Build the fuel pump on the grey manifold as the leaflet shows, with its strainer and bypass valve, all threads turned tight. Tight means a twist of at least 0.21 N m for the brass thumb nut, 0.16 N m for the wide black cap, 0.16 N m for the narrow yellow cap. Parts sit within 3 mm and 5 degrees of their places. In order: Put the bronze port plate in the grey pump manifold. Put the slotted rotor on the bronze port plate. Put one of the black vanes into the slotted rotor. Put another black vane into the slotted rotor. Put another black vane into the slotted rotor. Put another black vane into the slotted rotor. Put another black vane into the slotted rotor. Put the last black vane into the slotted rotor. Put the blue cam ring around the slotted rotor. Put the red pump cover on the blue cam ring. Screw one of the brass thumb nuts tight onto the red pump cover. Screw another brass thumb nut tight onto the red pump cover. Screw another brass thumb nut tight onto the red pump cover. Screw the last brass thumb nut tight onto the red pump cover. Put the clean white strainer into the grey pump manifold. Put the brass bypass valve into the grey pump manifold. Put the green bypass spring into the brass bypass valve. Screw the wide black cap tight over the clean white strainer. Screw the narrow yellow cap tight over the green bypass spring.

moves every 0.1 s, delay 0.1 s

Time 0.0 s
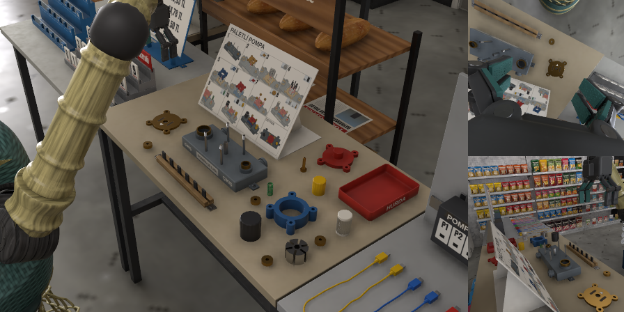C537 R440699643500600500432500573112e442628524

hold
R500498500
R500492500e500492500
R499485500e500484500
R499478500e500479500
R499474500e499478500
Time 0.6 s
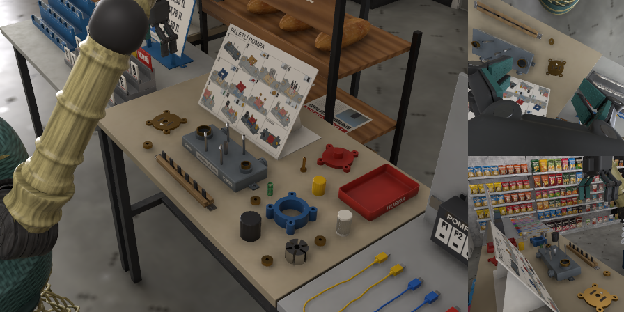C537 R440693643500600500432500573112e442623524

R500474500e499477500
R500476500e499478500
R500479500e500479500
R500480500e500479500
R500479500e500479500
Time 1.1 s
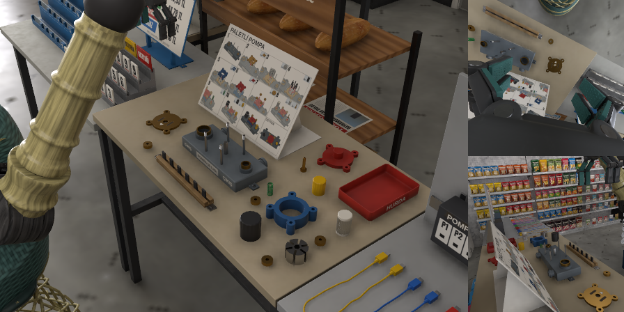C537 R440680643500600500432500573112e441611524

R500479500e500480500
R499480500e500480500
R500480500e500480500
R500483500e501480500
R500490500e502484501
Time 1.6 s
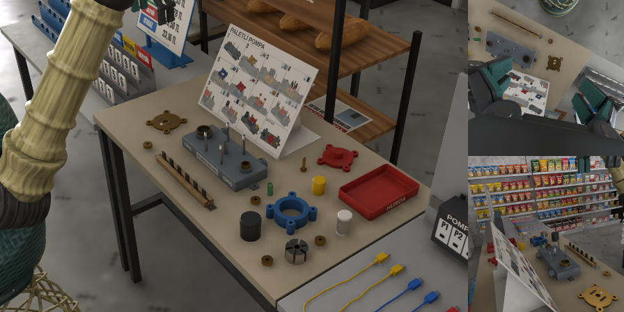C537 R441670643500600500432500573112e441600524

hold
hold
hold
R499498500
hold
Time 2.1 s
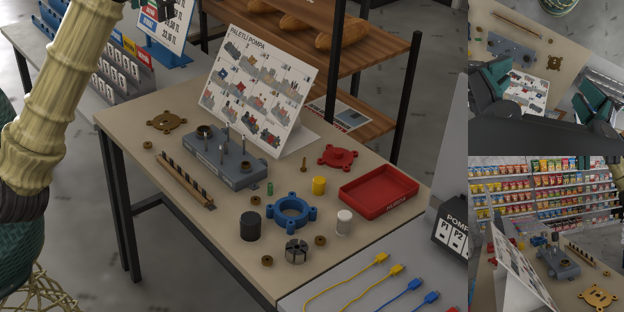C537 R441669643500600500432500573112e442598524

B500500496
B500500484
B500500470
R501499498 B500500466
B500500476
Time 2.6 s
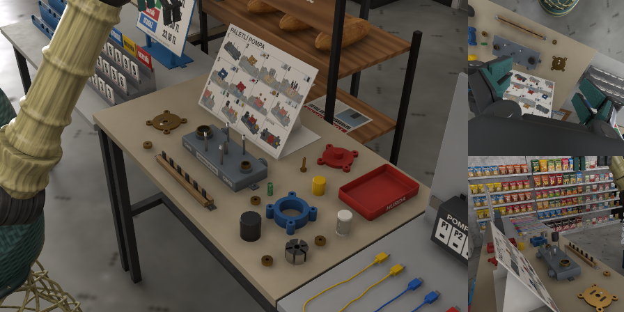C537 R449669635500600500437500578112e441598516

hold
R498501503
hold
hold
hold
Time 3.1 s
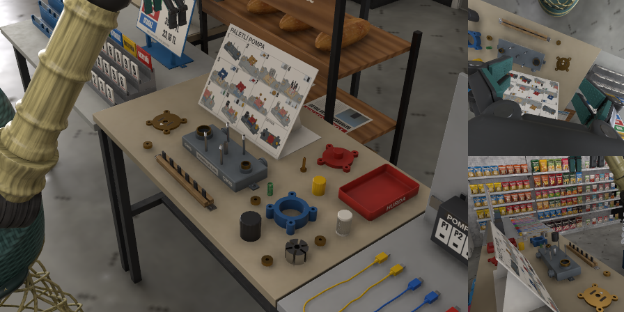C537 R450669633500600500438500579112e441598514

hold
hold
R497520508500499500500
R495540515500498500500
R494550520500497500500e509512525
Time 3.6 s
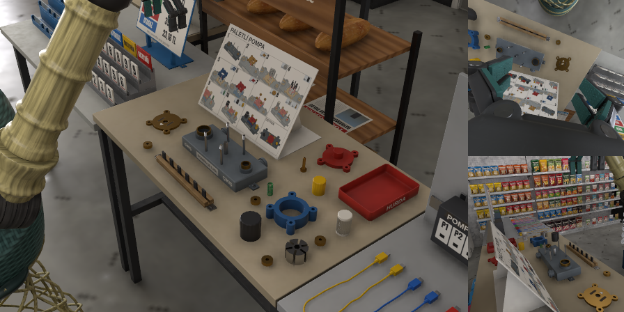C537 R449677636500600500437500578112e442600518

R494548520500497500500e510513525
R494548518500497500500e509514526
R494547518500497500500e507514527
R494548519501497500500e507515528
R494548519501497500500e506516528
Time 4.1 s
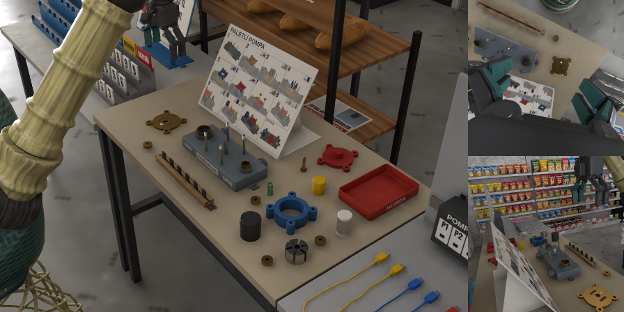C537 R447703646500600500433500574112e446607533

R494548518500497500500e506518530
R494548518500497500500e505519530
R494548519501497500500e505519530
R493548519501496500500e504521530
R494547518e503522531
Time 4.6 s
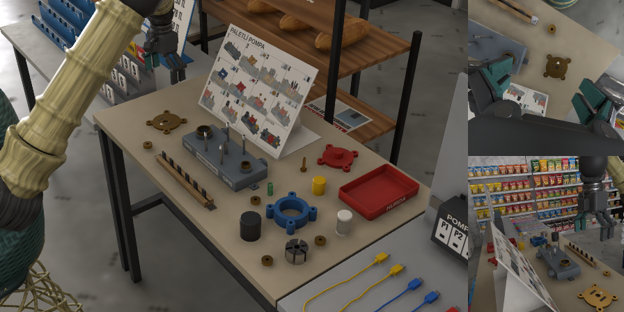C537 R443729656499600500429500570112e449618549

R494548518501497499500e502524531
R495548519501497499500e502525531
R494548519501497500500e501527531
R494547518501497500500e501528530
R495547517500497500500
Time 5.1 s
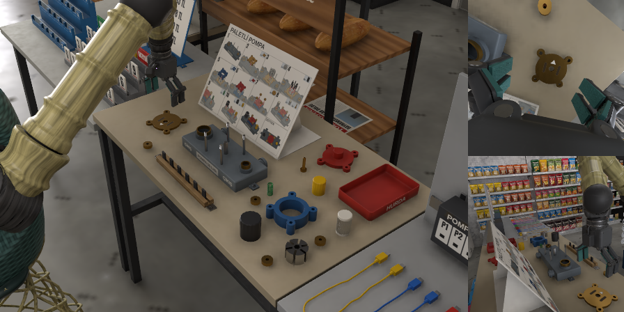C537 R440755666500600500425500566112e450632566

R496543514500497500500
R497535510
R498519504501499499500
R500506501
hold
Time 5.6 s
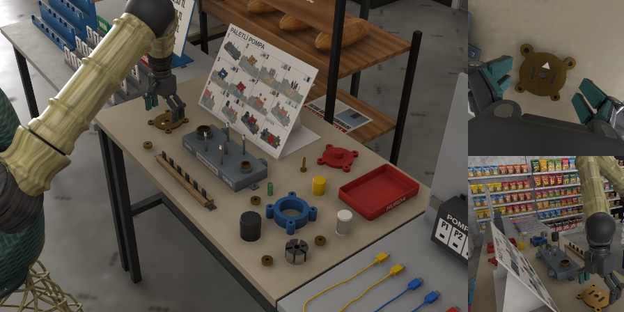C537 R439770671500600500423500564112e450641575

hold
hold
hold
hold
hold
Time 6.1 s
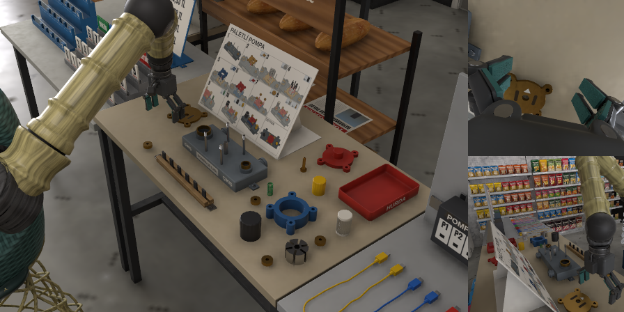C537 R439770671500600500423500564112e449641575

R502499501
R512494507500501500500e507505497
R522490513500502501500
R524498513500502501500
R518508510500502500500
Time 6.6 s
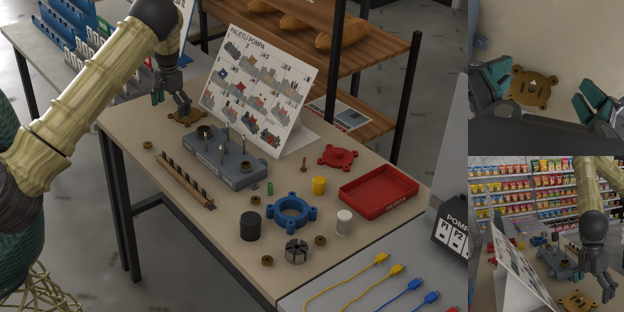C537 R447768675499600500424499565112e453645575

R509508506
hold
hold
hold
R509494505
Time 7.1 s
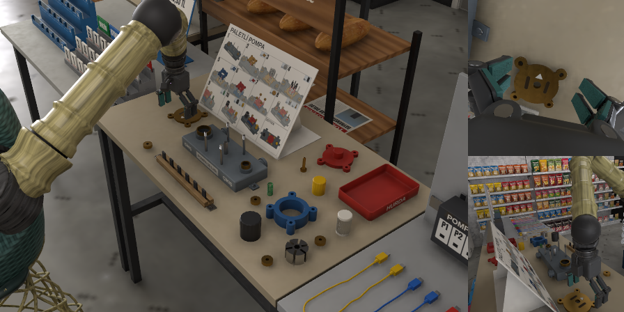C537 R449770676500600500425500566112e453647576

R518490510
R519497511501500500500
R513508508
R506509504
R502503502
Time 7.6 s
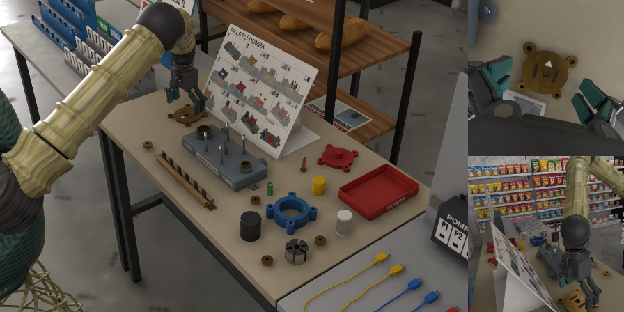C537 R457770681499600500425499566112e455651577

Re502501500
hold
hold
R500511500
R499520499500500499500
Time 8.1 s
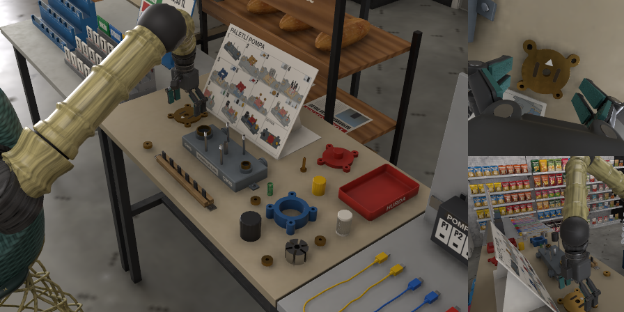C537 R457771681500600501425499566112e455652578

R499519500
R500509501
R501502500
hold
R500500499500500500475
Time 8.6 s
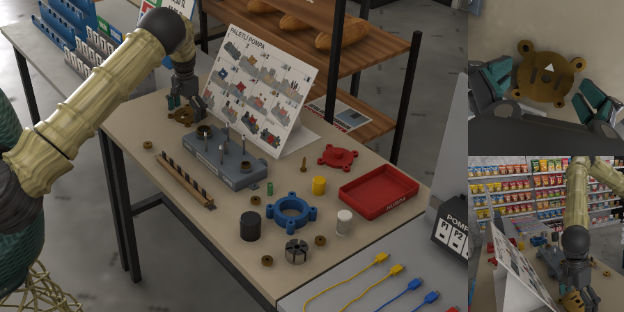C537 R457777681500600501425500566112e455654580

hold
hold
hold
hold
hold
R500485500e501494495
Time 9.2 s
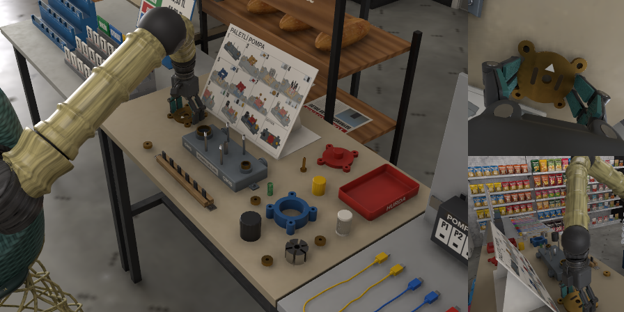C537 R457777681500600501425500566094e455654579

R501469499500499500500e501486490
R504453494500491500500e504478481
R506447486500482500504e510476473
R513454474500477500500
R519466462500476501500
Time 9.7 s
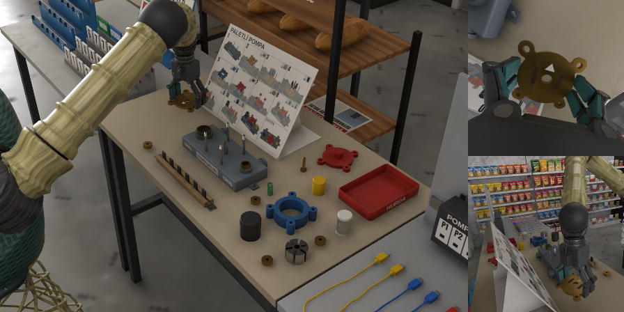C537 R459758677501600501414500552094e457646572

R523475454500476501500e528484451
R525478451500477500500e528488448
R525481450499477500500e526491448
R524482450499476500500e524494447
R524481450499476500500e523495446
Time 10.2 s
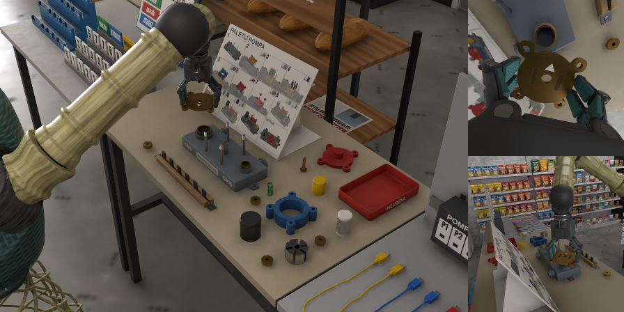C537 R473746649501600501400501505094e473637540

R524482450500477501500
R525481451500477501500
R525483451499476500500e517503445
R524492451499476500500
R522503454499477500500
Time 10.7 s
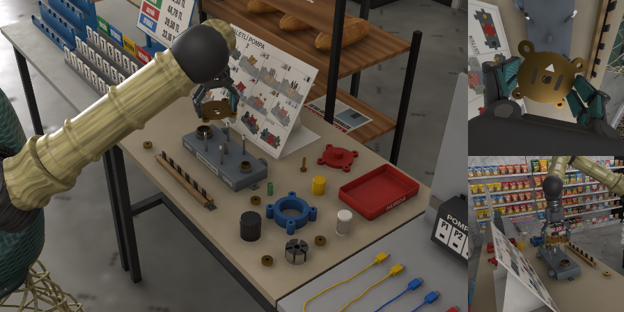C537 R486738623500600501407500462094e483638510

R515519469500480500500
R506528485500483500500e513520490
R501522496499490500500
hold
R499497500
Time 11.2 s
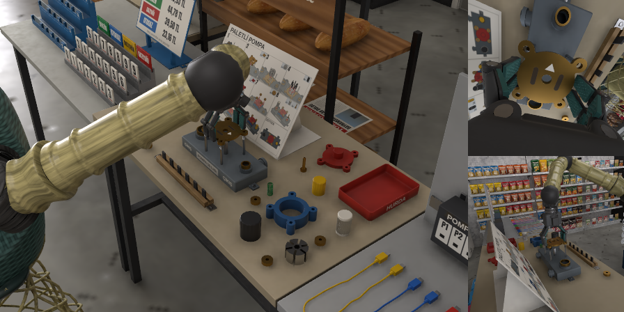C537 R490748615499600501419500441094e488644503

R498497500500500500500
hold
R500501500
R499501500
R499502500
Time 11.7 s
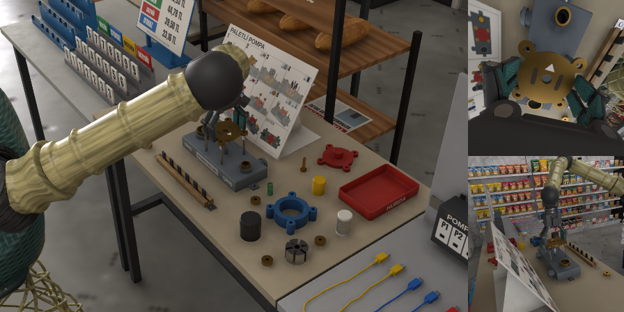C537 R490749614499600501419500441094e488645503

R499502500
R499502500
R499501500
R499500500
hold
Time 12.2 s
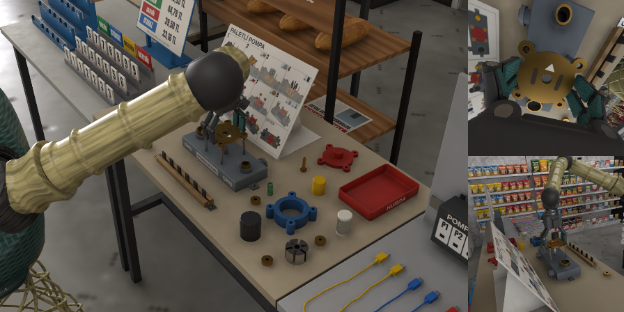C537 R490751614499600501419500441094e488645504

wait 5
R499497500
hold
hold
hold
R500502500
R500505500
R499505500
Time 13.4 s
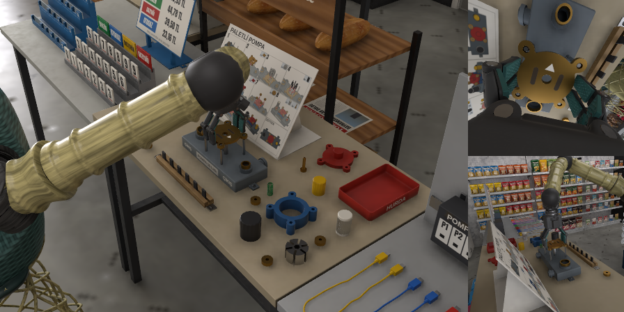C537 R490752614499600501419500441094e489646504

R499503500
R499501500
R499501500
hold
hold
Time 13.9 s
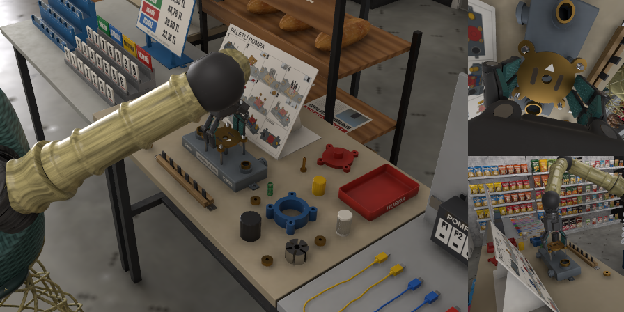C537 R490754614499600501419500441094e489646505

hold
R499505500
R499513500e504509504
R499517500
R499517500
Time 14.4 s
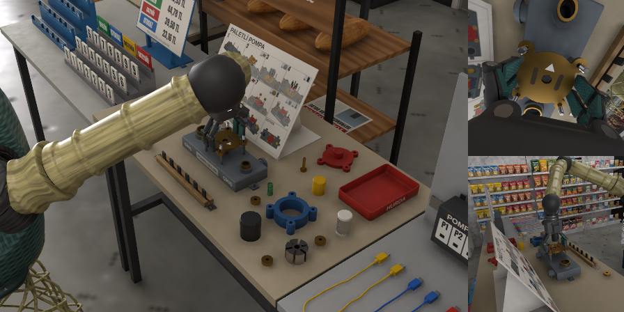C537 R490759615499600501419500441094e490649506

R499516500
R499515500
R499511499
R499505499
R499500500
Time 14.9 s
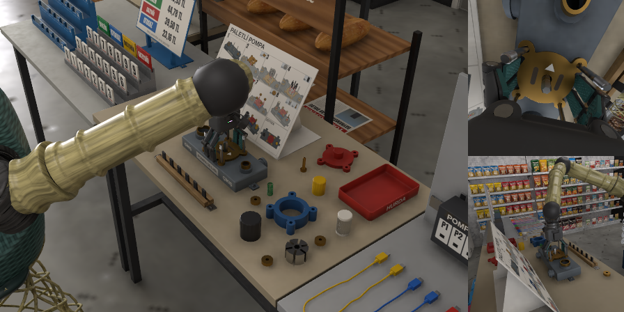C537 R490767614499600501419500441094e491652509

hold
hold
R499500500500500500511
hold
hold
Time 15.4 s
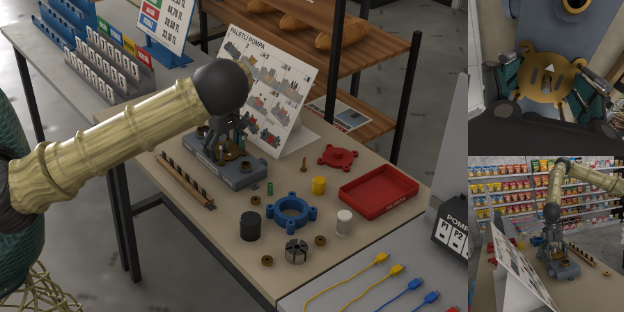C537 R490767614500600501419500441104e491651509

hold
hold
hold
R500476500e497492491
R500452500500502500500e493482485
R500440499500510500500e488474484
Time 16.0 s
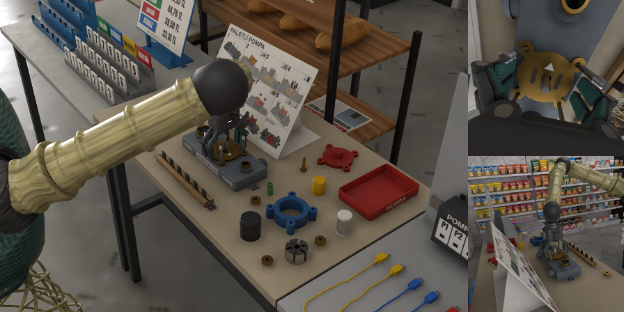C537 R490760615500600501419500441105e490648505

R501444497500519500500e485472486
R507454486499524500500e486474479
R514467471499525500476e490480468
R520486458500525500500e495490460
R523503452500525500500e497497458
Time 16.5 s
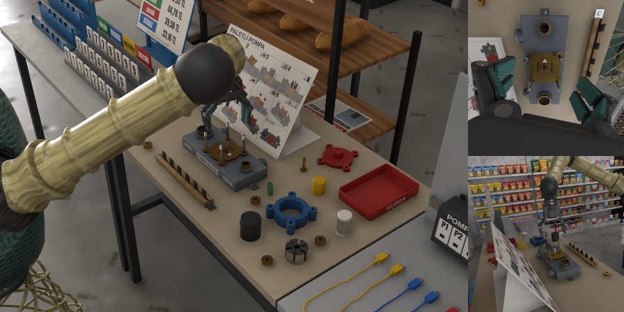C537 R494737606500600501403500475093e484636491

R524512451499525501500e498501460
R523513451499525500500e498502460
R523512451499525500500e497503461
R523512450499524500500e496504462
R524513451499524500500e495505462
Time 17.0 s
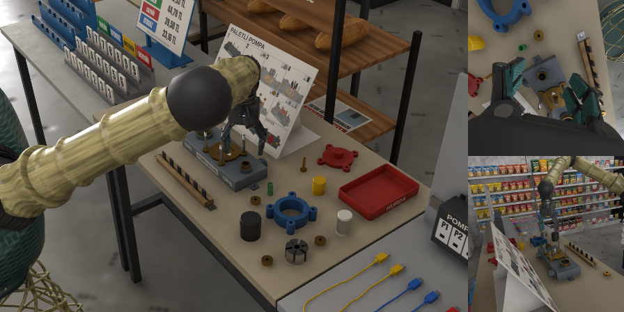C537 R505742582500600501401500517081e483638473

R523513451499525500500e494505463
R523512451499525500500e493506464
R523512451499524499500e493507465
R523512451499524499500e492508466
R523512451499525500500e491508466
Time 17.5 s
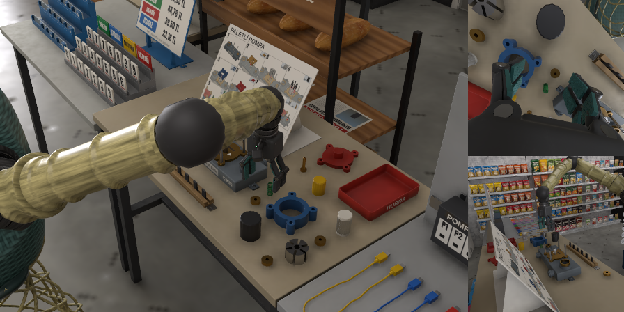C537 R519750553500600501422499563081e479643448

R523512451499525500500e492510470
R524512452499524499500e491510470
R523513451499524499500e491510471
R522514453499524500500e492510475
R519517461499522500500e495509482
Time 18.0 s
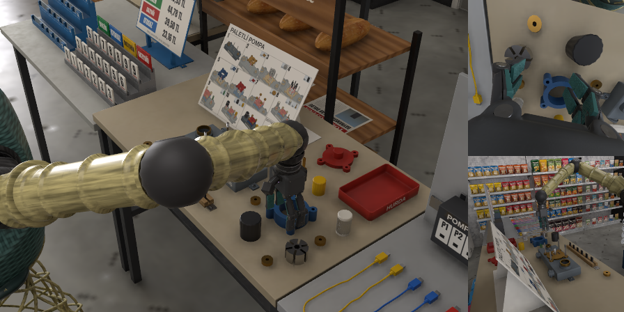C537 R530756529500600501454499589081e475648434

R514519471499518499500e498508490
R508512485499510499500
hold
hold
hold
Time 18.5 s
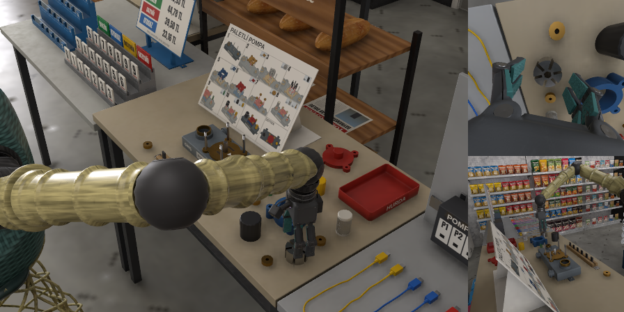C537 R537763516500600501479499598081e474651429

R499505502
R499512503
R499517503
R499519501e506506504
R499515500e505507502
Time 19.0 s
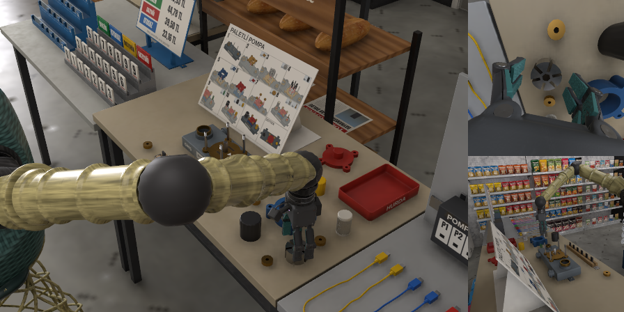C537 R537769517500600500478500598081e476653431

R499508500e503504501
Re501502500
R499500501
hold
R500499500500500500468
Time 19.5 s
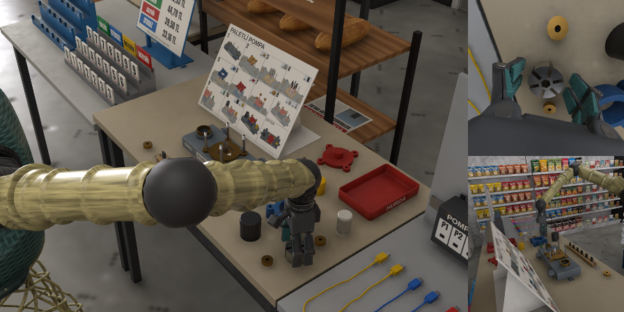C537 R536772517500600501478499598081e477654431

hold
hold
hold
hold
hold
R500485501
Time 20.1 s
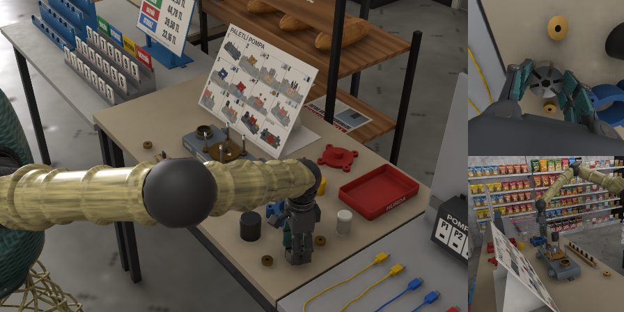C537 R536772517500600501478499598056e477654431

R499470503500501500500e491489495
R494458512500506500500e490481501
R487456523499512500500e492475512
R482465537499514500500e497471525
R478477546500514500500e501473534
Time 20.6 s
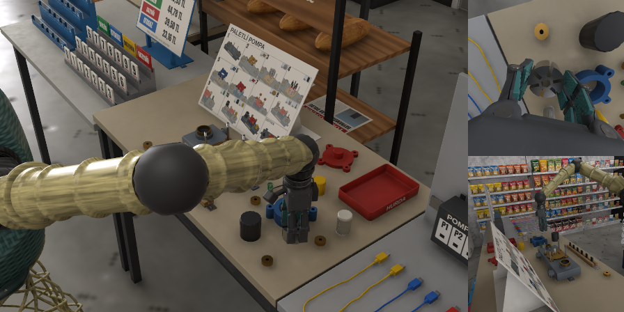C537 R534756523500600500490500599056e473646433

R476484550500514500500e502474538
R476486550500515500500e502477541
R477486548500515500500e501477542
R477487548501514500500e499478542
R476486549501514500500e497479543
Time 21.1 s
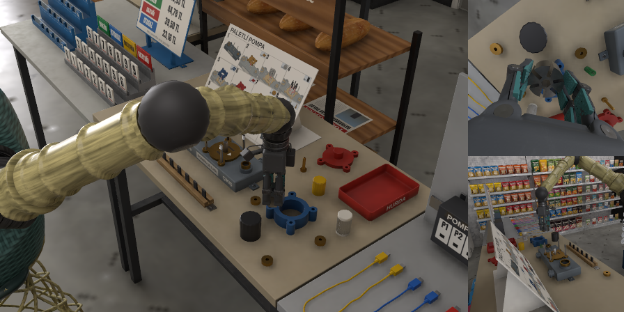C537 R522749548500600500517500599056e474633454

R475486550500515500500e496480544
R476486549500515499500e495481545
R477487549501514500500
R476487549501514500500
R476486549501515500500e489484546
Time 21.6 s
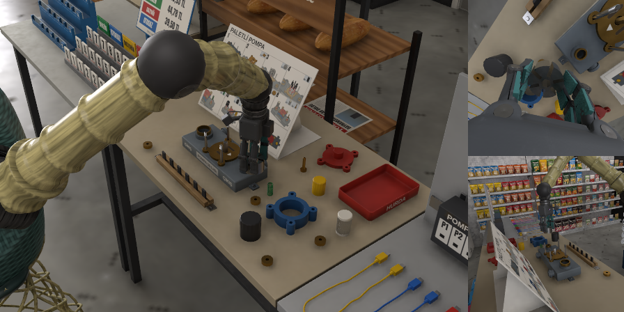C537 R508742577500600500545500589056e470620483

R476486550500515500500e489487544
R476486549500514500500e488489544
R476487549501514500500e485489544
R477490548501515500500e485491544
R478502544501515500500e488497546
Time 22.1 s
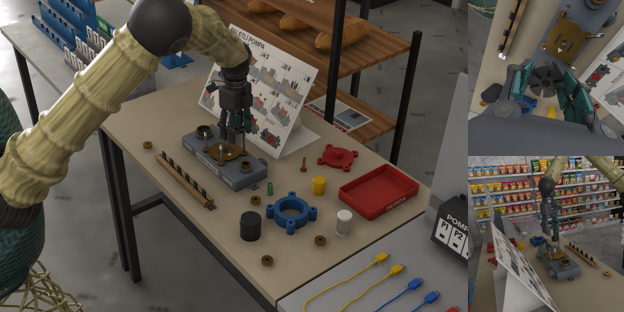C537 R495737603500600500567500574056e463614508

R482518538501514499500e492503545
R489529523501512500500
R495531509500510500500
R499519501501506500500
R500506499
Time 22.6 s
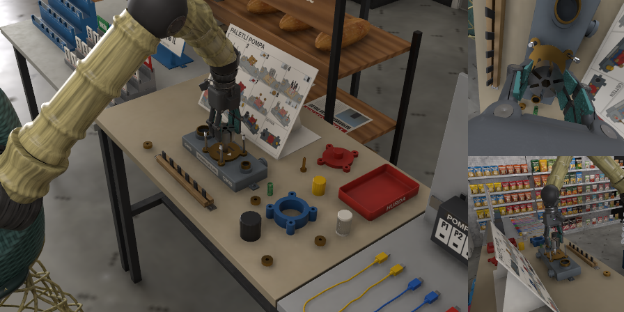C537 R490749614500600500580500559056e461616524

hold
hold
R500500501
R500503501
R500503500
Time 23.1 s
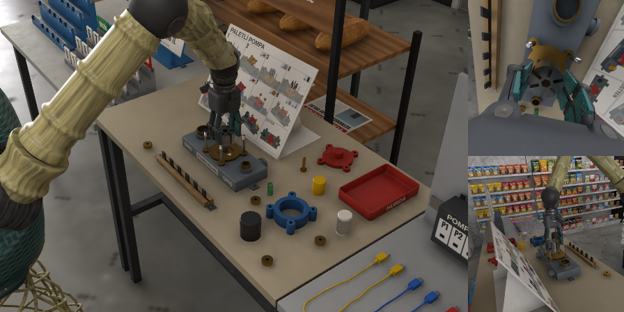C537 R490751614500600501581500559056e462617525

R500502500
R499502500
R499502500
R499501500
hold
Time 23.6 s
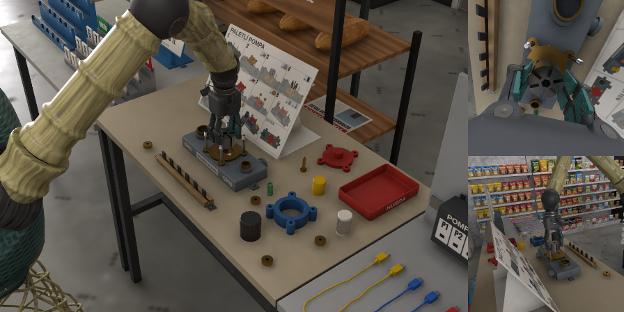C537 R490753614500600501581500559056e462618526

hold
hold
R500504500e502503502
R500510500e504506505
R500513500e504507507
R499512500e503506506
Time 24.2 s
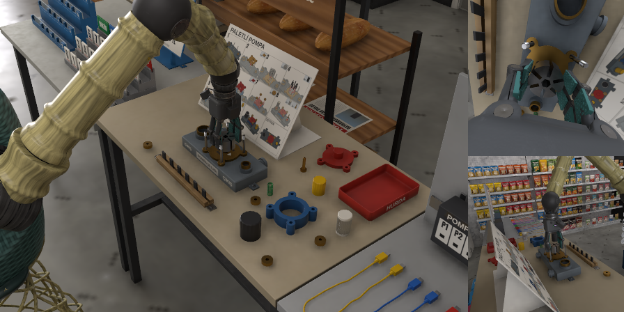C537 R491757614500600501581500559056e463620528

R499508500500500499500e502504505
R499504499
R499501500
hold
hold
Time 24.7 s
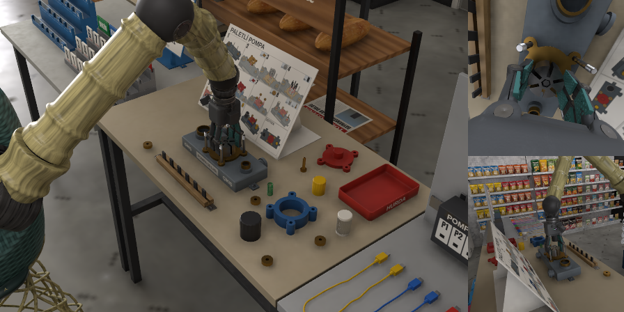C537 R490760614500600500581499559056e464621529

R500500500500500500510
hold
hold
hold
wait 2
R499476500
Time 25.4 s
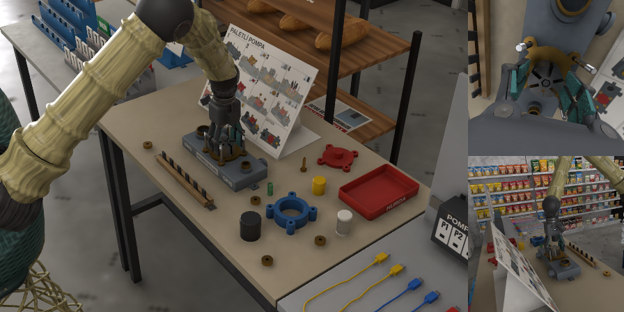C537 R490760614500600501581499559067e464621530

R497454500500498500500e489481478
R484451500500485500500e492483473
R470466501499471500500e497490476
R459483503499464500500e500495484
R452493503500462501463e502498490
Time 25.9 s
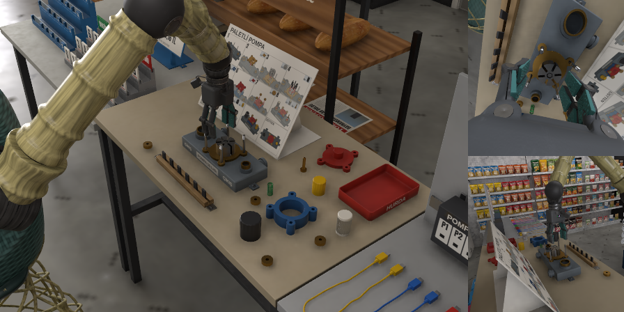C537 R482742614501600500561499579067e461614518

R449498503500463501500e502500495
R448500503500463500500e503503498
R449503503500463500500e505505501
R452508503500463501500e507508505
R461522502499463501500e512515512
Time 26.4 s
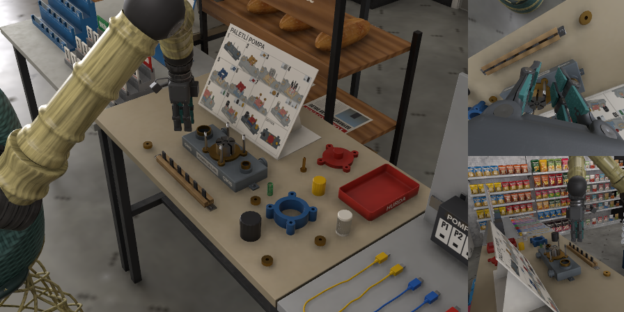C537 R455742615501600501496499600030e462615518

R472535501499465501500e517523518
R485540501500468501500e520526517
R495535501501474501500e519525513
R499521499500485501500e512516506
R500506499500495500500e504506501
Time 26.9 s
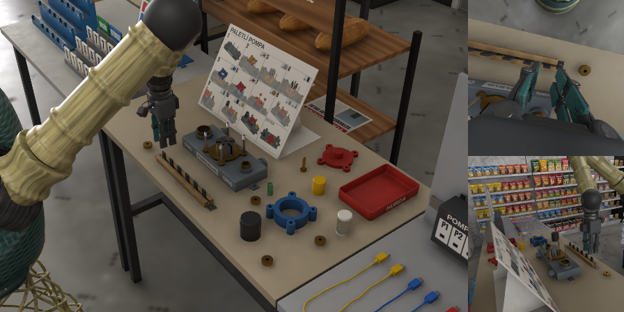C537 R445759616500600500443500582030e470626526

R499499500e501500499
hold
R500502500
R500510500
R500516501
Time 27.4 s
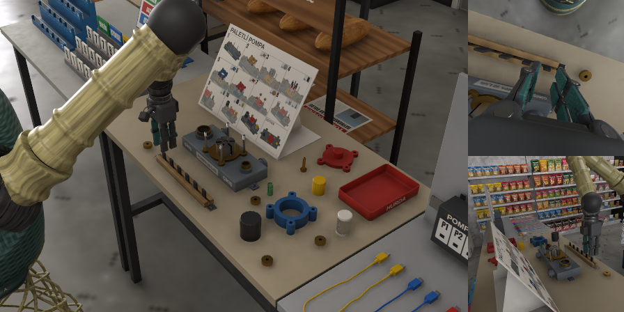C537 R445760616500600500441500581030e470627527

R500515501
R500509501
hold
R499500499
R499500500500500500482
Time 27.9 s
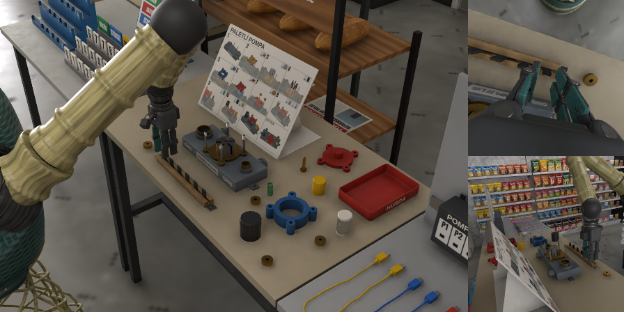C537 R445766616500600500441500581030e470628530

R500500500
hold
hold
hold
hold
R500485500e500496490
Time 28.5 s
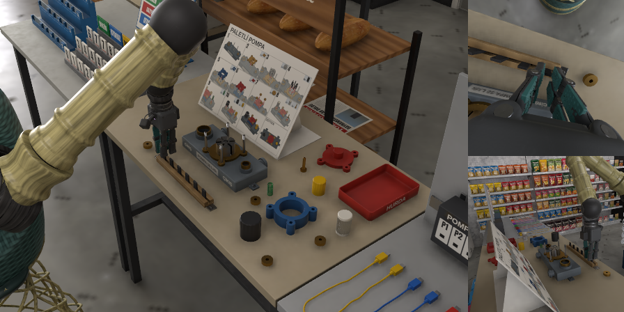C537 R445766616500600500441500581016e470628530

R501469500e499490481
R509457501e499488474
R518455502e501491472
R532460505e505497473
R543468505e509503477
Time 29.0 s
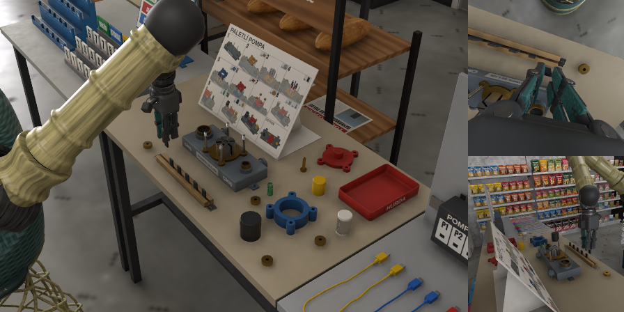C537 R450747617500600501441500581016e471624517

R548473506e510507481
R549475506e509507486
R549476507e508507489
R549480507e508508493
R545498506e510513500
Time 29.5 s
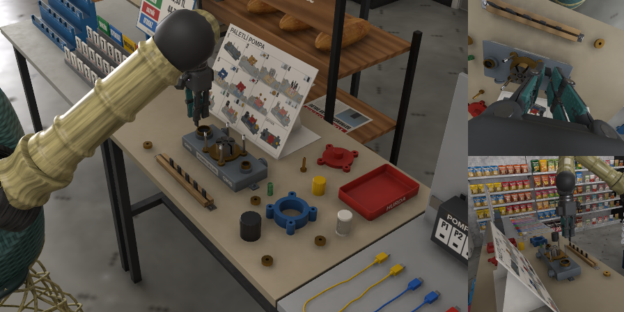C537 R476733620500600500441499581016e476628509

R537518504
R521533503
R507535502
R499523500e505509506
R498508500
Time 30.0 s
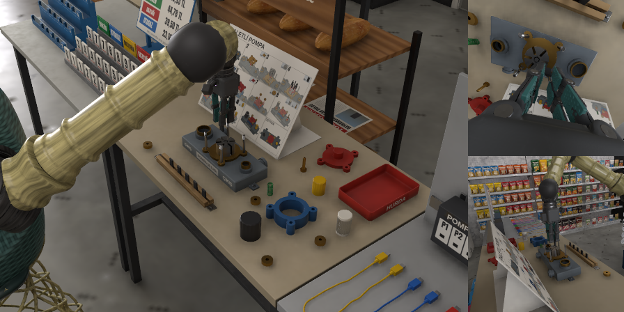C537 R489744621500600500441500581016e481635513

hold
hold
hold
hold
R498501498
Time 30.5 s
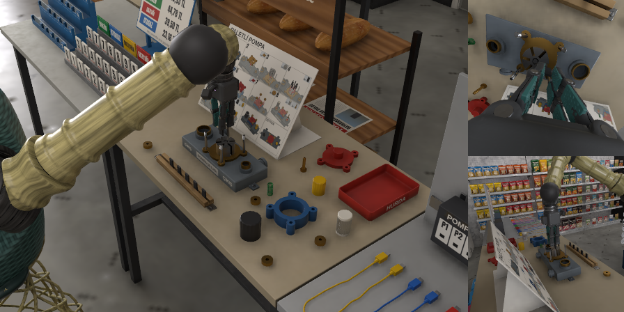C537 R489745621500600500441500581016e481636513

R496503497
R496503498
R498503500
R500503501
R500503500
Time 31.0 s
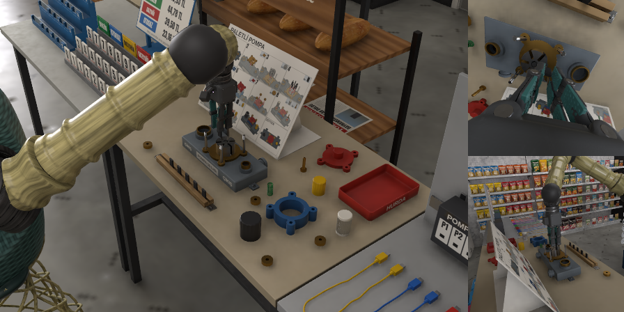C537 R488746621500600500441500581016e481635513

R500503500
R500503500
R500502500
R499501500
hold
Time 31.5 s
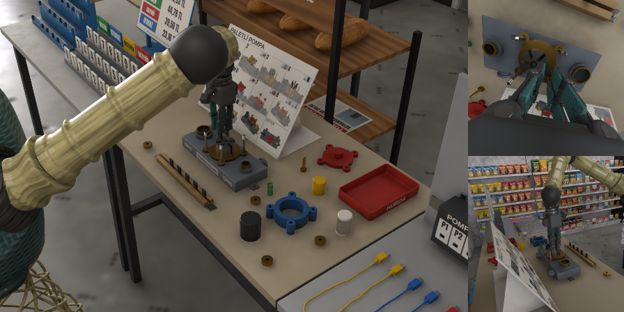C537 R488748621500600500441500581016e481636514

hold
R500509500
R500517500
R500516501
R500508501
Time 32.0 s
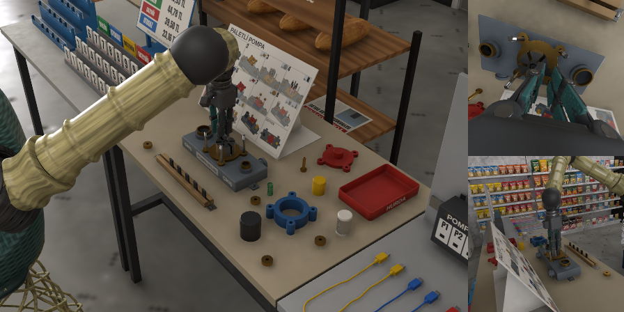C537 R488753621500600500441500581016e482638516

R499502500500500500500
hold
hold
R500500500500500500510
R500500500500500500504
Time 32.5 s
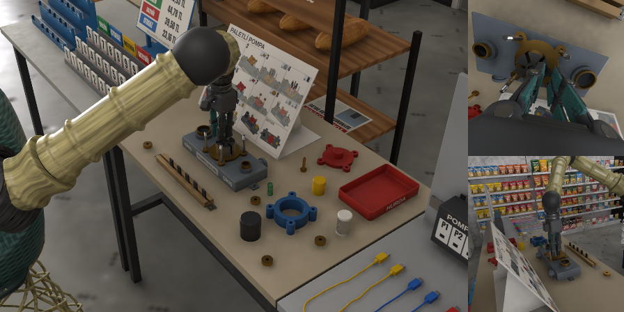C537 R488754621500600500441500581017e482638516

hold
hold
hold
hold
hold
R500480500e498495493
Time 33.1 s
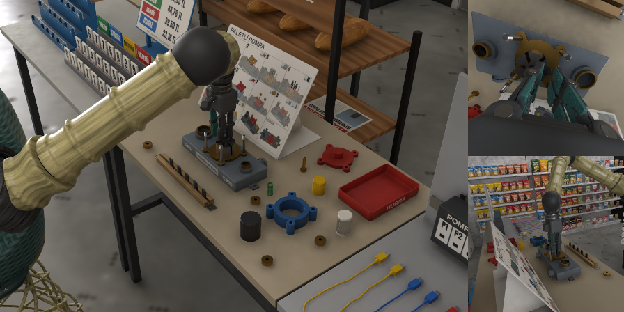C537 R488754621500600500441500581020e482638516

R496463499e494487487
R480465493e490481485
R463481486500500500510e488480487
R454492483e488481489
R451498482e488483492
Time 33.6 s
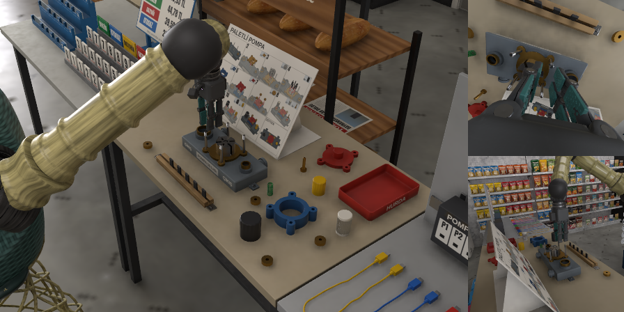C537 R475741616500600501441500581030e477629509

R450502482e488484495
R451507483e489487499
R460521486e493494508
R471535489e499503516
R485540495e504509520
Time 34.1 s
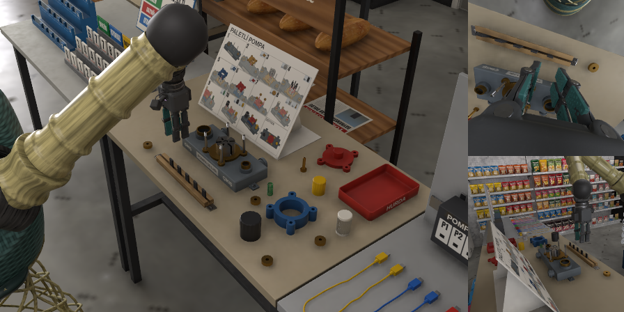C537 R453750608501600500441500581030e472624511

R495536498e506511519
R499522499e504508511
Re501503504
hold
hold
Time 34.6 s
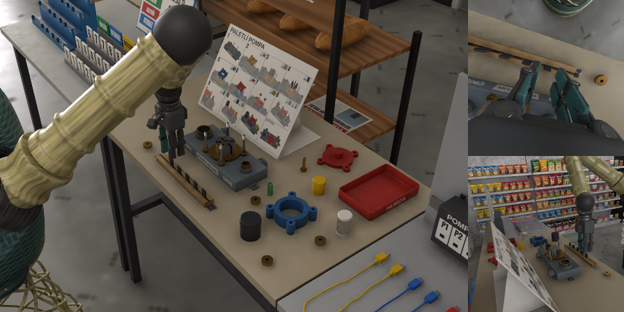C537 R451759607500600500441500581030e474626516

R499509501
R499517501
R500516500e503507508
R500509500e503505503
hold
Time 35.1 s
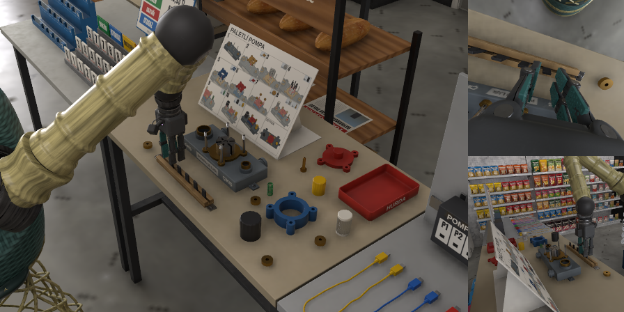C537 R451765607500600500441500581030e474628519

hold
hold
R500500500500500500482
hold
hold
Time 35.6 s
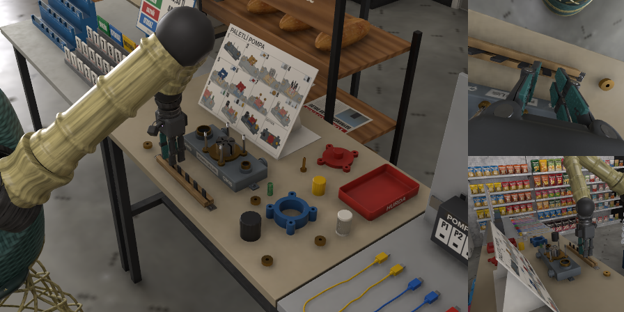C537 R451766607500600500441500581016e475629519

hold
hold
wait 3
R499485500
R500470500e495489483
R501458500e495487476
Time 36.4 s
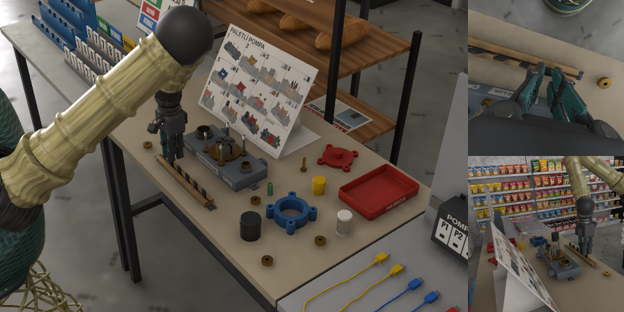C537 R451759607500600501441499581016e473626516

R506455501e495488475
R518460502e499493476
R529469503e504500479
R540482504e508507485
R546492505e511512491
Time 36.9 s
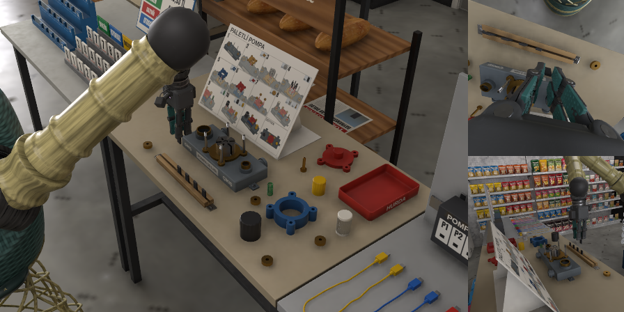C537 R463741608499600501441499581016e474624504

R548498506e512514495
R548500505e511514497
R548500505e511514498
R546502505e511514500
R538510504e510514504
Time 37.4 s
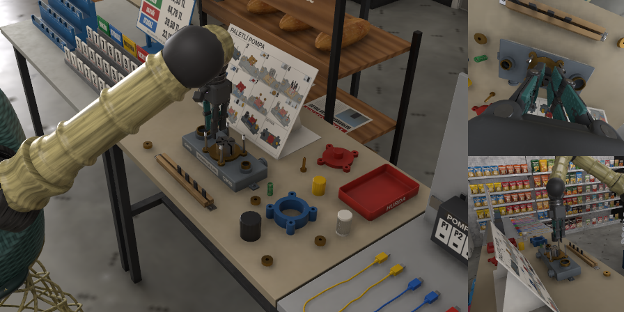C537 R489740611499600500441499581016e481633502

R527516503e508513506
R514511502e504508504
Re501502502
hold
hold
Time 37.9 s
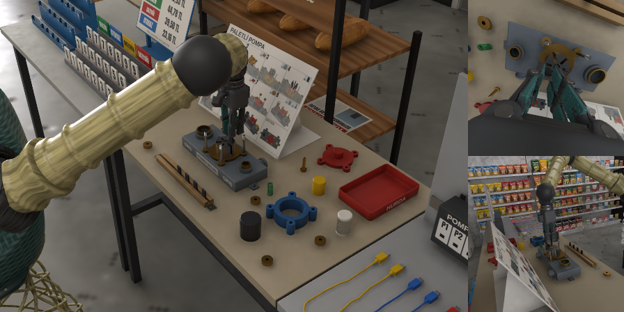C537 R496744611500600501441499581016e483636503

hold
hold
R500500500
R500501500
hold
hold
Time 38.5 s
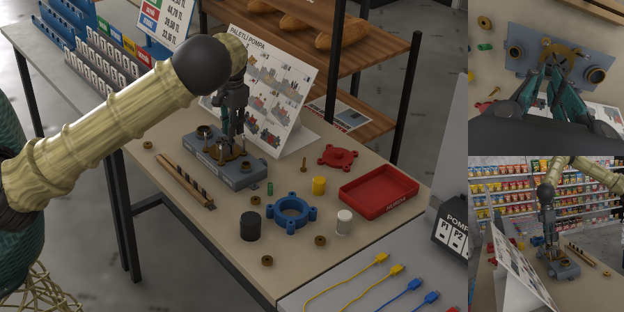C537 R496745611500600501441499581016e483636504

hold
R497501499499500500500
R496502498499500501500
R497503499499500501500
R499503500
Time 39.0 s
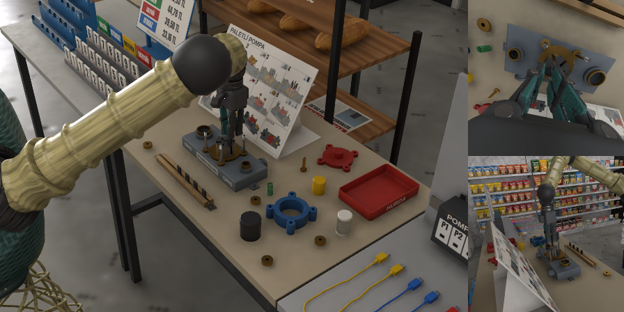C537 R495746611499600499441500581016e483636504

R499503500
R499503500
R499503500
R500503500
R500502500
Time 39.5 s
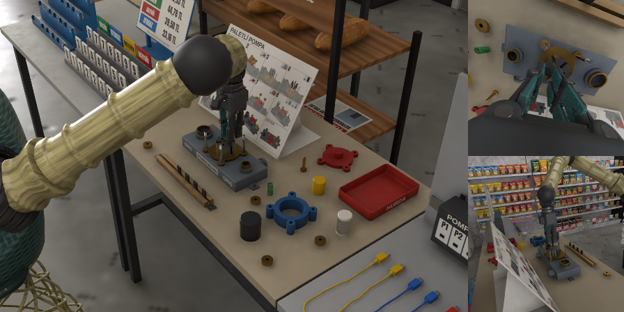C537 R495748611499600499441500581016e483637505

hold
hold
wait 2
R500509501
R499517501e505509504
R500516500
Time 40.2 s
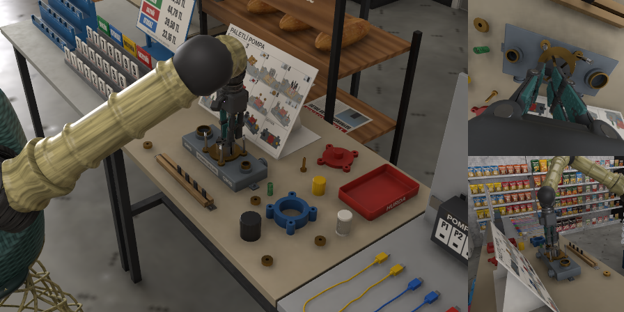C537 R495749611499600499441500581016e484637505

R500509500500499500500
hold
hold
R499500500
hold
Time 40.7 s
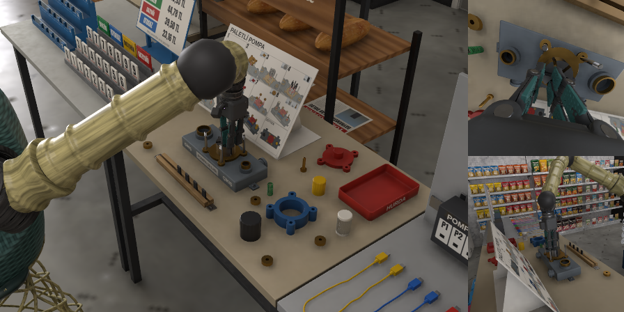C537 R495754611499600499441500581016e485640506

R500500500500500500510
R500500500500500500504
hold
hold
hold
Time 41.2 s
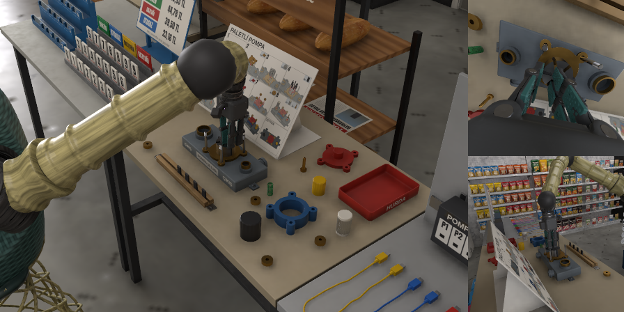C537 R495754611499600499441500581020e485640506

hold
hold
R499481500
R496464499e492485489
R480465494e490482485
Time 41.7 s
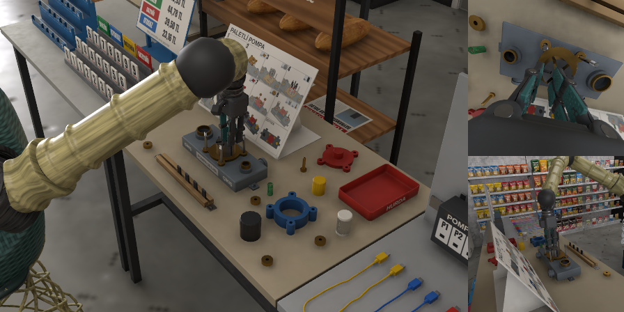C537 R495749611499600500441500581020e484639505

R463480487500500500510e488481486
R453492484e487481487
R450498483e488483490
R449502483500500500500e489485493
R451507484e490486497
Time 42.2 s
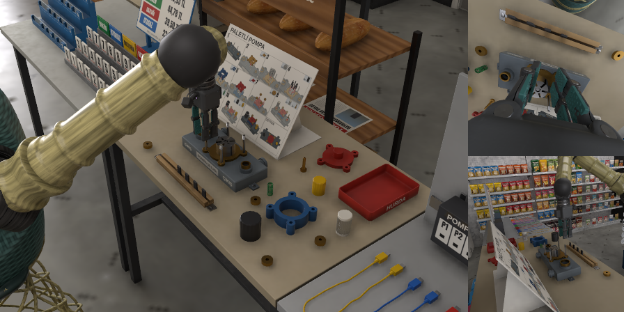C537 R471742603500600500441500581030e476627497

R460521487e494494506
R471535490500500500500e500501515
R485541495e505508519
R494536498e507510518
R498521499
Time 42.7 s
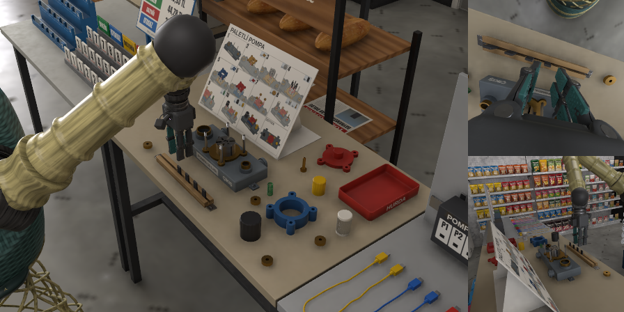C537 R458758598500600500441500581030e476627505

hold
hold
hold
R500501501
R500506501
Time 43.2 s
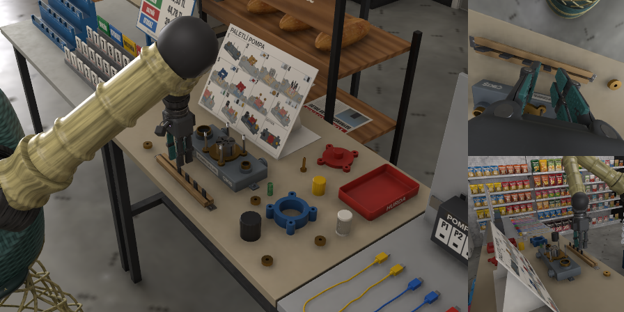C537 R458760598500600500441500581030e477628506

R499514500
R499516500
R500512500
R500505500
hold
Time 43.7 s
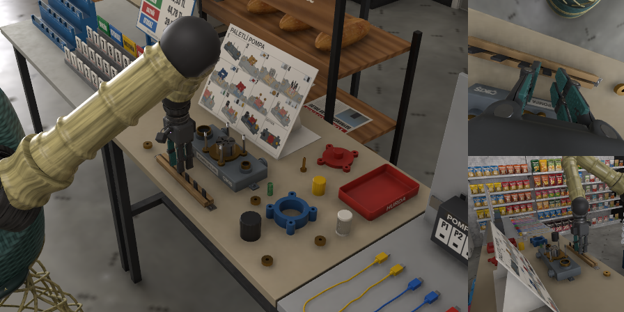C537 R458766598500600500441500581030e477630510

hold
R500500501500501500482
hold
hold
hold
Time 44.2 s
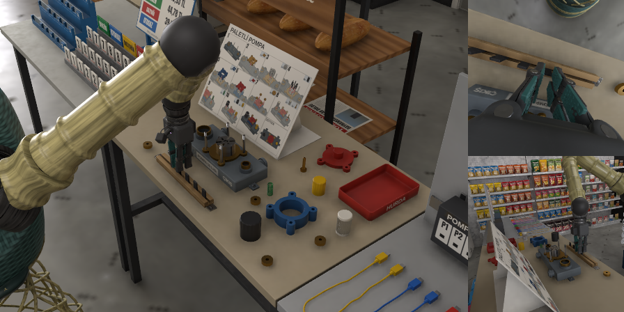C537 R458766598500600500441500581016e477630510

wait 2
R500485500e499497489
R500470500500498500500e497492480
R501457500500487500500e498493473
R504453503500476500500e501498471
R514457510500471500500e505505478
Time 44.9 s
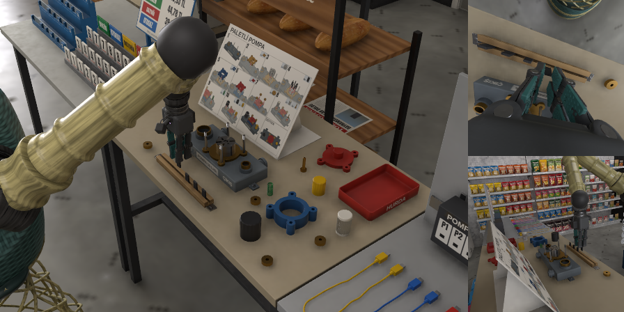C537 R458752598500600501432500573016e477627499

R524464517499470500500e509511488
R533475524499470500500e513517500
R538485528500470500500e515521508
R540495529500470500500e516523514
R538505527500470500500e515525517
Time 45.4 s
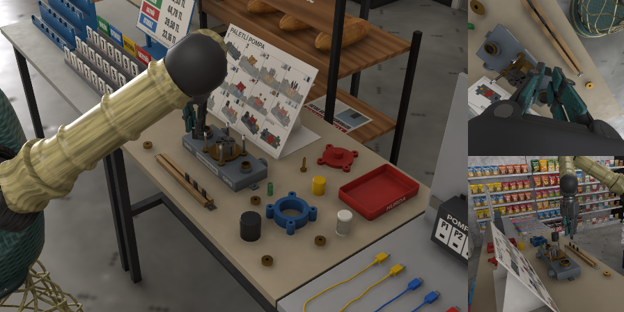C537 R474737609500600500403500526016e483636499

R526518519500473499500e514525515
R514527511501478499500
R505519505501487499500
R501507501
R499501500
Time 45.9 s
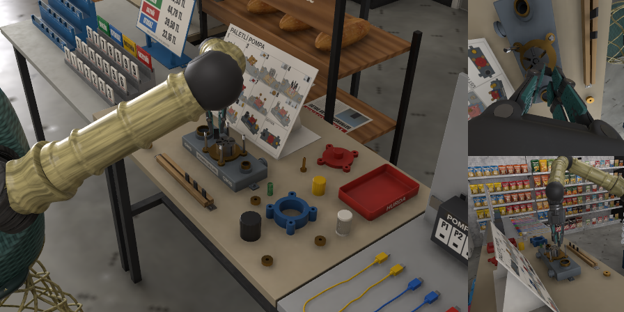C537 R484745616500600500401500489016e488645504

hold
hold
R500502498499500500500
R500503496
R500503497
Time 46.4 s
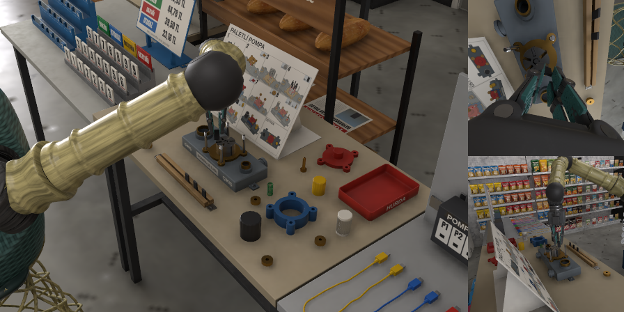C537 R484746616500600500401500489016e488645504

R500502499
R500503500
R499503501
R499503501
R500503500
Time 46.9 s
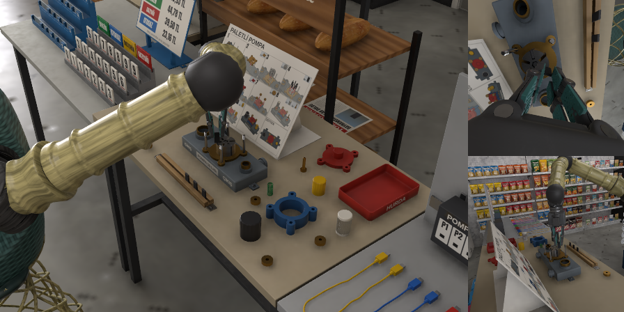C537 R484747615500600500401500489016e488645504

R500502500
hold
hold
R499509500
R500517500
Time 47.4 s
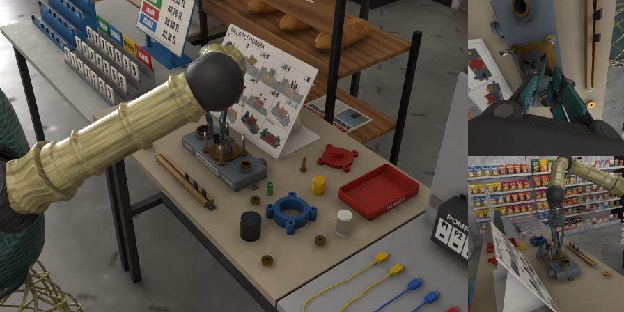C537 R484748615500600500401500489016e489646505

R500516500e504508505
R500509501500501500500e503505502
Re501502501
hold
hold
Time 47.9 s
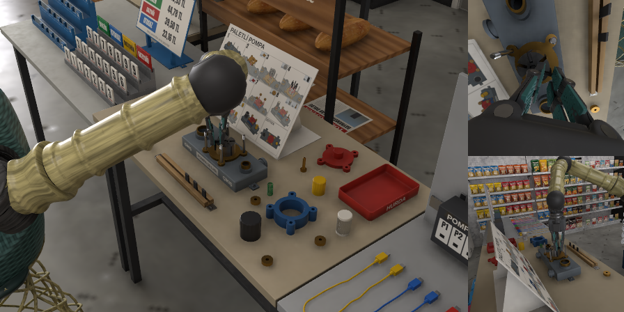C537 R484754615500600499401500490016e490648506

hold
R500500500500500500510
R500500500500500500504
hold
hold
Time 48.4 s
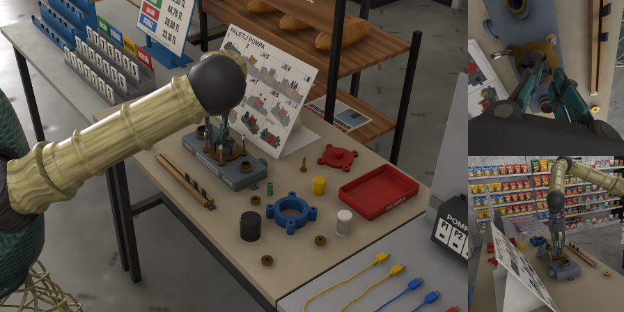C537 R484754615500600499401500490020e490648506

hold
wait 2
R499481500
R498463498500503500500e492484490
R491461489500516500500e489478482
R482474477500530500510e487476478
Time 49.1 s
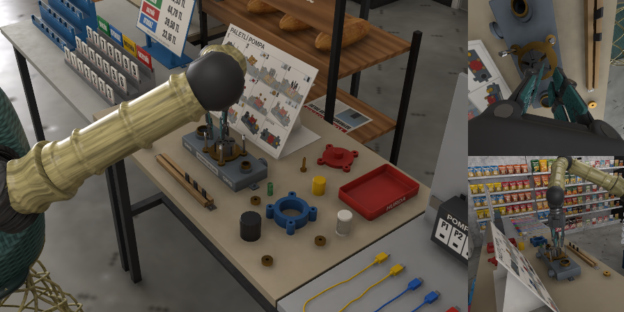C537 R484746615500600500400500491020e488645504

R476499468500537500500e488478478
R473520464500538500500e490484482
R472531463500537500500e491487486
R473532465500536500500e491487491
R478531471500533500500e493489498
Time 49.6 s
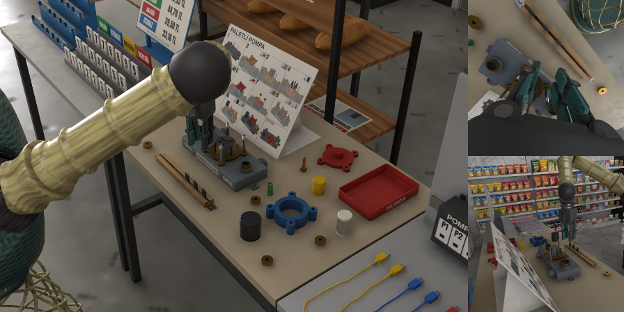C537 R470750597500600500418500557030e481633493

R484529479500527500500e495493505
R491518489500516501500
hold
hold
hold
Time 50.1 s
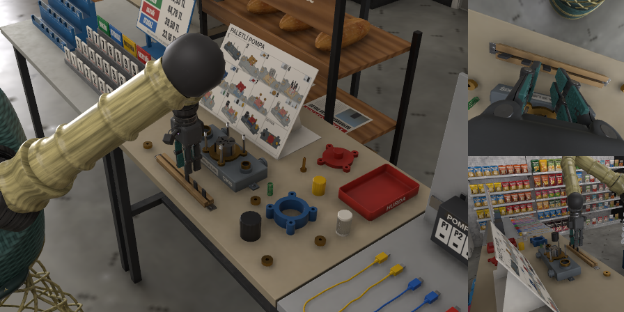C537 R464760589500600501441499581030e480631493

R500509501
R500518500
R500516500
R500509500
R499503500
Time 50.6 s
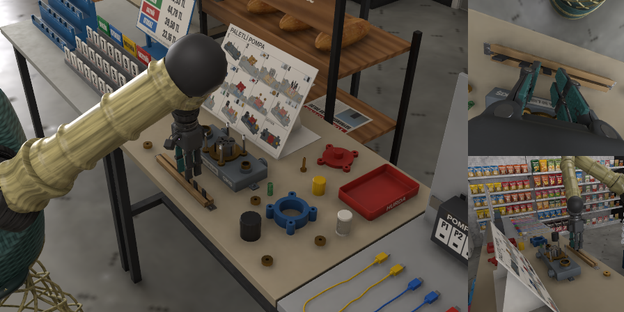C537 R464765589500600501441499581030e481633497

hold
hold
R500500500500500500482
hold
hold
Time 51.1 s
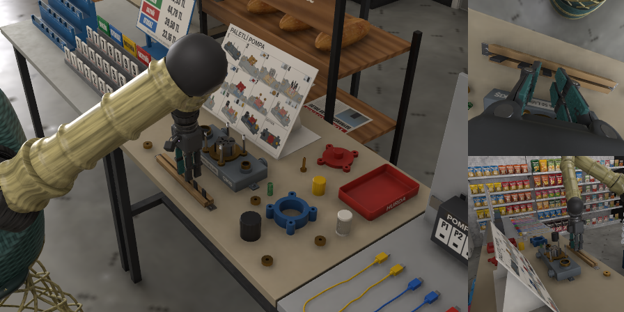C537 R464766589500600501441499581016e481633497

hold
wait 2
R500485501e497496492
R502470502500502499500e494490485
R513462509499513499500e491487489
R525462517499524500500
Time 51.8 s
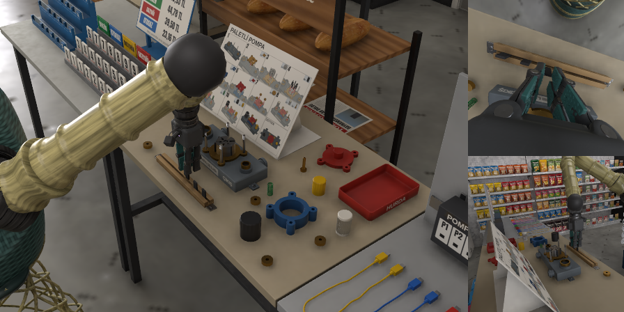C537 R465758590501600501444500583016e479629493

R532463523500529501500
R533462523500530500500e488485506
R532461522500530500500e488486510
R531465522500530499500e488487513
R530485522500530499500e492492521
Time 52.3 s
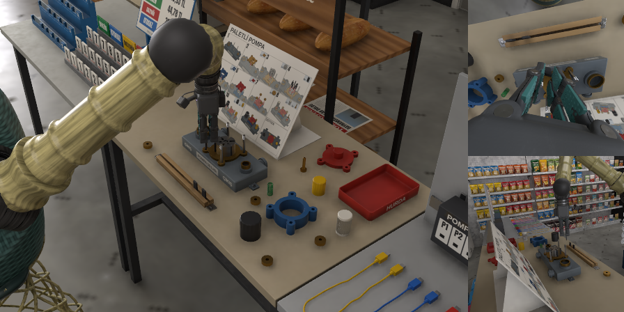C537 R482737601499600500494499600016e472622497

R527508519500529499500e497499527
R517526511500526500500
R506532503500521500500
R500522500501512499500
hold
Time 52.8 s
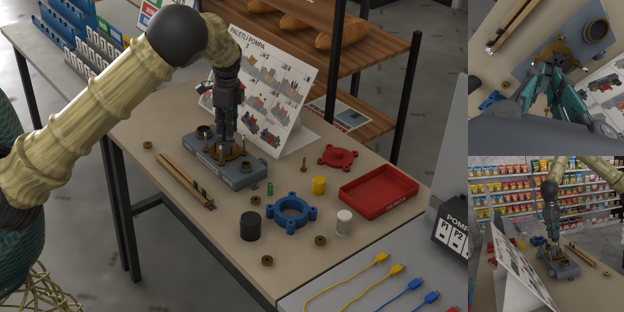C537 R492745608499600500540500592016e471622509

hold
R499500499
hold
hold
R497501501
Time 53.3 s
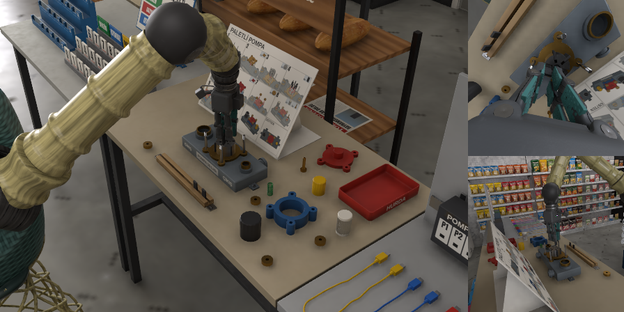C537 R491745608500600501541499591016e471622509

R496503502
R496504502
R498503501
R500502500
R500503500
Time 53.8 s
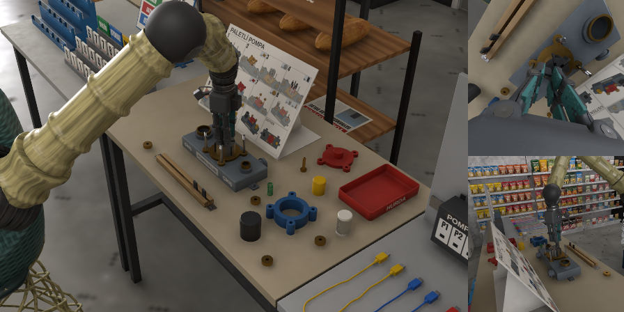C537 R490747608500600501541499591016e471622510

R500504500
R499504500
Re502502500
hold
hold
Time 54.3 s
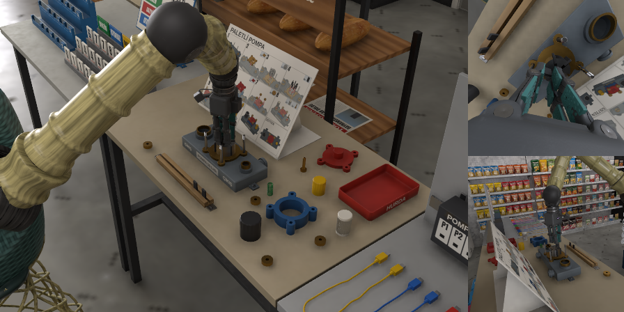C537 R490748608500600501541499591016e472623510

hold
R500509501
R500517501
R500516500
R500509500e503505503
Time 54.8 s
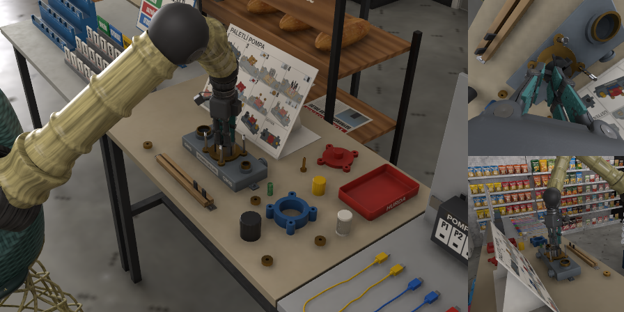C537 R490753608500600500541500591016e473625513

Re503503500
hold
hold
hold
R500500500499500500510
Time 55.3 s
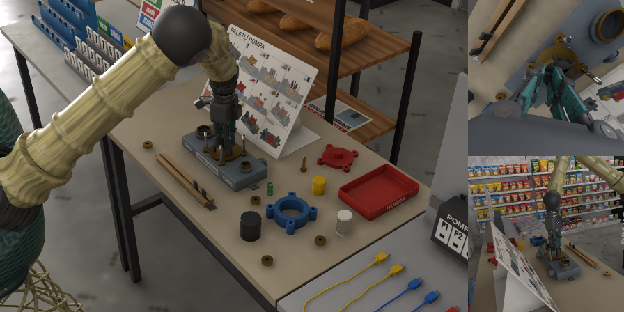C537 R490754608500600501541499591016e473625513

R500500500500500500504
R500501501500500500500
hold
R499500500
hold
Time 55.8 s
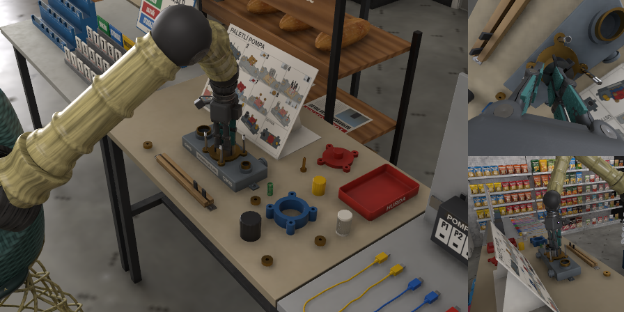C537 R490754608500600500541500591020e473625513

hold
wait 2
R500481500
R498464498500498500500e492487482
R489465485500488500500e495489469
R480480471500476500510e500494460
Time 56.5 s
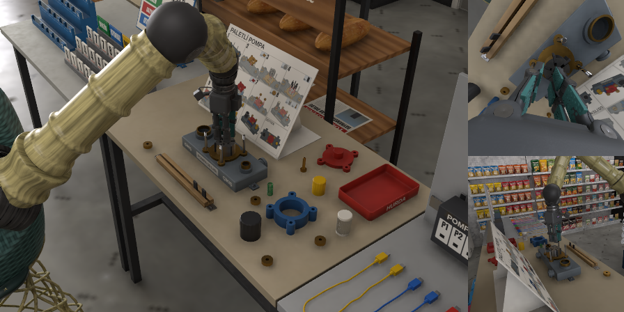C537 R488743606500600500534500594020e471621506

R476492463500471500500e502498456
R473498461500470500500e504502456
R472503462499470500500e505506459
R474510464499470500500e507510464
R480524471499470501500e512516477
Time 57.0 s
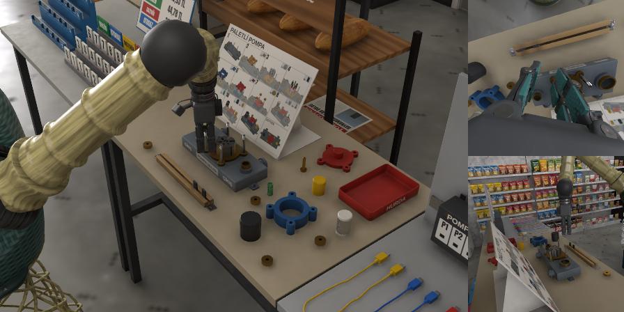C537 R475743586501600501480499598030e473623483

R486535480499471501500e516521491
R493538491499474501500e518522503
R497533498500479500500e516520507
R499519500500488500500e509512506
R499507499
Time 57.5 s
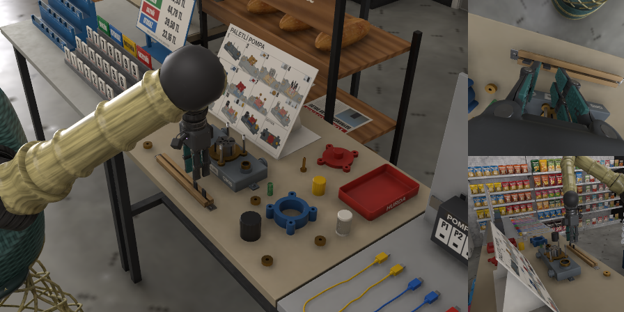C537 R471760581500600500442500581030e480632483

R499500500500499500500
hold
hold
R500509500
R499517500
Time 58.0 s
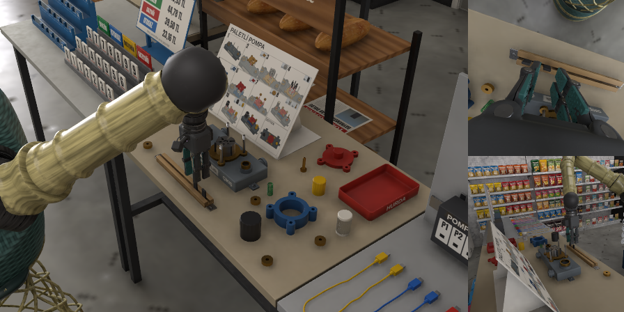C537 R471761580500600500441500581030e481633484

R500516500
R500508500
R499503500
hold
hold
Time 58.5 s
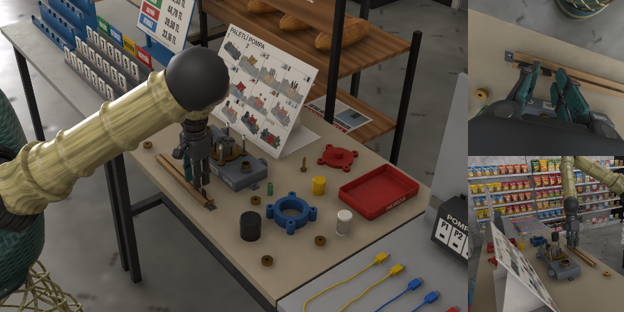C537 R471766580500600500441500581030e482634487

R500500500500500500482
hold
hold
hold
hold
hold
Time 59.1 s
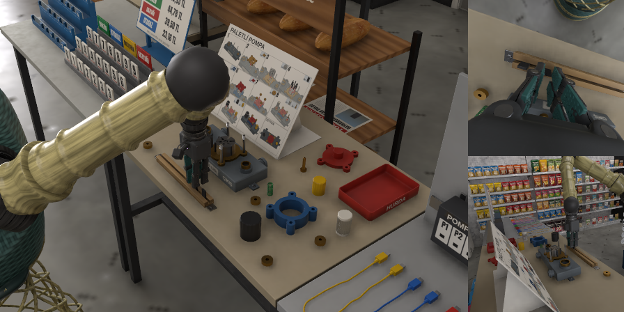C537 R471766580500600500441500581016e482634487

R500485500e497496491
R500469500500499500500e493492483
R499457500500492500500e492491476
R500453501500484500500e492493475
R503453505500480500500e493495480
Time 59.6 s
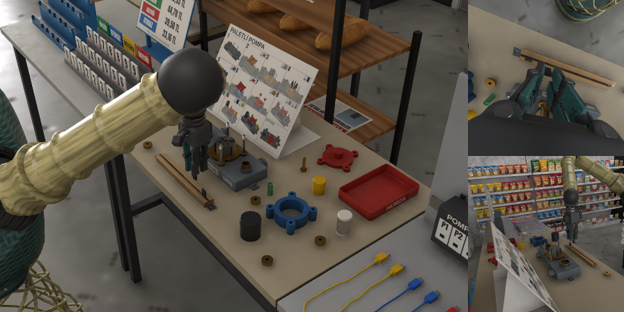C537 R471752580500600501435500576016e479631480

R507455511499479500500e496498488
R514465522499479500500e502502505
R521478533500479500500e508506520
R526491540500478500500e511510531
R527498542500479500500e512513535
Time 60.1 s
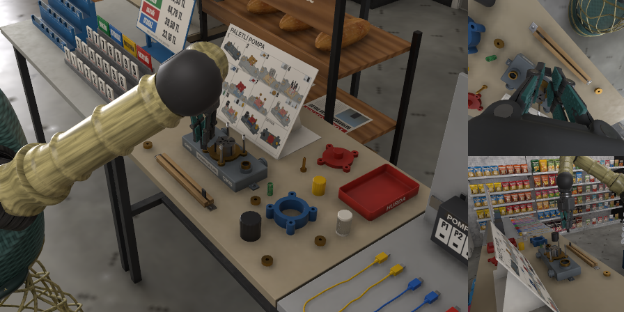C537 R478734591500600500411500545016e479631478

R527501542500479500500e512515536
R526502542501479500500e512516536
R526510540501479499500e512519536
R523518536501479499500e511521534
R516526525501481499500e511522525
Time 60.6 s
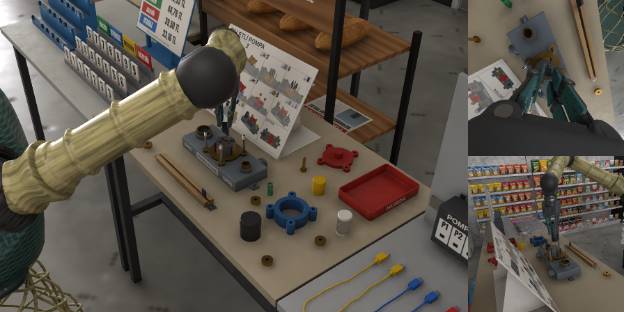C537 R493737614499600500400499504016e487642501

R508529513501485499500e510519515
R503520504501492499500
hold
R499500501
hold
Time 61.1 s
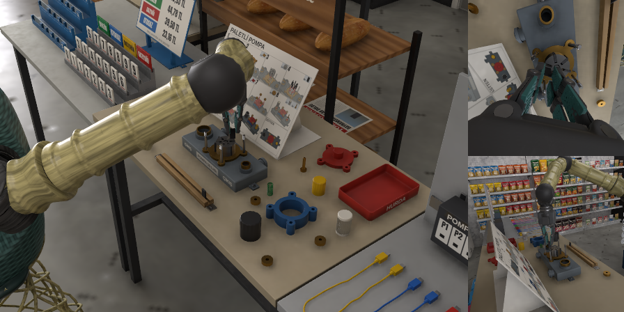C537 R495745618500600501400500490016e489647505

R500500500
R500502497
R500503495499499500500
R500503497
R500502499
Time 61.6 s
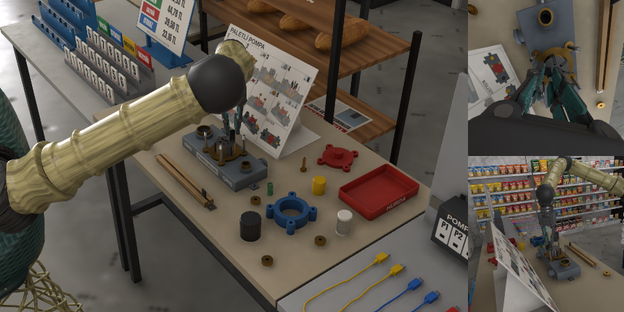C537 R495746616500600500401500489016e489647504

R500503500
R499503500
R499503500
R500503501
R500502501
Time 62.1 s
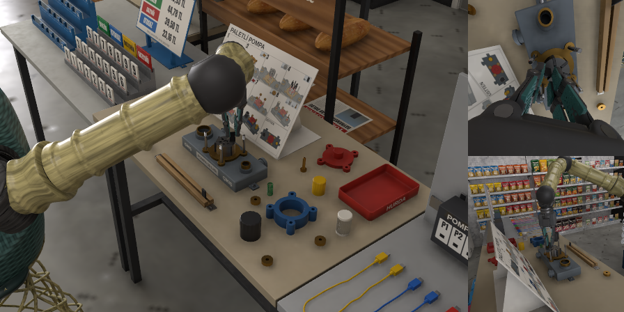C537 R496748616500600500401500489016e490647505

R499501500
R499500500
hold
R500501500
R500509500
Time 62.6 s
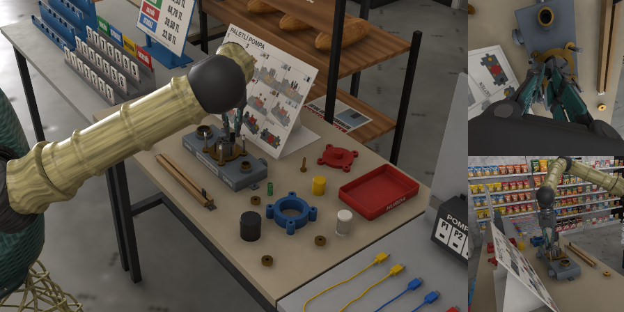C537 R495748616500600500401500489016e490647505

R499516500
R499515501e504509502
R500509500e503507501
R500503500
hold
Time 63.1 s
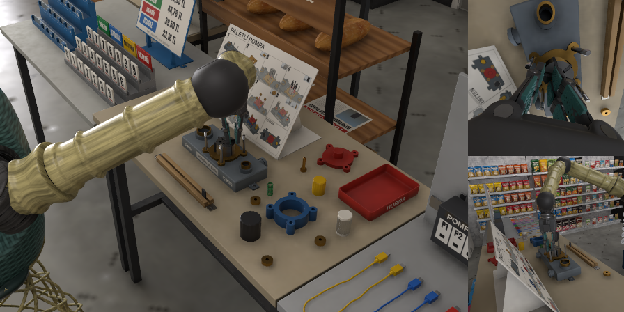C537 R496754616500600500401500489016e491650506

hold
hold
R500500500500500500510
R500500500500500500504
hold
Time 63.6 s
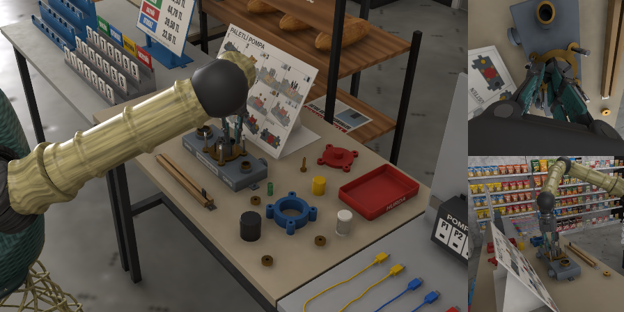C537 R496754616500600500401500489020e491650506

hold
hold
hold
R499481501
R498464498500502500500
R492465482500510500500e492481477
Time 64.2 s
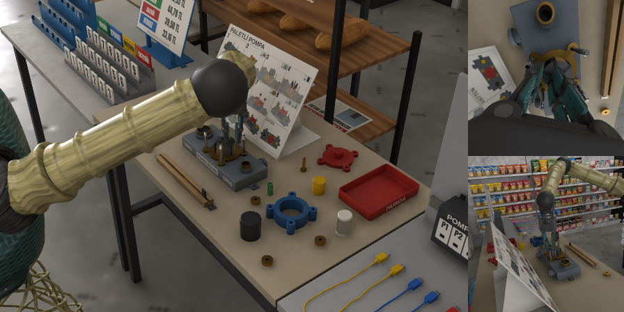C537 R496752616500600500401500489020e490649505

R485480465500519500510e493483465
R483492455500524500500e492483458
R482497452500525500500e490485458
R480499453500525500500e489487459
R480500452499525501500e489489458
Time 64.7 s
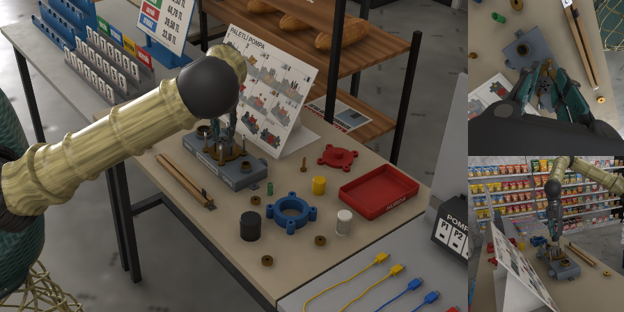C537 R487741596501600501404500526030e484638483

R480503452499525501500e489491459
R481509454499525501500e489494462
R485522463499525500500e494498475
R489535474499524500500e500502491
R494540486499522500500e504503506
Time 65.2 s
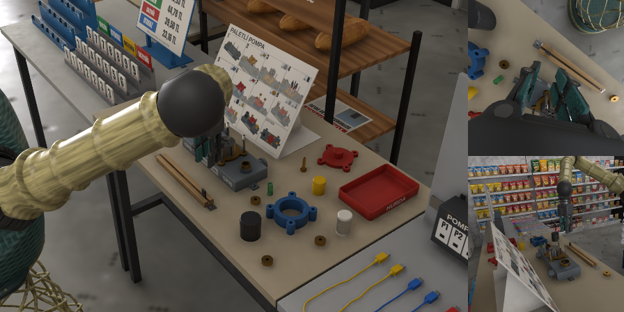C537 R478748574501600501425500567030e480636467

R498535495500518500500
R499521499500510500500
hold
hold
R499499501500500500500
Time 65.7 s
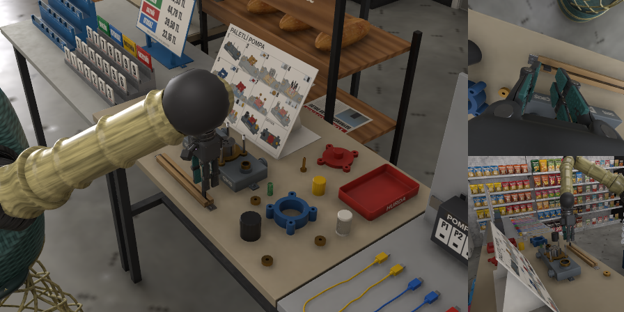C537 R477760571500600500441500581030e482637471

hold
R500501500
R500509500
R500516500
R500515501
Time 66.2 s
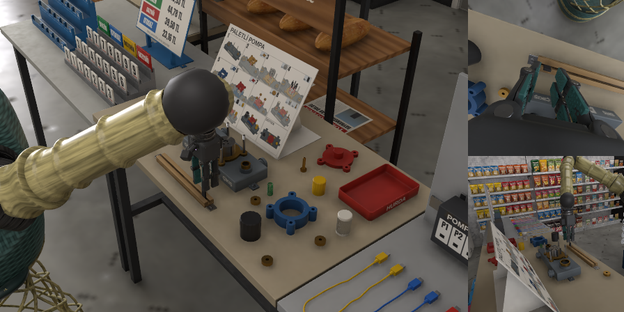C537 R477762571500600500441500581030e483637473

R499509500
hold
R499501500
R500500501
R500500500500500500482
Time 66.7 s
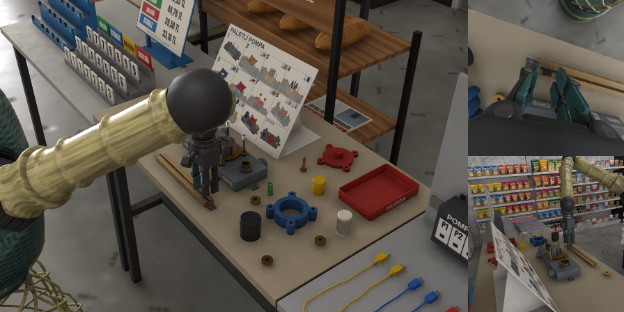C537 R477766572500600500441500581030e483638474

hold
hold
hold
R500500501
hold
hold
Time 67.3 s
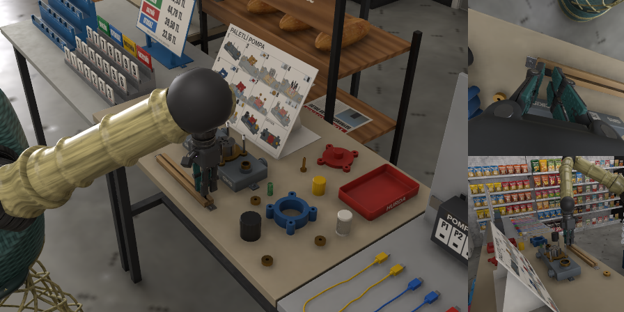C537 R477766572500600500441500581016e483638474

hold
R500485500e497498490
R500469500500501500500e492493483
R499456500500509500500e486484482
R499451502500517500500e482478485
R502449508499520500500e481476493
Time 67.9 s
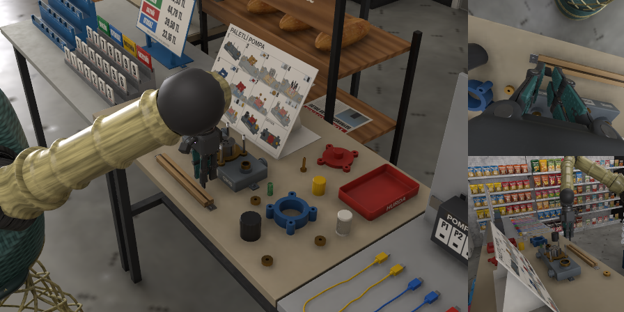C537 R477749572500600501452499588016e478632467

R506453515499521500500e483478504
R512466530499521501500
R517481542500521501500
R520494549500521500500e499490551
R520499550500521499500e501495553
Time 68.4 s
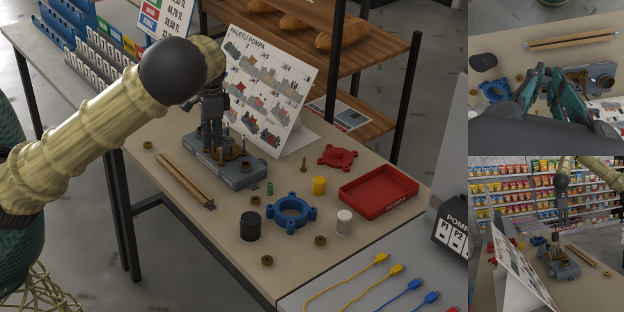C537 R484734588499600500489500599016e473623481

R520500550501521499500e500498553
R519501550501521499500e499500551
R519508549501521499500e500504552
R518516544501521499500e500508550
R512526530501519500500e501510540
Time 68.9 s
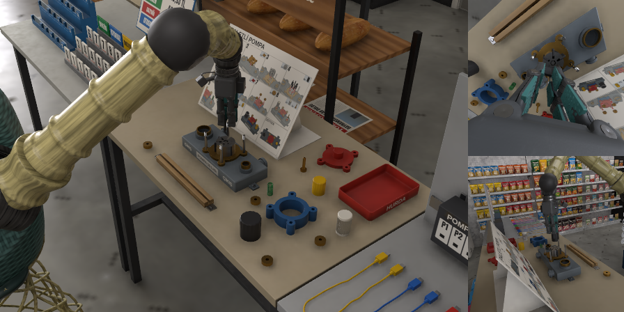C537 R494737614500600500528501596016e473624510

R506530516501515499500e502509527
R503520506501508499500e502505513
R501508501
hold
hold
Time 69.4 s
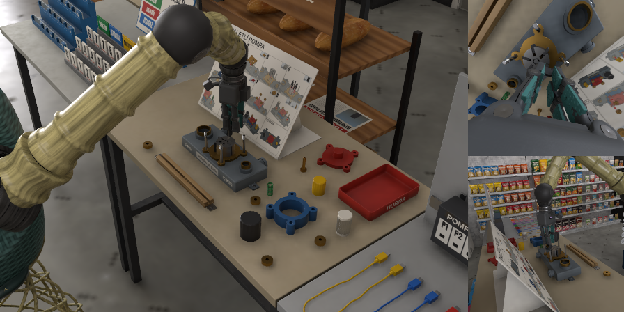C537 R496745618500600500541500591016e474627517

R497501501
R495503502500500499500
R496503502
R498503501
R499503500
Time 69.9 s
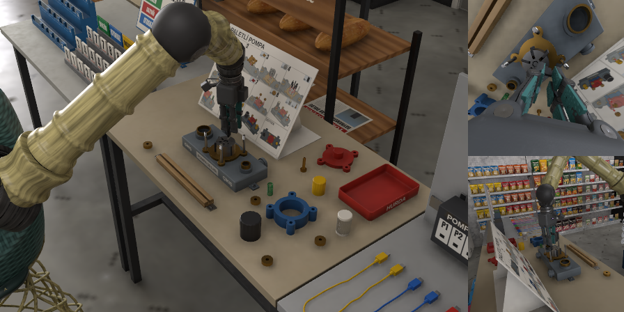C537 R495746619501600500540499591016e473626518

R500503500
R499503501
R499503501
R500502500
R500501500
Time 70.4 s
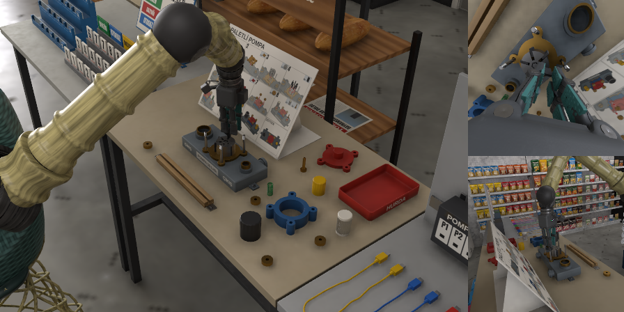C537 R495748619501600500540499591016e473627519

hold
hold
R499508500
R500517500
R500516500e505508505
R500509500
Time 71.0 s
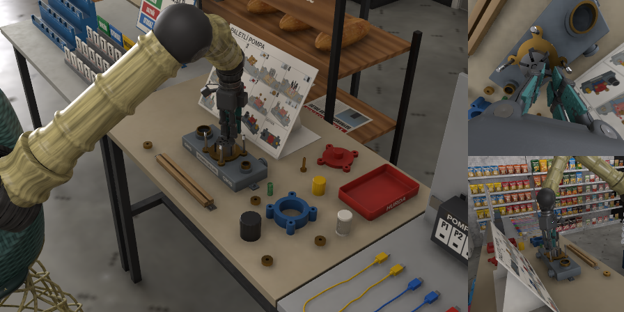C537 R495753619501600500540499591016e474629521

hold
hold
R500500500
hold
R500500500500500500510
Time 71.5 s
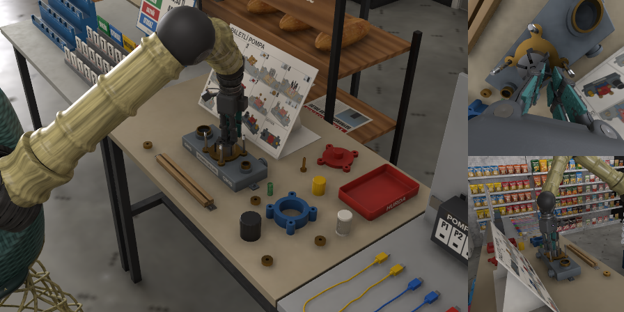C537 R495754619501600500541499591016e475629521

R500500500500500500504
hold
hold
hold
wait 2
R500481500
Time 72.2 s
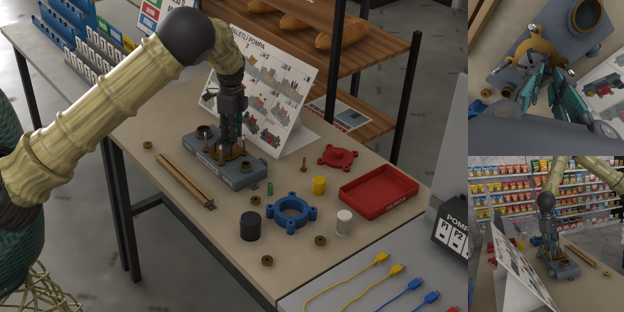C537 R495754619500600500541499591020e475630521

R501462499500501500500e491485486
R506456489500504500500e492484477
R512466478499506500540e495487472
R521487467499508500540e501493469
R525507460500508500540e506501469
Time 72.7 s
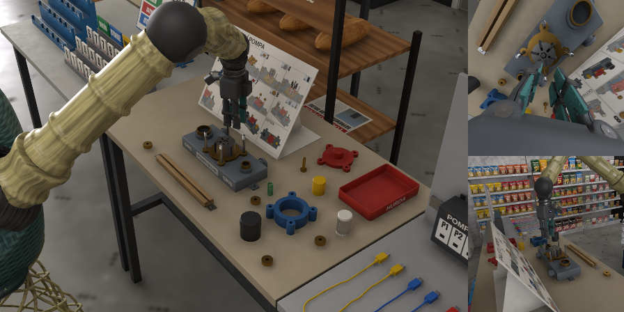C537 R500738610501600500548500588046e472623509

R527517457500508500540e508505470
R526518457500508500540e508506472
R526518458500508500538e508507473
R526518458500508500500e508508473
R526519457499508500500e507509474
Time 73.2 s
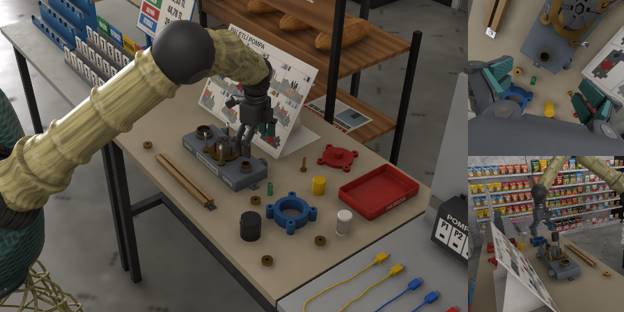C537 R514747587500600501560499580112e476626493

R526518457499508500500e506509474
R526518458500508500500e506510474
R527518458500508500500e506510475
R526519457499508500500e506511476
R525520460499508500500e505511478
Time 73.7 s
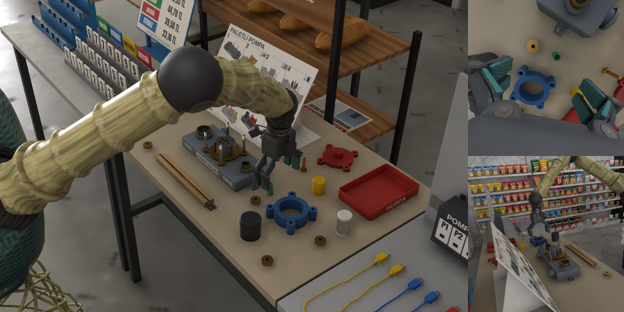C537 R529758564499600501572500570112e480632478

R520522467500507499500e506512485
R515522476500506499500e506510491
R507513487e504506497
R502504497
hold
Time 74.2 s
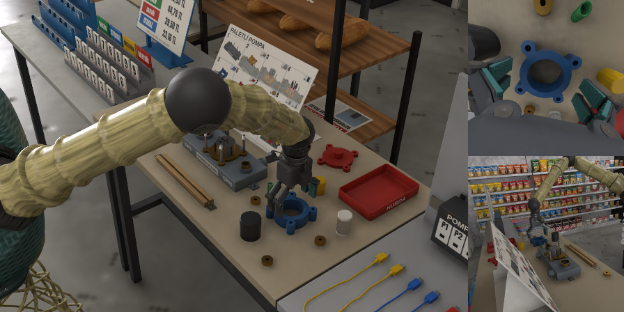C537 R536766553500600501577500563112e482637473

hold
hold
hold
R500513500
R500525500
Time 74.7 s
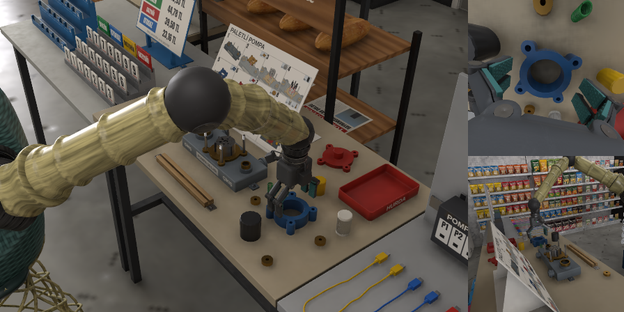C537 R536766553500600501577499564112e482637473

R500523500
R500511500e503505502
Re501503499
hold
hold
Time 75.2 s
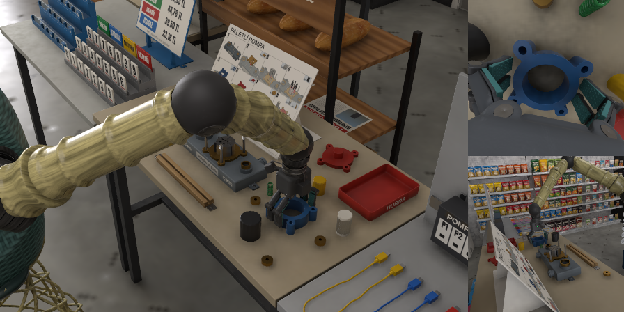C537 R536774553500600501577499563112e485640476

R500500500500501500475
hold
hold
hold
hold
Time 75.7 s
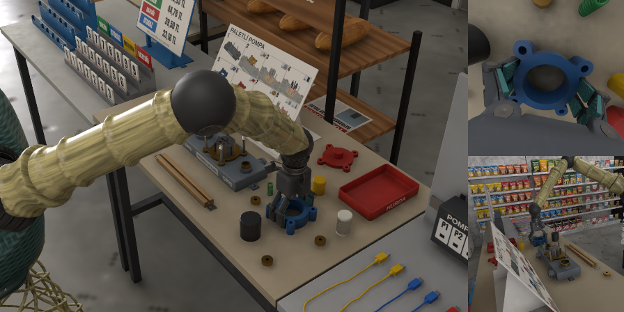C537 R536774553500600501578500563094e485640476

hold
R500485501
R499469502e491487491
R494453509500500499504e486480491
R486444517e483476498
R478452529500501500500e485477510
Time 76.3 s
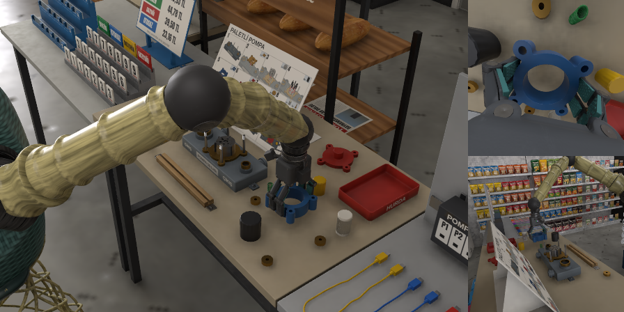C537 R534760556500600501578499563094e480633474

R471465539e488480522
R468476543500501500500e490482530
R467479544500501500500e490484531
R466478544e489485531
R466478544500501500500e488486531
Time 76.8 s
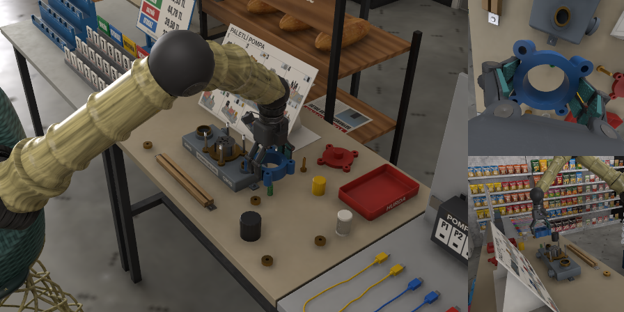C537 R518748578500600500579500561094e474623488

R466479544e488487531
R467480543e488488531
R467479543501501500500e487488531
R467480544e486489532
R466485543501501500500e486492534
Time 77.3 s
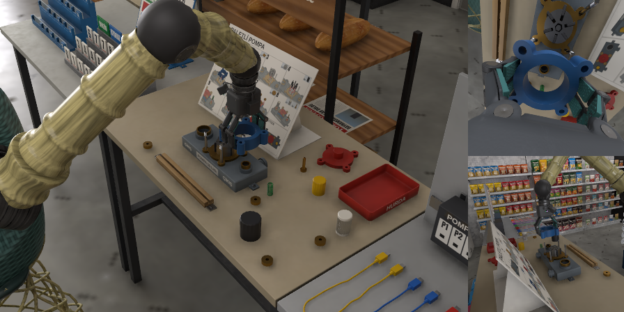C537 R502740599500600500580500560094e468618502

R468492541e488496535
R477507531501501500500e495503531
R487520518e502508524
R495517505e503507513
R499503500e502503503
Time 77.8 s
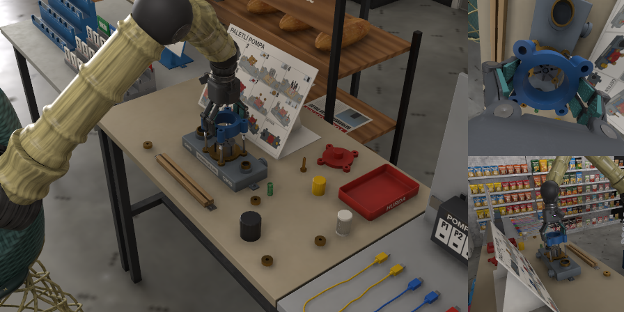C537 R490745615499600500581501558094e465618520

Re500500499
hold
hold
hold
R500498499
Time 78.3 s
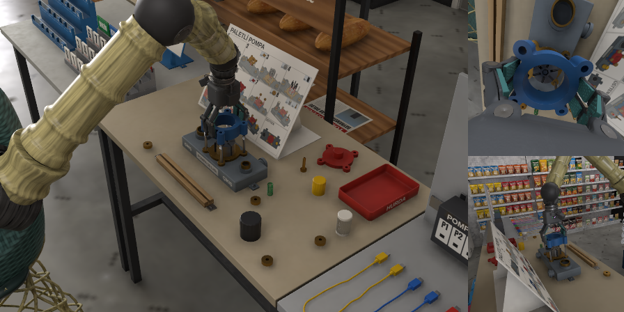C537 R490745615499600501581500558094e465618520

R499500499
R499501500499500500500
R499500500
R499499500
R499499500
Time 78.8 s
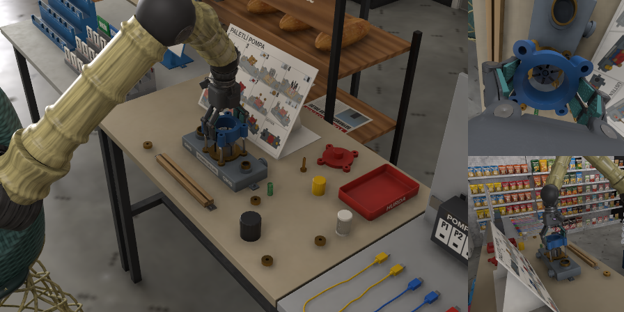C537 R490747615499600500581501558094e465619521

R499498500
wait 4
R499495500
hold
R498494499
hold
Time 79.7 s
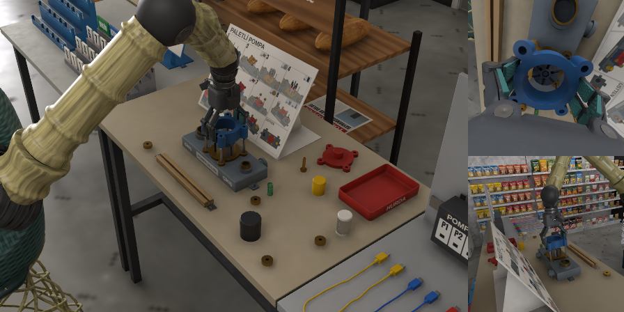C537 R490748615499600500581501558094e465619521

R499495500
hold
R499496500
R499499500
R499502500
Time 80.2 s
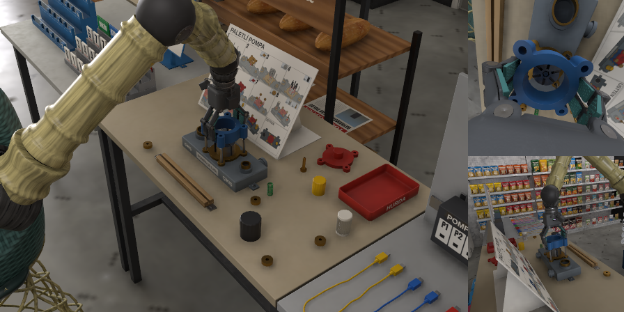C537 R490748615499600500581501558094e465619522

R499503500
R499501500
R499499499e502502500
R499499499e503503500
R499499500e502503500
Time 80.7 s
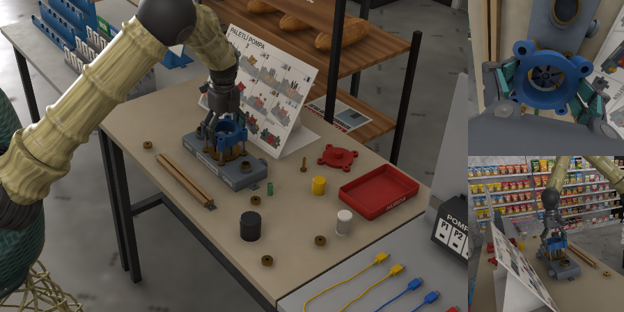C537 R490751614500600500581500558094e466620523

hold
hold
hold
R499498500
R499500500
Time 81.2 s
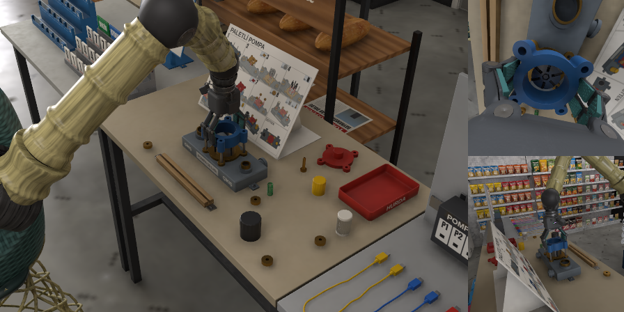C537 R490752615499600500581501558094e466621523

R499501500
R499500500
R499500499
R499499499
R499498500
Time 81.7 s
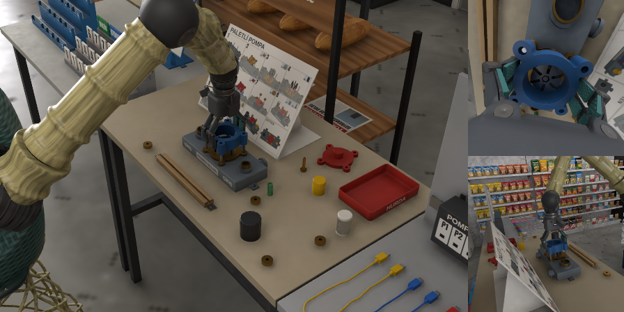C537 R490754615499600500581501558094e467622524

hold
hold
hold
R499501500
R499508500
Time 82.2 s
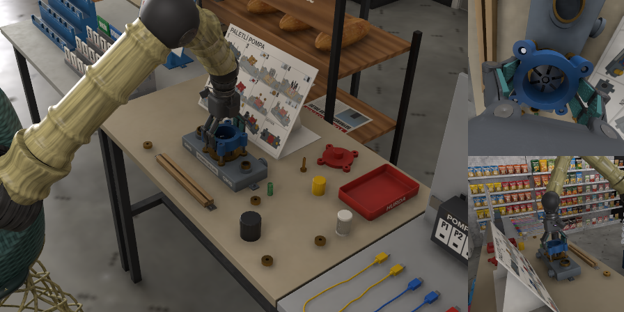C537 R490755615499600500581501558094e467622525

R499512500e504507506
R499510500e505507505
R499506499e503504503
R499502499e501502502
Re500501501
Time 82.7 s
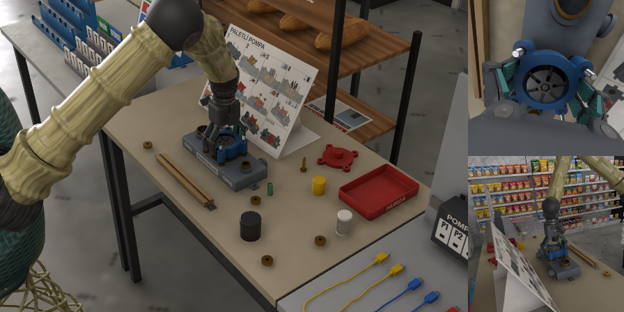C537 R490762615499600500581501558094e469625528

hold
R499496500
hold
R499500500500500500511
hold
hold
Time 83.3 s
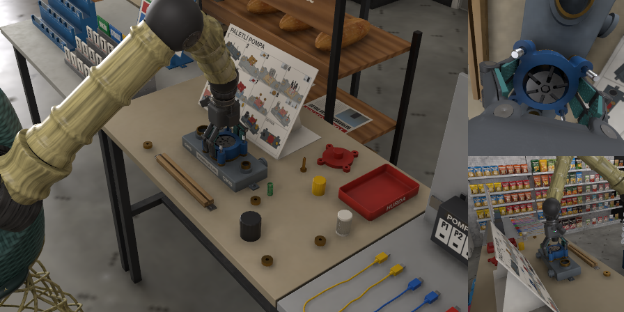C537 R490762615500600500581500558105e469625528

hold
hold
hold
R499475500e495490488
R502453499e491481477
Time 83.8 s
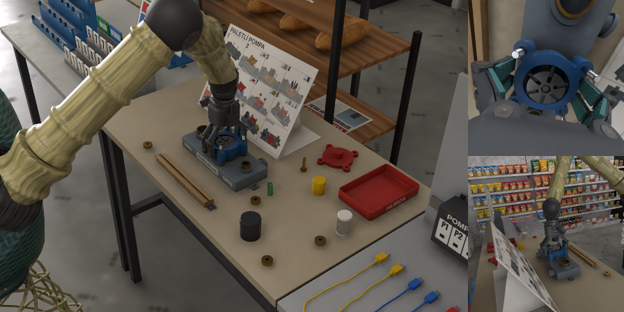C537 R490759615499600500581501558105e468623526

R513450493500497500500e495485471
R526465486500494500500e505496470
R540486481500493500500e514508472
R547502477500492500460e520516476
R549510475499492500460e523521478
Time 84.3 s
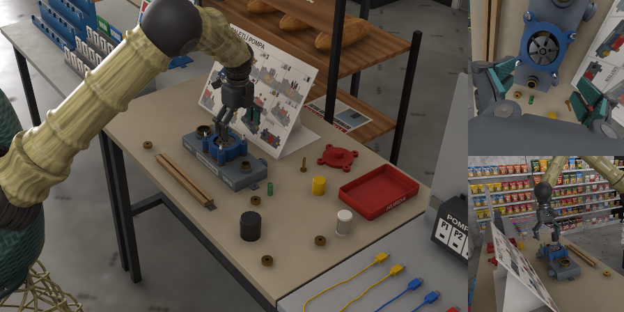C537 R505744607500600501575500566103e471623511

R549511475499492500460e522521480
R549511477500493500467e520522483
R551511482500493499500e519524487
R552511492500492499500
R552511504500492499500
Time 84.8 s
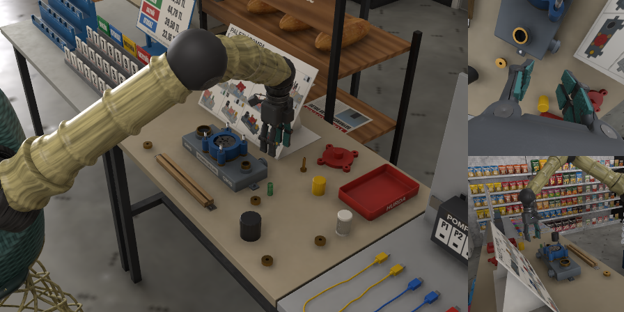C537 R532750597499600501564500576053e483636503

R550510516500493499500e517532521
R548509525500493499500e516535529
R547508528500492499500e514536534
R547508529500492499500e511538537
R546509529500492499500e509542540
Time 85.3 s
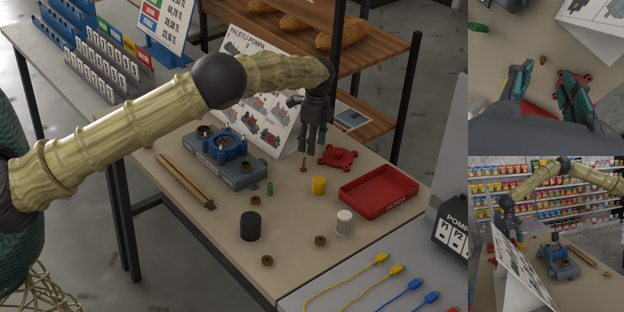C537 R559755608499600500553501585053e491655519

R544511528501493499500e506545542
R538515525501494498500e504544538
R528517519500494498500
R514511511
R504504504
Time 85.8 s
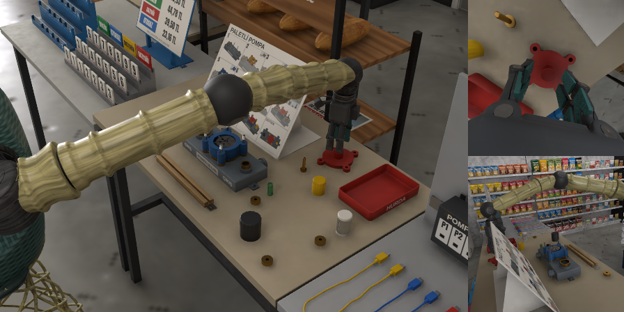C537 R576762618499600500544501590053e493677536

hold
R499499501
R499503501
R499515500
R500524499
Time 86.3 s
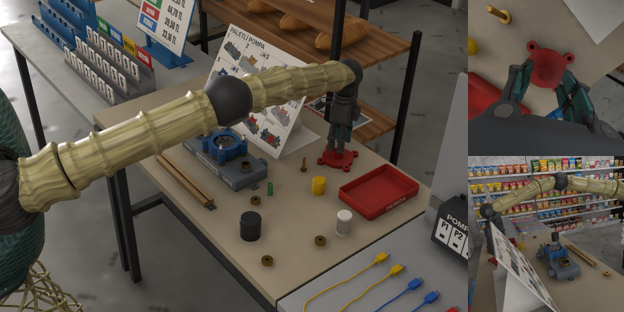C537 R576764619500600500544500590053e493677537

R500521500501500500500
R500511501
hold
hold
R499500500500500500468
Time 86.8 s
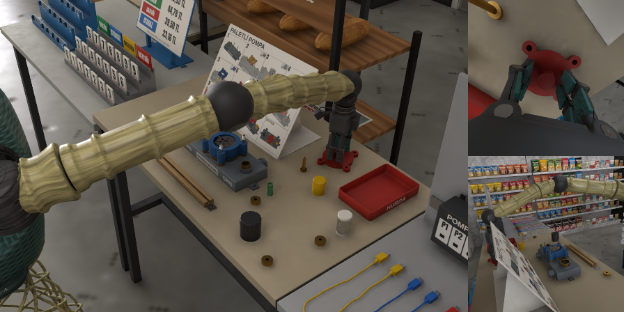C537 R577770619500600501544499590053e494680537

R500500500
hold
hold
hold
hold
R499485500
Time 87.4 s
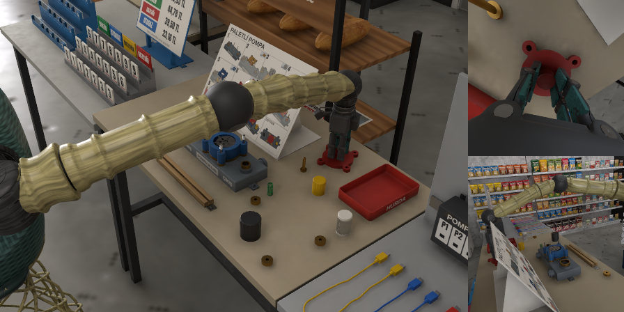C537 R577771619500600501544499590030e494680537

R499469500
R496453498500503500500e495474491
R491446494500506500500e495467485
R482449486500507500500e495457473
R471458479499507500500
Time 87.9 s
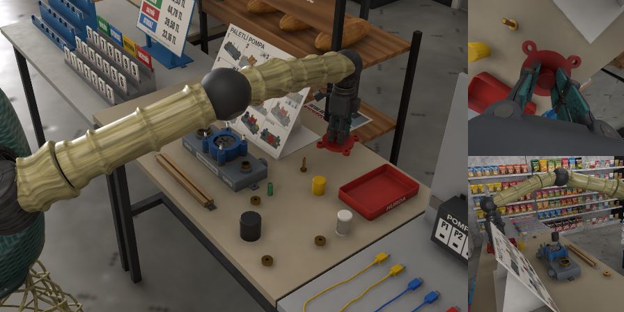C537 R573749616500600501550499587030e492665530

R462467475500507500500
R456473478500506501500
R451479485500506501500e487461468
R448484493499507501500e485466477
R445486501499507501500e483469486
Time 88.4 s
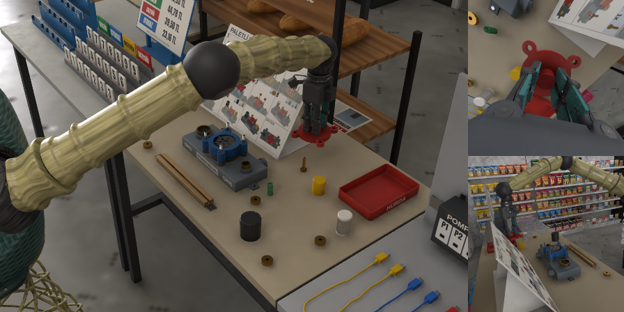C537 R549737606501600501560499580030e485641512

R444487507499507501500e482471493
R444488509500507501500
R444489509500507501500
R445489508500507501500
R445489508500507500500e479475501
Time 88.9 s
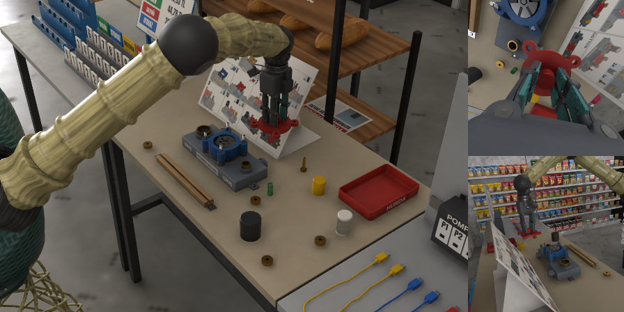C537 R523732610500600501569499572030e477629510

R445489509500506500500e480477502
R445491508500506501500e479478505
R448503508500507501500e481483510
R455516507500507501500e485490514
R472528505500506501500e494499517
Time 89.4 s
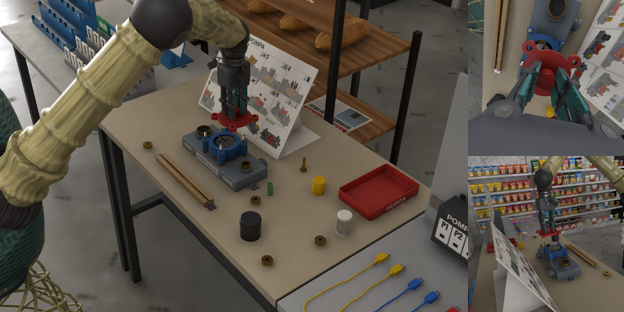C537 R493732614500600501578499562030e463615514

R488531502500505501500e502506516
R497522500e504506510
Re502502503
hold
R499498500
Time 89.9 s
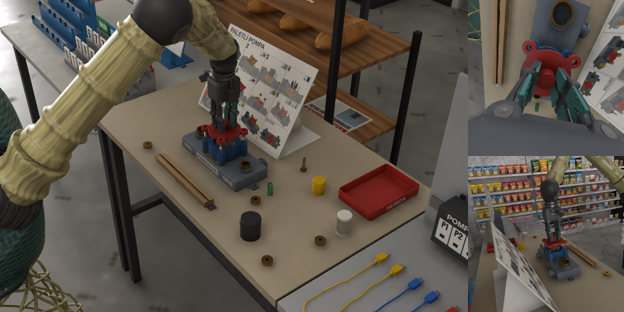C537 R490741614499600501581500559030e464617518

hold
hold
R500499500
R500499501
hold
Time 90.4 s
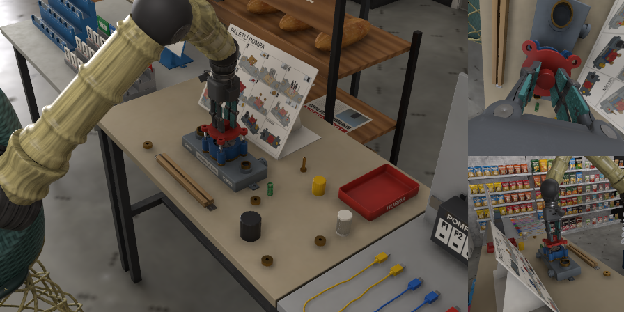C537 R490741615499600501581500559030e464617518

hold
hold
hold
R499502500500500499500
R499504500500500498500
R499504500
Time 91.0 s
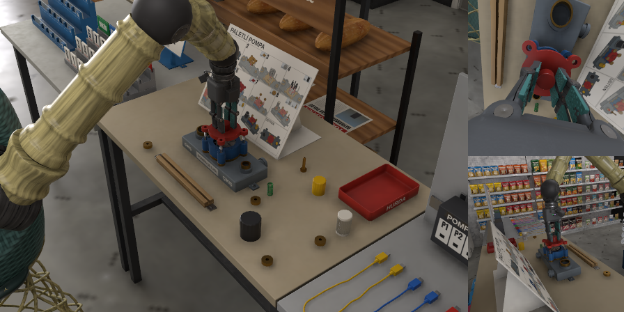C537 R490743615501600501581499559030e464617519

R499502500
R499503500
R500503500
hold
hold
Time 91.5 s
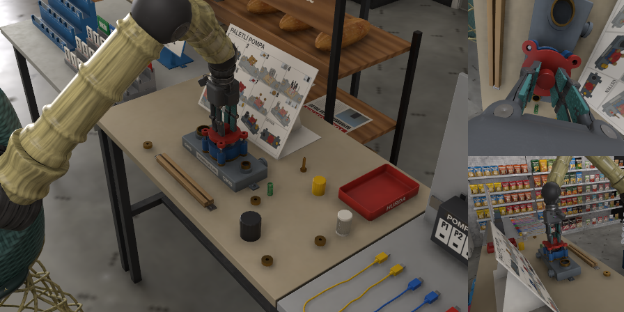C537 R490745615501600501581499559030e464617520

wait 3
R499498500
hold
R499498500
hold
hold
R499502500
R499506500e503504501
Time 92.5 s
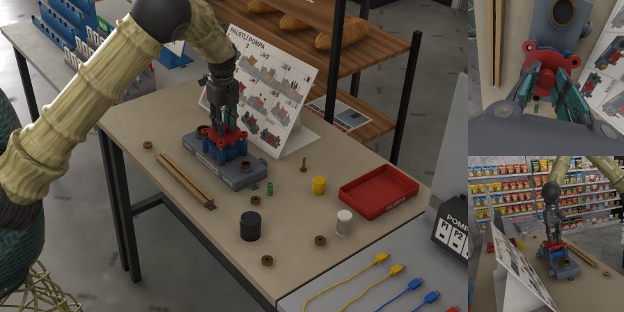C537 R490744615501600501581499559030e464617520

R499506500e504504501
R500504500
R500502500
R499503500
hold
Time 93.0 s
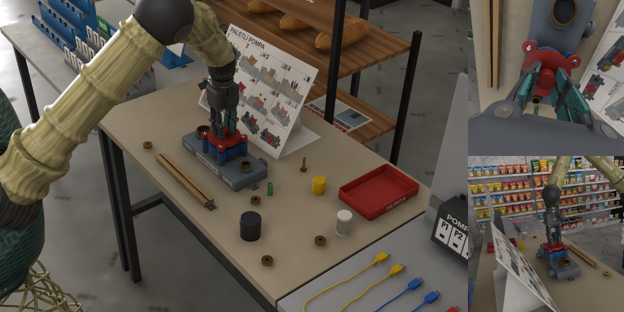C537 R489748615501600501581499559030e465618521

hold
hold
R499500500
R500502500
R500503500
R499503500
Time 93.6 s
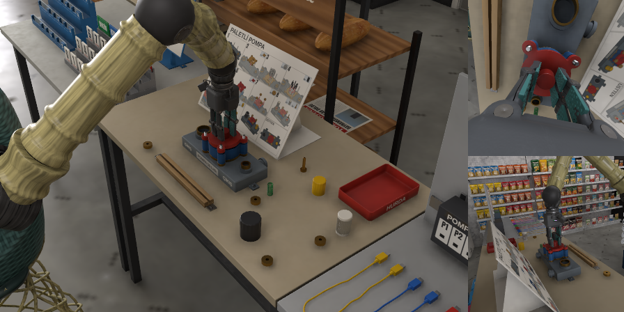C537 R490749615501600501581499559030e465619522

hold
hold
R500499500
hold
R500500500500500500510
hold
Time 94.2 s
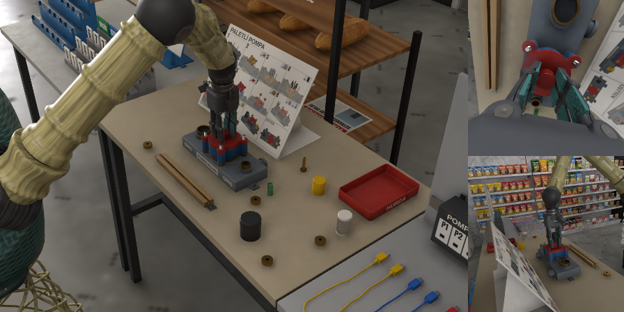C537 R490750615501600501581499559035e465619522

hold
hold
R499500500
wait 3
R500478500e495493490
R497460501500497500500e491487482
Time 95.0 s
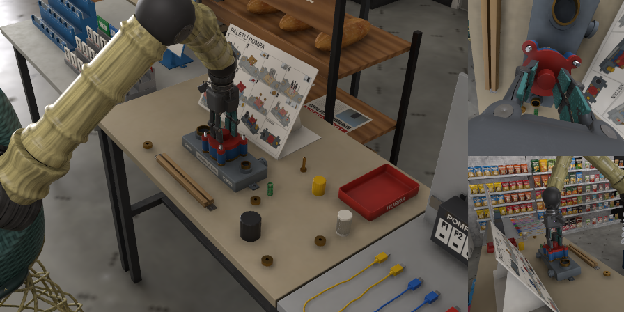C537 R490747615501600501581499559040e464618521

R483470506500485500500e496492487
R468493511500472500511e503502497
R461507514500465500500e507507504
R460508514500463500500e508509506
R459505513500463500500e508510508
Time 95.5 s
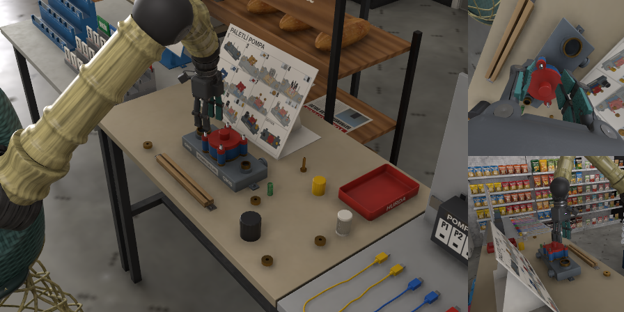C537 R474741620501600501544498590051e465618519

R459506513500464501500e507511509
R460507514499464501500e507512512
R461507514499464501500e507513513
R459506513500464501500e507513515
R459506513500465500500e506512516
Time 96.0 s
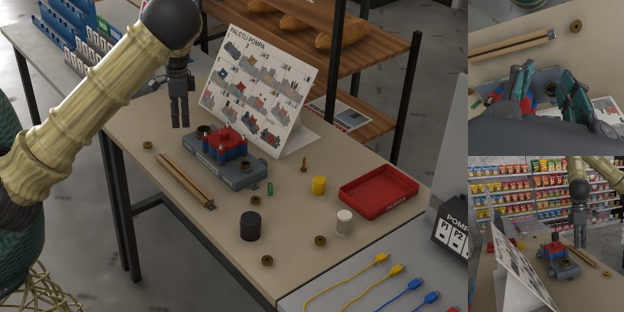C537 R452745627500600501477499597051e468624526

R460507514500464500500e504513519
R460509514500464501500e504514520
R462513513500464501500e505517522
R466519511500464500500e506520524
R475529508500464500500e509526523
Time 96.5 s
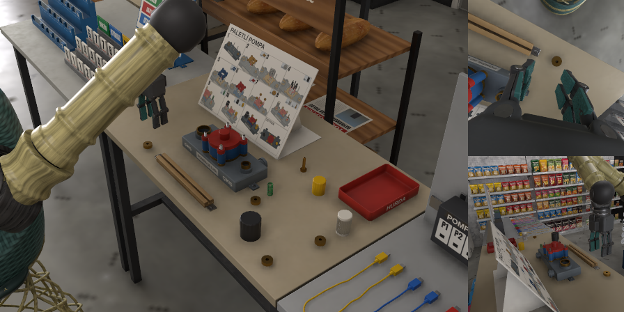C537 R432751634500600500421500562051e470632538

R484535505500465501500e512530520
R493535502500469501500e513529515
R498530500501475500500e511524510
R499518500501485500500
hold
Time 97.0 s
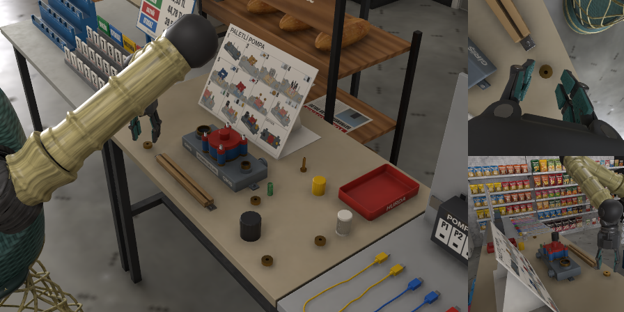C537 R428767635500600500401500516051e476645546

hold
hold
R500511499
R500520499
R500518500
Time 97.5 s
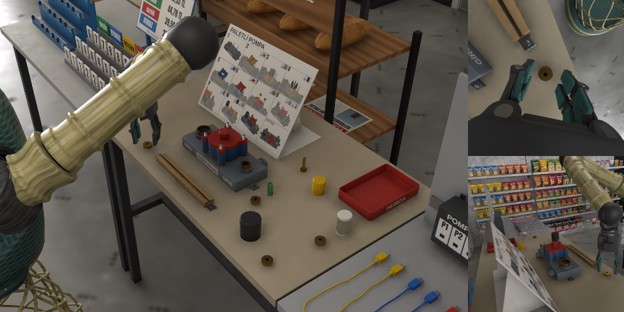C537 R428771635500600500401500516051e476647547

R500509501
R500504500
Re502503500
R500500500
hold
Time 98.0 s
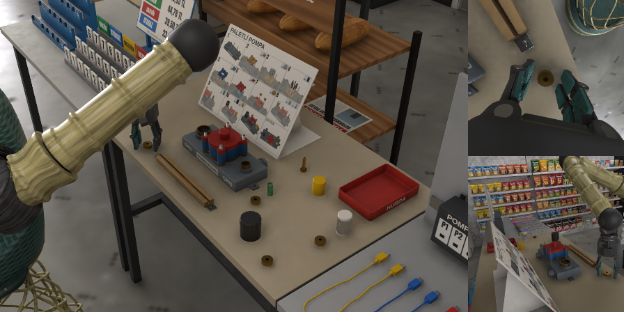C537 R428774635500600500401500516051e476648548

hold
R499499500500500500468
hold
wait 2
R500500500
hold
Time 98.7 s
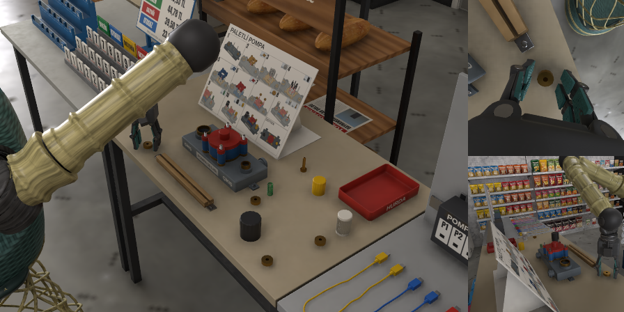C537 R428774635500600501401500516039e476648548

hold
hold
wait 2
R500485500
R501471500500497500500e499488487
R505463499500484500500e506492479
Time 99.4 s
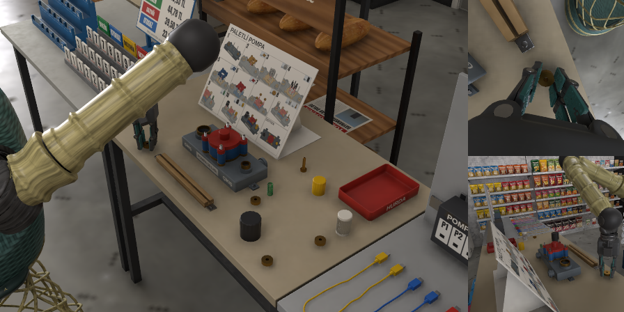C537 R428770635500600501401500515025e476645545

R511464498500470500500e512501476
R521469499500463500500e516507474
R529477498499462500500e518512475
R535483497499462500500e519516475
R538488496500462500500e518517476
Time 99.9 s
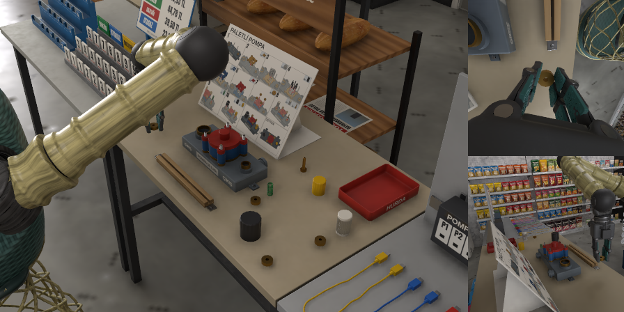C537 R436754634500600501406500465025e482648534

R539490496500462500500e516517477
R539490496500461499500e515517479
R538490497500461499500e513516480
R537490497500462500500e511514482
R538491496500462500500e510514482
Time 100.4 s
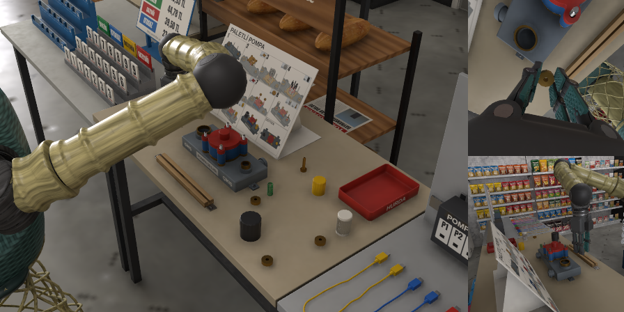C537 R457748632500600500453500412025e491657522

R538490496500462499500e509513483
R538490496500462499500e508513485
R538489497500461500500e508514486
R538491497500461500500e507513488
R537494497500462500500e506513490
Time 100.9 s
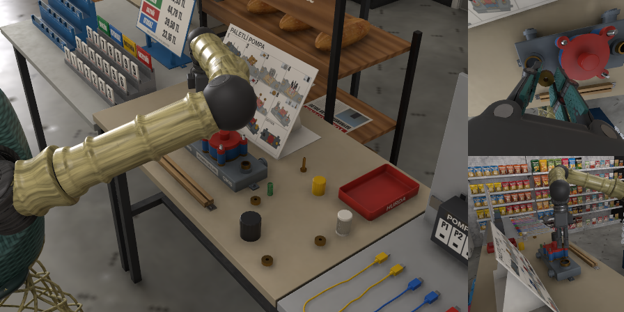C537 R480742630499600500529500404025e497666512

R530502497500467499500e505512493
R522509498500473499500e505513495
R512508499500484500500
R504503500500494500500
R499499500
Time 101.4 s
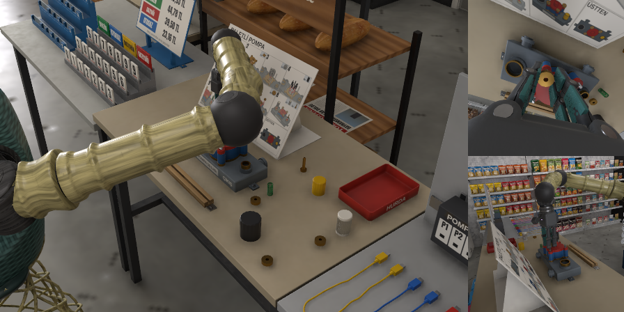C537 R492744629499600500569500428025e499671510

hold
hold
hold
R500503501
R499505501500501500500
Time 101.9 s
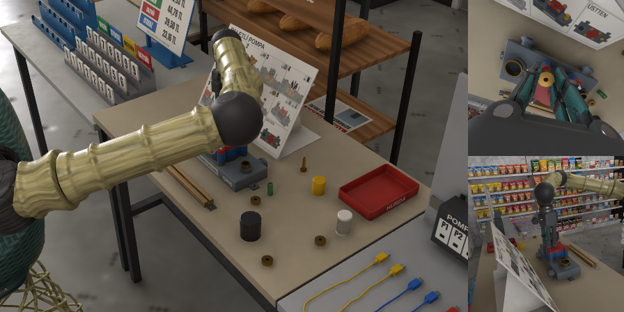C537 R492744629500600500569500428025e499671510

R499505501500508500500
R500504500500515500500
R500503499500518500500e500500500
R500504500500518500500
R500505500500519500500
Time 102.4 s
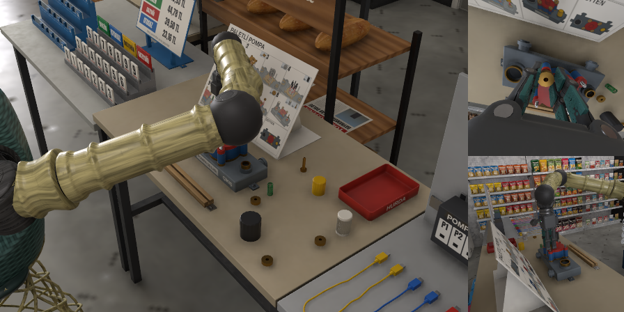C537 R492747629500600500552500415025e498671510

R499505500500518500500
R499502500500511499500
hold
R499500500500500500500
hold
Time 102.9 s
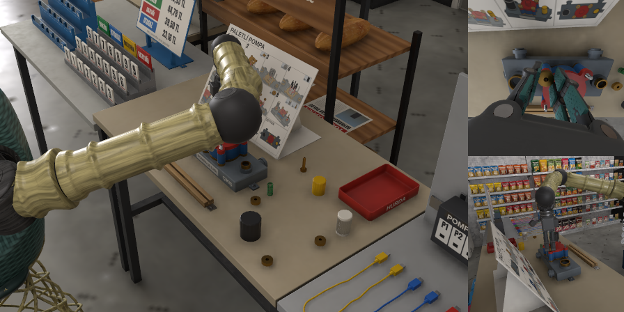C537 R492748629500600500534500406025e498669511

R499500500500503500500
R499500500500522500500e499498502
R499500500500541500500
R499500500500551500500e496489502
R499500500500553500500e496489502
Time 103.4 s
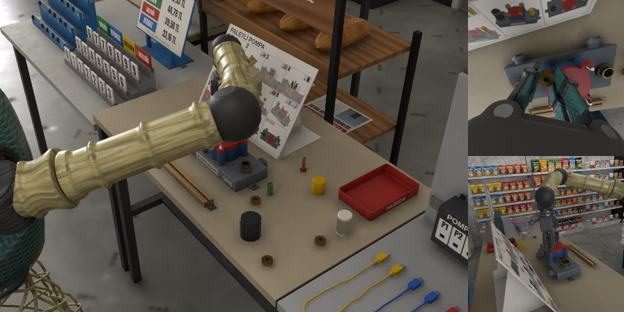C537 R492748629500600500494501400025e497666511

R499500500500553500500
R499500500500553500500e495487503
R499500500500553500500
R499500500500553500500e494487504
R499500500500553500500
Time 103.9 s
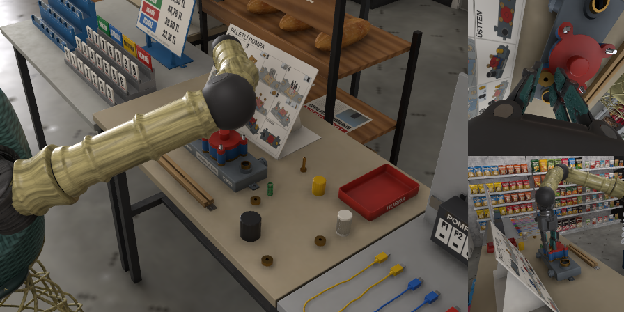C537 R492748629500600501413500450025e494659513

R500500500500553500500e493486505
R500500500500552500500
R500500500500553500500e491484506
R500500500499553500500
R500500500499554500500e490483508
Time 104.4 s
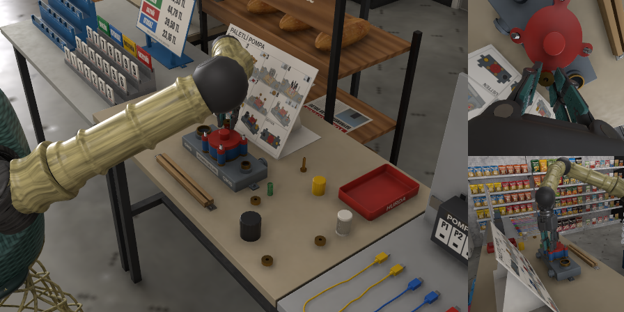C537 R492748629500600501411500545025e489650516

R500499500500555500500
R500499500500556500500e487480509
R500499500499555500500
R500499500499555500500e484479511
R500499500499556499500e483479512
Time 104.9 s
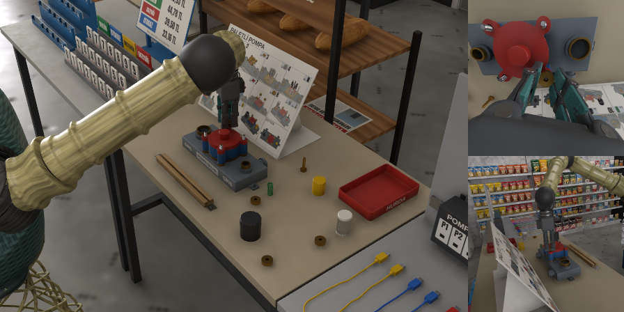C537 R492748629499600501481499598025e484642519

R500499500499556499500
R500499500499555499500e478476516
R500499500499555499500
R500499500500555499500e476478518
R500499500499556499500
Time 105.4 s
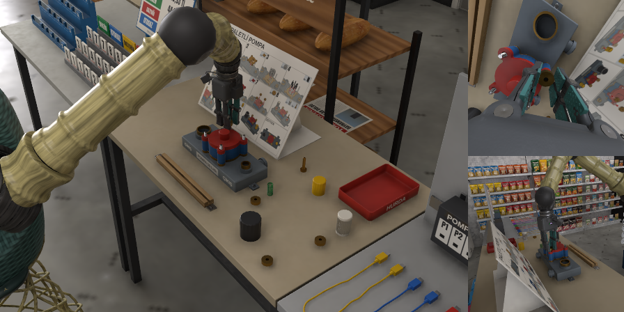C537 R492749629500600501581500558025e471628529

R500499500499545500500e478483517
R500498500500523499500
hold
R500498500500501500500
hold
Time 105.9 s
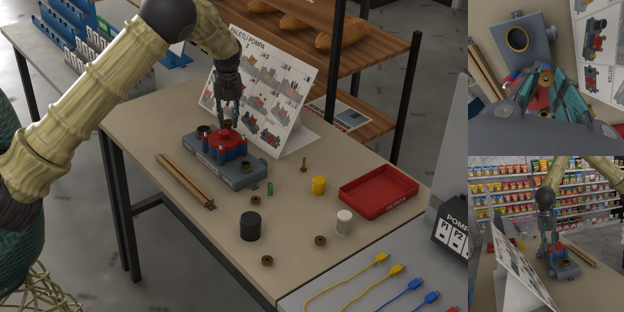C537 R492749629500600501599500510025e465624533

hold
R500499500500500500511
hold
hold
hold
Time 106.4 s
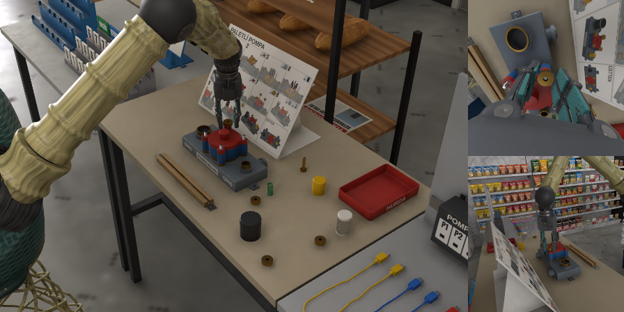C537 R492748629500600501600500510036e465624533

R499500500500496500500
R499500500500489500500e497498502
R500500500500477500500
R499500500500461500500
R500501500500450500500
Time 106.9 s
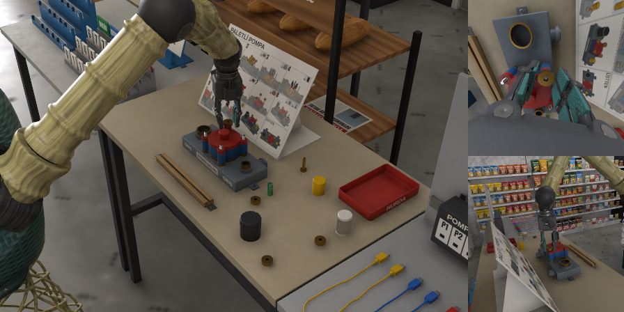C537 R492748629500600500594500534036e467625531

R501501499500446500500e524520482
R500500500500446500500
R500500500500446500500e523523483
R499500500500446500500
R500500500500446500500e520523486
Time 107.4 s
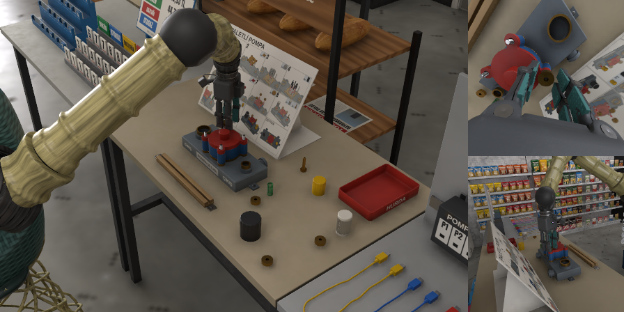C537 R492748629500600501522499598036e479636523

R499500501500446500500
R500501500500446500500e517523489
R500500500500446500500
R500500500500446500500e515522491
R499500500500446500500
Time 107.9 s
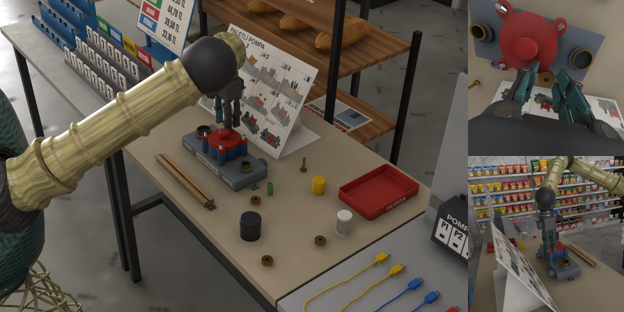C537 R492748629500600501429500570036e488647517

R499501500500447500500e512520493
R500500501500446500500
R500500501500446500500e509518495
R499500500500446500500e509519495
R499500500500446500500
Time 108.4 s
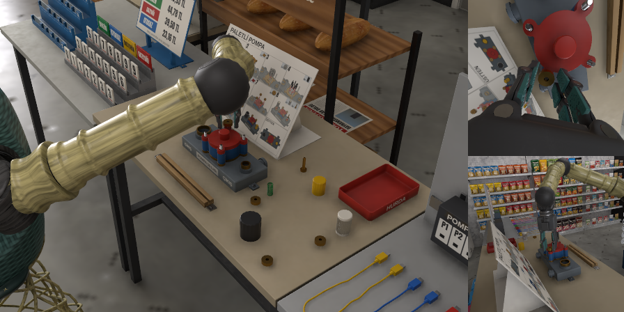C537 R492748629500600501402500478036e493657513

R500500500500446500500e507515496
R499500500500446500500e508517496
R499500500500446500500
R500500500500447500500e505513498
R500500500500448500500e505515498
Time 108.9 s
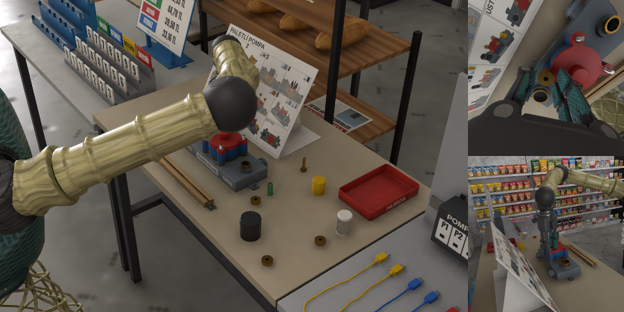C537 R492748629500600500466500406036e496665511

R499500501500449500500
R500500500500449500500e504511499
R499500500500449500500e505513498
R499500500500454500500
R500500500500472500500
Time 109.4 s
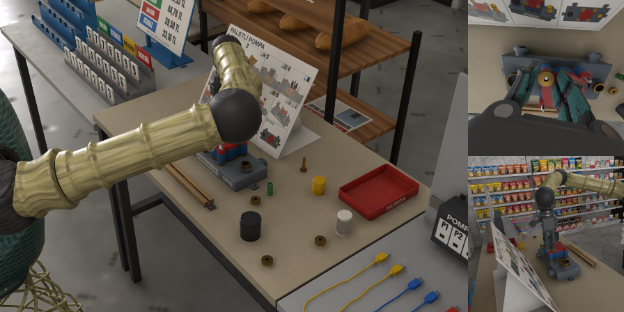C537 R492749629500600500557500418036e499671510

R500499501500490500500
hold
R499500500
R499500500500500500482
R500500500
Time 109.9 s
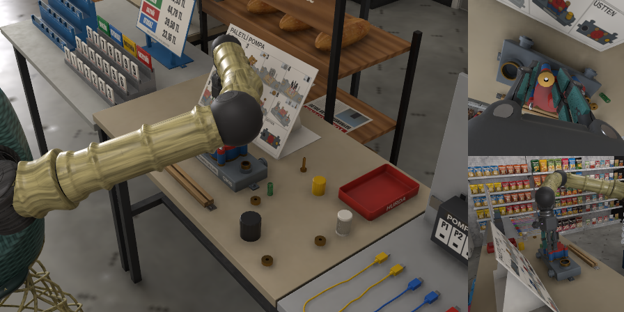C537 R492748629500600500570500428036e499671511

hold
hold
R499500500500505500500e501503499
R499500500500524500500e499498501
R499500500500543500504
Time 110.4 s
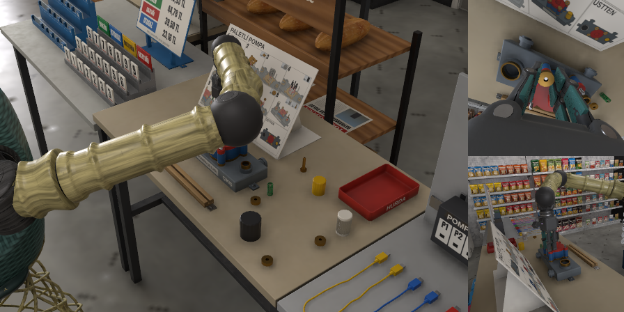C537 R492748629500600500565500424025e499671510

R499500500500551500500e496489502
R499500500500552500500
R499500500500552500500e496489502
R499500500500552500500
R499500500500552500500e495487503
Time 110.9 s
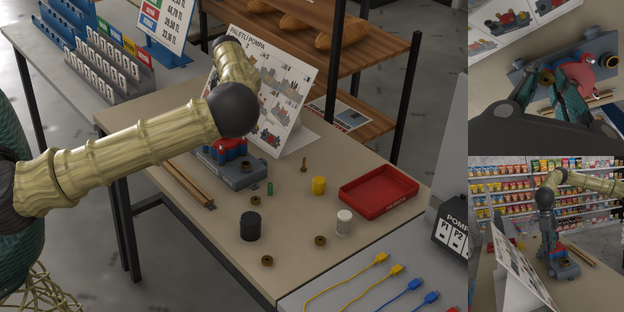C537 R492748629500600500485500401025e497666511

R499500500500552500500e495488503
R499500500500553500500e495488503
R499500500500553500500
R499500500499552500500e493485505
R499499500499552500500
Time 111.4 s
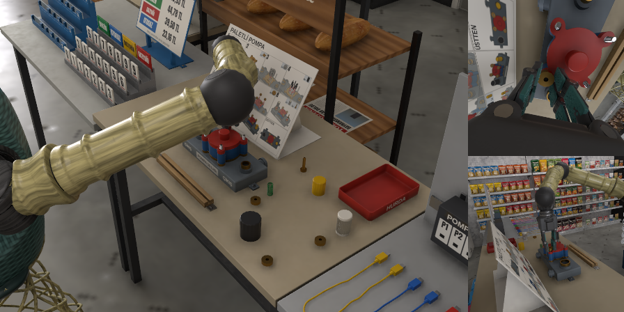C537 R492749629500600501410500456025e494658513

R499499500500552500500e491484506
R499499500500552500500
R500499500500553500500e490483507
R500499500499553500500
R500499500500552500500e489482508
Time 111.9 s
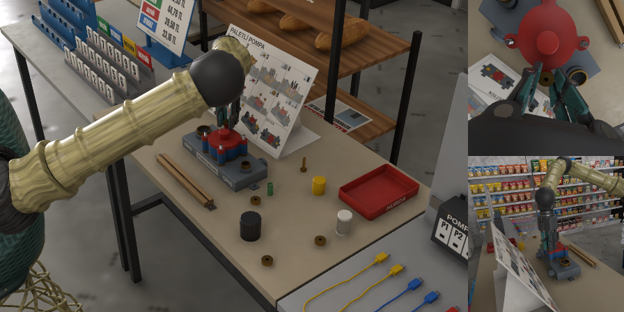C537 R492749629500600501419499558025e487647517

R499499500500552500500
R499499500500552500500e486481510
R500499500499552500500e485481510
R500499500499552500500e484481512
R500499500500553500500
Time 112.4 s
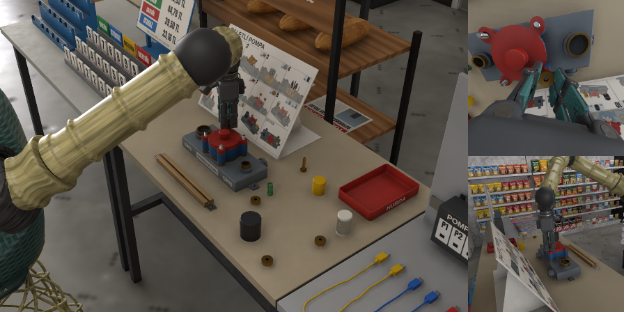C537 R492749629499600501502499600025e480637522

R499499500499553499500e480478515
R499499500499552499500
R500498500500552500500e477479516
R500498500500552500500e476480518
R500498500499552500500e475480519
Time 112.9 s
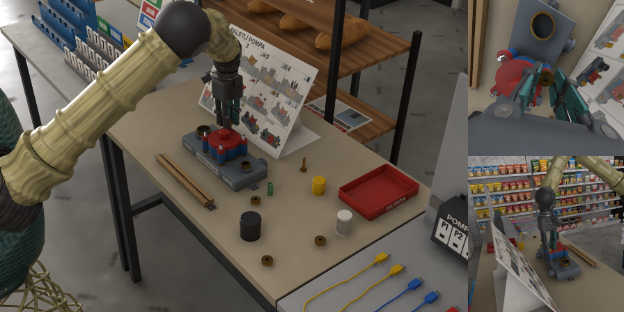C537 R492749629500600501578500562025e471628529

R500498500499547500500
R500498500499528499500e484489512
R500498500499510499500
hold
hold
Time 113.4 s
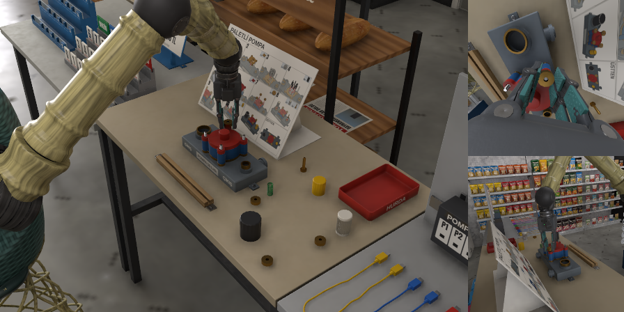C537 R492749629500600500600500502025e462622536

R500498500500499500511
hold
hold
hold
R499500500500498500500
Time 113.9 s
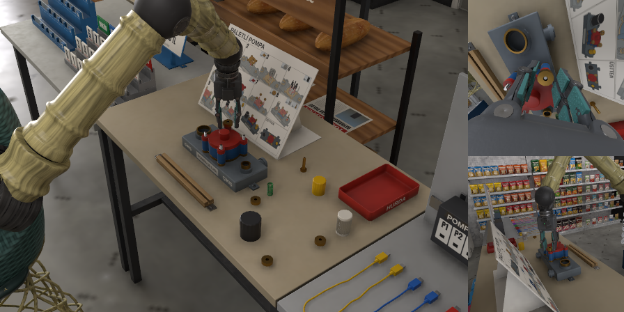C537 R492748629500600500600500503036e462622536

R499501500500492500500e496498502
R499501500500482500500e497499502
R499501500500465500500
R500500500500452500500e522515483
R501501499500446500500
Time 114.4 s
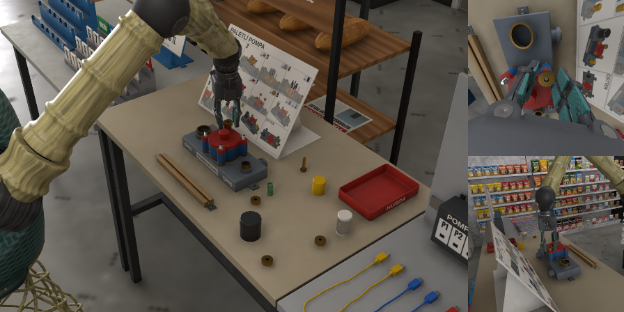C537 R492749629500600500591500541036e466624533

R501500500500445500500e527521480
R499499501500445500500
R500500500500445500500e524523482
R500501500500445500500
R500501500500446501500e521524485
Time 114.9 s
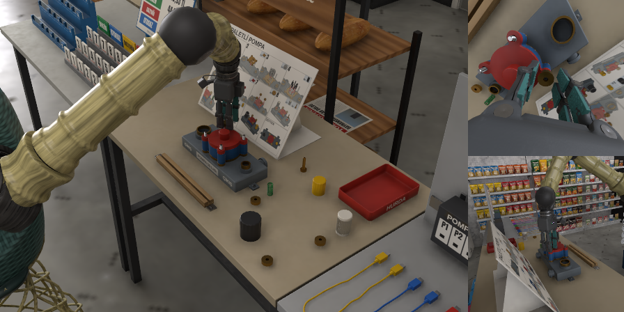C537 R492749629500600500513500599036e479636523

R499500501500445500500
R499500500500445500500e517523488
R499500500500445500500
R500501500500446500500e515522490
R500500501500446500500
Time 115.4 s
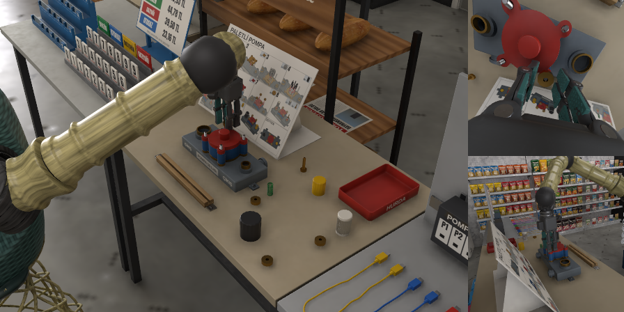C537 R492749629500600500422500563036e487647517

R500500500500446500500e512520493
R500500500500445500500
R499500500500445500500e510519494
R499500501500447500500
R500500500500448500500e508517495
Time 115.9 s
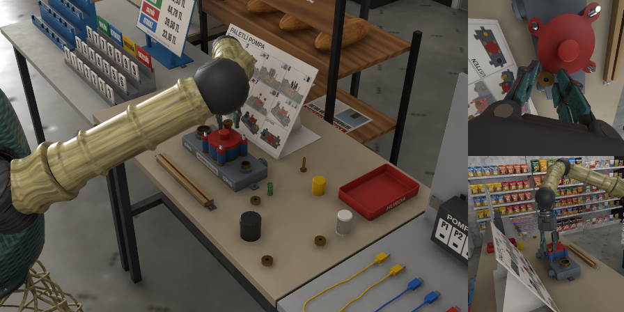C537 R492749629500600501405500467036e493657514

R500500500500447500500
R499500500500447500500e507516496
R499500500500448500500
R500500500500448500500e506515497
R500500500500448500500
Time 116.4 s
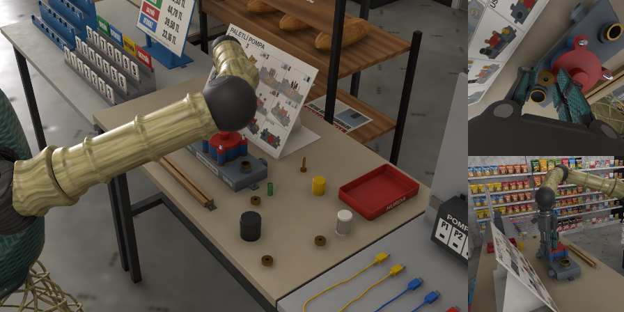C537 R492749629500600501474501403036e496665511

R499500500500448500500e505513498
R499500501500448500500
R500500501500448500500e504512499
R500500500500462500500
R500500499500483500500
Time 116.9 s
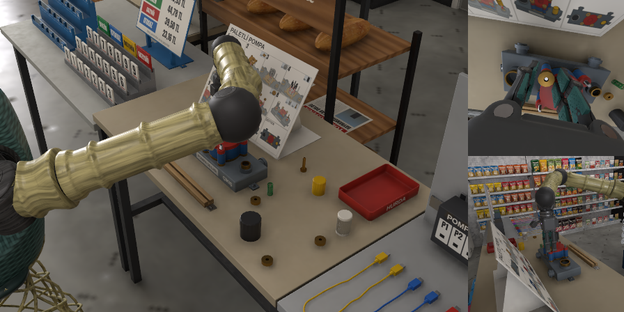C537 R492749629500600501564500423036e498671510

R499499500500496500500
hold
R500500501500500500482
R500500500
hold
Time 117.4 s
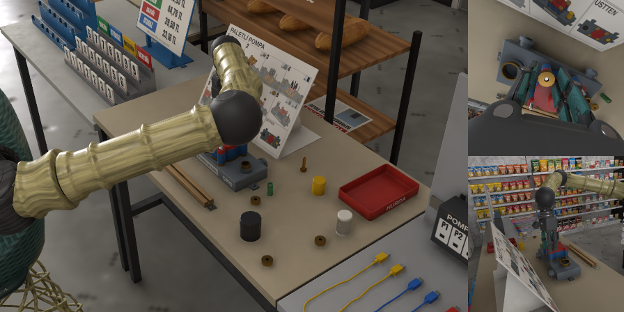C537 R492749629500600501570500428026e498671510

hold
hold
R499500500500514500500e500500500
R499500500500535500504
R499500500500548500500e497490502
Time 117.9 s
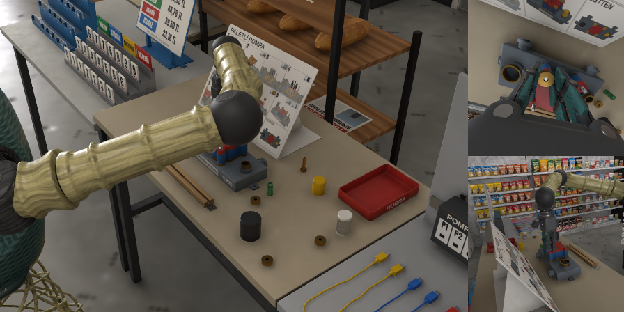C537 R492749629500600501550501414025e498670511

R499500500500551500500
R499499500500552500500e496489503
R499499500499552500500
R499499500500553500500e495488503
R499499500500552500500
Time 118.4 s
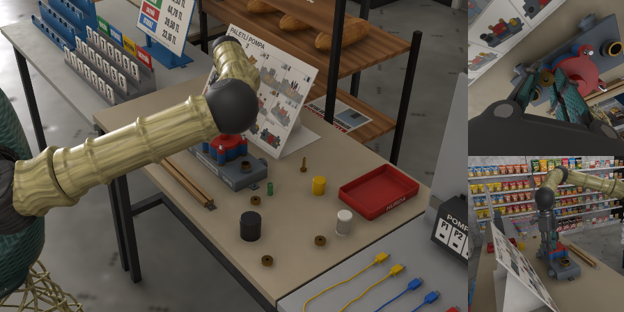C537 R492749629500600501458501409025e496663512

R499499500500552500500e494486504
R499499500500553500500
R499499500500553500500e493486505
R499499500499552500500
R499499500499552500500e491484506
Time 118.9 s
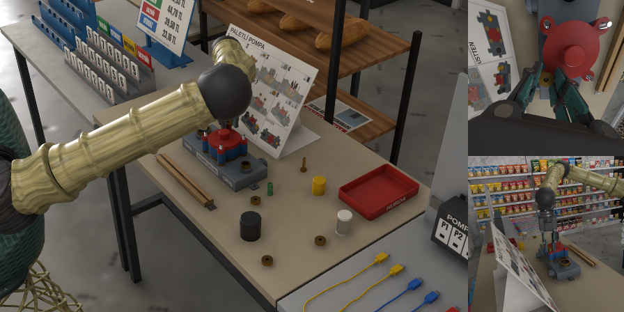C537 R492749629500600501401500484025e492655514

R499499500500552500500
R500499500500552500500e490482507
R500499500500552500500
R500499500500552500500e488482508
R500499500499552500500
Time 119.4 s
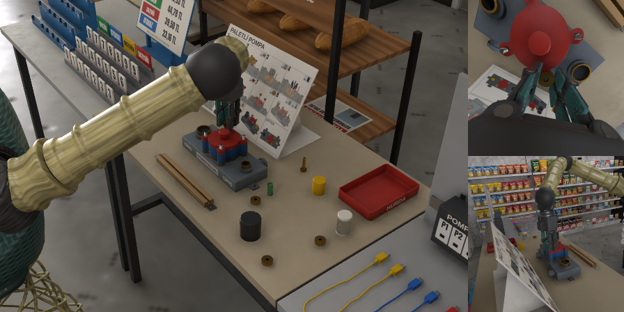C537 R492749629500600501431499572025e486645518

R500499500499552500500e486481510
R500499500500552500500
R500498500500553499500e483479512
R500498500499553499500
R500498500499552500500e480478515
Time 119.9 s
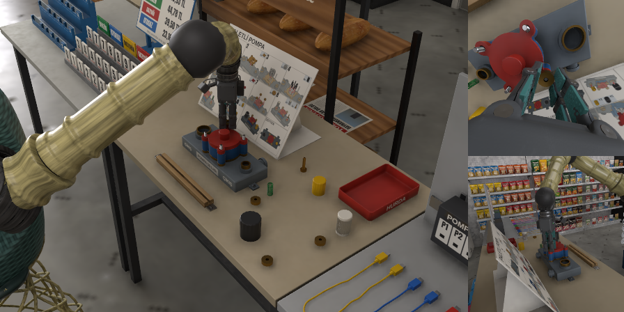C537 R492749629500600501522499598025e478635524

R500498500499552500500e479479516
R500498500500552499500
R500498500499552499500e474479519
R500498500499553499500
R500498500499552499500e473481520
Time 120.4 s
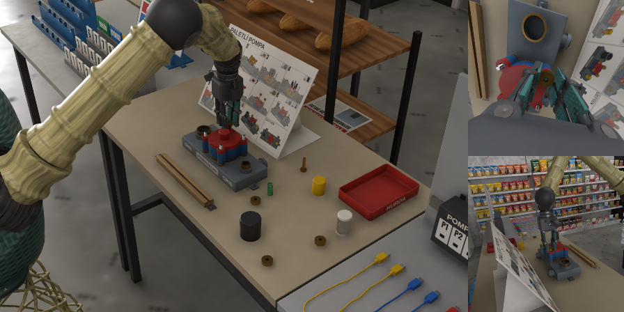C537 R492749629499600501593500537025e465624533

R500498500500538499500
R500498500500518499500
hold
hold
R500498500500499500511
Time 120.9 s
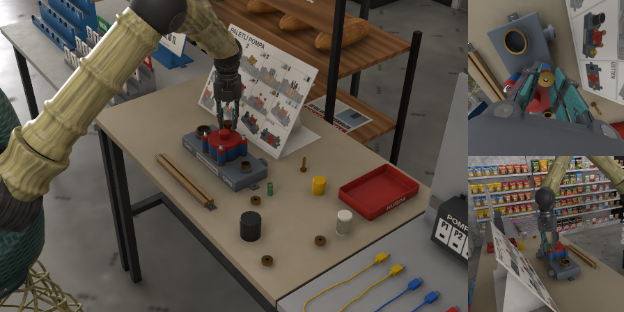C537 R492749629500600501600500502025e460621537

hold
hold
hold
R499500500499498500500
R499500500500492500500e496498503
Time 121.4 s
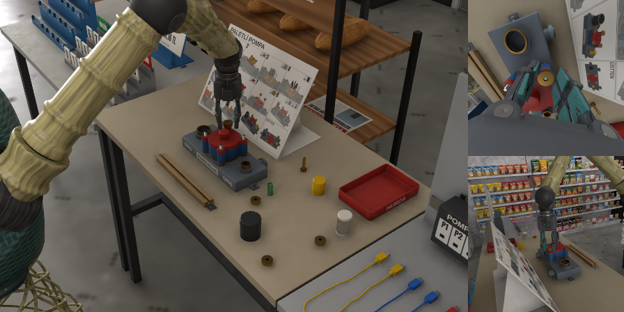C537 R492749629500600500600500504036e460621537

R499501500500482500500
R499501500500465500500
R500501500500452500500
R502501499500446500500e525517480
R500500500500445500500
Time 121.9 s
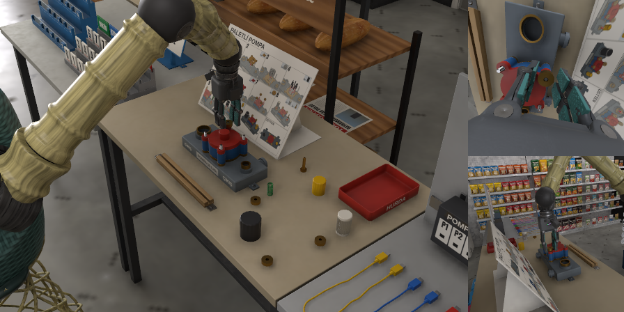C537 R492749629500600500575500566036e467625532

R499499501500445500500e526521480
R499500500500445500500
R501501499500446500500e523523483
R500501500500446500500
R499500501500446501500e520523486
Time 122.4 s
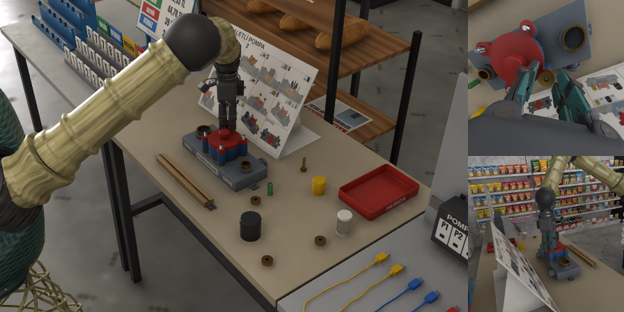C537 R492749629500600500483500599036e479637523

R499499501500445501500
R500501500500445500500e517523488
R500501500500446500500
R499500500500446500500e514521490
R499499500500446500500
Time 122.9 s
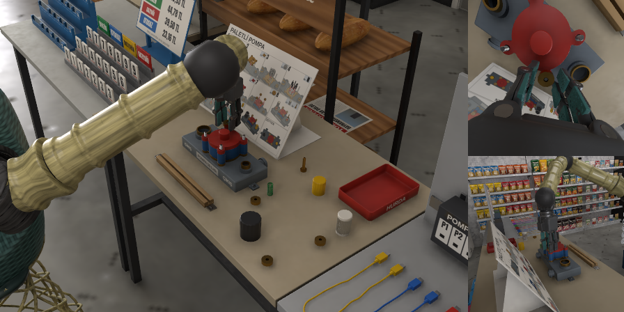C537 R492749629500600500411500546036e487646518

R500500500500445500500e511519492
R500500500500445500500
R500501500500447500500e510519494
R499500500500447500500
R499501500500448500500e508517495
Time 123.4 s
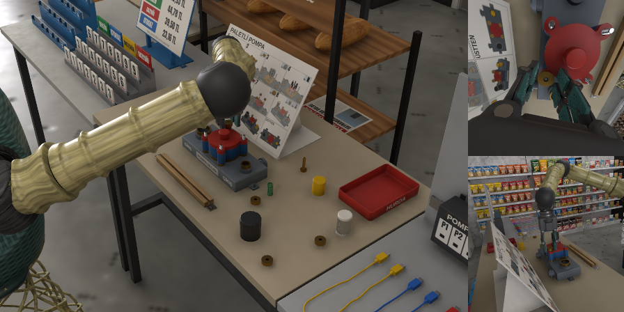C537 R492749629500600500419500441036e493658513

R499500501500448500500
R500500501500448500500e507516496
R500499500500448500500
R500501500500448500500e506515497
R499500500500448500500
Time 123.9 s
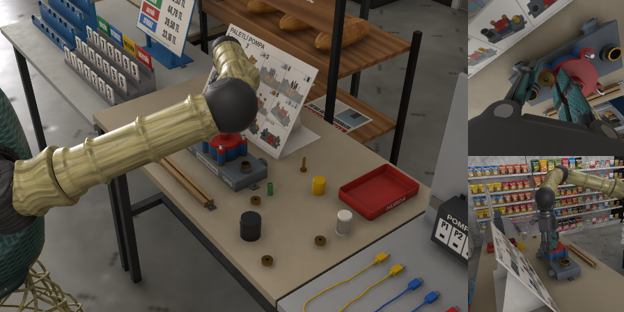C537 R492749629500600500502500400036e497665511

R499500500500447500500e505514498
R500499500500448500500
R500500500500462500500
R500500501500482500500
Re501504500
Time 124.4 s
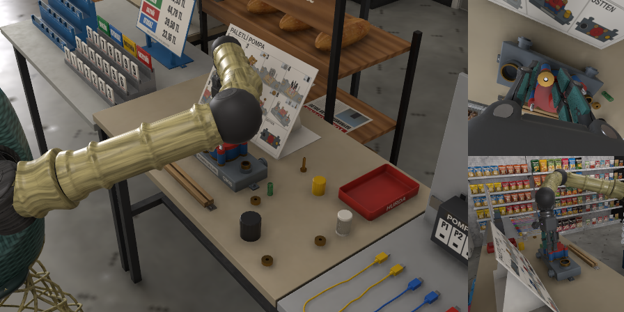C537 R492749629500600500570500428036e498670511

hold
hold
R500499500500501500482
R499500500
R499500500
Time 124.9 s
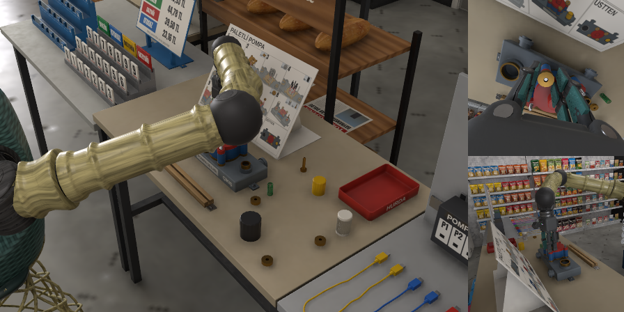C537 R492749629500600500569500428026e498671511

hold
hold
R499500500500513500500
R499500500500534500504e498493501
R499500500500548500500
R499500500500552500500e496489502
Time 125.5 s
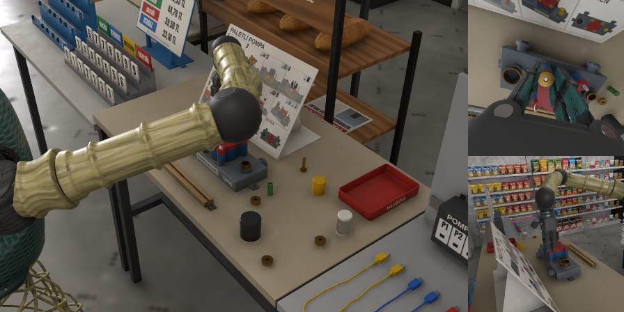C537 R492749629500600500543500410025e497667511

R499500500500553500500
R499500500500552500500e495488503
R499500500500552500500
R499500500500552500500e494487503
R499500500500553500500
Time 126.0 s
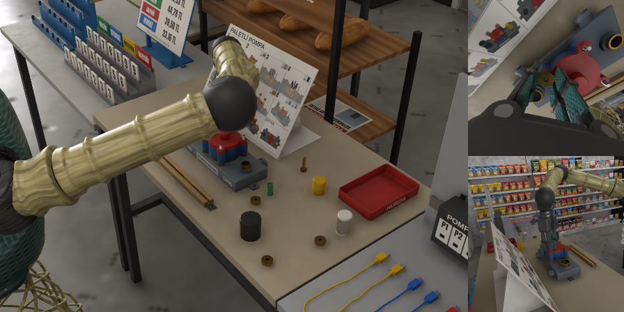C537 R492749629500600501458500409025e495662512

R499500500500552500500e493485505
R499500500500552500500e493485505
R499500500500552500500e492484505
R499499500500552500500e491484506
R499499500499552500500
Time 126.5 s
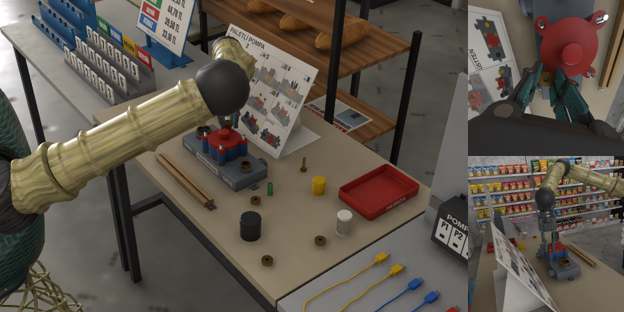C537 R492749629500600501400500494025e490652515

R500499500499552500500e489482508
R500499500500553500500
R500499500500553500500e488481508
R500499500500552500500
R500499500500552500500e485481511
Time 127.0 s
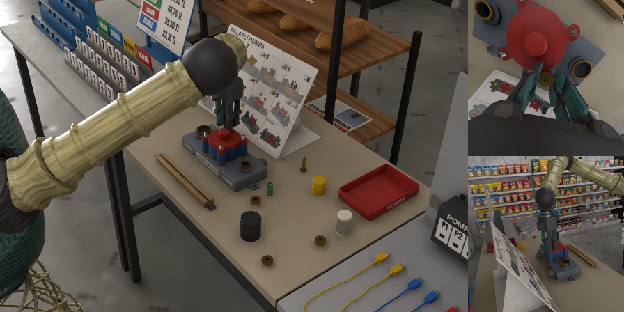C537 R492749629500600501439499579025e484642520

R500499500499552500500e484481512
R500499500499552500500e482479513
R500499500499552499500e480478515
R500499500499553499500
R500499500499552499500e477478517
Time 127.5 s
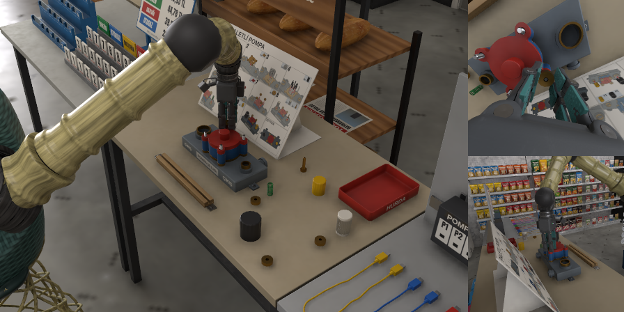C537 R492749629500600501531499595025e474631527

R500499500499552500500
R500498500499552500500e474480519
R500498500499553499500
R500498500499552499500e471481522
R500498500499538499500
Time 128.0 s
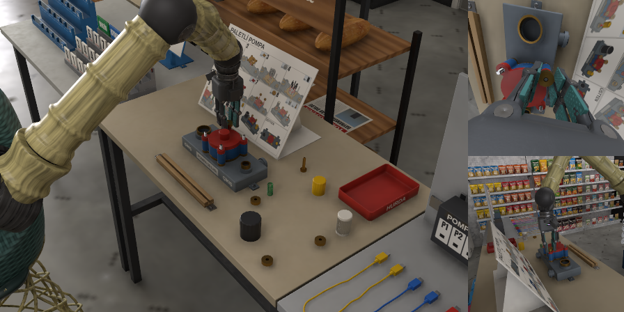C537 R492749629499600501596500528025e461621537

R500498500500517499500
hold
hold
R500498500500500500511
hold
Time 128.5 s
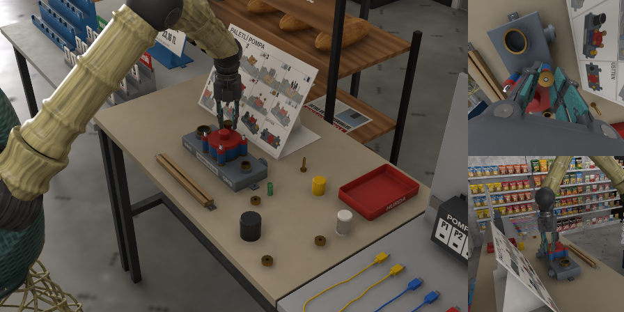C537 R492749629500600500600500503026e458620539

hold
hold
R499501500500498500500
R499501500500492500500e498499502
R500501500500482500500e499500501
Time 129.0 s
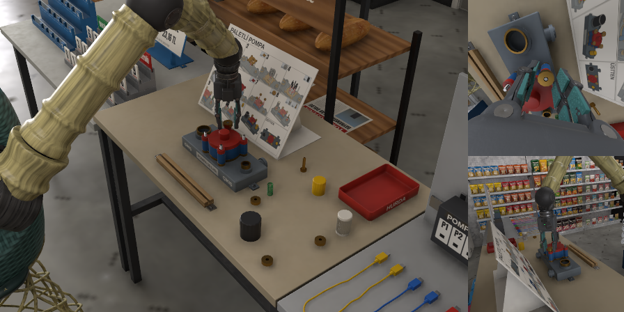C537 R492749629500600500600500508036e458619539

R500500500500465500500
R499500500500451500500e524514481
R501500499500446500500
R501500500500445500500e528520478
R499500501500445500500
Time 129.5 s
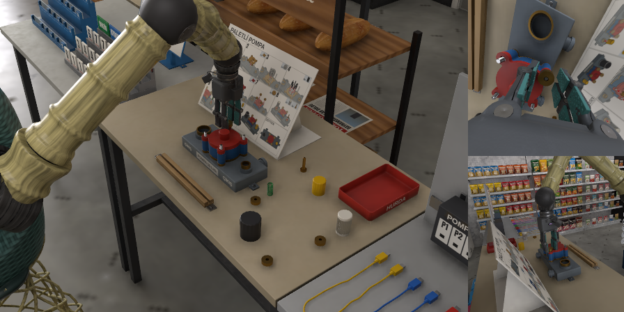C537 R492749629500600500560500580036e468626531

R499500500500445500500e526522480
R500500500500446500500
R500501500500446500500e523524484
R499500501500445500500
R499501500500445500500e519523486
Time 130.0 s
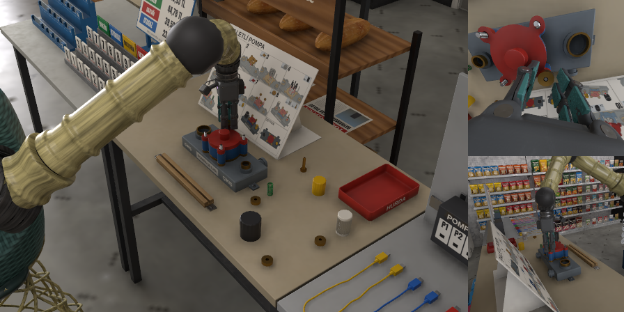C537 R492749629500600500463500593036e481638522

R500500500500445501500
R500500500500445501500e516522489
R500500500500445500500
R499501500500445500500e513521491
R499500501500445500500
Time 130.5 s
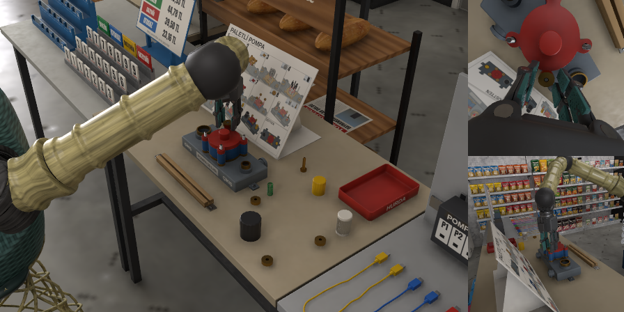C537 R492749629500600500401500516036e489649517

R500500500500445500500e511520493
R500499500500446500500
R499501500500447500500e509517494
R499500500500448500500
R500501500500448500500e508517495
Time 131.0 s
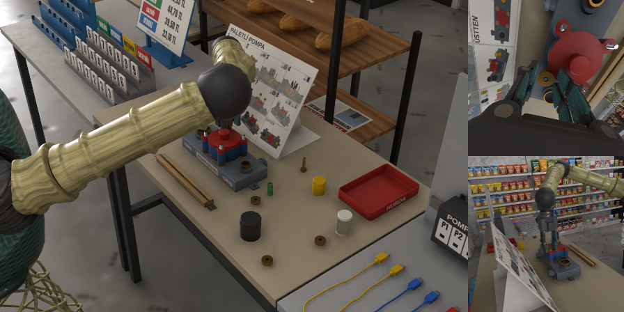C537 R492749629500600500433500425036e493658513

R499500501500448500500
R500500500500447500500e507516496
R500499500500448500500
R500500500500448500500e506515497
R499500501500448500500
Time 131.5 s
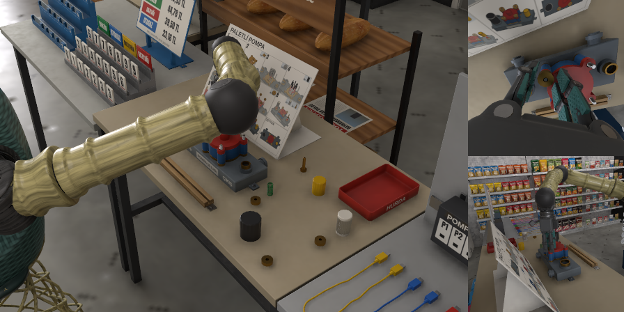C537 R492749629500600500524500403036e497666511

R499501500500447500500e505514498
R499500500500447500500
R500500500500448501500e504513498
R500499500500459500500
R500500500500480500500
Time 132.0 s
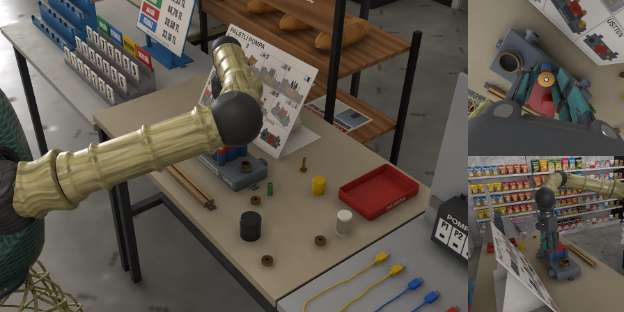C537 R492749629500600500589500455036e499671510

R499500500500495500500
hold
hold
hold
R499500501500500500482
hold
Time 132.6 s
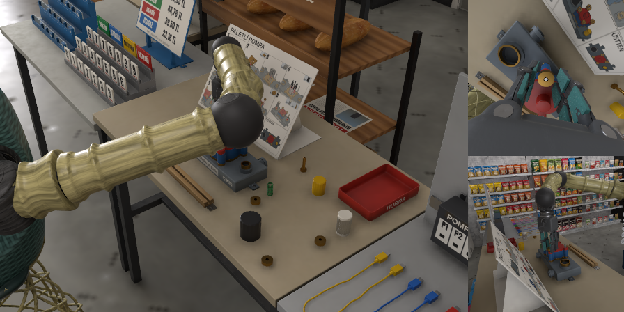C537 R492749629500600500593500464036e499672510

R500500500
hold
R499499500500504500500
R499499500500522500500e499497501
R499499500500541500500
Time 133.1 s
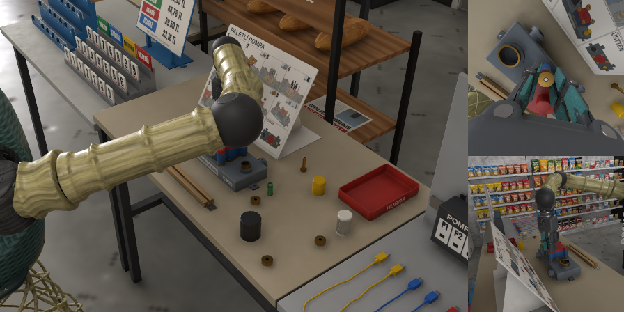C537 R492749629500600500591500459026e499672510

R499499500500550500500e497490502
R499499500500552500500
R499499500500552500500e496489502
R499499500500552500500
R499499500500552500500e495488503
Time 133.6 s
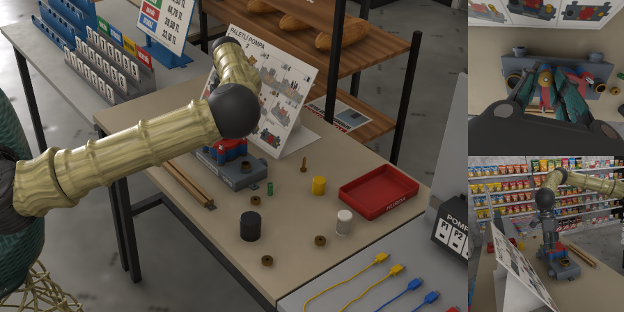C537 R492749629500600501521501402026e496665512

R499499500500552500500
R499499500500552500500e494487504
R499499500500552500500
R500499500499552500500e493485505
R500499500499552500500e493485505
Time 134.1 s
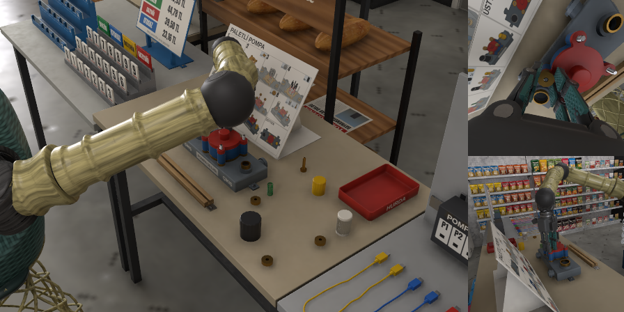C537 R492750629500600501432501427026e493658513

R499499500500553500500e492484506
R499499500500552500500e491483505
R499499500500552500500
R499499500499552500500e490483507
R499498500499552500500
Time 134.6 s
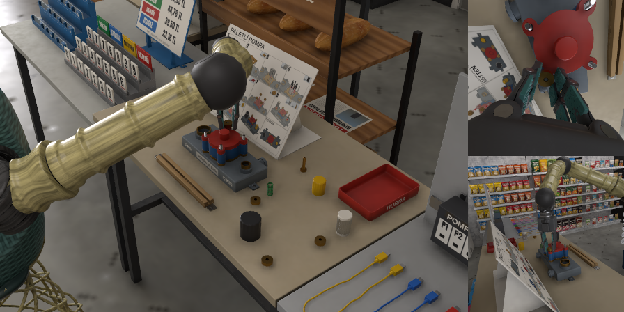C537 R492750629500600501401500516026e488649517

R500498500500553500500e488481508
R499498500500552500500
R500498500500552500500e485480510
R499498500499552500500e484480511
R500498500499552500500
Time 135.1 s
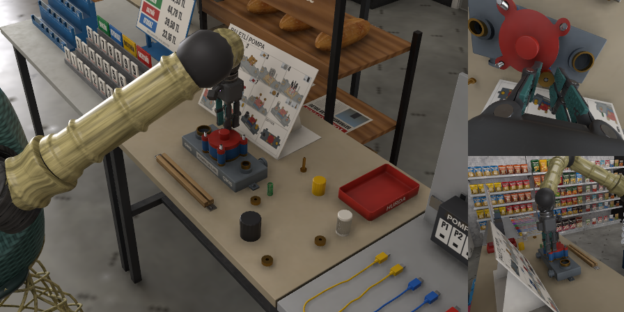C537 R492750629500600501449499586026e483641521

R500498500500553499504e481478514
R499498500500552499500
R500498500500546499500e480481514
R500498500500540500500
R500498500500535500500
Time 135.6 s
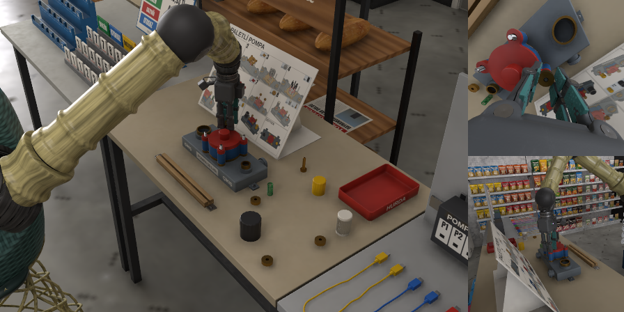C537 R492750629500600501544499590027e471629529

R500498500499529500500e486488511
R500498500499521500500
R500498500500513500500
R500498500500508500500
hold
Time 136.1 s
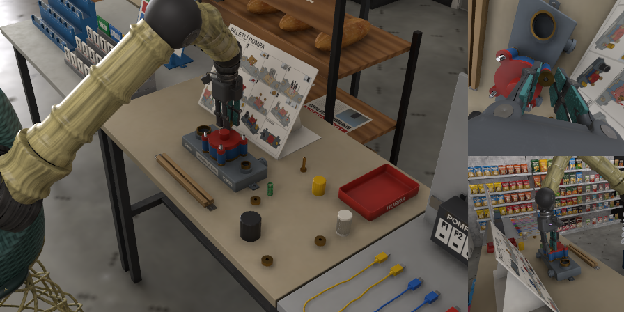C537 R492750629500600501572500569027e467625532

hold
hold
R500498500500512499500
R500498500500522499500e489492508
R500498499500520499490
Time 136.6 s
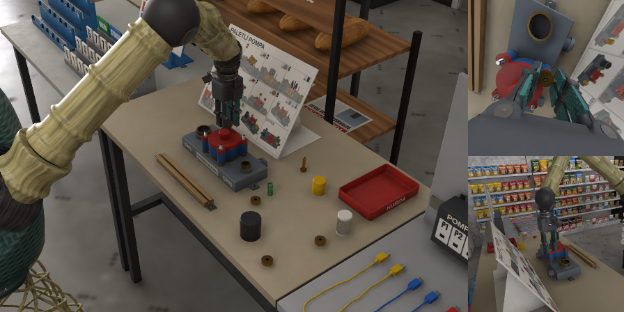C537 R492750629500600501581500558027e465624534

R500499500500511500500
R500499500
R500499500500502500504
hold
hold
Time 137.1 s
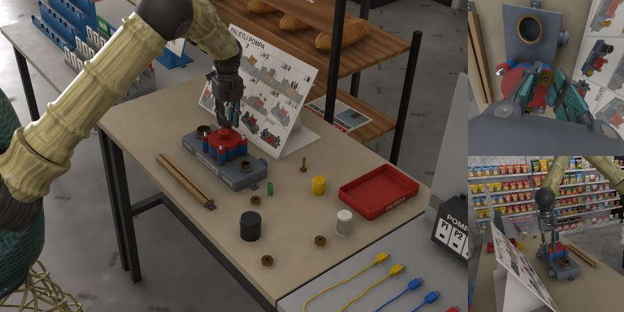C537 R492749629500600501589500545025e463623535

hold
hold
R500499500500500500511
hold
hold
hold
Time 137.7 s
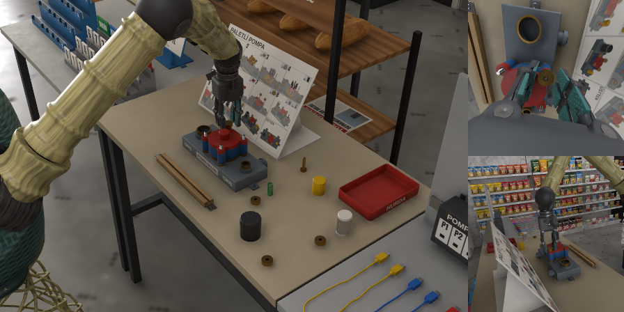C537 R492749629500600501589500545036e463623535

hold
hold
R499486500
R500471498500497500500
R503465489500485500500e502491474
R507472478500472500514e514498461
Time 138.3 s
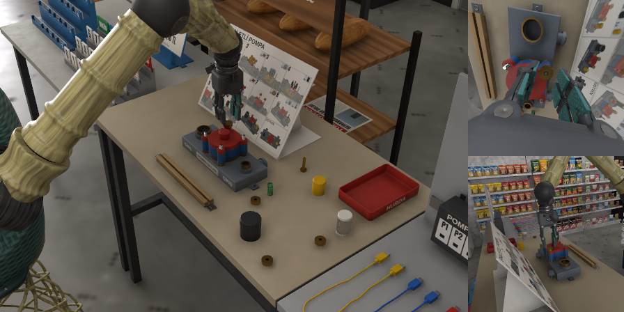C537 R492741628500600501587500549036e462620533

R512488467500465500500e521505454
R514501460499463500500e523510453
R512508458499464500500e524514454
R512509459499464500500e522516453
R513510459500464500500e520518453
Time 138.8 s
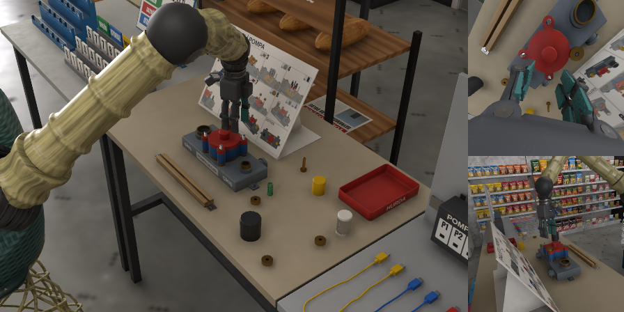C537 R498738609500600500540499592050e472623509

R514510459500464500500e518519453
R513509459499464500500e516520454
R512510459499464500500e514521455
R513511459499464500500e512522454
R513511459499464500500e510523454
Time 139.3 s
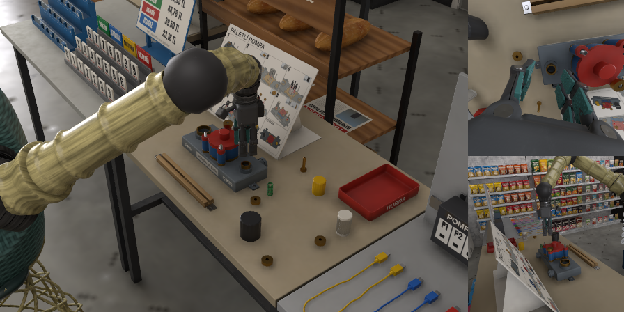C537 R506744585501600501467499594050e482636478

R512516461499464500500e509525458
R511522465500464500500e509527464
R508530474500464500500e510528475
R504537484499465500500e511527488
R502537493499469500500e511523498
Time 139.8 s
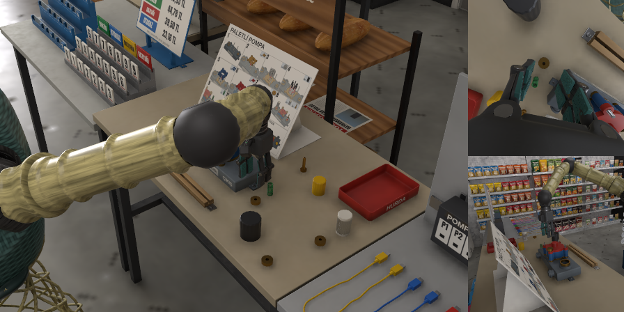C537 R512758568500600501415500553050e488650462

R500531498500474500500e510519502
R499517500500485500500
hold
hold
hold
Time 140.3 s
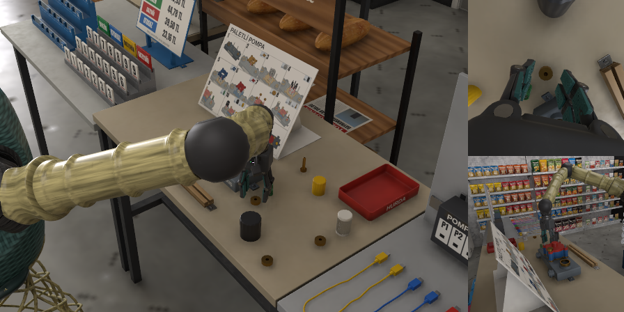C537 R512767568500600500405500531050e490655462

R500510501
R500520501
R500519500
R500510500
hold
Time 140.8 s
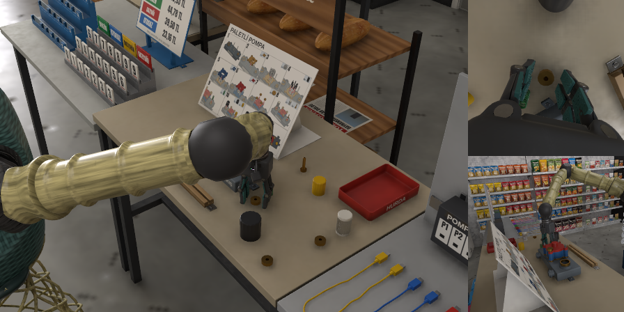C537 R512773568500600500405500531050e492657465

R499500500
R499500500500500500468
hold
hold
hold
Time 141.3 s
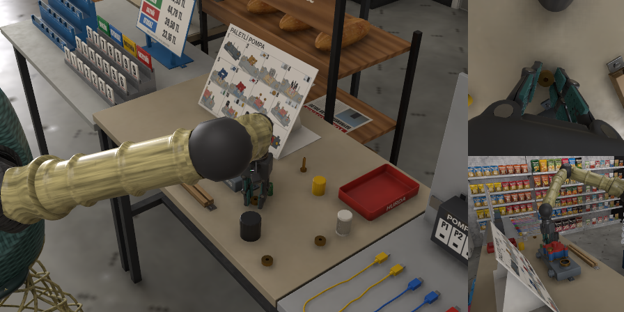C537 R512774568500600501405500531026e492657465

hold
hold
R500485500e497497493
R499471502500497500504e494492490
R494470508500484500500e496493496
R488477515500470500500e499496505
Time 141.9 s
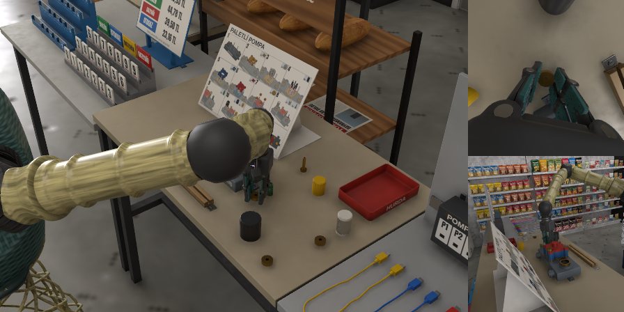C537 R512766568500600501404500527025e490655463

R486482519499463500500e501498509
R486482519500461500500e501497509
R486482518500462500500e502499509
R486481518500462500500e502500509
R486482519500462501500e502500510
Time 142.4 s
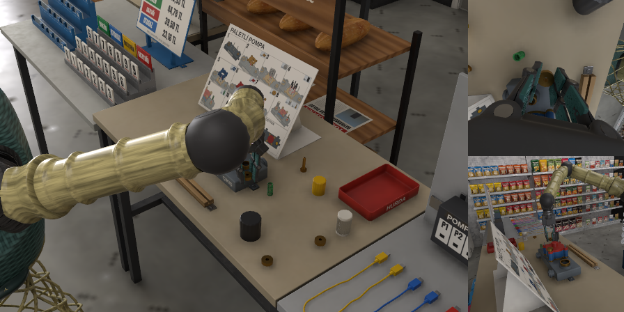C537 R504756578500600500408500460025e491654467

R486482519500462501500e501498511
R485481518500462500500e501498511
R486481518500462500500e501498511
R486481519500461500500e502499511
R486482519500462500500e502500512
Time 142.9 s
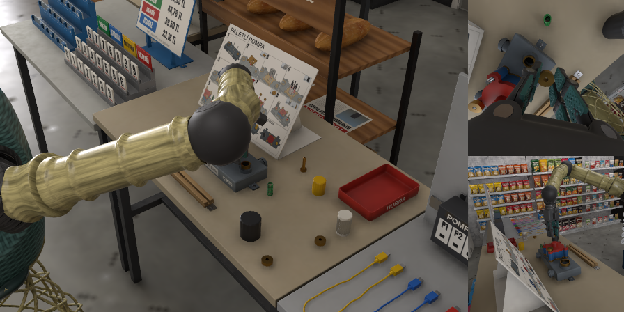C537 R498747586500600500451500413025e491653472

R486483519500462500500e502500512
R486484519500462501500e502501513
R485492519500462501500e503503516
R485501519501462500500e504506518
R490511513501466500500e506510512
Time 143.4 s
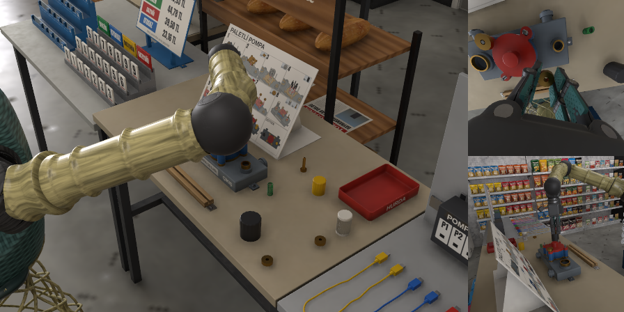C537 R490739597500600500520500402025e493654480

R495515506500473500500e506512507
R499512501500484500500
hold
R499499500
hold
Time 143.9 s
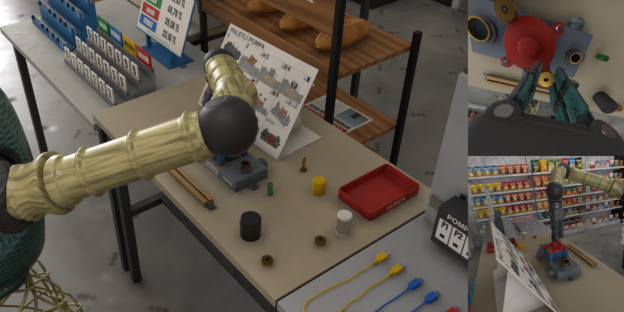C537 R488744600500600500557500418025e495658484

R499500501
R500503500
R500505500500501500500
R499504500501508500500
R499503501501515500500
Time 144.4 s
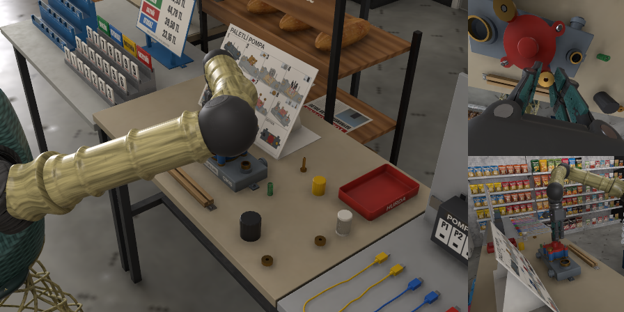C537 R488745600500600500556500417025e495658484

R500503500500518500500
R500505500499519500500e500499502
R500505500500519500500
R500505500500517500500
R499502500500511500500
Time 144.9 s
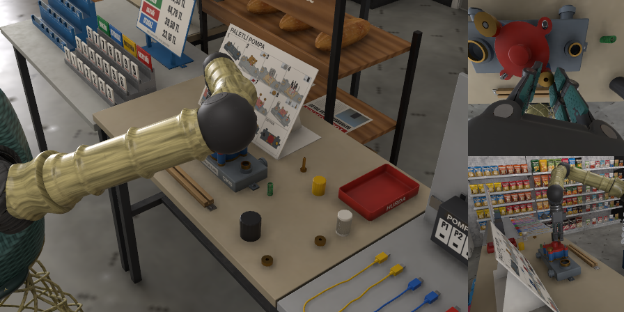C537 R488748600500600501525501403025e494656485

hold
hold
R499500500500522500500
R499500500500544500500e495489503
R499500500500552500500
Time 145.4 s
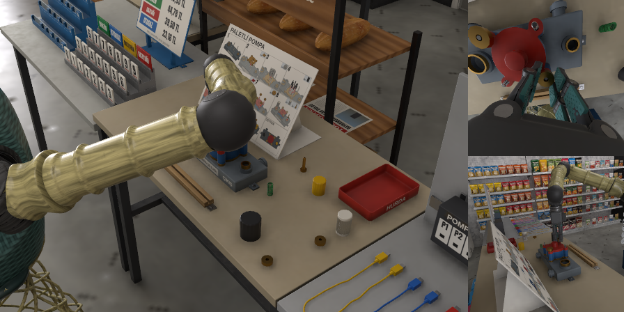C537 R488748600500600501496501400025e493653486

R499500500500553500500e493485505
R499500500500554500500
R499500500500553500500e492484506
R499500500500553500500
R499500500500553500500e489481509
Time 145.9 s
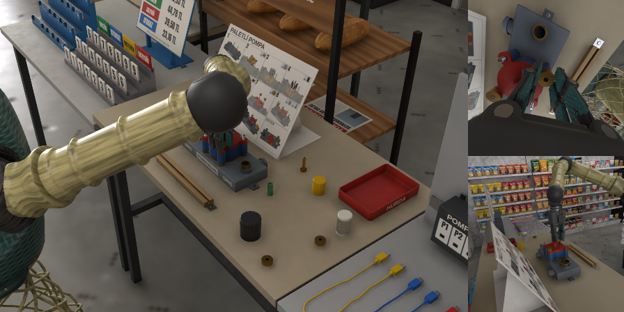C537 R488749600500600501415501448025e489644489

R499499500500553500500
R499499500500554501500e488481511
R499499500499553501500
R499499500499553500500e485478514
R499499500500553500500
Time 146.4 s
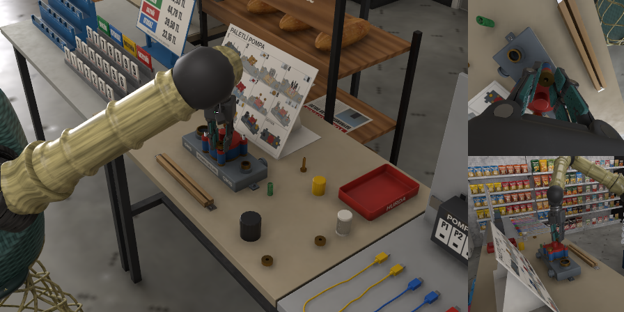C537 R488749600500600501410500543025e482633495

R499499500500554500500e482476515
R499499500499554500500
R499499500499553500500e478476519
R499499500500553500500
R499499500500553500500e474476523
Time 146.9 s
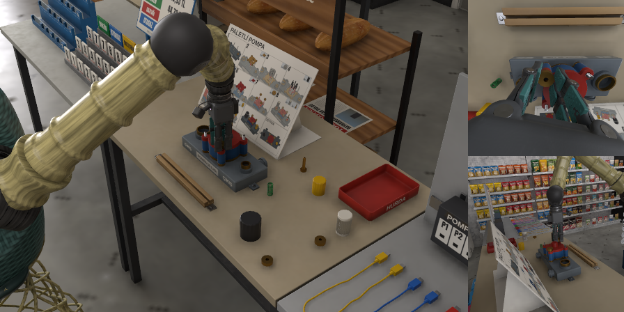C537 R488749600500600501487499599025e471621504

R499499500499553500500e473476525
R499498500499554500500
R499498500499554500500e469478529
R499498500499553500500
R499498500499553500500e468483531
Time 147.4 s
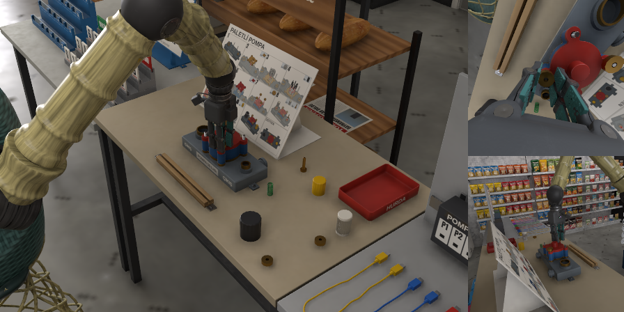C537 R488749600500600501576500565025e456609518

R499498500499553500500
R499498500499553500500e466487532
R499498500499549500500e469490530
R499498500499531499500
R499498500499511499500
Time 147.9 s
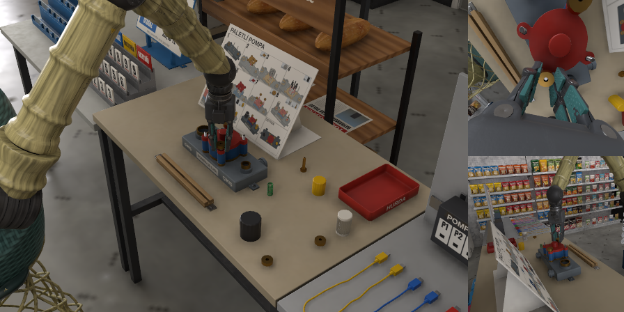C537 R488749600500600501599501483025e442604531

hold
hold
R499498500500500500511
hold
hold
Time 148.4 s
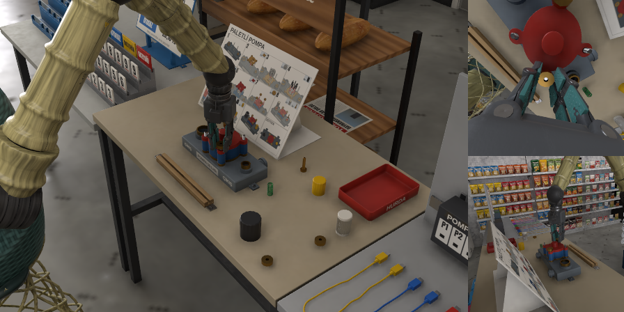C537 R487749600500600501596500473032e439603534

hold
R500501500500495500500
R500501500500488500500e502501500
R500501500500475500500
R500500500500460500500
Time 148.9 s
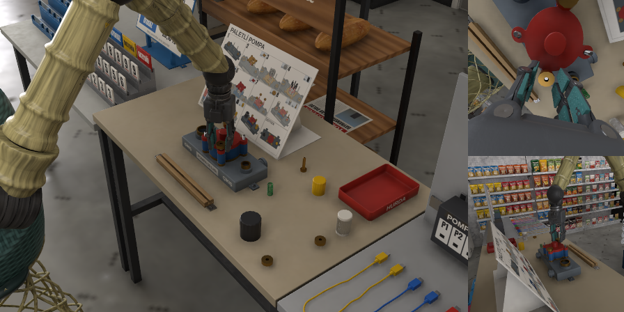C537 R487749600500600501599500486036e441603532

R500500500500450500500
R501500499500447500500e531512469
R500500500500447500500
R499500500500447500500e533518469
R500500501500447500500
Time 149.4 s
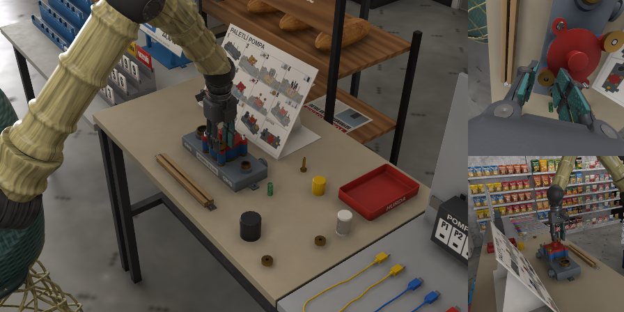C537 R487749600500600501571499571036e457610517

R500500500500446500500e532522471
R500500500500446500500
R500500500500447500500e528524475
R499500500500447500500e527526477
R499500500500447500500
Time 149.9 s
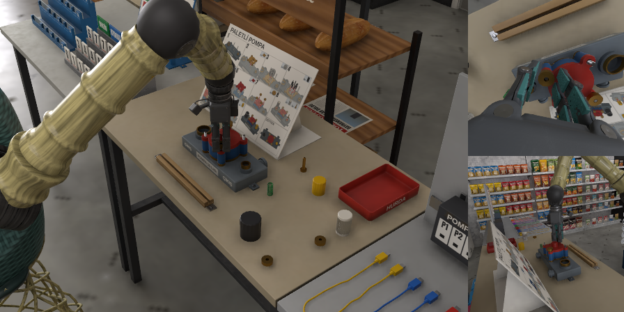C537 R488749600500600501478499598036e472622503

R500500500500448500500e522525481
R499500501500447500500
R500500501500446500500e519525484
R500501500500447500500
R499501500500447500500e516524487
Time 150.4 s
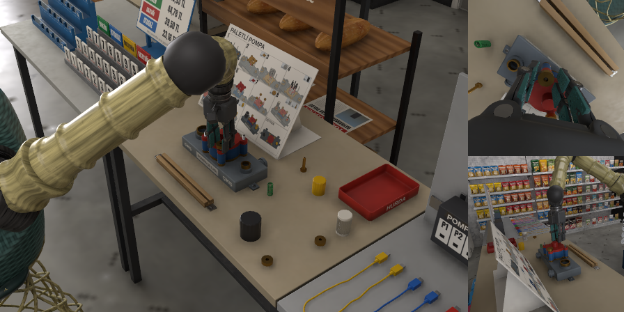C537 R488749600500600501406500535036e483635494

R499500500500447500500
R500500500500447500500e514522490
R500500501500447500500
R500500501500447500500e511520492
R499500500500446500500
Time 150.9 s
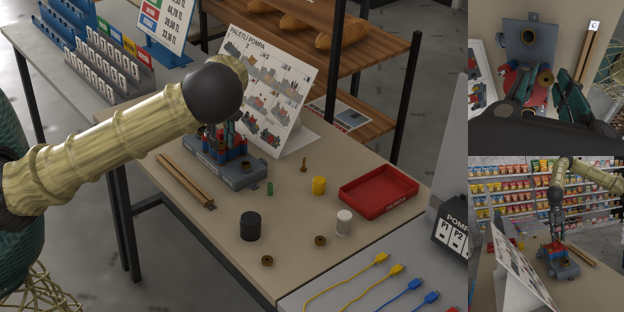C537 R488749600500600501420500441036e490646489

R499500500500446500500e509519493
R499500500500447500500
R500500500500447500500e508517494
R500500500500447500500
R499500500500458500500
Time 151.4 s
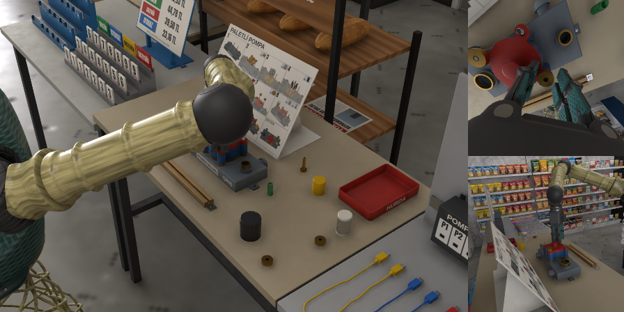C537 R488749600500600500496500400036e493654486

R499500501500479500500e503507498
hold
hold
hold
R500500500500500500482
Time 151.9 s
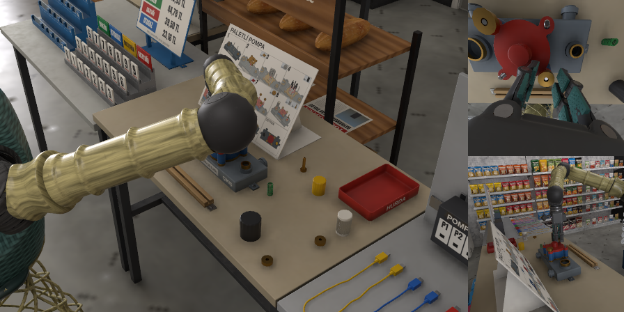C537 R488749600500600500534500406036e495657485

hold
hold
hold
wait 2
R499499500500512500500
R499499500500533500500
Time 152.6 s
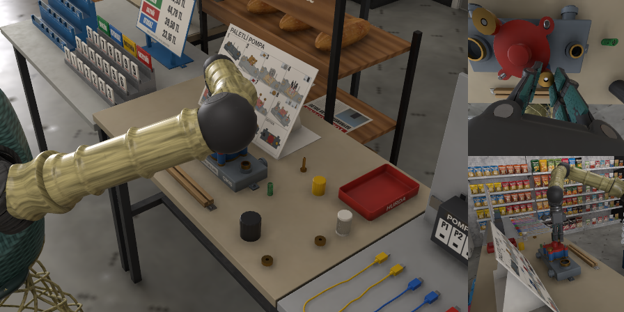C537 R488749600500600500533500405025e494656485

R499499500500548500500e494487504
R499499500500553500500
R499499500500553500500e493485505
R499499500500553500500
R499499500500553500500e492484506
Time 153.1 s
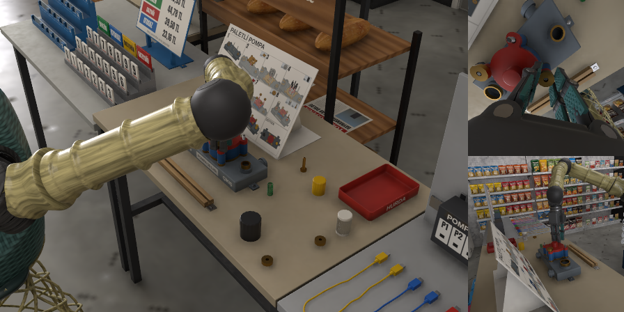C537 R488749600500600501447500415025e491648488

R499499500500553500500
R499499500500553500500e489481508
R499499500499554500500
R499499500499555500500e487478511
R499499500500556500500
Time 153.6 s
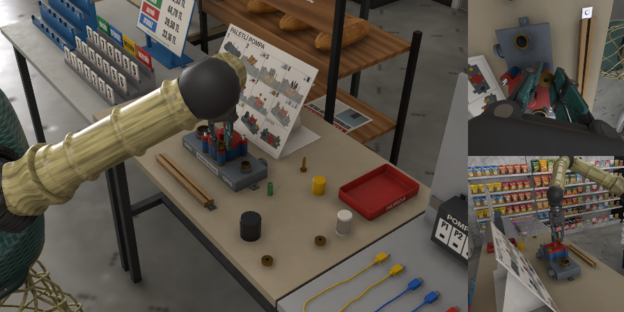C537 R488749600500600501401500489025e486640491

R500499500500556500500e484477514
R500499500499556500500
R500499500499556500500e480476517
R499499500500555500500
R499498500500555500500e477475520
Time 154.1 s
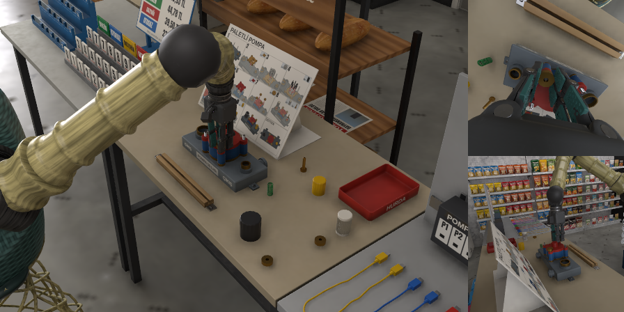C537 R488749600500600501449499586025e475625501

R500498500499556500500
R500498500499556500500e473475525
R499498500499555500500
R499498500499555500500e468477529
R499498500499556500500e467479530
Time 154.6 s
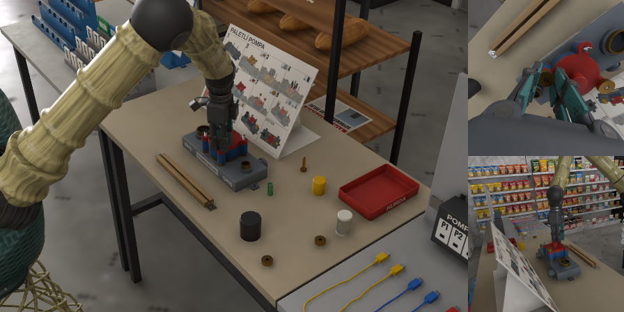C537 R488749600499600501548499588025e460612514

R499498500499556499500
R499498500499555499500e466483533
R499498500499555500500
R500498500499555500500
R500497500499551500500e467491532
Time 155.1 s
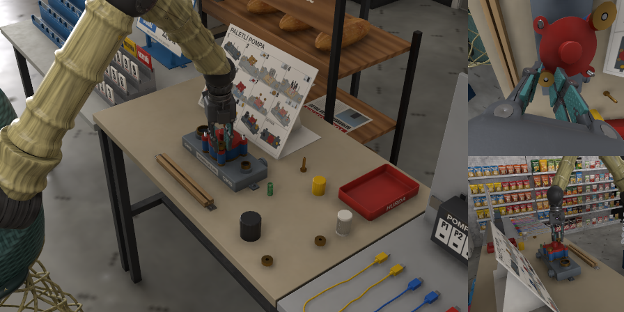C537 R488749600500600501599500514025e447605527

R499497500499531500500
hold
hold
R500497500500500500511
hold
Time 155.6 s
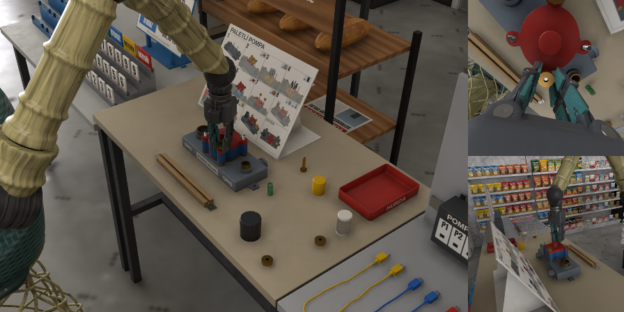C537 R488749600500600501594501466025e438603536

hold
hold
hold
R499501500500495500500
R499501500500487499500e499500502
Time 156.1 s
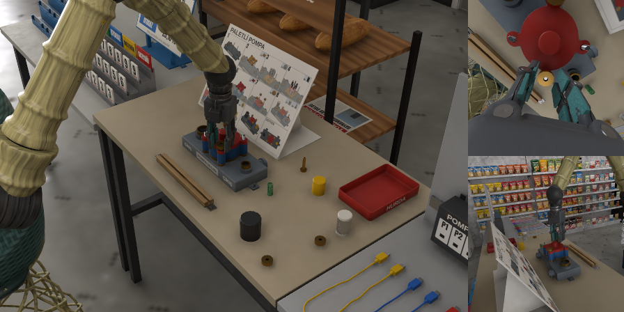C537 R488749600500600501594501466036e438603536

R500501500500473500500
R499500500500458500500
R500500499500449500500
R500500499500446500500e531511470
R500500501500446500500
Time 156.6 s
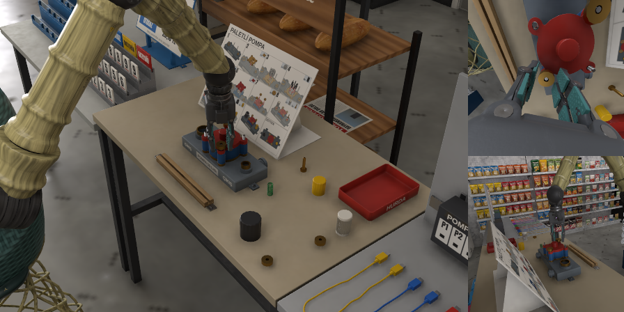C537 R488749600500600500594500534036e448606526

R500500501500446500500e533516468
R500500500500446500500
R500500499500446500500e532520470
R500500500500446500500
R500500501500446500500e530524473
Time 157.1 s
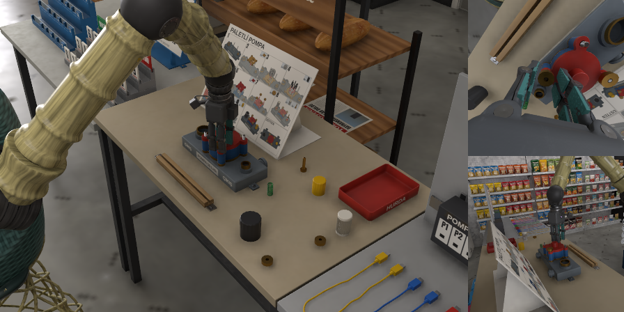C537 R487749600500600500521500598036e465616510

R499500501500446500500
R500501500500447500500e526526477
R499501500500447500500
R500500500500446500500e522526481
R499500501500446500500
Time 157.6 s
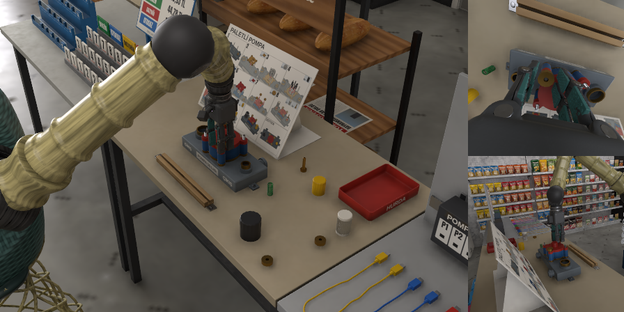C537 R488749600500600501428500570036e478629498

R499500500500446500500e519525485
R499500500500446500500
R500500500500446501500e515524487
R500500501500445500500
R500500501500446500500e513522490
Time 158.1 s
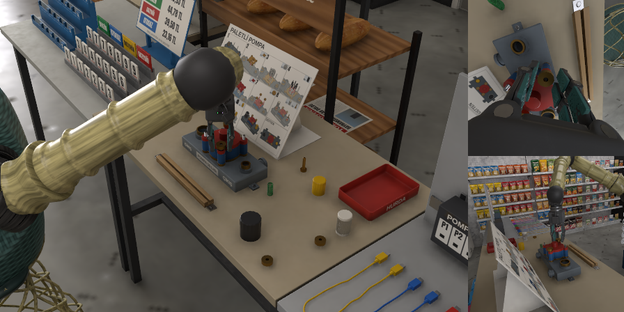C537 R488749600500600501403500477036e486641491

R499500500500446500500
R499501500500446500500e511520492
R499500500500446500500
R500500500500446500500e509518494
R500500501500446500500
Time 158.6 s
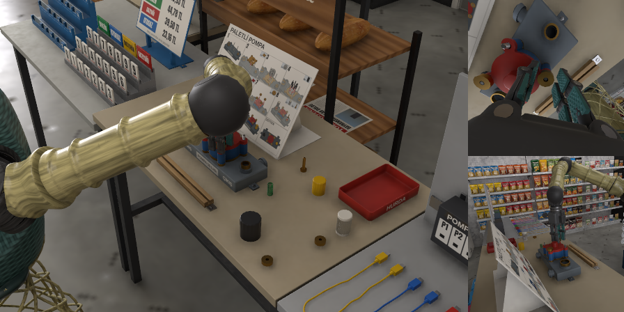C537 R488749600500600500469500405036e492651487

R500500500500446500500e508518494
R499500500500460500500
R499500500500482500500
hold
hold
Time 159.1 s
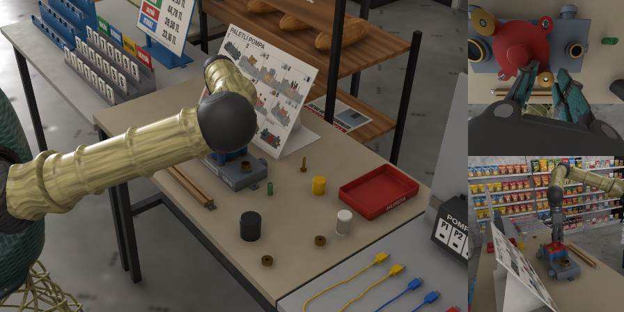C537 R488749600500600500534500406036e494656485

R500500500500500500482
hold
hold
hold
hold
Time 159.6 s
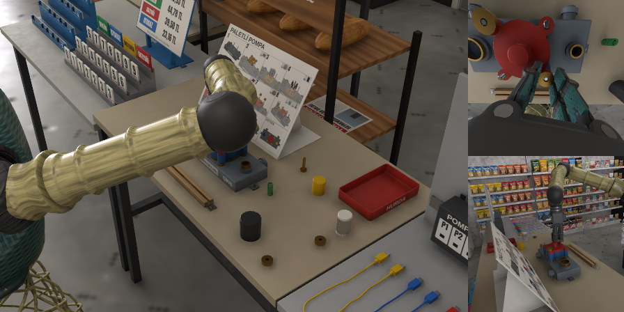C537 R488749600500600500534500406025e494656485

R499500500500514500500
R499500500500535500504e496491503
R499500500500549500500
R499500500500553500500e493485505
R499500500500554500500
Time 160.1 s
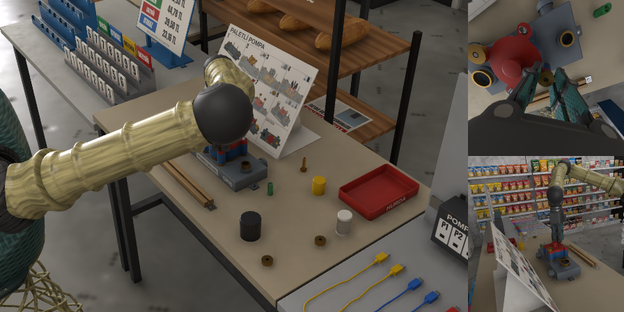C537 R488749600500600501473501404025e492651487

R499500500500554500500e492483506
R499500500500553500500
R499500500500553500500e490482508
R499500500500554500500
R499500500500555500500e487480510
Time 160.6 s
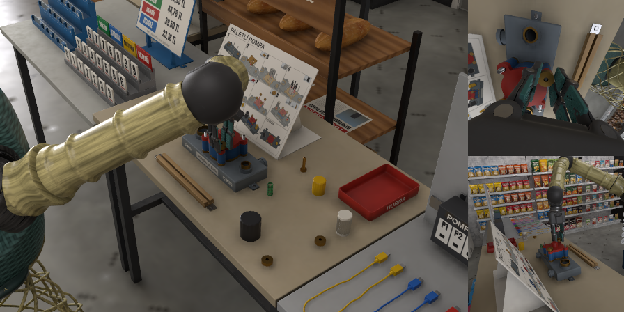C537 R488749600500600501404500471025e487641491

R499499500499555500500
R500499500499556500500e485477514
R500499500500556500500
R500499500500555500500e482476516
R500499500499555500500
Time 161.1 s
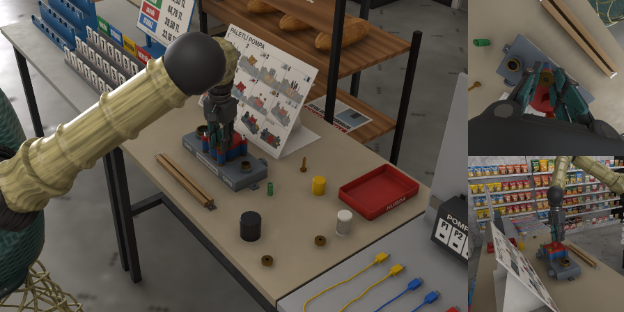C537 R488749600500600501420499560025e480631496

R500499500499556500500e477475520
R499499500500556500500
R499499500500555500500e473475524
R499499500499556500500e472475526
R499499500499556500500
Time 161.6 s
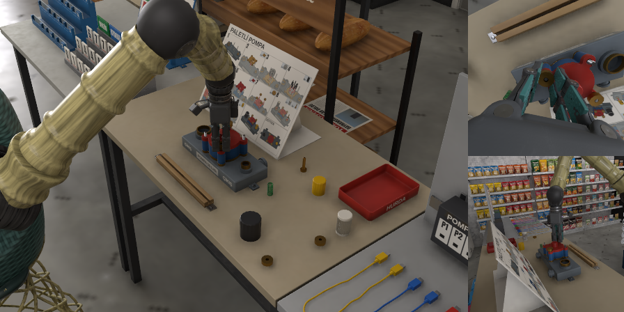C537 R488749600500600501521499598025e465616510

R499498500499555500500e468478530
R499498500499555500500
R499498500499556500500e466482533
R499498500499555499500
R499498500498555500500e465487534
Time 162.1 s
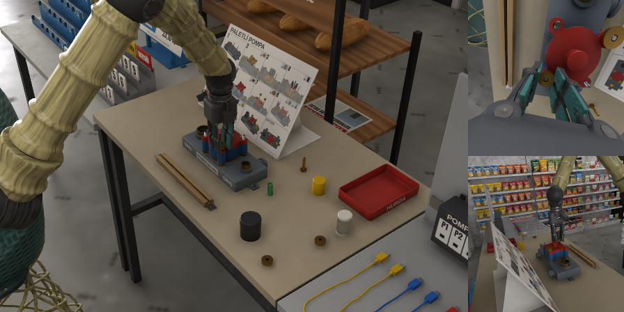C537 R488749600500600502595500532025e448606526

R499498500499555500500
R499498500499549500500e469493530
R500498500499528499500
R500498500499509499500
hold
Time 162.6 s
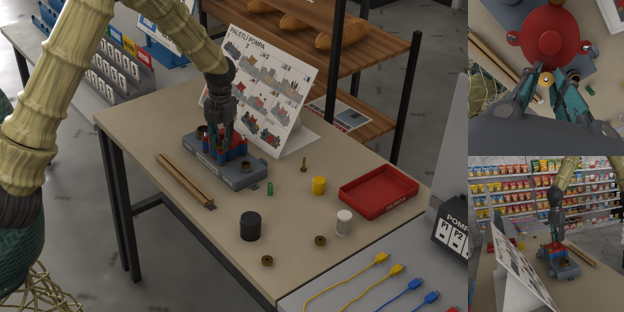C537 R488750600500600501594500466025e436603538

hold
R500498500500499500511
hold
hold
R499500500
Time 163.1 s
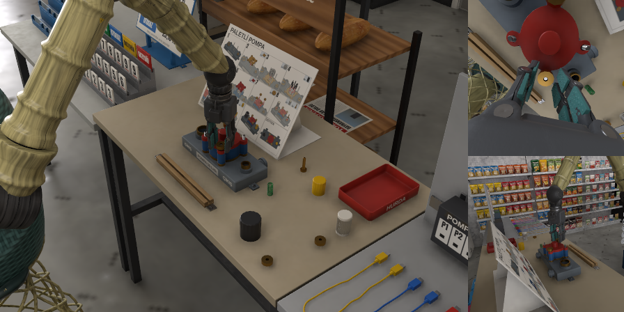C537 R488749600500600501594500467036e436603537

R499500500500498500500
R499501500500491500500e499500502
R500501500500480500500
R500501500500464500500
R500500500500452500500
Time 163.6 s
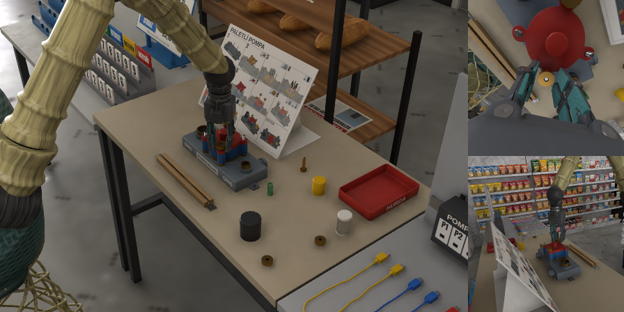C537 R487749600500600500599500488036e437603537

R500500499500446500500
R500500500500446500500e532511468
R499500501500446500500
R500500500500446500500e533516468
R500500500500446500500
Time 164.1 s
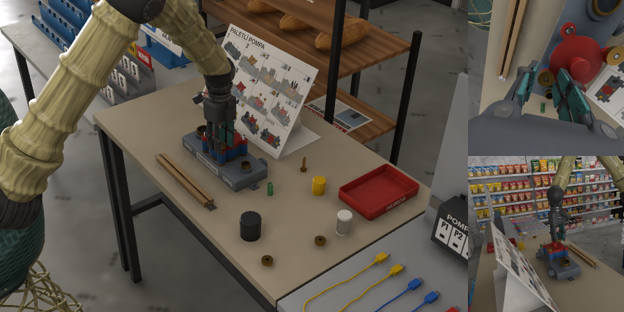C537 R487749600500600500556500583036e456610519

R500500500500446500500e532521469
R499500500500446500500
R500500500500446500500e530524473
R500500500500446500500
R500501501500446501500e526526478
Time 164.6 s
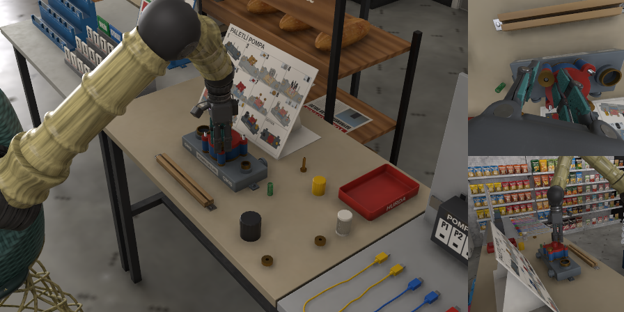C537 R488749600501600501460500591036e471621504

R499501501500446500500e524527479
R500500500500446500500
R499499500500446500500e519524483
R499500501500446500500
R499501501500446500500e517524487
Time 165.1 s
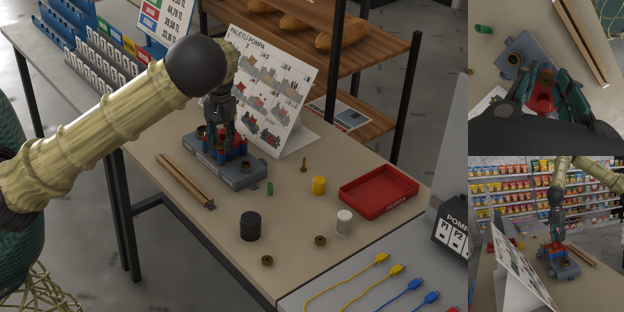C537 R487749600500600501401500514036e482635495

R500500500500446500500
R500500500500446500500e514522489
R499500500500446500500
R499500500500446500500e511521491
R499500501500446500500
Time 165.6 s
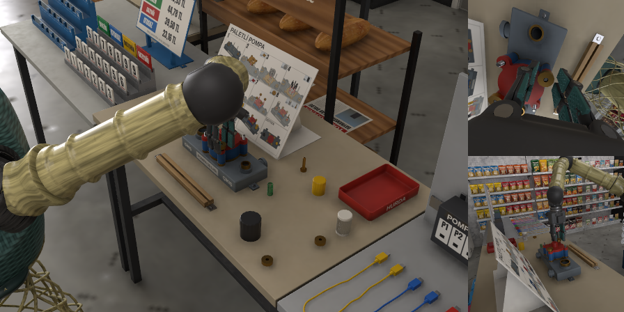C537 R487749600500600501435501424036e489646489

R500500501500446500500e509519493
R500500500500446500500
R500500500500446500500e508517494
R499500500500452500500
R499500500500472500500
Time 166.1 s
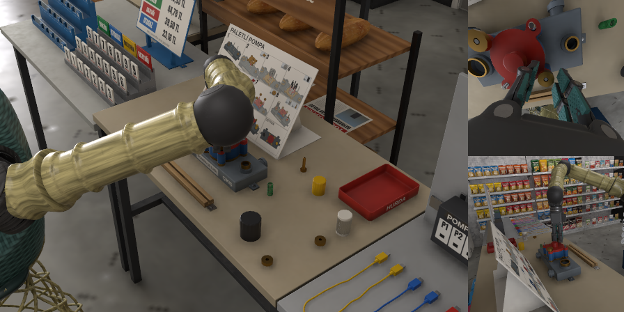C537 R488749600500600501526501404036e494655486

hold
hold
hold
R500500501500500500482
hold
hold
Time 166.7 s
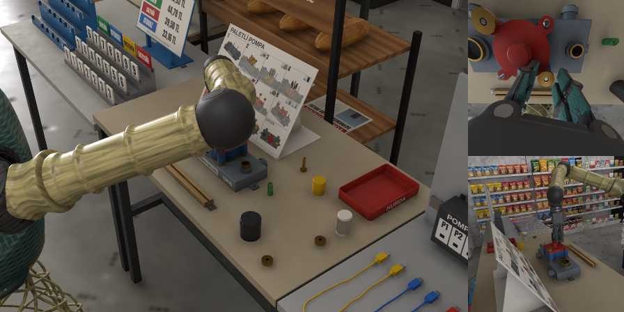C537 R488749600500600501534501406036e494655486

hold
R499500500500507500500
R499500500500526500500e498495501
R499500500500544500500
R499500500500552500504e494486504
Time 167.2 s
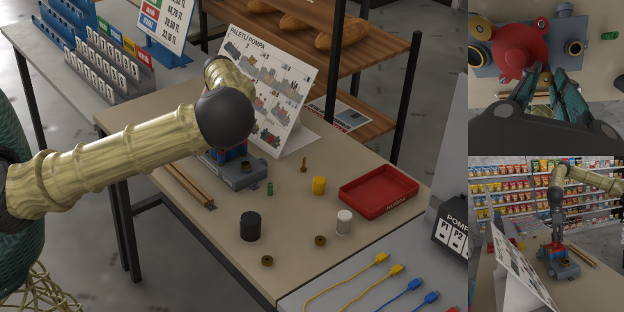C537 R488749600500600501509501400026e493652487

R499500500500553500500
R499499500500553500500e492484506
R499499500500553500500
R499499500500553500500e490482508
R499499500500554500500
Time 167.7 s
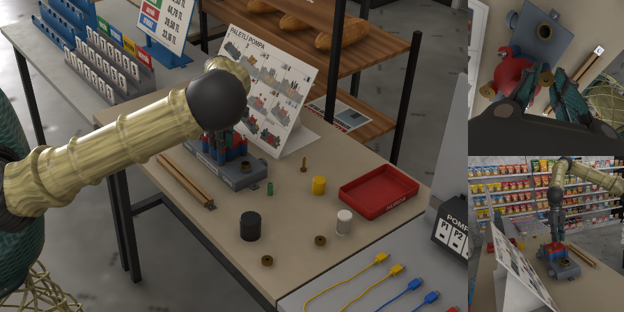C537 R488749600500600501422501437026e488643490

R499499500500555500500e487480510
R499499500500555500500
R499499500500555500500e485478513
R499499500499555500500
R500499500499556500500e481475517
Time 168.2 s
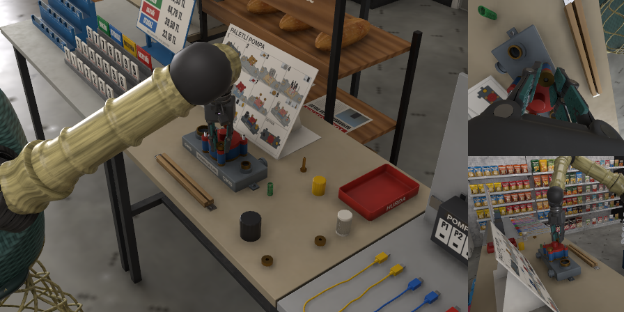C537 R488750600500600501406500534026e480632496

R500499500499556500500
R500499500500556500500e477475519
R500499500500556500500
R499498500499555500500e474475524
R499498500499556500500
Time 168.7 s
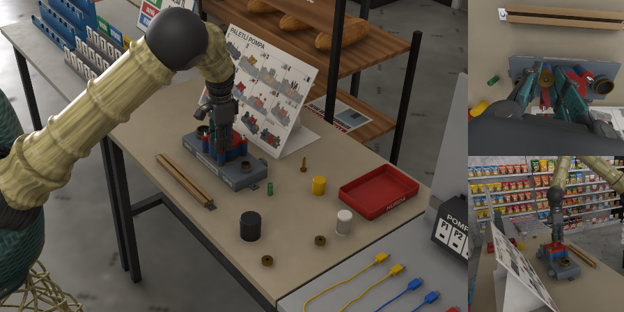C537 R488750600500600501481499598026e468619507

R499498500499556499500e470476528
R499498500499555499500
R500498500499555500500
R500498500499555500500e466482532
R499498500499556499500
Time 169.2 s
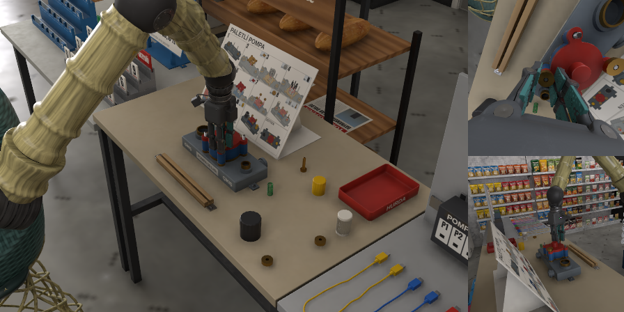C537 R488750600499600501575500566026e452608523

R499498500499556499500e464486533
R499498500499555499500
R499498500499553500500
R500497500499537500500e476495523
R500497500499515499500
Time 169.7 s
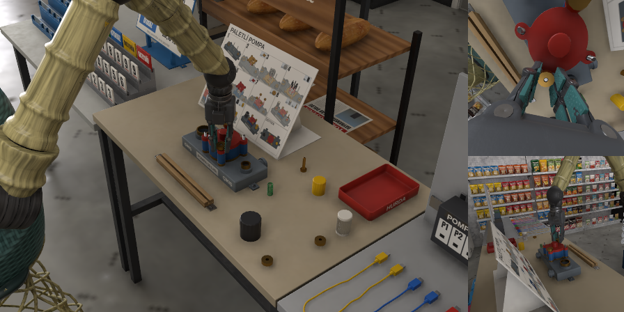C537 R488750600499600501596501473026e436603539

hold
hold
R499498500500500500511
hold
hold
hold
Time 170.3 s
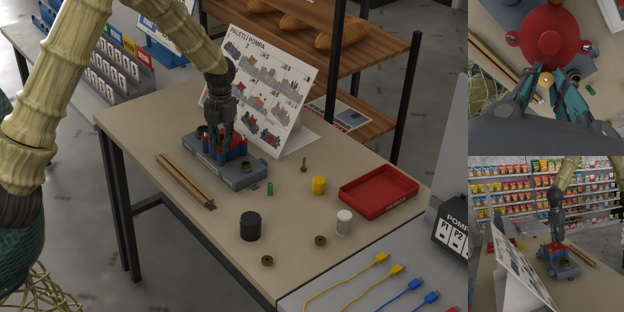C537 R488750600500600500594500466026e435603540

hold
hold
R500498500
hold
R500501500500497500500
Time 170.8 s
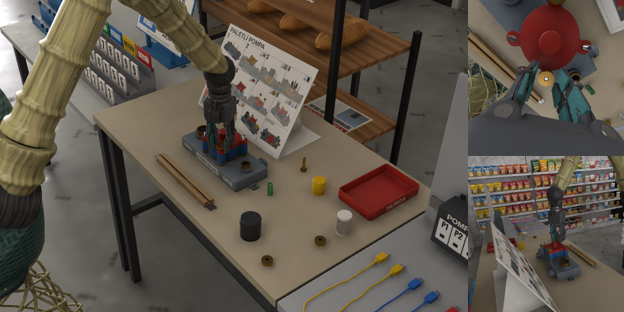C537 R488749600500600500594500466037e435603539

R499501500500490500500e500500501
R499500500500478500500e503500497
R499500500500462500500
R500501500500450500500
R501501499500446500500e533508467
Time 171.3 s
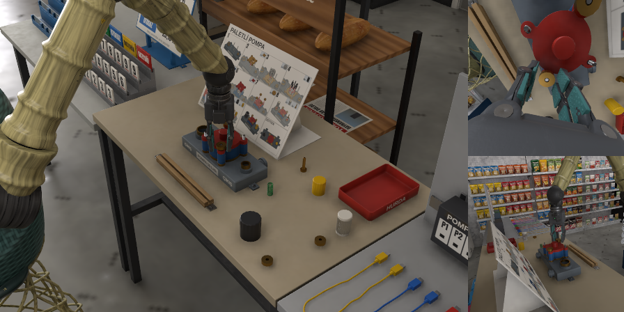C537 R487750600500600500598500519037e441604534

R501500500500446500500
R500499500500446500500e533513466
R499499500500445500500
R500500500500446500500e533518468
R500500500500446500500
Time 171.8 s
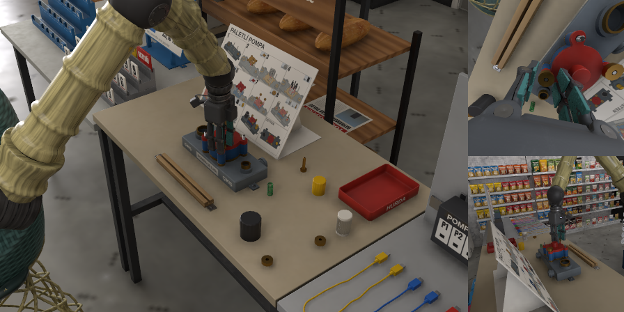C537 R487749600501600500535500594037e458611516

R500501500500446501500e532522471
R499500501500446501500
R500500500500446500500e528525474
R500500500500446500500
R500501500500446500500e525527478
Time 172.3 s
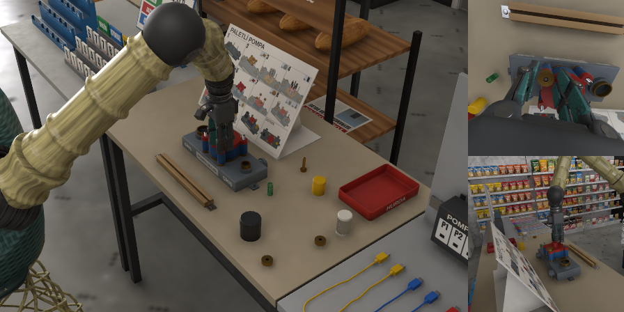C537 R488749600500600500439500580037e474624502

R500500501500446500500
R499500500500446500500e520525483
R499500500500445500500
R499500500500446500500e517524486
R499500501500446500500
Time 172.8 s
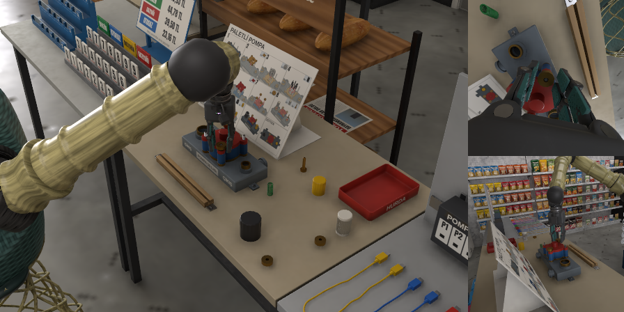C537 R488749600500600501400500490037e484637493

R500501501500446500500e514523489
R500500500500445500500
R499500500500445500500e512521491
R499500500500446500500
R500500500500446500500e509519493
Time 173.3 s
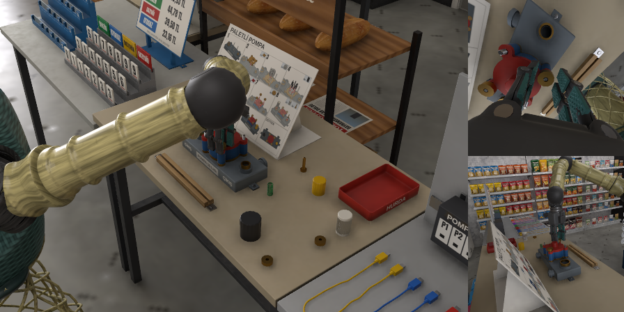C537 R488749600500600501456501410037e490648488

R499500500500446500500
R500500501500447500500e508517495
R500500501500448500500
R500500500500448500500e507516496
R499500500500453500500
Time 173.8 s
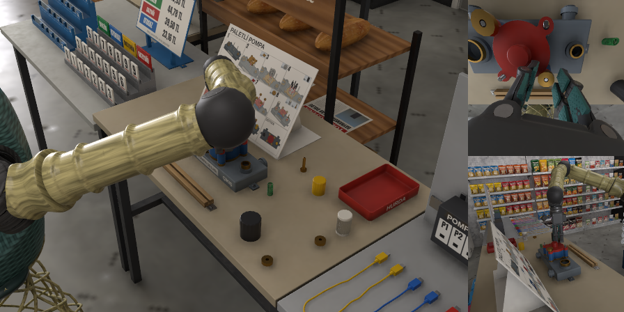C537 R488749600500600501550500414037e494656486

R499500500500472500500
R500500500500490500500
hold
hold
R499500500500501500482
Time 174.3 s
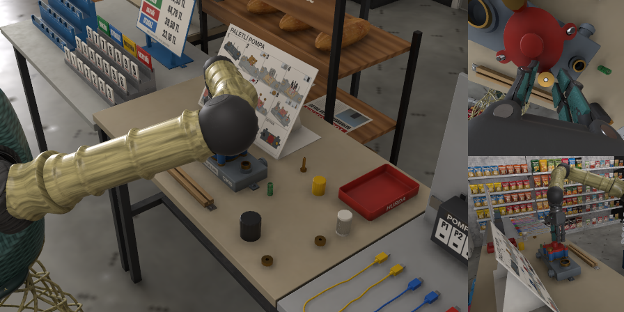C537 R488750600500600501571501429037e495658485

hold
hold
hold
R500499500500504500500
R500499500500523500500e498496501
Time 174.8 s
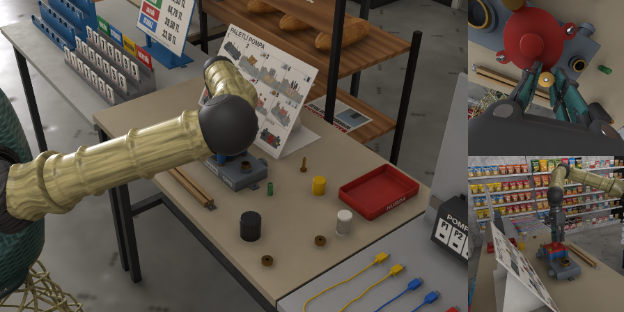C537 R488750600500600501570500428025e495658485

R499499500500542500500
R499499500500550500500e494486504
R499499500500551500500
R500499500500552500500e493485505
R500499500500552500500
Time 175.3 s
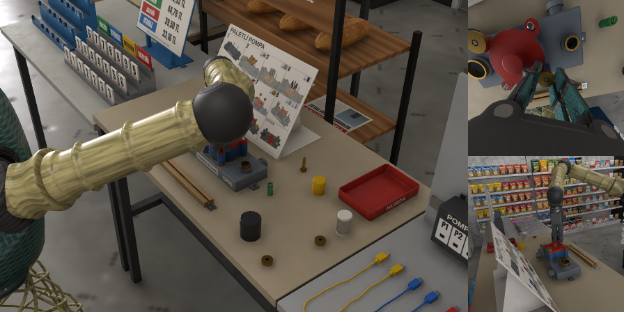C537 R488750600500600501488501401025e492651487

R500499500500552500500e492485506
R500499500500552500500
R500499500500551500500e491483507
R499499500499551500500
R499499500499552500500e488480510
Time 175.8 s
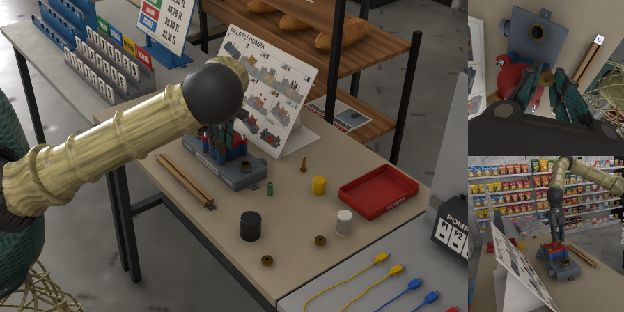C537 R488750600500600501412500453025e487642491

R499499500500552500500
R500499500500551500500e486480511
R500498500499551500500
R500498500499552500500e484478514
R499498500500552500500
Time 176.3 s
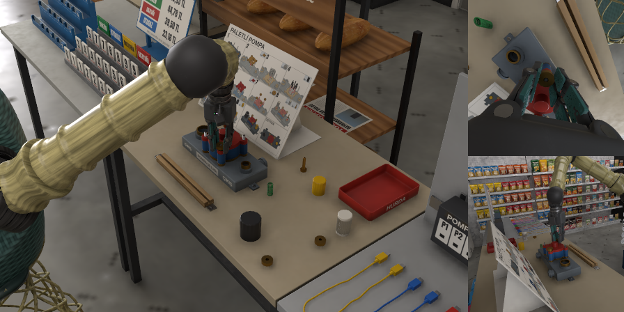C537 R488750600500600501411500546025e479631497

R499498500500551500500
R499498500499552500500e478476519
R499498500499551500500
R500498500500551500500e475476522
R499498500500552500500e473477524
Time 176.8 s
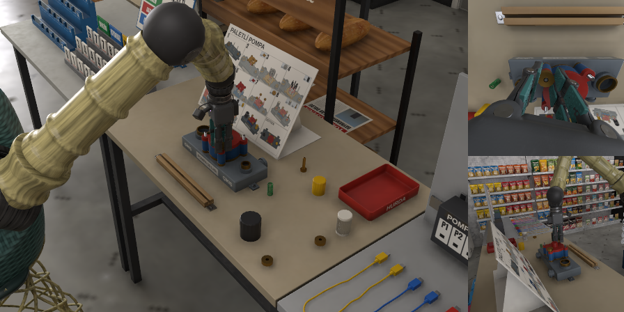C537 R488750600500600501485499599026e468618508

R500498500499552500504
R499498500499552500500e470479528
R499498500499551499500
R500498500499546499500e472484526
R500498500499541499500
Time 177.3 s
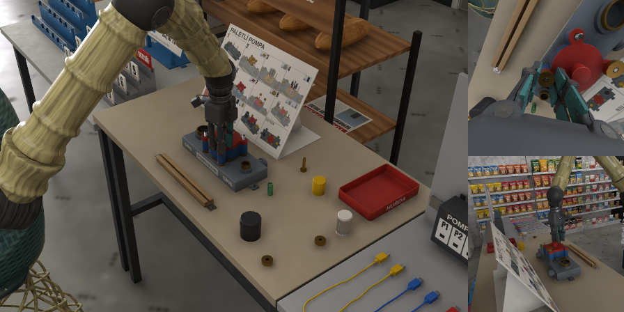C537 R488750600500600501569500572027e453609521

R500498500500534500500
R500498500500529500500
R500498499500519500490e489495510
R499498500500510500500
hold
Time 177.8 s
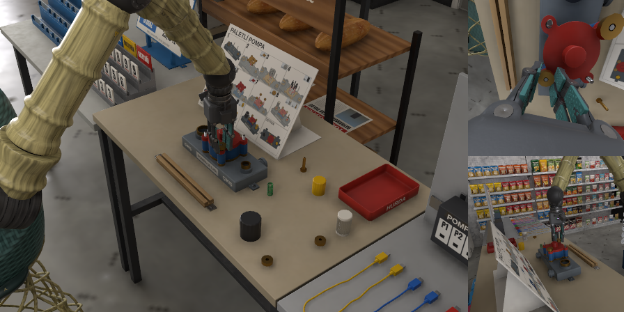C537 R488750600500600501593500536026e446605529

R500499500499501500504
hold
hold
hold
hold
R500499500500511500500
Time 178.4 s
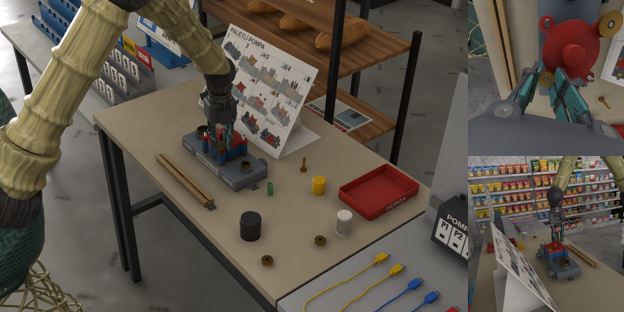C537 R488750600500600500594500535025e446605529

R500499500500522500500e488496510
R499499500500520499500
R499499500500512499500
R500499500500505500500
hold
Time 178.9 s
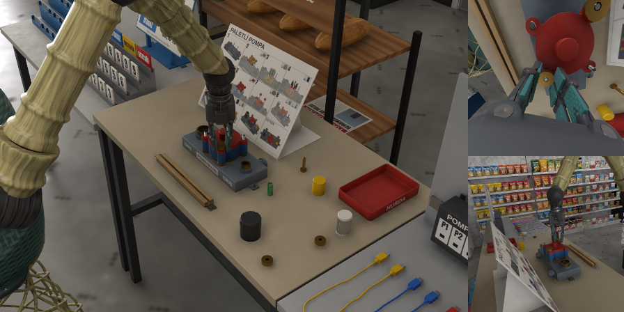C537 R488750600500600500599500510025e441604533

hold
R500499500500500500511
hold
hold
hold
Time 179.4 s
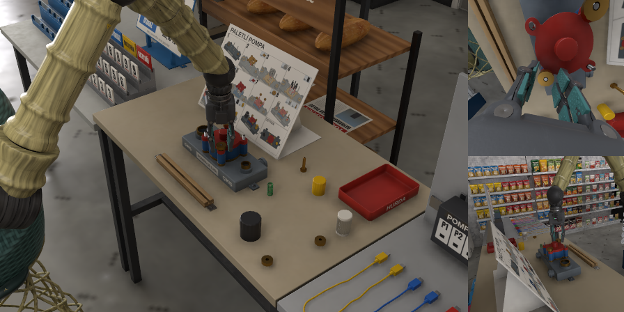C537 R488750600500600501599500510036e441604533

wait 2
R499485500
R501473496500498500500
R506478478500487500500e505491465
R513492458500475500514e521498449
R519500448500469501500e526502441
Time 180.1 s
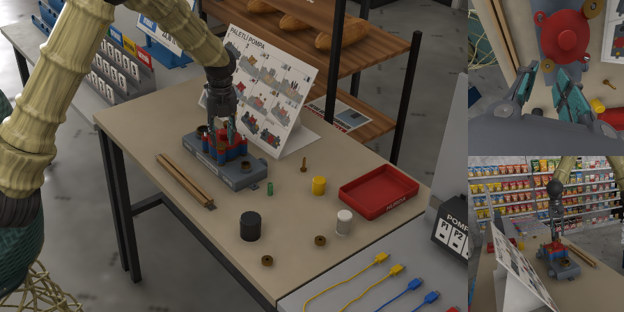C537 R490742591501600501596499529038e443600519

R519500447499467501500e525505439
R516499448499467500500e522508438
R516499448500468500500e519510437
R517500447500468500500e516512436
R518500447499467500500e514516435
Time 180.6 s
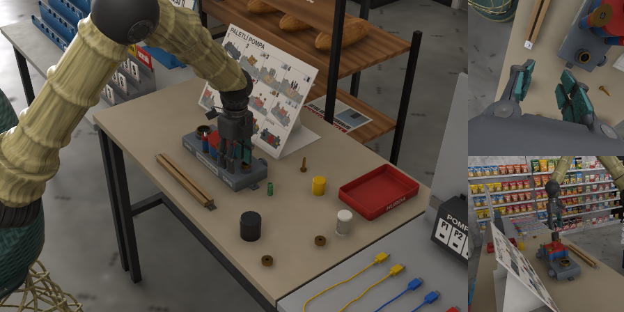C537 R499742566500600501567499574050e452604492

R517500448499467500500e511519435
R517499448499468499500e508521435
R517499448499468499500e505524436
R518499447499467500500e502527437
R518500448499468500500e499529439
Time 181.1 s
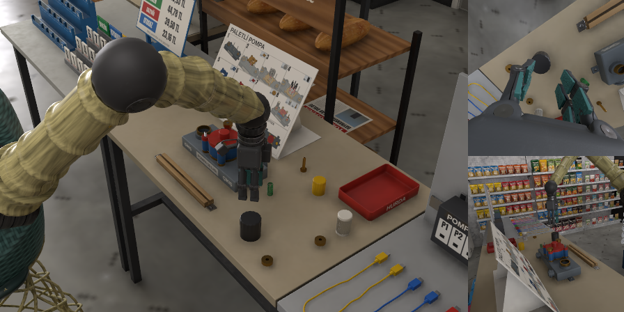C537 R509741538500600501512499599050e458614456

R517501449499468500500e497531441
R516510452499467500500e499534448
R514522457499467500500
R510537472499468499500
R505547487499469499500e518531489
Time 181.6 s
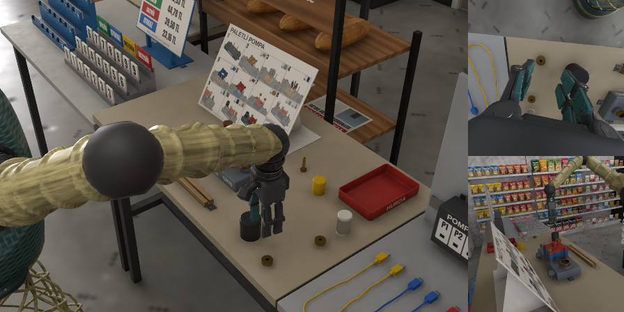C537 R517751512500600502448498586050e459636423

R501547497499471499500e521530497
R499539500499476500500e517523499
R499522500500486500500e510514501
R499507500e503504500
R499499500500500499500
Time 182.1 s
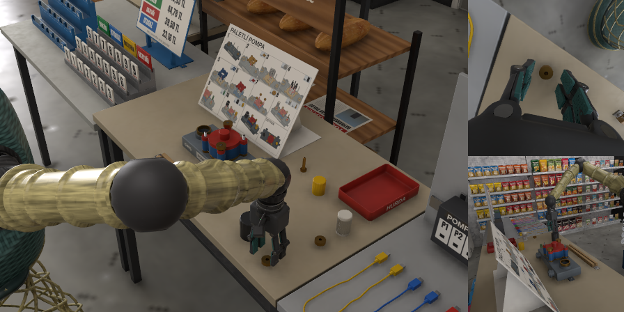C537 R518767511500600501422499563050e466647422

hold
R500502500
R500511500
R499519500e508508504
R499517500e507508503
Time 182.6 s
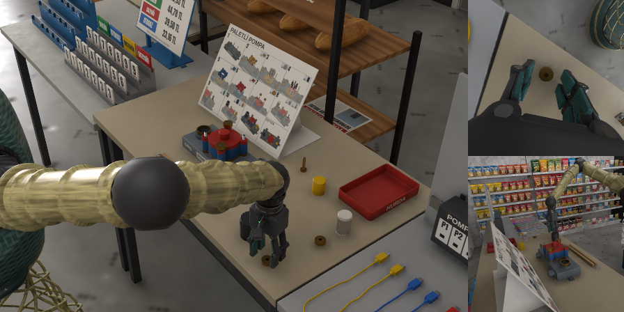C537 R518771511500600501423500563050e468648423

R499509500e504505501
R499502501
R499500501
hold
R500499500500500500468
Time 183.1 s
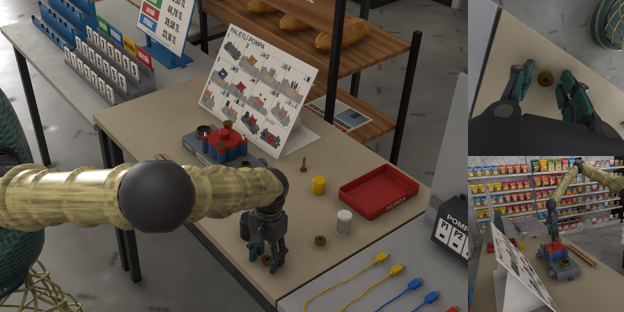C537 R518774511500600501423500563050e469649424

hold
hold
hold
hold
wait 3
R499485501
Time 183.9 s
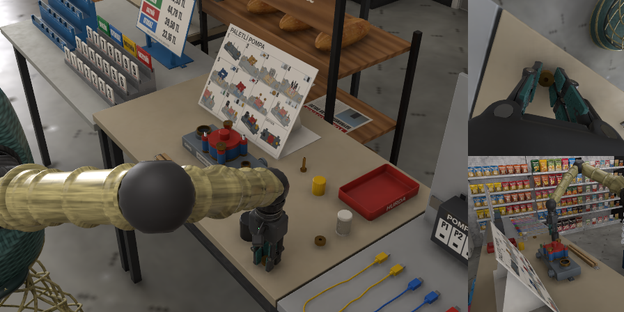C537 R518774511500600501423500563025e469649424

R499470503500498500500e489490494
R498458511500486500500e489491494
R496457522499474500500e496494501
R495465537499468500500
R494478548500467501500
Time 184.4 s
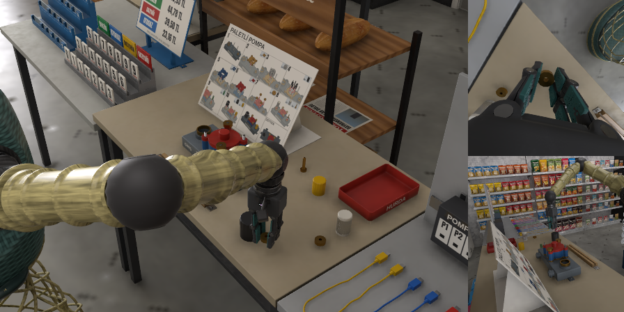C537 R516755520501600500407500535025e466644424

R493485554500466501500e520494536
R492487555500466500500e520495538
R492488555501466500500e518495539
R492488556501466500500e517495540
R492488555501467500500
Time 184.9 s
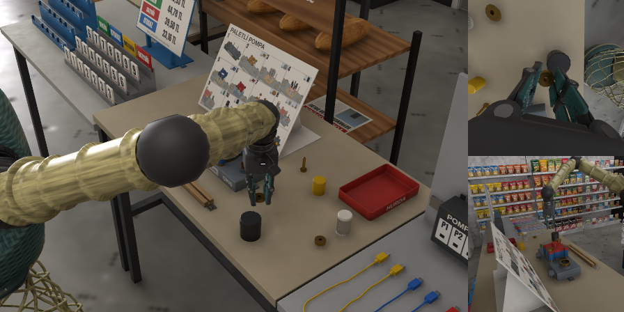C537 R513748548500600499403500474025e476640446

R492488555501467500500
R493488555501466500500
R492488556501466501500e513502542
R492488556501467501500e513504541
R493488555501467500500e511504542
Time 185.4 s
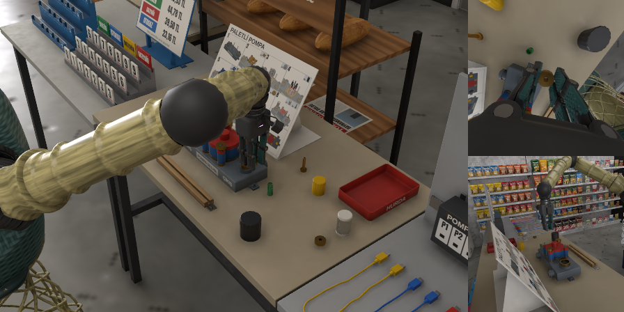C537 R509741577500600499436499423025e483639470

R493488555501466500500e509504543
R492490555501466500500e508506543
R492493555501466500500e508507545
R493500552501468500500e508511544
R494514539501471500500
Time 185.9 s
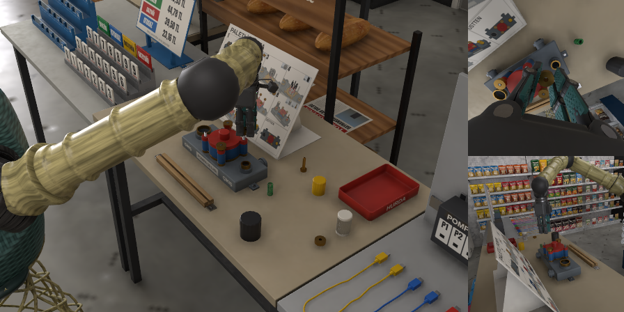C537 R505736604500600500488500401025e486641489

R496525523501476500500
R499519509501486500500
R500508502
hold
hold
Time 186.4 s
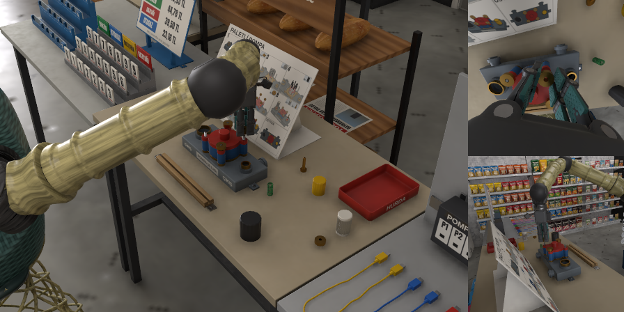C537 R504744612500600500516500401025e490647500

R500502500
R500505500500501500500
R500505500500508500500
R500504500500515500500
R499503501500518500500e498497502
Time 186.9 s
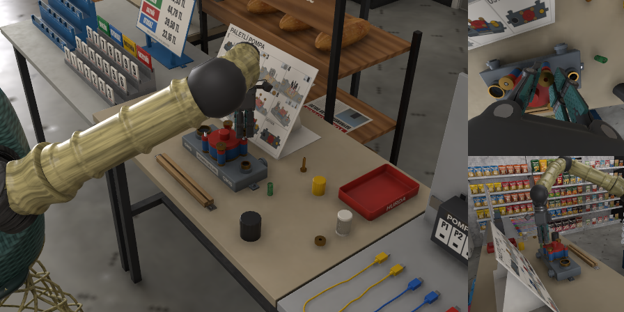C537 R504746612500600500505500400025e489646501

R499504500500518499500
R500505500500518500500
R500505500500518500500
R500502500500511500500
R499500500
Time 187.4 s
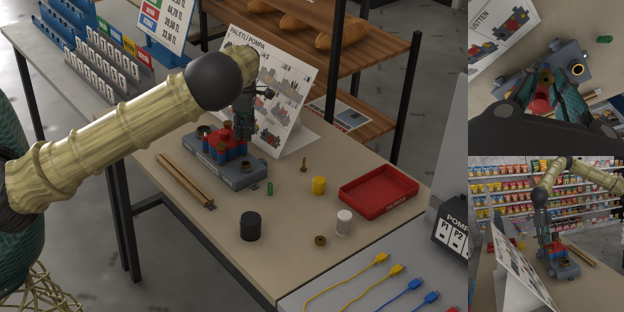C537 R504748612500600500475500403025e488644503

hold
hold
R499500500500523500500e496494503
R499500500500546500500
R499500500500554500500e487480512
R499500500500555500500
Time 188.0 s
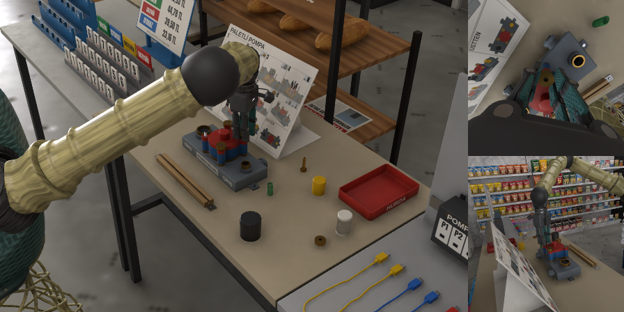C537 R504748612500600501437500423025e484639506

R499500500500555500500e483478516
R499500500499555500500
R499500500499555500500e480478519
R499500500499555500500
R499500500499555500500e477479523
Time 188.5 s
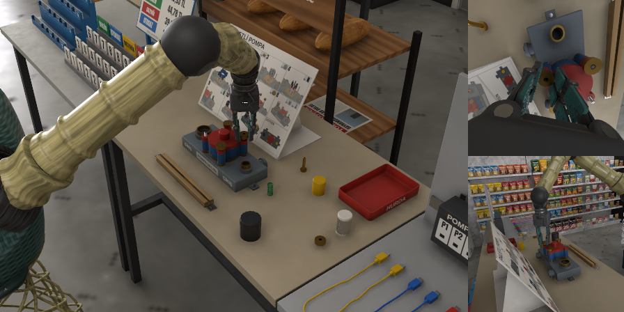C537 R504748612500600501400500504025e477629513

R499499500499555500500
R499499500499555500500
R499499500499555500500e472482528
R499499500499555500500
R499499500499555500500e471486529
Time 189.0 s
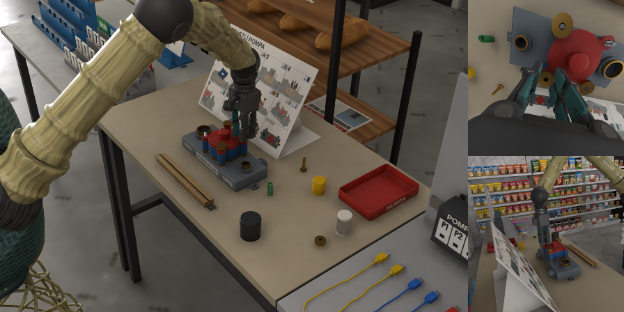C537 R504749612500600501452499588025e463618526

R499499500499555500500
R499499500499555500500
R499499500499555500500e469491533
R499499500499555500500
R499499500499555500500
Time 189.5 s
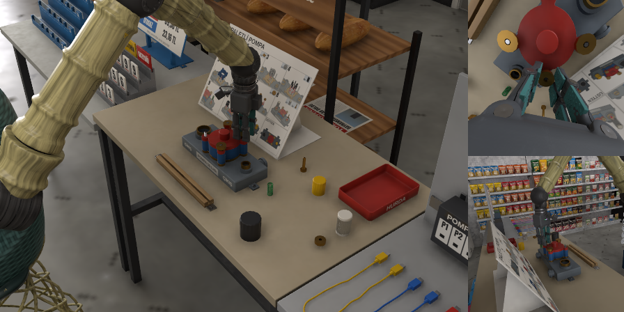C537 R504749612500600501559499581025e444612545

R499498500499555500500e468499534
R499498500499555500500
R499498500499554500500e469503534
R499498500498555500500
R499498500499554500500e471508533
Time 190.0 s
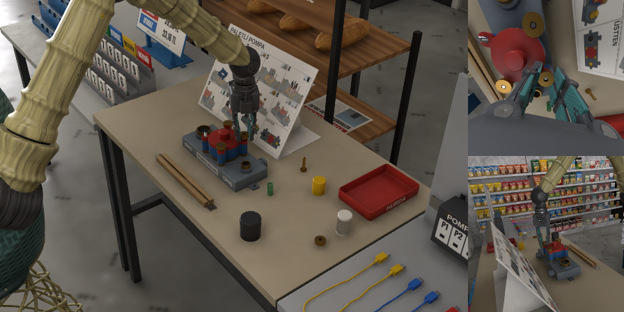C537 R504749612500600502600500502025e432612559

R499498500499551500500e481506520
R499498500499547500500e489504511
R499498500499534500500e493502507
R499498500500515500500
hold
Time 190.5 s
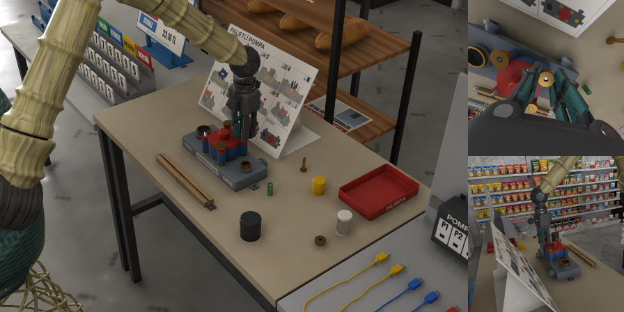C537 R504749612500600501564501423025e423615569

R499498500500500500500
hold
R499498500500500500511
hold
hold
hold
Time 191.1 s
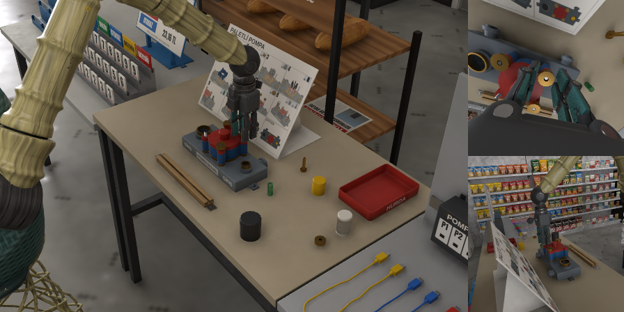C537 R504748612500600501563501422036e422614569

hold
R500500500500495500500
R500500500500487500500
R500501500500474500500
R500501500500459500500
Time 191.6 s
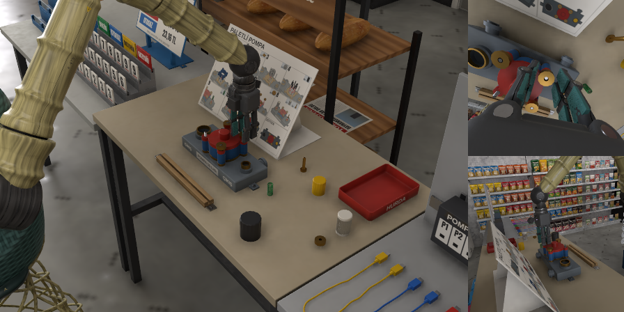C537 R504748612500600501573501432036e425614566

R500500499500450500500e526493471
R500499500500447500500
R500500500500447500500e530497468
R500500500500447500500
R500500500500447500500
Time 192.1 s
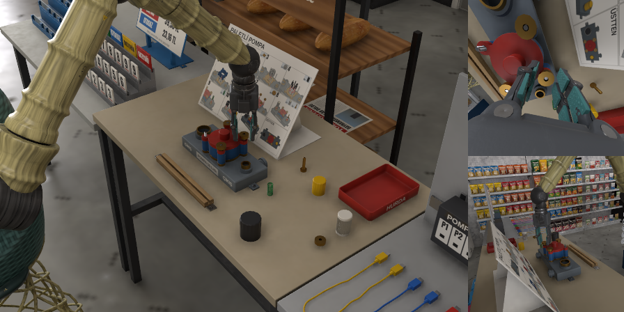C537 R504749612500600500600500509036e437611554

R499500500500447500500e530503468
R499500500500447500500
R500500500500448501500
R500500500500448501500
R500500501500447500500e530513469
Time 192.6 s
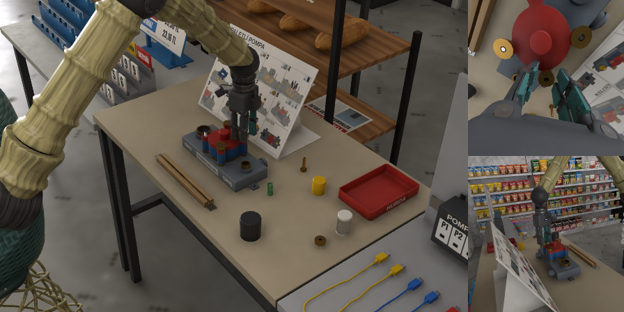C537 R504749612500600500547500588036e452613537

R500500500500447500500
R500500500501448500500
R500500500500447501500
R499500500500447500500e528520474
R500500500500448500500
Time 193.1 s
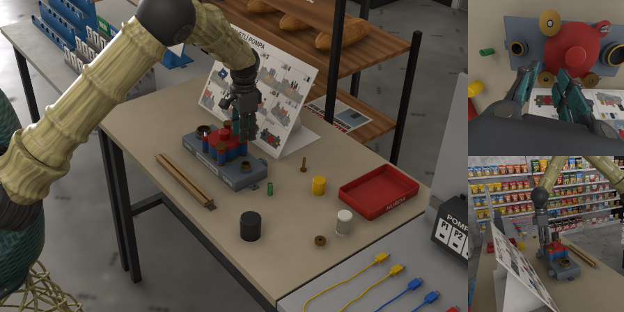C537 R504749612500600500443500582036e470623519

R500500499500448500500
R499500501500447500500e522522479
R499500501500447500500
R500500500500447500500
R500500500500447500500e518523484
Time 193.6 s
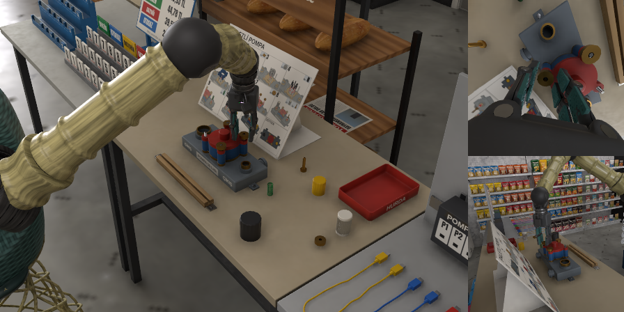C537 R504749612500600500400501499036e481634509

R499500501500447500500
R500501500500447501500e516523487
R500501500500447501500
R499500500500448500500e513520489
R499500500500461499500
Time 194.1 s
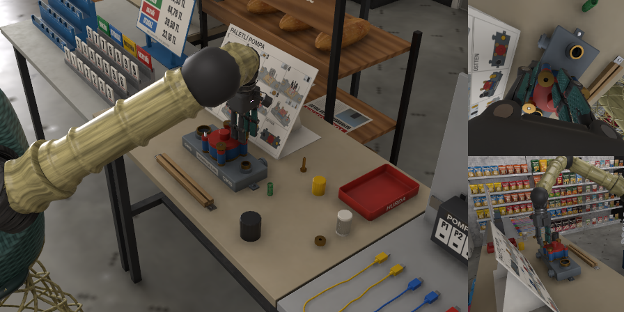C537 R504749612500600501446500416036e489646502

R499500500500482500500
hold
R500499501500500500500
R500499500500500500482
hold
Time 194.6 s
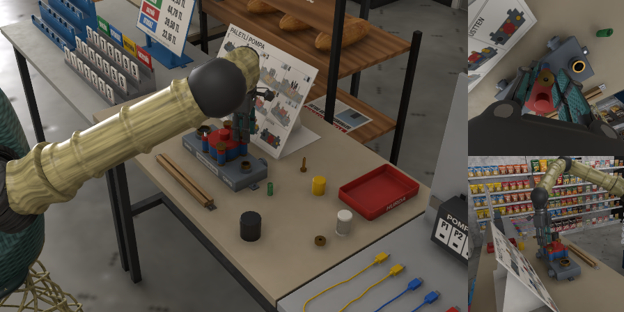C537 R504749612500600500470500405036e490647501

hold
hold
hold
R499500500500515500500
R499500500500537500504e493488506
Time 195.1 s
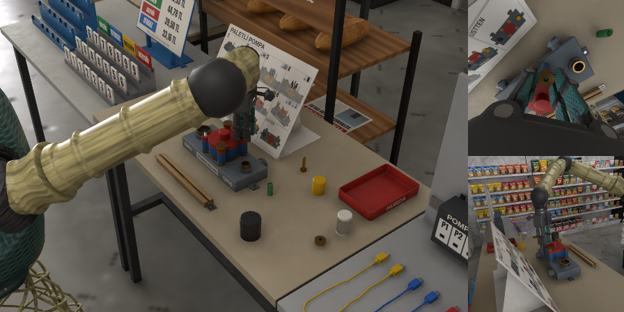C537 R504749612500600501462501408026e489646502

R499500500500551500500
R499500500500555500500e487480512
R499500500499555500500
R500500500499555500500e484479515
R499500500499556500500
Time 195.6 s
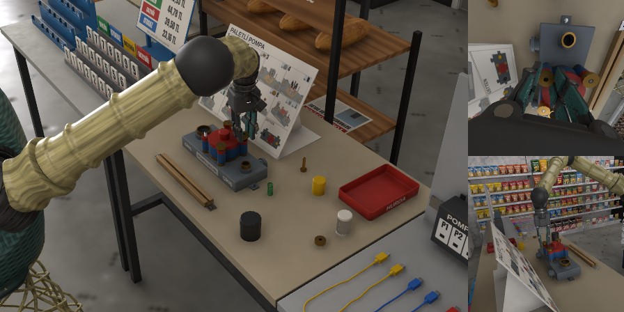C537 R504749612500600501404500471026e484638506

R499500500499555500500e480478518
R499500500499555500500
R499499500499555500500e478478521
R499499500499555500500
R499499500499555500500e475479524
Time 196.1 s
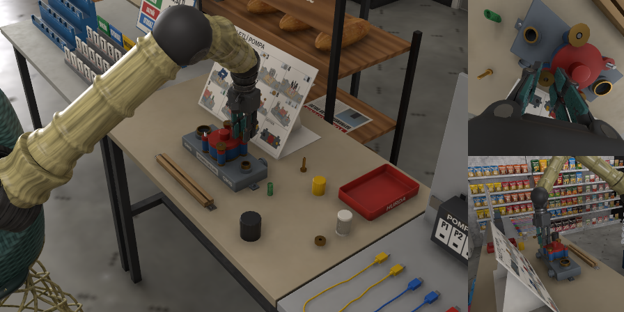C537 R504749612500600501433499574026e471624518

R499499500499556500500
R499499500499555500500e472482527
R499499500499555500500
R499499500499555499500
R499499500499555499500e469486531
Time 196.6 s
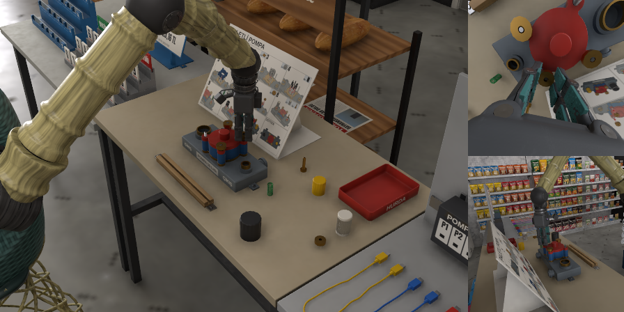C537 R504749612500600501529499596026e456615533

R499499500499555500500
R499498500499555500500
R499498500499556500500e467494533
R499498500499556499500
R499498500499555500500
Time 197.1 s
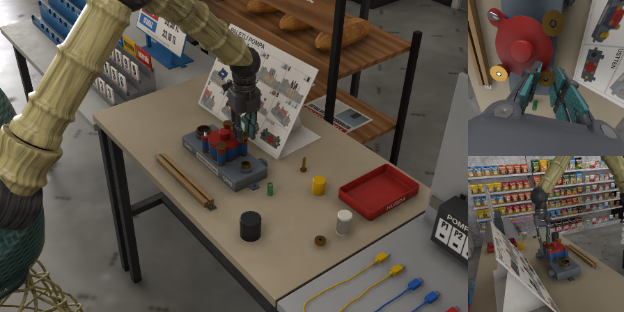C537 R504749612500600501597500524026e440611549

R499498500499555500500e470501533
R499498500499555500500
R499498500499552500500
R499498500499548499500e472507530
R499498500499541499500e481505519
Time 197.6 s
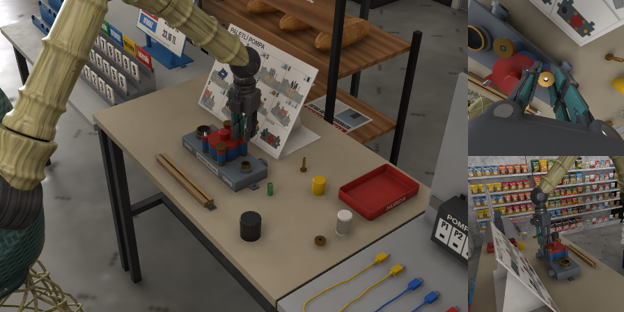C537 R504749612500600501573501432026e425614566

R499498500499523500500
R499498500500507500500
hold
hold
R499498500500500500511
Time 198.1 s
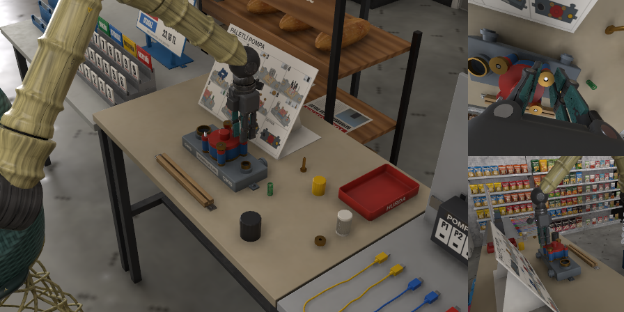C537 R504749612500600501558501419026e423614568

hold
hold
hold
R500501500500497500500
R500501500500491500500
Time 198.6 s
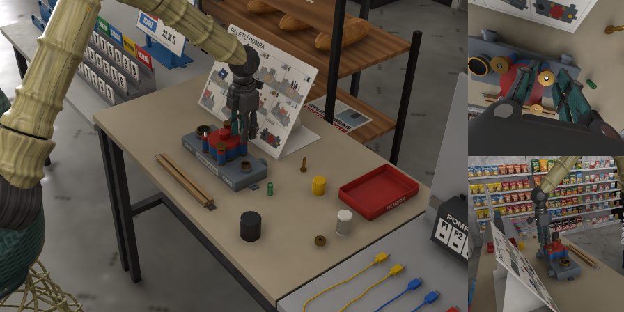C537 R504749612500600501559501419037e423614568

R500501500500480500500
R500500499500464500500
R500500499500451500500e527493471
R500500500500446500500
R500500500500446500500e531497467
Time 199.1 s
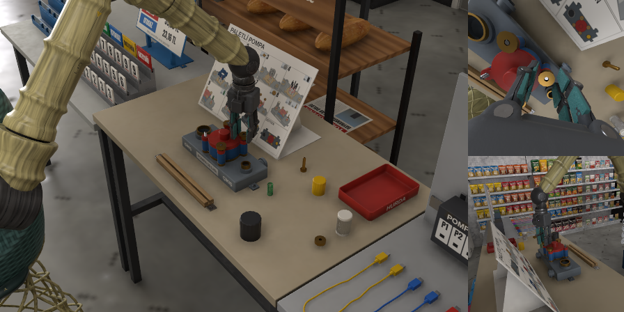C537 R504749612500600501597500476037e434612557

R500500500500446500500
R500499500500446500500
R500500500500446500500e531504468
R500500501500446500500
R500500500500446501500
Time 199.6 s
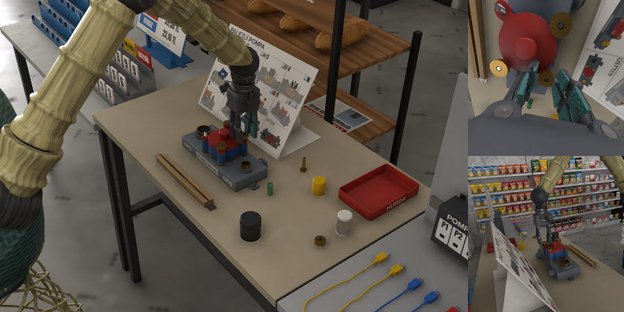C537 R504749612501600500571499570037e450613540

R500500500500446501500e531511468
R500500500500446500500
R500500500500446500500e529515470
R499500500500446500500
R499500500500446500500e528519472
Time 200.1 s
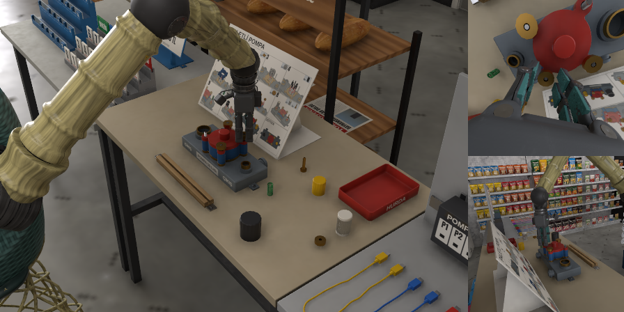C537 R504749612500600500478500598037e465620524

R500500500500446500500
R500500500500446501500
R499500500500446501500e524523478
R499500501500445500500
R500501500500445500500e521523481
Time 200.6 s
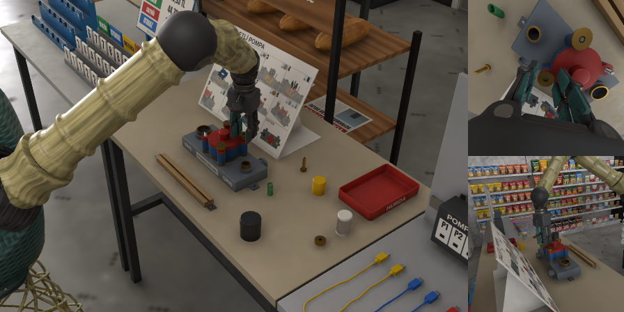C537 R504749612500600500406500533037e478631512

R499500500500446500500
R500500500500446500500e518523484
R500500501500446500500
R500500501500446500500
R499500500500445500500e513521488
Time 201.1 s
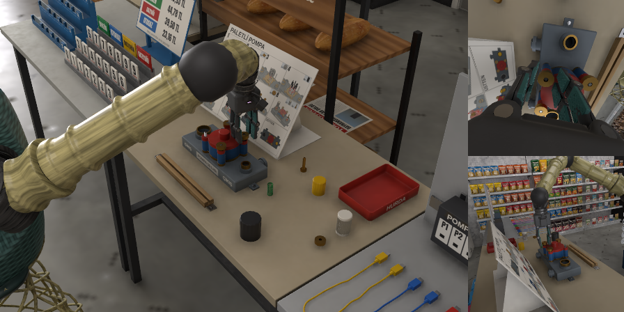C537 R504749612500600500422501438037e487642504

R499500500500445501500
R500500500500452501500
R500500500500472500500e506511495
hold
hold
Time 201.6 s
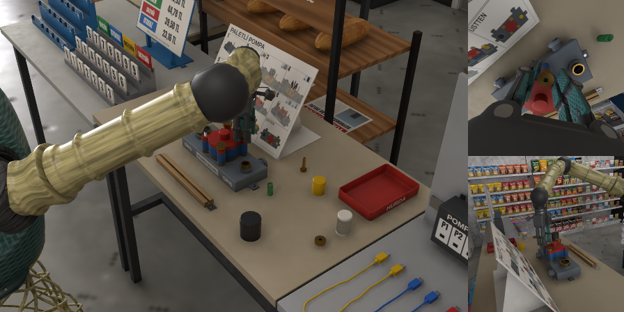C537 R504749612500600500477500403037e491650500

hold
R499500500500500500482
hold
R500500500
hold
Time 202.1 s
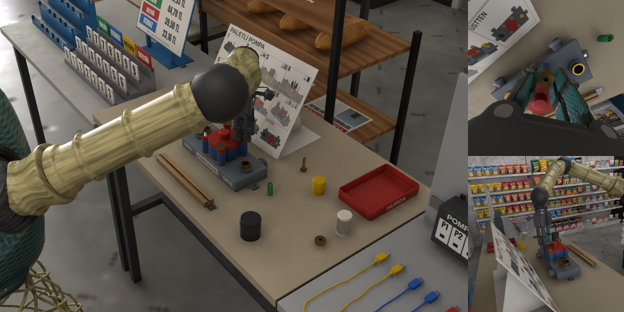C537 R504749612500600500477500403026e491650500

R500500500500507500500
R499500500500528500500
R499500500500547500500e491484508
R499500500500554500500
R499500500500555500500e488480511
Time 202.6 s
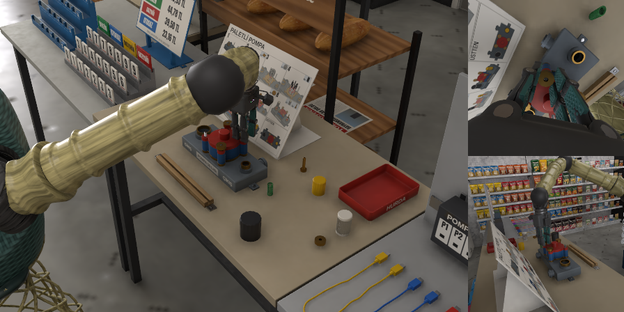C537 R504749612500600501427501431026e488644503

R500500500500555500500
R500500500500556500500e485479514
R499500500499555500500
R499500500499555500500e481478517
R499499500499556500500
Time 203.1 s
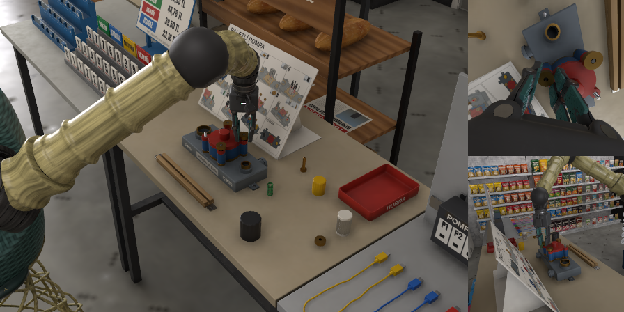C537 R504749612500600501401500517026e481635509

R499499500499555500500e479478521
R499499500499555500500
R499499500500555500500
R499499500500555500500e474481525
R499499500499555500500
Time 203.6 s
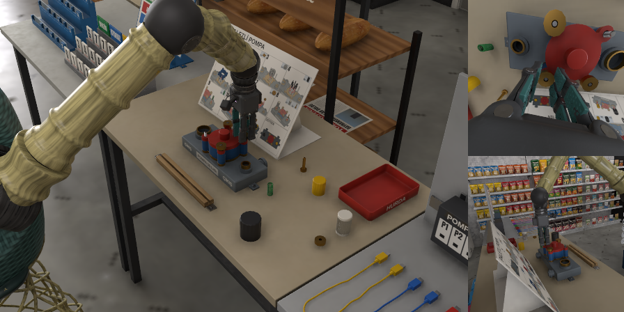C537 R504749612500600501474499596026e467621522

R499499500499555500500e472483528
R499499500499555500500
R499499500499555500500
R499499500499555500500e469489532
R499498500499555500500
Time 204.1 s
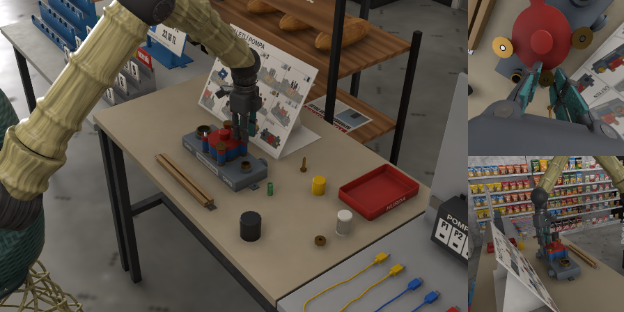C537 R504749612500600501569499573026e452613537

R499498500499556500500e468493533
R499498500498556500500
R499498500498555500500e468498534
R499498500499555500500
R499498500499555500500
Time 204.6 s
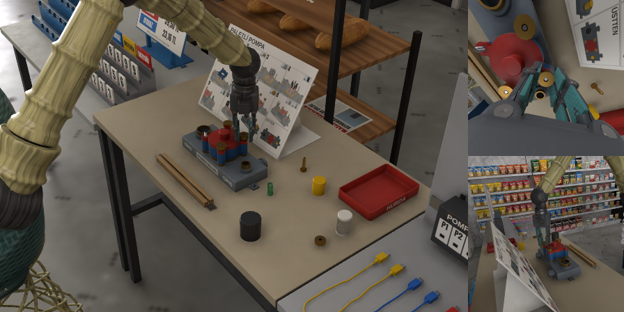C537 R504749612499600501597501478026e436612555

R499498500499555500500e468504534
R499498500499548499500
R499498500499527499500
R499498500499509499500
hold
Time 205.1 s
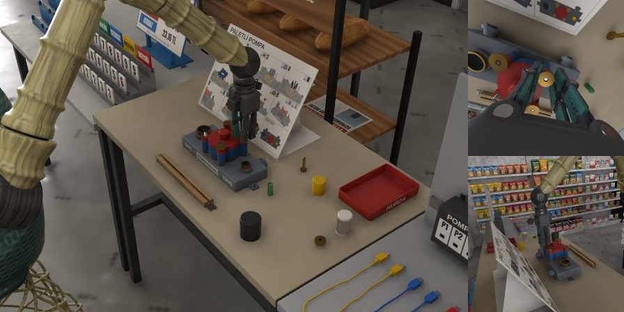C537 R504749612500600501563501423026e426614566

R499498500500499500504
hold
hold
R499498500500500500511
hold
hold
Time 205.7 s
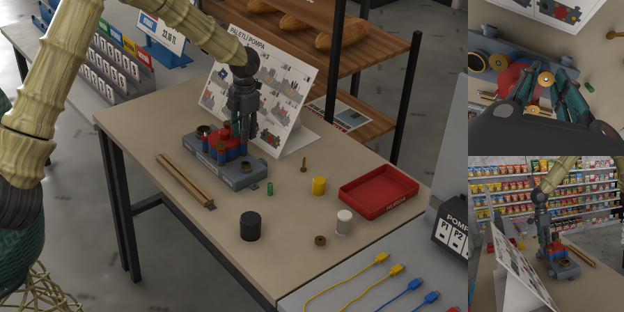C537 R504749612500600501563501423037e425614566

hold
R500500500500497500500
R500500500500491500500
R500501500500480500500e512497487
R500501500500464500500
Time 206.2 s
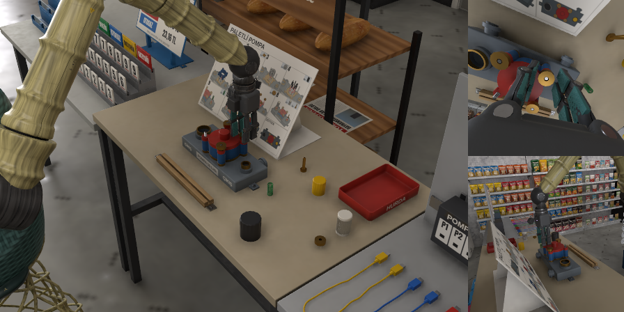C537 R504749612500600501571500429037e427613564

R500500499500452500500e527495471
R500500500500447500500
R500500500500446500500e530498468
R500500500500446500500
R500500500500447500500e530503467
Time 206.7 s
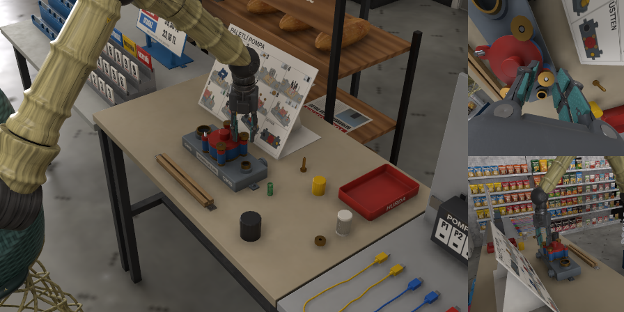C537 R504749612500600500599500513037e442612548

R500500500500447500500
R500499500500447500500
R499499500500446501500e531509469
R499500500500446501500
R500501500500446500500e530515470
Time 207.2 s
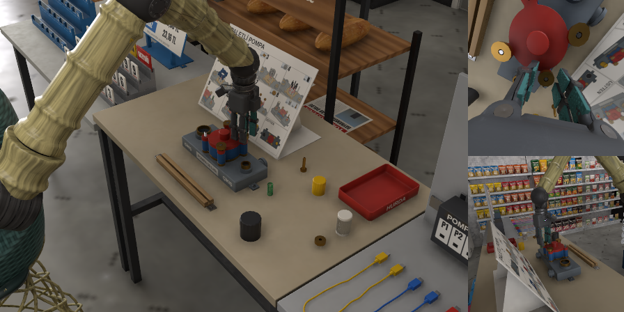C537 R504749612500600500552500586037e455614535

R500500500500447500500
R500500500500447500500
R500500501500446500500e528519474
R499500501500447500500
R500500500500447501500
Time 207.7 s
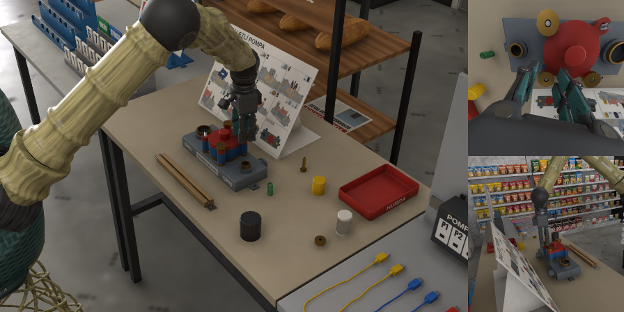C537 R504749612501600500447500584037e472625518

R499500500500446501500e523523478
R499500500500446500500
R500501500500446500500e520523481
R500500500500447500500
R500500500500447500500e517522485
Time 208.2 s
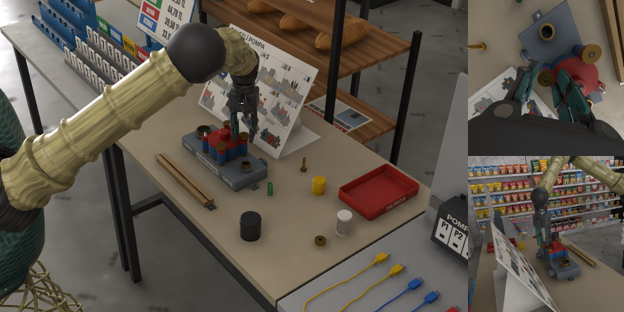C537 R504749612500600500400500500037e483637507

R499500501500446500500
R499501500500446500500e514522488
R499500500500447500500
R500500500500447501500e512520489
R500500501500453501500
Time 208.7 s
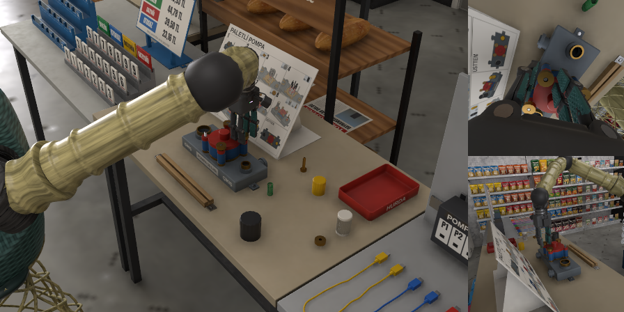C537 R504749612500600500438501422037e489646502

R500501500500473500500
R499500500500491500500
hold
hold
R500500500500500500481
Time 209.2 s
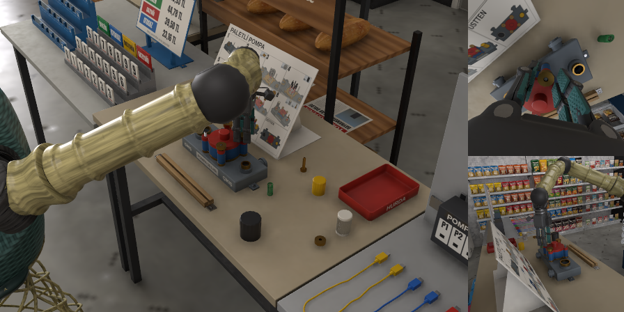C537 R504749612500600500477500403037e491650500

hold
hold
hold
R499500500500507500500
R499500500500528500500e496493503
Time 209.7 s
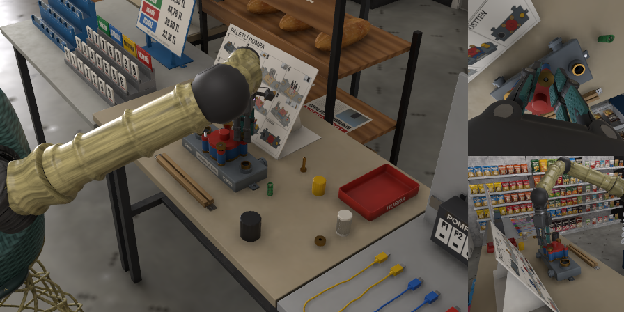C537 R504749612500600501474500403027e491650500

R499500500500547500500
R499500500500554500500e489482509
R499500500500555500500
R499499500500555500500e486479512
R499499500499555500500
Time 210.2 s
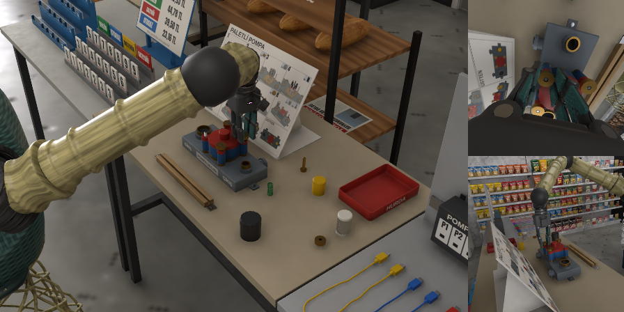C537 R504749612500600501406500466027e485640505

R499499500499555500500e484479515
R499499500499555500500
R499499500499556500500e481478519
R499499500499555500500
R499499500499555500500
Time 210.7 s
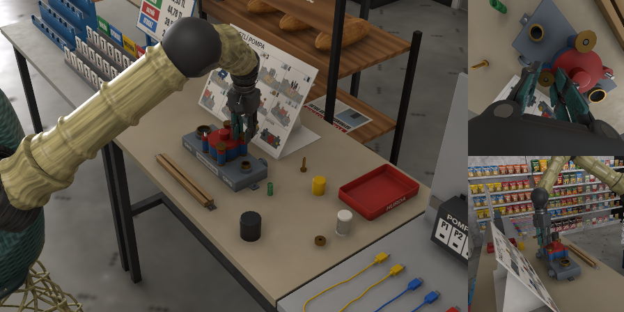C537 R504749612500600501422499562027e476629514

R499499500499556500500e476479523
R499499500499556500500
R499499500499555500500
R499499500499555500500e472482528
R499498500499555500500
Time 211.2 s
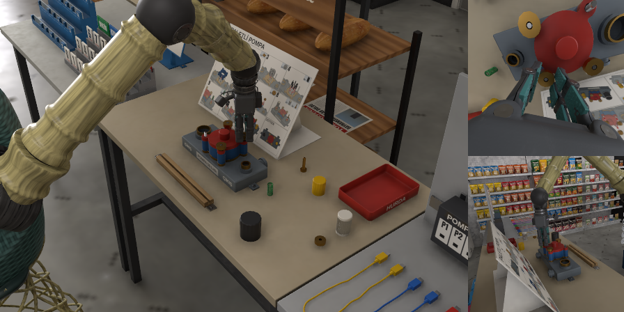C537 R504750612500600501514499599027e462618527

R499498500499555500500
R499498500499555499500e469487531
R499498500499555499500
R499498500499555500500
R499498500499555500500e468494533
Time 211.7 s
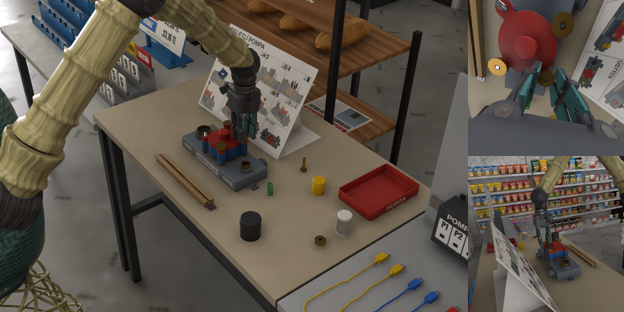C537 R504750612500600501592500539027e447612543

R499498500499555500500
R499498500499555500500
R499498500499554500500e468502534
R499498500499555500500
R499497500499549500500e472505529
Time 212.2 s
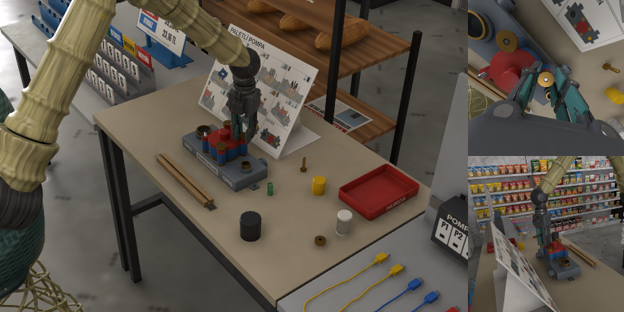C537 R504750612499600501581501441027e430612561

R499497500499527500500
R499497500499508500500
hold
hold
R499497500500500500510
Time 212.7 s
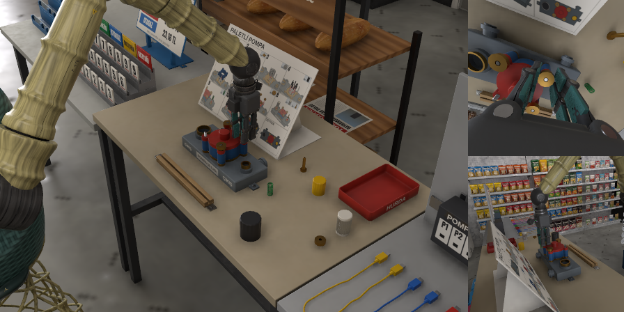C537 R504750612500600501564501423027e427614565

R499497500500500500509
hold
R500501500
R500501500500497500500
R500501500500490500500
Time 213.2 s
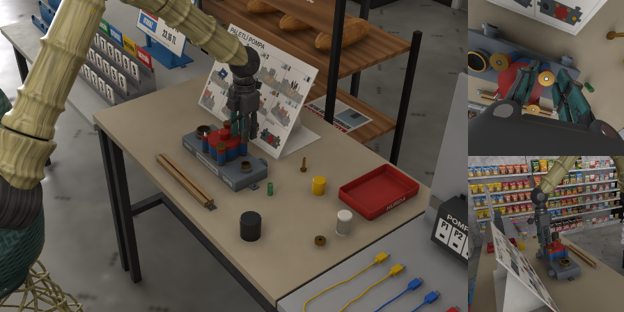C537 R504749612500600501565501424036e427613565

R500501500500480500500
R500501500500464500500e519496479
R500500500500452500500
R500499499500447500500e529496468
R500500499500446500500
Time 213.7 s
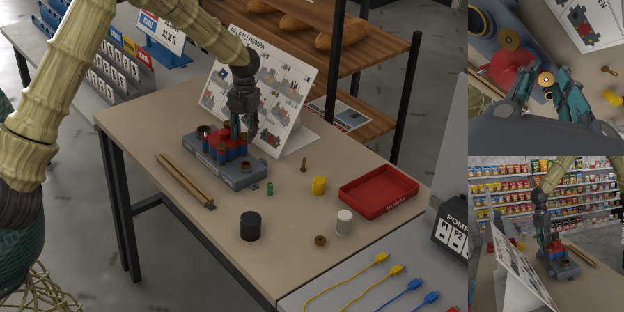C537 R504749612500600500596500473036e434612557

R500500500500445500500e531501467
R500500501500446500500
R500499500500446500500e531506467
R499500500500446500500
R499500500500446500500
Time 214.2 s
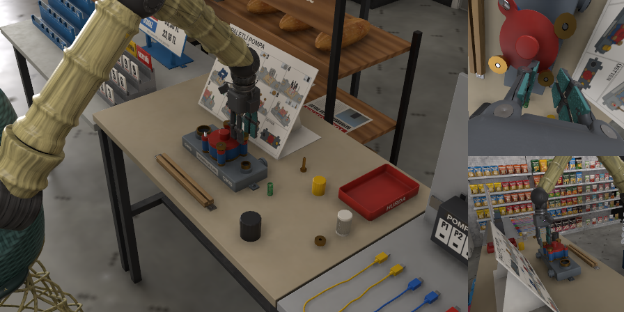C537 R504749612500600500566500575036e453614537

R500501500500446501500e530513469
R500500500500446501500
R500500500500446500500e530517470
R499500500500446500500
R500500500500446500500
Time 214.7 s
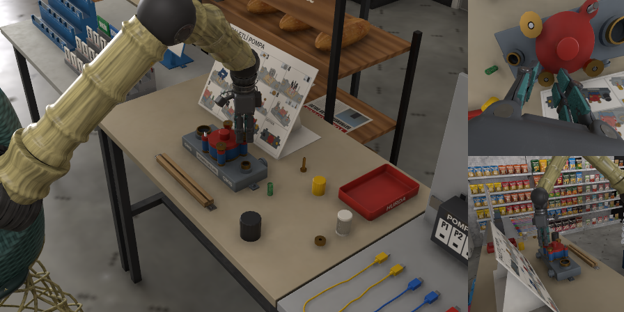C537 R504749612500600500471500596036e468622521

R500500501500446500500e524521476
R499500501500446501500
R500501500500446501500
R500500500500445500500e521523481
R499500500500445500500
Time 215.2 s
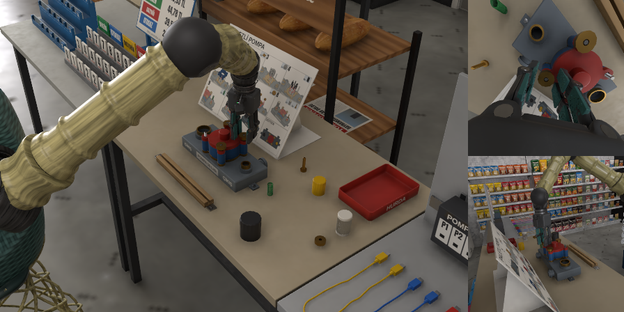C537 R504749612500600500403500526036e480634510

R499500500500446500500
R500501500500446500500e516522485
R499500501500446500500
R500500500500446500500e514522487
R500500500500446500500
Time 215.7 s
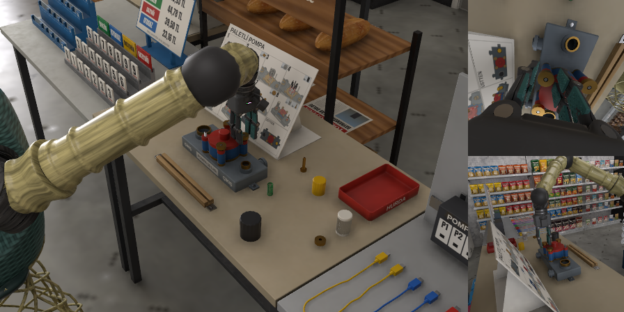C537 R504749612500600500427501432036e488645503

R499500500500446501500
R499500501500445501500e511520491
R500500501500446500500
R500501500500452500500e508516493
R499500500500472500500
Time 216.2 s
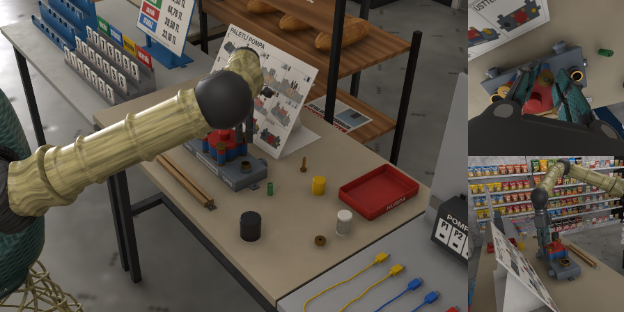C537 R504749612500600500516500401036e493654499

hold
hold
hold
R500500500500500500482
hold
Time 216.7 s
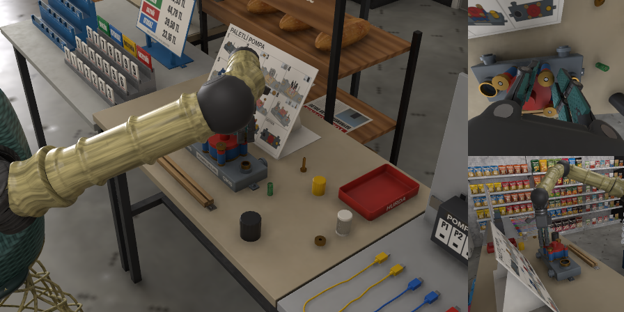C537 R504750612500600500523500403036e494655498

hold
hold
R499499500500507500500
R499499500500527500500
R499499500500544500504e494487504
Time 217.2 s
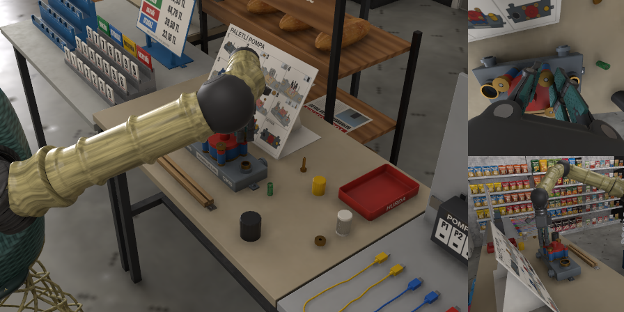C537 R504750612500600500506500400025e493653499

R499499500500551500500
R500499500500554500500e491483507
R500499500500555500500
R499499500500555500500e488481509
R499499500500555499500
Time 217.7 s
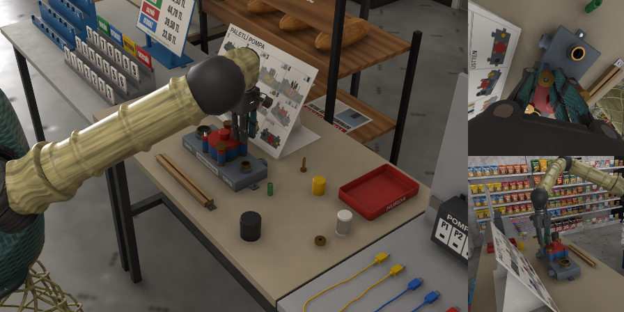C537 R504750612500600501420500440025e488644503

R499499500499556500500e486479513
R499499500499556500500
R499499500499555500500e483478515
R499499500499555500500
R499498500499556500500e480477518
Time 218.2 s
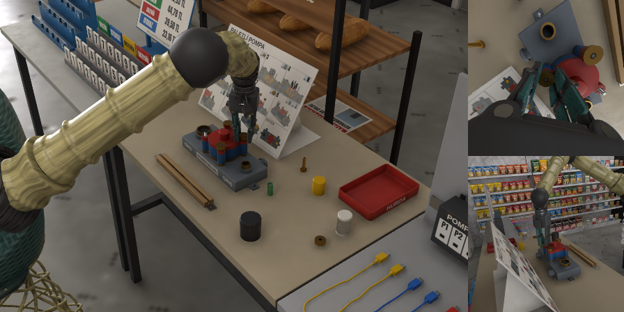C537 R504750612500600501408499538025e479633511

R499498500499556500500
R499498500500556500500e477478522
R499498500499556500500
R499498500499555500500e474479526
R499498500499556499500
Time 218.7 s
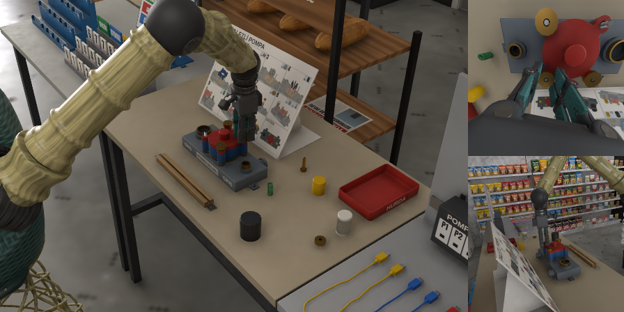C537 R504750612499600501486499599025e467621523

R499498500499556499500e471482528
R499498500499555500500
R499498500499555500500
R499498500499556500500e468488532
R499498500499555499500
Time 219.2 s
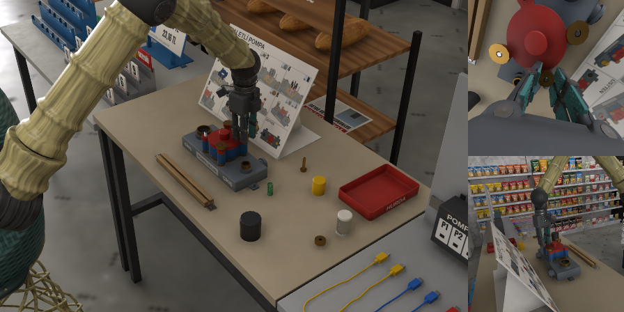C537 R504750612499600501578500563026e452614538

R499498500500549499500
R499498500500542500500e477496524
R500498500499535500500
R499498500499529500500
R499498500500521500500
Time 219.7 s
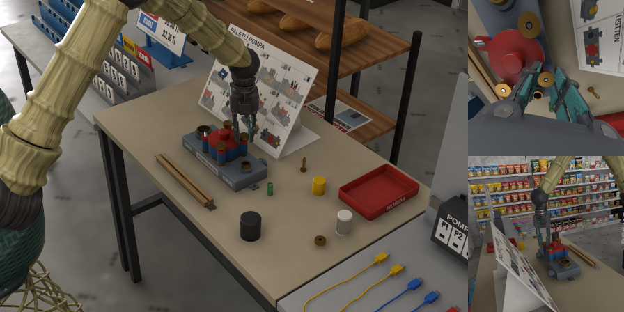C537 R504750613500600501600500496027e440612551

R499498498500512500490
hold
hold
R499498500
R499498500500500500504
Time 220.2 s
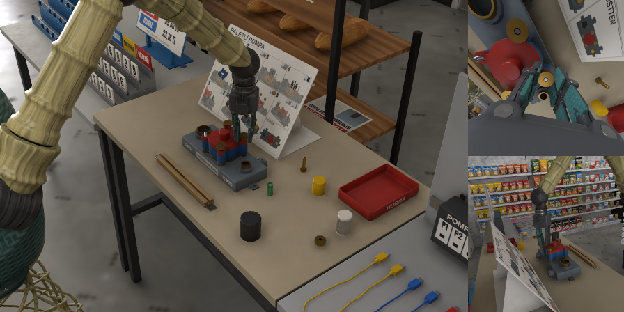C537 R504750612500600501599500485026e438612552

hold
hold
R499498500500511500500e496500504
R499498500500521500500
R499498500499519500500
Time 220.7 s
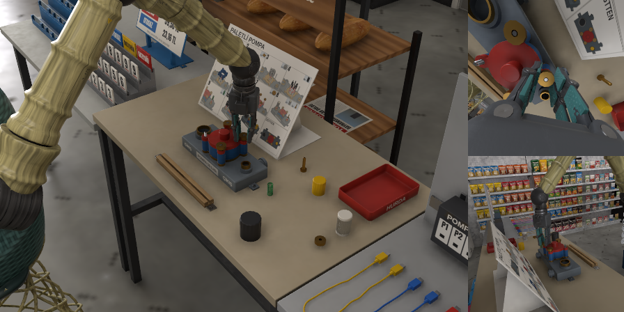C537 R504750612500600501596500470026e436612554

R499498500499512500500
hold
hold
R499499500500500500511
hold
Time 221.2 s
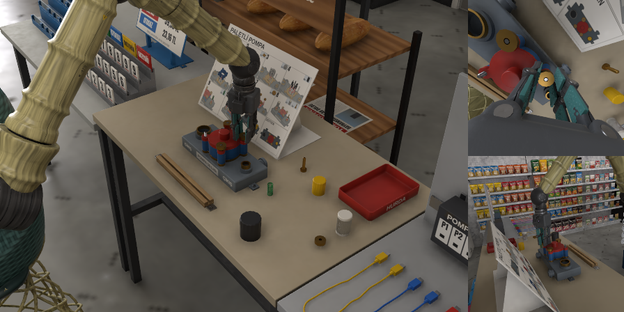C537 R504750612500600500592500461025e434612557

hold
hold
hold
hold
R500485500
R502471497500498500500
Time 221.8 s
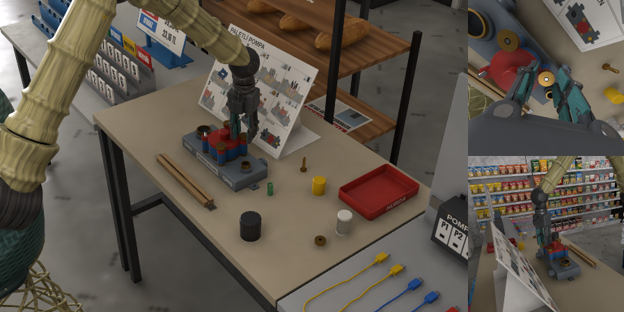C537 R504748612500600500592500461036e433611556

R508467485500485500500e504484470
R516475471500472500514e520486454
R524493459500465501500
R527508454500464501500
R527516454500464500500
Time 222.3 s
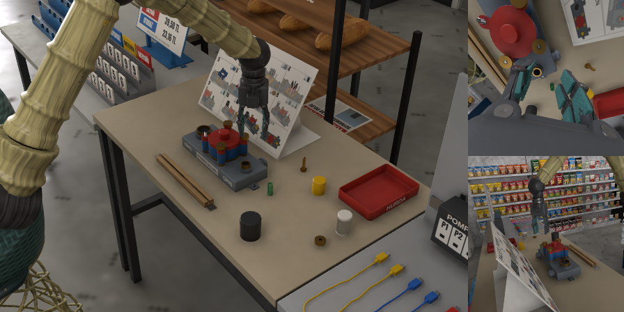C537 R513739596500600500600500508050e444606534

R527517454500464500500e539510450
R526516453500464500500e537512448
R527516452500464500500e534514448
R527516453499464499500e531517448
R526516454499464499500
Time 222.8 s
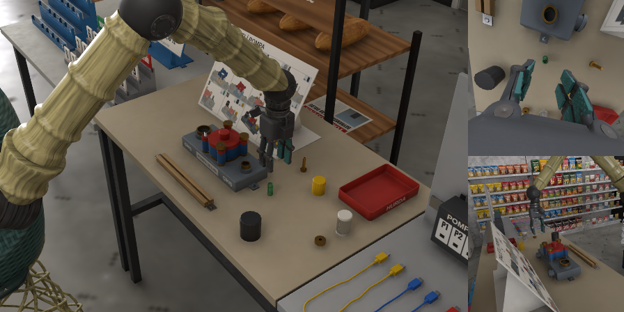C537 R528748571500600501572500569050e463613506

R526516453500464500500
R527516453500464500500
R527517453500464500500e522527447
R527516454499464500500e520529447
R527516453499464499500e517531449
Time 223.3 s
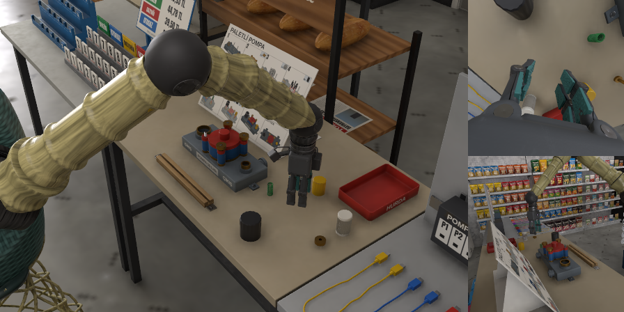C537 R543757546500600501513499599050e476627477

R525517455500465499500
R521520463500469500500
R515521473500474500500
R508514486500485499500
hold
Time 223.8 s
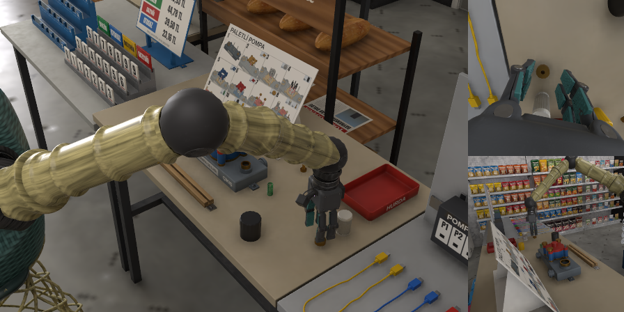C537 R553767528500600501463499593050e482641459

hold
R499498502499500500500
hold
hold
R499511500e504507499
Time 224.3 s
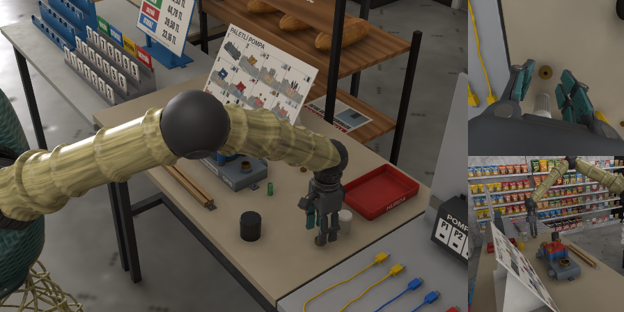C537 R553767528500600500463500593050e482641460

R499520499
R500518499
R500509500
R499502501
hold
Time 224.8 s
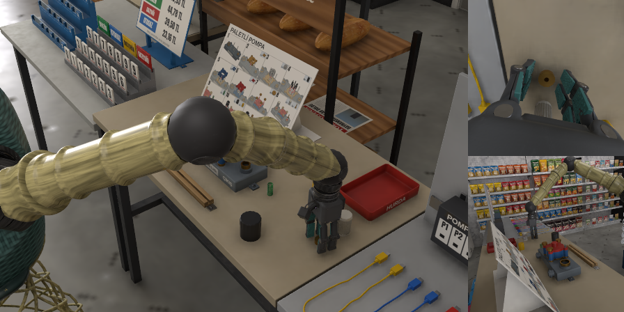C537 R553774528500600500463500593050e484644461

hold
R500500500500500500468
hold
hold
hold
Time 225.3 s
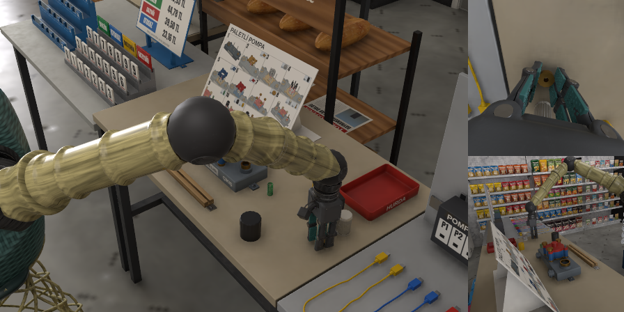C537 R553774528500600501463500593026e484644461

hold
hold
R499484500
R499469501500497500504
R495461506500484500500e490490486
R490463510500470500500e492496482
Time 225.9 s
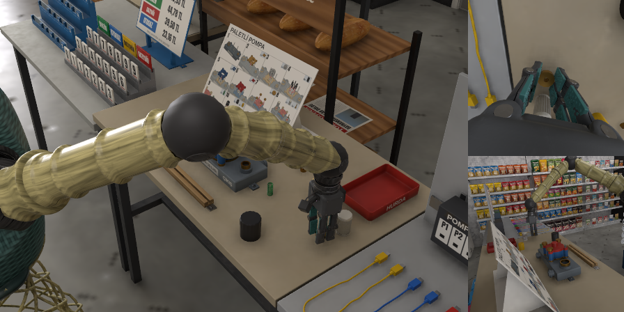C537 R553766528500600501459499591026e482641459

R485471517500463500500e494498487
R479479525500462501500e497500494
R474485530499462501500e501501500
R473489531500462500500e502502502
R473491531500462500500e503502504
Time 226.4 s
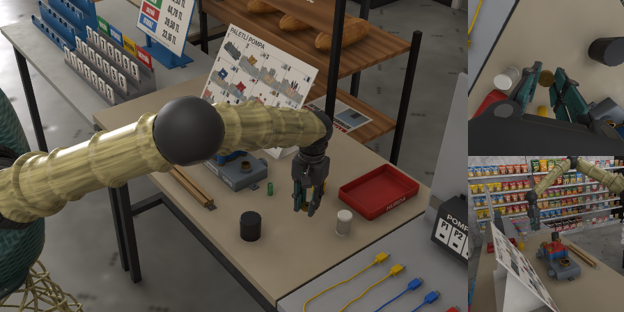C537 R541753542500600500407500538026e480640454

R473492531500461501500
R473492531500461501500
R472492532501462501500e504503508
R472491531501462500500e505504508
R473492531500462500500e505503511
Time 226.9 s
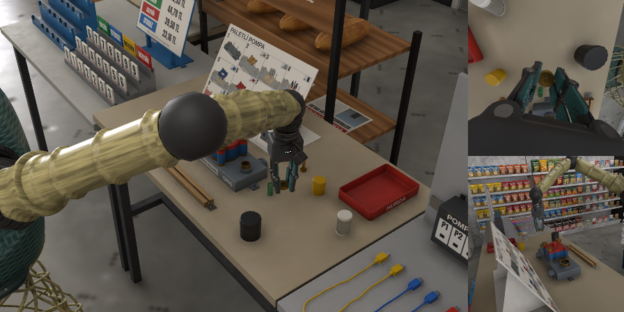C537 R528749557500600500404500474026e481641458

R473492531500462501500e505502513
R473492532500462501500e505502514
R473492531501462501500e505502515
R473492531501462500500e505502516
R473492531500462500500e505502517
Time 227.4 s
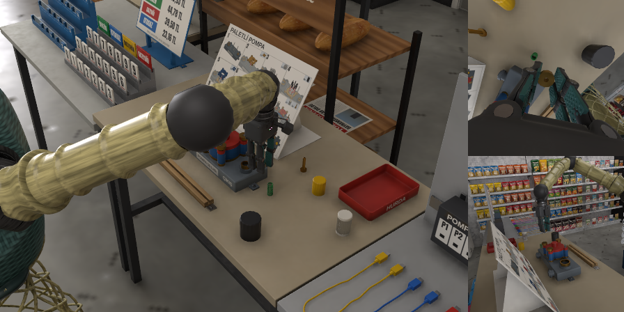C537 R513745573500600500445500417026e484641466

R473491531500462500500e505502519
R472492531500461501500
R472492531501462501500
R473492531501462501500
R473491531501462501500e505504522
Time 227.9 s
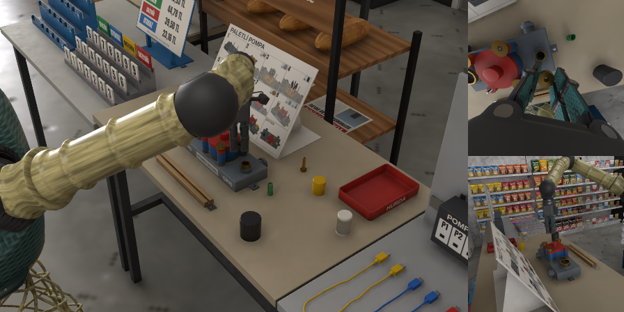C537 R498740591500600500520500402026e486642479

R473492531500461500500e506506523
R473492531500462500500
R473493531500462501500
R473494531501462501500
R473501530501462501500e505510527
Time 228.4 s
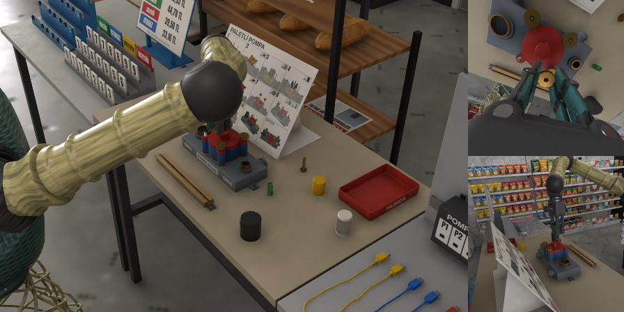C537 R483736608500600500580500440026e488643494

R476509527501462500500e506514527
R483519519500466500500e508517521
R491523510500473501500
R496516503501484501500
hold
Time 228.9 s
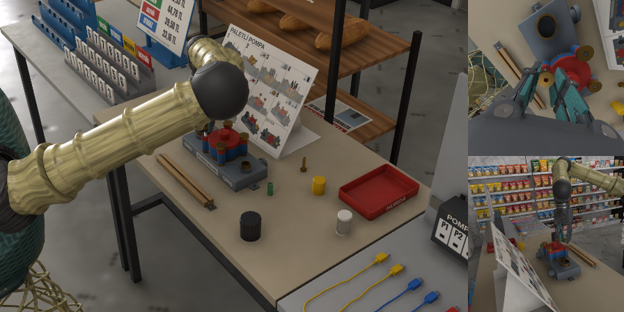C537 R476744617500600500599500489026e492651503

hold
hold
R500503501
R500506500500501500500
R500505500500508500500
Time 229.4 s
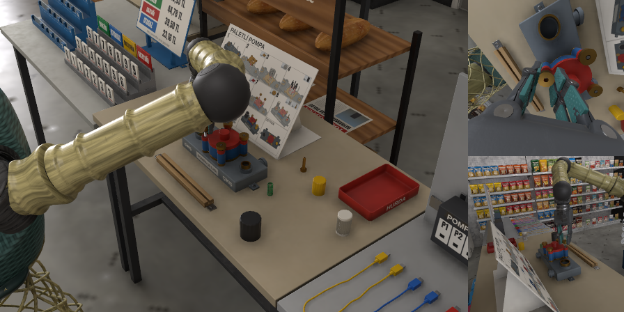C537 R475746617500600501599501489026e492652503

R500503500500515500500
R499503500500518499500
R499504500500518500500e498497503
R500504501500519500500e499499503
R500505500500518500500
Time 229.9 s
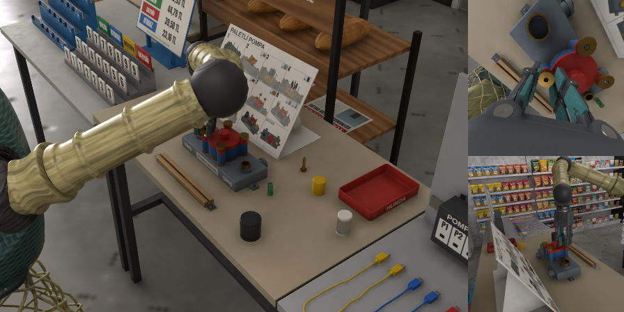C537 R475748617500600501591500459026e491650505

R500503500500511500500
R499500500
hold
hold
R499499500500522500500
R499499500500544500500e490484506
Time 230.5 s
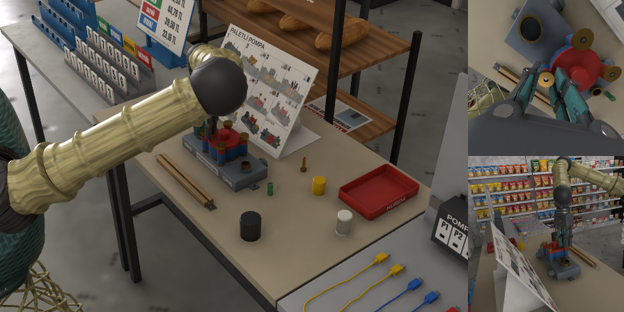C537 R476749617500600501587500450026e490649505

R499499500500553500500
R499499500500554500500e487480508
R499499500499553500500
R499499500500553500500
R499499500500554500500e483478511
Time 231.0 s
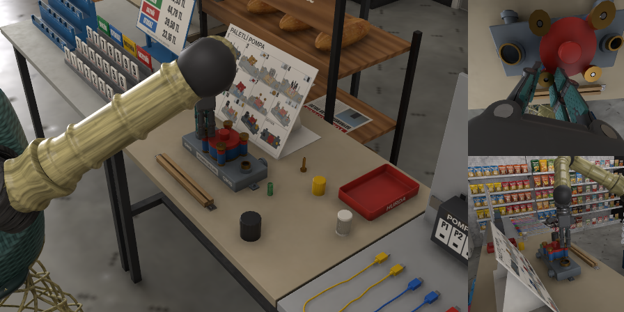C537 R476749617500600501504501400026e482636510

R499499500499554500500
R499499500499554500500
R499499500500553500500e477476515
R499499500499553500500
R499499500499553500500e474477518
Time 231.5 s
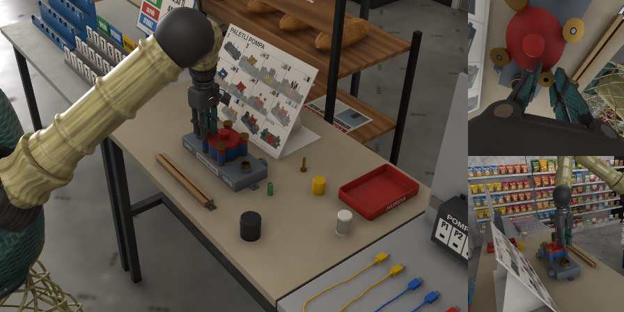C537 R476749617500600501418500443026e471624517

R499498500499554500500
R499498500499554500500
R499498500499553500500e468478523
R499498500499553500500
R499498500500553500500
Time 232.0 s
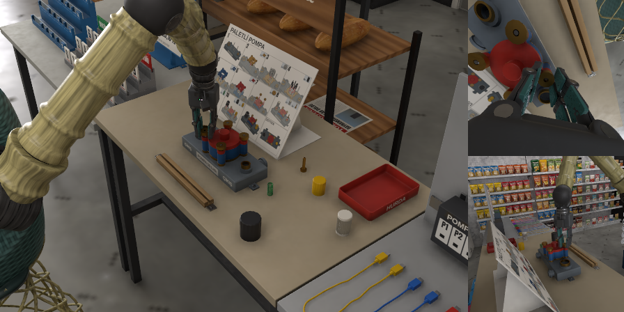C537 R476749617499600501407499538025e455612529

R499498500499553499500e465483526
R499498500499553499500
R499498500500553500500
R499498500500554500500
R499498500499553500500
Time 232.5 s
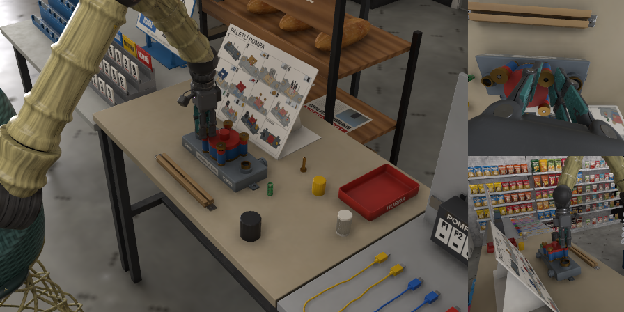C537 R476749617499600501481499598025e436605543

R499498500499553500500e463495528
R499498500499553499500
R499497500499553499500
R499497500499553500500e464501528
R499497500499550500500e473502521
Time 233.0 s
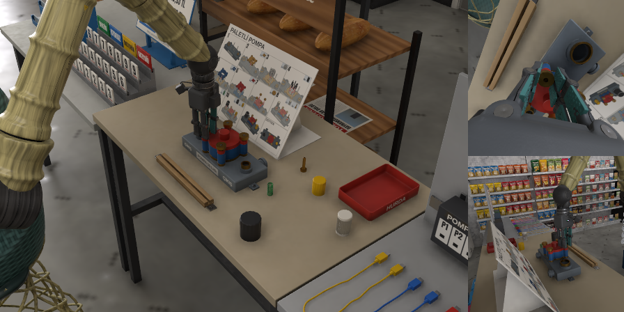C537 R476749617500600501573500569025e417604558

R499497500499547500500e483502513
R499497500500546499500e494500503
R499497500500546499500e499499499
R499497500500537500500e501499498
R499497500500520501500
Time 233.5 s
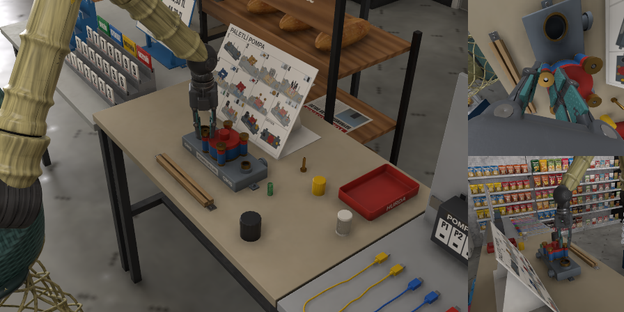C537 R476749617500600500599500489025e413605561

hold
R499497500500500500500
hold
R499497500500499500511
hold
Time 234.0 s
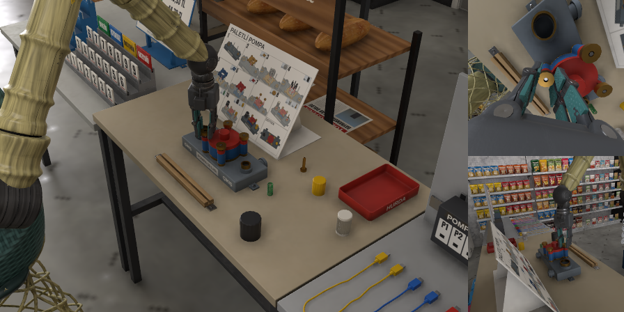C537 R476749617500600500598500479025e413605562

R499497500500500500500
hold
R500502500500496500500
R500502500500489500500
R500501499500477500500e518498486
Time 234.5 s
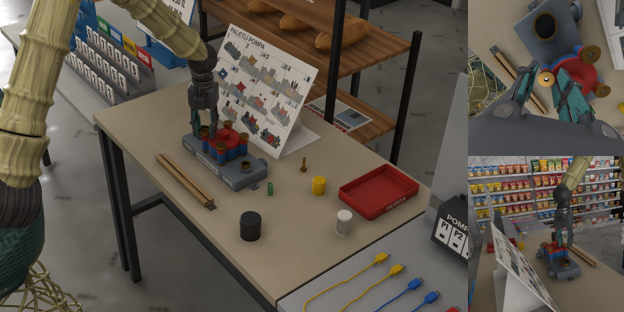C537 R475749617500600501599500486036e414605560

R500500499500460500500
R500500500500449500500
R501500500500445500500e537501470
R500500500500445500500
R500500500500444500500
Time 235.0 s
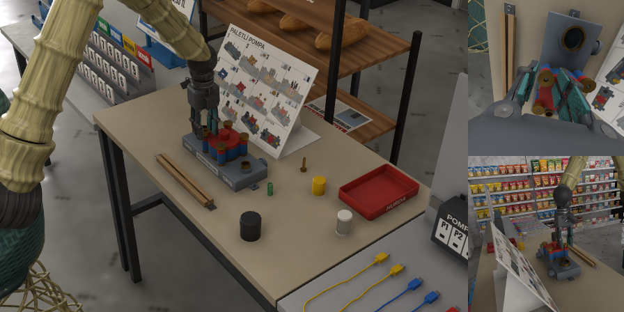C537 R476749617500600500580499560036e428604550

R500500500500444500500e539508471
R500500500500445500500
R500500500500445500500
R500500500500445500500e538516472
R499500500500445500500
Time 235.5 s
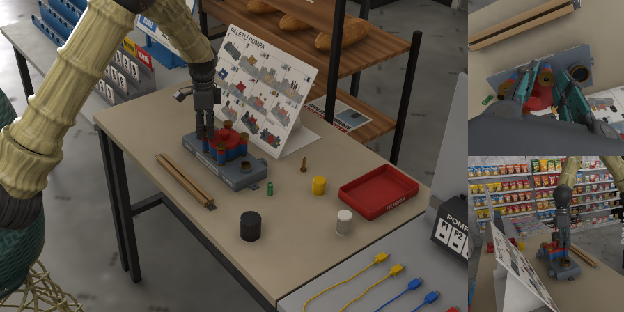C537 R475749617501600501478500598036e451610532

R500500500500444501500
R500501500500445500500e535524475
R500500501500445500500
R499500500500444500500
R499500500500444500500e529526481
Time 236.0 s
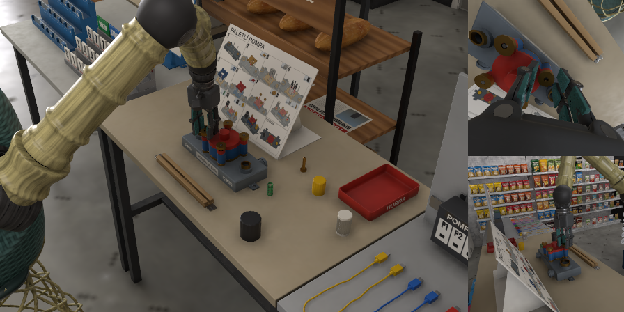C537 R476749617500600501409500540036e466620521

R499500500500444500500
R500500500500445500500e525526484
R500501500500445500500
R499501500500445500500e520526488
R499500501500445500500
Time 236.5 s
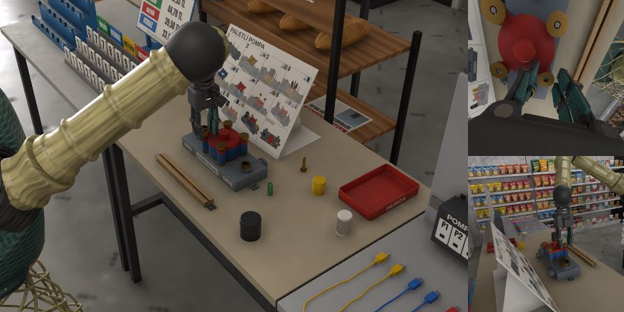C537 R475749617500600501425500434036e482636510

R500500500500444500500e517524490
R500500500500445500500
R500501500500446500500e514522492
R499500500500455500500
R499500500500475500500
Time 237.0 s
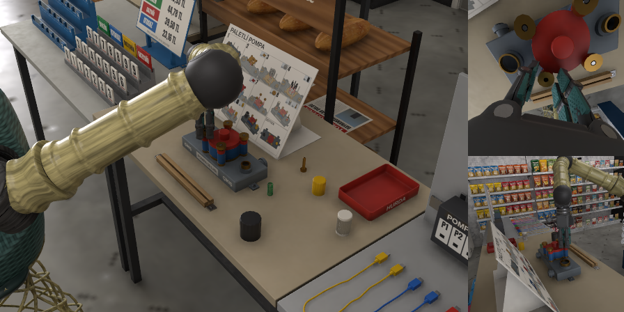C537 R476749617500600500513500401036e489647506

hold
hold
hold
R500500500500500500482
hold
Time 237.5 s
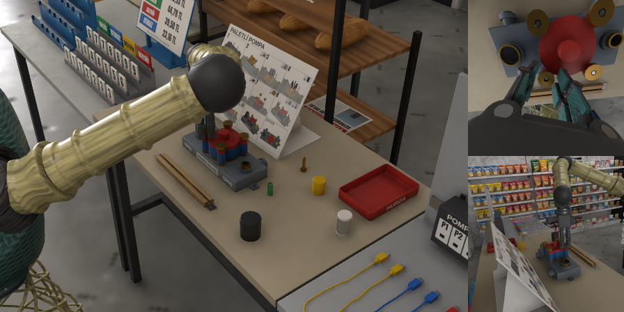C537 R475749617500600500520500402035e489647506

hold
hold
R500500500500509500500
R500500500500529500500e495492503
R500500500500546500504
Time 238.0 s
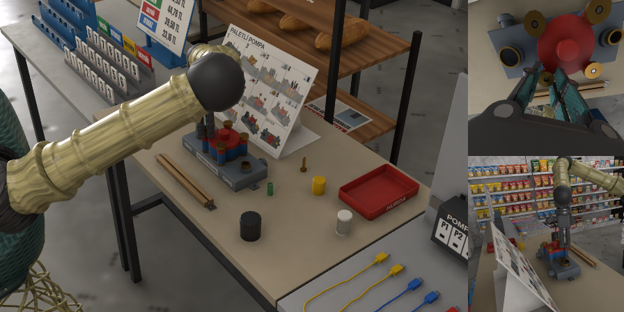C537 R476749617500600501501501400026e488646506

R500500500500553500500e488481507
R500500500500554500500
R500500500500554500500e485479510
R500500500500553500500
R500499500499553500500e481476513
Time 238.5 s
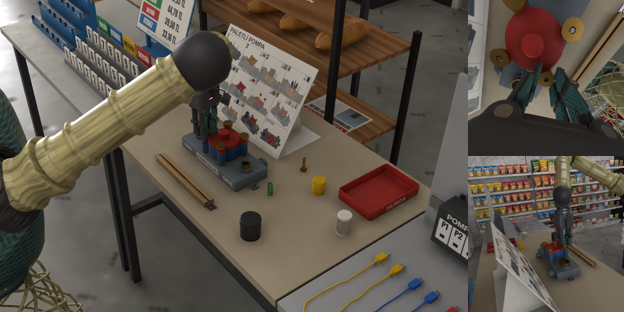C537 R476749617500600501417500445026e481635511

R500499500499553500500
R500499500499554500500e477476515
R500499500499554499500
R500499500499553499500e474476518
R499499500500553500500
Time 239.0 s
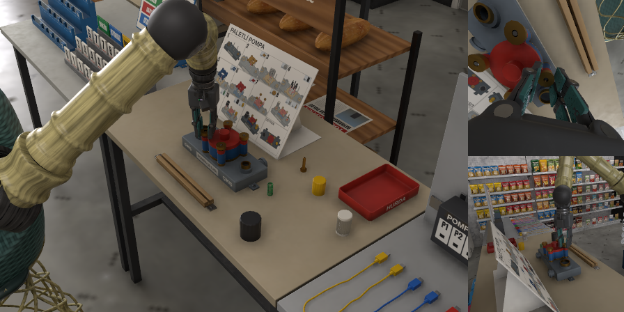C537 R476749617500600501405500530026e471624517

R500499500500554500500
R499499500499554500500e467477524
R499499500499554500500
R499499500499553500500e466481525
R499498500499553499500
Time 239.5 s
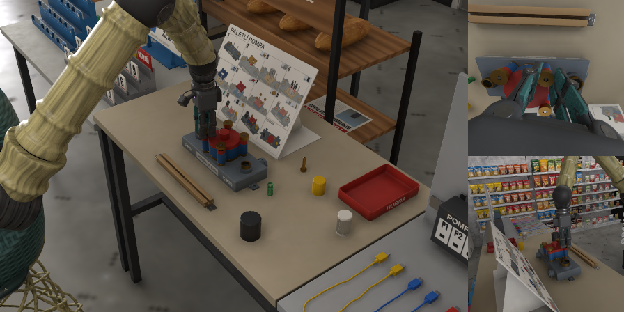C537 R476749617499600501474499597026e456613528

R499498500499554499500e464485527
R499498500499553500500
R499498500499553500500
R499498500499554500500
R499498500499554499500e462494529
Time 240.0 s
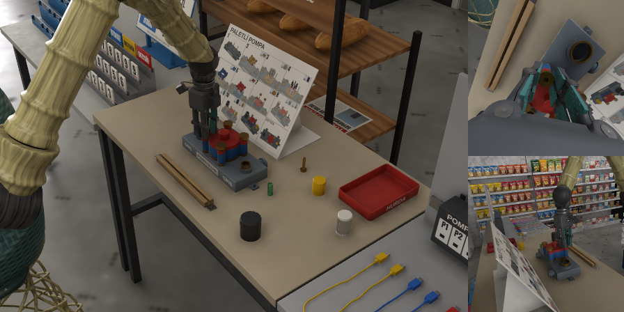C537 R476749617499600501567500574026e437605542

R499498500499553499500
R499498500499553500500
R499498500499553500500
R499498500499545500500e469503524
R499498500499525499500
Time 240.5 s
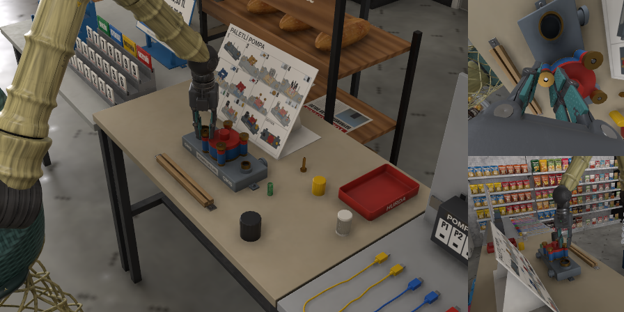C537 R476749617499600501597501478026e415605560

hold
R500498500500500500500
hold
hold
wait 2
R500497500
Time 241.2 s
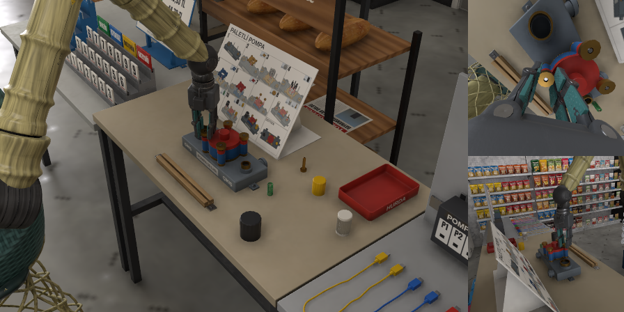C537 R476749617500600500596500472026e414605562

hold
R500496500
hold
hold
R500496500500500500511
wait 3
R499502500500497500500
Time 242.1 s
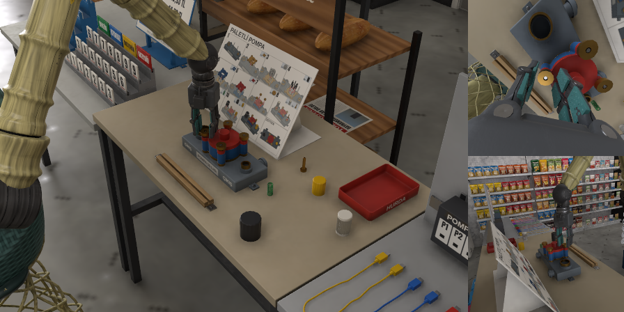C537 R476748617500600500596500472037e413605561

R499501500500490500500
R499501500500479500500
R500501499500463500500e525497480
R500501499500452500500
R501500500500449500500e535500472
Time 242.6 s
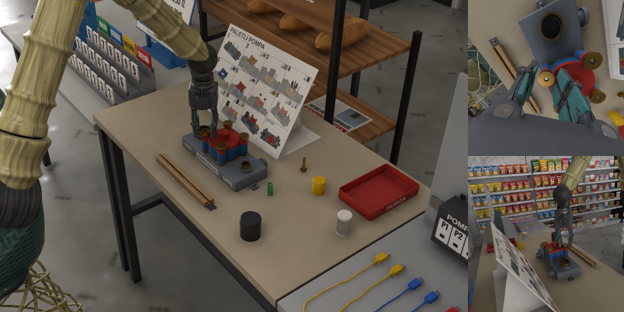C537 R475749617500600500599500513037e423604554

R500500500500448500500
R500500500500448500500
R499500500500448500500e536506472
R499499500500449500500
R500500500500449501500
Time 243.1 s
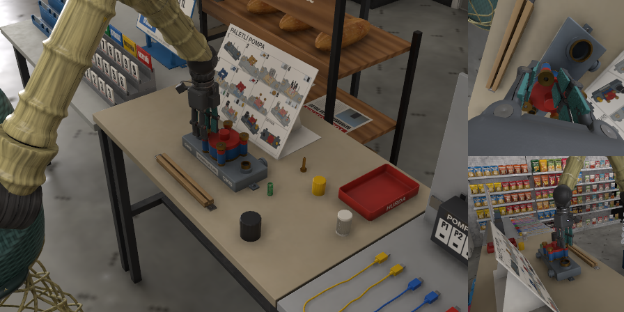C537 R475749617500600500553500585037e438606542

R500500500500448501500
R500500501500448500500e536516473
R500500500500448500500
R500500500500449500500
R500500500500449500500e531521477
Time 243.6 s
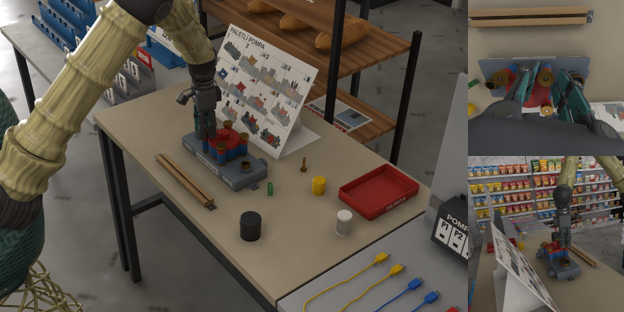C537 R476749617500600500451500587037e459615526

R499500500500448500500
R500501500500448500500
R500501500500449500500e528524482
R499500501500448500500
R499500500500448501500
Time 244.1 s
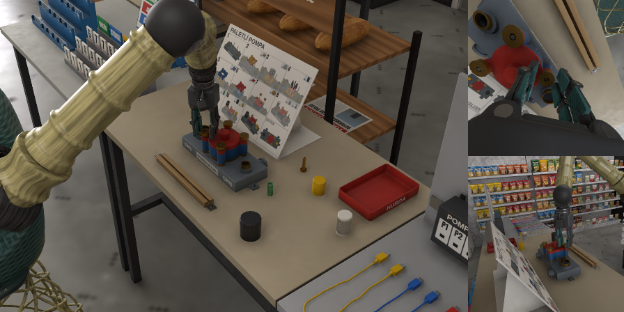C537 R476749617501600501401500510037e474627515

R499500500500448500500e522525486
R500500501500448500500
R500500500500448500500
R500500500500449500500e516523490
R499500500500448500500
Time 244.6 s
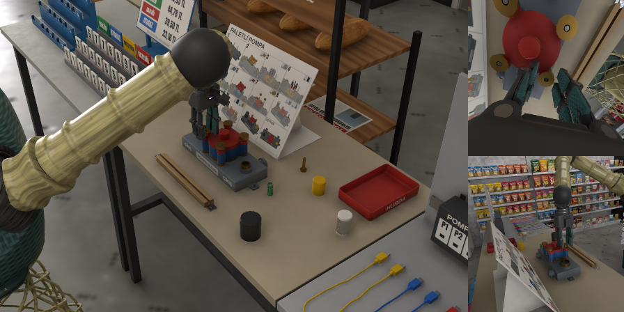C537 R476749617500600500436500423037e484639509

R499500500500447500500e514522492
R499500501500448500500
R499500501500457500500e510517495
R500500500500476500500
hold
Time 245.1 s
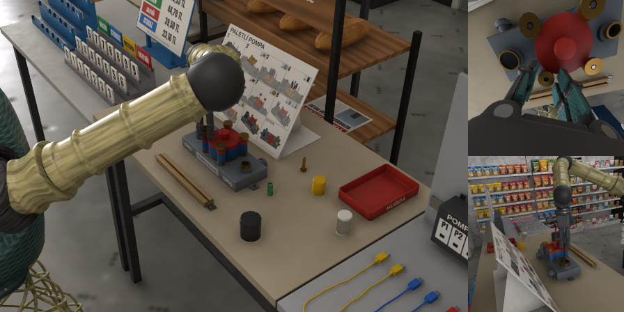C537 R476749617500600500517500402037e490649505

hold
hold
hold
hold
R499501501
R499501501
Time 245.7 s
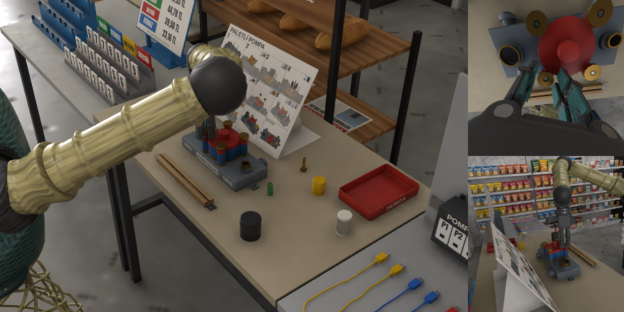C537 R476749617500600501519500402037e490649505

hold
R500500500
hold
R500500500500500500482
hold
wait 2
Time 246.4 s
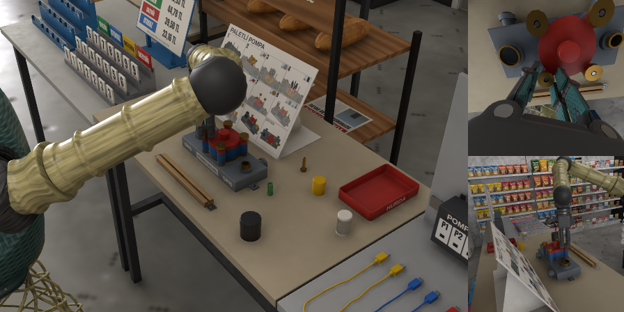C537 R476749617500600500519500402026e490649506

R500500500500501500500
R500500500500517500500
R500500500500539500500e492486505
R500500500500551500500
R500499500500554500500e487480507
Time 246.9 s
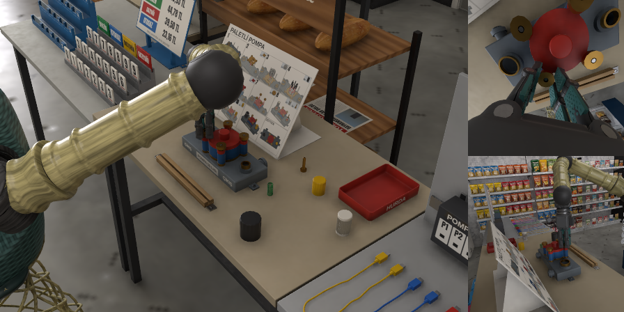C537 R476749617500600501472501404026e487643507

R500499500500553500500
R500499500500553500500e484478510
R500499500499554500500
R500499500499554500500e481477514
R500499500499554500500
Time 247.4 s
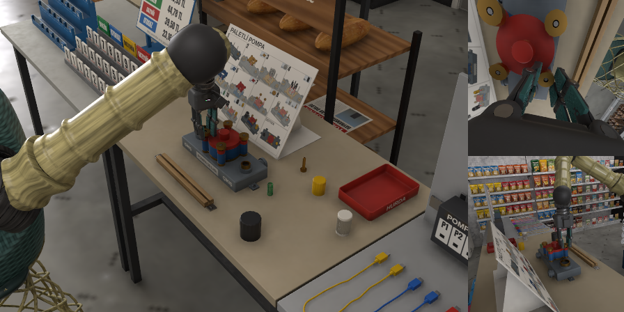C537 R476749617500600501404500471026e478632513

R500499500499554500500e477476515
R500499500499553499500
R500499500499553499500e474476518
R500499500500553499500
R500499500500553500500
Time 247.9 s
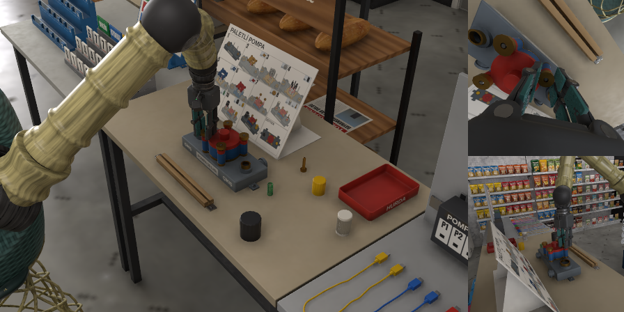C537 R476750617500600501424499565026e465619522

R500499500499554500500e468478523
R500498500499554500500
R500498500499554499500e464481526
R500498500499554499500
R500498500499553499500
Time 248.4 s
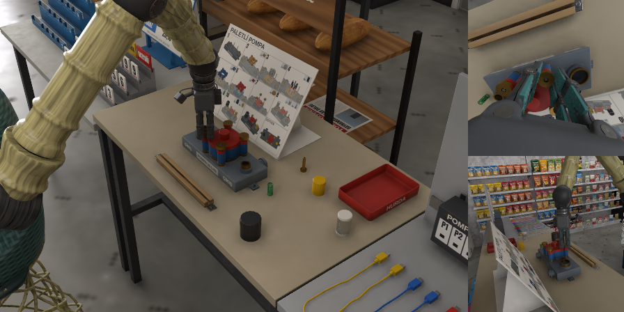C537 R476750617499600501514499599026e448609534

R500498500499553499500e463487528
R500498500499553499500
R500498500499553500500
R500498500499554500500
R500498500499554499500e462497529
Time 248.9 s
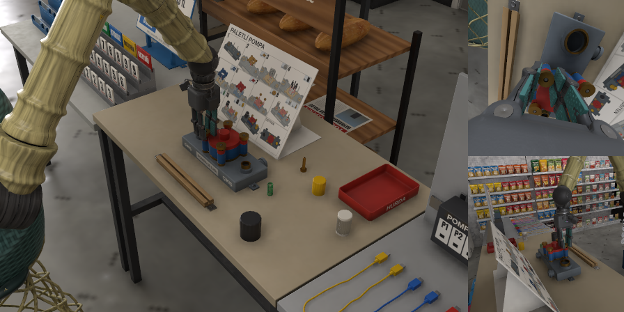C537 R476750617499600501591500542026e429605549

R500498500499553499500
R500498500500552499504
R500497500500535499500
R500497500499514499500
hold
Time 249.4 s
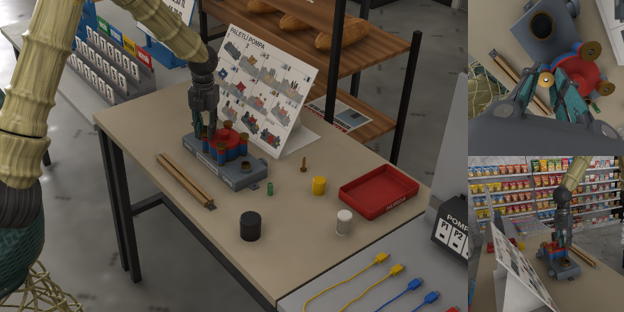C537 R476750617500600500596500472026e415605561

R500497500500500500500
hold
hold
R500498500500499500511
hold
R499498500
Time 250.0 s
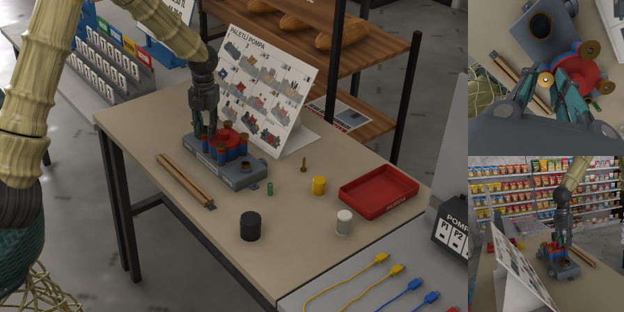C537 R476749617500600500596500472037e415605561

hold
R499501500500497500500
R500501500500490500500
R500501499500479500500e516498487
R500500499500464500500
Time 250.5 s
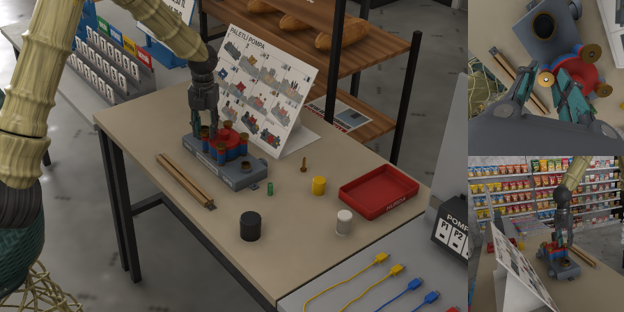C537 R476749617500600500599500488037e418605558

R500500500500453500500
R500500500500449500500e536501472
R500500500500448500500
R500500500500448500500
R500500500500448500500e536508473
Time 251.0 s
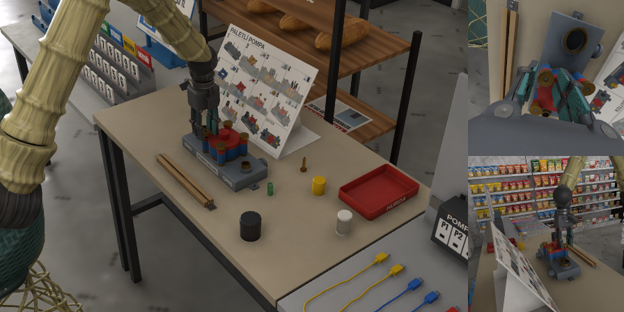C537 R476749617500600500569499572037e435605544

R499500500500448501500
R500500500500448501500
R500500500500448500500e534514474
R499500500500449500500
R500500500500449500500
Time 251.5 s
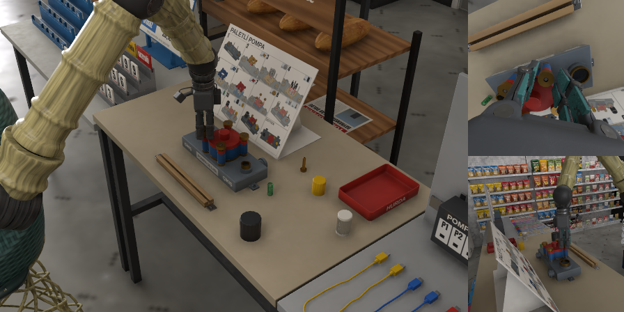C537 R475749617500600500488500599037e450610533

R500501500500448500500e534520477
R500501501500448500500
R500500500500449500500
R499500500500448500500e528524479
R499500500500448500500
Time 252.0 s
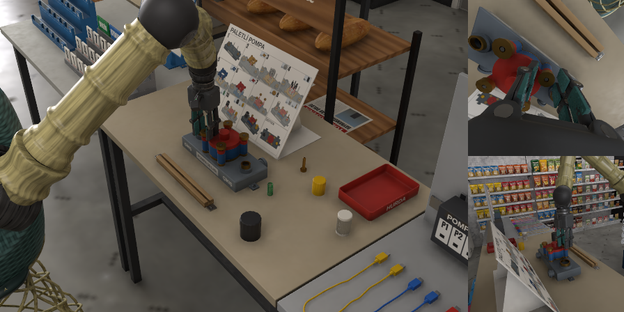C537 R476749617500600500412500547037e467620521

R500501500500448501500e526526483
R500500501500448501500
R499500500500449500500e521524486
R499500500500448500500
R500500500500448500500e517523489
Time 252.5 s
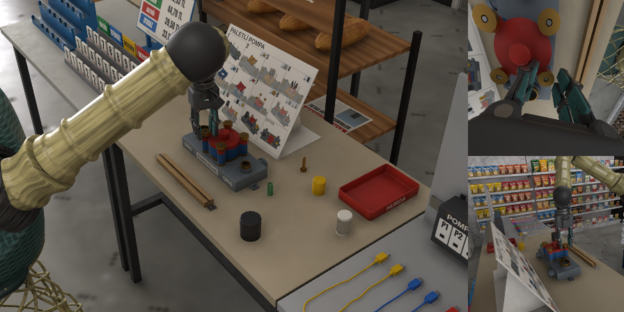C537 R475749617500600500416500445037e482636511

R500500501500448500500
R500501500500448500500e515522491
R499500500500448500500
R500500500500448500500e512520492
R499500500500456500500
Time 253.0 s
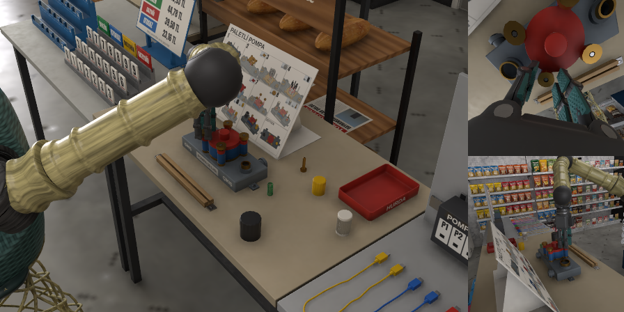C537 R476749617500600500498500400037e489647506

R499500500500476500500
R499500501500492500500
hold
hold
R500500500500501500482
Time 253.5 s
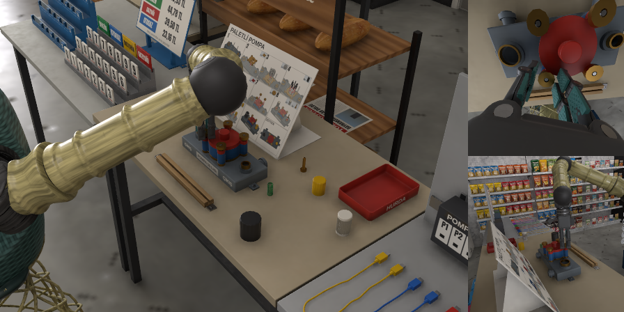C537 R476750617500600500520500402037e490649506

hold
hold
hold
R500499500501508500500
R500499500501528500500e496492501
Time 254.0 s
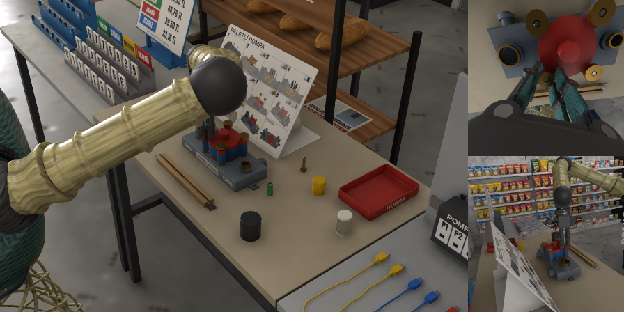C537 R476750617500600500515500401025e490648506

R500499500500546500500
R499499500500553500500e488481507
R499499500500554500500
R500499500500553500500e486479509
R500499500500554500500
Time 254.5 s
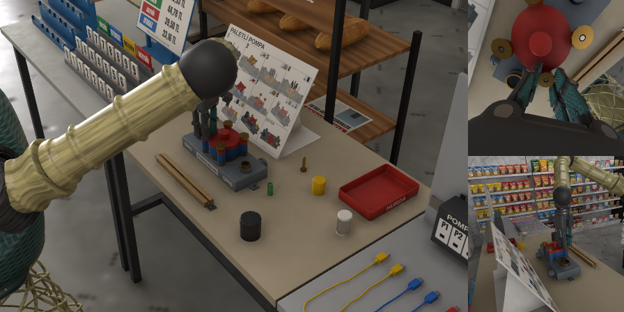C537 R476750617500600501430500429025e484639509

R500499500499554500500e482477512
R500499500499554500500
R500499501499554500500e479476514
R500498500499553500500
R500498500499553499500e476476517
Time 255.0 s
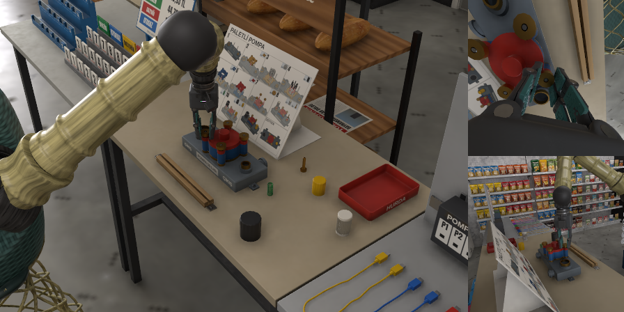C537 R476750617499600501402499521025e473626516

R500498500499553499500
R500498500500554499500
R500498500500554499500e468476522
R500498500499553499500
R500498500499553500500
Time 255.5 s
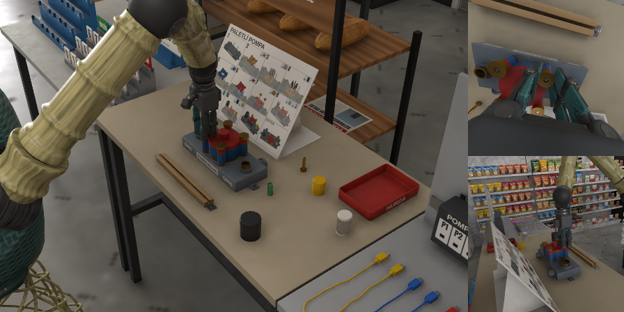C537 R476750617499600501464499593025e458614527

R500498500499554500500e464481526
R500498500499554499500
R500498500499554499500e462485528
R500497500499553499500
R500497500499553500500
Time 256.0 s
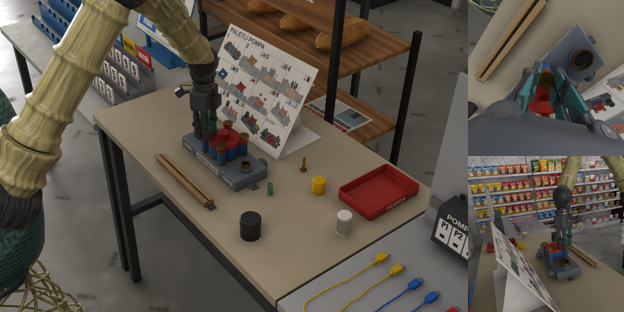C537 R476750617500600501559499580025e440606541

R500497500499553500500e463493529
R500497500498553500500
R500497500498554500500e462498530
R499497500499553499500
R500497500499545499500
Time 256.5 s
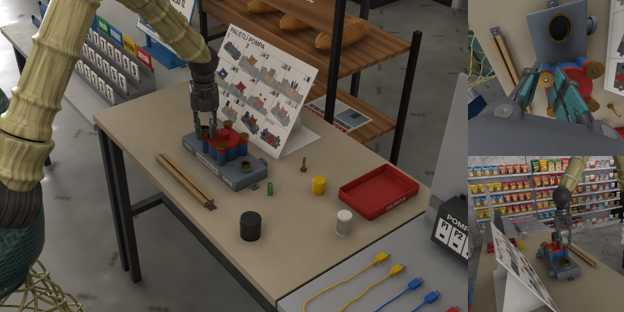C537 R476750617499600501600501493025e421605556

R500497500499525499500e482500514
hold
hold
hold
R500497500500499500511
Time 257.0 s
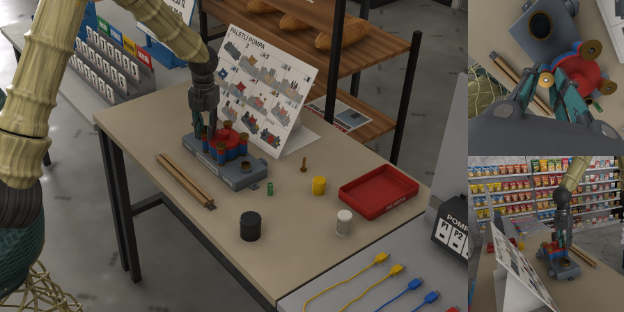C537 R476750617500600500596500471025e417605560

hold
hold
hold
R499501500500497499500
R499501500500490500500
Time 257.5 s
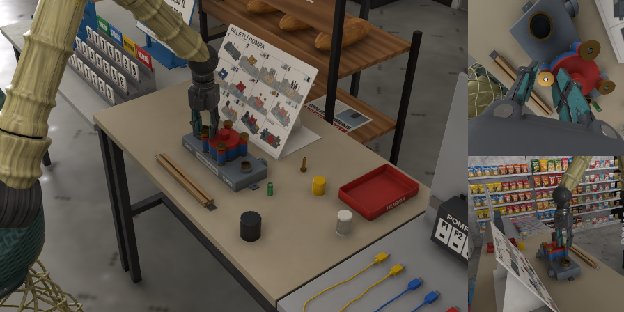C537 R476750617500600500596500473036e417605559

R499500500500478500500
R500500500500463500500
R500501499500452500500e531500475
R500501500500448500500
R500500500500448500500e536504471
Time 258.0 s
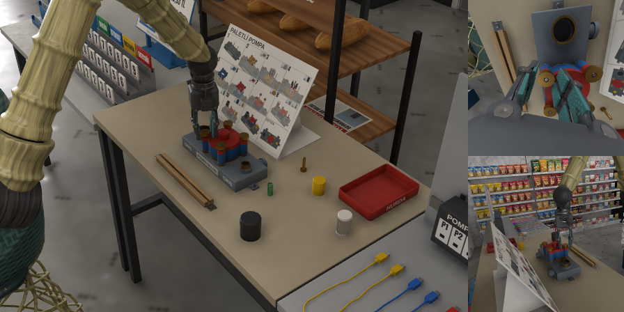C537 R476750617500600500591500541036e429605549

R500499500500448500500
R500500500500447500500
R500500500500448500500e536511473
R500500501500448500500
R500500500500448501500
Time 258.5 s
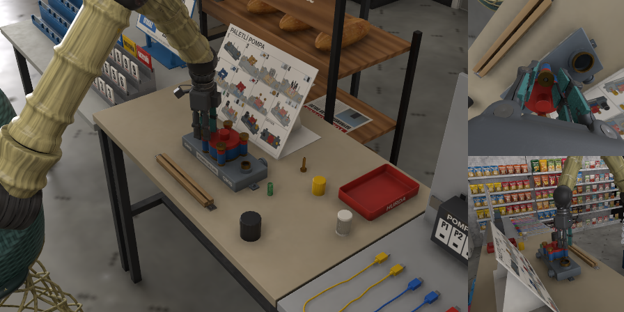C537 R476750617501600500516500599036e448609535

R499500500500448501500e535517474
R499500500500448500500
R500500500500448500500e533521477
R500500500500447500500
R500500500500447500500e530524479
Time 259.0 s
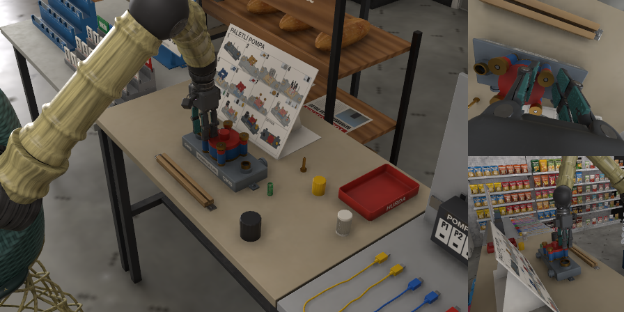C537 R476750617500600500427500568036e466619522

R499501500500448500500
R499500501500448500500e526525482
R499500501500448500500
R500501500500448500500
R500500500500447500500e521524486
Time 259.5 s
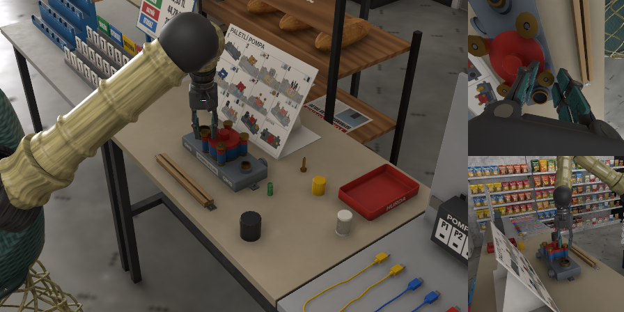C537 R476750617500600500402500478036e478632513

R499500500500447500500
R500501500500448501500e517524489
R500500500500448500500
R499499501500448500500e514522491
R499500500500447500500
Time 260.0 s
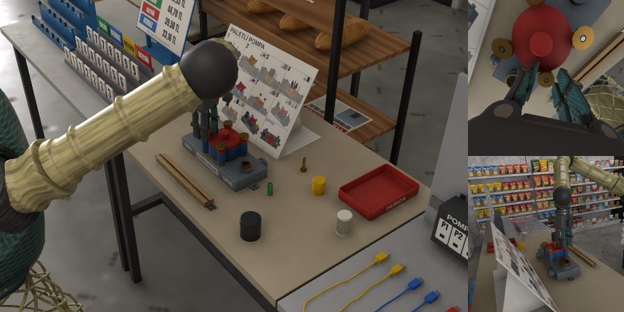C537 R476750617500600501455501411036e486642508

R500501500500447500500e512520493
R500500500500447500500
R499500500500447500500e510519495
R499500501500456500500
R500501500500476500500
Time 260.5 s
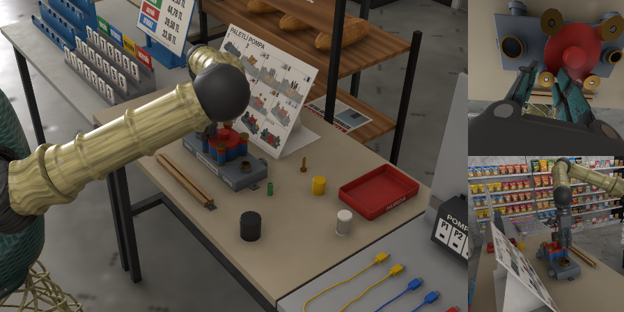C537 R476750617500600501554500416036e493654504

R500500500500493500500
hold
hold
R500500500500500500482
hold
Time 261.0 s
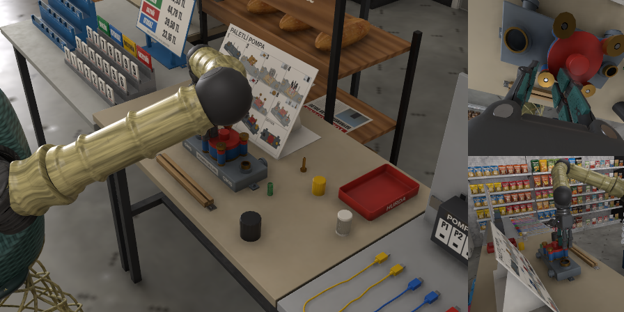C537 R476750617500600501559500420035e493654504

hold
hold
R499500500500509500500
R499500500500529500500e497494502
R499500500500546500504
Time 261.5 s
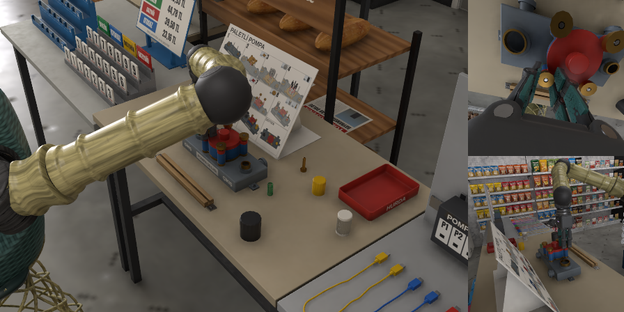C537 R476750617500600501543501410025e492653504

R499499500500553500500
R499499500500554500500e490482506
R500499500500554500500
R500499500500553500500
R500499500500554500500e486479509
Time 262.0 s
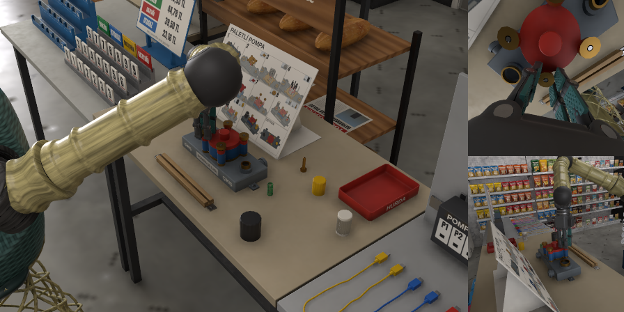C537 R476750617500600501448501414025e486642508

R500499501499554500500
R500499500499554500500e484478511
R500499500500553500500
R500499500500554500500e480476513
R500499500499554500500
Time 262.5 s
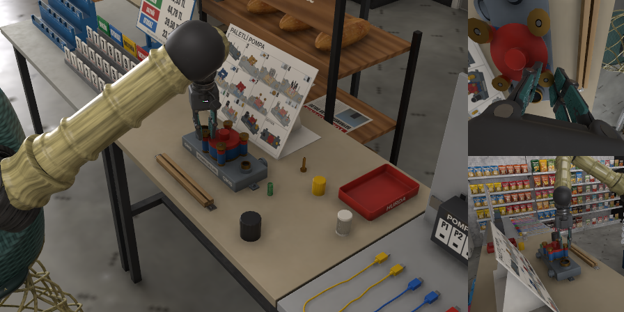C537 R476750617500600501400500498025e477630514

R500499501499554500500e475476517
R500499500499554499500
R500498500500554499500e472476519
R500498500500553499500
R500498500499553500500
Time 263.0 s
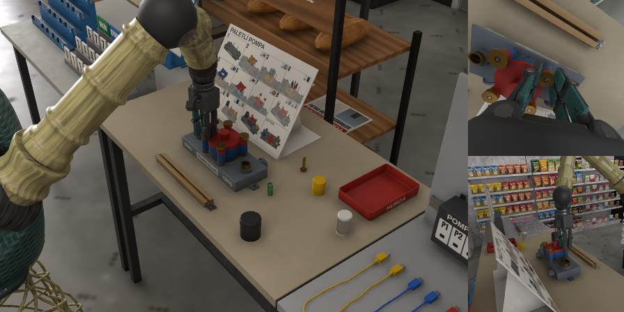C537 R476750617500600501436499577025e466620521

R500498500499554500500e466479525
R500498500499554499500
R500498500499553499500e464482526
R500498500499554499500
R500498500500552499500e465487526
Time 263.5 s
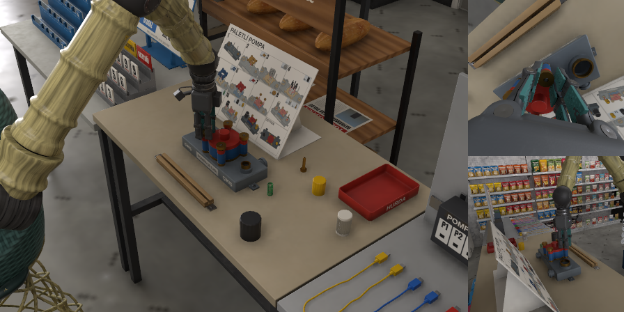C537 R476750617499600500539500592026e445608537

R500498500500546499500
R500498500500539500500
R500498500500533500500
R500498500499526500500
R500498500499518499500
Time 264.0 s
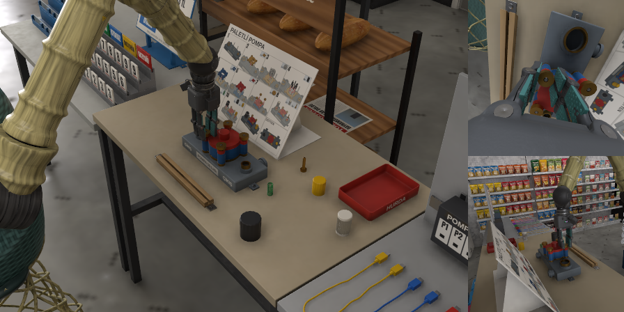C537 R476750617500600501587500549027e433605546

R500498500500512499500e492499505
R500498500500507500500
hold
R500498500500501500490
hold
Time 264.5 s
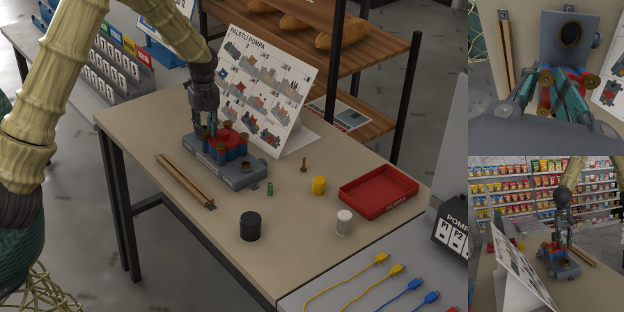C537 R476750617500600500592500540027e431605548

hold
hold
R500498501500511500500
R500498501500522500500
R500498501500520500500
R500499500500511499500
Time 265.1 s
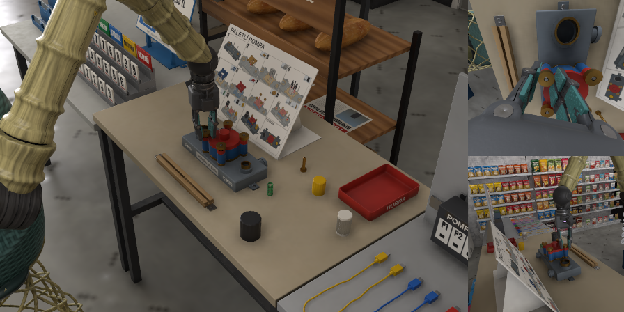C537 R476750617499600500598500522026e427605551

R500499500500505499500
R500499500500502500504
hold
hold
hold
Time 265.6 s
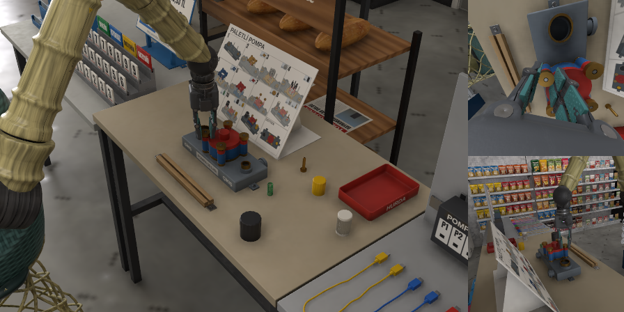C537 R476750617500600500599500515025e426605552

hold
R500499500500500500511
hold
hold
R499500500
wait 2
R500485500
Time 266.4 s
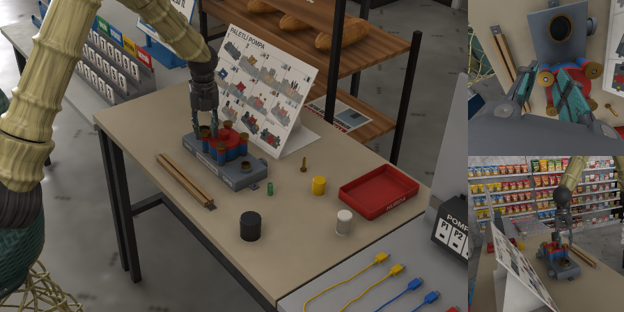C537 R476750617500600500599500515036e426604552

R502471498e492488485
R511465490e497486476
R523469480500500500524e505489473
R535485472e515495475
R541499467e524501478
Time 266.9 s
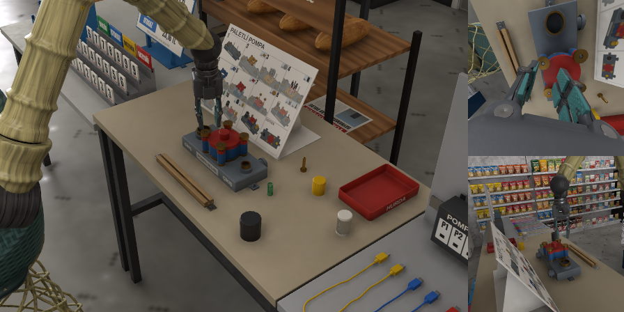C537 R482736611500600501599500515044e426599540

R543507465e528506480
R543508464e527507480
R542508464e527508481
R541508464e526508481
R542508465e526509481
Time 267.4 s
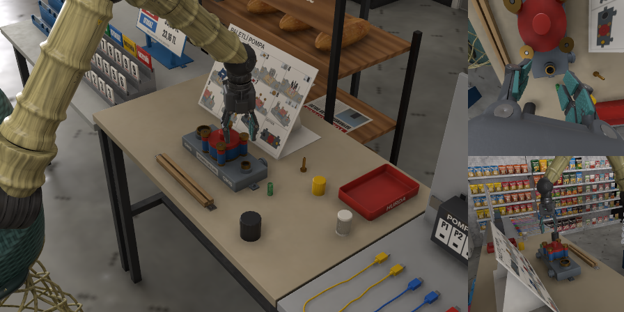C537 R505739592499600501599500515060e442603529

R542508465e525511480
R542508464e525512480
R542508465e524512480
R542507465e524513480
R542508465e524515480
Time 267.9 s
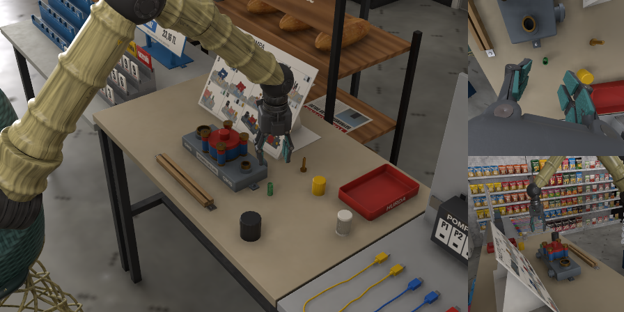C537 R528744573499600501599500515060e456609517

R542508465e523516480
R542507465e523516481
R542507465e523518481
R542507465e523519481
R542509465e522521481
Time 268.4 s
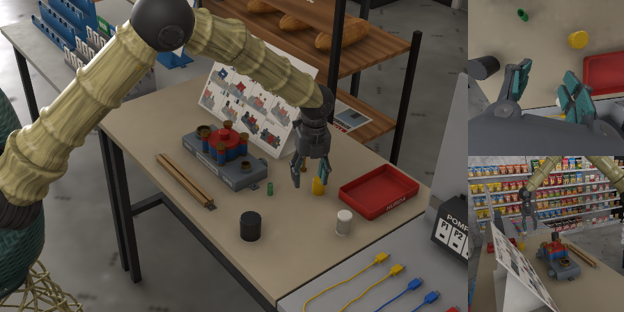C537 R551748554499600501599500515060e469619506

R541509467e522522483
R534514472
R525516479
R512512489
R503503497
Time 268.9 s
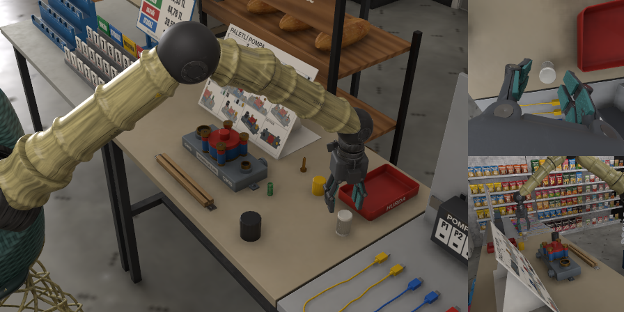C537 R569755539499600501599501515060e479629500

hold
hold
hold
hold
R499515501
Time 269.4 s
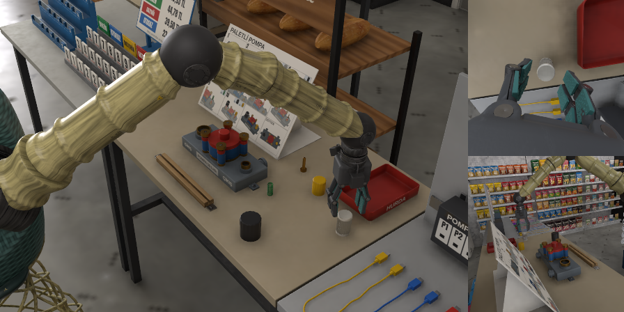C537 R569755539500600501599500515060e478629500

R499528501
R500525501
R500512501
R499502500
hold
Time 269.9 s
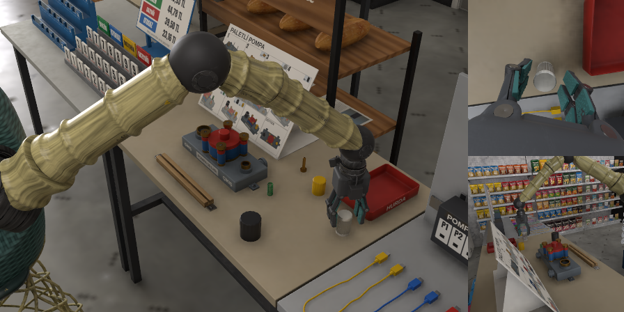C537 R570765539500600501599500515060e481634502

R499499500500500500468
hold
hold
hold
hold
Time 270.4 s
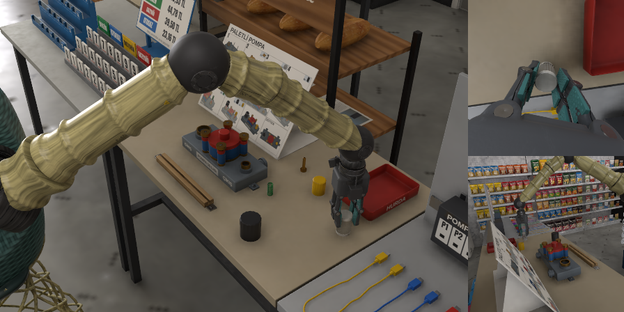C537 R569764539500600501599500515035e481634502

hold
R500485501e496494494
R497471503
R483470517
R468478532
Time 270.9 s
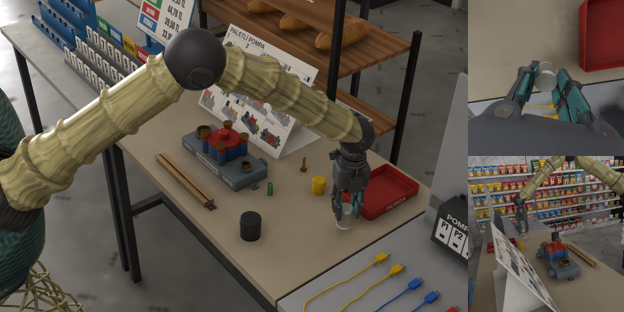C537 R567756541500600501599500515035e478628501

R462483540e478476521
R461483540e478478520
R461484539e477479520
R462483539e477481520
R461483540e476482520
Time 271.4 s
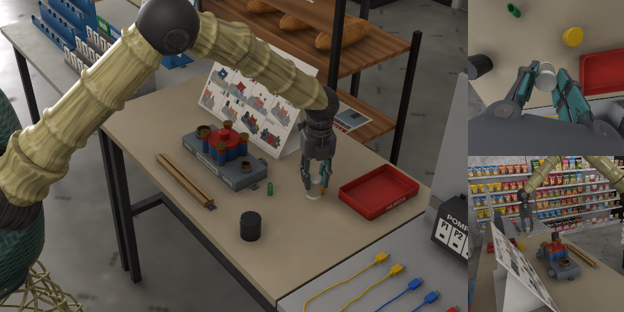C537 R546747562501600500599499515035e465616513

R461483541e475483521
R461484540e476484521
R462483539e476485520
R462484539e475486520
R462484539e475488520
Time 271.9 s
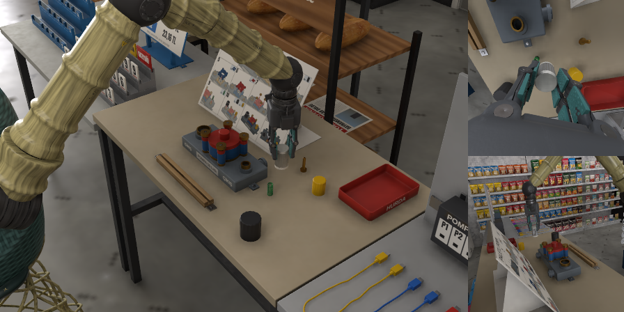C537 R526739584500600500599500515035e451608525

R462483539e474489519
R462483540e474490519
R462483540e474491519
R461484540e474491519
R461484539e475493518
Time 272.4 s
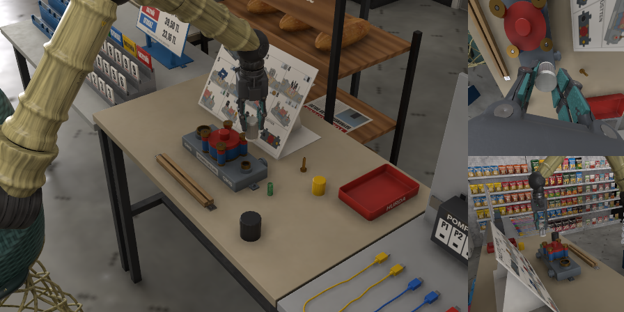C537 R505730605500600500599500515035e436602536

R462484538e474494518
R462484539e474495518
R462484540e475496518
R462484540e475497518
R463488538e477499519
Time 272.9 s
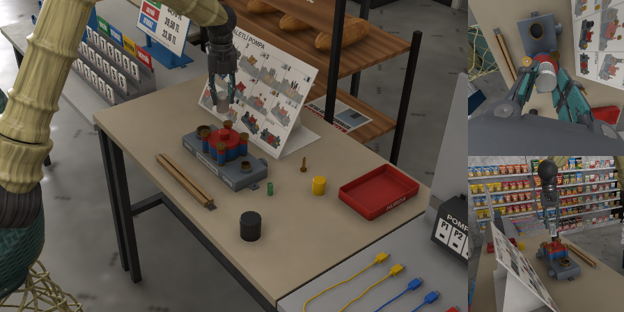C537 R485721626500600500599500515035e422600546

R466505534e484504522
R473524528e493511524
R485543517e503516524
R495551507e511518522
R499549500e514518518
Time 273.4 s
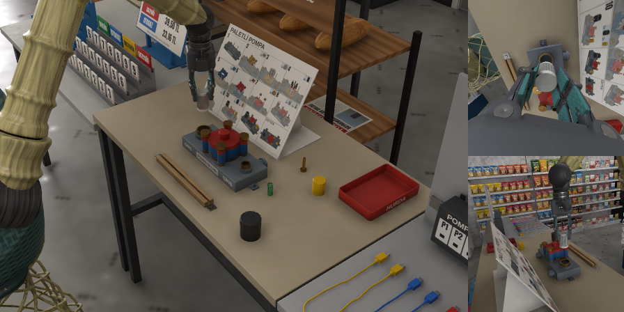C537 R473736638500600500599500515035e419606559

R500540499e512515514
R500523499
R500507500
hold
hold
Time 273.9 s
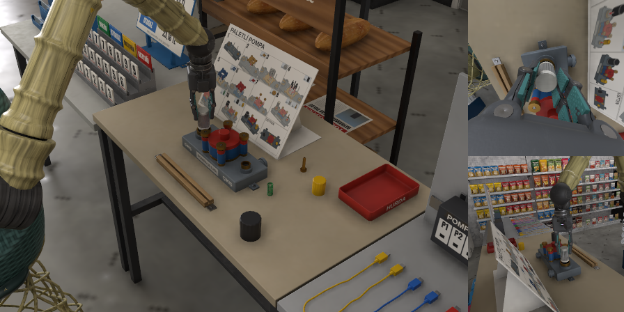C537 R473747638500600501599500515035e423610563

R500503500
R500506500500498500500
R499506500500492500500
R499504500500486500500
R500503500500482500500
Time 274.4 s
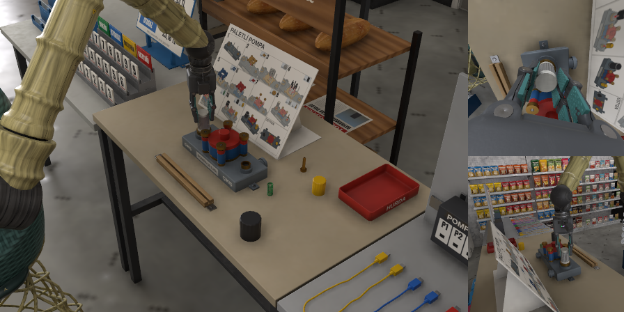C537 R473749638500600500596500526035e425611563

R500503500500483500500
R500502500500489500500
hold
hold
R500506500
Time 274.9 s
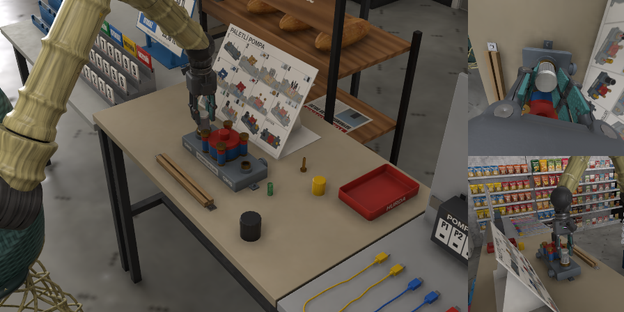C537 R473750638500600500591500542035e428612561

R500512500
R500512500e505506503
R500507500e504503501
Re502501500
R499500500
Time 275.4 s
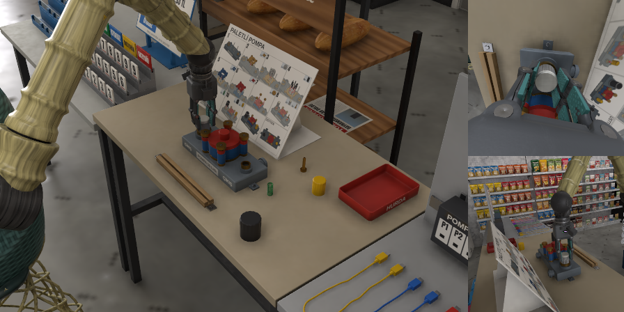C537 R473754638500600500591500542035e430614563

hold
hold
R500500500500500500511
hold
hold
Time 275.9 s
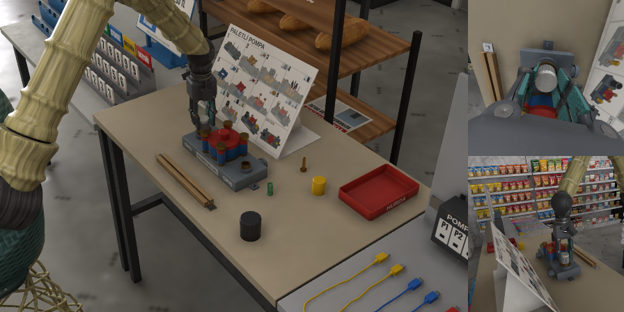C537 R473755638500600500591500542045e430614563

hold
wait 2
R500486500
R501470499
R506458496
R515457492500500500487e500484476
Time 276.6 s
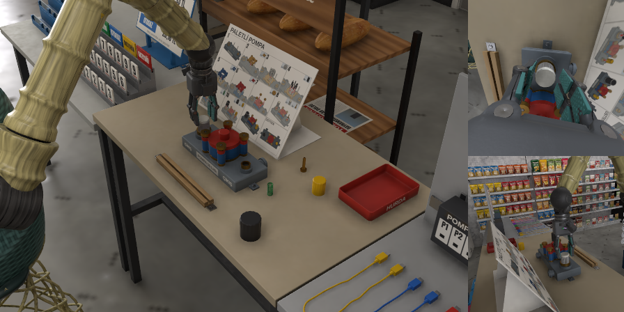C537 R473746638500600500591500542046e427609558

R531472486e513492477
R543490480e523502482
R548504477e528508485
R549508477e530511487
R547510477e530512488
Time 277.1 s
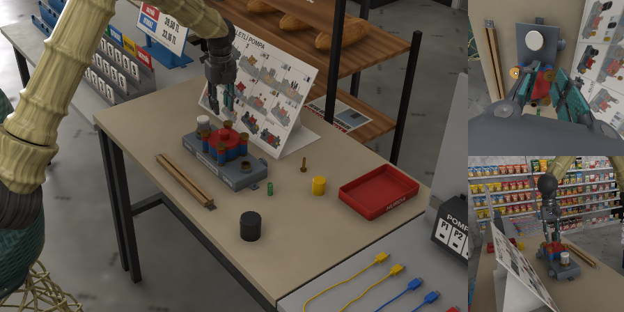C537 R493737629500600501591500542033e439610548

R548509477
R548510476
R548509477
R547509477e528516487
R548509477e529517485
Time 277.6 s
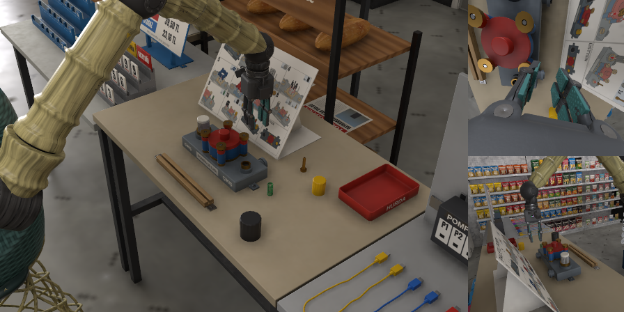C537 R518742616499600500591500542033e454618542

R548510476e528519486
R547510478
R546513479
R543518479
R531525485
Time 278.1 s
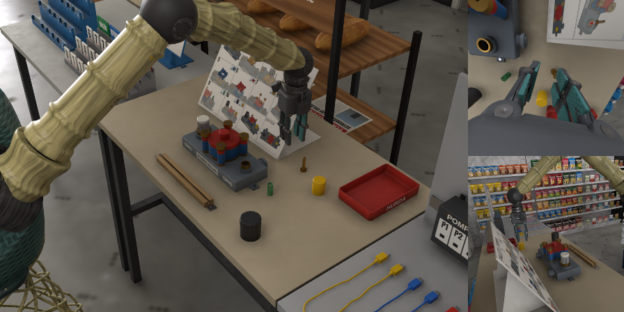C537 R542748605499600500591500542033e466627537

R518529492
R506520497
hold
R499498500
hold
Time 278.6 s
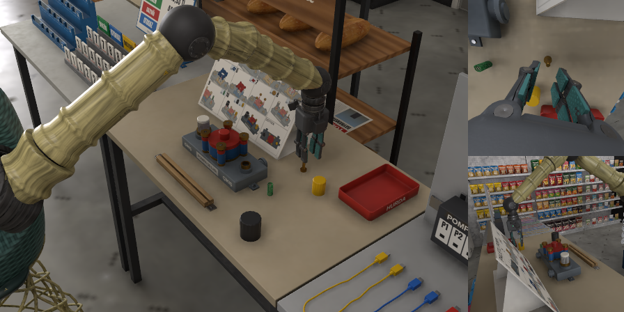C537 R551758600500600500591500542033e473635537

R500502501
R499515501e505507499
R499525500
R499523500
R500512500
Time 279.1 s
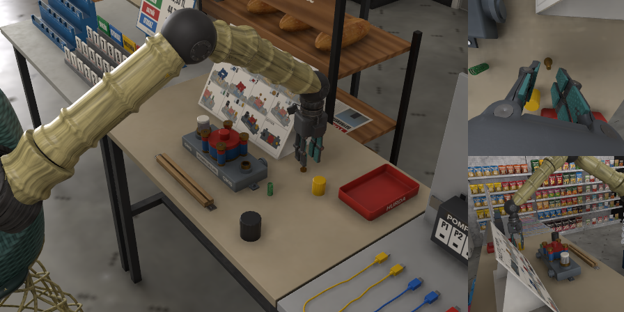C537 R551765600500600500591500542033e476639538

hold
R499499500
R499500500500500500467
hold
hold
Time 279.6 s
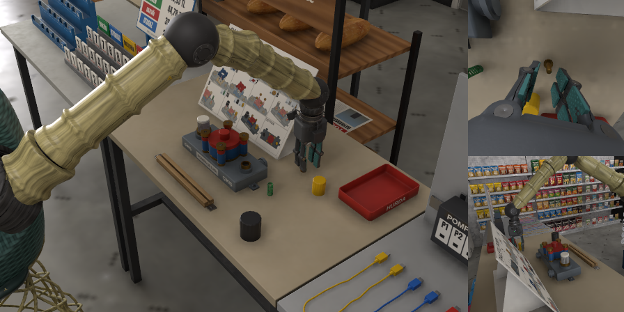C537 R551767601500600500591500542021e476640538

hold
hold
hold
R500485500
R497470500501499500500
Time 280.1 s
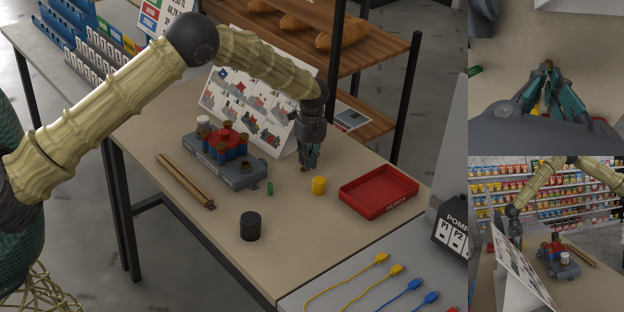C537 R551766600500600500591500542007e476640538

R479464496501496500500
R460469490500494500500e477462483
R452470488499493500500e473459481
R451471488499493500500e472461480
R452472489500493501500
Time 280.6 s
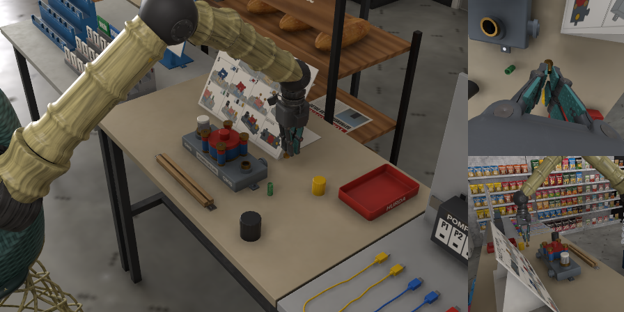C537 R532748596501600501586498551007e463619528

R451473488500492501500
R451480488499492501500
R453492489499492501500
R468513494499493501500e494494495
R485528497500495501500
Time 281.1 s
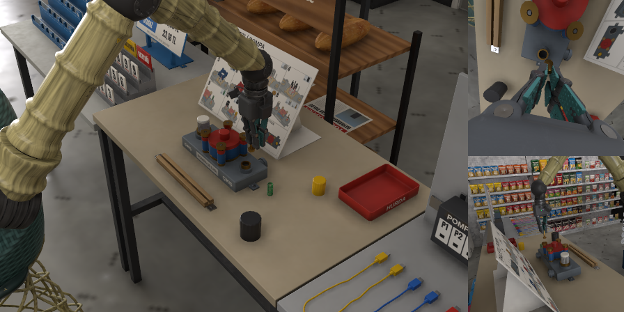C537 R509742590501600501578499563007e450606521

R496524499500497501500
R499509500
hold
hold
R500504501
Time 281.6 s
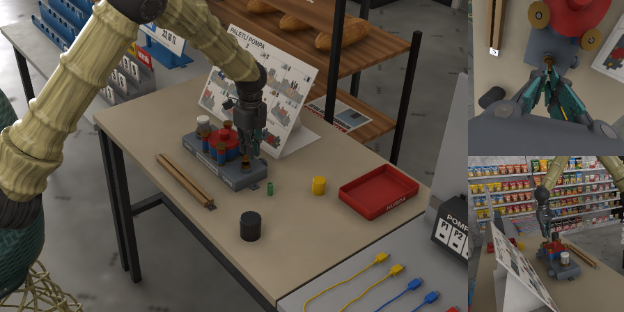C537 R508748590500600501576499565007e453608522

R501509501
R500508500
R500504500
R499503500
R499504500
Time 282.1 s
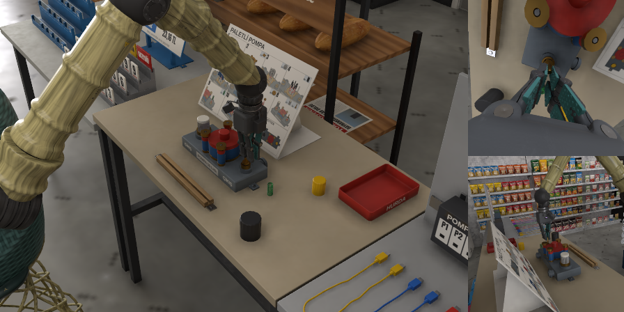C537 R508751590500600501576499565007e454609524

hold
R500500500
hold
hold
R500507500
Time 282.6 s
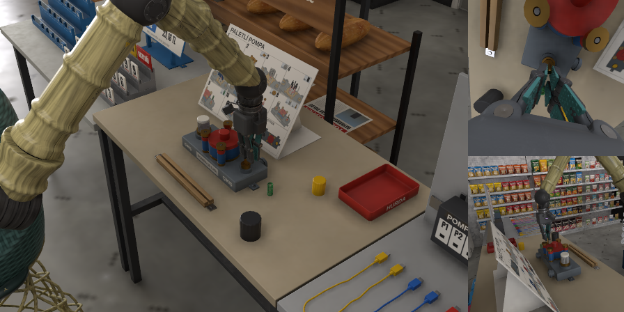C537 R508752590500600501576499565007e454610524

R500513500
R500512500
R500506501
R499502500
hold
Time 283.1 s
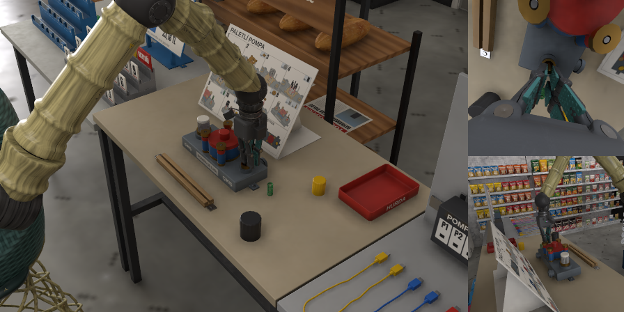C537 R508757590500600501576499564007e456612527

hold
hold
R499499500500500500511
hold
hold
hold
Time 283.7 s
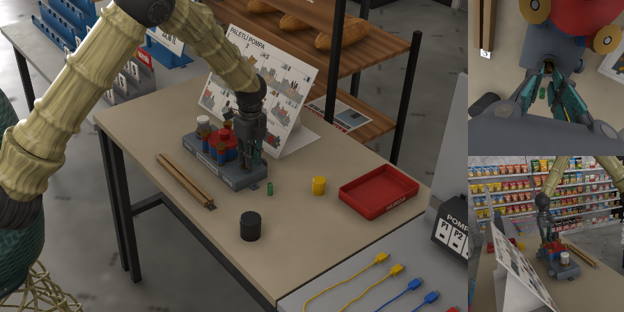C537 R508757590500600501576499564019e455612526

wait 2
R500485500
R502474499500500500518e493490487
R511484490e502497484
R521505480e514507486
R528516476e519513487
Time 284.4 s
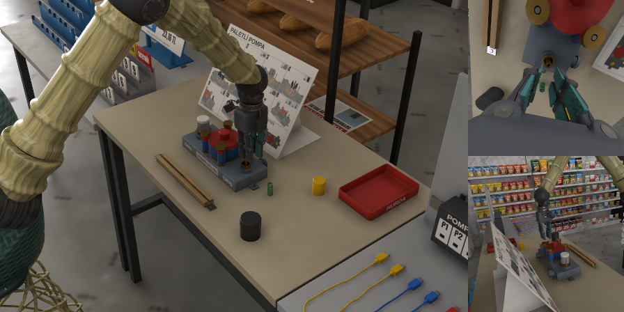C537 R511750587501600501576499564036e456610521

R527518477e519514488
R520518481e517513493
R513517488e514511498
R507512494
hold
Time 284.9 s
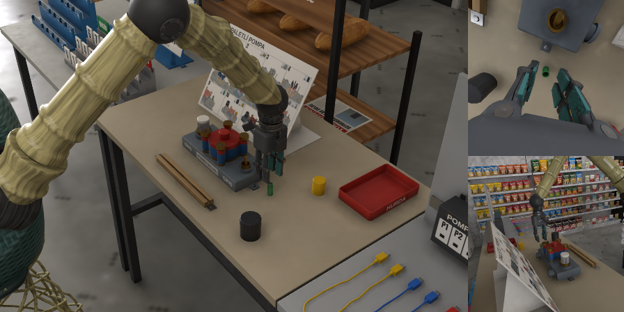C537 R522760578500600501576500564037e465617517

hold
R498499500
hold
hold
R500513501
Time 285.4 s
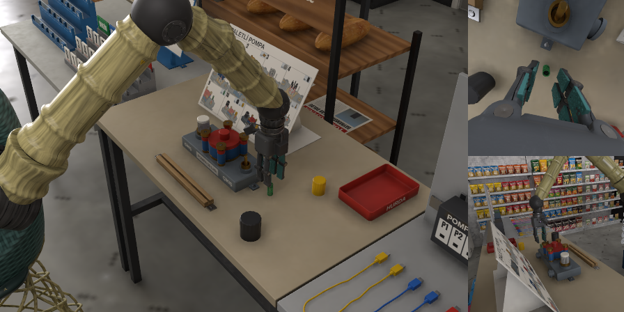C537 R522761577500600501576499565037e464617517

R500525501
R500523501
R500511500
R499502499
hold
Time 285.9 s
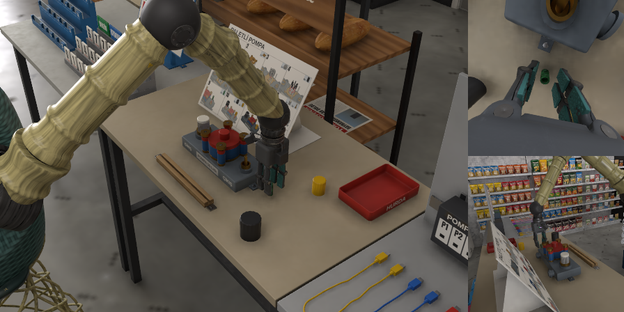C537 R523769577500600501576500564037e467621521

R500500501500500500470
hold
hold
hold
hold
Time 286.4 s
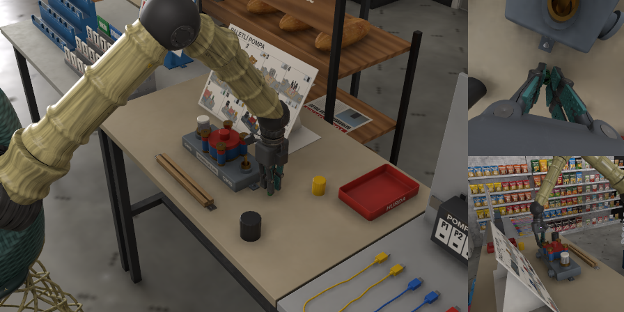C537 R523769578500600501576499564012e467621521

hold
hold
hold
R500485500
R499470501e489486488
R496459503e485481486
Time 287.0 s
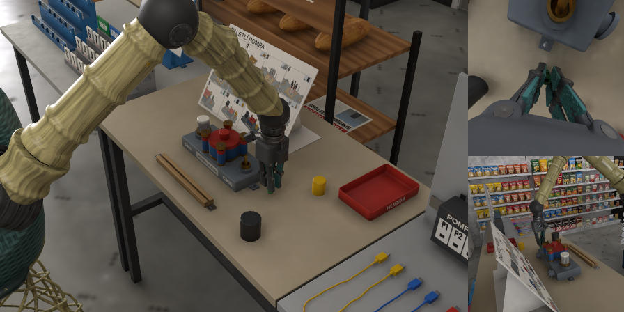C537 R523763578500600501576499564012e465618518

R492458506e481480490
R486462513e479481497
R478469520e479483504
R473476525e479485510
R471483528e481489514
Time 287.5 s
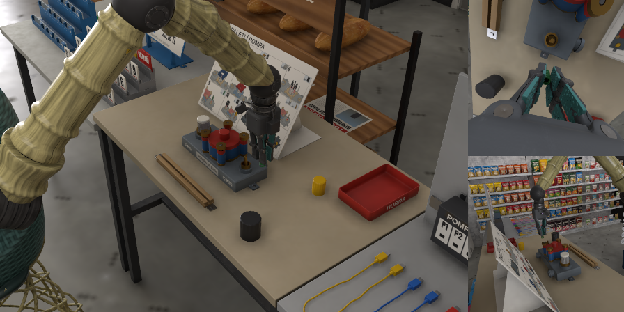C537 R515746584500600501576499565012e456609516

R474496524
R480506518
R489507510
hold
R500500500500500500504
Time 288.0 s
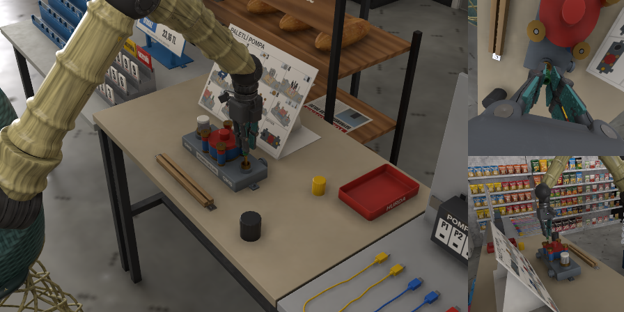C537 R505745594500600501576500564012e450606524

hold
hold
hold
hold
R500502500
R500504500
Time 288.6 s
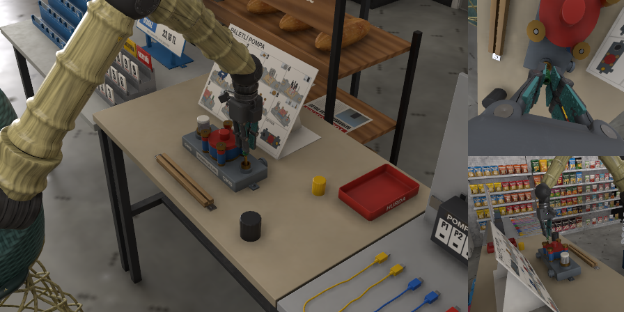C537 R505745593500600500576500564012e450607524

R500505500
R500504500
R499503500
R499503500
hold
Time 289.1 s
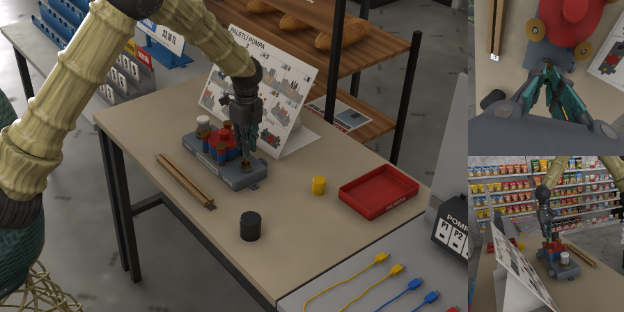C537 R505747593500600500576500564012e450607525

R500501501
hold
hold
R499507500
R499515500
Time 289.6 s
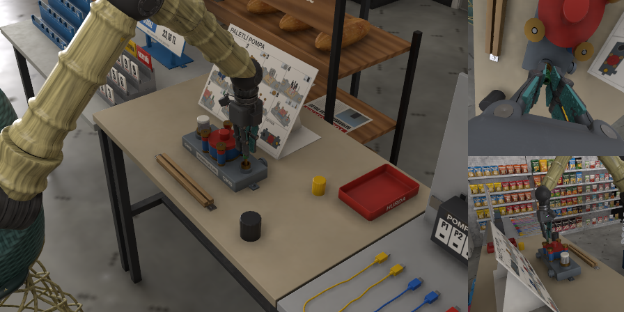C537 R505748594500600500576500564012e451608526

R500520500
R500518500e510509504
R500513500e508507501
R500507500e504503501
Re501501501
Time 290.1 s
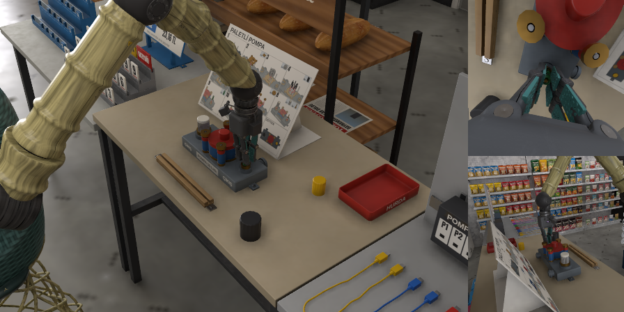C537 R505757594500600500576500565012e455612529

hold
hold
hold
R500500500500500500511
hold
hold
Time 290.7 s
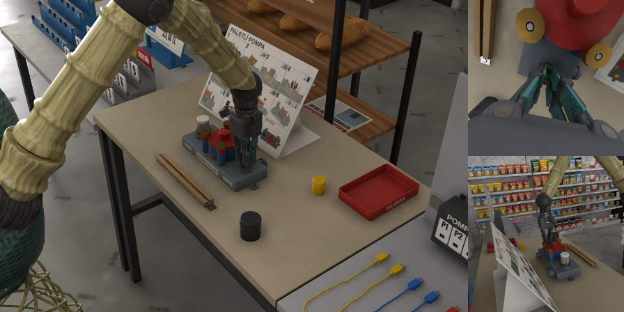C537 R505757594500600500576500565016e455612529

hold
hold
hold
R499485500
R499471499500497500500
R500466491500485500500
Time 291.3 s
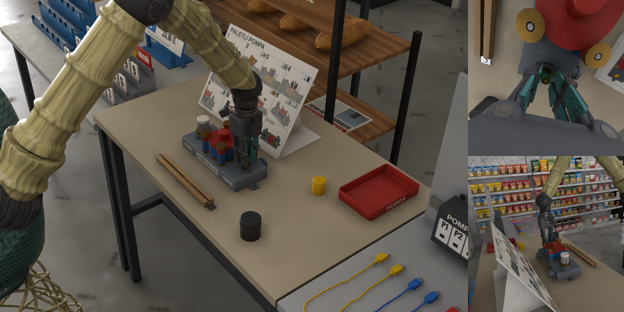C537 R505753594500600500576500565023e452609526

R500472482500471500540
R502485472500465501540e514498449
R502497465500463501540e519505446
R502504463500463500540e519508448
R501507463499464500520e517511451
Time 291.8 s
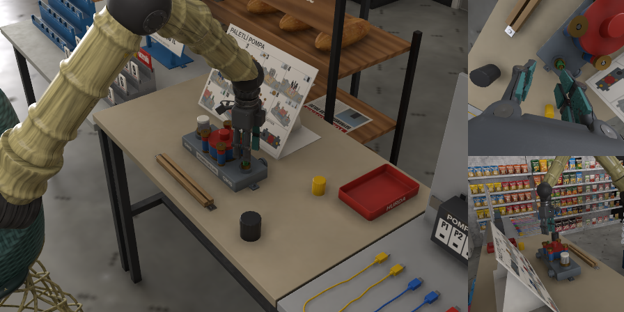C537 R506744580500600501530499595064e459609500

R501507463499464500500e516513451
R502507463500464500500e514514450
R501508462500464500500e513516450
R501508463499464500500e511518451
R501507463499464500500e509520451
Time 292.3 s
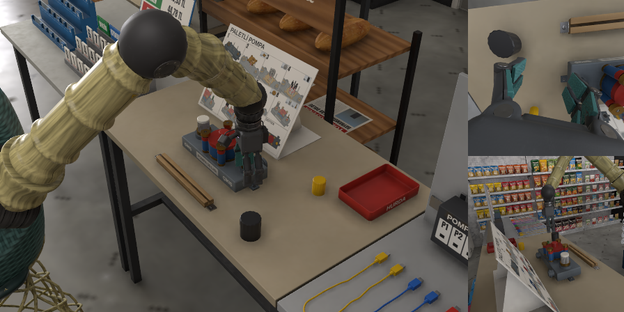C537 R507748560500600501463499593079e466617473

R501508463499464500500e507522450
R501509463500464500500
R501511465500465500500
R501514472499469500500e505523464
R500515480499474500500
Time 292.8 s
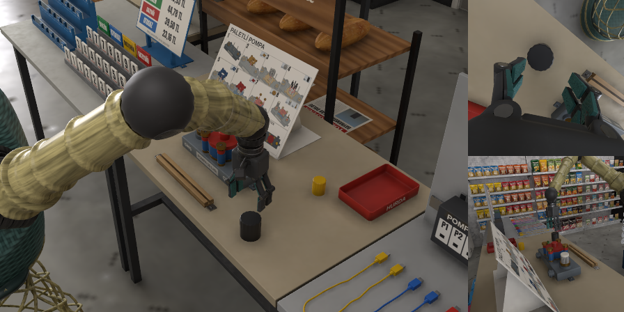C537 R507753541500600501414500550079e469630448

R500510490499485500500
R500503497
hold
R499499501500500500500
hold
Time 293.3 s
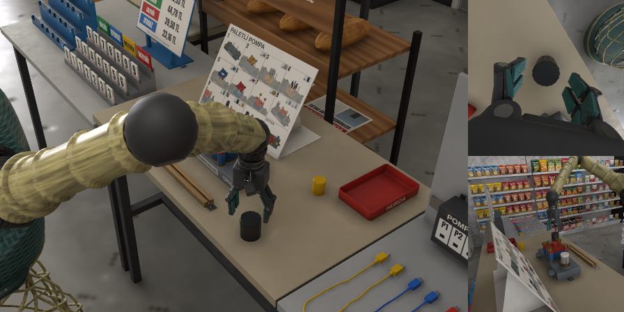C537 R508757537500600500406500533079e470633444

hold
R500515501
R499527501e512509510
R499524500
R500512500
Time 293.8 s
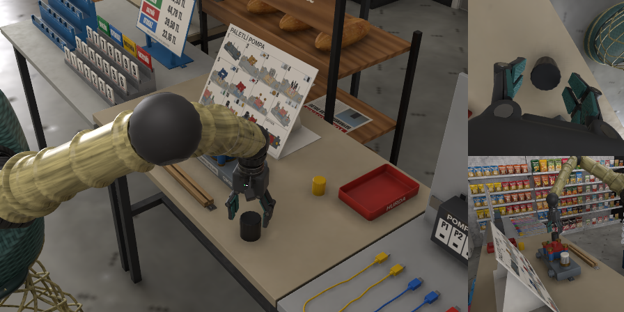C537 R508764537500600500406500533079e473635447

hold
hold
R499499501500500500467
R500500500
hold
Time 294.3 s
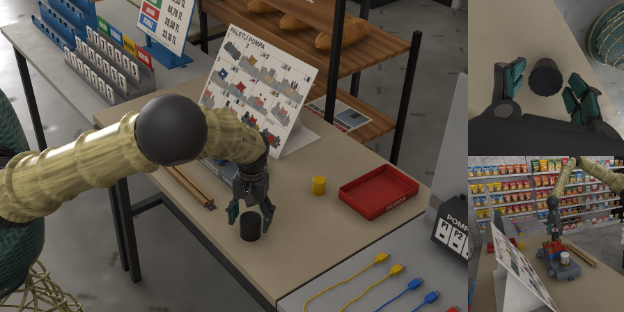C537 R508766537500600500406500533063e474635448

hold
hold
hold
R499485500500500500504
R499470501500498500500e488492488
R499457502500485500500e487496480
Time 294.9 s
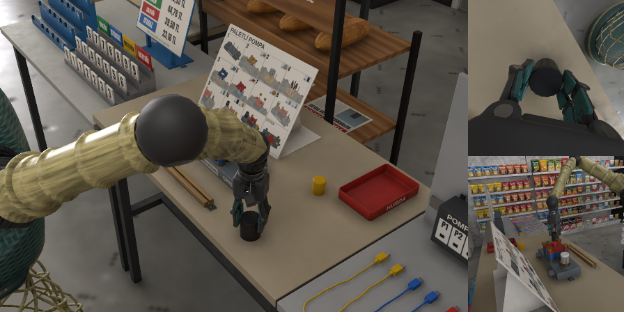C537 R508764537500600501406500533053e473635447

R498453505500471500500e490501479
R495456516499463500500e496500491
R490465529499462500500e503499507
R486477541499462500500e509498522
R484486546500463500500e513499530
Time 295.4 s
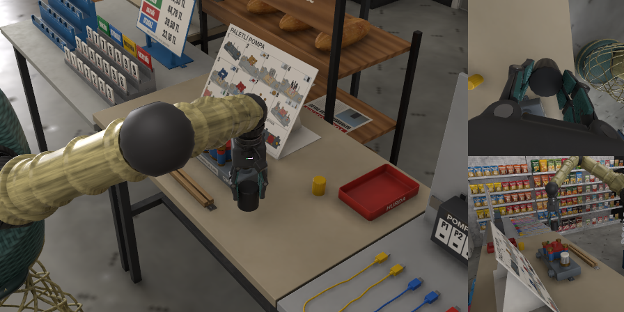C537 R505741546500600500403500477053e470633444

R483491547501463501500e515500534
R484493547501463501500e515500535
R484493548501463500500e514502537
R483493549501463500500e513503537
R483493548501462500500e512503538
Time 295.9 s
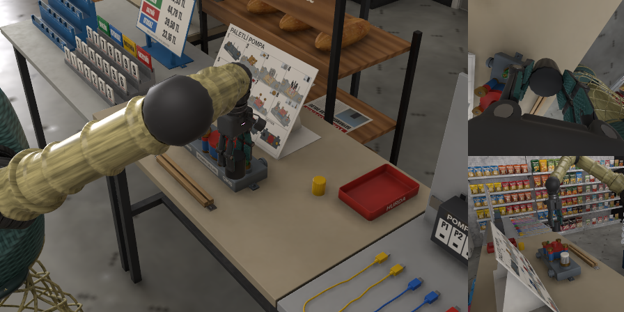C537 R496736571500600499440500420053e477633464

R484493548501463501500e511503538
R483493548501463501500e510505539
R483493548501463500500e509506539
R484493548501463500500e508507540
R484493548501463500500e507508540
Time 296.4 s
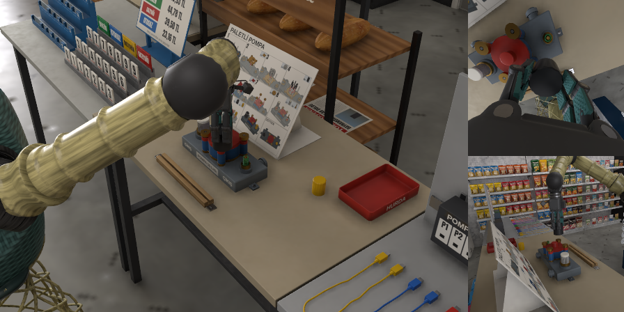C537 R487732596500600499506499400053e482635486

R484493548501462500500e506509541
R483493548501462500500e505509541
R483493548501463500500e504510542
R484495547501463500500e503512542
R484502546501463500500e503516542
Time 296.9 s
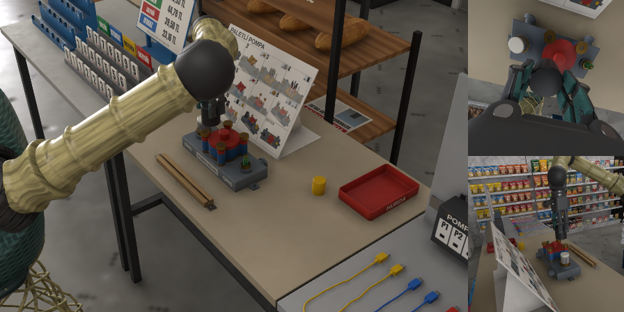C537 R478728622500600500569500428053e485640509

R485511542501464500500e503520540
R489522529500467500500e506522530
R494528515501473500500
R499520505501485500500
R500507500
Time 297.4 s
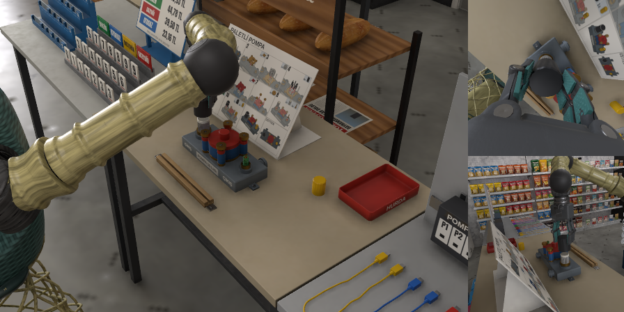C537 R473738638500600500597500478053e487650523

hold
R499499500500500500500
hold
R500502500
R500510500
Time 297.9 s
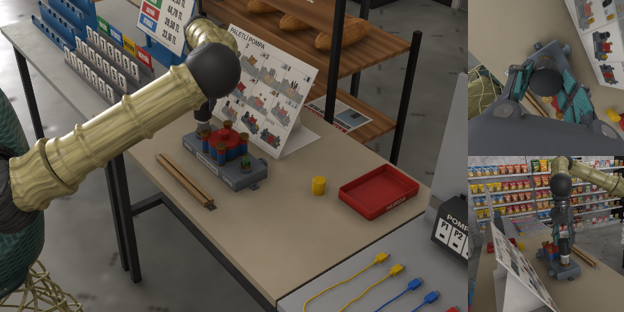C537 R473738638500600500598500479053e487650523

R500520500
R500525500
R500523500e504512504
R499514500
hold
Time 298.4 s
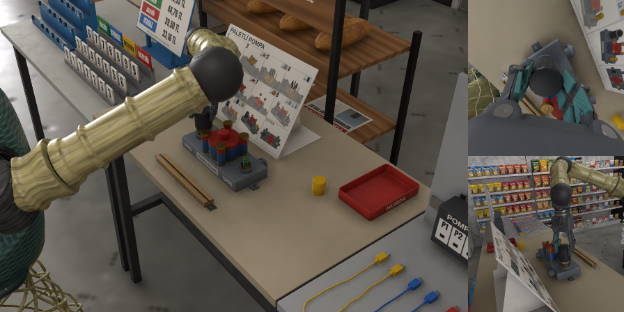C537 R473748638500600500598500479053e489654525

hold
hold
R500501500
R500503500500501500500
R500503500500508500500
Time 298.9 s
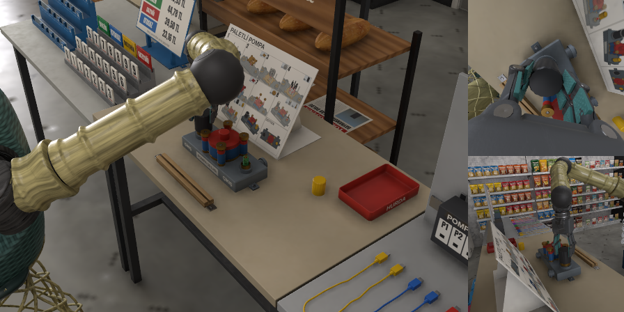C537 R473749638500600500598500479053e489655525

R499503500500515500500
R499503500500518500500
R500503500500517500500
R500501500500511500500
R500500500
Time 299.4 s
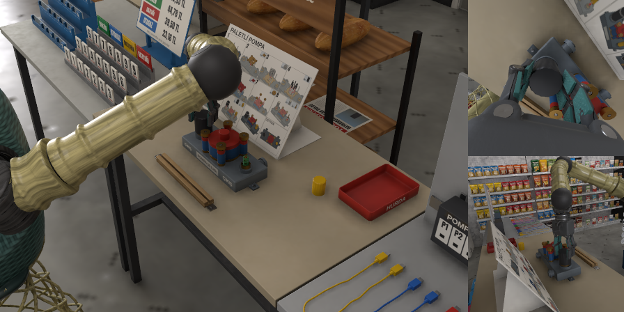C537 R473751638500600500589500454053e487652526

hold
hold
R500500500500522500500e497495502
R500500500500544500500
R499500500500553500500e488481506
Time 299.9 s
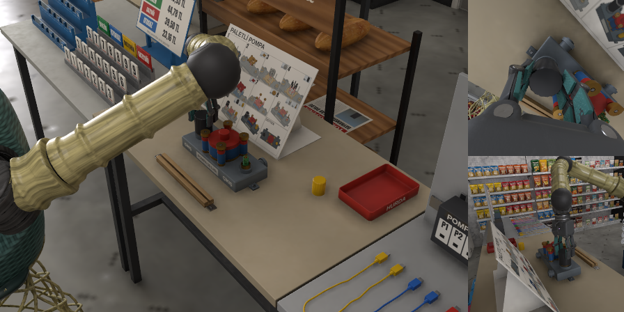C537 R473751638500600500582500442053e487651526

R499500500500555500500
R500500500500556500500e485479508
R499500500500555500500
R500500500500556500500
R500499500500556499500e478476512
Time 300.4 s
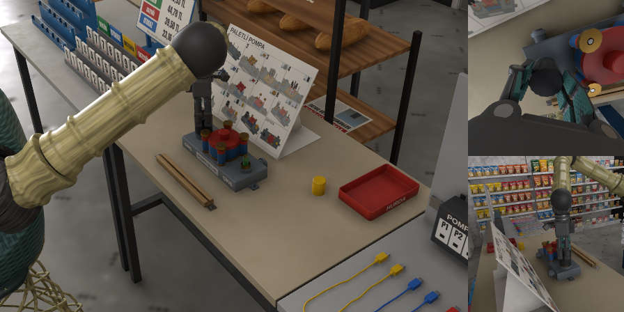C537 R473751638499600501494500400053e479640530

R500499500499556499500
R500499500499555499500
R500499500499555499500e473477517
R500499500499556499500
R500499500499556500500
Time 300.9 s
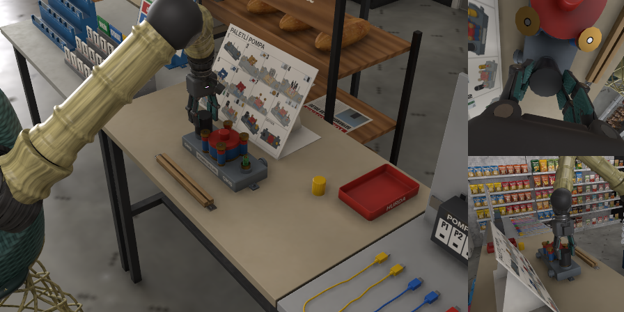C537 R473751638500600501407500464053e464625539

R500499500499556500500
R500499500499555499500e466481521
R500499500499555499500
R500498500499556500500
R500498500499555499500
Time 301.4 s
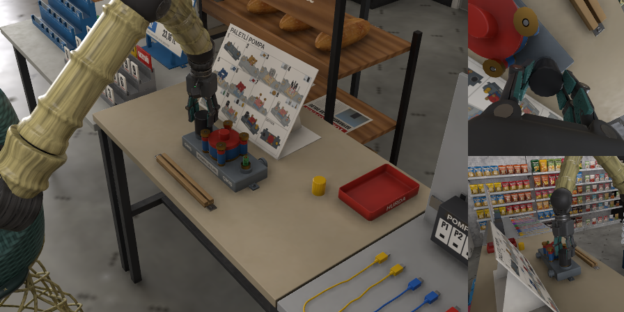C537 R473752638499600501422499562053e446616551

R500498500499555499500
R500498500499556499500e462492524
R500498500499556499500
R500498500499555499500
R500498500499552499500
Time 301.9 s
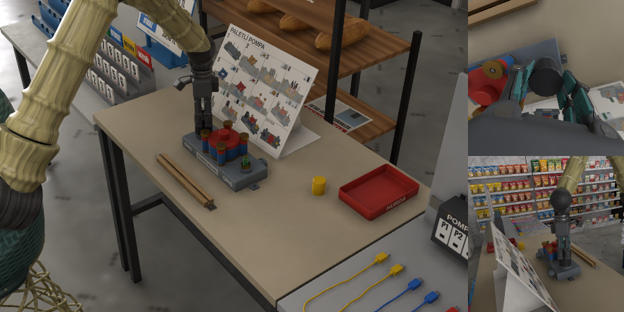C537 R473752638499600501514499599053e427612563

R500498500499548499500e469500520
R500498500499546499500e487500509
R500498500499546499500e496500503
R500498500499546500500e501500499
R500498500500546500500e500500499
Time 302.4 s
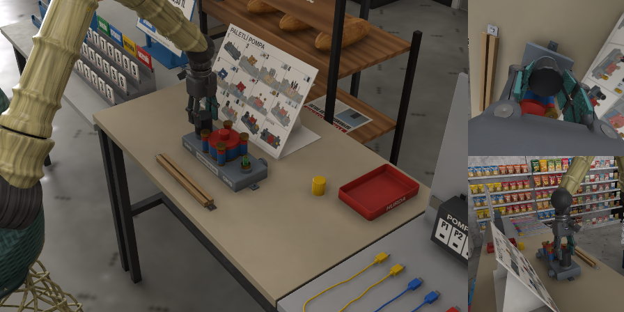C537 R473752638500600501586499551053e420612568

R500497500500546500500e497500501
R500497500500533500500e498500501
R500497500500514500500
hold
hold
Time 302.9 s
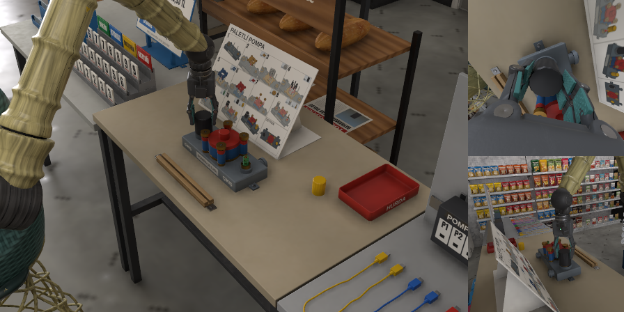C537 R473752638500600500600500498053e419612568

R500498500500500500511
hold
hold
R499500500
R499501500500497501500
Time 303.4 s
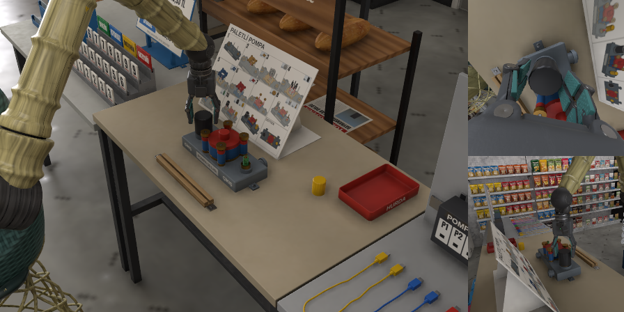C537 R473751638500600501600500497064e419612568

R499501500500491500500
R500501500500480500500
R500501500500464500500
R500500499500452500500e534501478
R501500499500448500500
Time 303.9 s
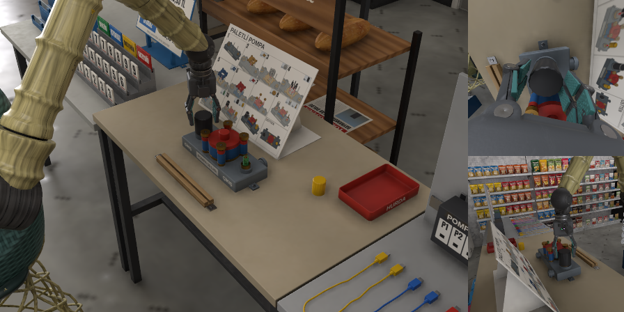C537 R473752638500600500593500537064e428612562

R500500500500447500500
R499500500500447500500e537508477
R499500500500447500500
R501500500500447500500
R500500500500447501500e536515478
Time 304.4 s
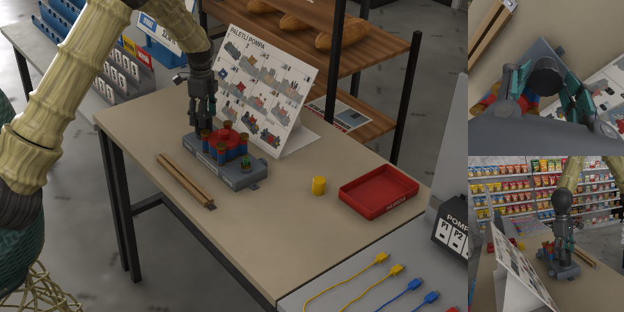C537 R473752638500600501519499598064e447616550

R499500501500447501500e537518478
R500500500500448500500e534519479
R500500500500447500500
R499500500500447500500
R500500500500447500500e528521483
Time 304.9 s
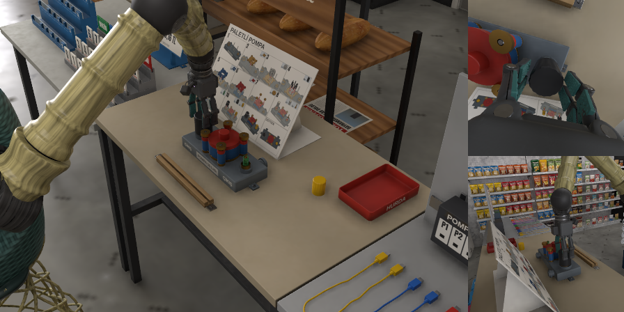C537 R473752638500600500436500576064e462624541

R500501500500447500500
R500501500500447500500e526524485
R499500500500447500500
R499500500500447500500e522523488
R499500500500447500500
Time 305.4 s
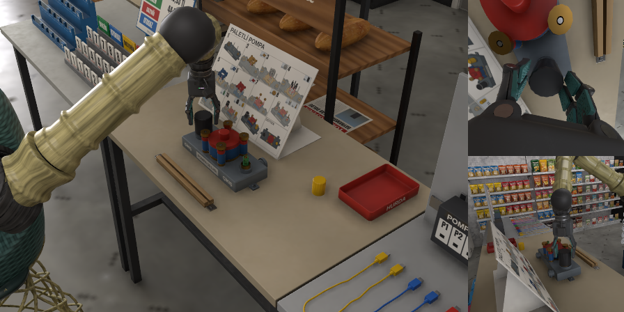C537 R473751638500600500402500478064e477638531

R500500500500447500500e518523490
R500500500500447500500
R500500500500447500500e516522492
R499500501500447500500
R499501500500446500500e513521494
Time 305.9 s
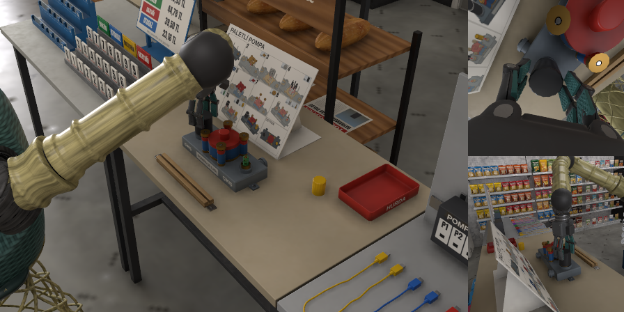C537 R473751638500600501456501410064e485647527

R499501500500453500500
R500500500500473500500
hold
hold
hold
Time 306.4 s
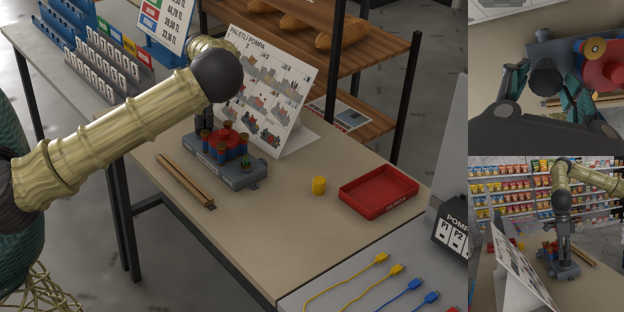C537 R473752638500600501519501402064e489654525

R500500500500500500482
hold
hold
hold
R500500500500507500500
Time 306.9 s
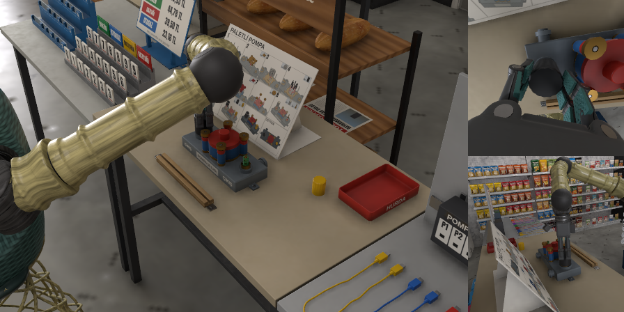C537 R473752638500600501519501402054e489654526

R500500500500527500500e496493503
R500500500500545500500
R500499500500553500500e488482506
R499499500500555500500
R499499500500556500500e485479509
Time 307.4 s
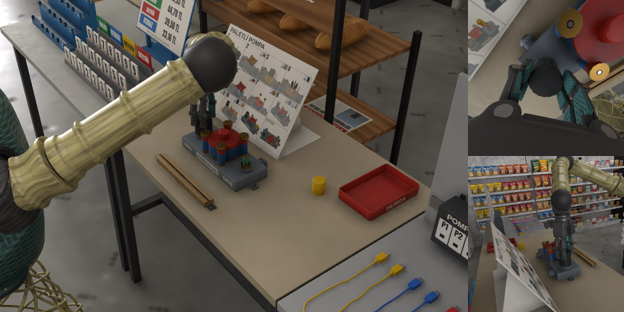C537 R473752638500600501454501411054e485649527

R500499500499556500500
R500499500499555500500e481477511
R500499500499555500500e480478512
R500499500499556500500
R500499500499556500500e476476514
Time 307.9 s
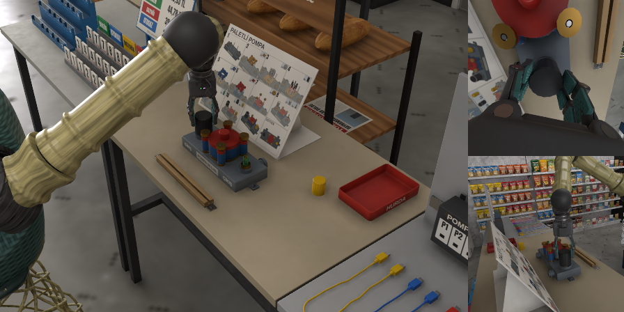C537 R473752638500600501400500505054e474634534

R500499500500556499500e475477515
R500499500500556499500
R500498500499556500500e469477519
R500498500499556500500e468479520
R500498500499555499500
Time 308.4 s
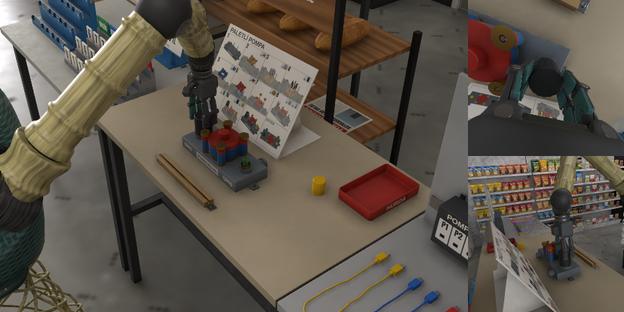C537 R473752638499600501454499589054e459623542

R500498500499556499500e464481522
R500498500499556499500
R500498500499556499500e463485524
R500498500499555499500
R500498500499555499500
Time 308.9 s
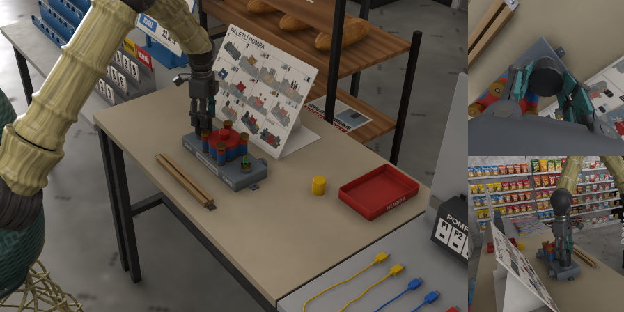C537 R473752638499600501554499584054e441614554

R500498500499555500500e460493525
R500498500499556500500e462496525
R500497500499555500500
R500497500499550500500e465500524
R500497500499530499500
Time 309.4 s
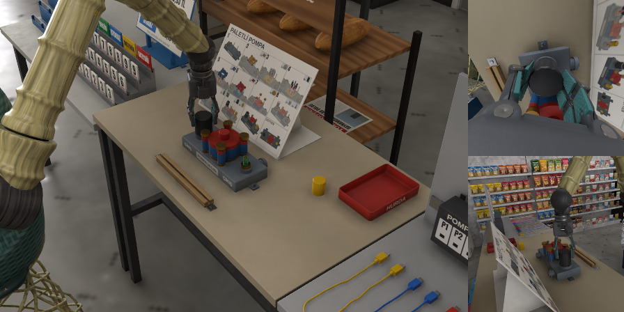C537 R473752638499600501600501500054e421612567

R500497500499510499500
hold
hold
R500497500500500500510
hold
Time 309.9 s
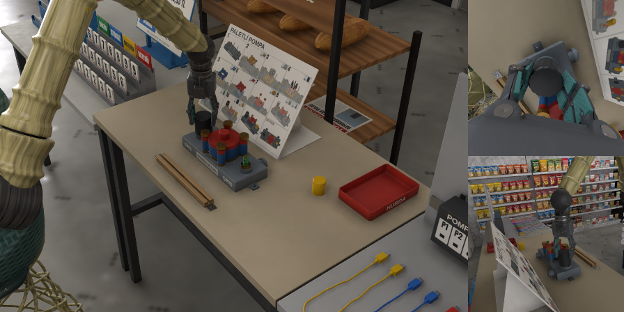C537 R473752638500600501600501490059e419613569

hold
R499501500
R499501500499498500500
R499501500500491500500
R500501500500481500500
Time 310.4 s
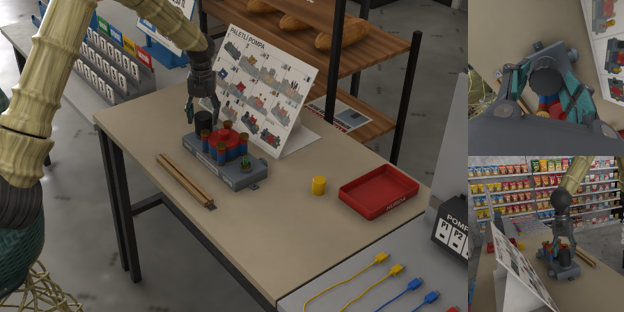C537 R473752638500600500600500496064e420612568

R500501499500466500500e525500484
R500501499500452500500
R500500500500446500500
R500500500500446500500e537505476
R500500500500447500500
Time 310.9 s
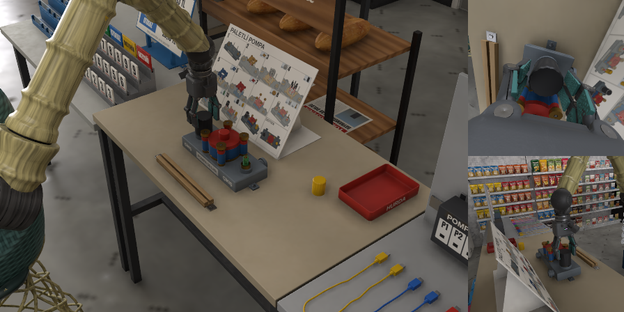C537 R473752638500600500570500572064e436613558

R500500500500446500500e538510475
R500500500500446501500
R500500500500446501500
R500500500500446500500e534516479
R499500500500446500500
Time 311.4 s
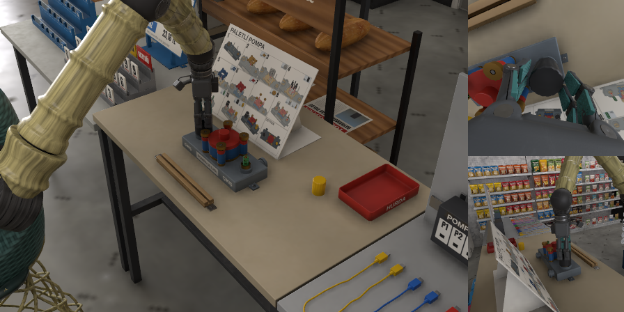C537 R473752638500600500476500597064e455620545

R500500500500446500500
R500501500500446501500e531522481
R500500500500447501500
R500501500500447500500e529524483
R499500501500446500500
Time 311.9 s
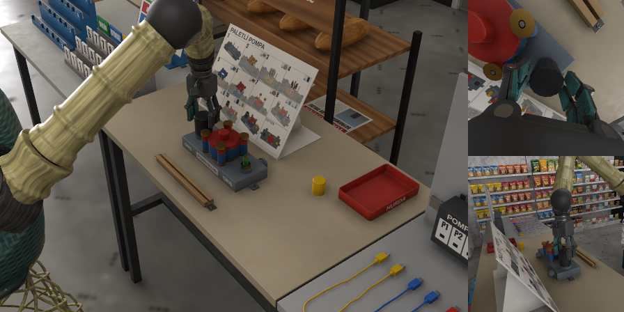C537 R473752638500600500409500542064e468629537

R499500500500446500500
R500500500500446500500e521523487
R499500500500446500500
R500501500500446500500e519523490
R499500500500446500500
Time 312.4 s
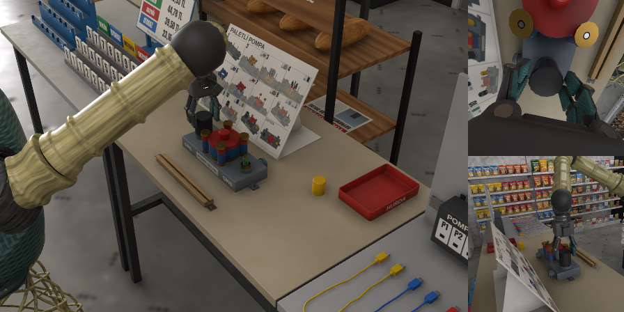C537 R473752638500600500422501437064e482643529

R499500500500446501500e516523492
R500500500500446500500
R501501500500446500500e513521493
R499500500500451500500
R499500501500470500500
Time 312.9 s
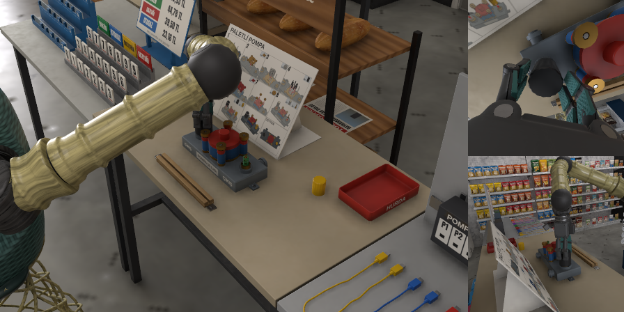C537 R473752638500600500501500400064e488652526

hold
hold
hold
R500500500500500500482
hold
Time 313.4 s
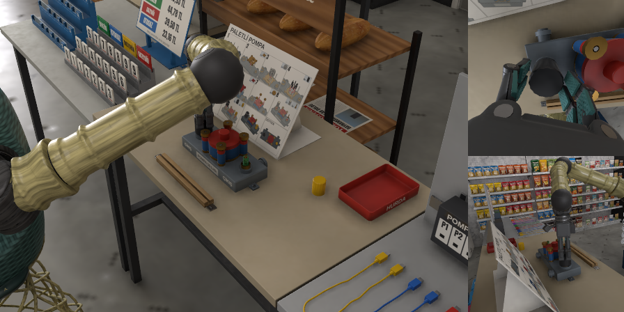C537 R473752638500600500519500402059e489654526

hold
hold
R500500500500505500500
R500500500500524500500e497495501
R499500500500544500500
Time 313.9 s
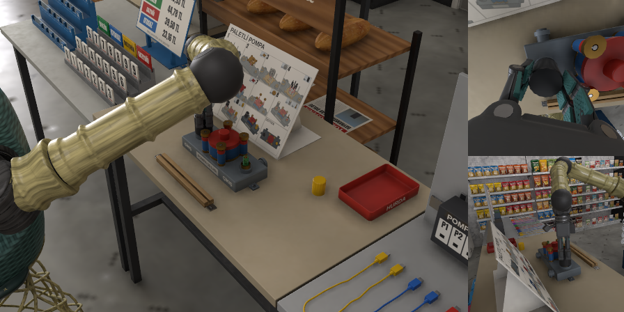C537 R473752638500600500504500400054e488653526

R499500500500553500500e489482505
R499499500500555500500
R500499500500556500500e486479508
R500499500500555499500
R500499500500555499500e482478510
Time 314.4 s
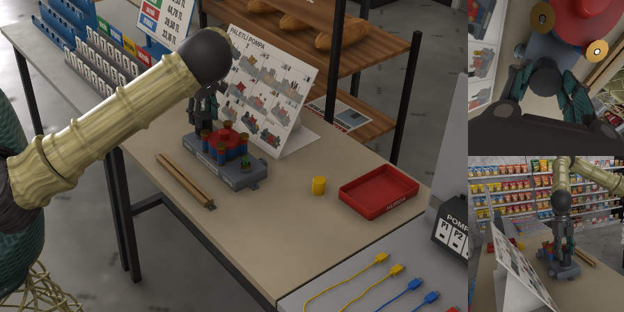C537 R473752638500600501417500444054e481642530

R500499501499556499500
R500499501499556500500e479477513
R500499501500555500500
R500499500500555499500e476477514
R500499500500556499500
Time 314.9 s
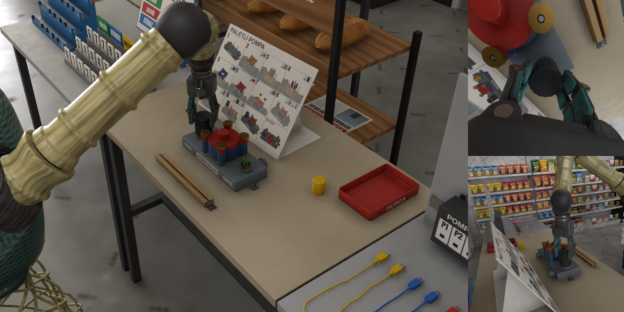C537 R473752638500600501410499543054e470631536

R500499500499556500500
R500498500499556500500e469478519
R500498500499556499500
R500498500499555499500e465481521
R500498500499555499500
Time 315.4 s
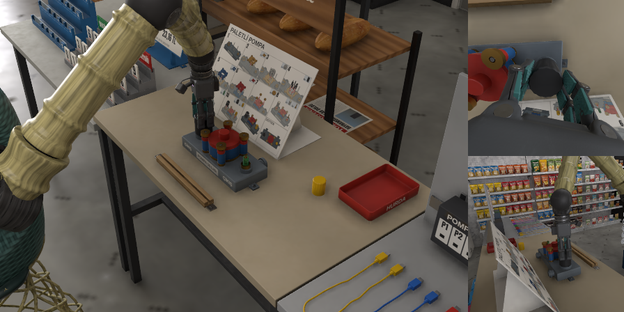C537 R473752638499600501481499598054e457621544

R500498500499556499500e462484524
R500498500499556499500
R500498500498555499500e461489526
R500498500498555499500
R500498500499556500500
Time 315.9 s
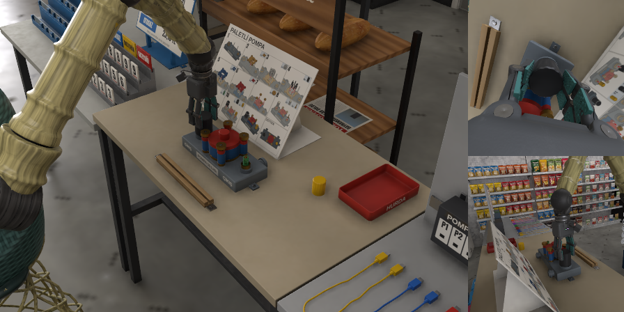C537 R473752638500600501575499566054e438614556

R500498500499556500500e462497525
R500497500499552500500
R500497500499532500500
R500497500499511500500
hold
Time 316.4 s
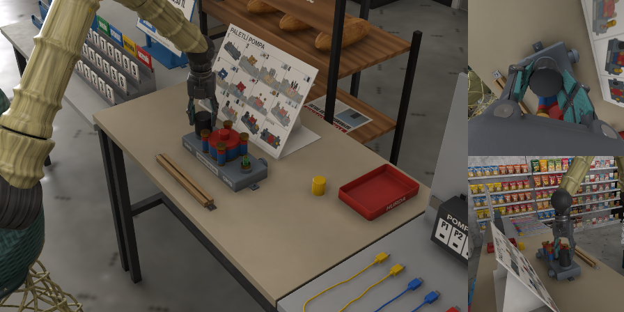C537 R473753638500600501600500490054e421613568

hold
R500497500499500500510
hold
hold
R499501500500499500500
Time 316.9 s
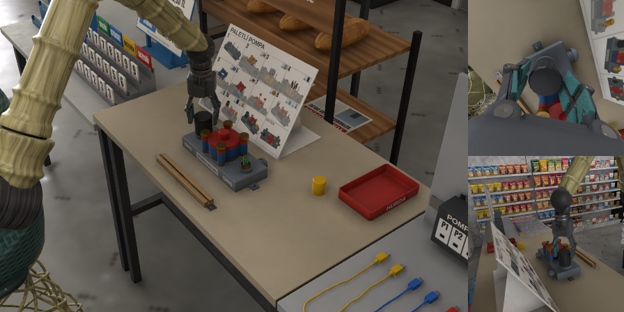C537 R473752638500600500599500490064e420613568

R499501500500495500500
R500501499500488500500
R500501499500475500500e520500488
R500501500500460500500
R500501500500450500500
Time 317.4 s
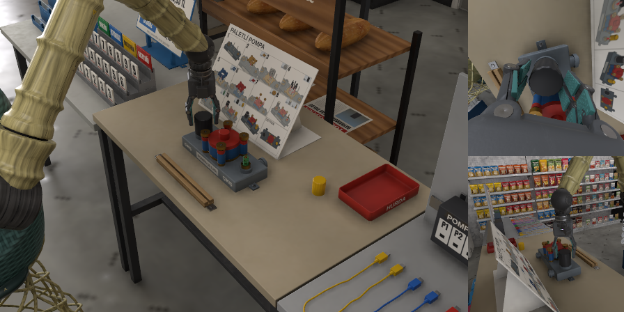C537 R473752638500600500596500527064e427612563

R499500500500446501500e538505475
R499500500500446501500
R501500500500446500500e538509475
R500500500500446500500
R499500500500446500500
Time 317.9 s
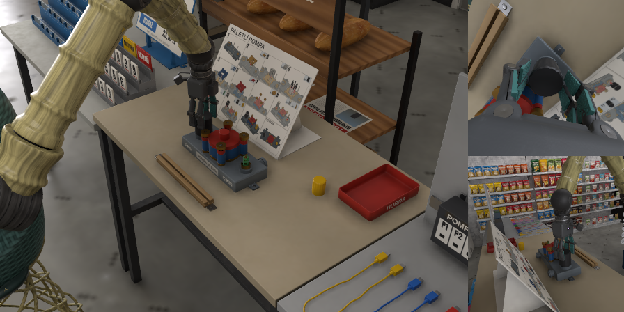C537 R473752638500600500528500596064e446616551

R499500500500446500500e535516478
R500500500500447500500
R501501500500447501500
R500500500500446501500e532522481
R499500500500446500500
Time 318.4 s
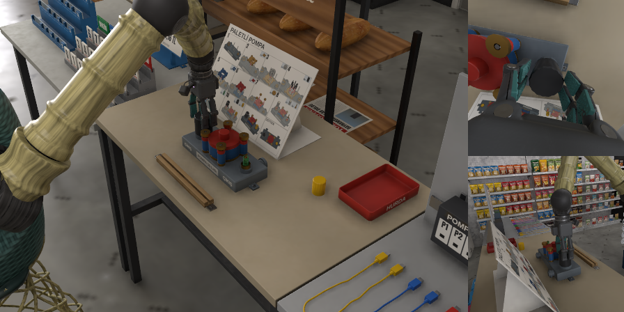C537 R473752638500600500434500575064e464626540

R499500500500447500500e528523484
R499500501500447500500
R500501501500446500500e525524486
R500501500500446500500
R500500500500446500500e520523488
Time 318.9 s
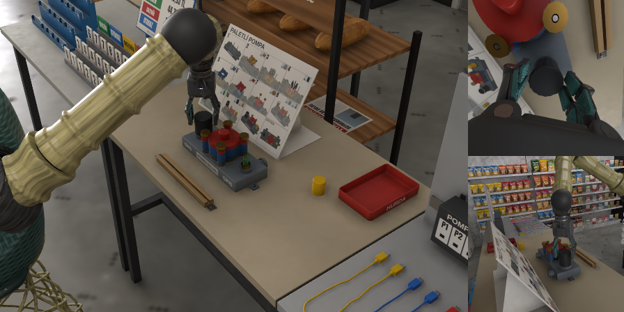C537 R473752638500600500401500484064e477638532

R499500500500446500500
R499500500500446500500e517523490
R499500500500446500500
R500500500500446500500e515522493
R500500500500446500500
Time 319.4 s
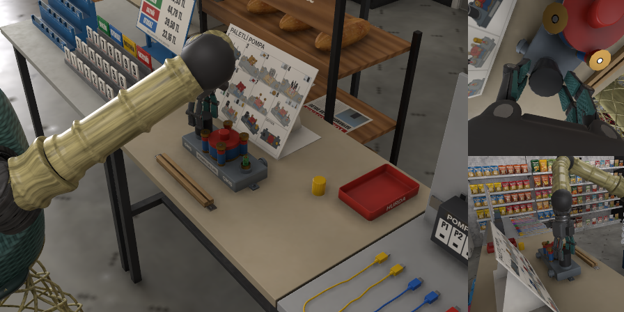C537 R473752638501600500461501408064e486650527

R500500500500446501500e512520494
R499500500500458500500
R500501500500480500500
R499500501500494500500
hold
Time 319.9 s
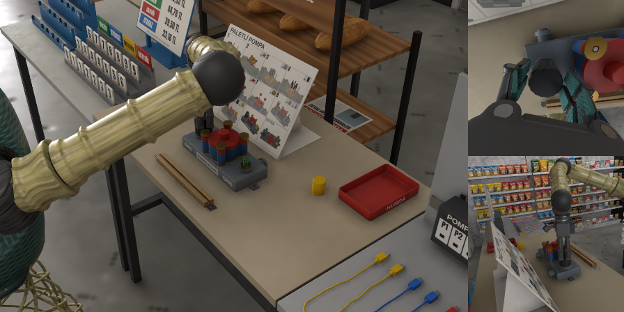C537 R473752638500600501519501402064e489655525

hold
R500500500500501500482
hold
hold
hold
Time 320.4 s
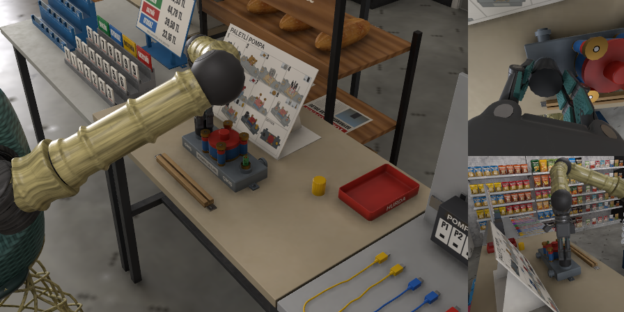C537 R473752638500600500518500402053e489655525

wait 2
R499499500500512500500e499498501
R499499500500533500500
R499499500500548500500e491485505
R499499500500552500500
R499499500500553500500e487481507
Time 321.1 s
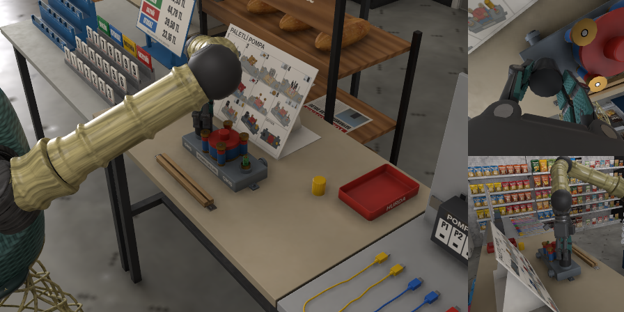C537 R473752638500600501477500403053e487652526

R500499500500555500500
R500499500500555500500e484478509
R500499501499556500500e483478511
R500499501499556500500
R500499501499555500500e479477513
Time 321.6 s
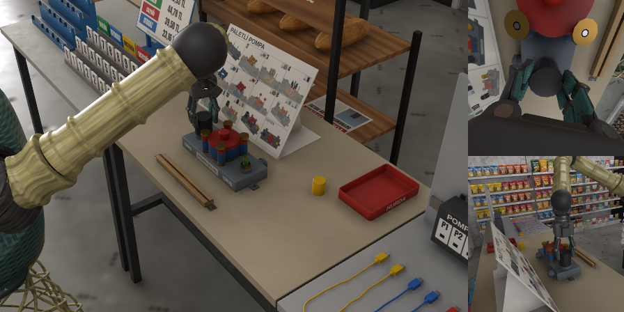C537 R473752638500600501402500479053e477638532

R500499500499555500500
R500499500499556500500e475477515
R500499500499556500500
R500498500499556500500e472479517
R500498500499556500500
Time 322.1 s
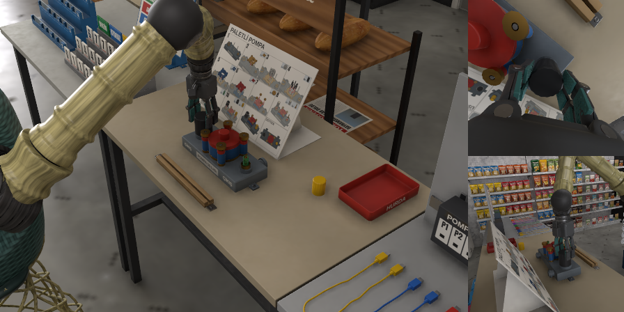C537 R473753638500600501425499566053e467628538

R500498500499555500500e469480520
R500498500499556500500
R500498500499556499500e465483522
R500498500499555499500
R500498500499555499500
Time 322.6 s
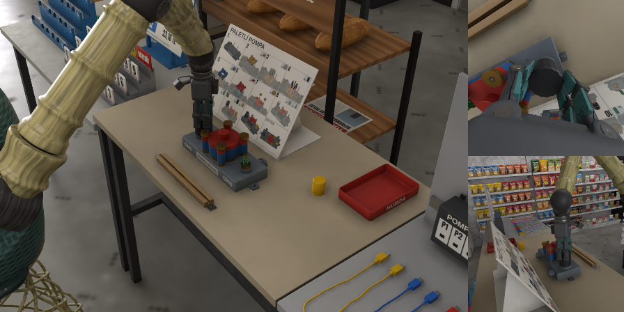C537 R473753638499600501519499598053e450618549

R500498500499555499500e460488525
R500498500499556499500
R500497500499556500500
R500497500499555500500e461497526
R500497500498547500500
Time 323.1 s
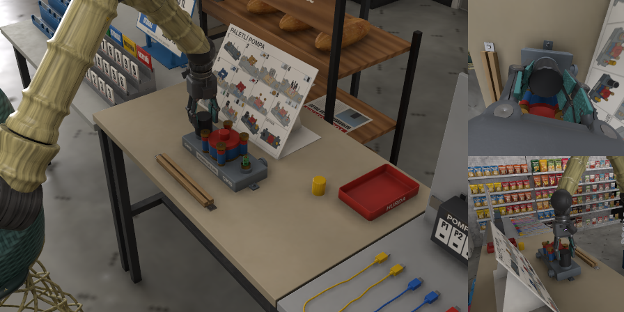C537 R473753638500600502597500523053e426613564

R500497500499526500500
hold
hold
R500497500499500500511
hold
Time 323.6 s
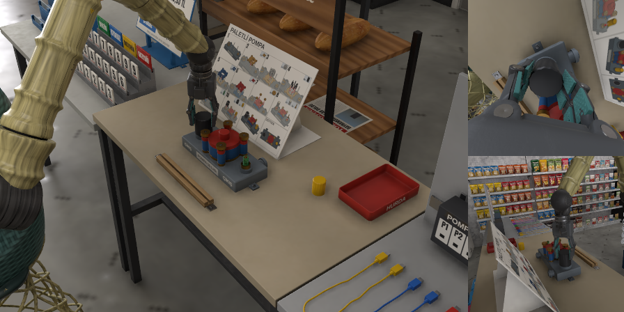C537 R473753638500600501600500490054e421613567

hold
R500501499500499500500
hold
R499501500500494500500
R499501500500485500500e512500493
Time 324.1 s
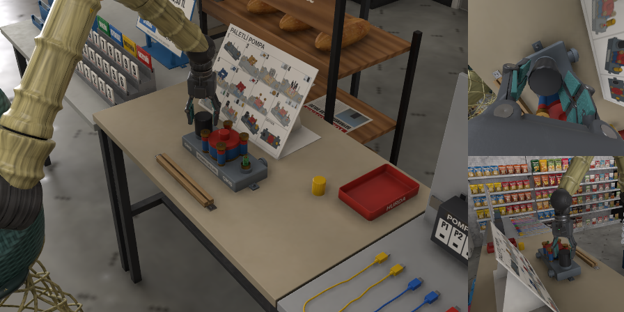C537 R473752638500600500600500492065e422613567

R500501500500470500500
R500500499500455500500e532501479
R500500500500447500500
R500500500500446500500
R499500500500446500500e537509476
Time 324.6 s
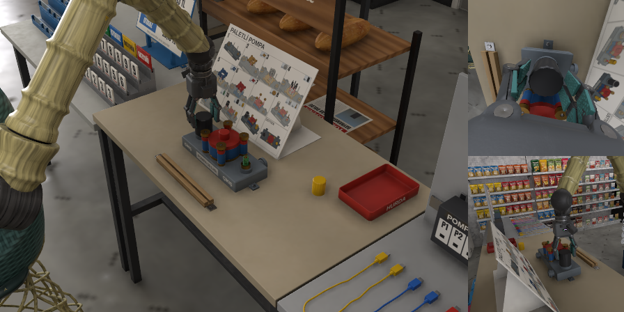C537 R473752638500600500580500560064e437614557

R499500500500446501500
R501500500500446501500
R500501500500446500500e535515478
R499500501500446500500
R500500500500446500500e534519479
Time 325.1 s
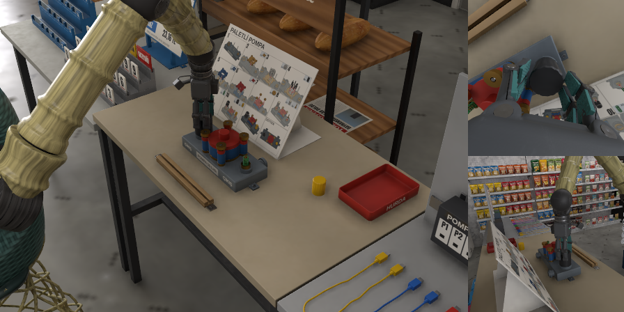C537 R473753638500600500491500600064e456621545

R500500500500446500500
R500501500500446501500
R499500500500446501500e529523483
R500500500500446500500e527524483
R500500500500446500500
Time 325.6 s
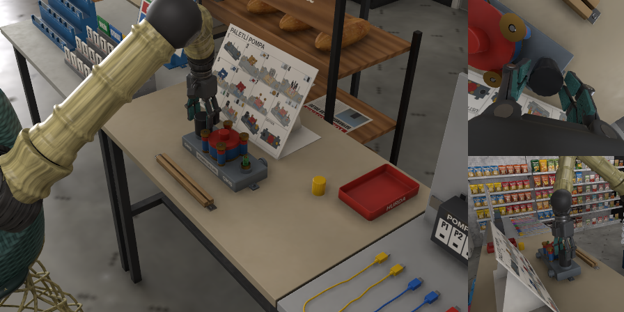C537 R473752638500600500411500545065e472633535

R499500500500446500500e523524487
R499500500500446500500
R500501500500446500500e519523489
R500500500500446500500
R499500500500446500500e516522491
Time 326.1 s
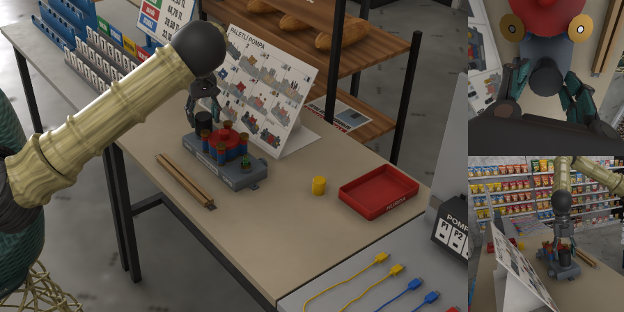C537 R473752638500600500410500457064e481642530

R499500500500446500500
R499501500500445501500e514522493
R500500501500446501500
R500500500500446500500e511520495
R499500500500446500500
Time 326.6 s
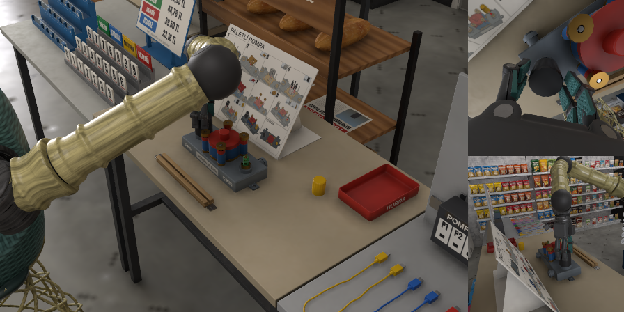C537 R473752638500600500499500400065e489655525

R499500500500447500500e509518496
R500500500500463500500
R500500500500485500500
hold
R499500500500500500500
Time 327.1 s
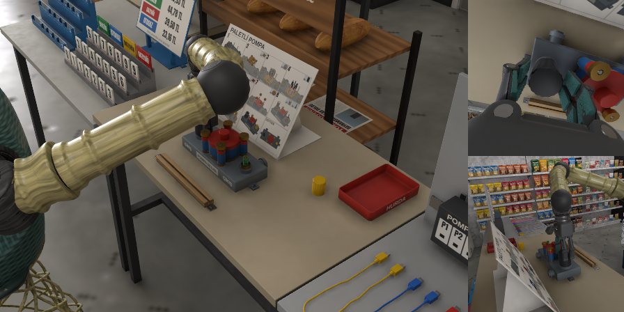C537 R473752638500600500558500419064e492660524

hold
R500500500500500500481
R500500500
hold
hold
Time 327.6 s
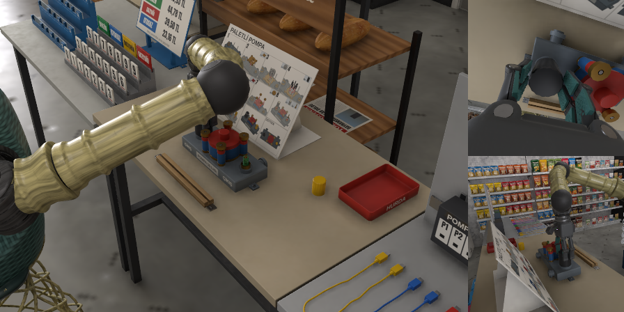C537 R473752638500600500559500419053e492660524

R500500500500502500500
R500500500500518500500
R500500500500538500504e495490503
R500500500500549500500
R500500500500552500500e491484505
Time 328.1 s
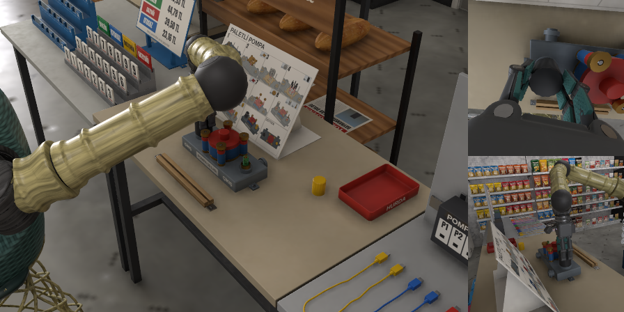C537 R473752638500600500534500406053e491658525

R500500500500552500500
R500500500500552499500e489482506
R500500500500552499500
R500500500500552499500e487480508
R500500500499552500500
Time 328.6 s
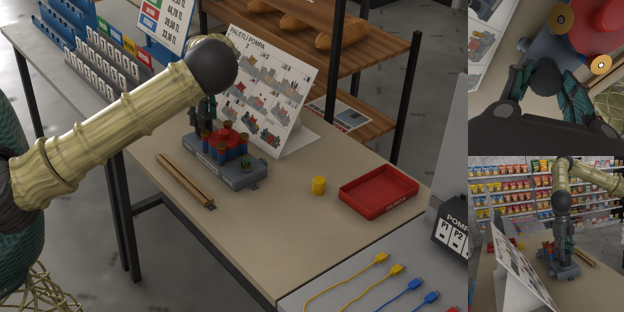C537 R473753638500600501434500425053e484647528

R500500500499552500500e484479510
R500499500499552499500
R500499500499552500500e481479511
R500499500499552500500
R500499500499552500500e479479513
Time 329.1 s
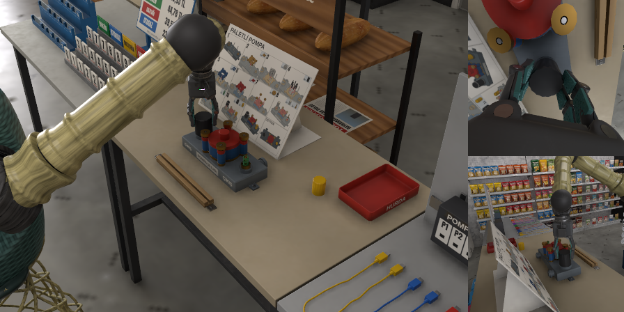C537 R473753638500600501401500512053e474635534

R500499500499552500500
R500499500500551499500e475479515
R500499500500552499500
R500499500499552500500
R500499500499552500500e470480519
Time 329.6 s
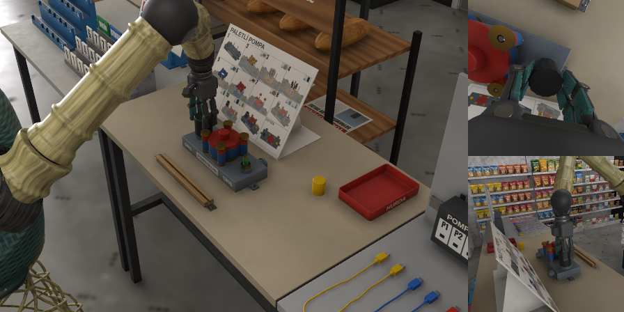C537 R473753638499600501454499589053e461624542

R500498500499552499500
R500498500499552499500e467483521
R500498500499551499500
R500498500499547499500
R500498500499542499500e470491519
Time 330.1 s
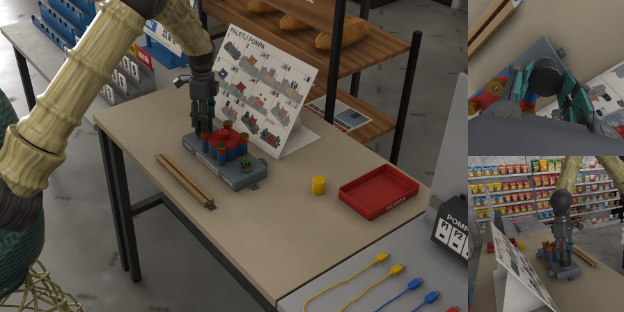C537 R473753638499600501545499589053e445616552

R500498500499535499500
R500498500500530500500
R500499500500521500490
R500499500499514500500
hold
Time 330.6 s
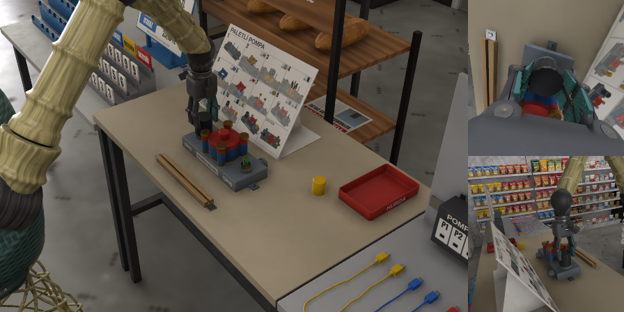C537 R473753638500600500583500556054e436614558

hold
R500499500500503500500
hold
hold
R500499500500503500510
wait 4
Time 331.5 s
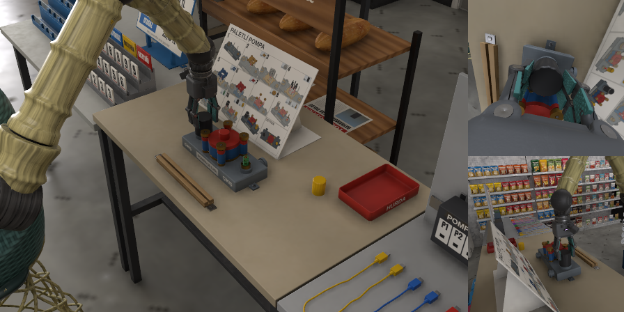C537 R473752638500600500585500553062e435614558

hold
hold
hold
R499486500
R501470499500497500500e497487484
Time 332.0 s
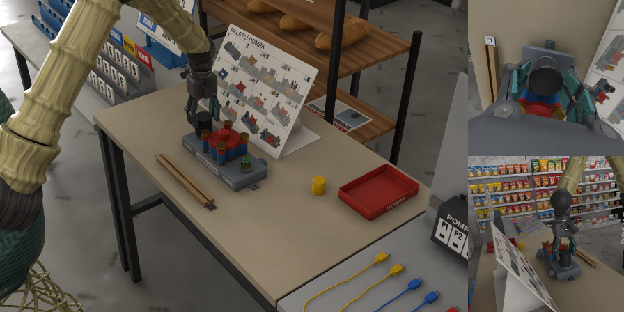C537 R473751638500600500586500551064e434613558

R507460495500484500500e509486471
R516462488500469500496e523491461
R530476481500462500500e536500458
R538492475500461501500e544510459
R541504472499461501500e547517461
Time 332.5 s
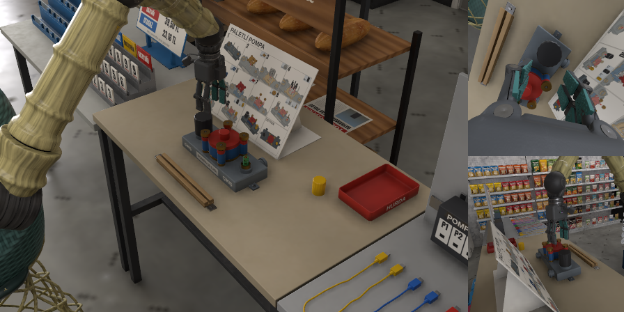C537 R484736630500600500548500588060e447610538

R541507472500460500500e545520462
R541508472500460500500e542521462
R541507471500461500500e539523463
R541507472500461500500e536525463
R541508472500461500500e533527464
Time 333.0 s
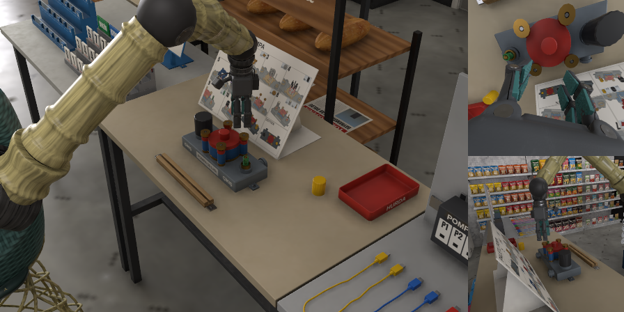C537 R504739616500600500484500599060e466620522

R541508472500461499500e530527465
R541507472500461499500e528528466
R540507472500461500500e525528468
R541507472500461500500e522529469
R541508472500461499500e520529471
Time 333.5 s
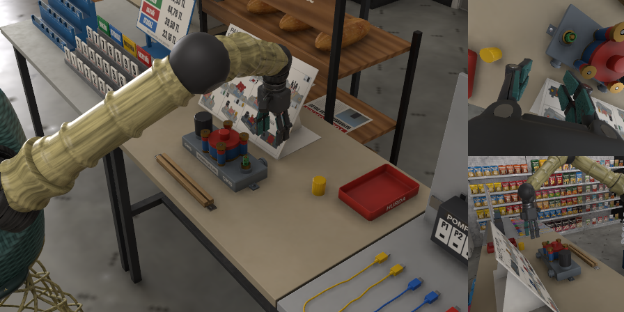C537 R529743600499600501418499557060e484638499

R541507472500461499500e518528473
R540507472500461499500e516527476
R540509473500460500500e514527479
R538514474500461500500e514529482
R534521476500462499500e513529485
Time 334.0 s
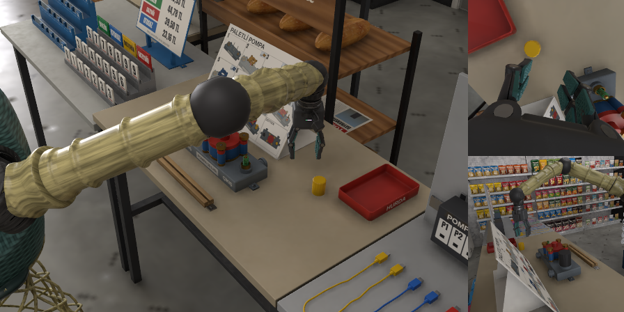C537 R551748585499600501401499487060e493653486

R523528483500465499500e511526491
R512529492500472499500e509522497
R504518498500484499500
hold
R498499501500499500500
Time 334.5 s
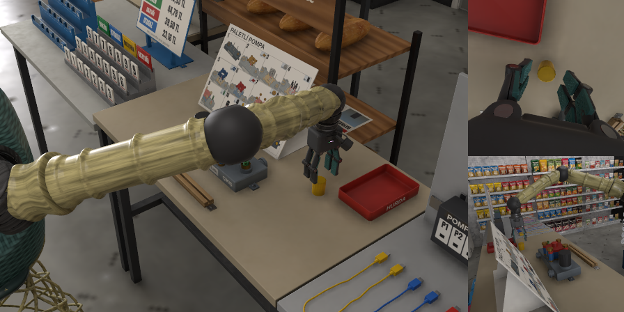C537 R558759580500600501414500448060e497663484

hold
hold
R500515500
R499527500
R499525500
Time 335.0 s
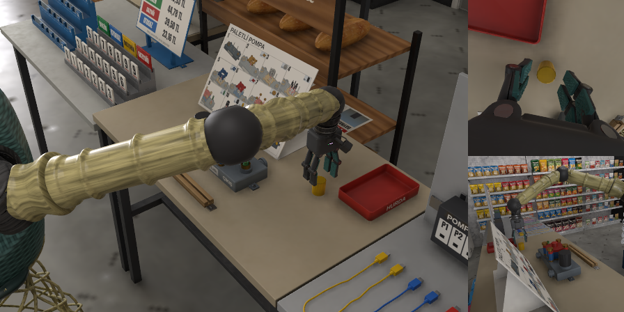C537 R558765580500600500414500448060e498665485

R499511500
R498502499
R499499500
hold
R500500501500500500467
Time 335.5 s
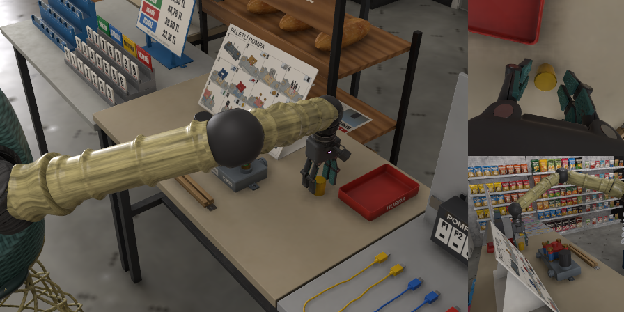C537 R558768580500600501414500448060e498666486

hold
R499499500
hold
hold
hold
R499485500e498495496
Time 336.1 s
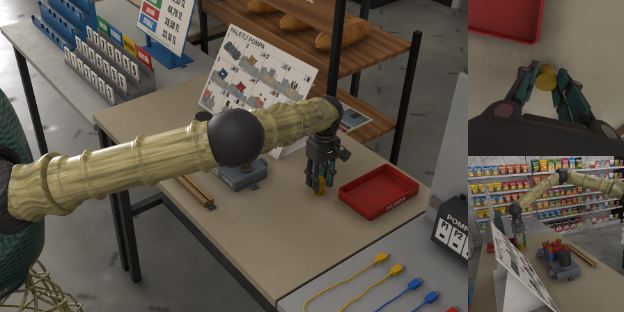C537 R558768580500600501414500448035e498666486

R497472501500498500500e496490493
R485470504500484500500e495488491
R472477508500469500500e496492489
R467482509499462500500e497495489
R467483509499461500500
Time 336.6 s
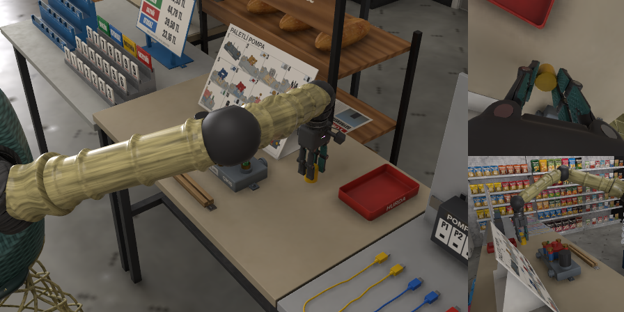C537 R548756582500600500439501420035e496661480

R466482508500460501500
R465481509500461501500
R466481509500461501500e498497493
R467482510500461500500e499499493
R467483509500461501500e499499495
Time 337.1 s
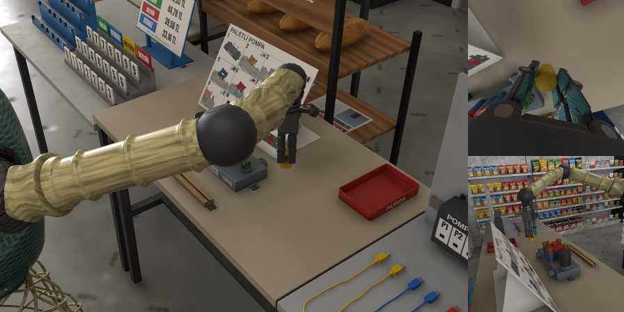C537 R530746587501600500509500400035e494658476

R466483508500461501500e498497497
R466482509500461501500e498497498
R465484509500461500500e499498499
R466490509500461500500e500500501
R467499509500462501500e502503503
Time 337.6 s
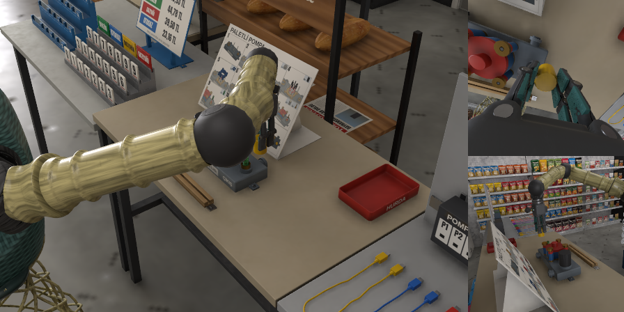C537 R512738591501600501574500432035e493657475

R477512507500466501500e504508504
R488520504500473501500e506513503
R496516501500484501500
hold
R499499500
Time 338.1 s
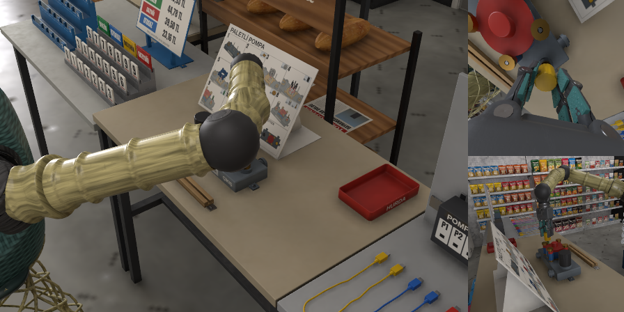C537 R505745593499600500594501467035e495661476

hold
hold
hold
R500507500
R499514501
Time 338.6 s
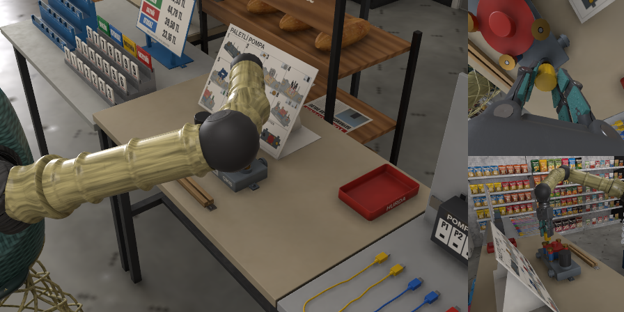C537 R505745593500600501594501466035e496661476

R499517501
R500515500
R500510500
hold
hold
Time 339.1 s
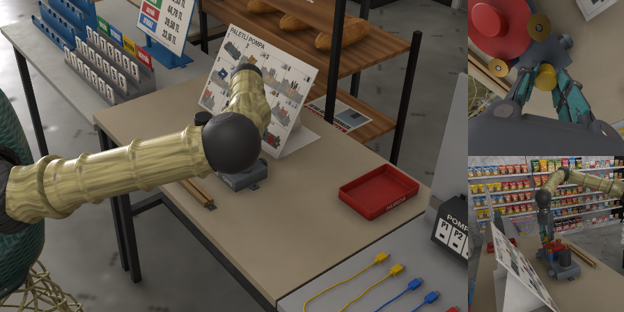C537 R505752593500600501594501466035e496663478

hold
R500501499
R500503499500501499500
R499503500500507500500
R499502501500514500500e500500502
R499503501500518500500
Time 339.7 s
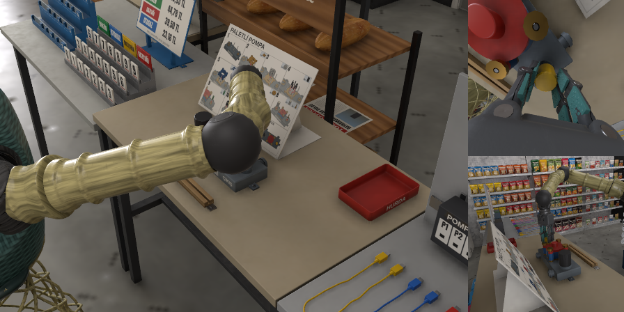C537 R505753593500600500590500457035e496663478

R500503500500518500500
R500501500500511500500
hold
hold
R500500500500522500500e499497501
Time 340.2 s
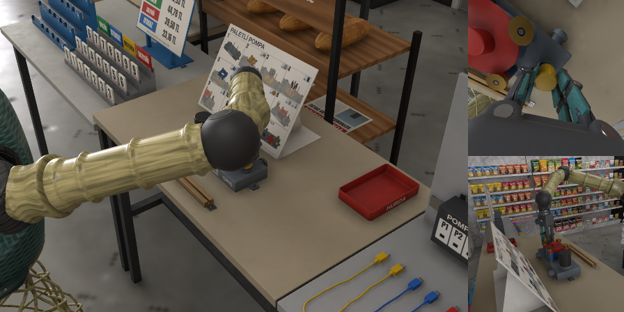C537 R505754593500600500582500442035e496662478

R499500500500544500500
R499500500500553500500e496488504
R500500500500554500500
R500500500500553500500e495487506
R500500500500553500500
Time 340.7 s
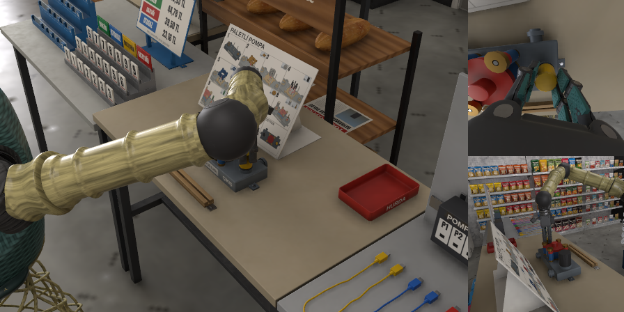C537 R505754593500600501504501400035e494656481

R500500500500553500500e494487506
R500500500500553500500
R500500500500553500500e493485508
R500500500499553500500
R500500500499554500500e491482510
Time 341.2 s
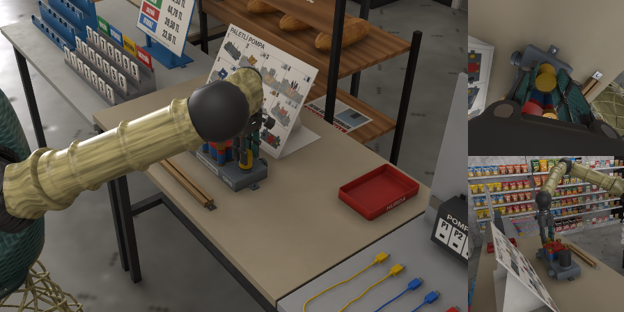C537 R505754593500600501419500441035e490647485

R500500500499555500500
R500500500499556500500e489480512
R500499500499556500500
R500499500499556500500e487479515
R500499500499556500500
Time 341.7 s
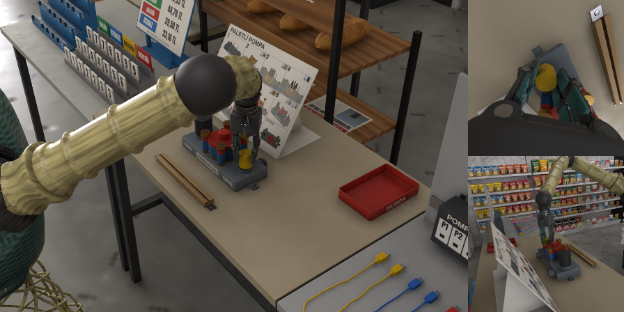C537 R505754593500600501405500530035e485639490

R500499500499556500500e484477519
R500499500499556500500
R500499500500556500500e480476522
R499499500500556500500
R500499500499556500500e477477527
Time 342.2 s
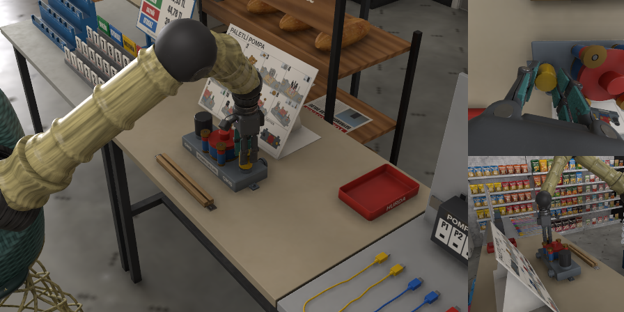C537 R505754593500600501489499599035e474624503

R499499500499555500500
R499499500500556500500e475479530
R499498500499556500500
R499498500499555500500e472483534
R499498500499555500500
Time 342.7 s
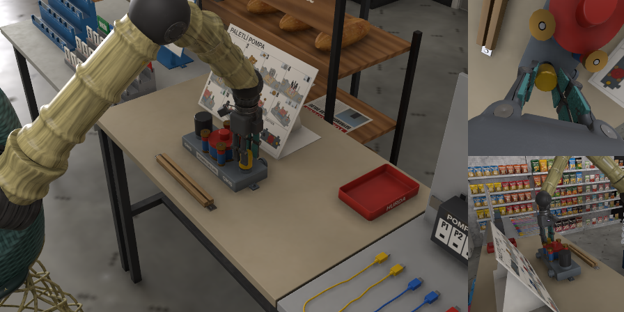C537 R505754593500600501580500560035e461614519

R499498500499556500500e471487536
R499498500498556500500
R499498500498556500500e470492538
R499498500499555500500
R500498500499543500500
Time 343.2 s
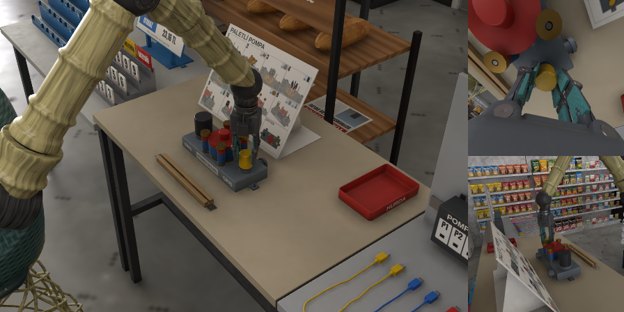C537 R505755593500600501592500461035e445609538

R500498500499521500500
hold
hold
R500498500500500500511
hold
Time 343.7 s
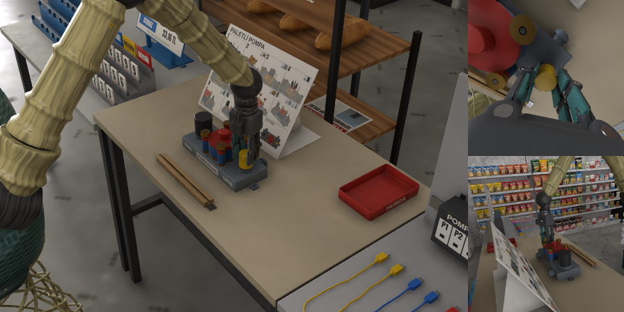C537 R505755593500600501583500445037e442609542

hold
hold
R499500500499498500500
R499501500499492500500e500501500
R499501500500483500500e502501499
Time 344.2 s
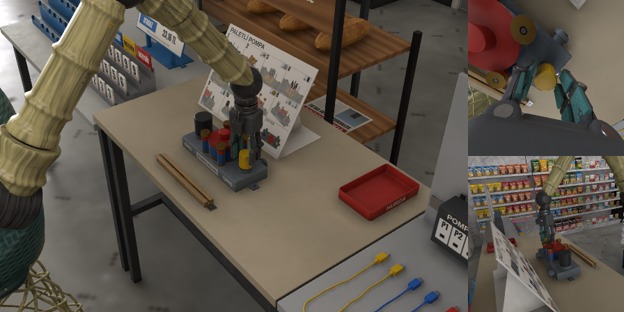C537 R505754593500600500586500449046e442609542

R500501500500468500500
R500500500500454500500
R500500500500449500500e527505466
R500500500500448500500
R500500500500447501500
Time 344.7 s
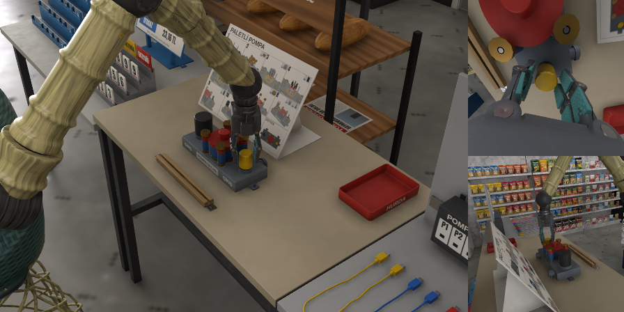C537 R505754593500600500599500516046e449609533

R500500500500447501500e528511465
R500500500501447500500
R500500500501448500500e527515467
R499500500500448500500
R500500500500448500500e526520470
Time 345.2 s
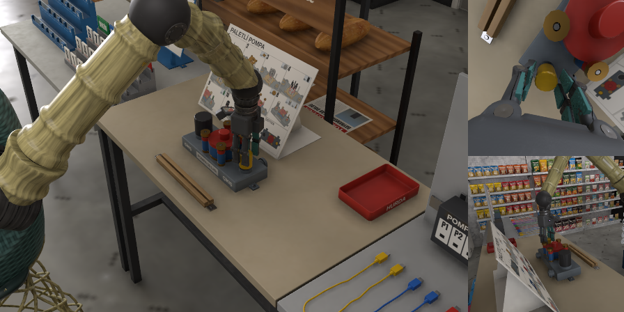C537 R505754593500600501540499591046e464616515

R500500500500448500500
R500500500500448500500e524523472
R499500501500448500500
R499500501500447500500e521524477
R499500500500447500500
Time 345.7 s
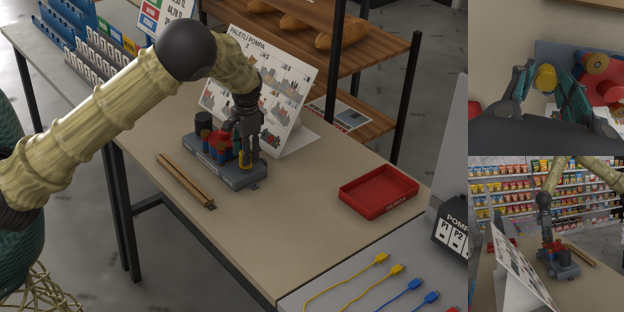C537 R505754593500600501447500585046e476627500

R500500500500447500500e518524480
R500500500500448500500
R500501500500448501500e515523484
R499500500500448500500
R499500500500447500500e512521487
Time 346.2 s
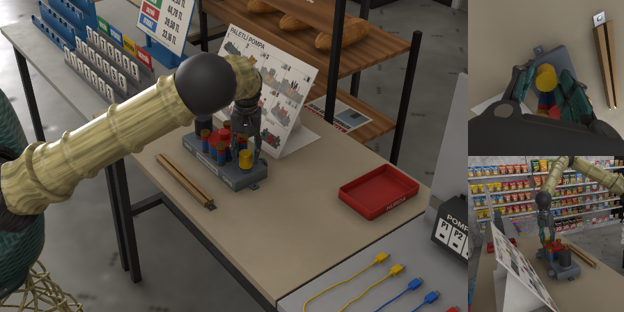C537 R505755593500600500400500502046e485639490

R499500501500447500500
R500501500500447500500e511520489
R500500500500448500500
R499500500500448500500e509518491
R499500501500447500500
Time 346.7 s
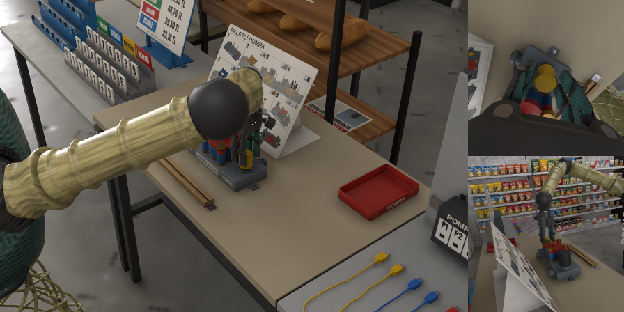C537 R505754593500600500451500413046e492651483

R500500501500447500500e507517492
R500500500500447500500
R499500500500447500500e506515493
R499499500500447500500
R500500500500448501500e505514495
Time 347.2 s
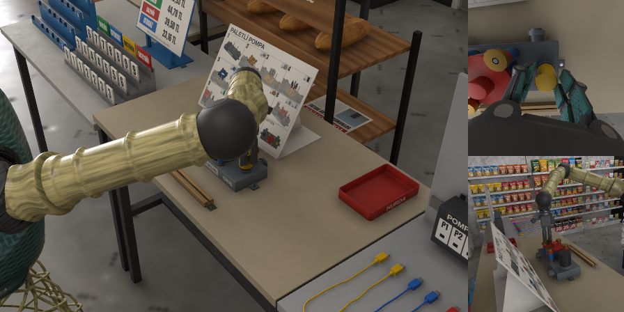C537 R505754593500600500537500407046e494657480

R500500500500447500500
R500500501500451500500e505513496
R499499501500469500500
hold
hold
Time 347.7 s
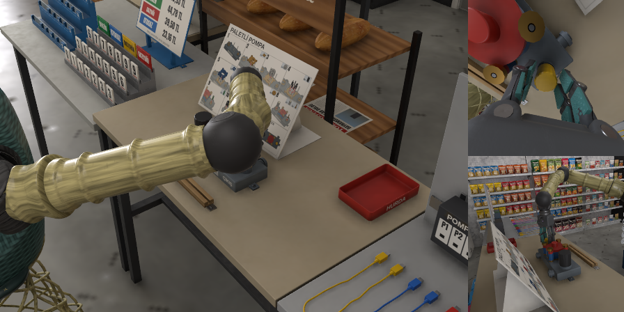C537 R505755593500600500591500459046e497663478

R500500500500500500500
R500500500
hold
R499499500500500500481
hold
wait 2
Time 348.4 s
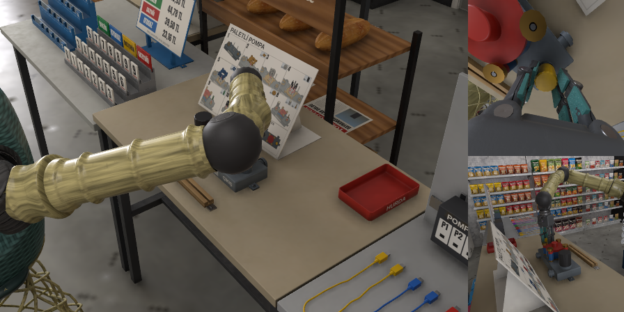C537 R505754593500600500591500459035e497663478

R500500501500504500500
R500500501500522500500
R500500501500541500500e497491503
R500500501500550500500
R500500500500552500500e495488504
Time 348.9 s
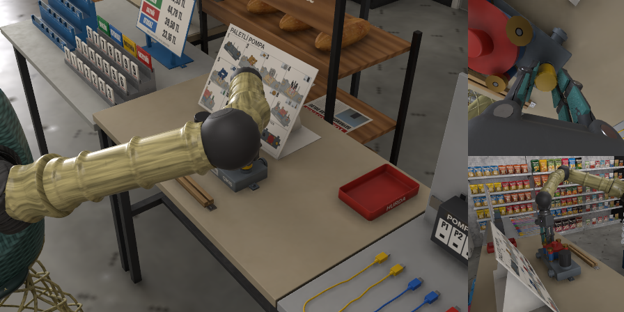C537 R505755593500600500568500426035e495660479

R500500500500553500500
R500500500500553500500e495487505
R500500500500553500500
R500499500500554500500e494486507
R500499500499554499500
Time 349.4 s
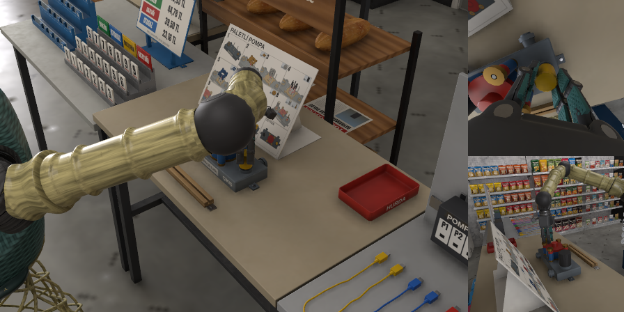C537 R505755593499600501476501403035e492652482

R500499500499554499500e492484509
R500499500499554500500
R500499500499555500500e491482511
R500499500499555500500
R500499500499554500500e489479513
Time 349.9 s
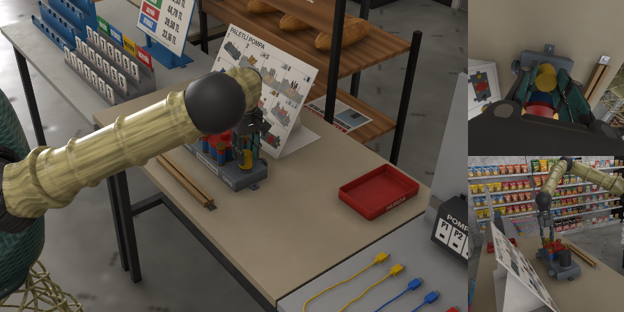C537 R505755594500600501405500469035e488643487

R500499500499554500500
R500499500499555500500e486478516
R499499500499555500500
R499499500499555500500e484478518
R499499500499554500500
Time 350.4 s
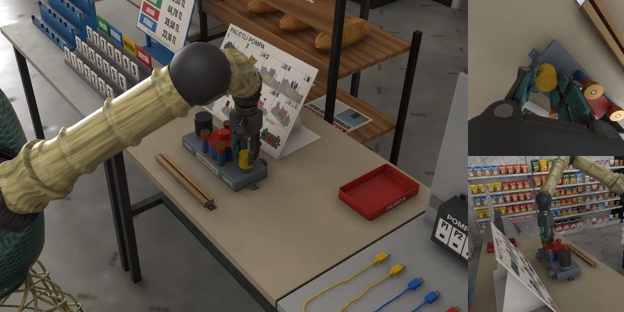C537 R505755593500600501424500565035e480631496

R499498500500554500500
R499498500500555500500e478477525
R499498500499555500500
R499498500500555500500e476479528
R499498500500554500500
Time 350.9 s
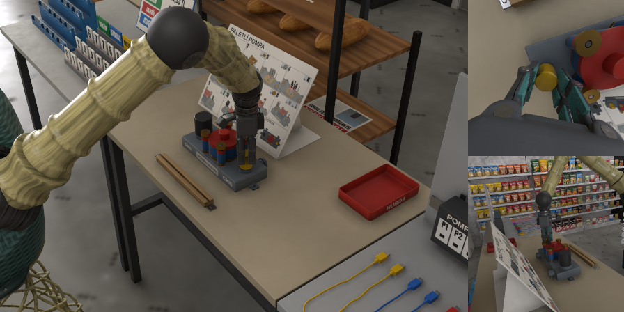C537 R505755593500600501505499600035e471622507

R499498500499554500500e474481531
R499498500499554500500
R499498500499554500500
R499498500499554500500e472487535
R499498500499555500500
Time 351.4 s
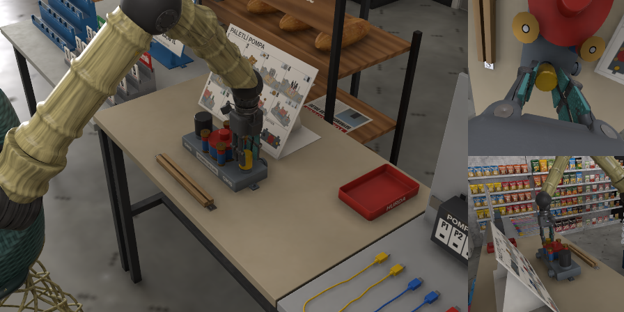C537 R505755593500600501592500539035e455611527

R499497500499554500500e471492535
R499497500499554500500
R500497500499554500500e472497535
R500497501499538500500
R500497501499516500500
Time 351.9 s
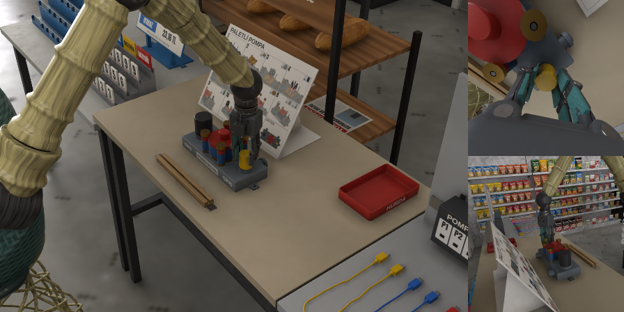C537 R505755593500600501583501445035e441609544

R500497500
hold
R500497500500500499511
hold
hold
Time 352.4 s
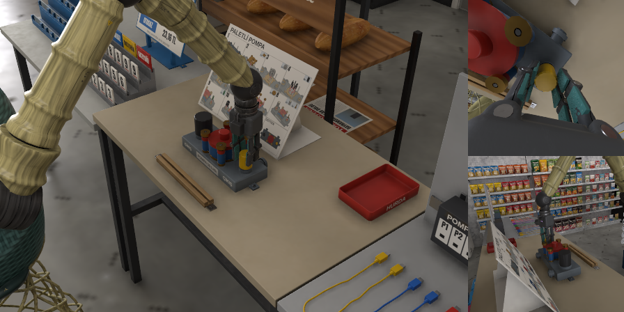C537 R505755593500600501579501439035e441609544

R499500500499499500500
hold
R500501500500494500500
R500501500500486500500e501501500
R500501499500472500500
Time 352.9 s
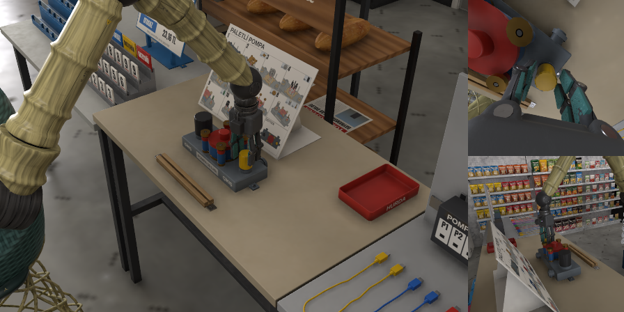C537 R505755593500600501583500444046e441609544

R499501500500458500500
R500500500500449500500
R500500499500447501500e527505467
R500500500500447501500
R500500501500447500500e528509465
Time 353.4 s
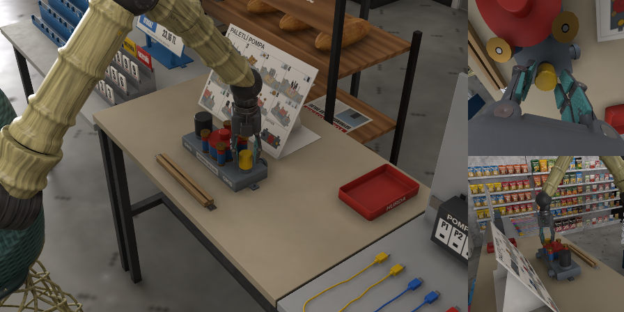C537 R505755593500600500597500524046e452611530

R499500501500447500500
R499500500500447500500e528513465
R500500500500447500500
R500500500500447500500
R500500500500448501500e526520469
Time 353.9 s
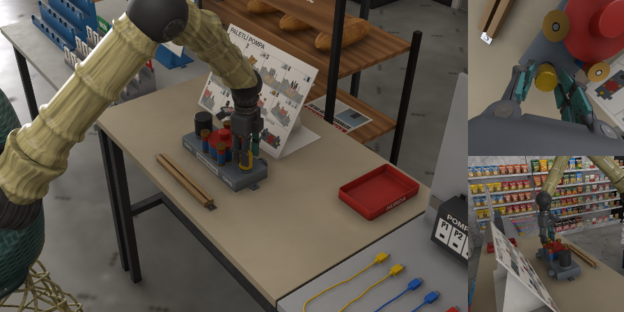C537 R505755593500600500532500595046e466618513

R499500500500447501500
R500500500500447500500e524523471
R500500500500447500500
R499500500500447500500
R499500501500447501500e519523478
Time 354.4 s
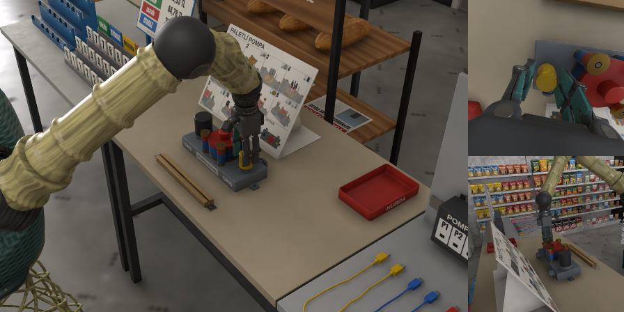C537 R505755593500600500447500585046e477627500

R499500501500447501500
R501500500501447500500e516523481
R500500500501447500500
R499500500500447500500e514522485
R499500501500447500500
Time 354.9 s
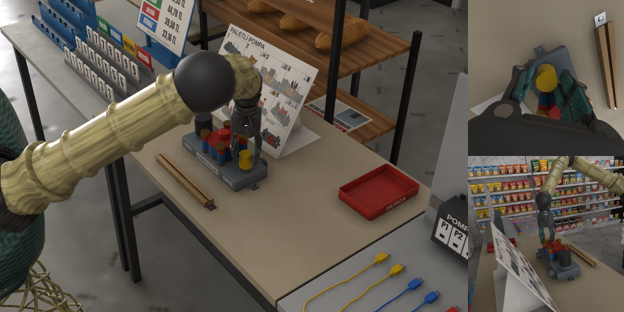C537 R505755593500600501400500491046e487641489

R500501500500447500500e511521488
R500500500500447500500
R499500500500446500500e509519490
R499499501500446500500
R499501500500446500500e508518492
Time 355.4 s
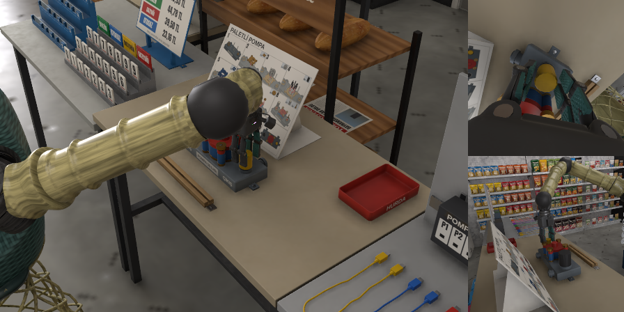C537 R505755593500600500444500417046e491649484

R500500501500447500500
R500500500500447500500e507516493
R499499500500447500500
R499500500500447500500e506515494
R500500501500447501500
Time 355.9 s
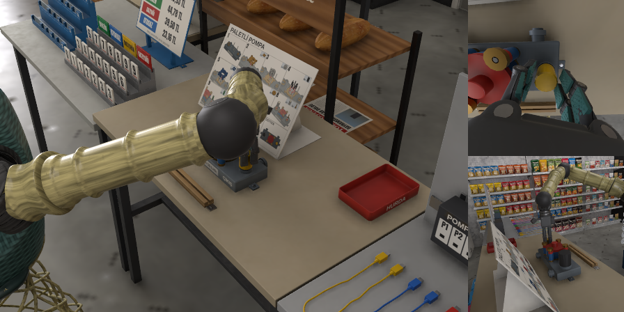C537 R505755593500600500549500413046e495659480

R500501500500447501500
R500500500500462500500e503509496
R499499500500484500500
R499500500500497500500
hold
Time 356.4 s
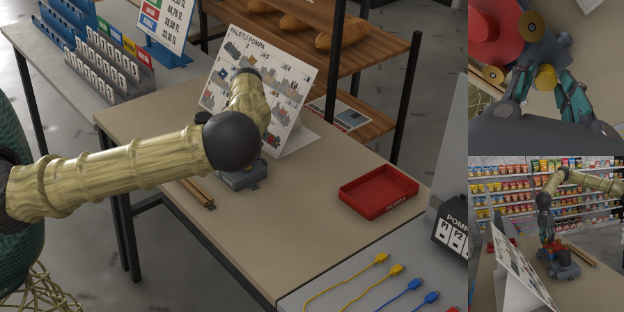C537 R505755593500600500591500459046e496663479

R500500500500500500481
hold
hold
hold
R500500500500501500500
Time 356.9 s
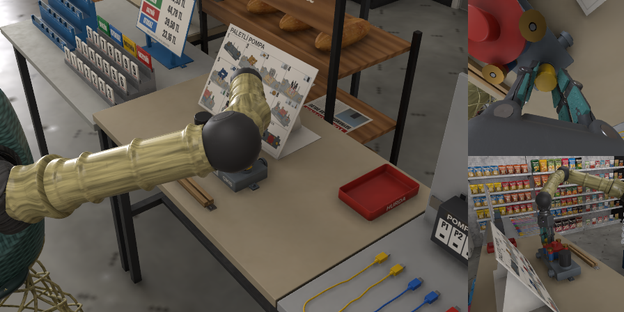C537 R505755593500600500591500459035e496663478

R500499500500516500500
R500499500500536500500e497492503
R500499500500549500500
R500499500500552500500e496489505
R500499500500552500500
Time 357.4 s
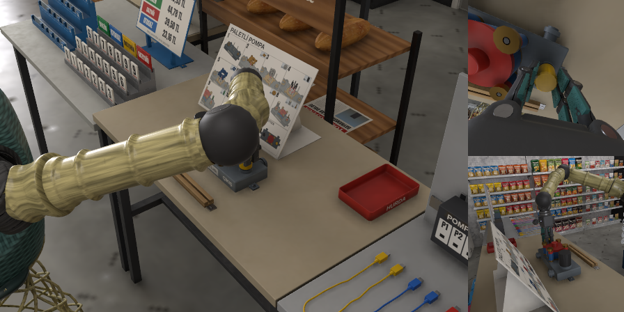C537 R505755593500600501557501418035e495660479

R500499500500552500500e495487506
R500499500500553500500
R500499500500554500500e493485507
R500499500499554500500
R500499500499554500500e493484509
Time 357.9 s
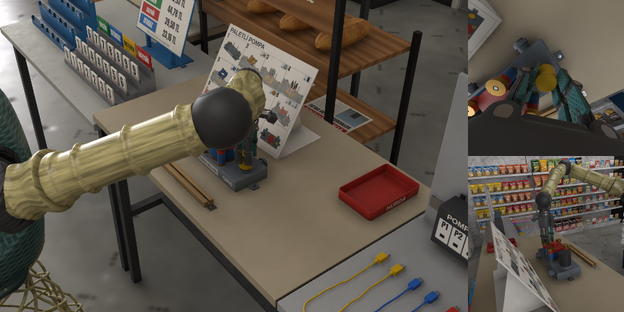C537 R505755593500600501454500411035e491651483

R500499500499555500500
R500499500499555500500e491481511
R500499500499555500500
R500499500499554500500e488480513
R500499500499554500500
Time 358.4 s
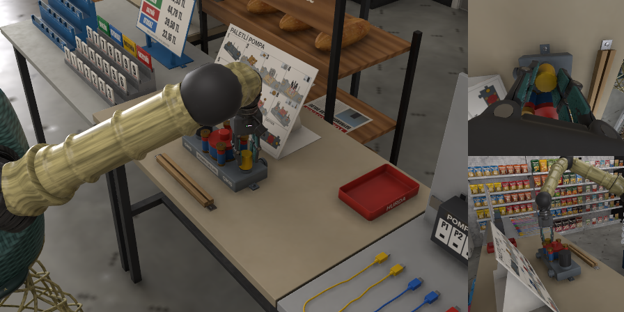C537 R505755593500600501400500493035e486641489

R500499500499555500500e486478516
R500499500499555500500
R500498500499554500500e484477519
R500498500499554500500
R500498500499554500500
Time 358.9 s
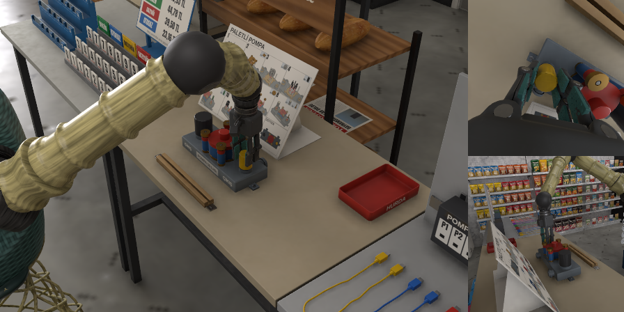C537 R505755593500600501441499581035e478629499

R499498500500555500500e478477525
R499498500500555500500
R500498500499554500500e476479528
R499498500499554500500
R499498500500555500500e474481531
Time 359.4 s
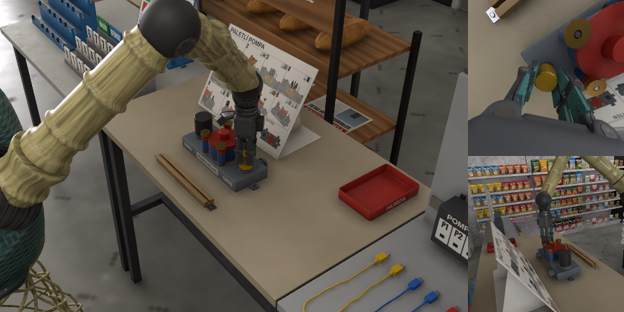C537 R505755593500600501538499592035e466617513

R499498500499555500500
R499497500499555500500e472485534
R499497500499554500500
R499497500499554500500e471490535
R499497500499554500500
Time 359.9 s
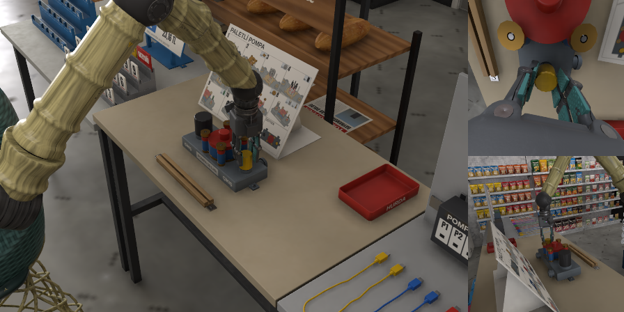C537 R505756593500600502599500516035e452610531

R499497500499554500500e471495536
R499497500498554500500
R500497500499544500500e477499530
R500497500499523500500
R500497500
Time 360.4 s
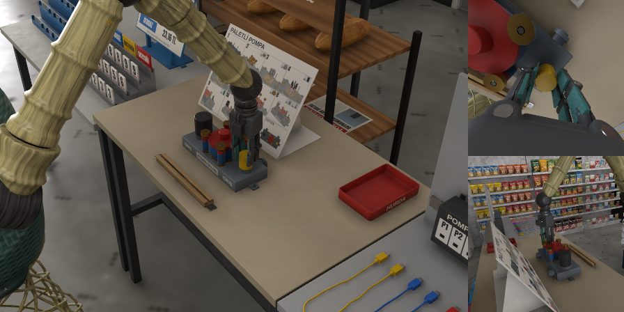C537 R505756593500600501580500440035e440609545

hold
hold
R500497500500500500511
hold
R499498500
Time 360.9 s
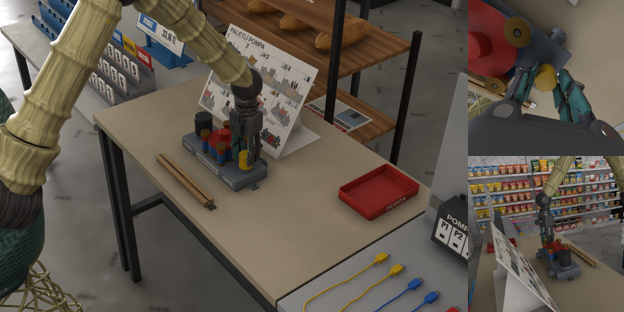C537 R505755593500600501579500439046e440609546

hold
R499501500500496500500
R500501500500489500500e500501501
R500501500500477500500
R499501500500460500500
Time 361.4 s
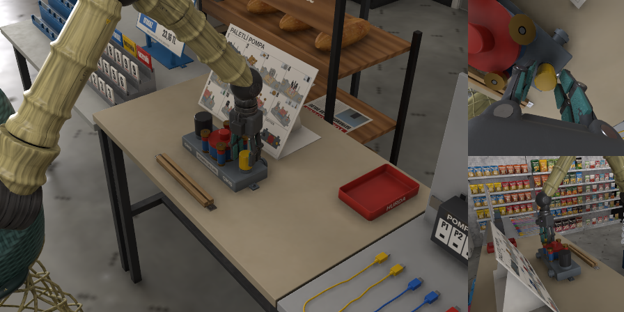C537 R505755594500600500589500454046e440609545

R500500499500449500500
R501500499500446500500
R500500500500445500500e528506466
R499500501500445500500
R500500500500446500500e529510464
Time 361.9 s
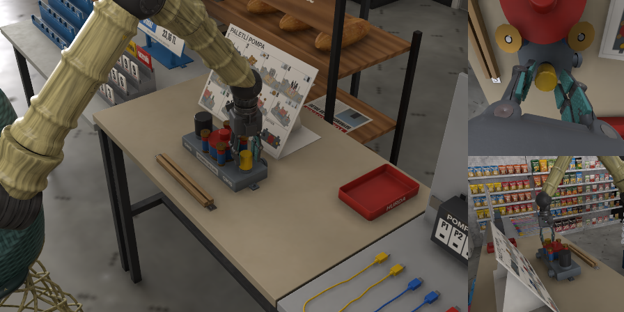C537 R505755594500600500587500549046e454611528

R500500499500446500500
R500500500500445501500
R499500501500445501500e528518466
R500500501500446500500
R500500500500446500500e526521468
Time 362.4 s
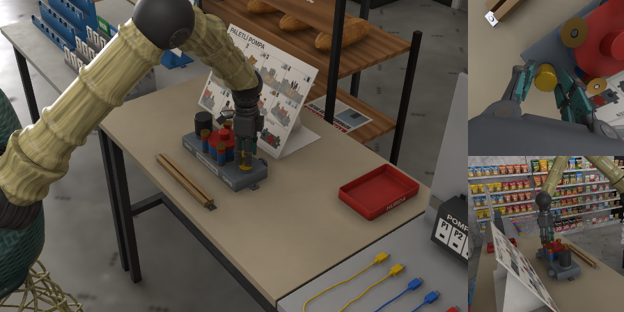C537 R505755594500600500514500599046e466617514

R499500500500445500500
R500500500500445500500
R500500500500445501500e522524474
R499500500500446501500
R500501500500446500500e519525478
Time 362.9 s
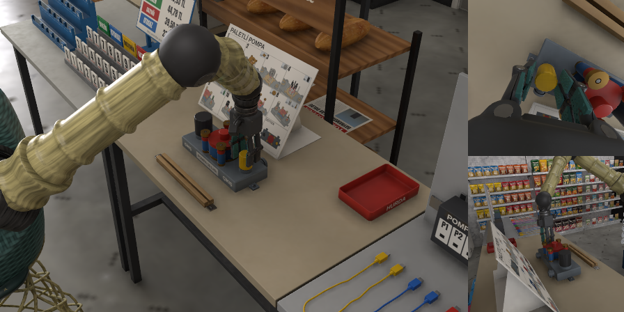C537 R505755593500600500416500555046e480631497

R500500501500445500500
R499500501500445500500e515523482
R499500500500445500500
R499501499500445500500e513522485
R500500500500446501500
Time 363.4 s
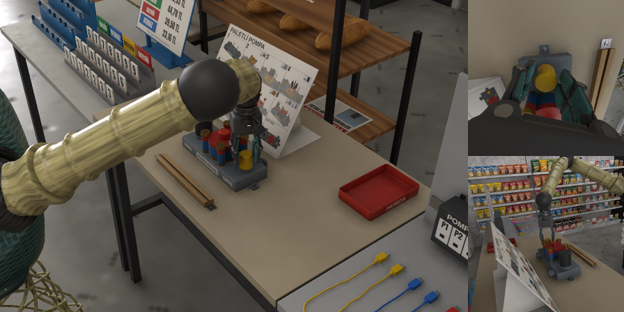C537 R505755593500600500410500457046e488643488

R500500501500446501500e510520489
R499500501500445500500
R499500500501446500500e508518490
R499500500500446500500
R500500500500447500500e508518492
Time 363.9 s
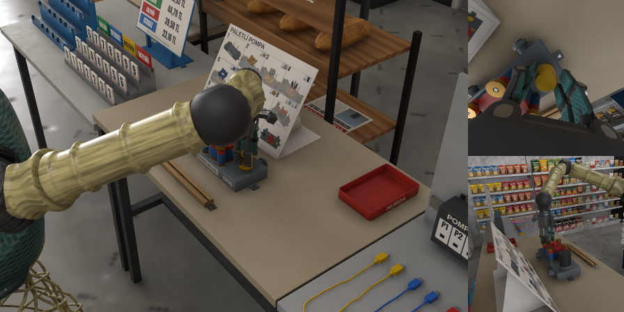C537 R505755593500600500489500401046e493653483

R500500501500448500500
R500500500500448500500
R499500500500448500500e505513494
R499499501500448501500
R500500500500449501500e507521492
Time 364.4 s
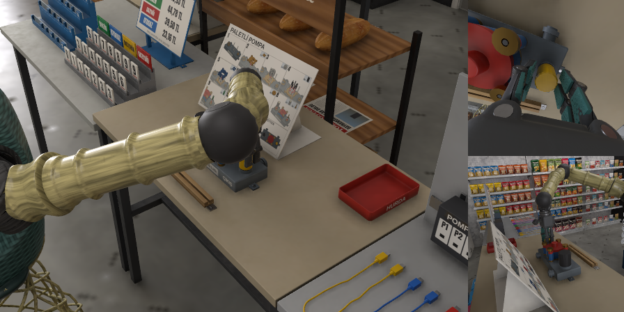C537 R505755593500600500576500435046e496660480

R500500500500452500500
R499501500500469500500e504512495
R499499501500488500500
R499500500500498500500
hold
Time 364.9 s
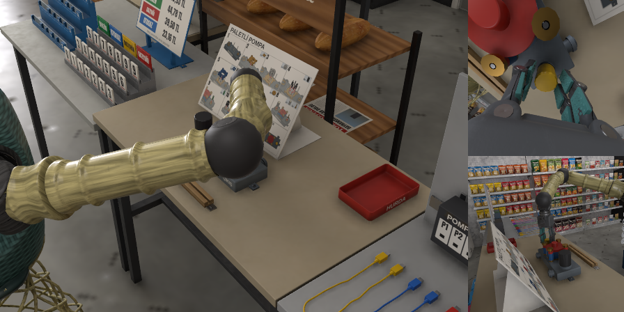C537 R505755593500600500597500477046e497666478

R500500500500500500481
hold
hold
hold
R500499501500503500500
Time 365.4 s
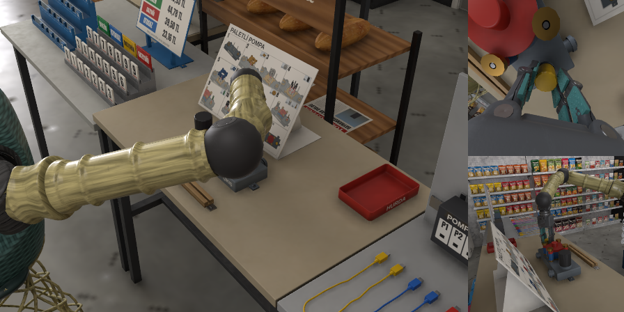C537 R505755593500600500597500477035e497666478

R500499501500520500500
R500499501500540500500e497491502
R500499501500551500500
R500499500500553500500e496489503
R500499500500553499500
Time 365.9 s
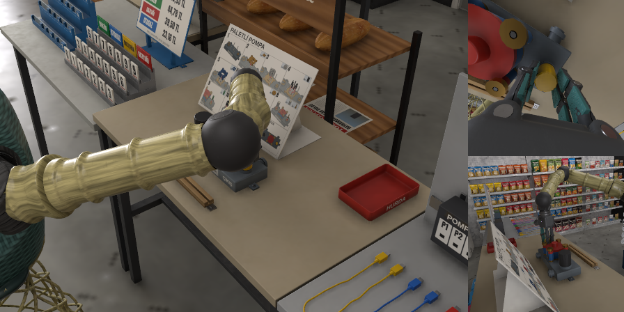C537 R505755593500600500560501420035e496661479

R500499500500553499500e496488504
R500499501500553500500
R500499500500553500500e495487506
R500499500499552499500
R500499500499553500500e494486507
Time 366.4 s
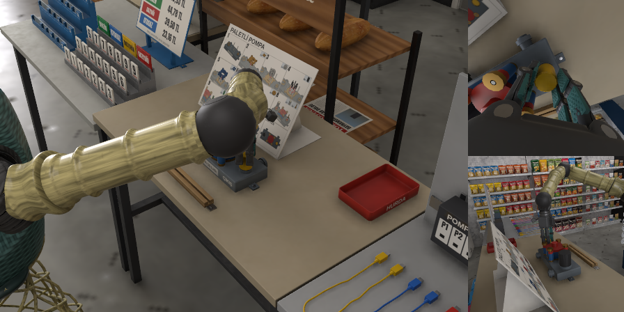C537 R505755593500600501476501403035e494656481

R500499500499553500500
R500499500499553500500e492483509
R500499500499553500500
R500499500499555500500e491481511
R500499500499555500500
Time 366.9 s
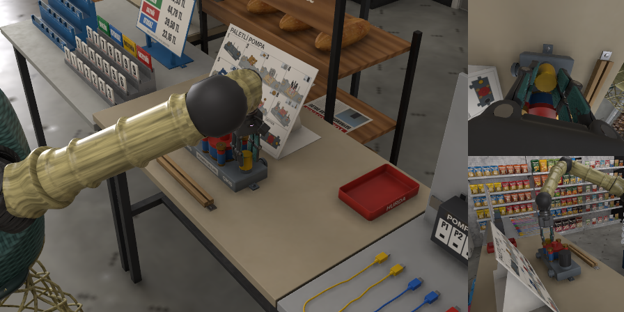C537 R505756593500600501403500476035e489646486

R500499500499556500500e489480513
R500499500499555500500
R500498500499555500500e486478516
R500498500499556500500
R499498500499556500500e483477519
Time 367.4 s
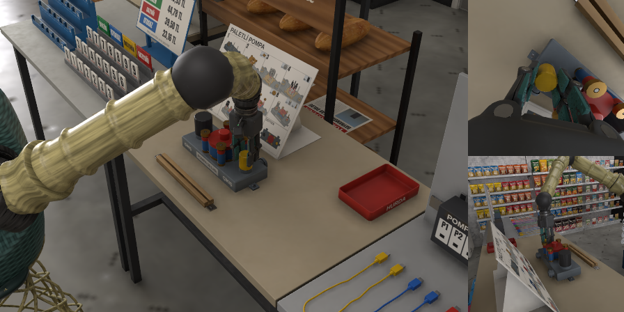C537 R505756593500600501430499571035e482634494

R499498500499555500500
R499498500500555500500
R499498500500556500500e478476525
R499498500499556500500
R499498500500555500500e476478529
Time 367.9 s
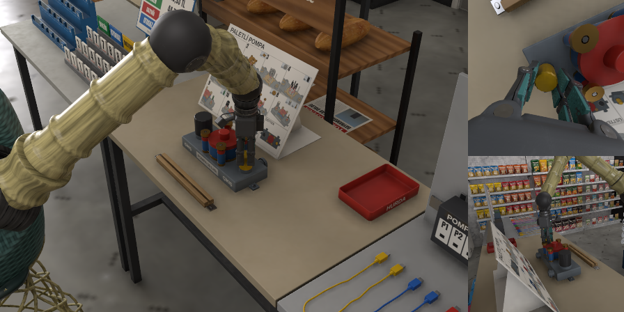C537 R505756593500600501526499597035e471622507

R499498500500555500500
R499497500499555500500e473481532
R499497500499555500500
R499497500499553500500e472485533
R499497500499547500500
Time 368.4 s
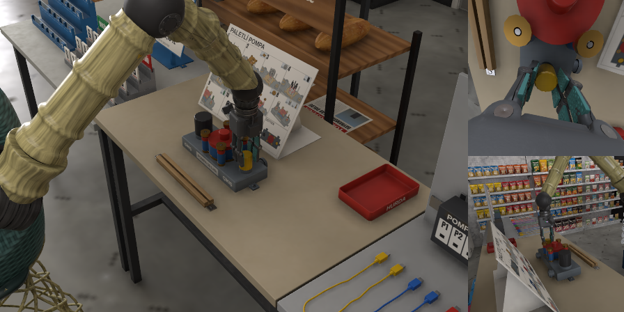C537 R505756593500600501596500529035e458613523

R500497500499539500500e479492526
R500497500499532499500
R500498500499525499500
R500498500500517499500e491497509
R500498500500510500500
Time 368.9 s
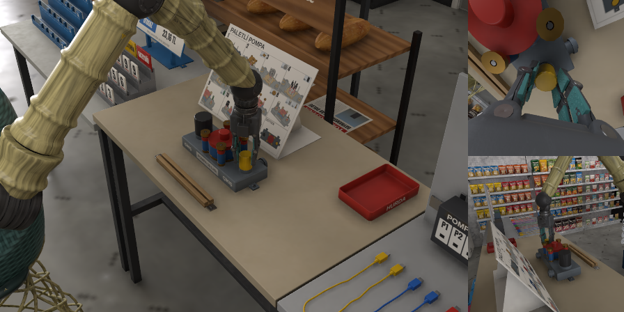C537 R505756594500600500598500479036e450610533

hold
hold
R499499499500508500500e487497515
R499499499500515500500e477496528
R499498500499515499500
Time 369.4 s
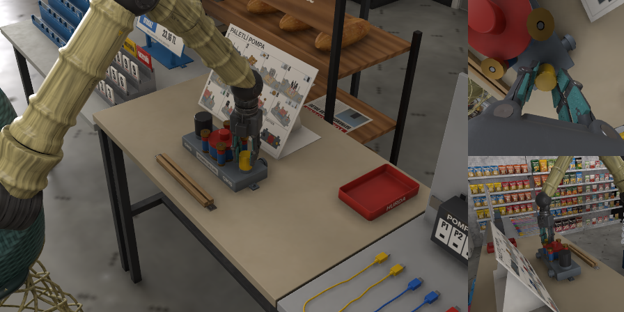C537 R505756593500600501593501464036e445609539

R500498501499510500500e486499518
R500498500500506500500
hold
hold
hold
hold
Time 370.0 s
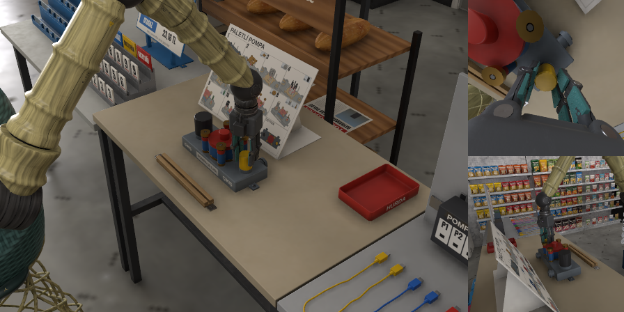C537 R505756593500600501590500456035e442609544

R500498500500501500511
hold
hold
hold
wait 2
R498482499500496500500
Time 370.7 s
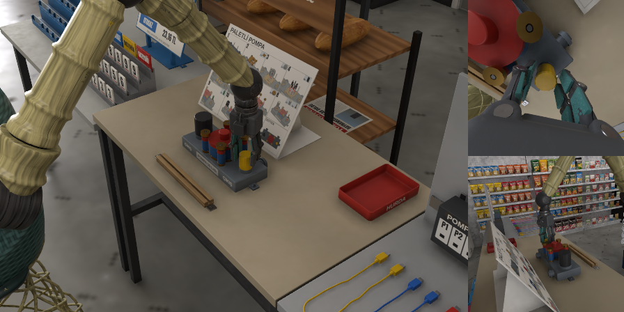C537 R505755593500600501589500455046e442609544

R497464498500492500540
R492455495500491500540e481478476
R488457492500491500540e480478474
R484461488500491500540e478478472
R480466486499492500524e478479472
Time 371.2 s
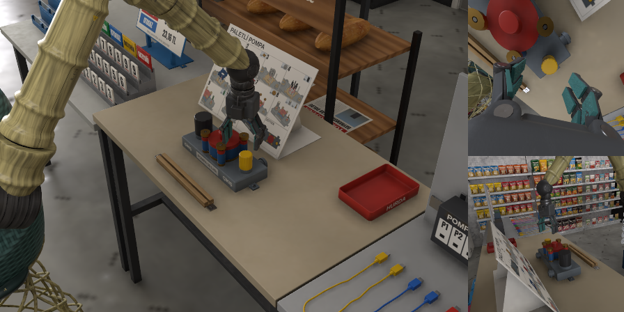C537 R502737591500600501595500468092e431598532

R478471485499493500500e480482474
R481478487500494501500e483485478
R489489492500496501500e491492488
hold
R500500500
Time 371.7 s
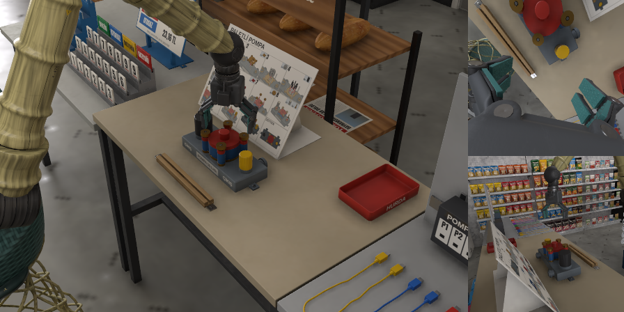C537 R493725585501600501598500478111e424591523

hold
R499499500
hold
hold
hold
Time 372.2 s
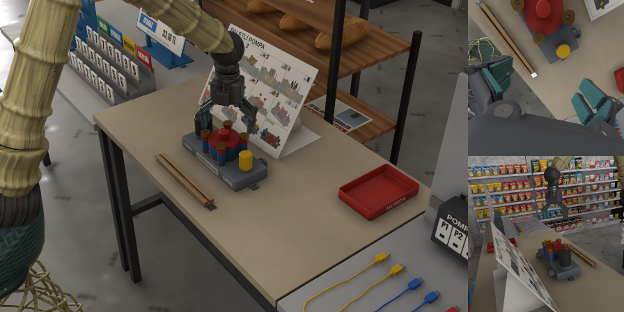C537 R493725585500600501598500478111e424591523

hold
hold
hold
hold
hold
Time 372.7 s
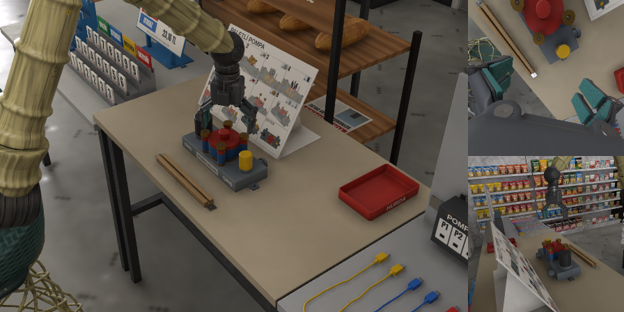C537 R493725585500600501598500478111e424591523

hold
hold
hold
hold
hold
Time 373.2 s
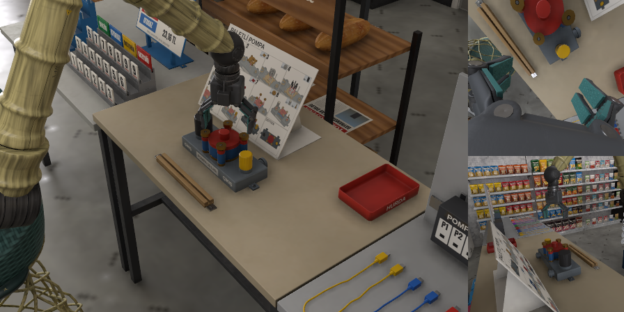C537 R493725585500600501598500478111e424591523

done
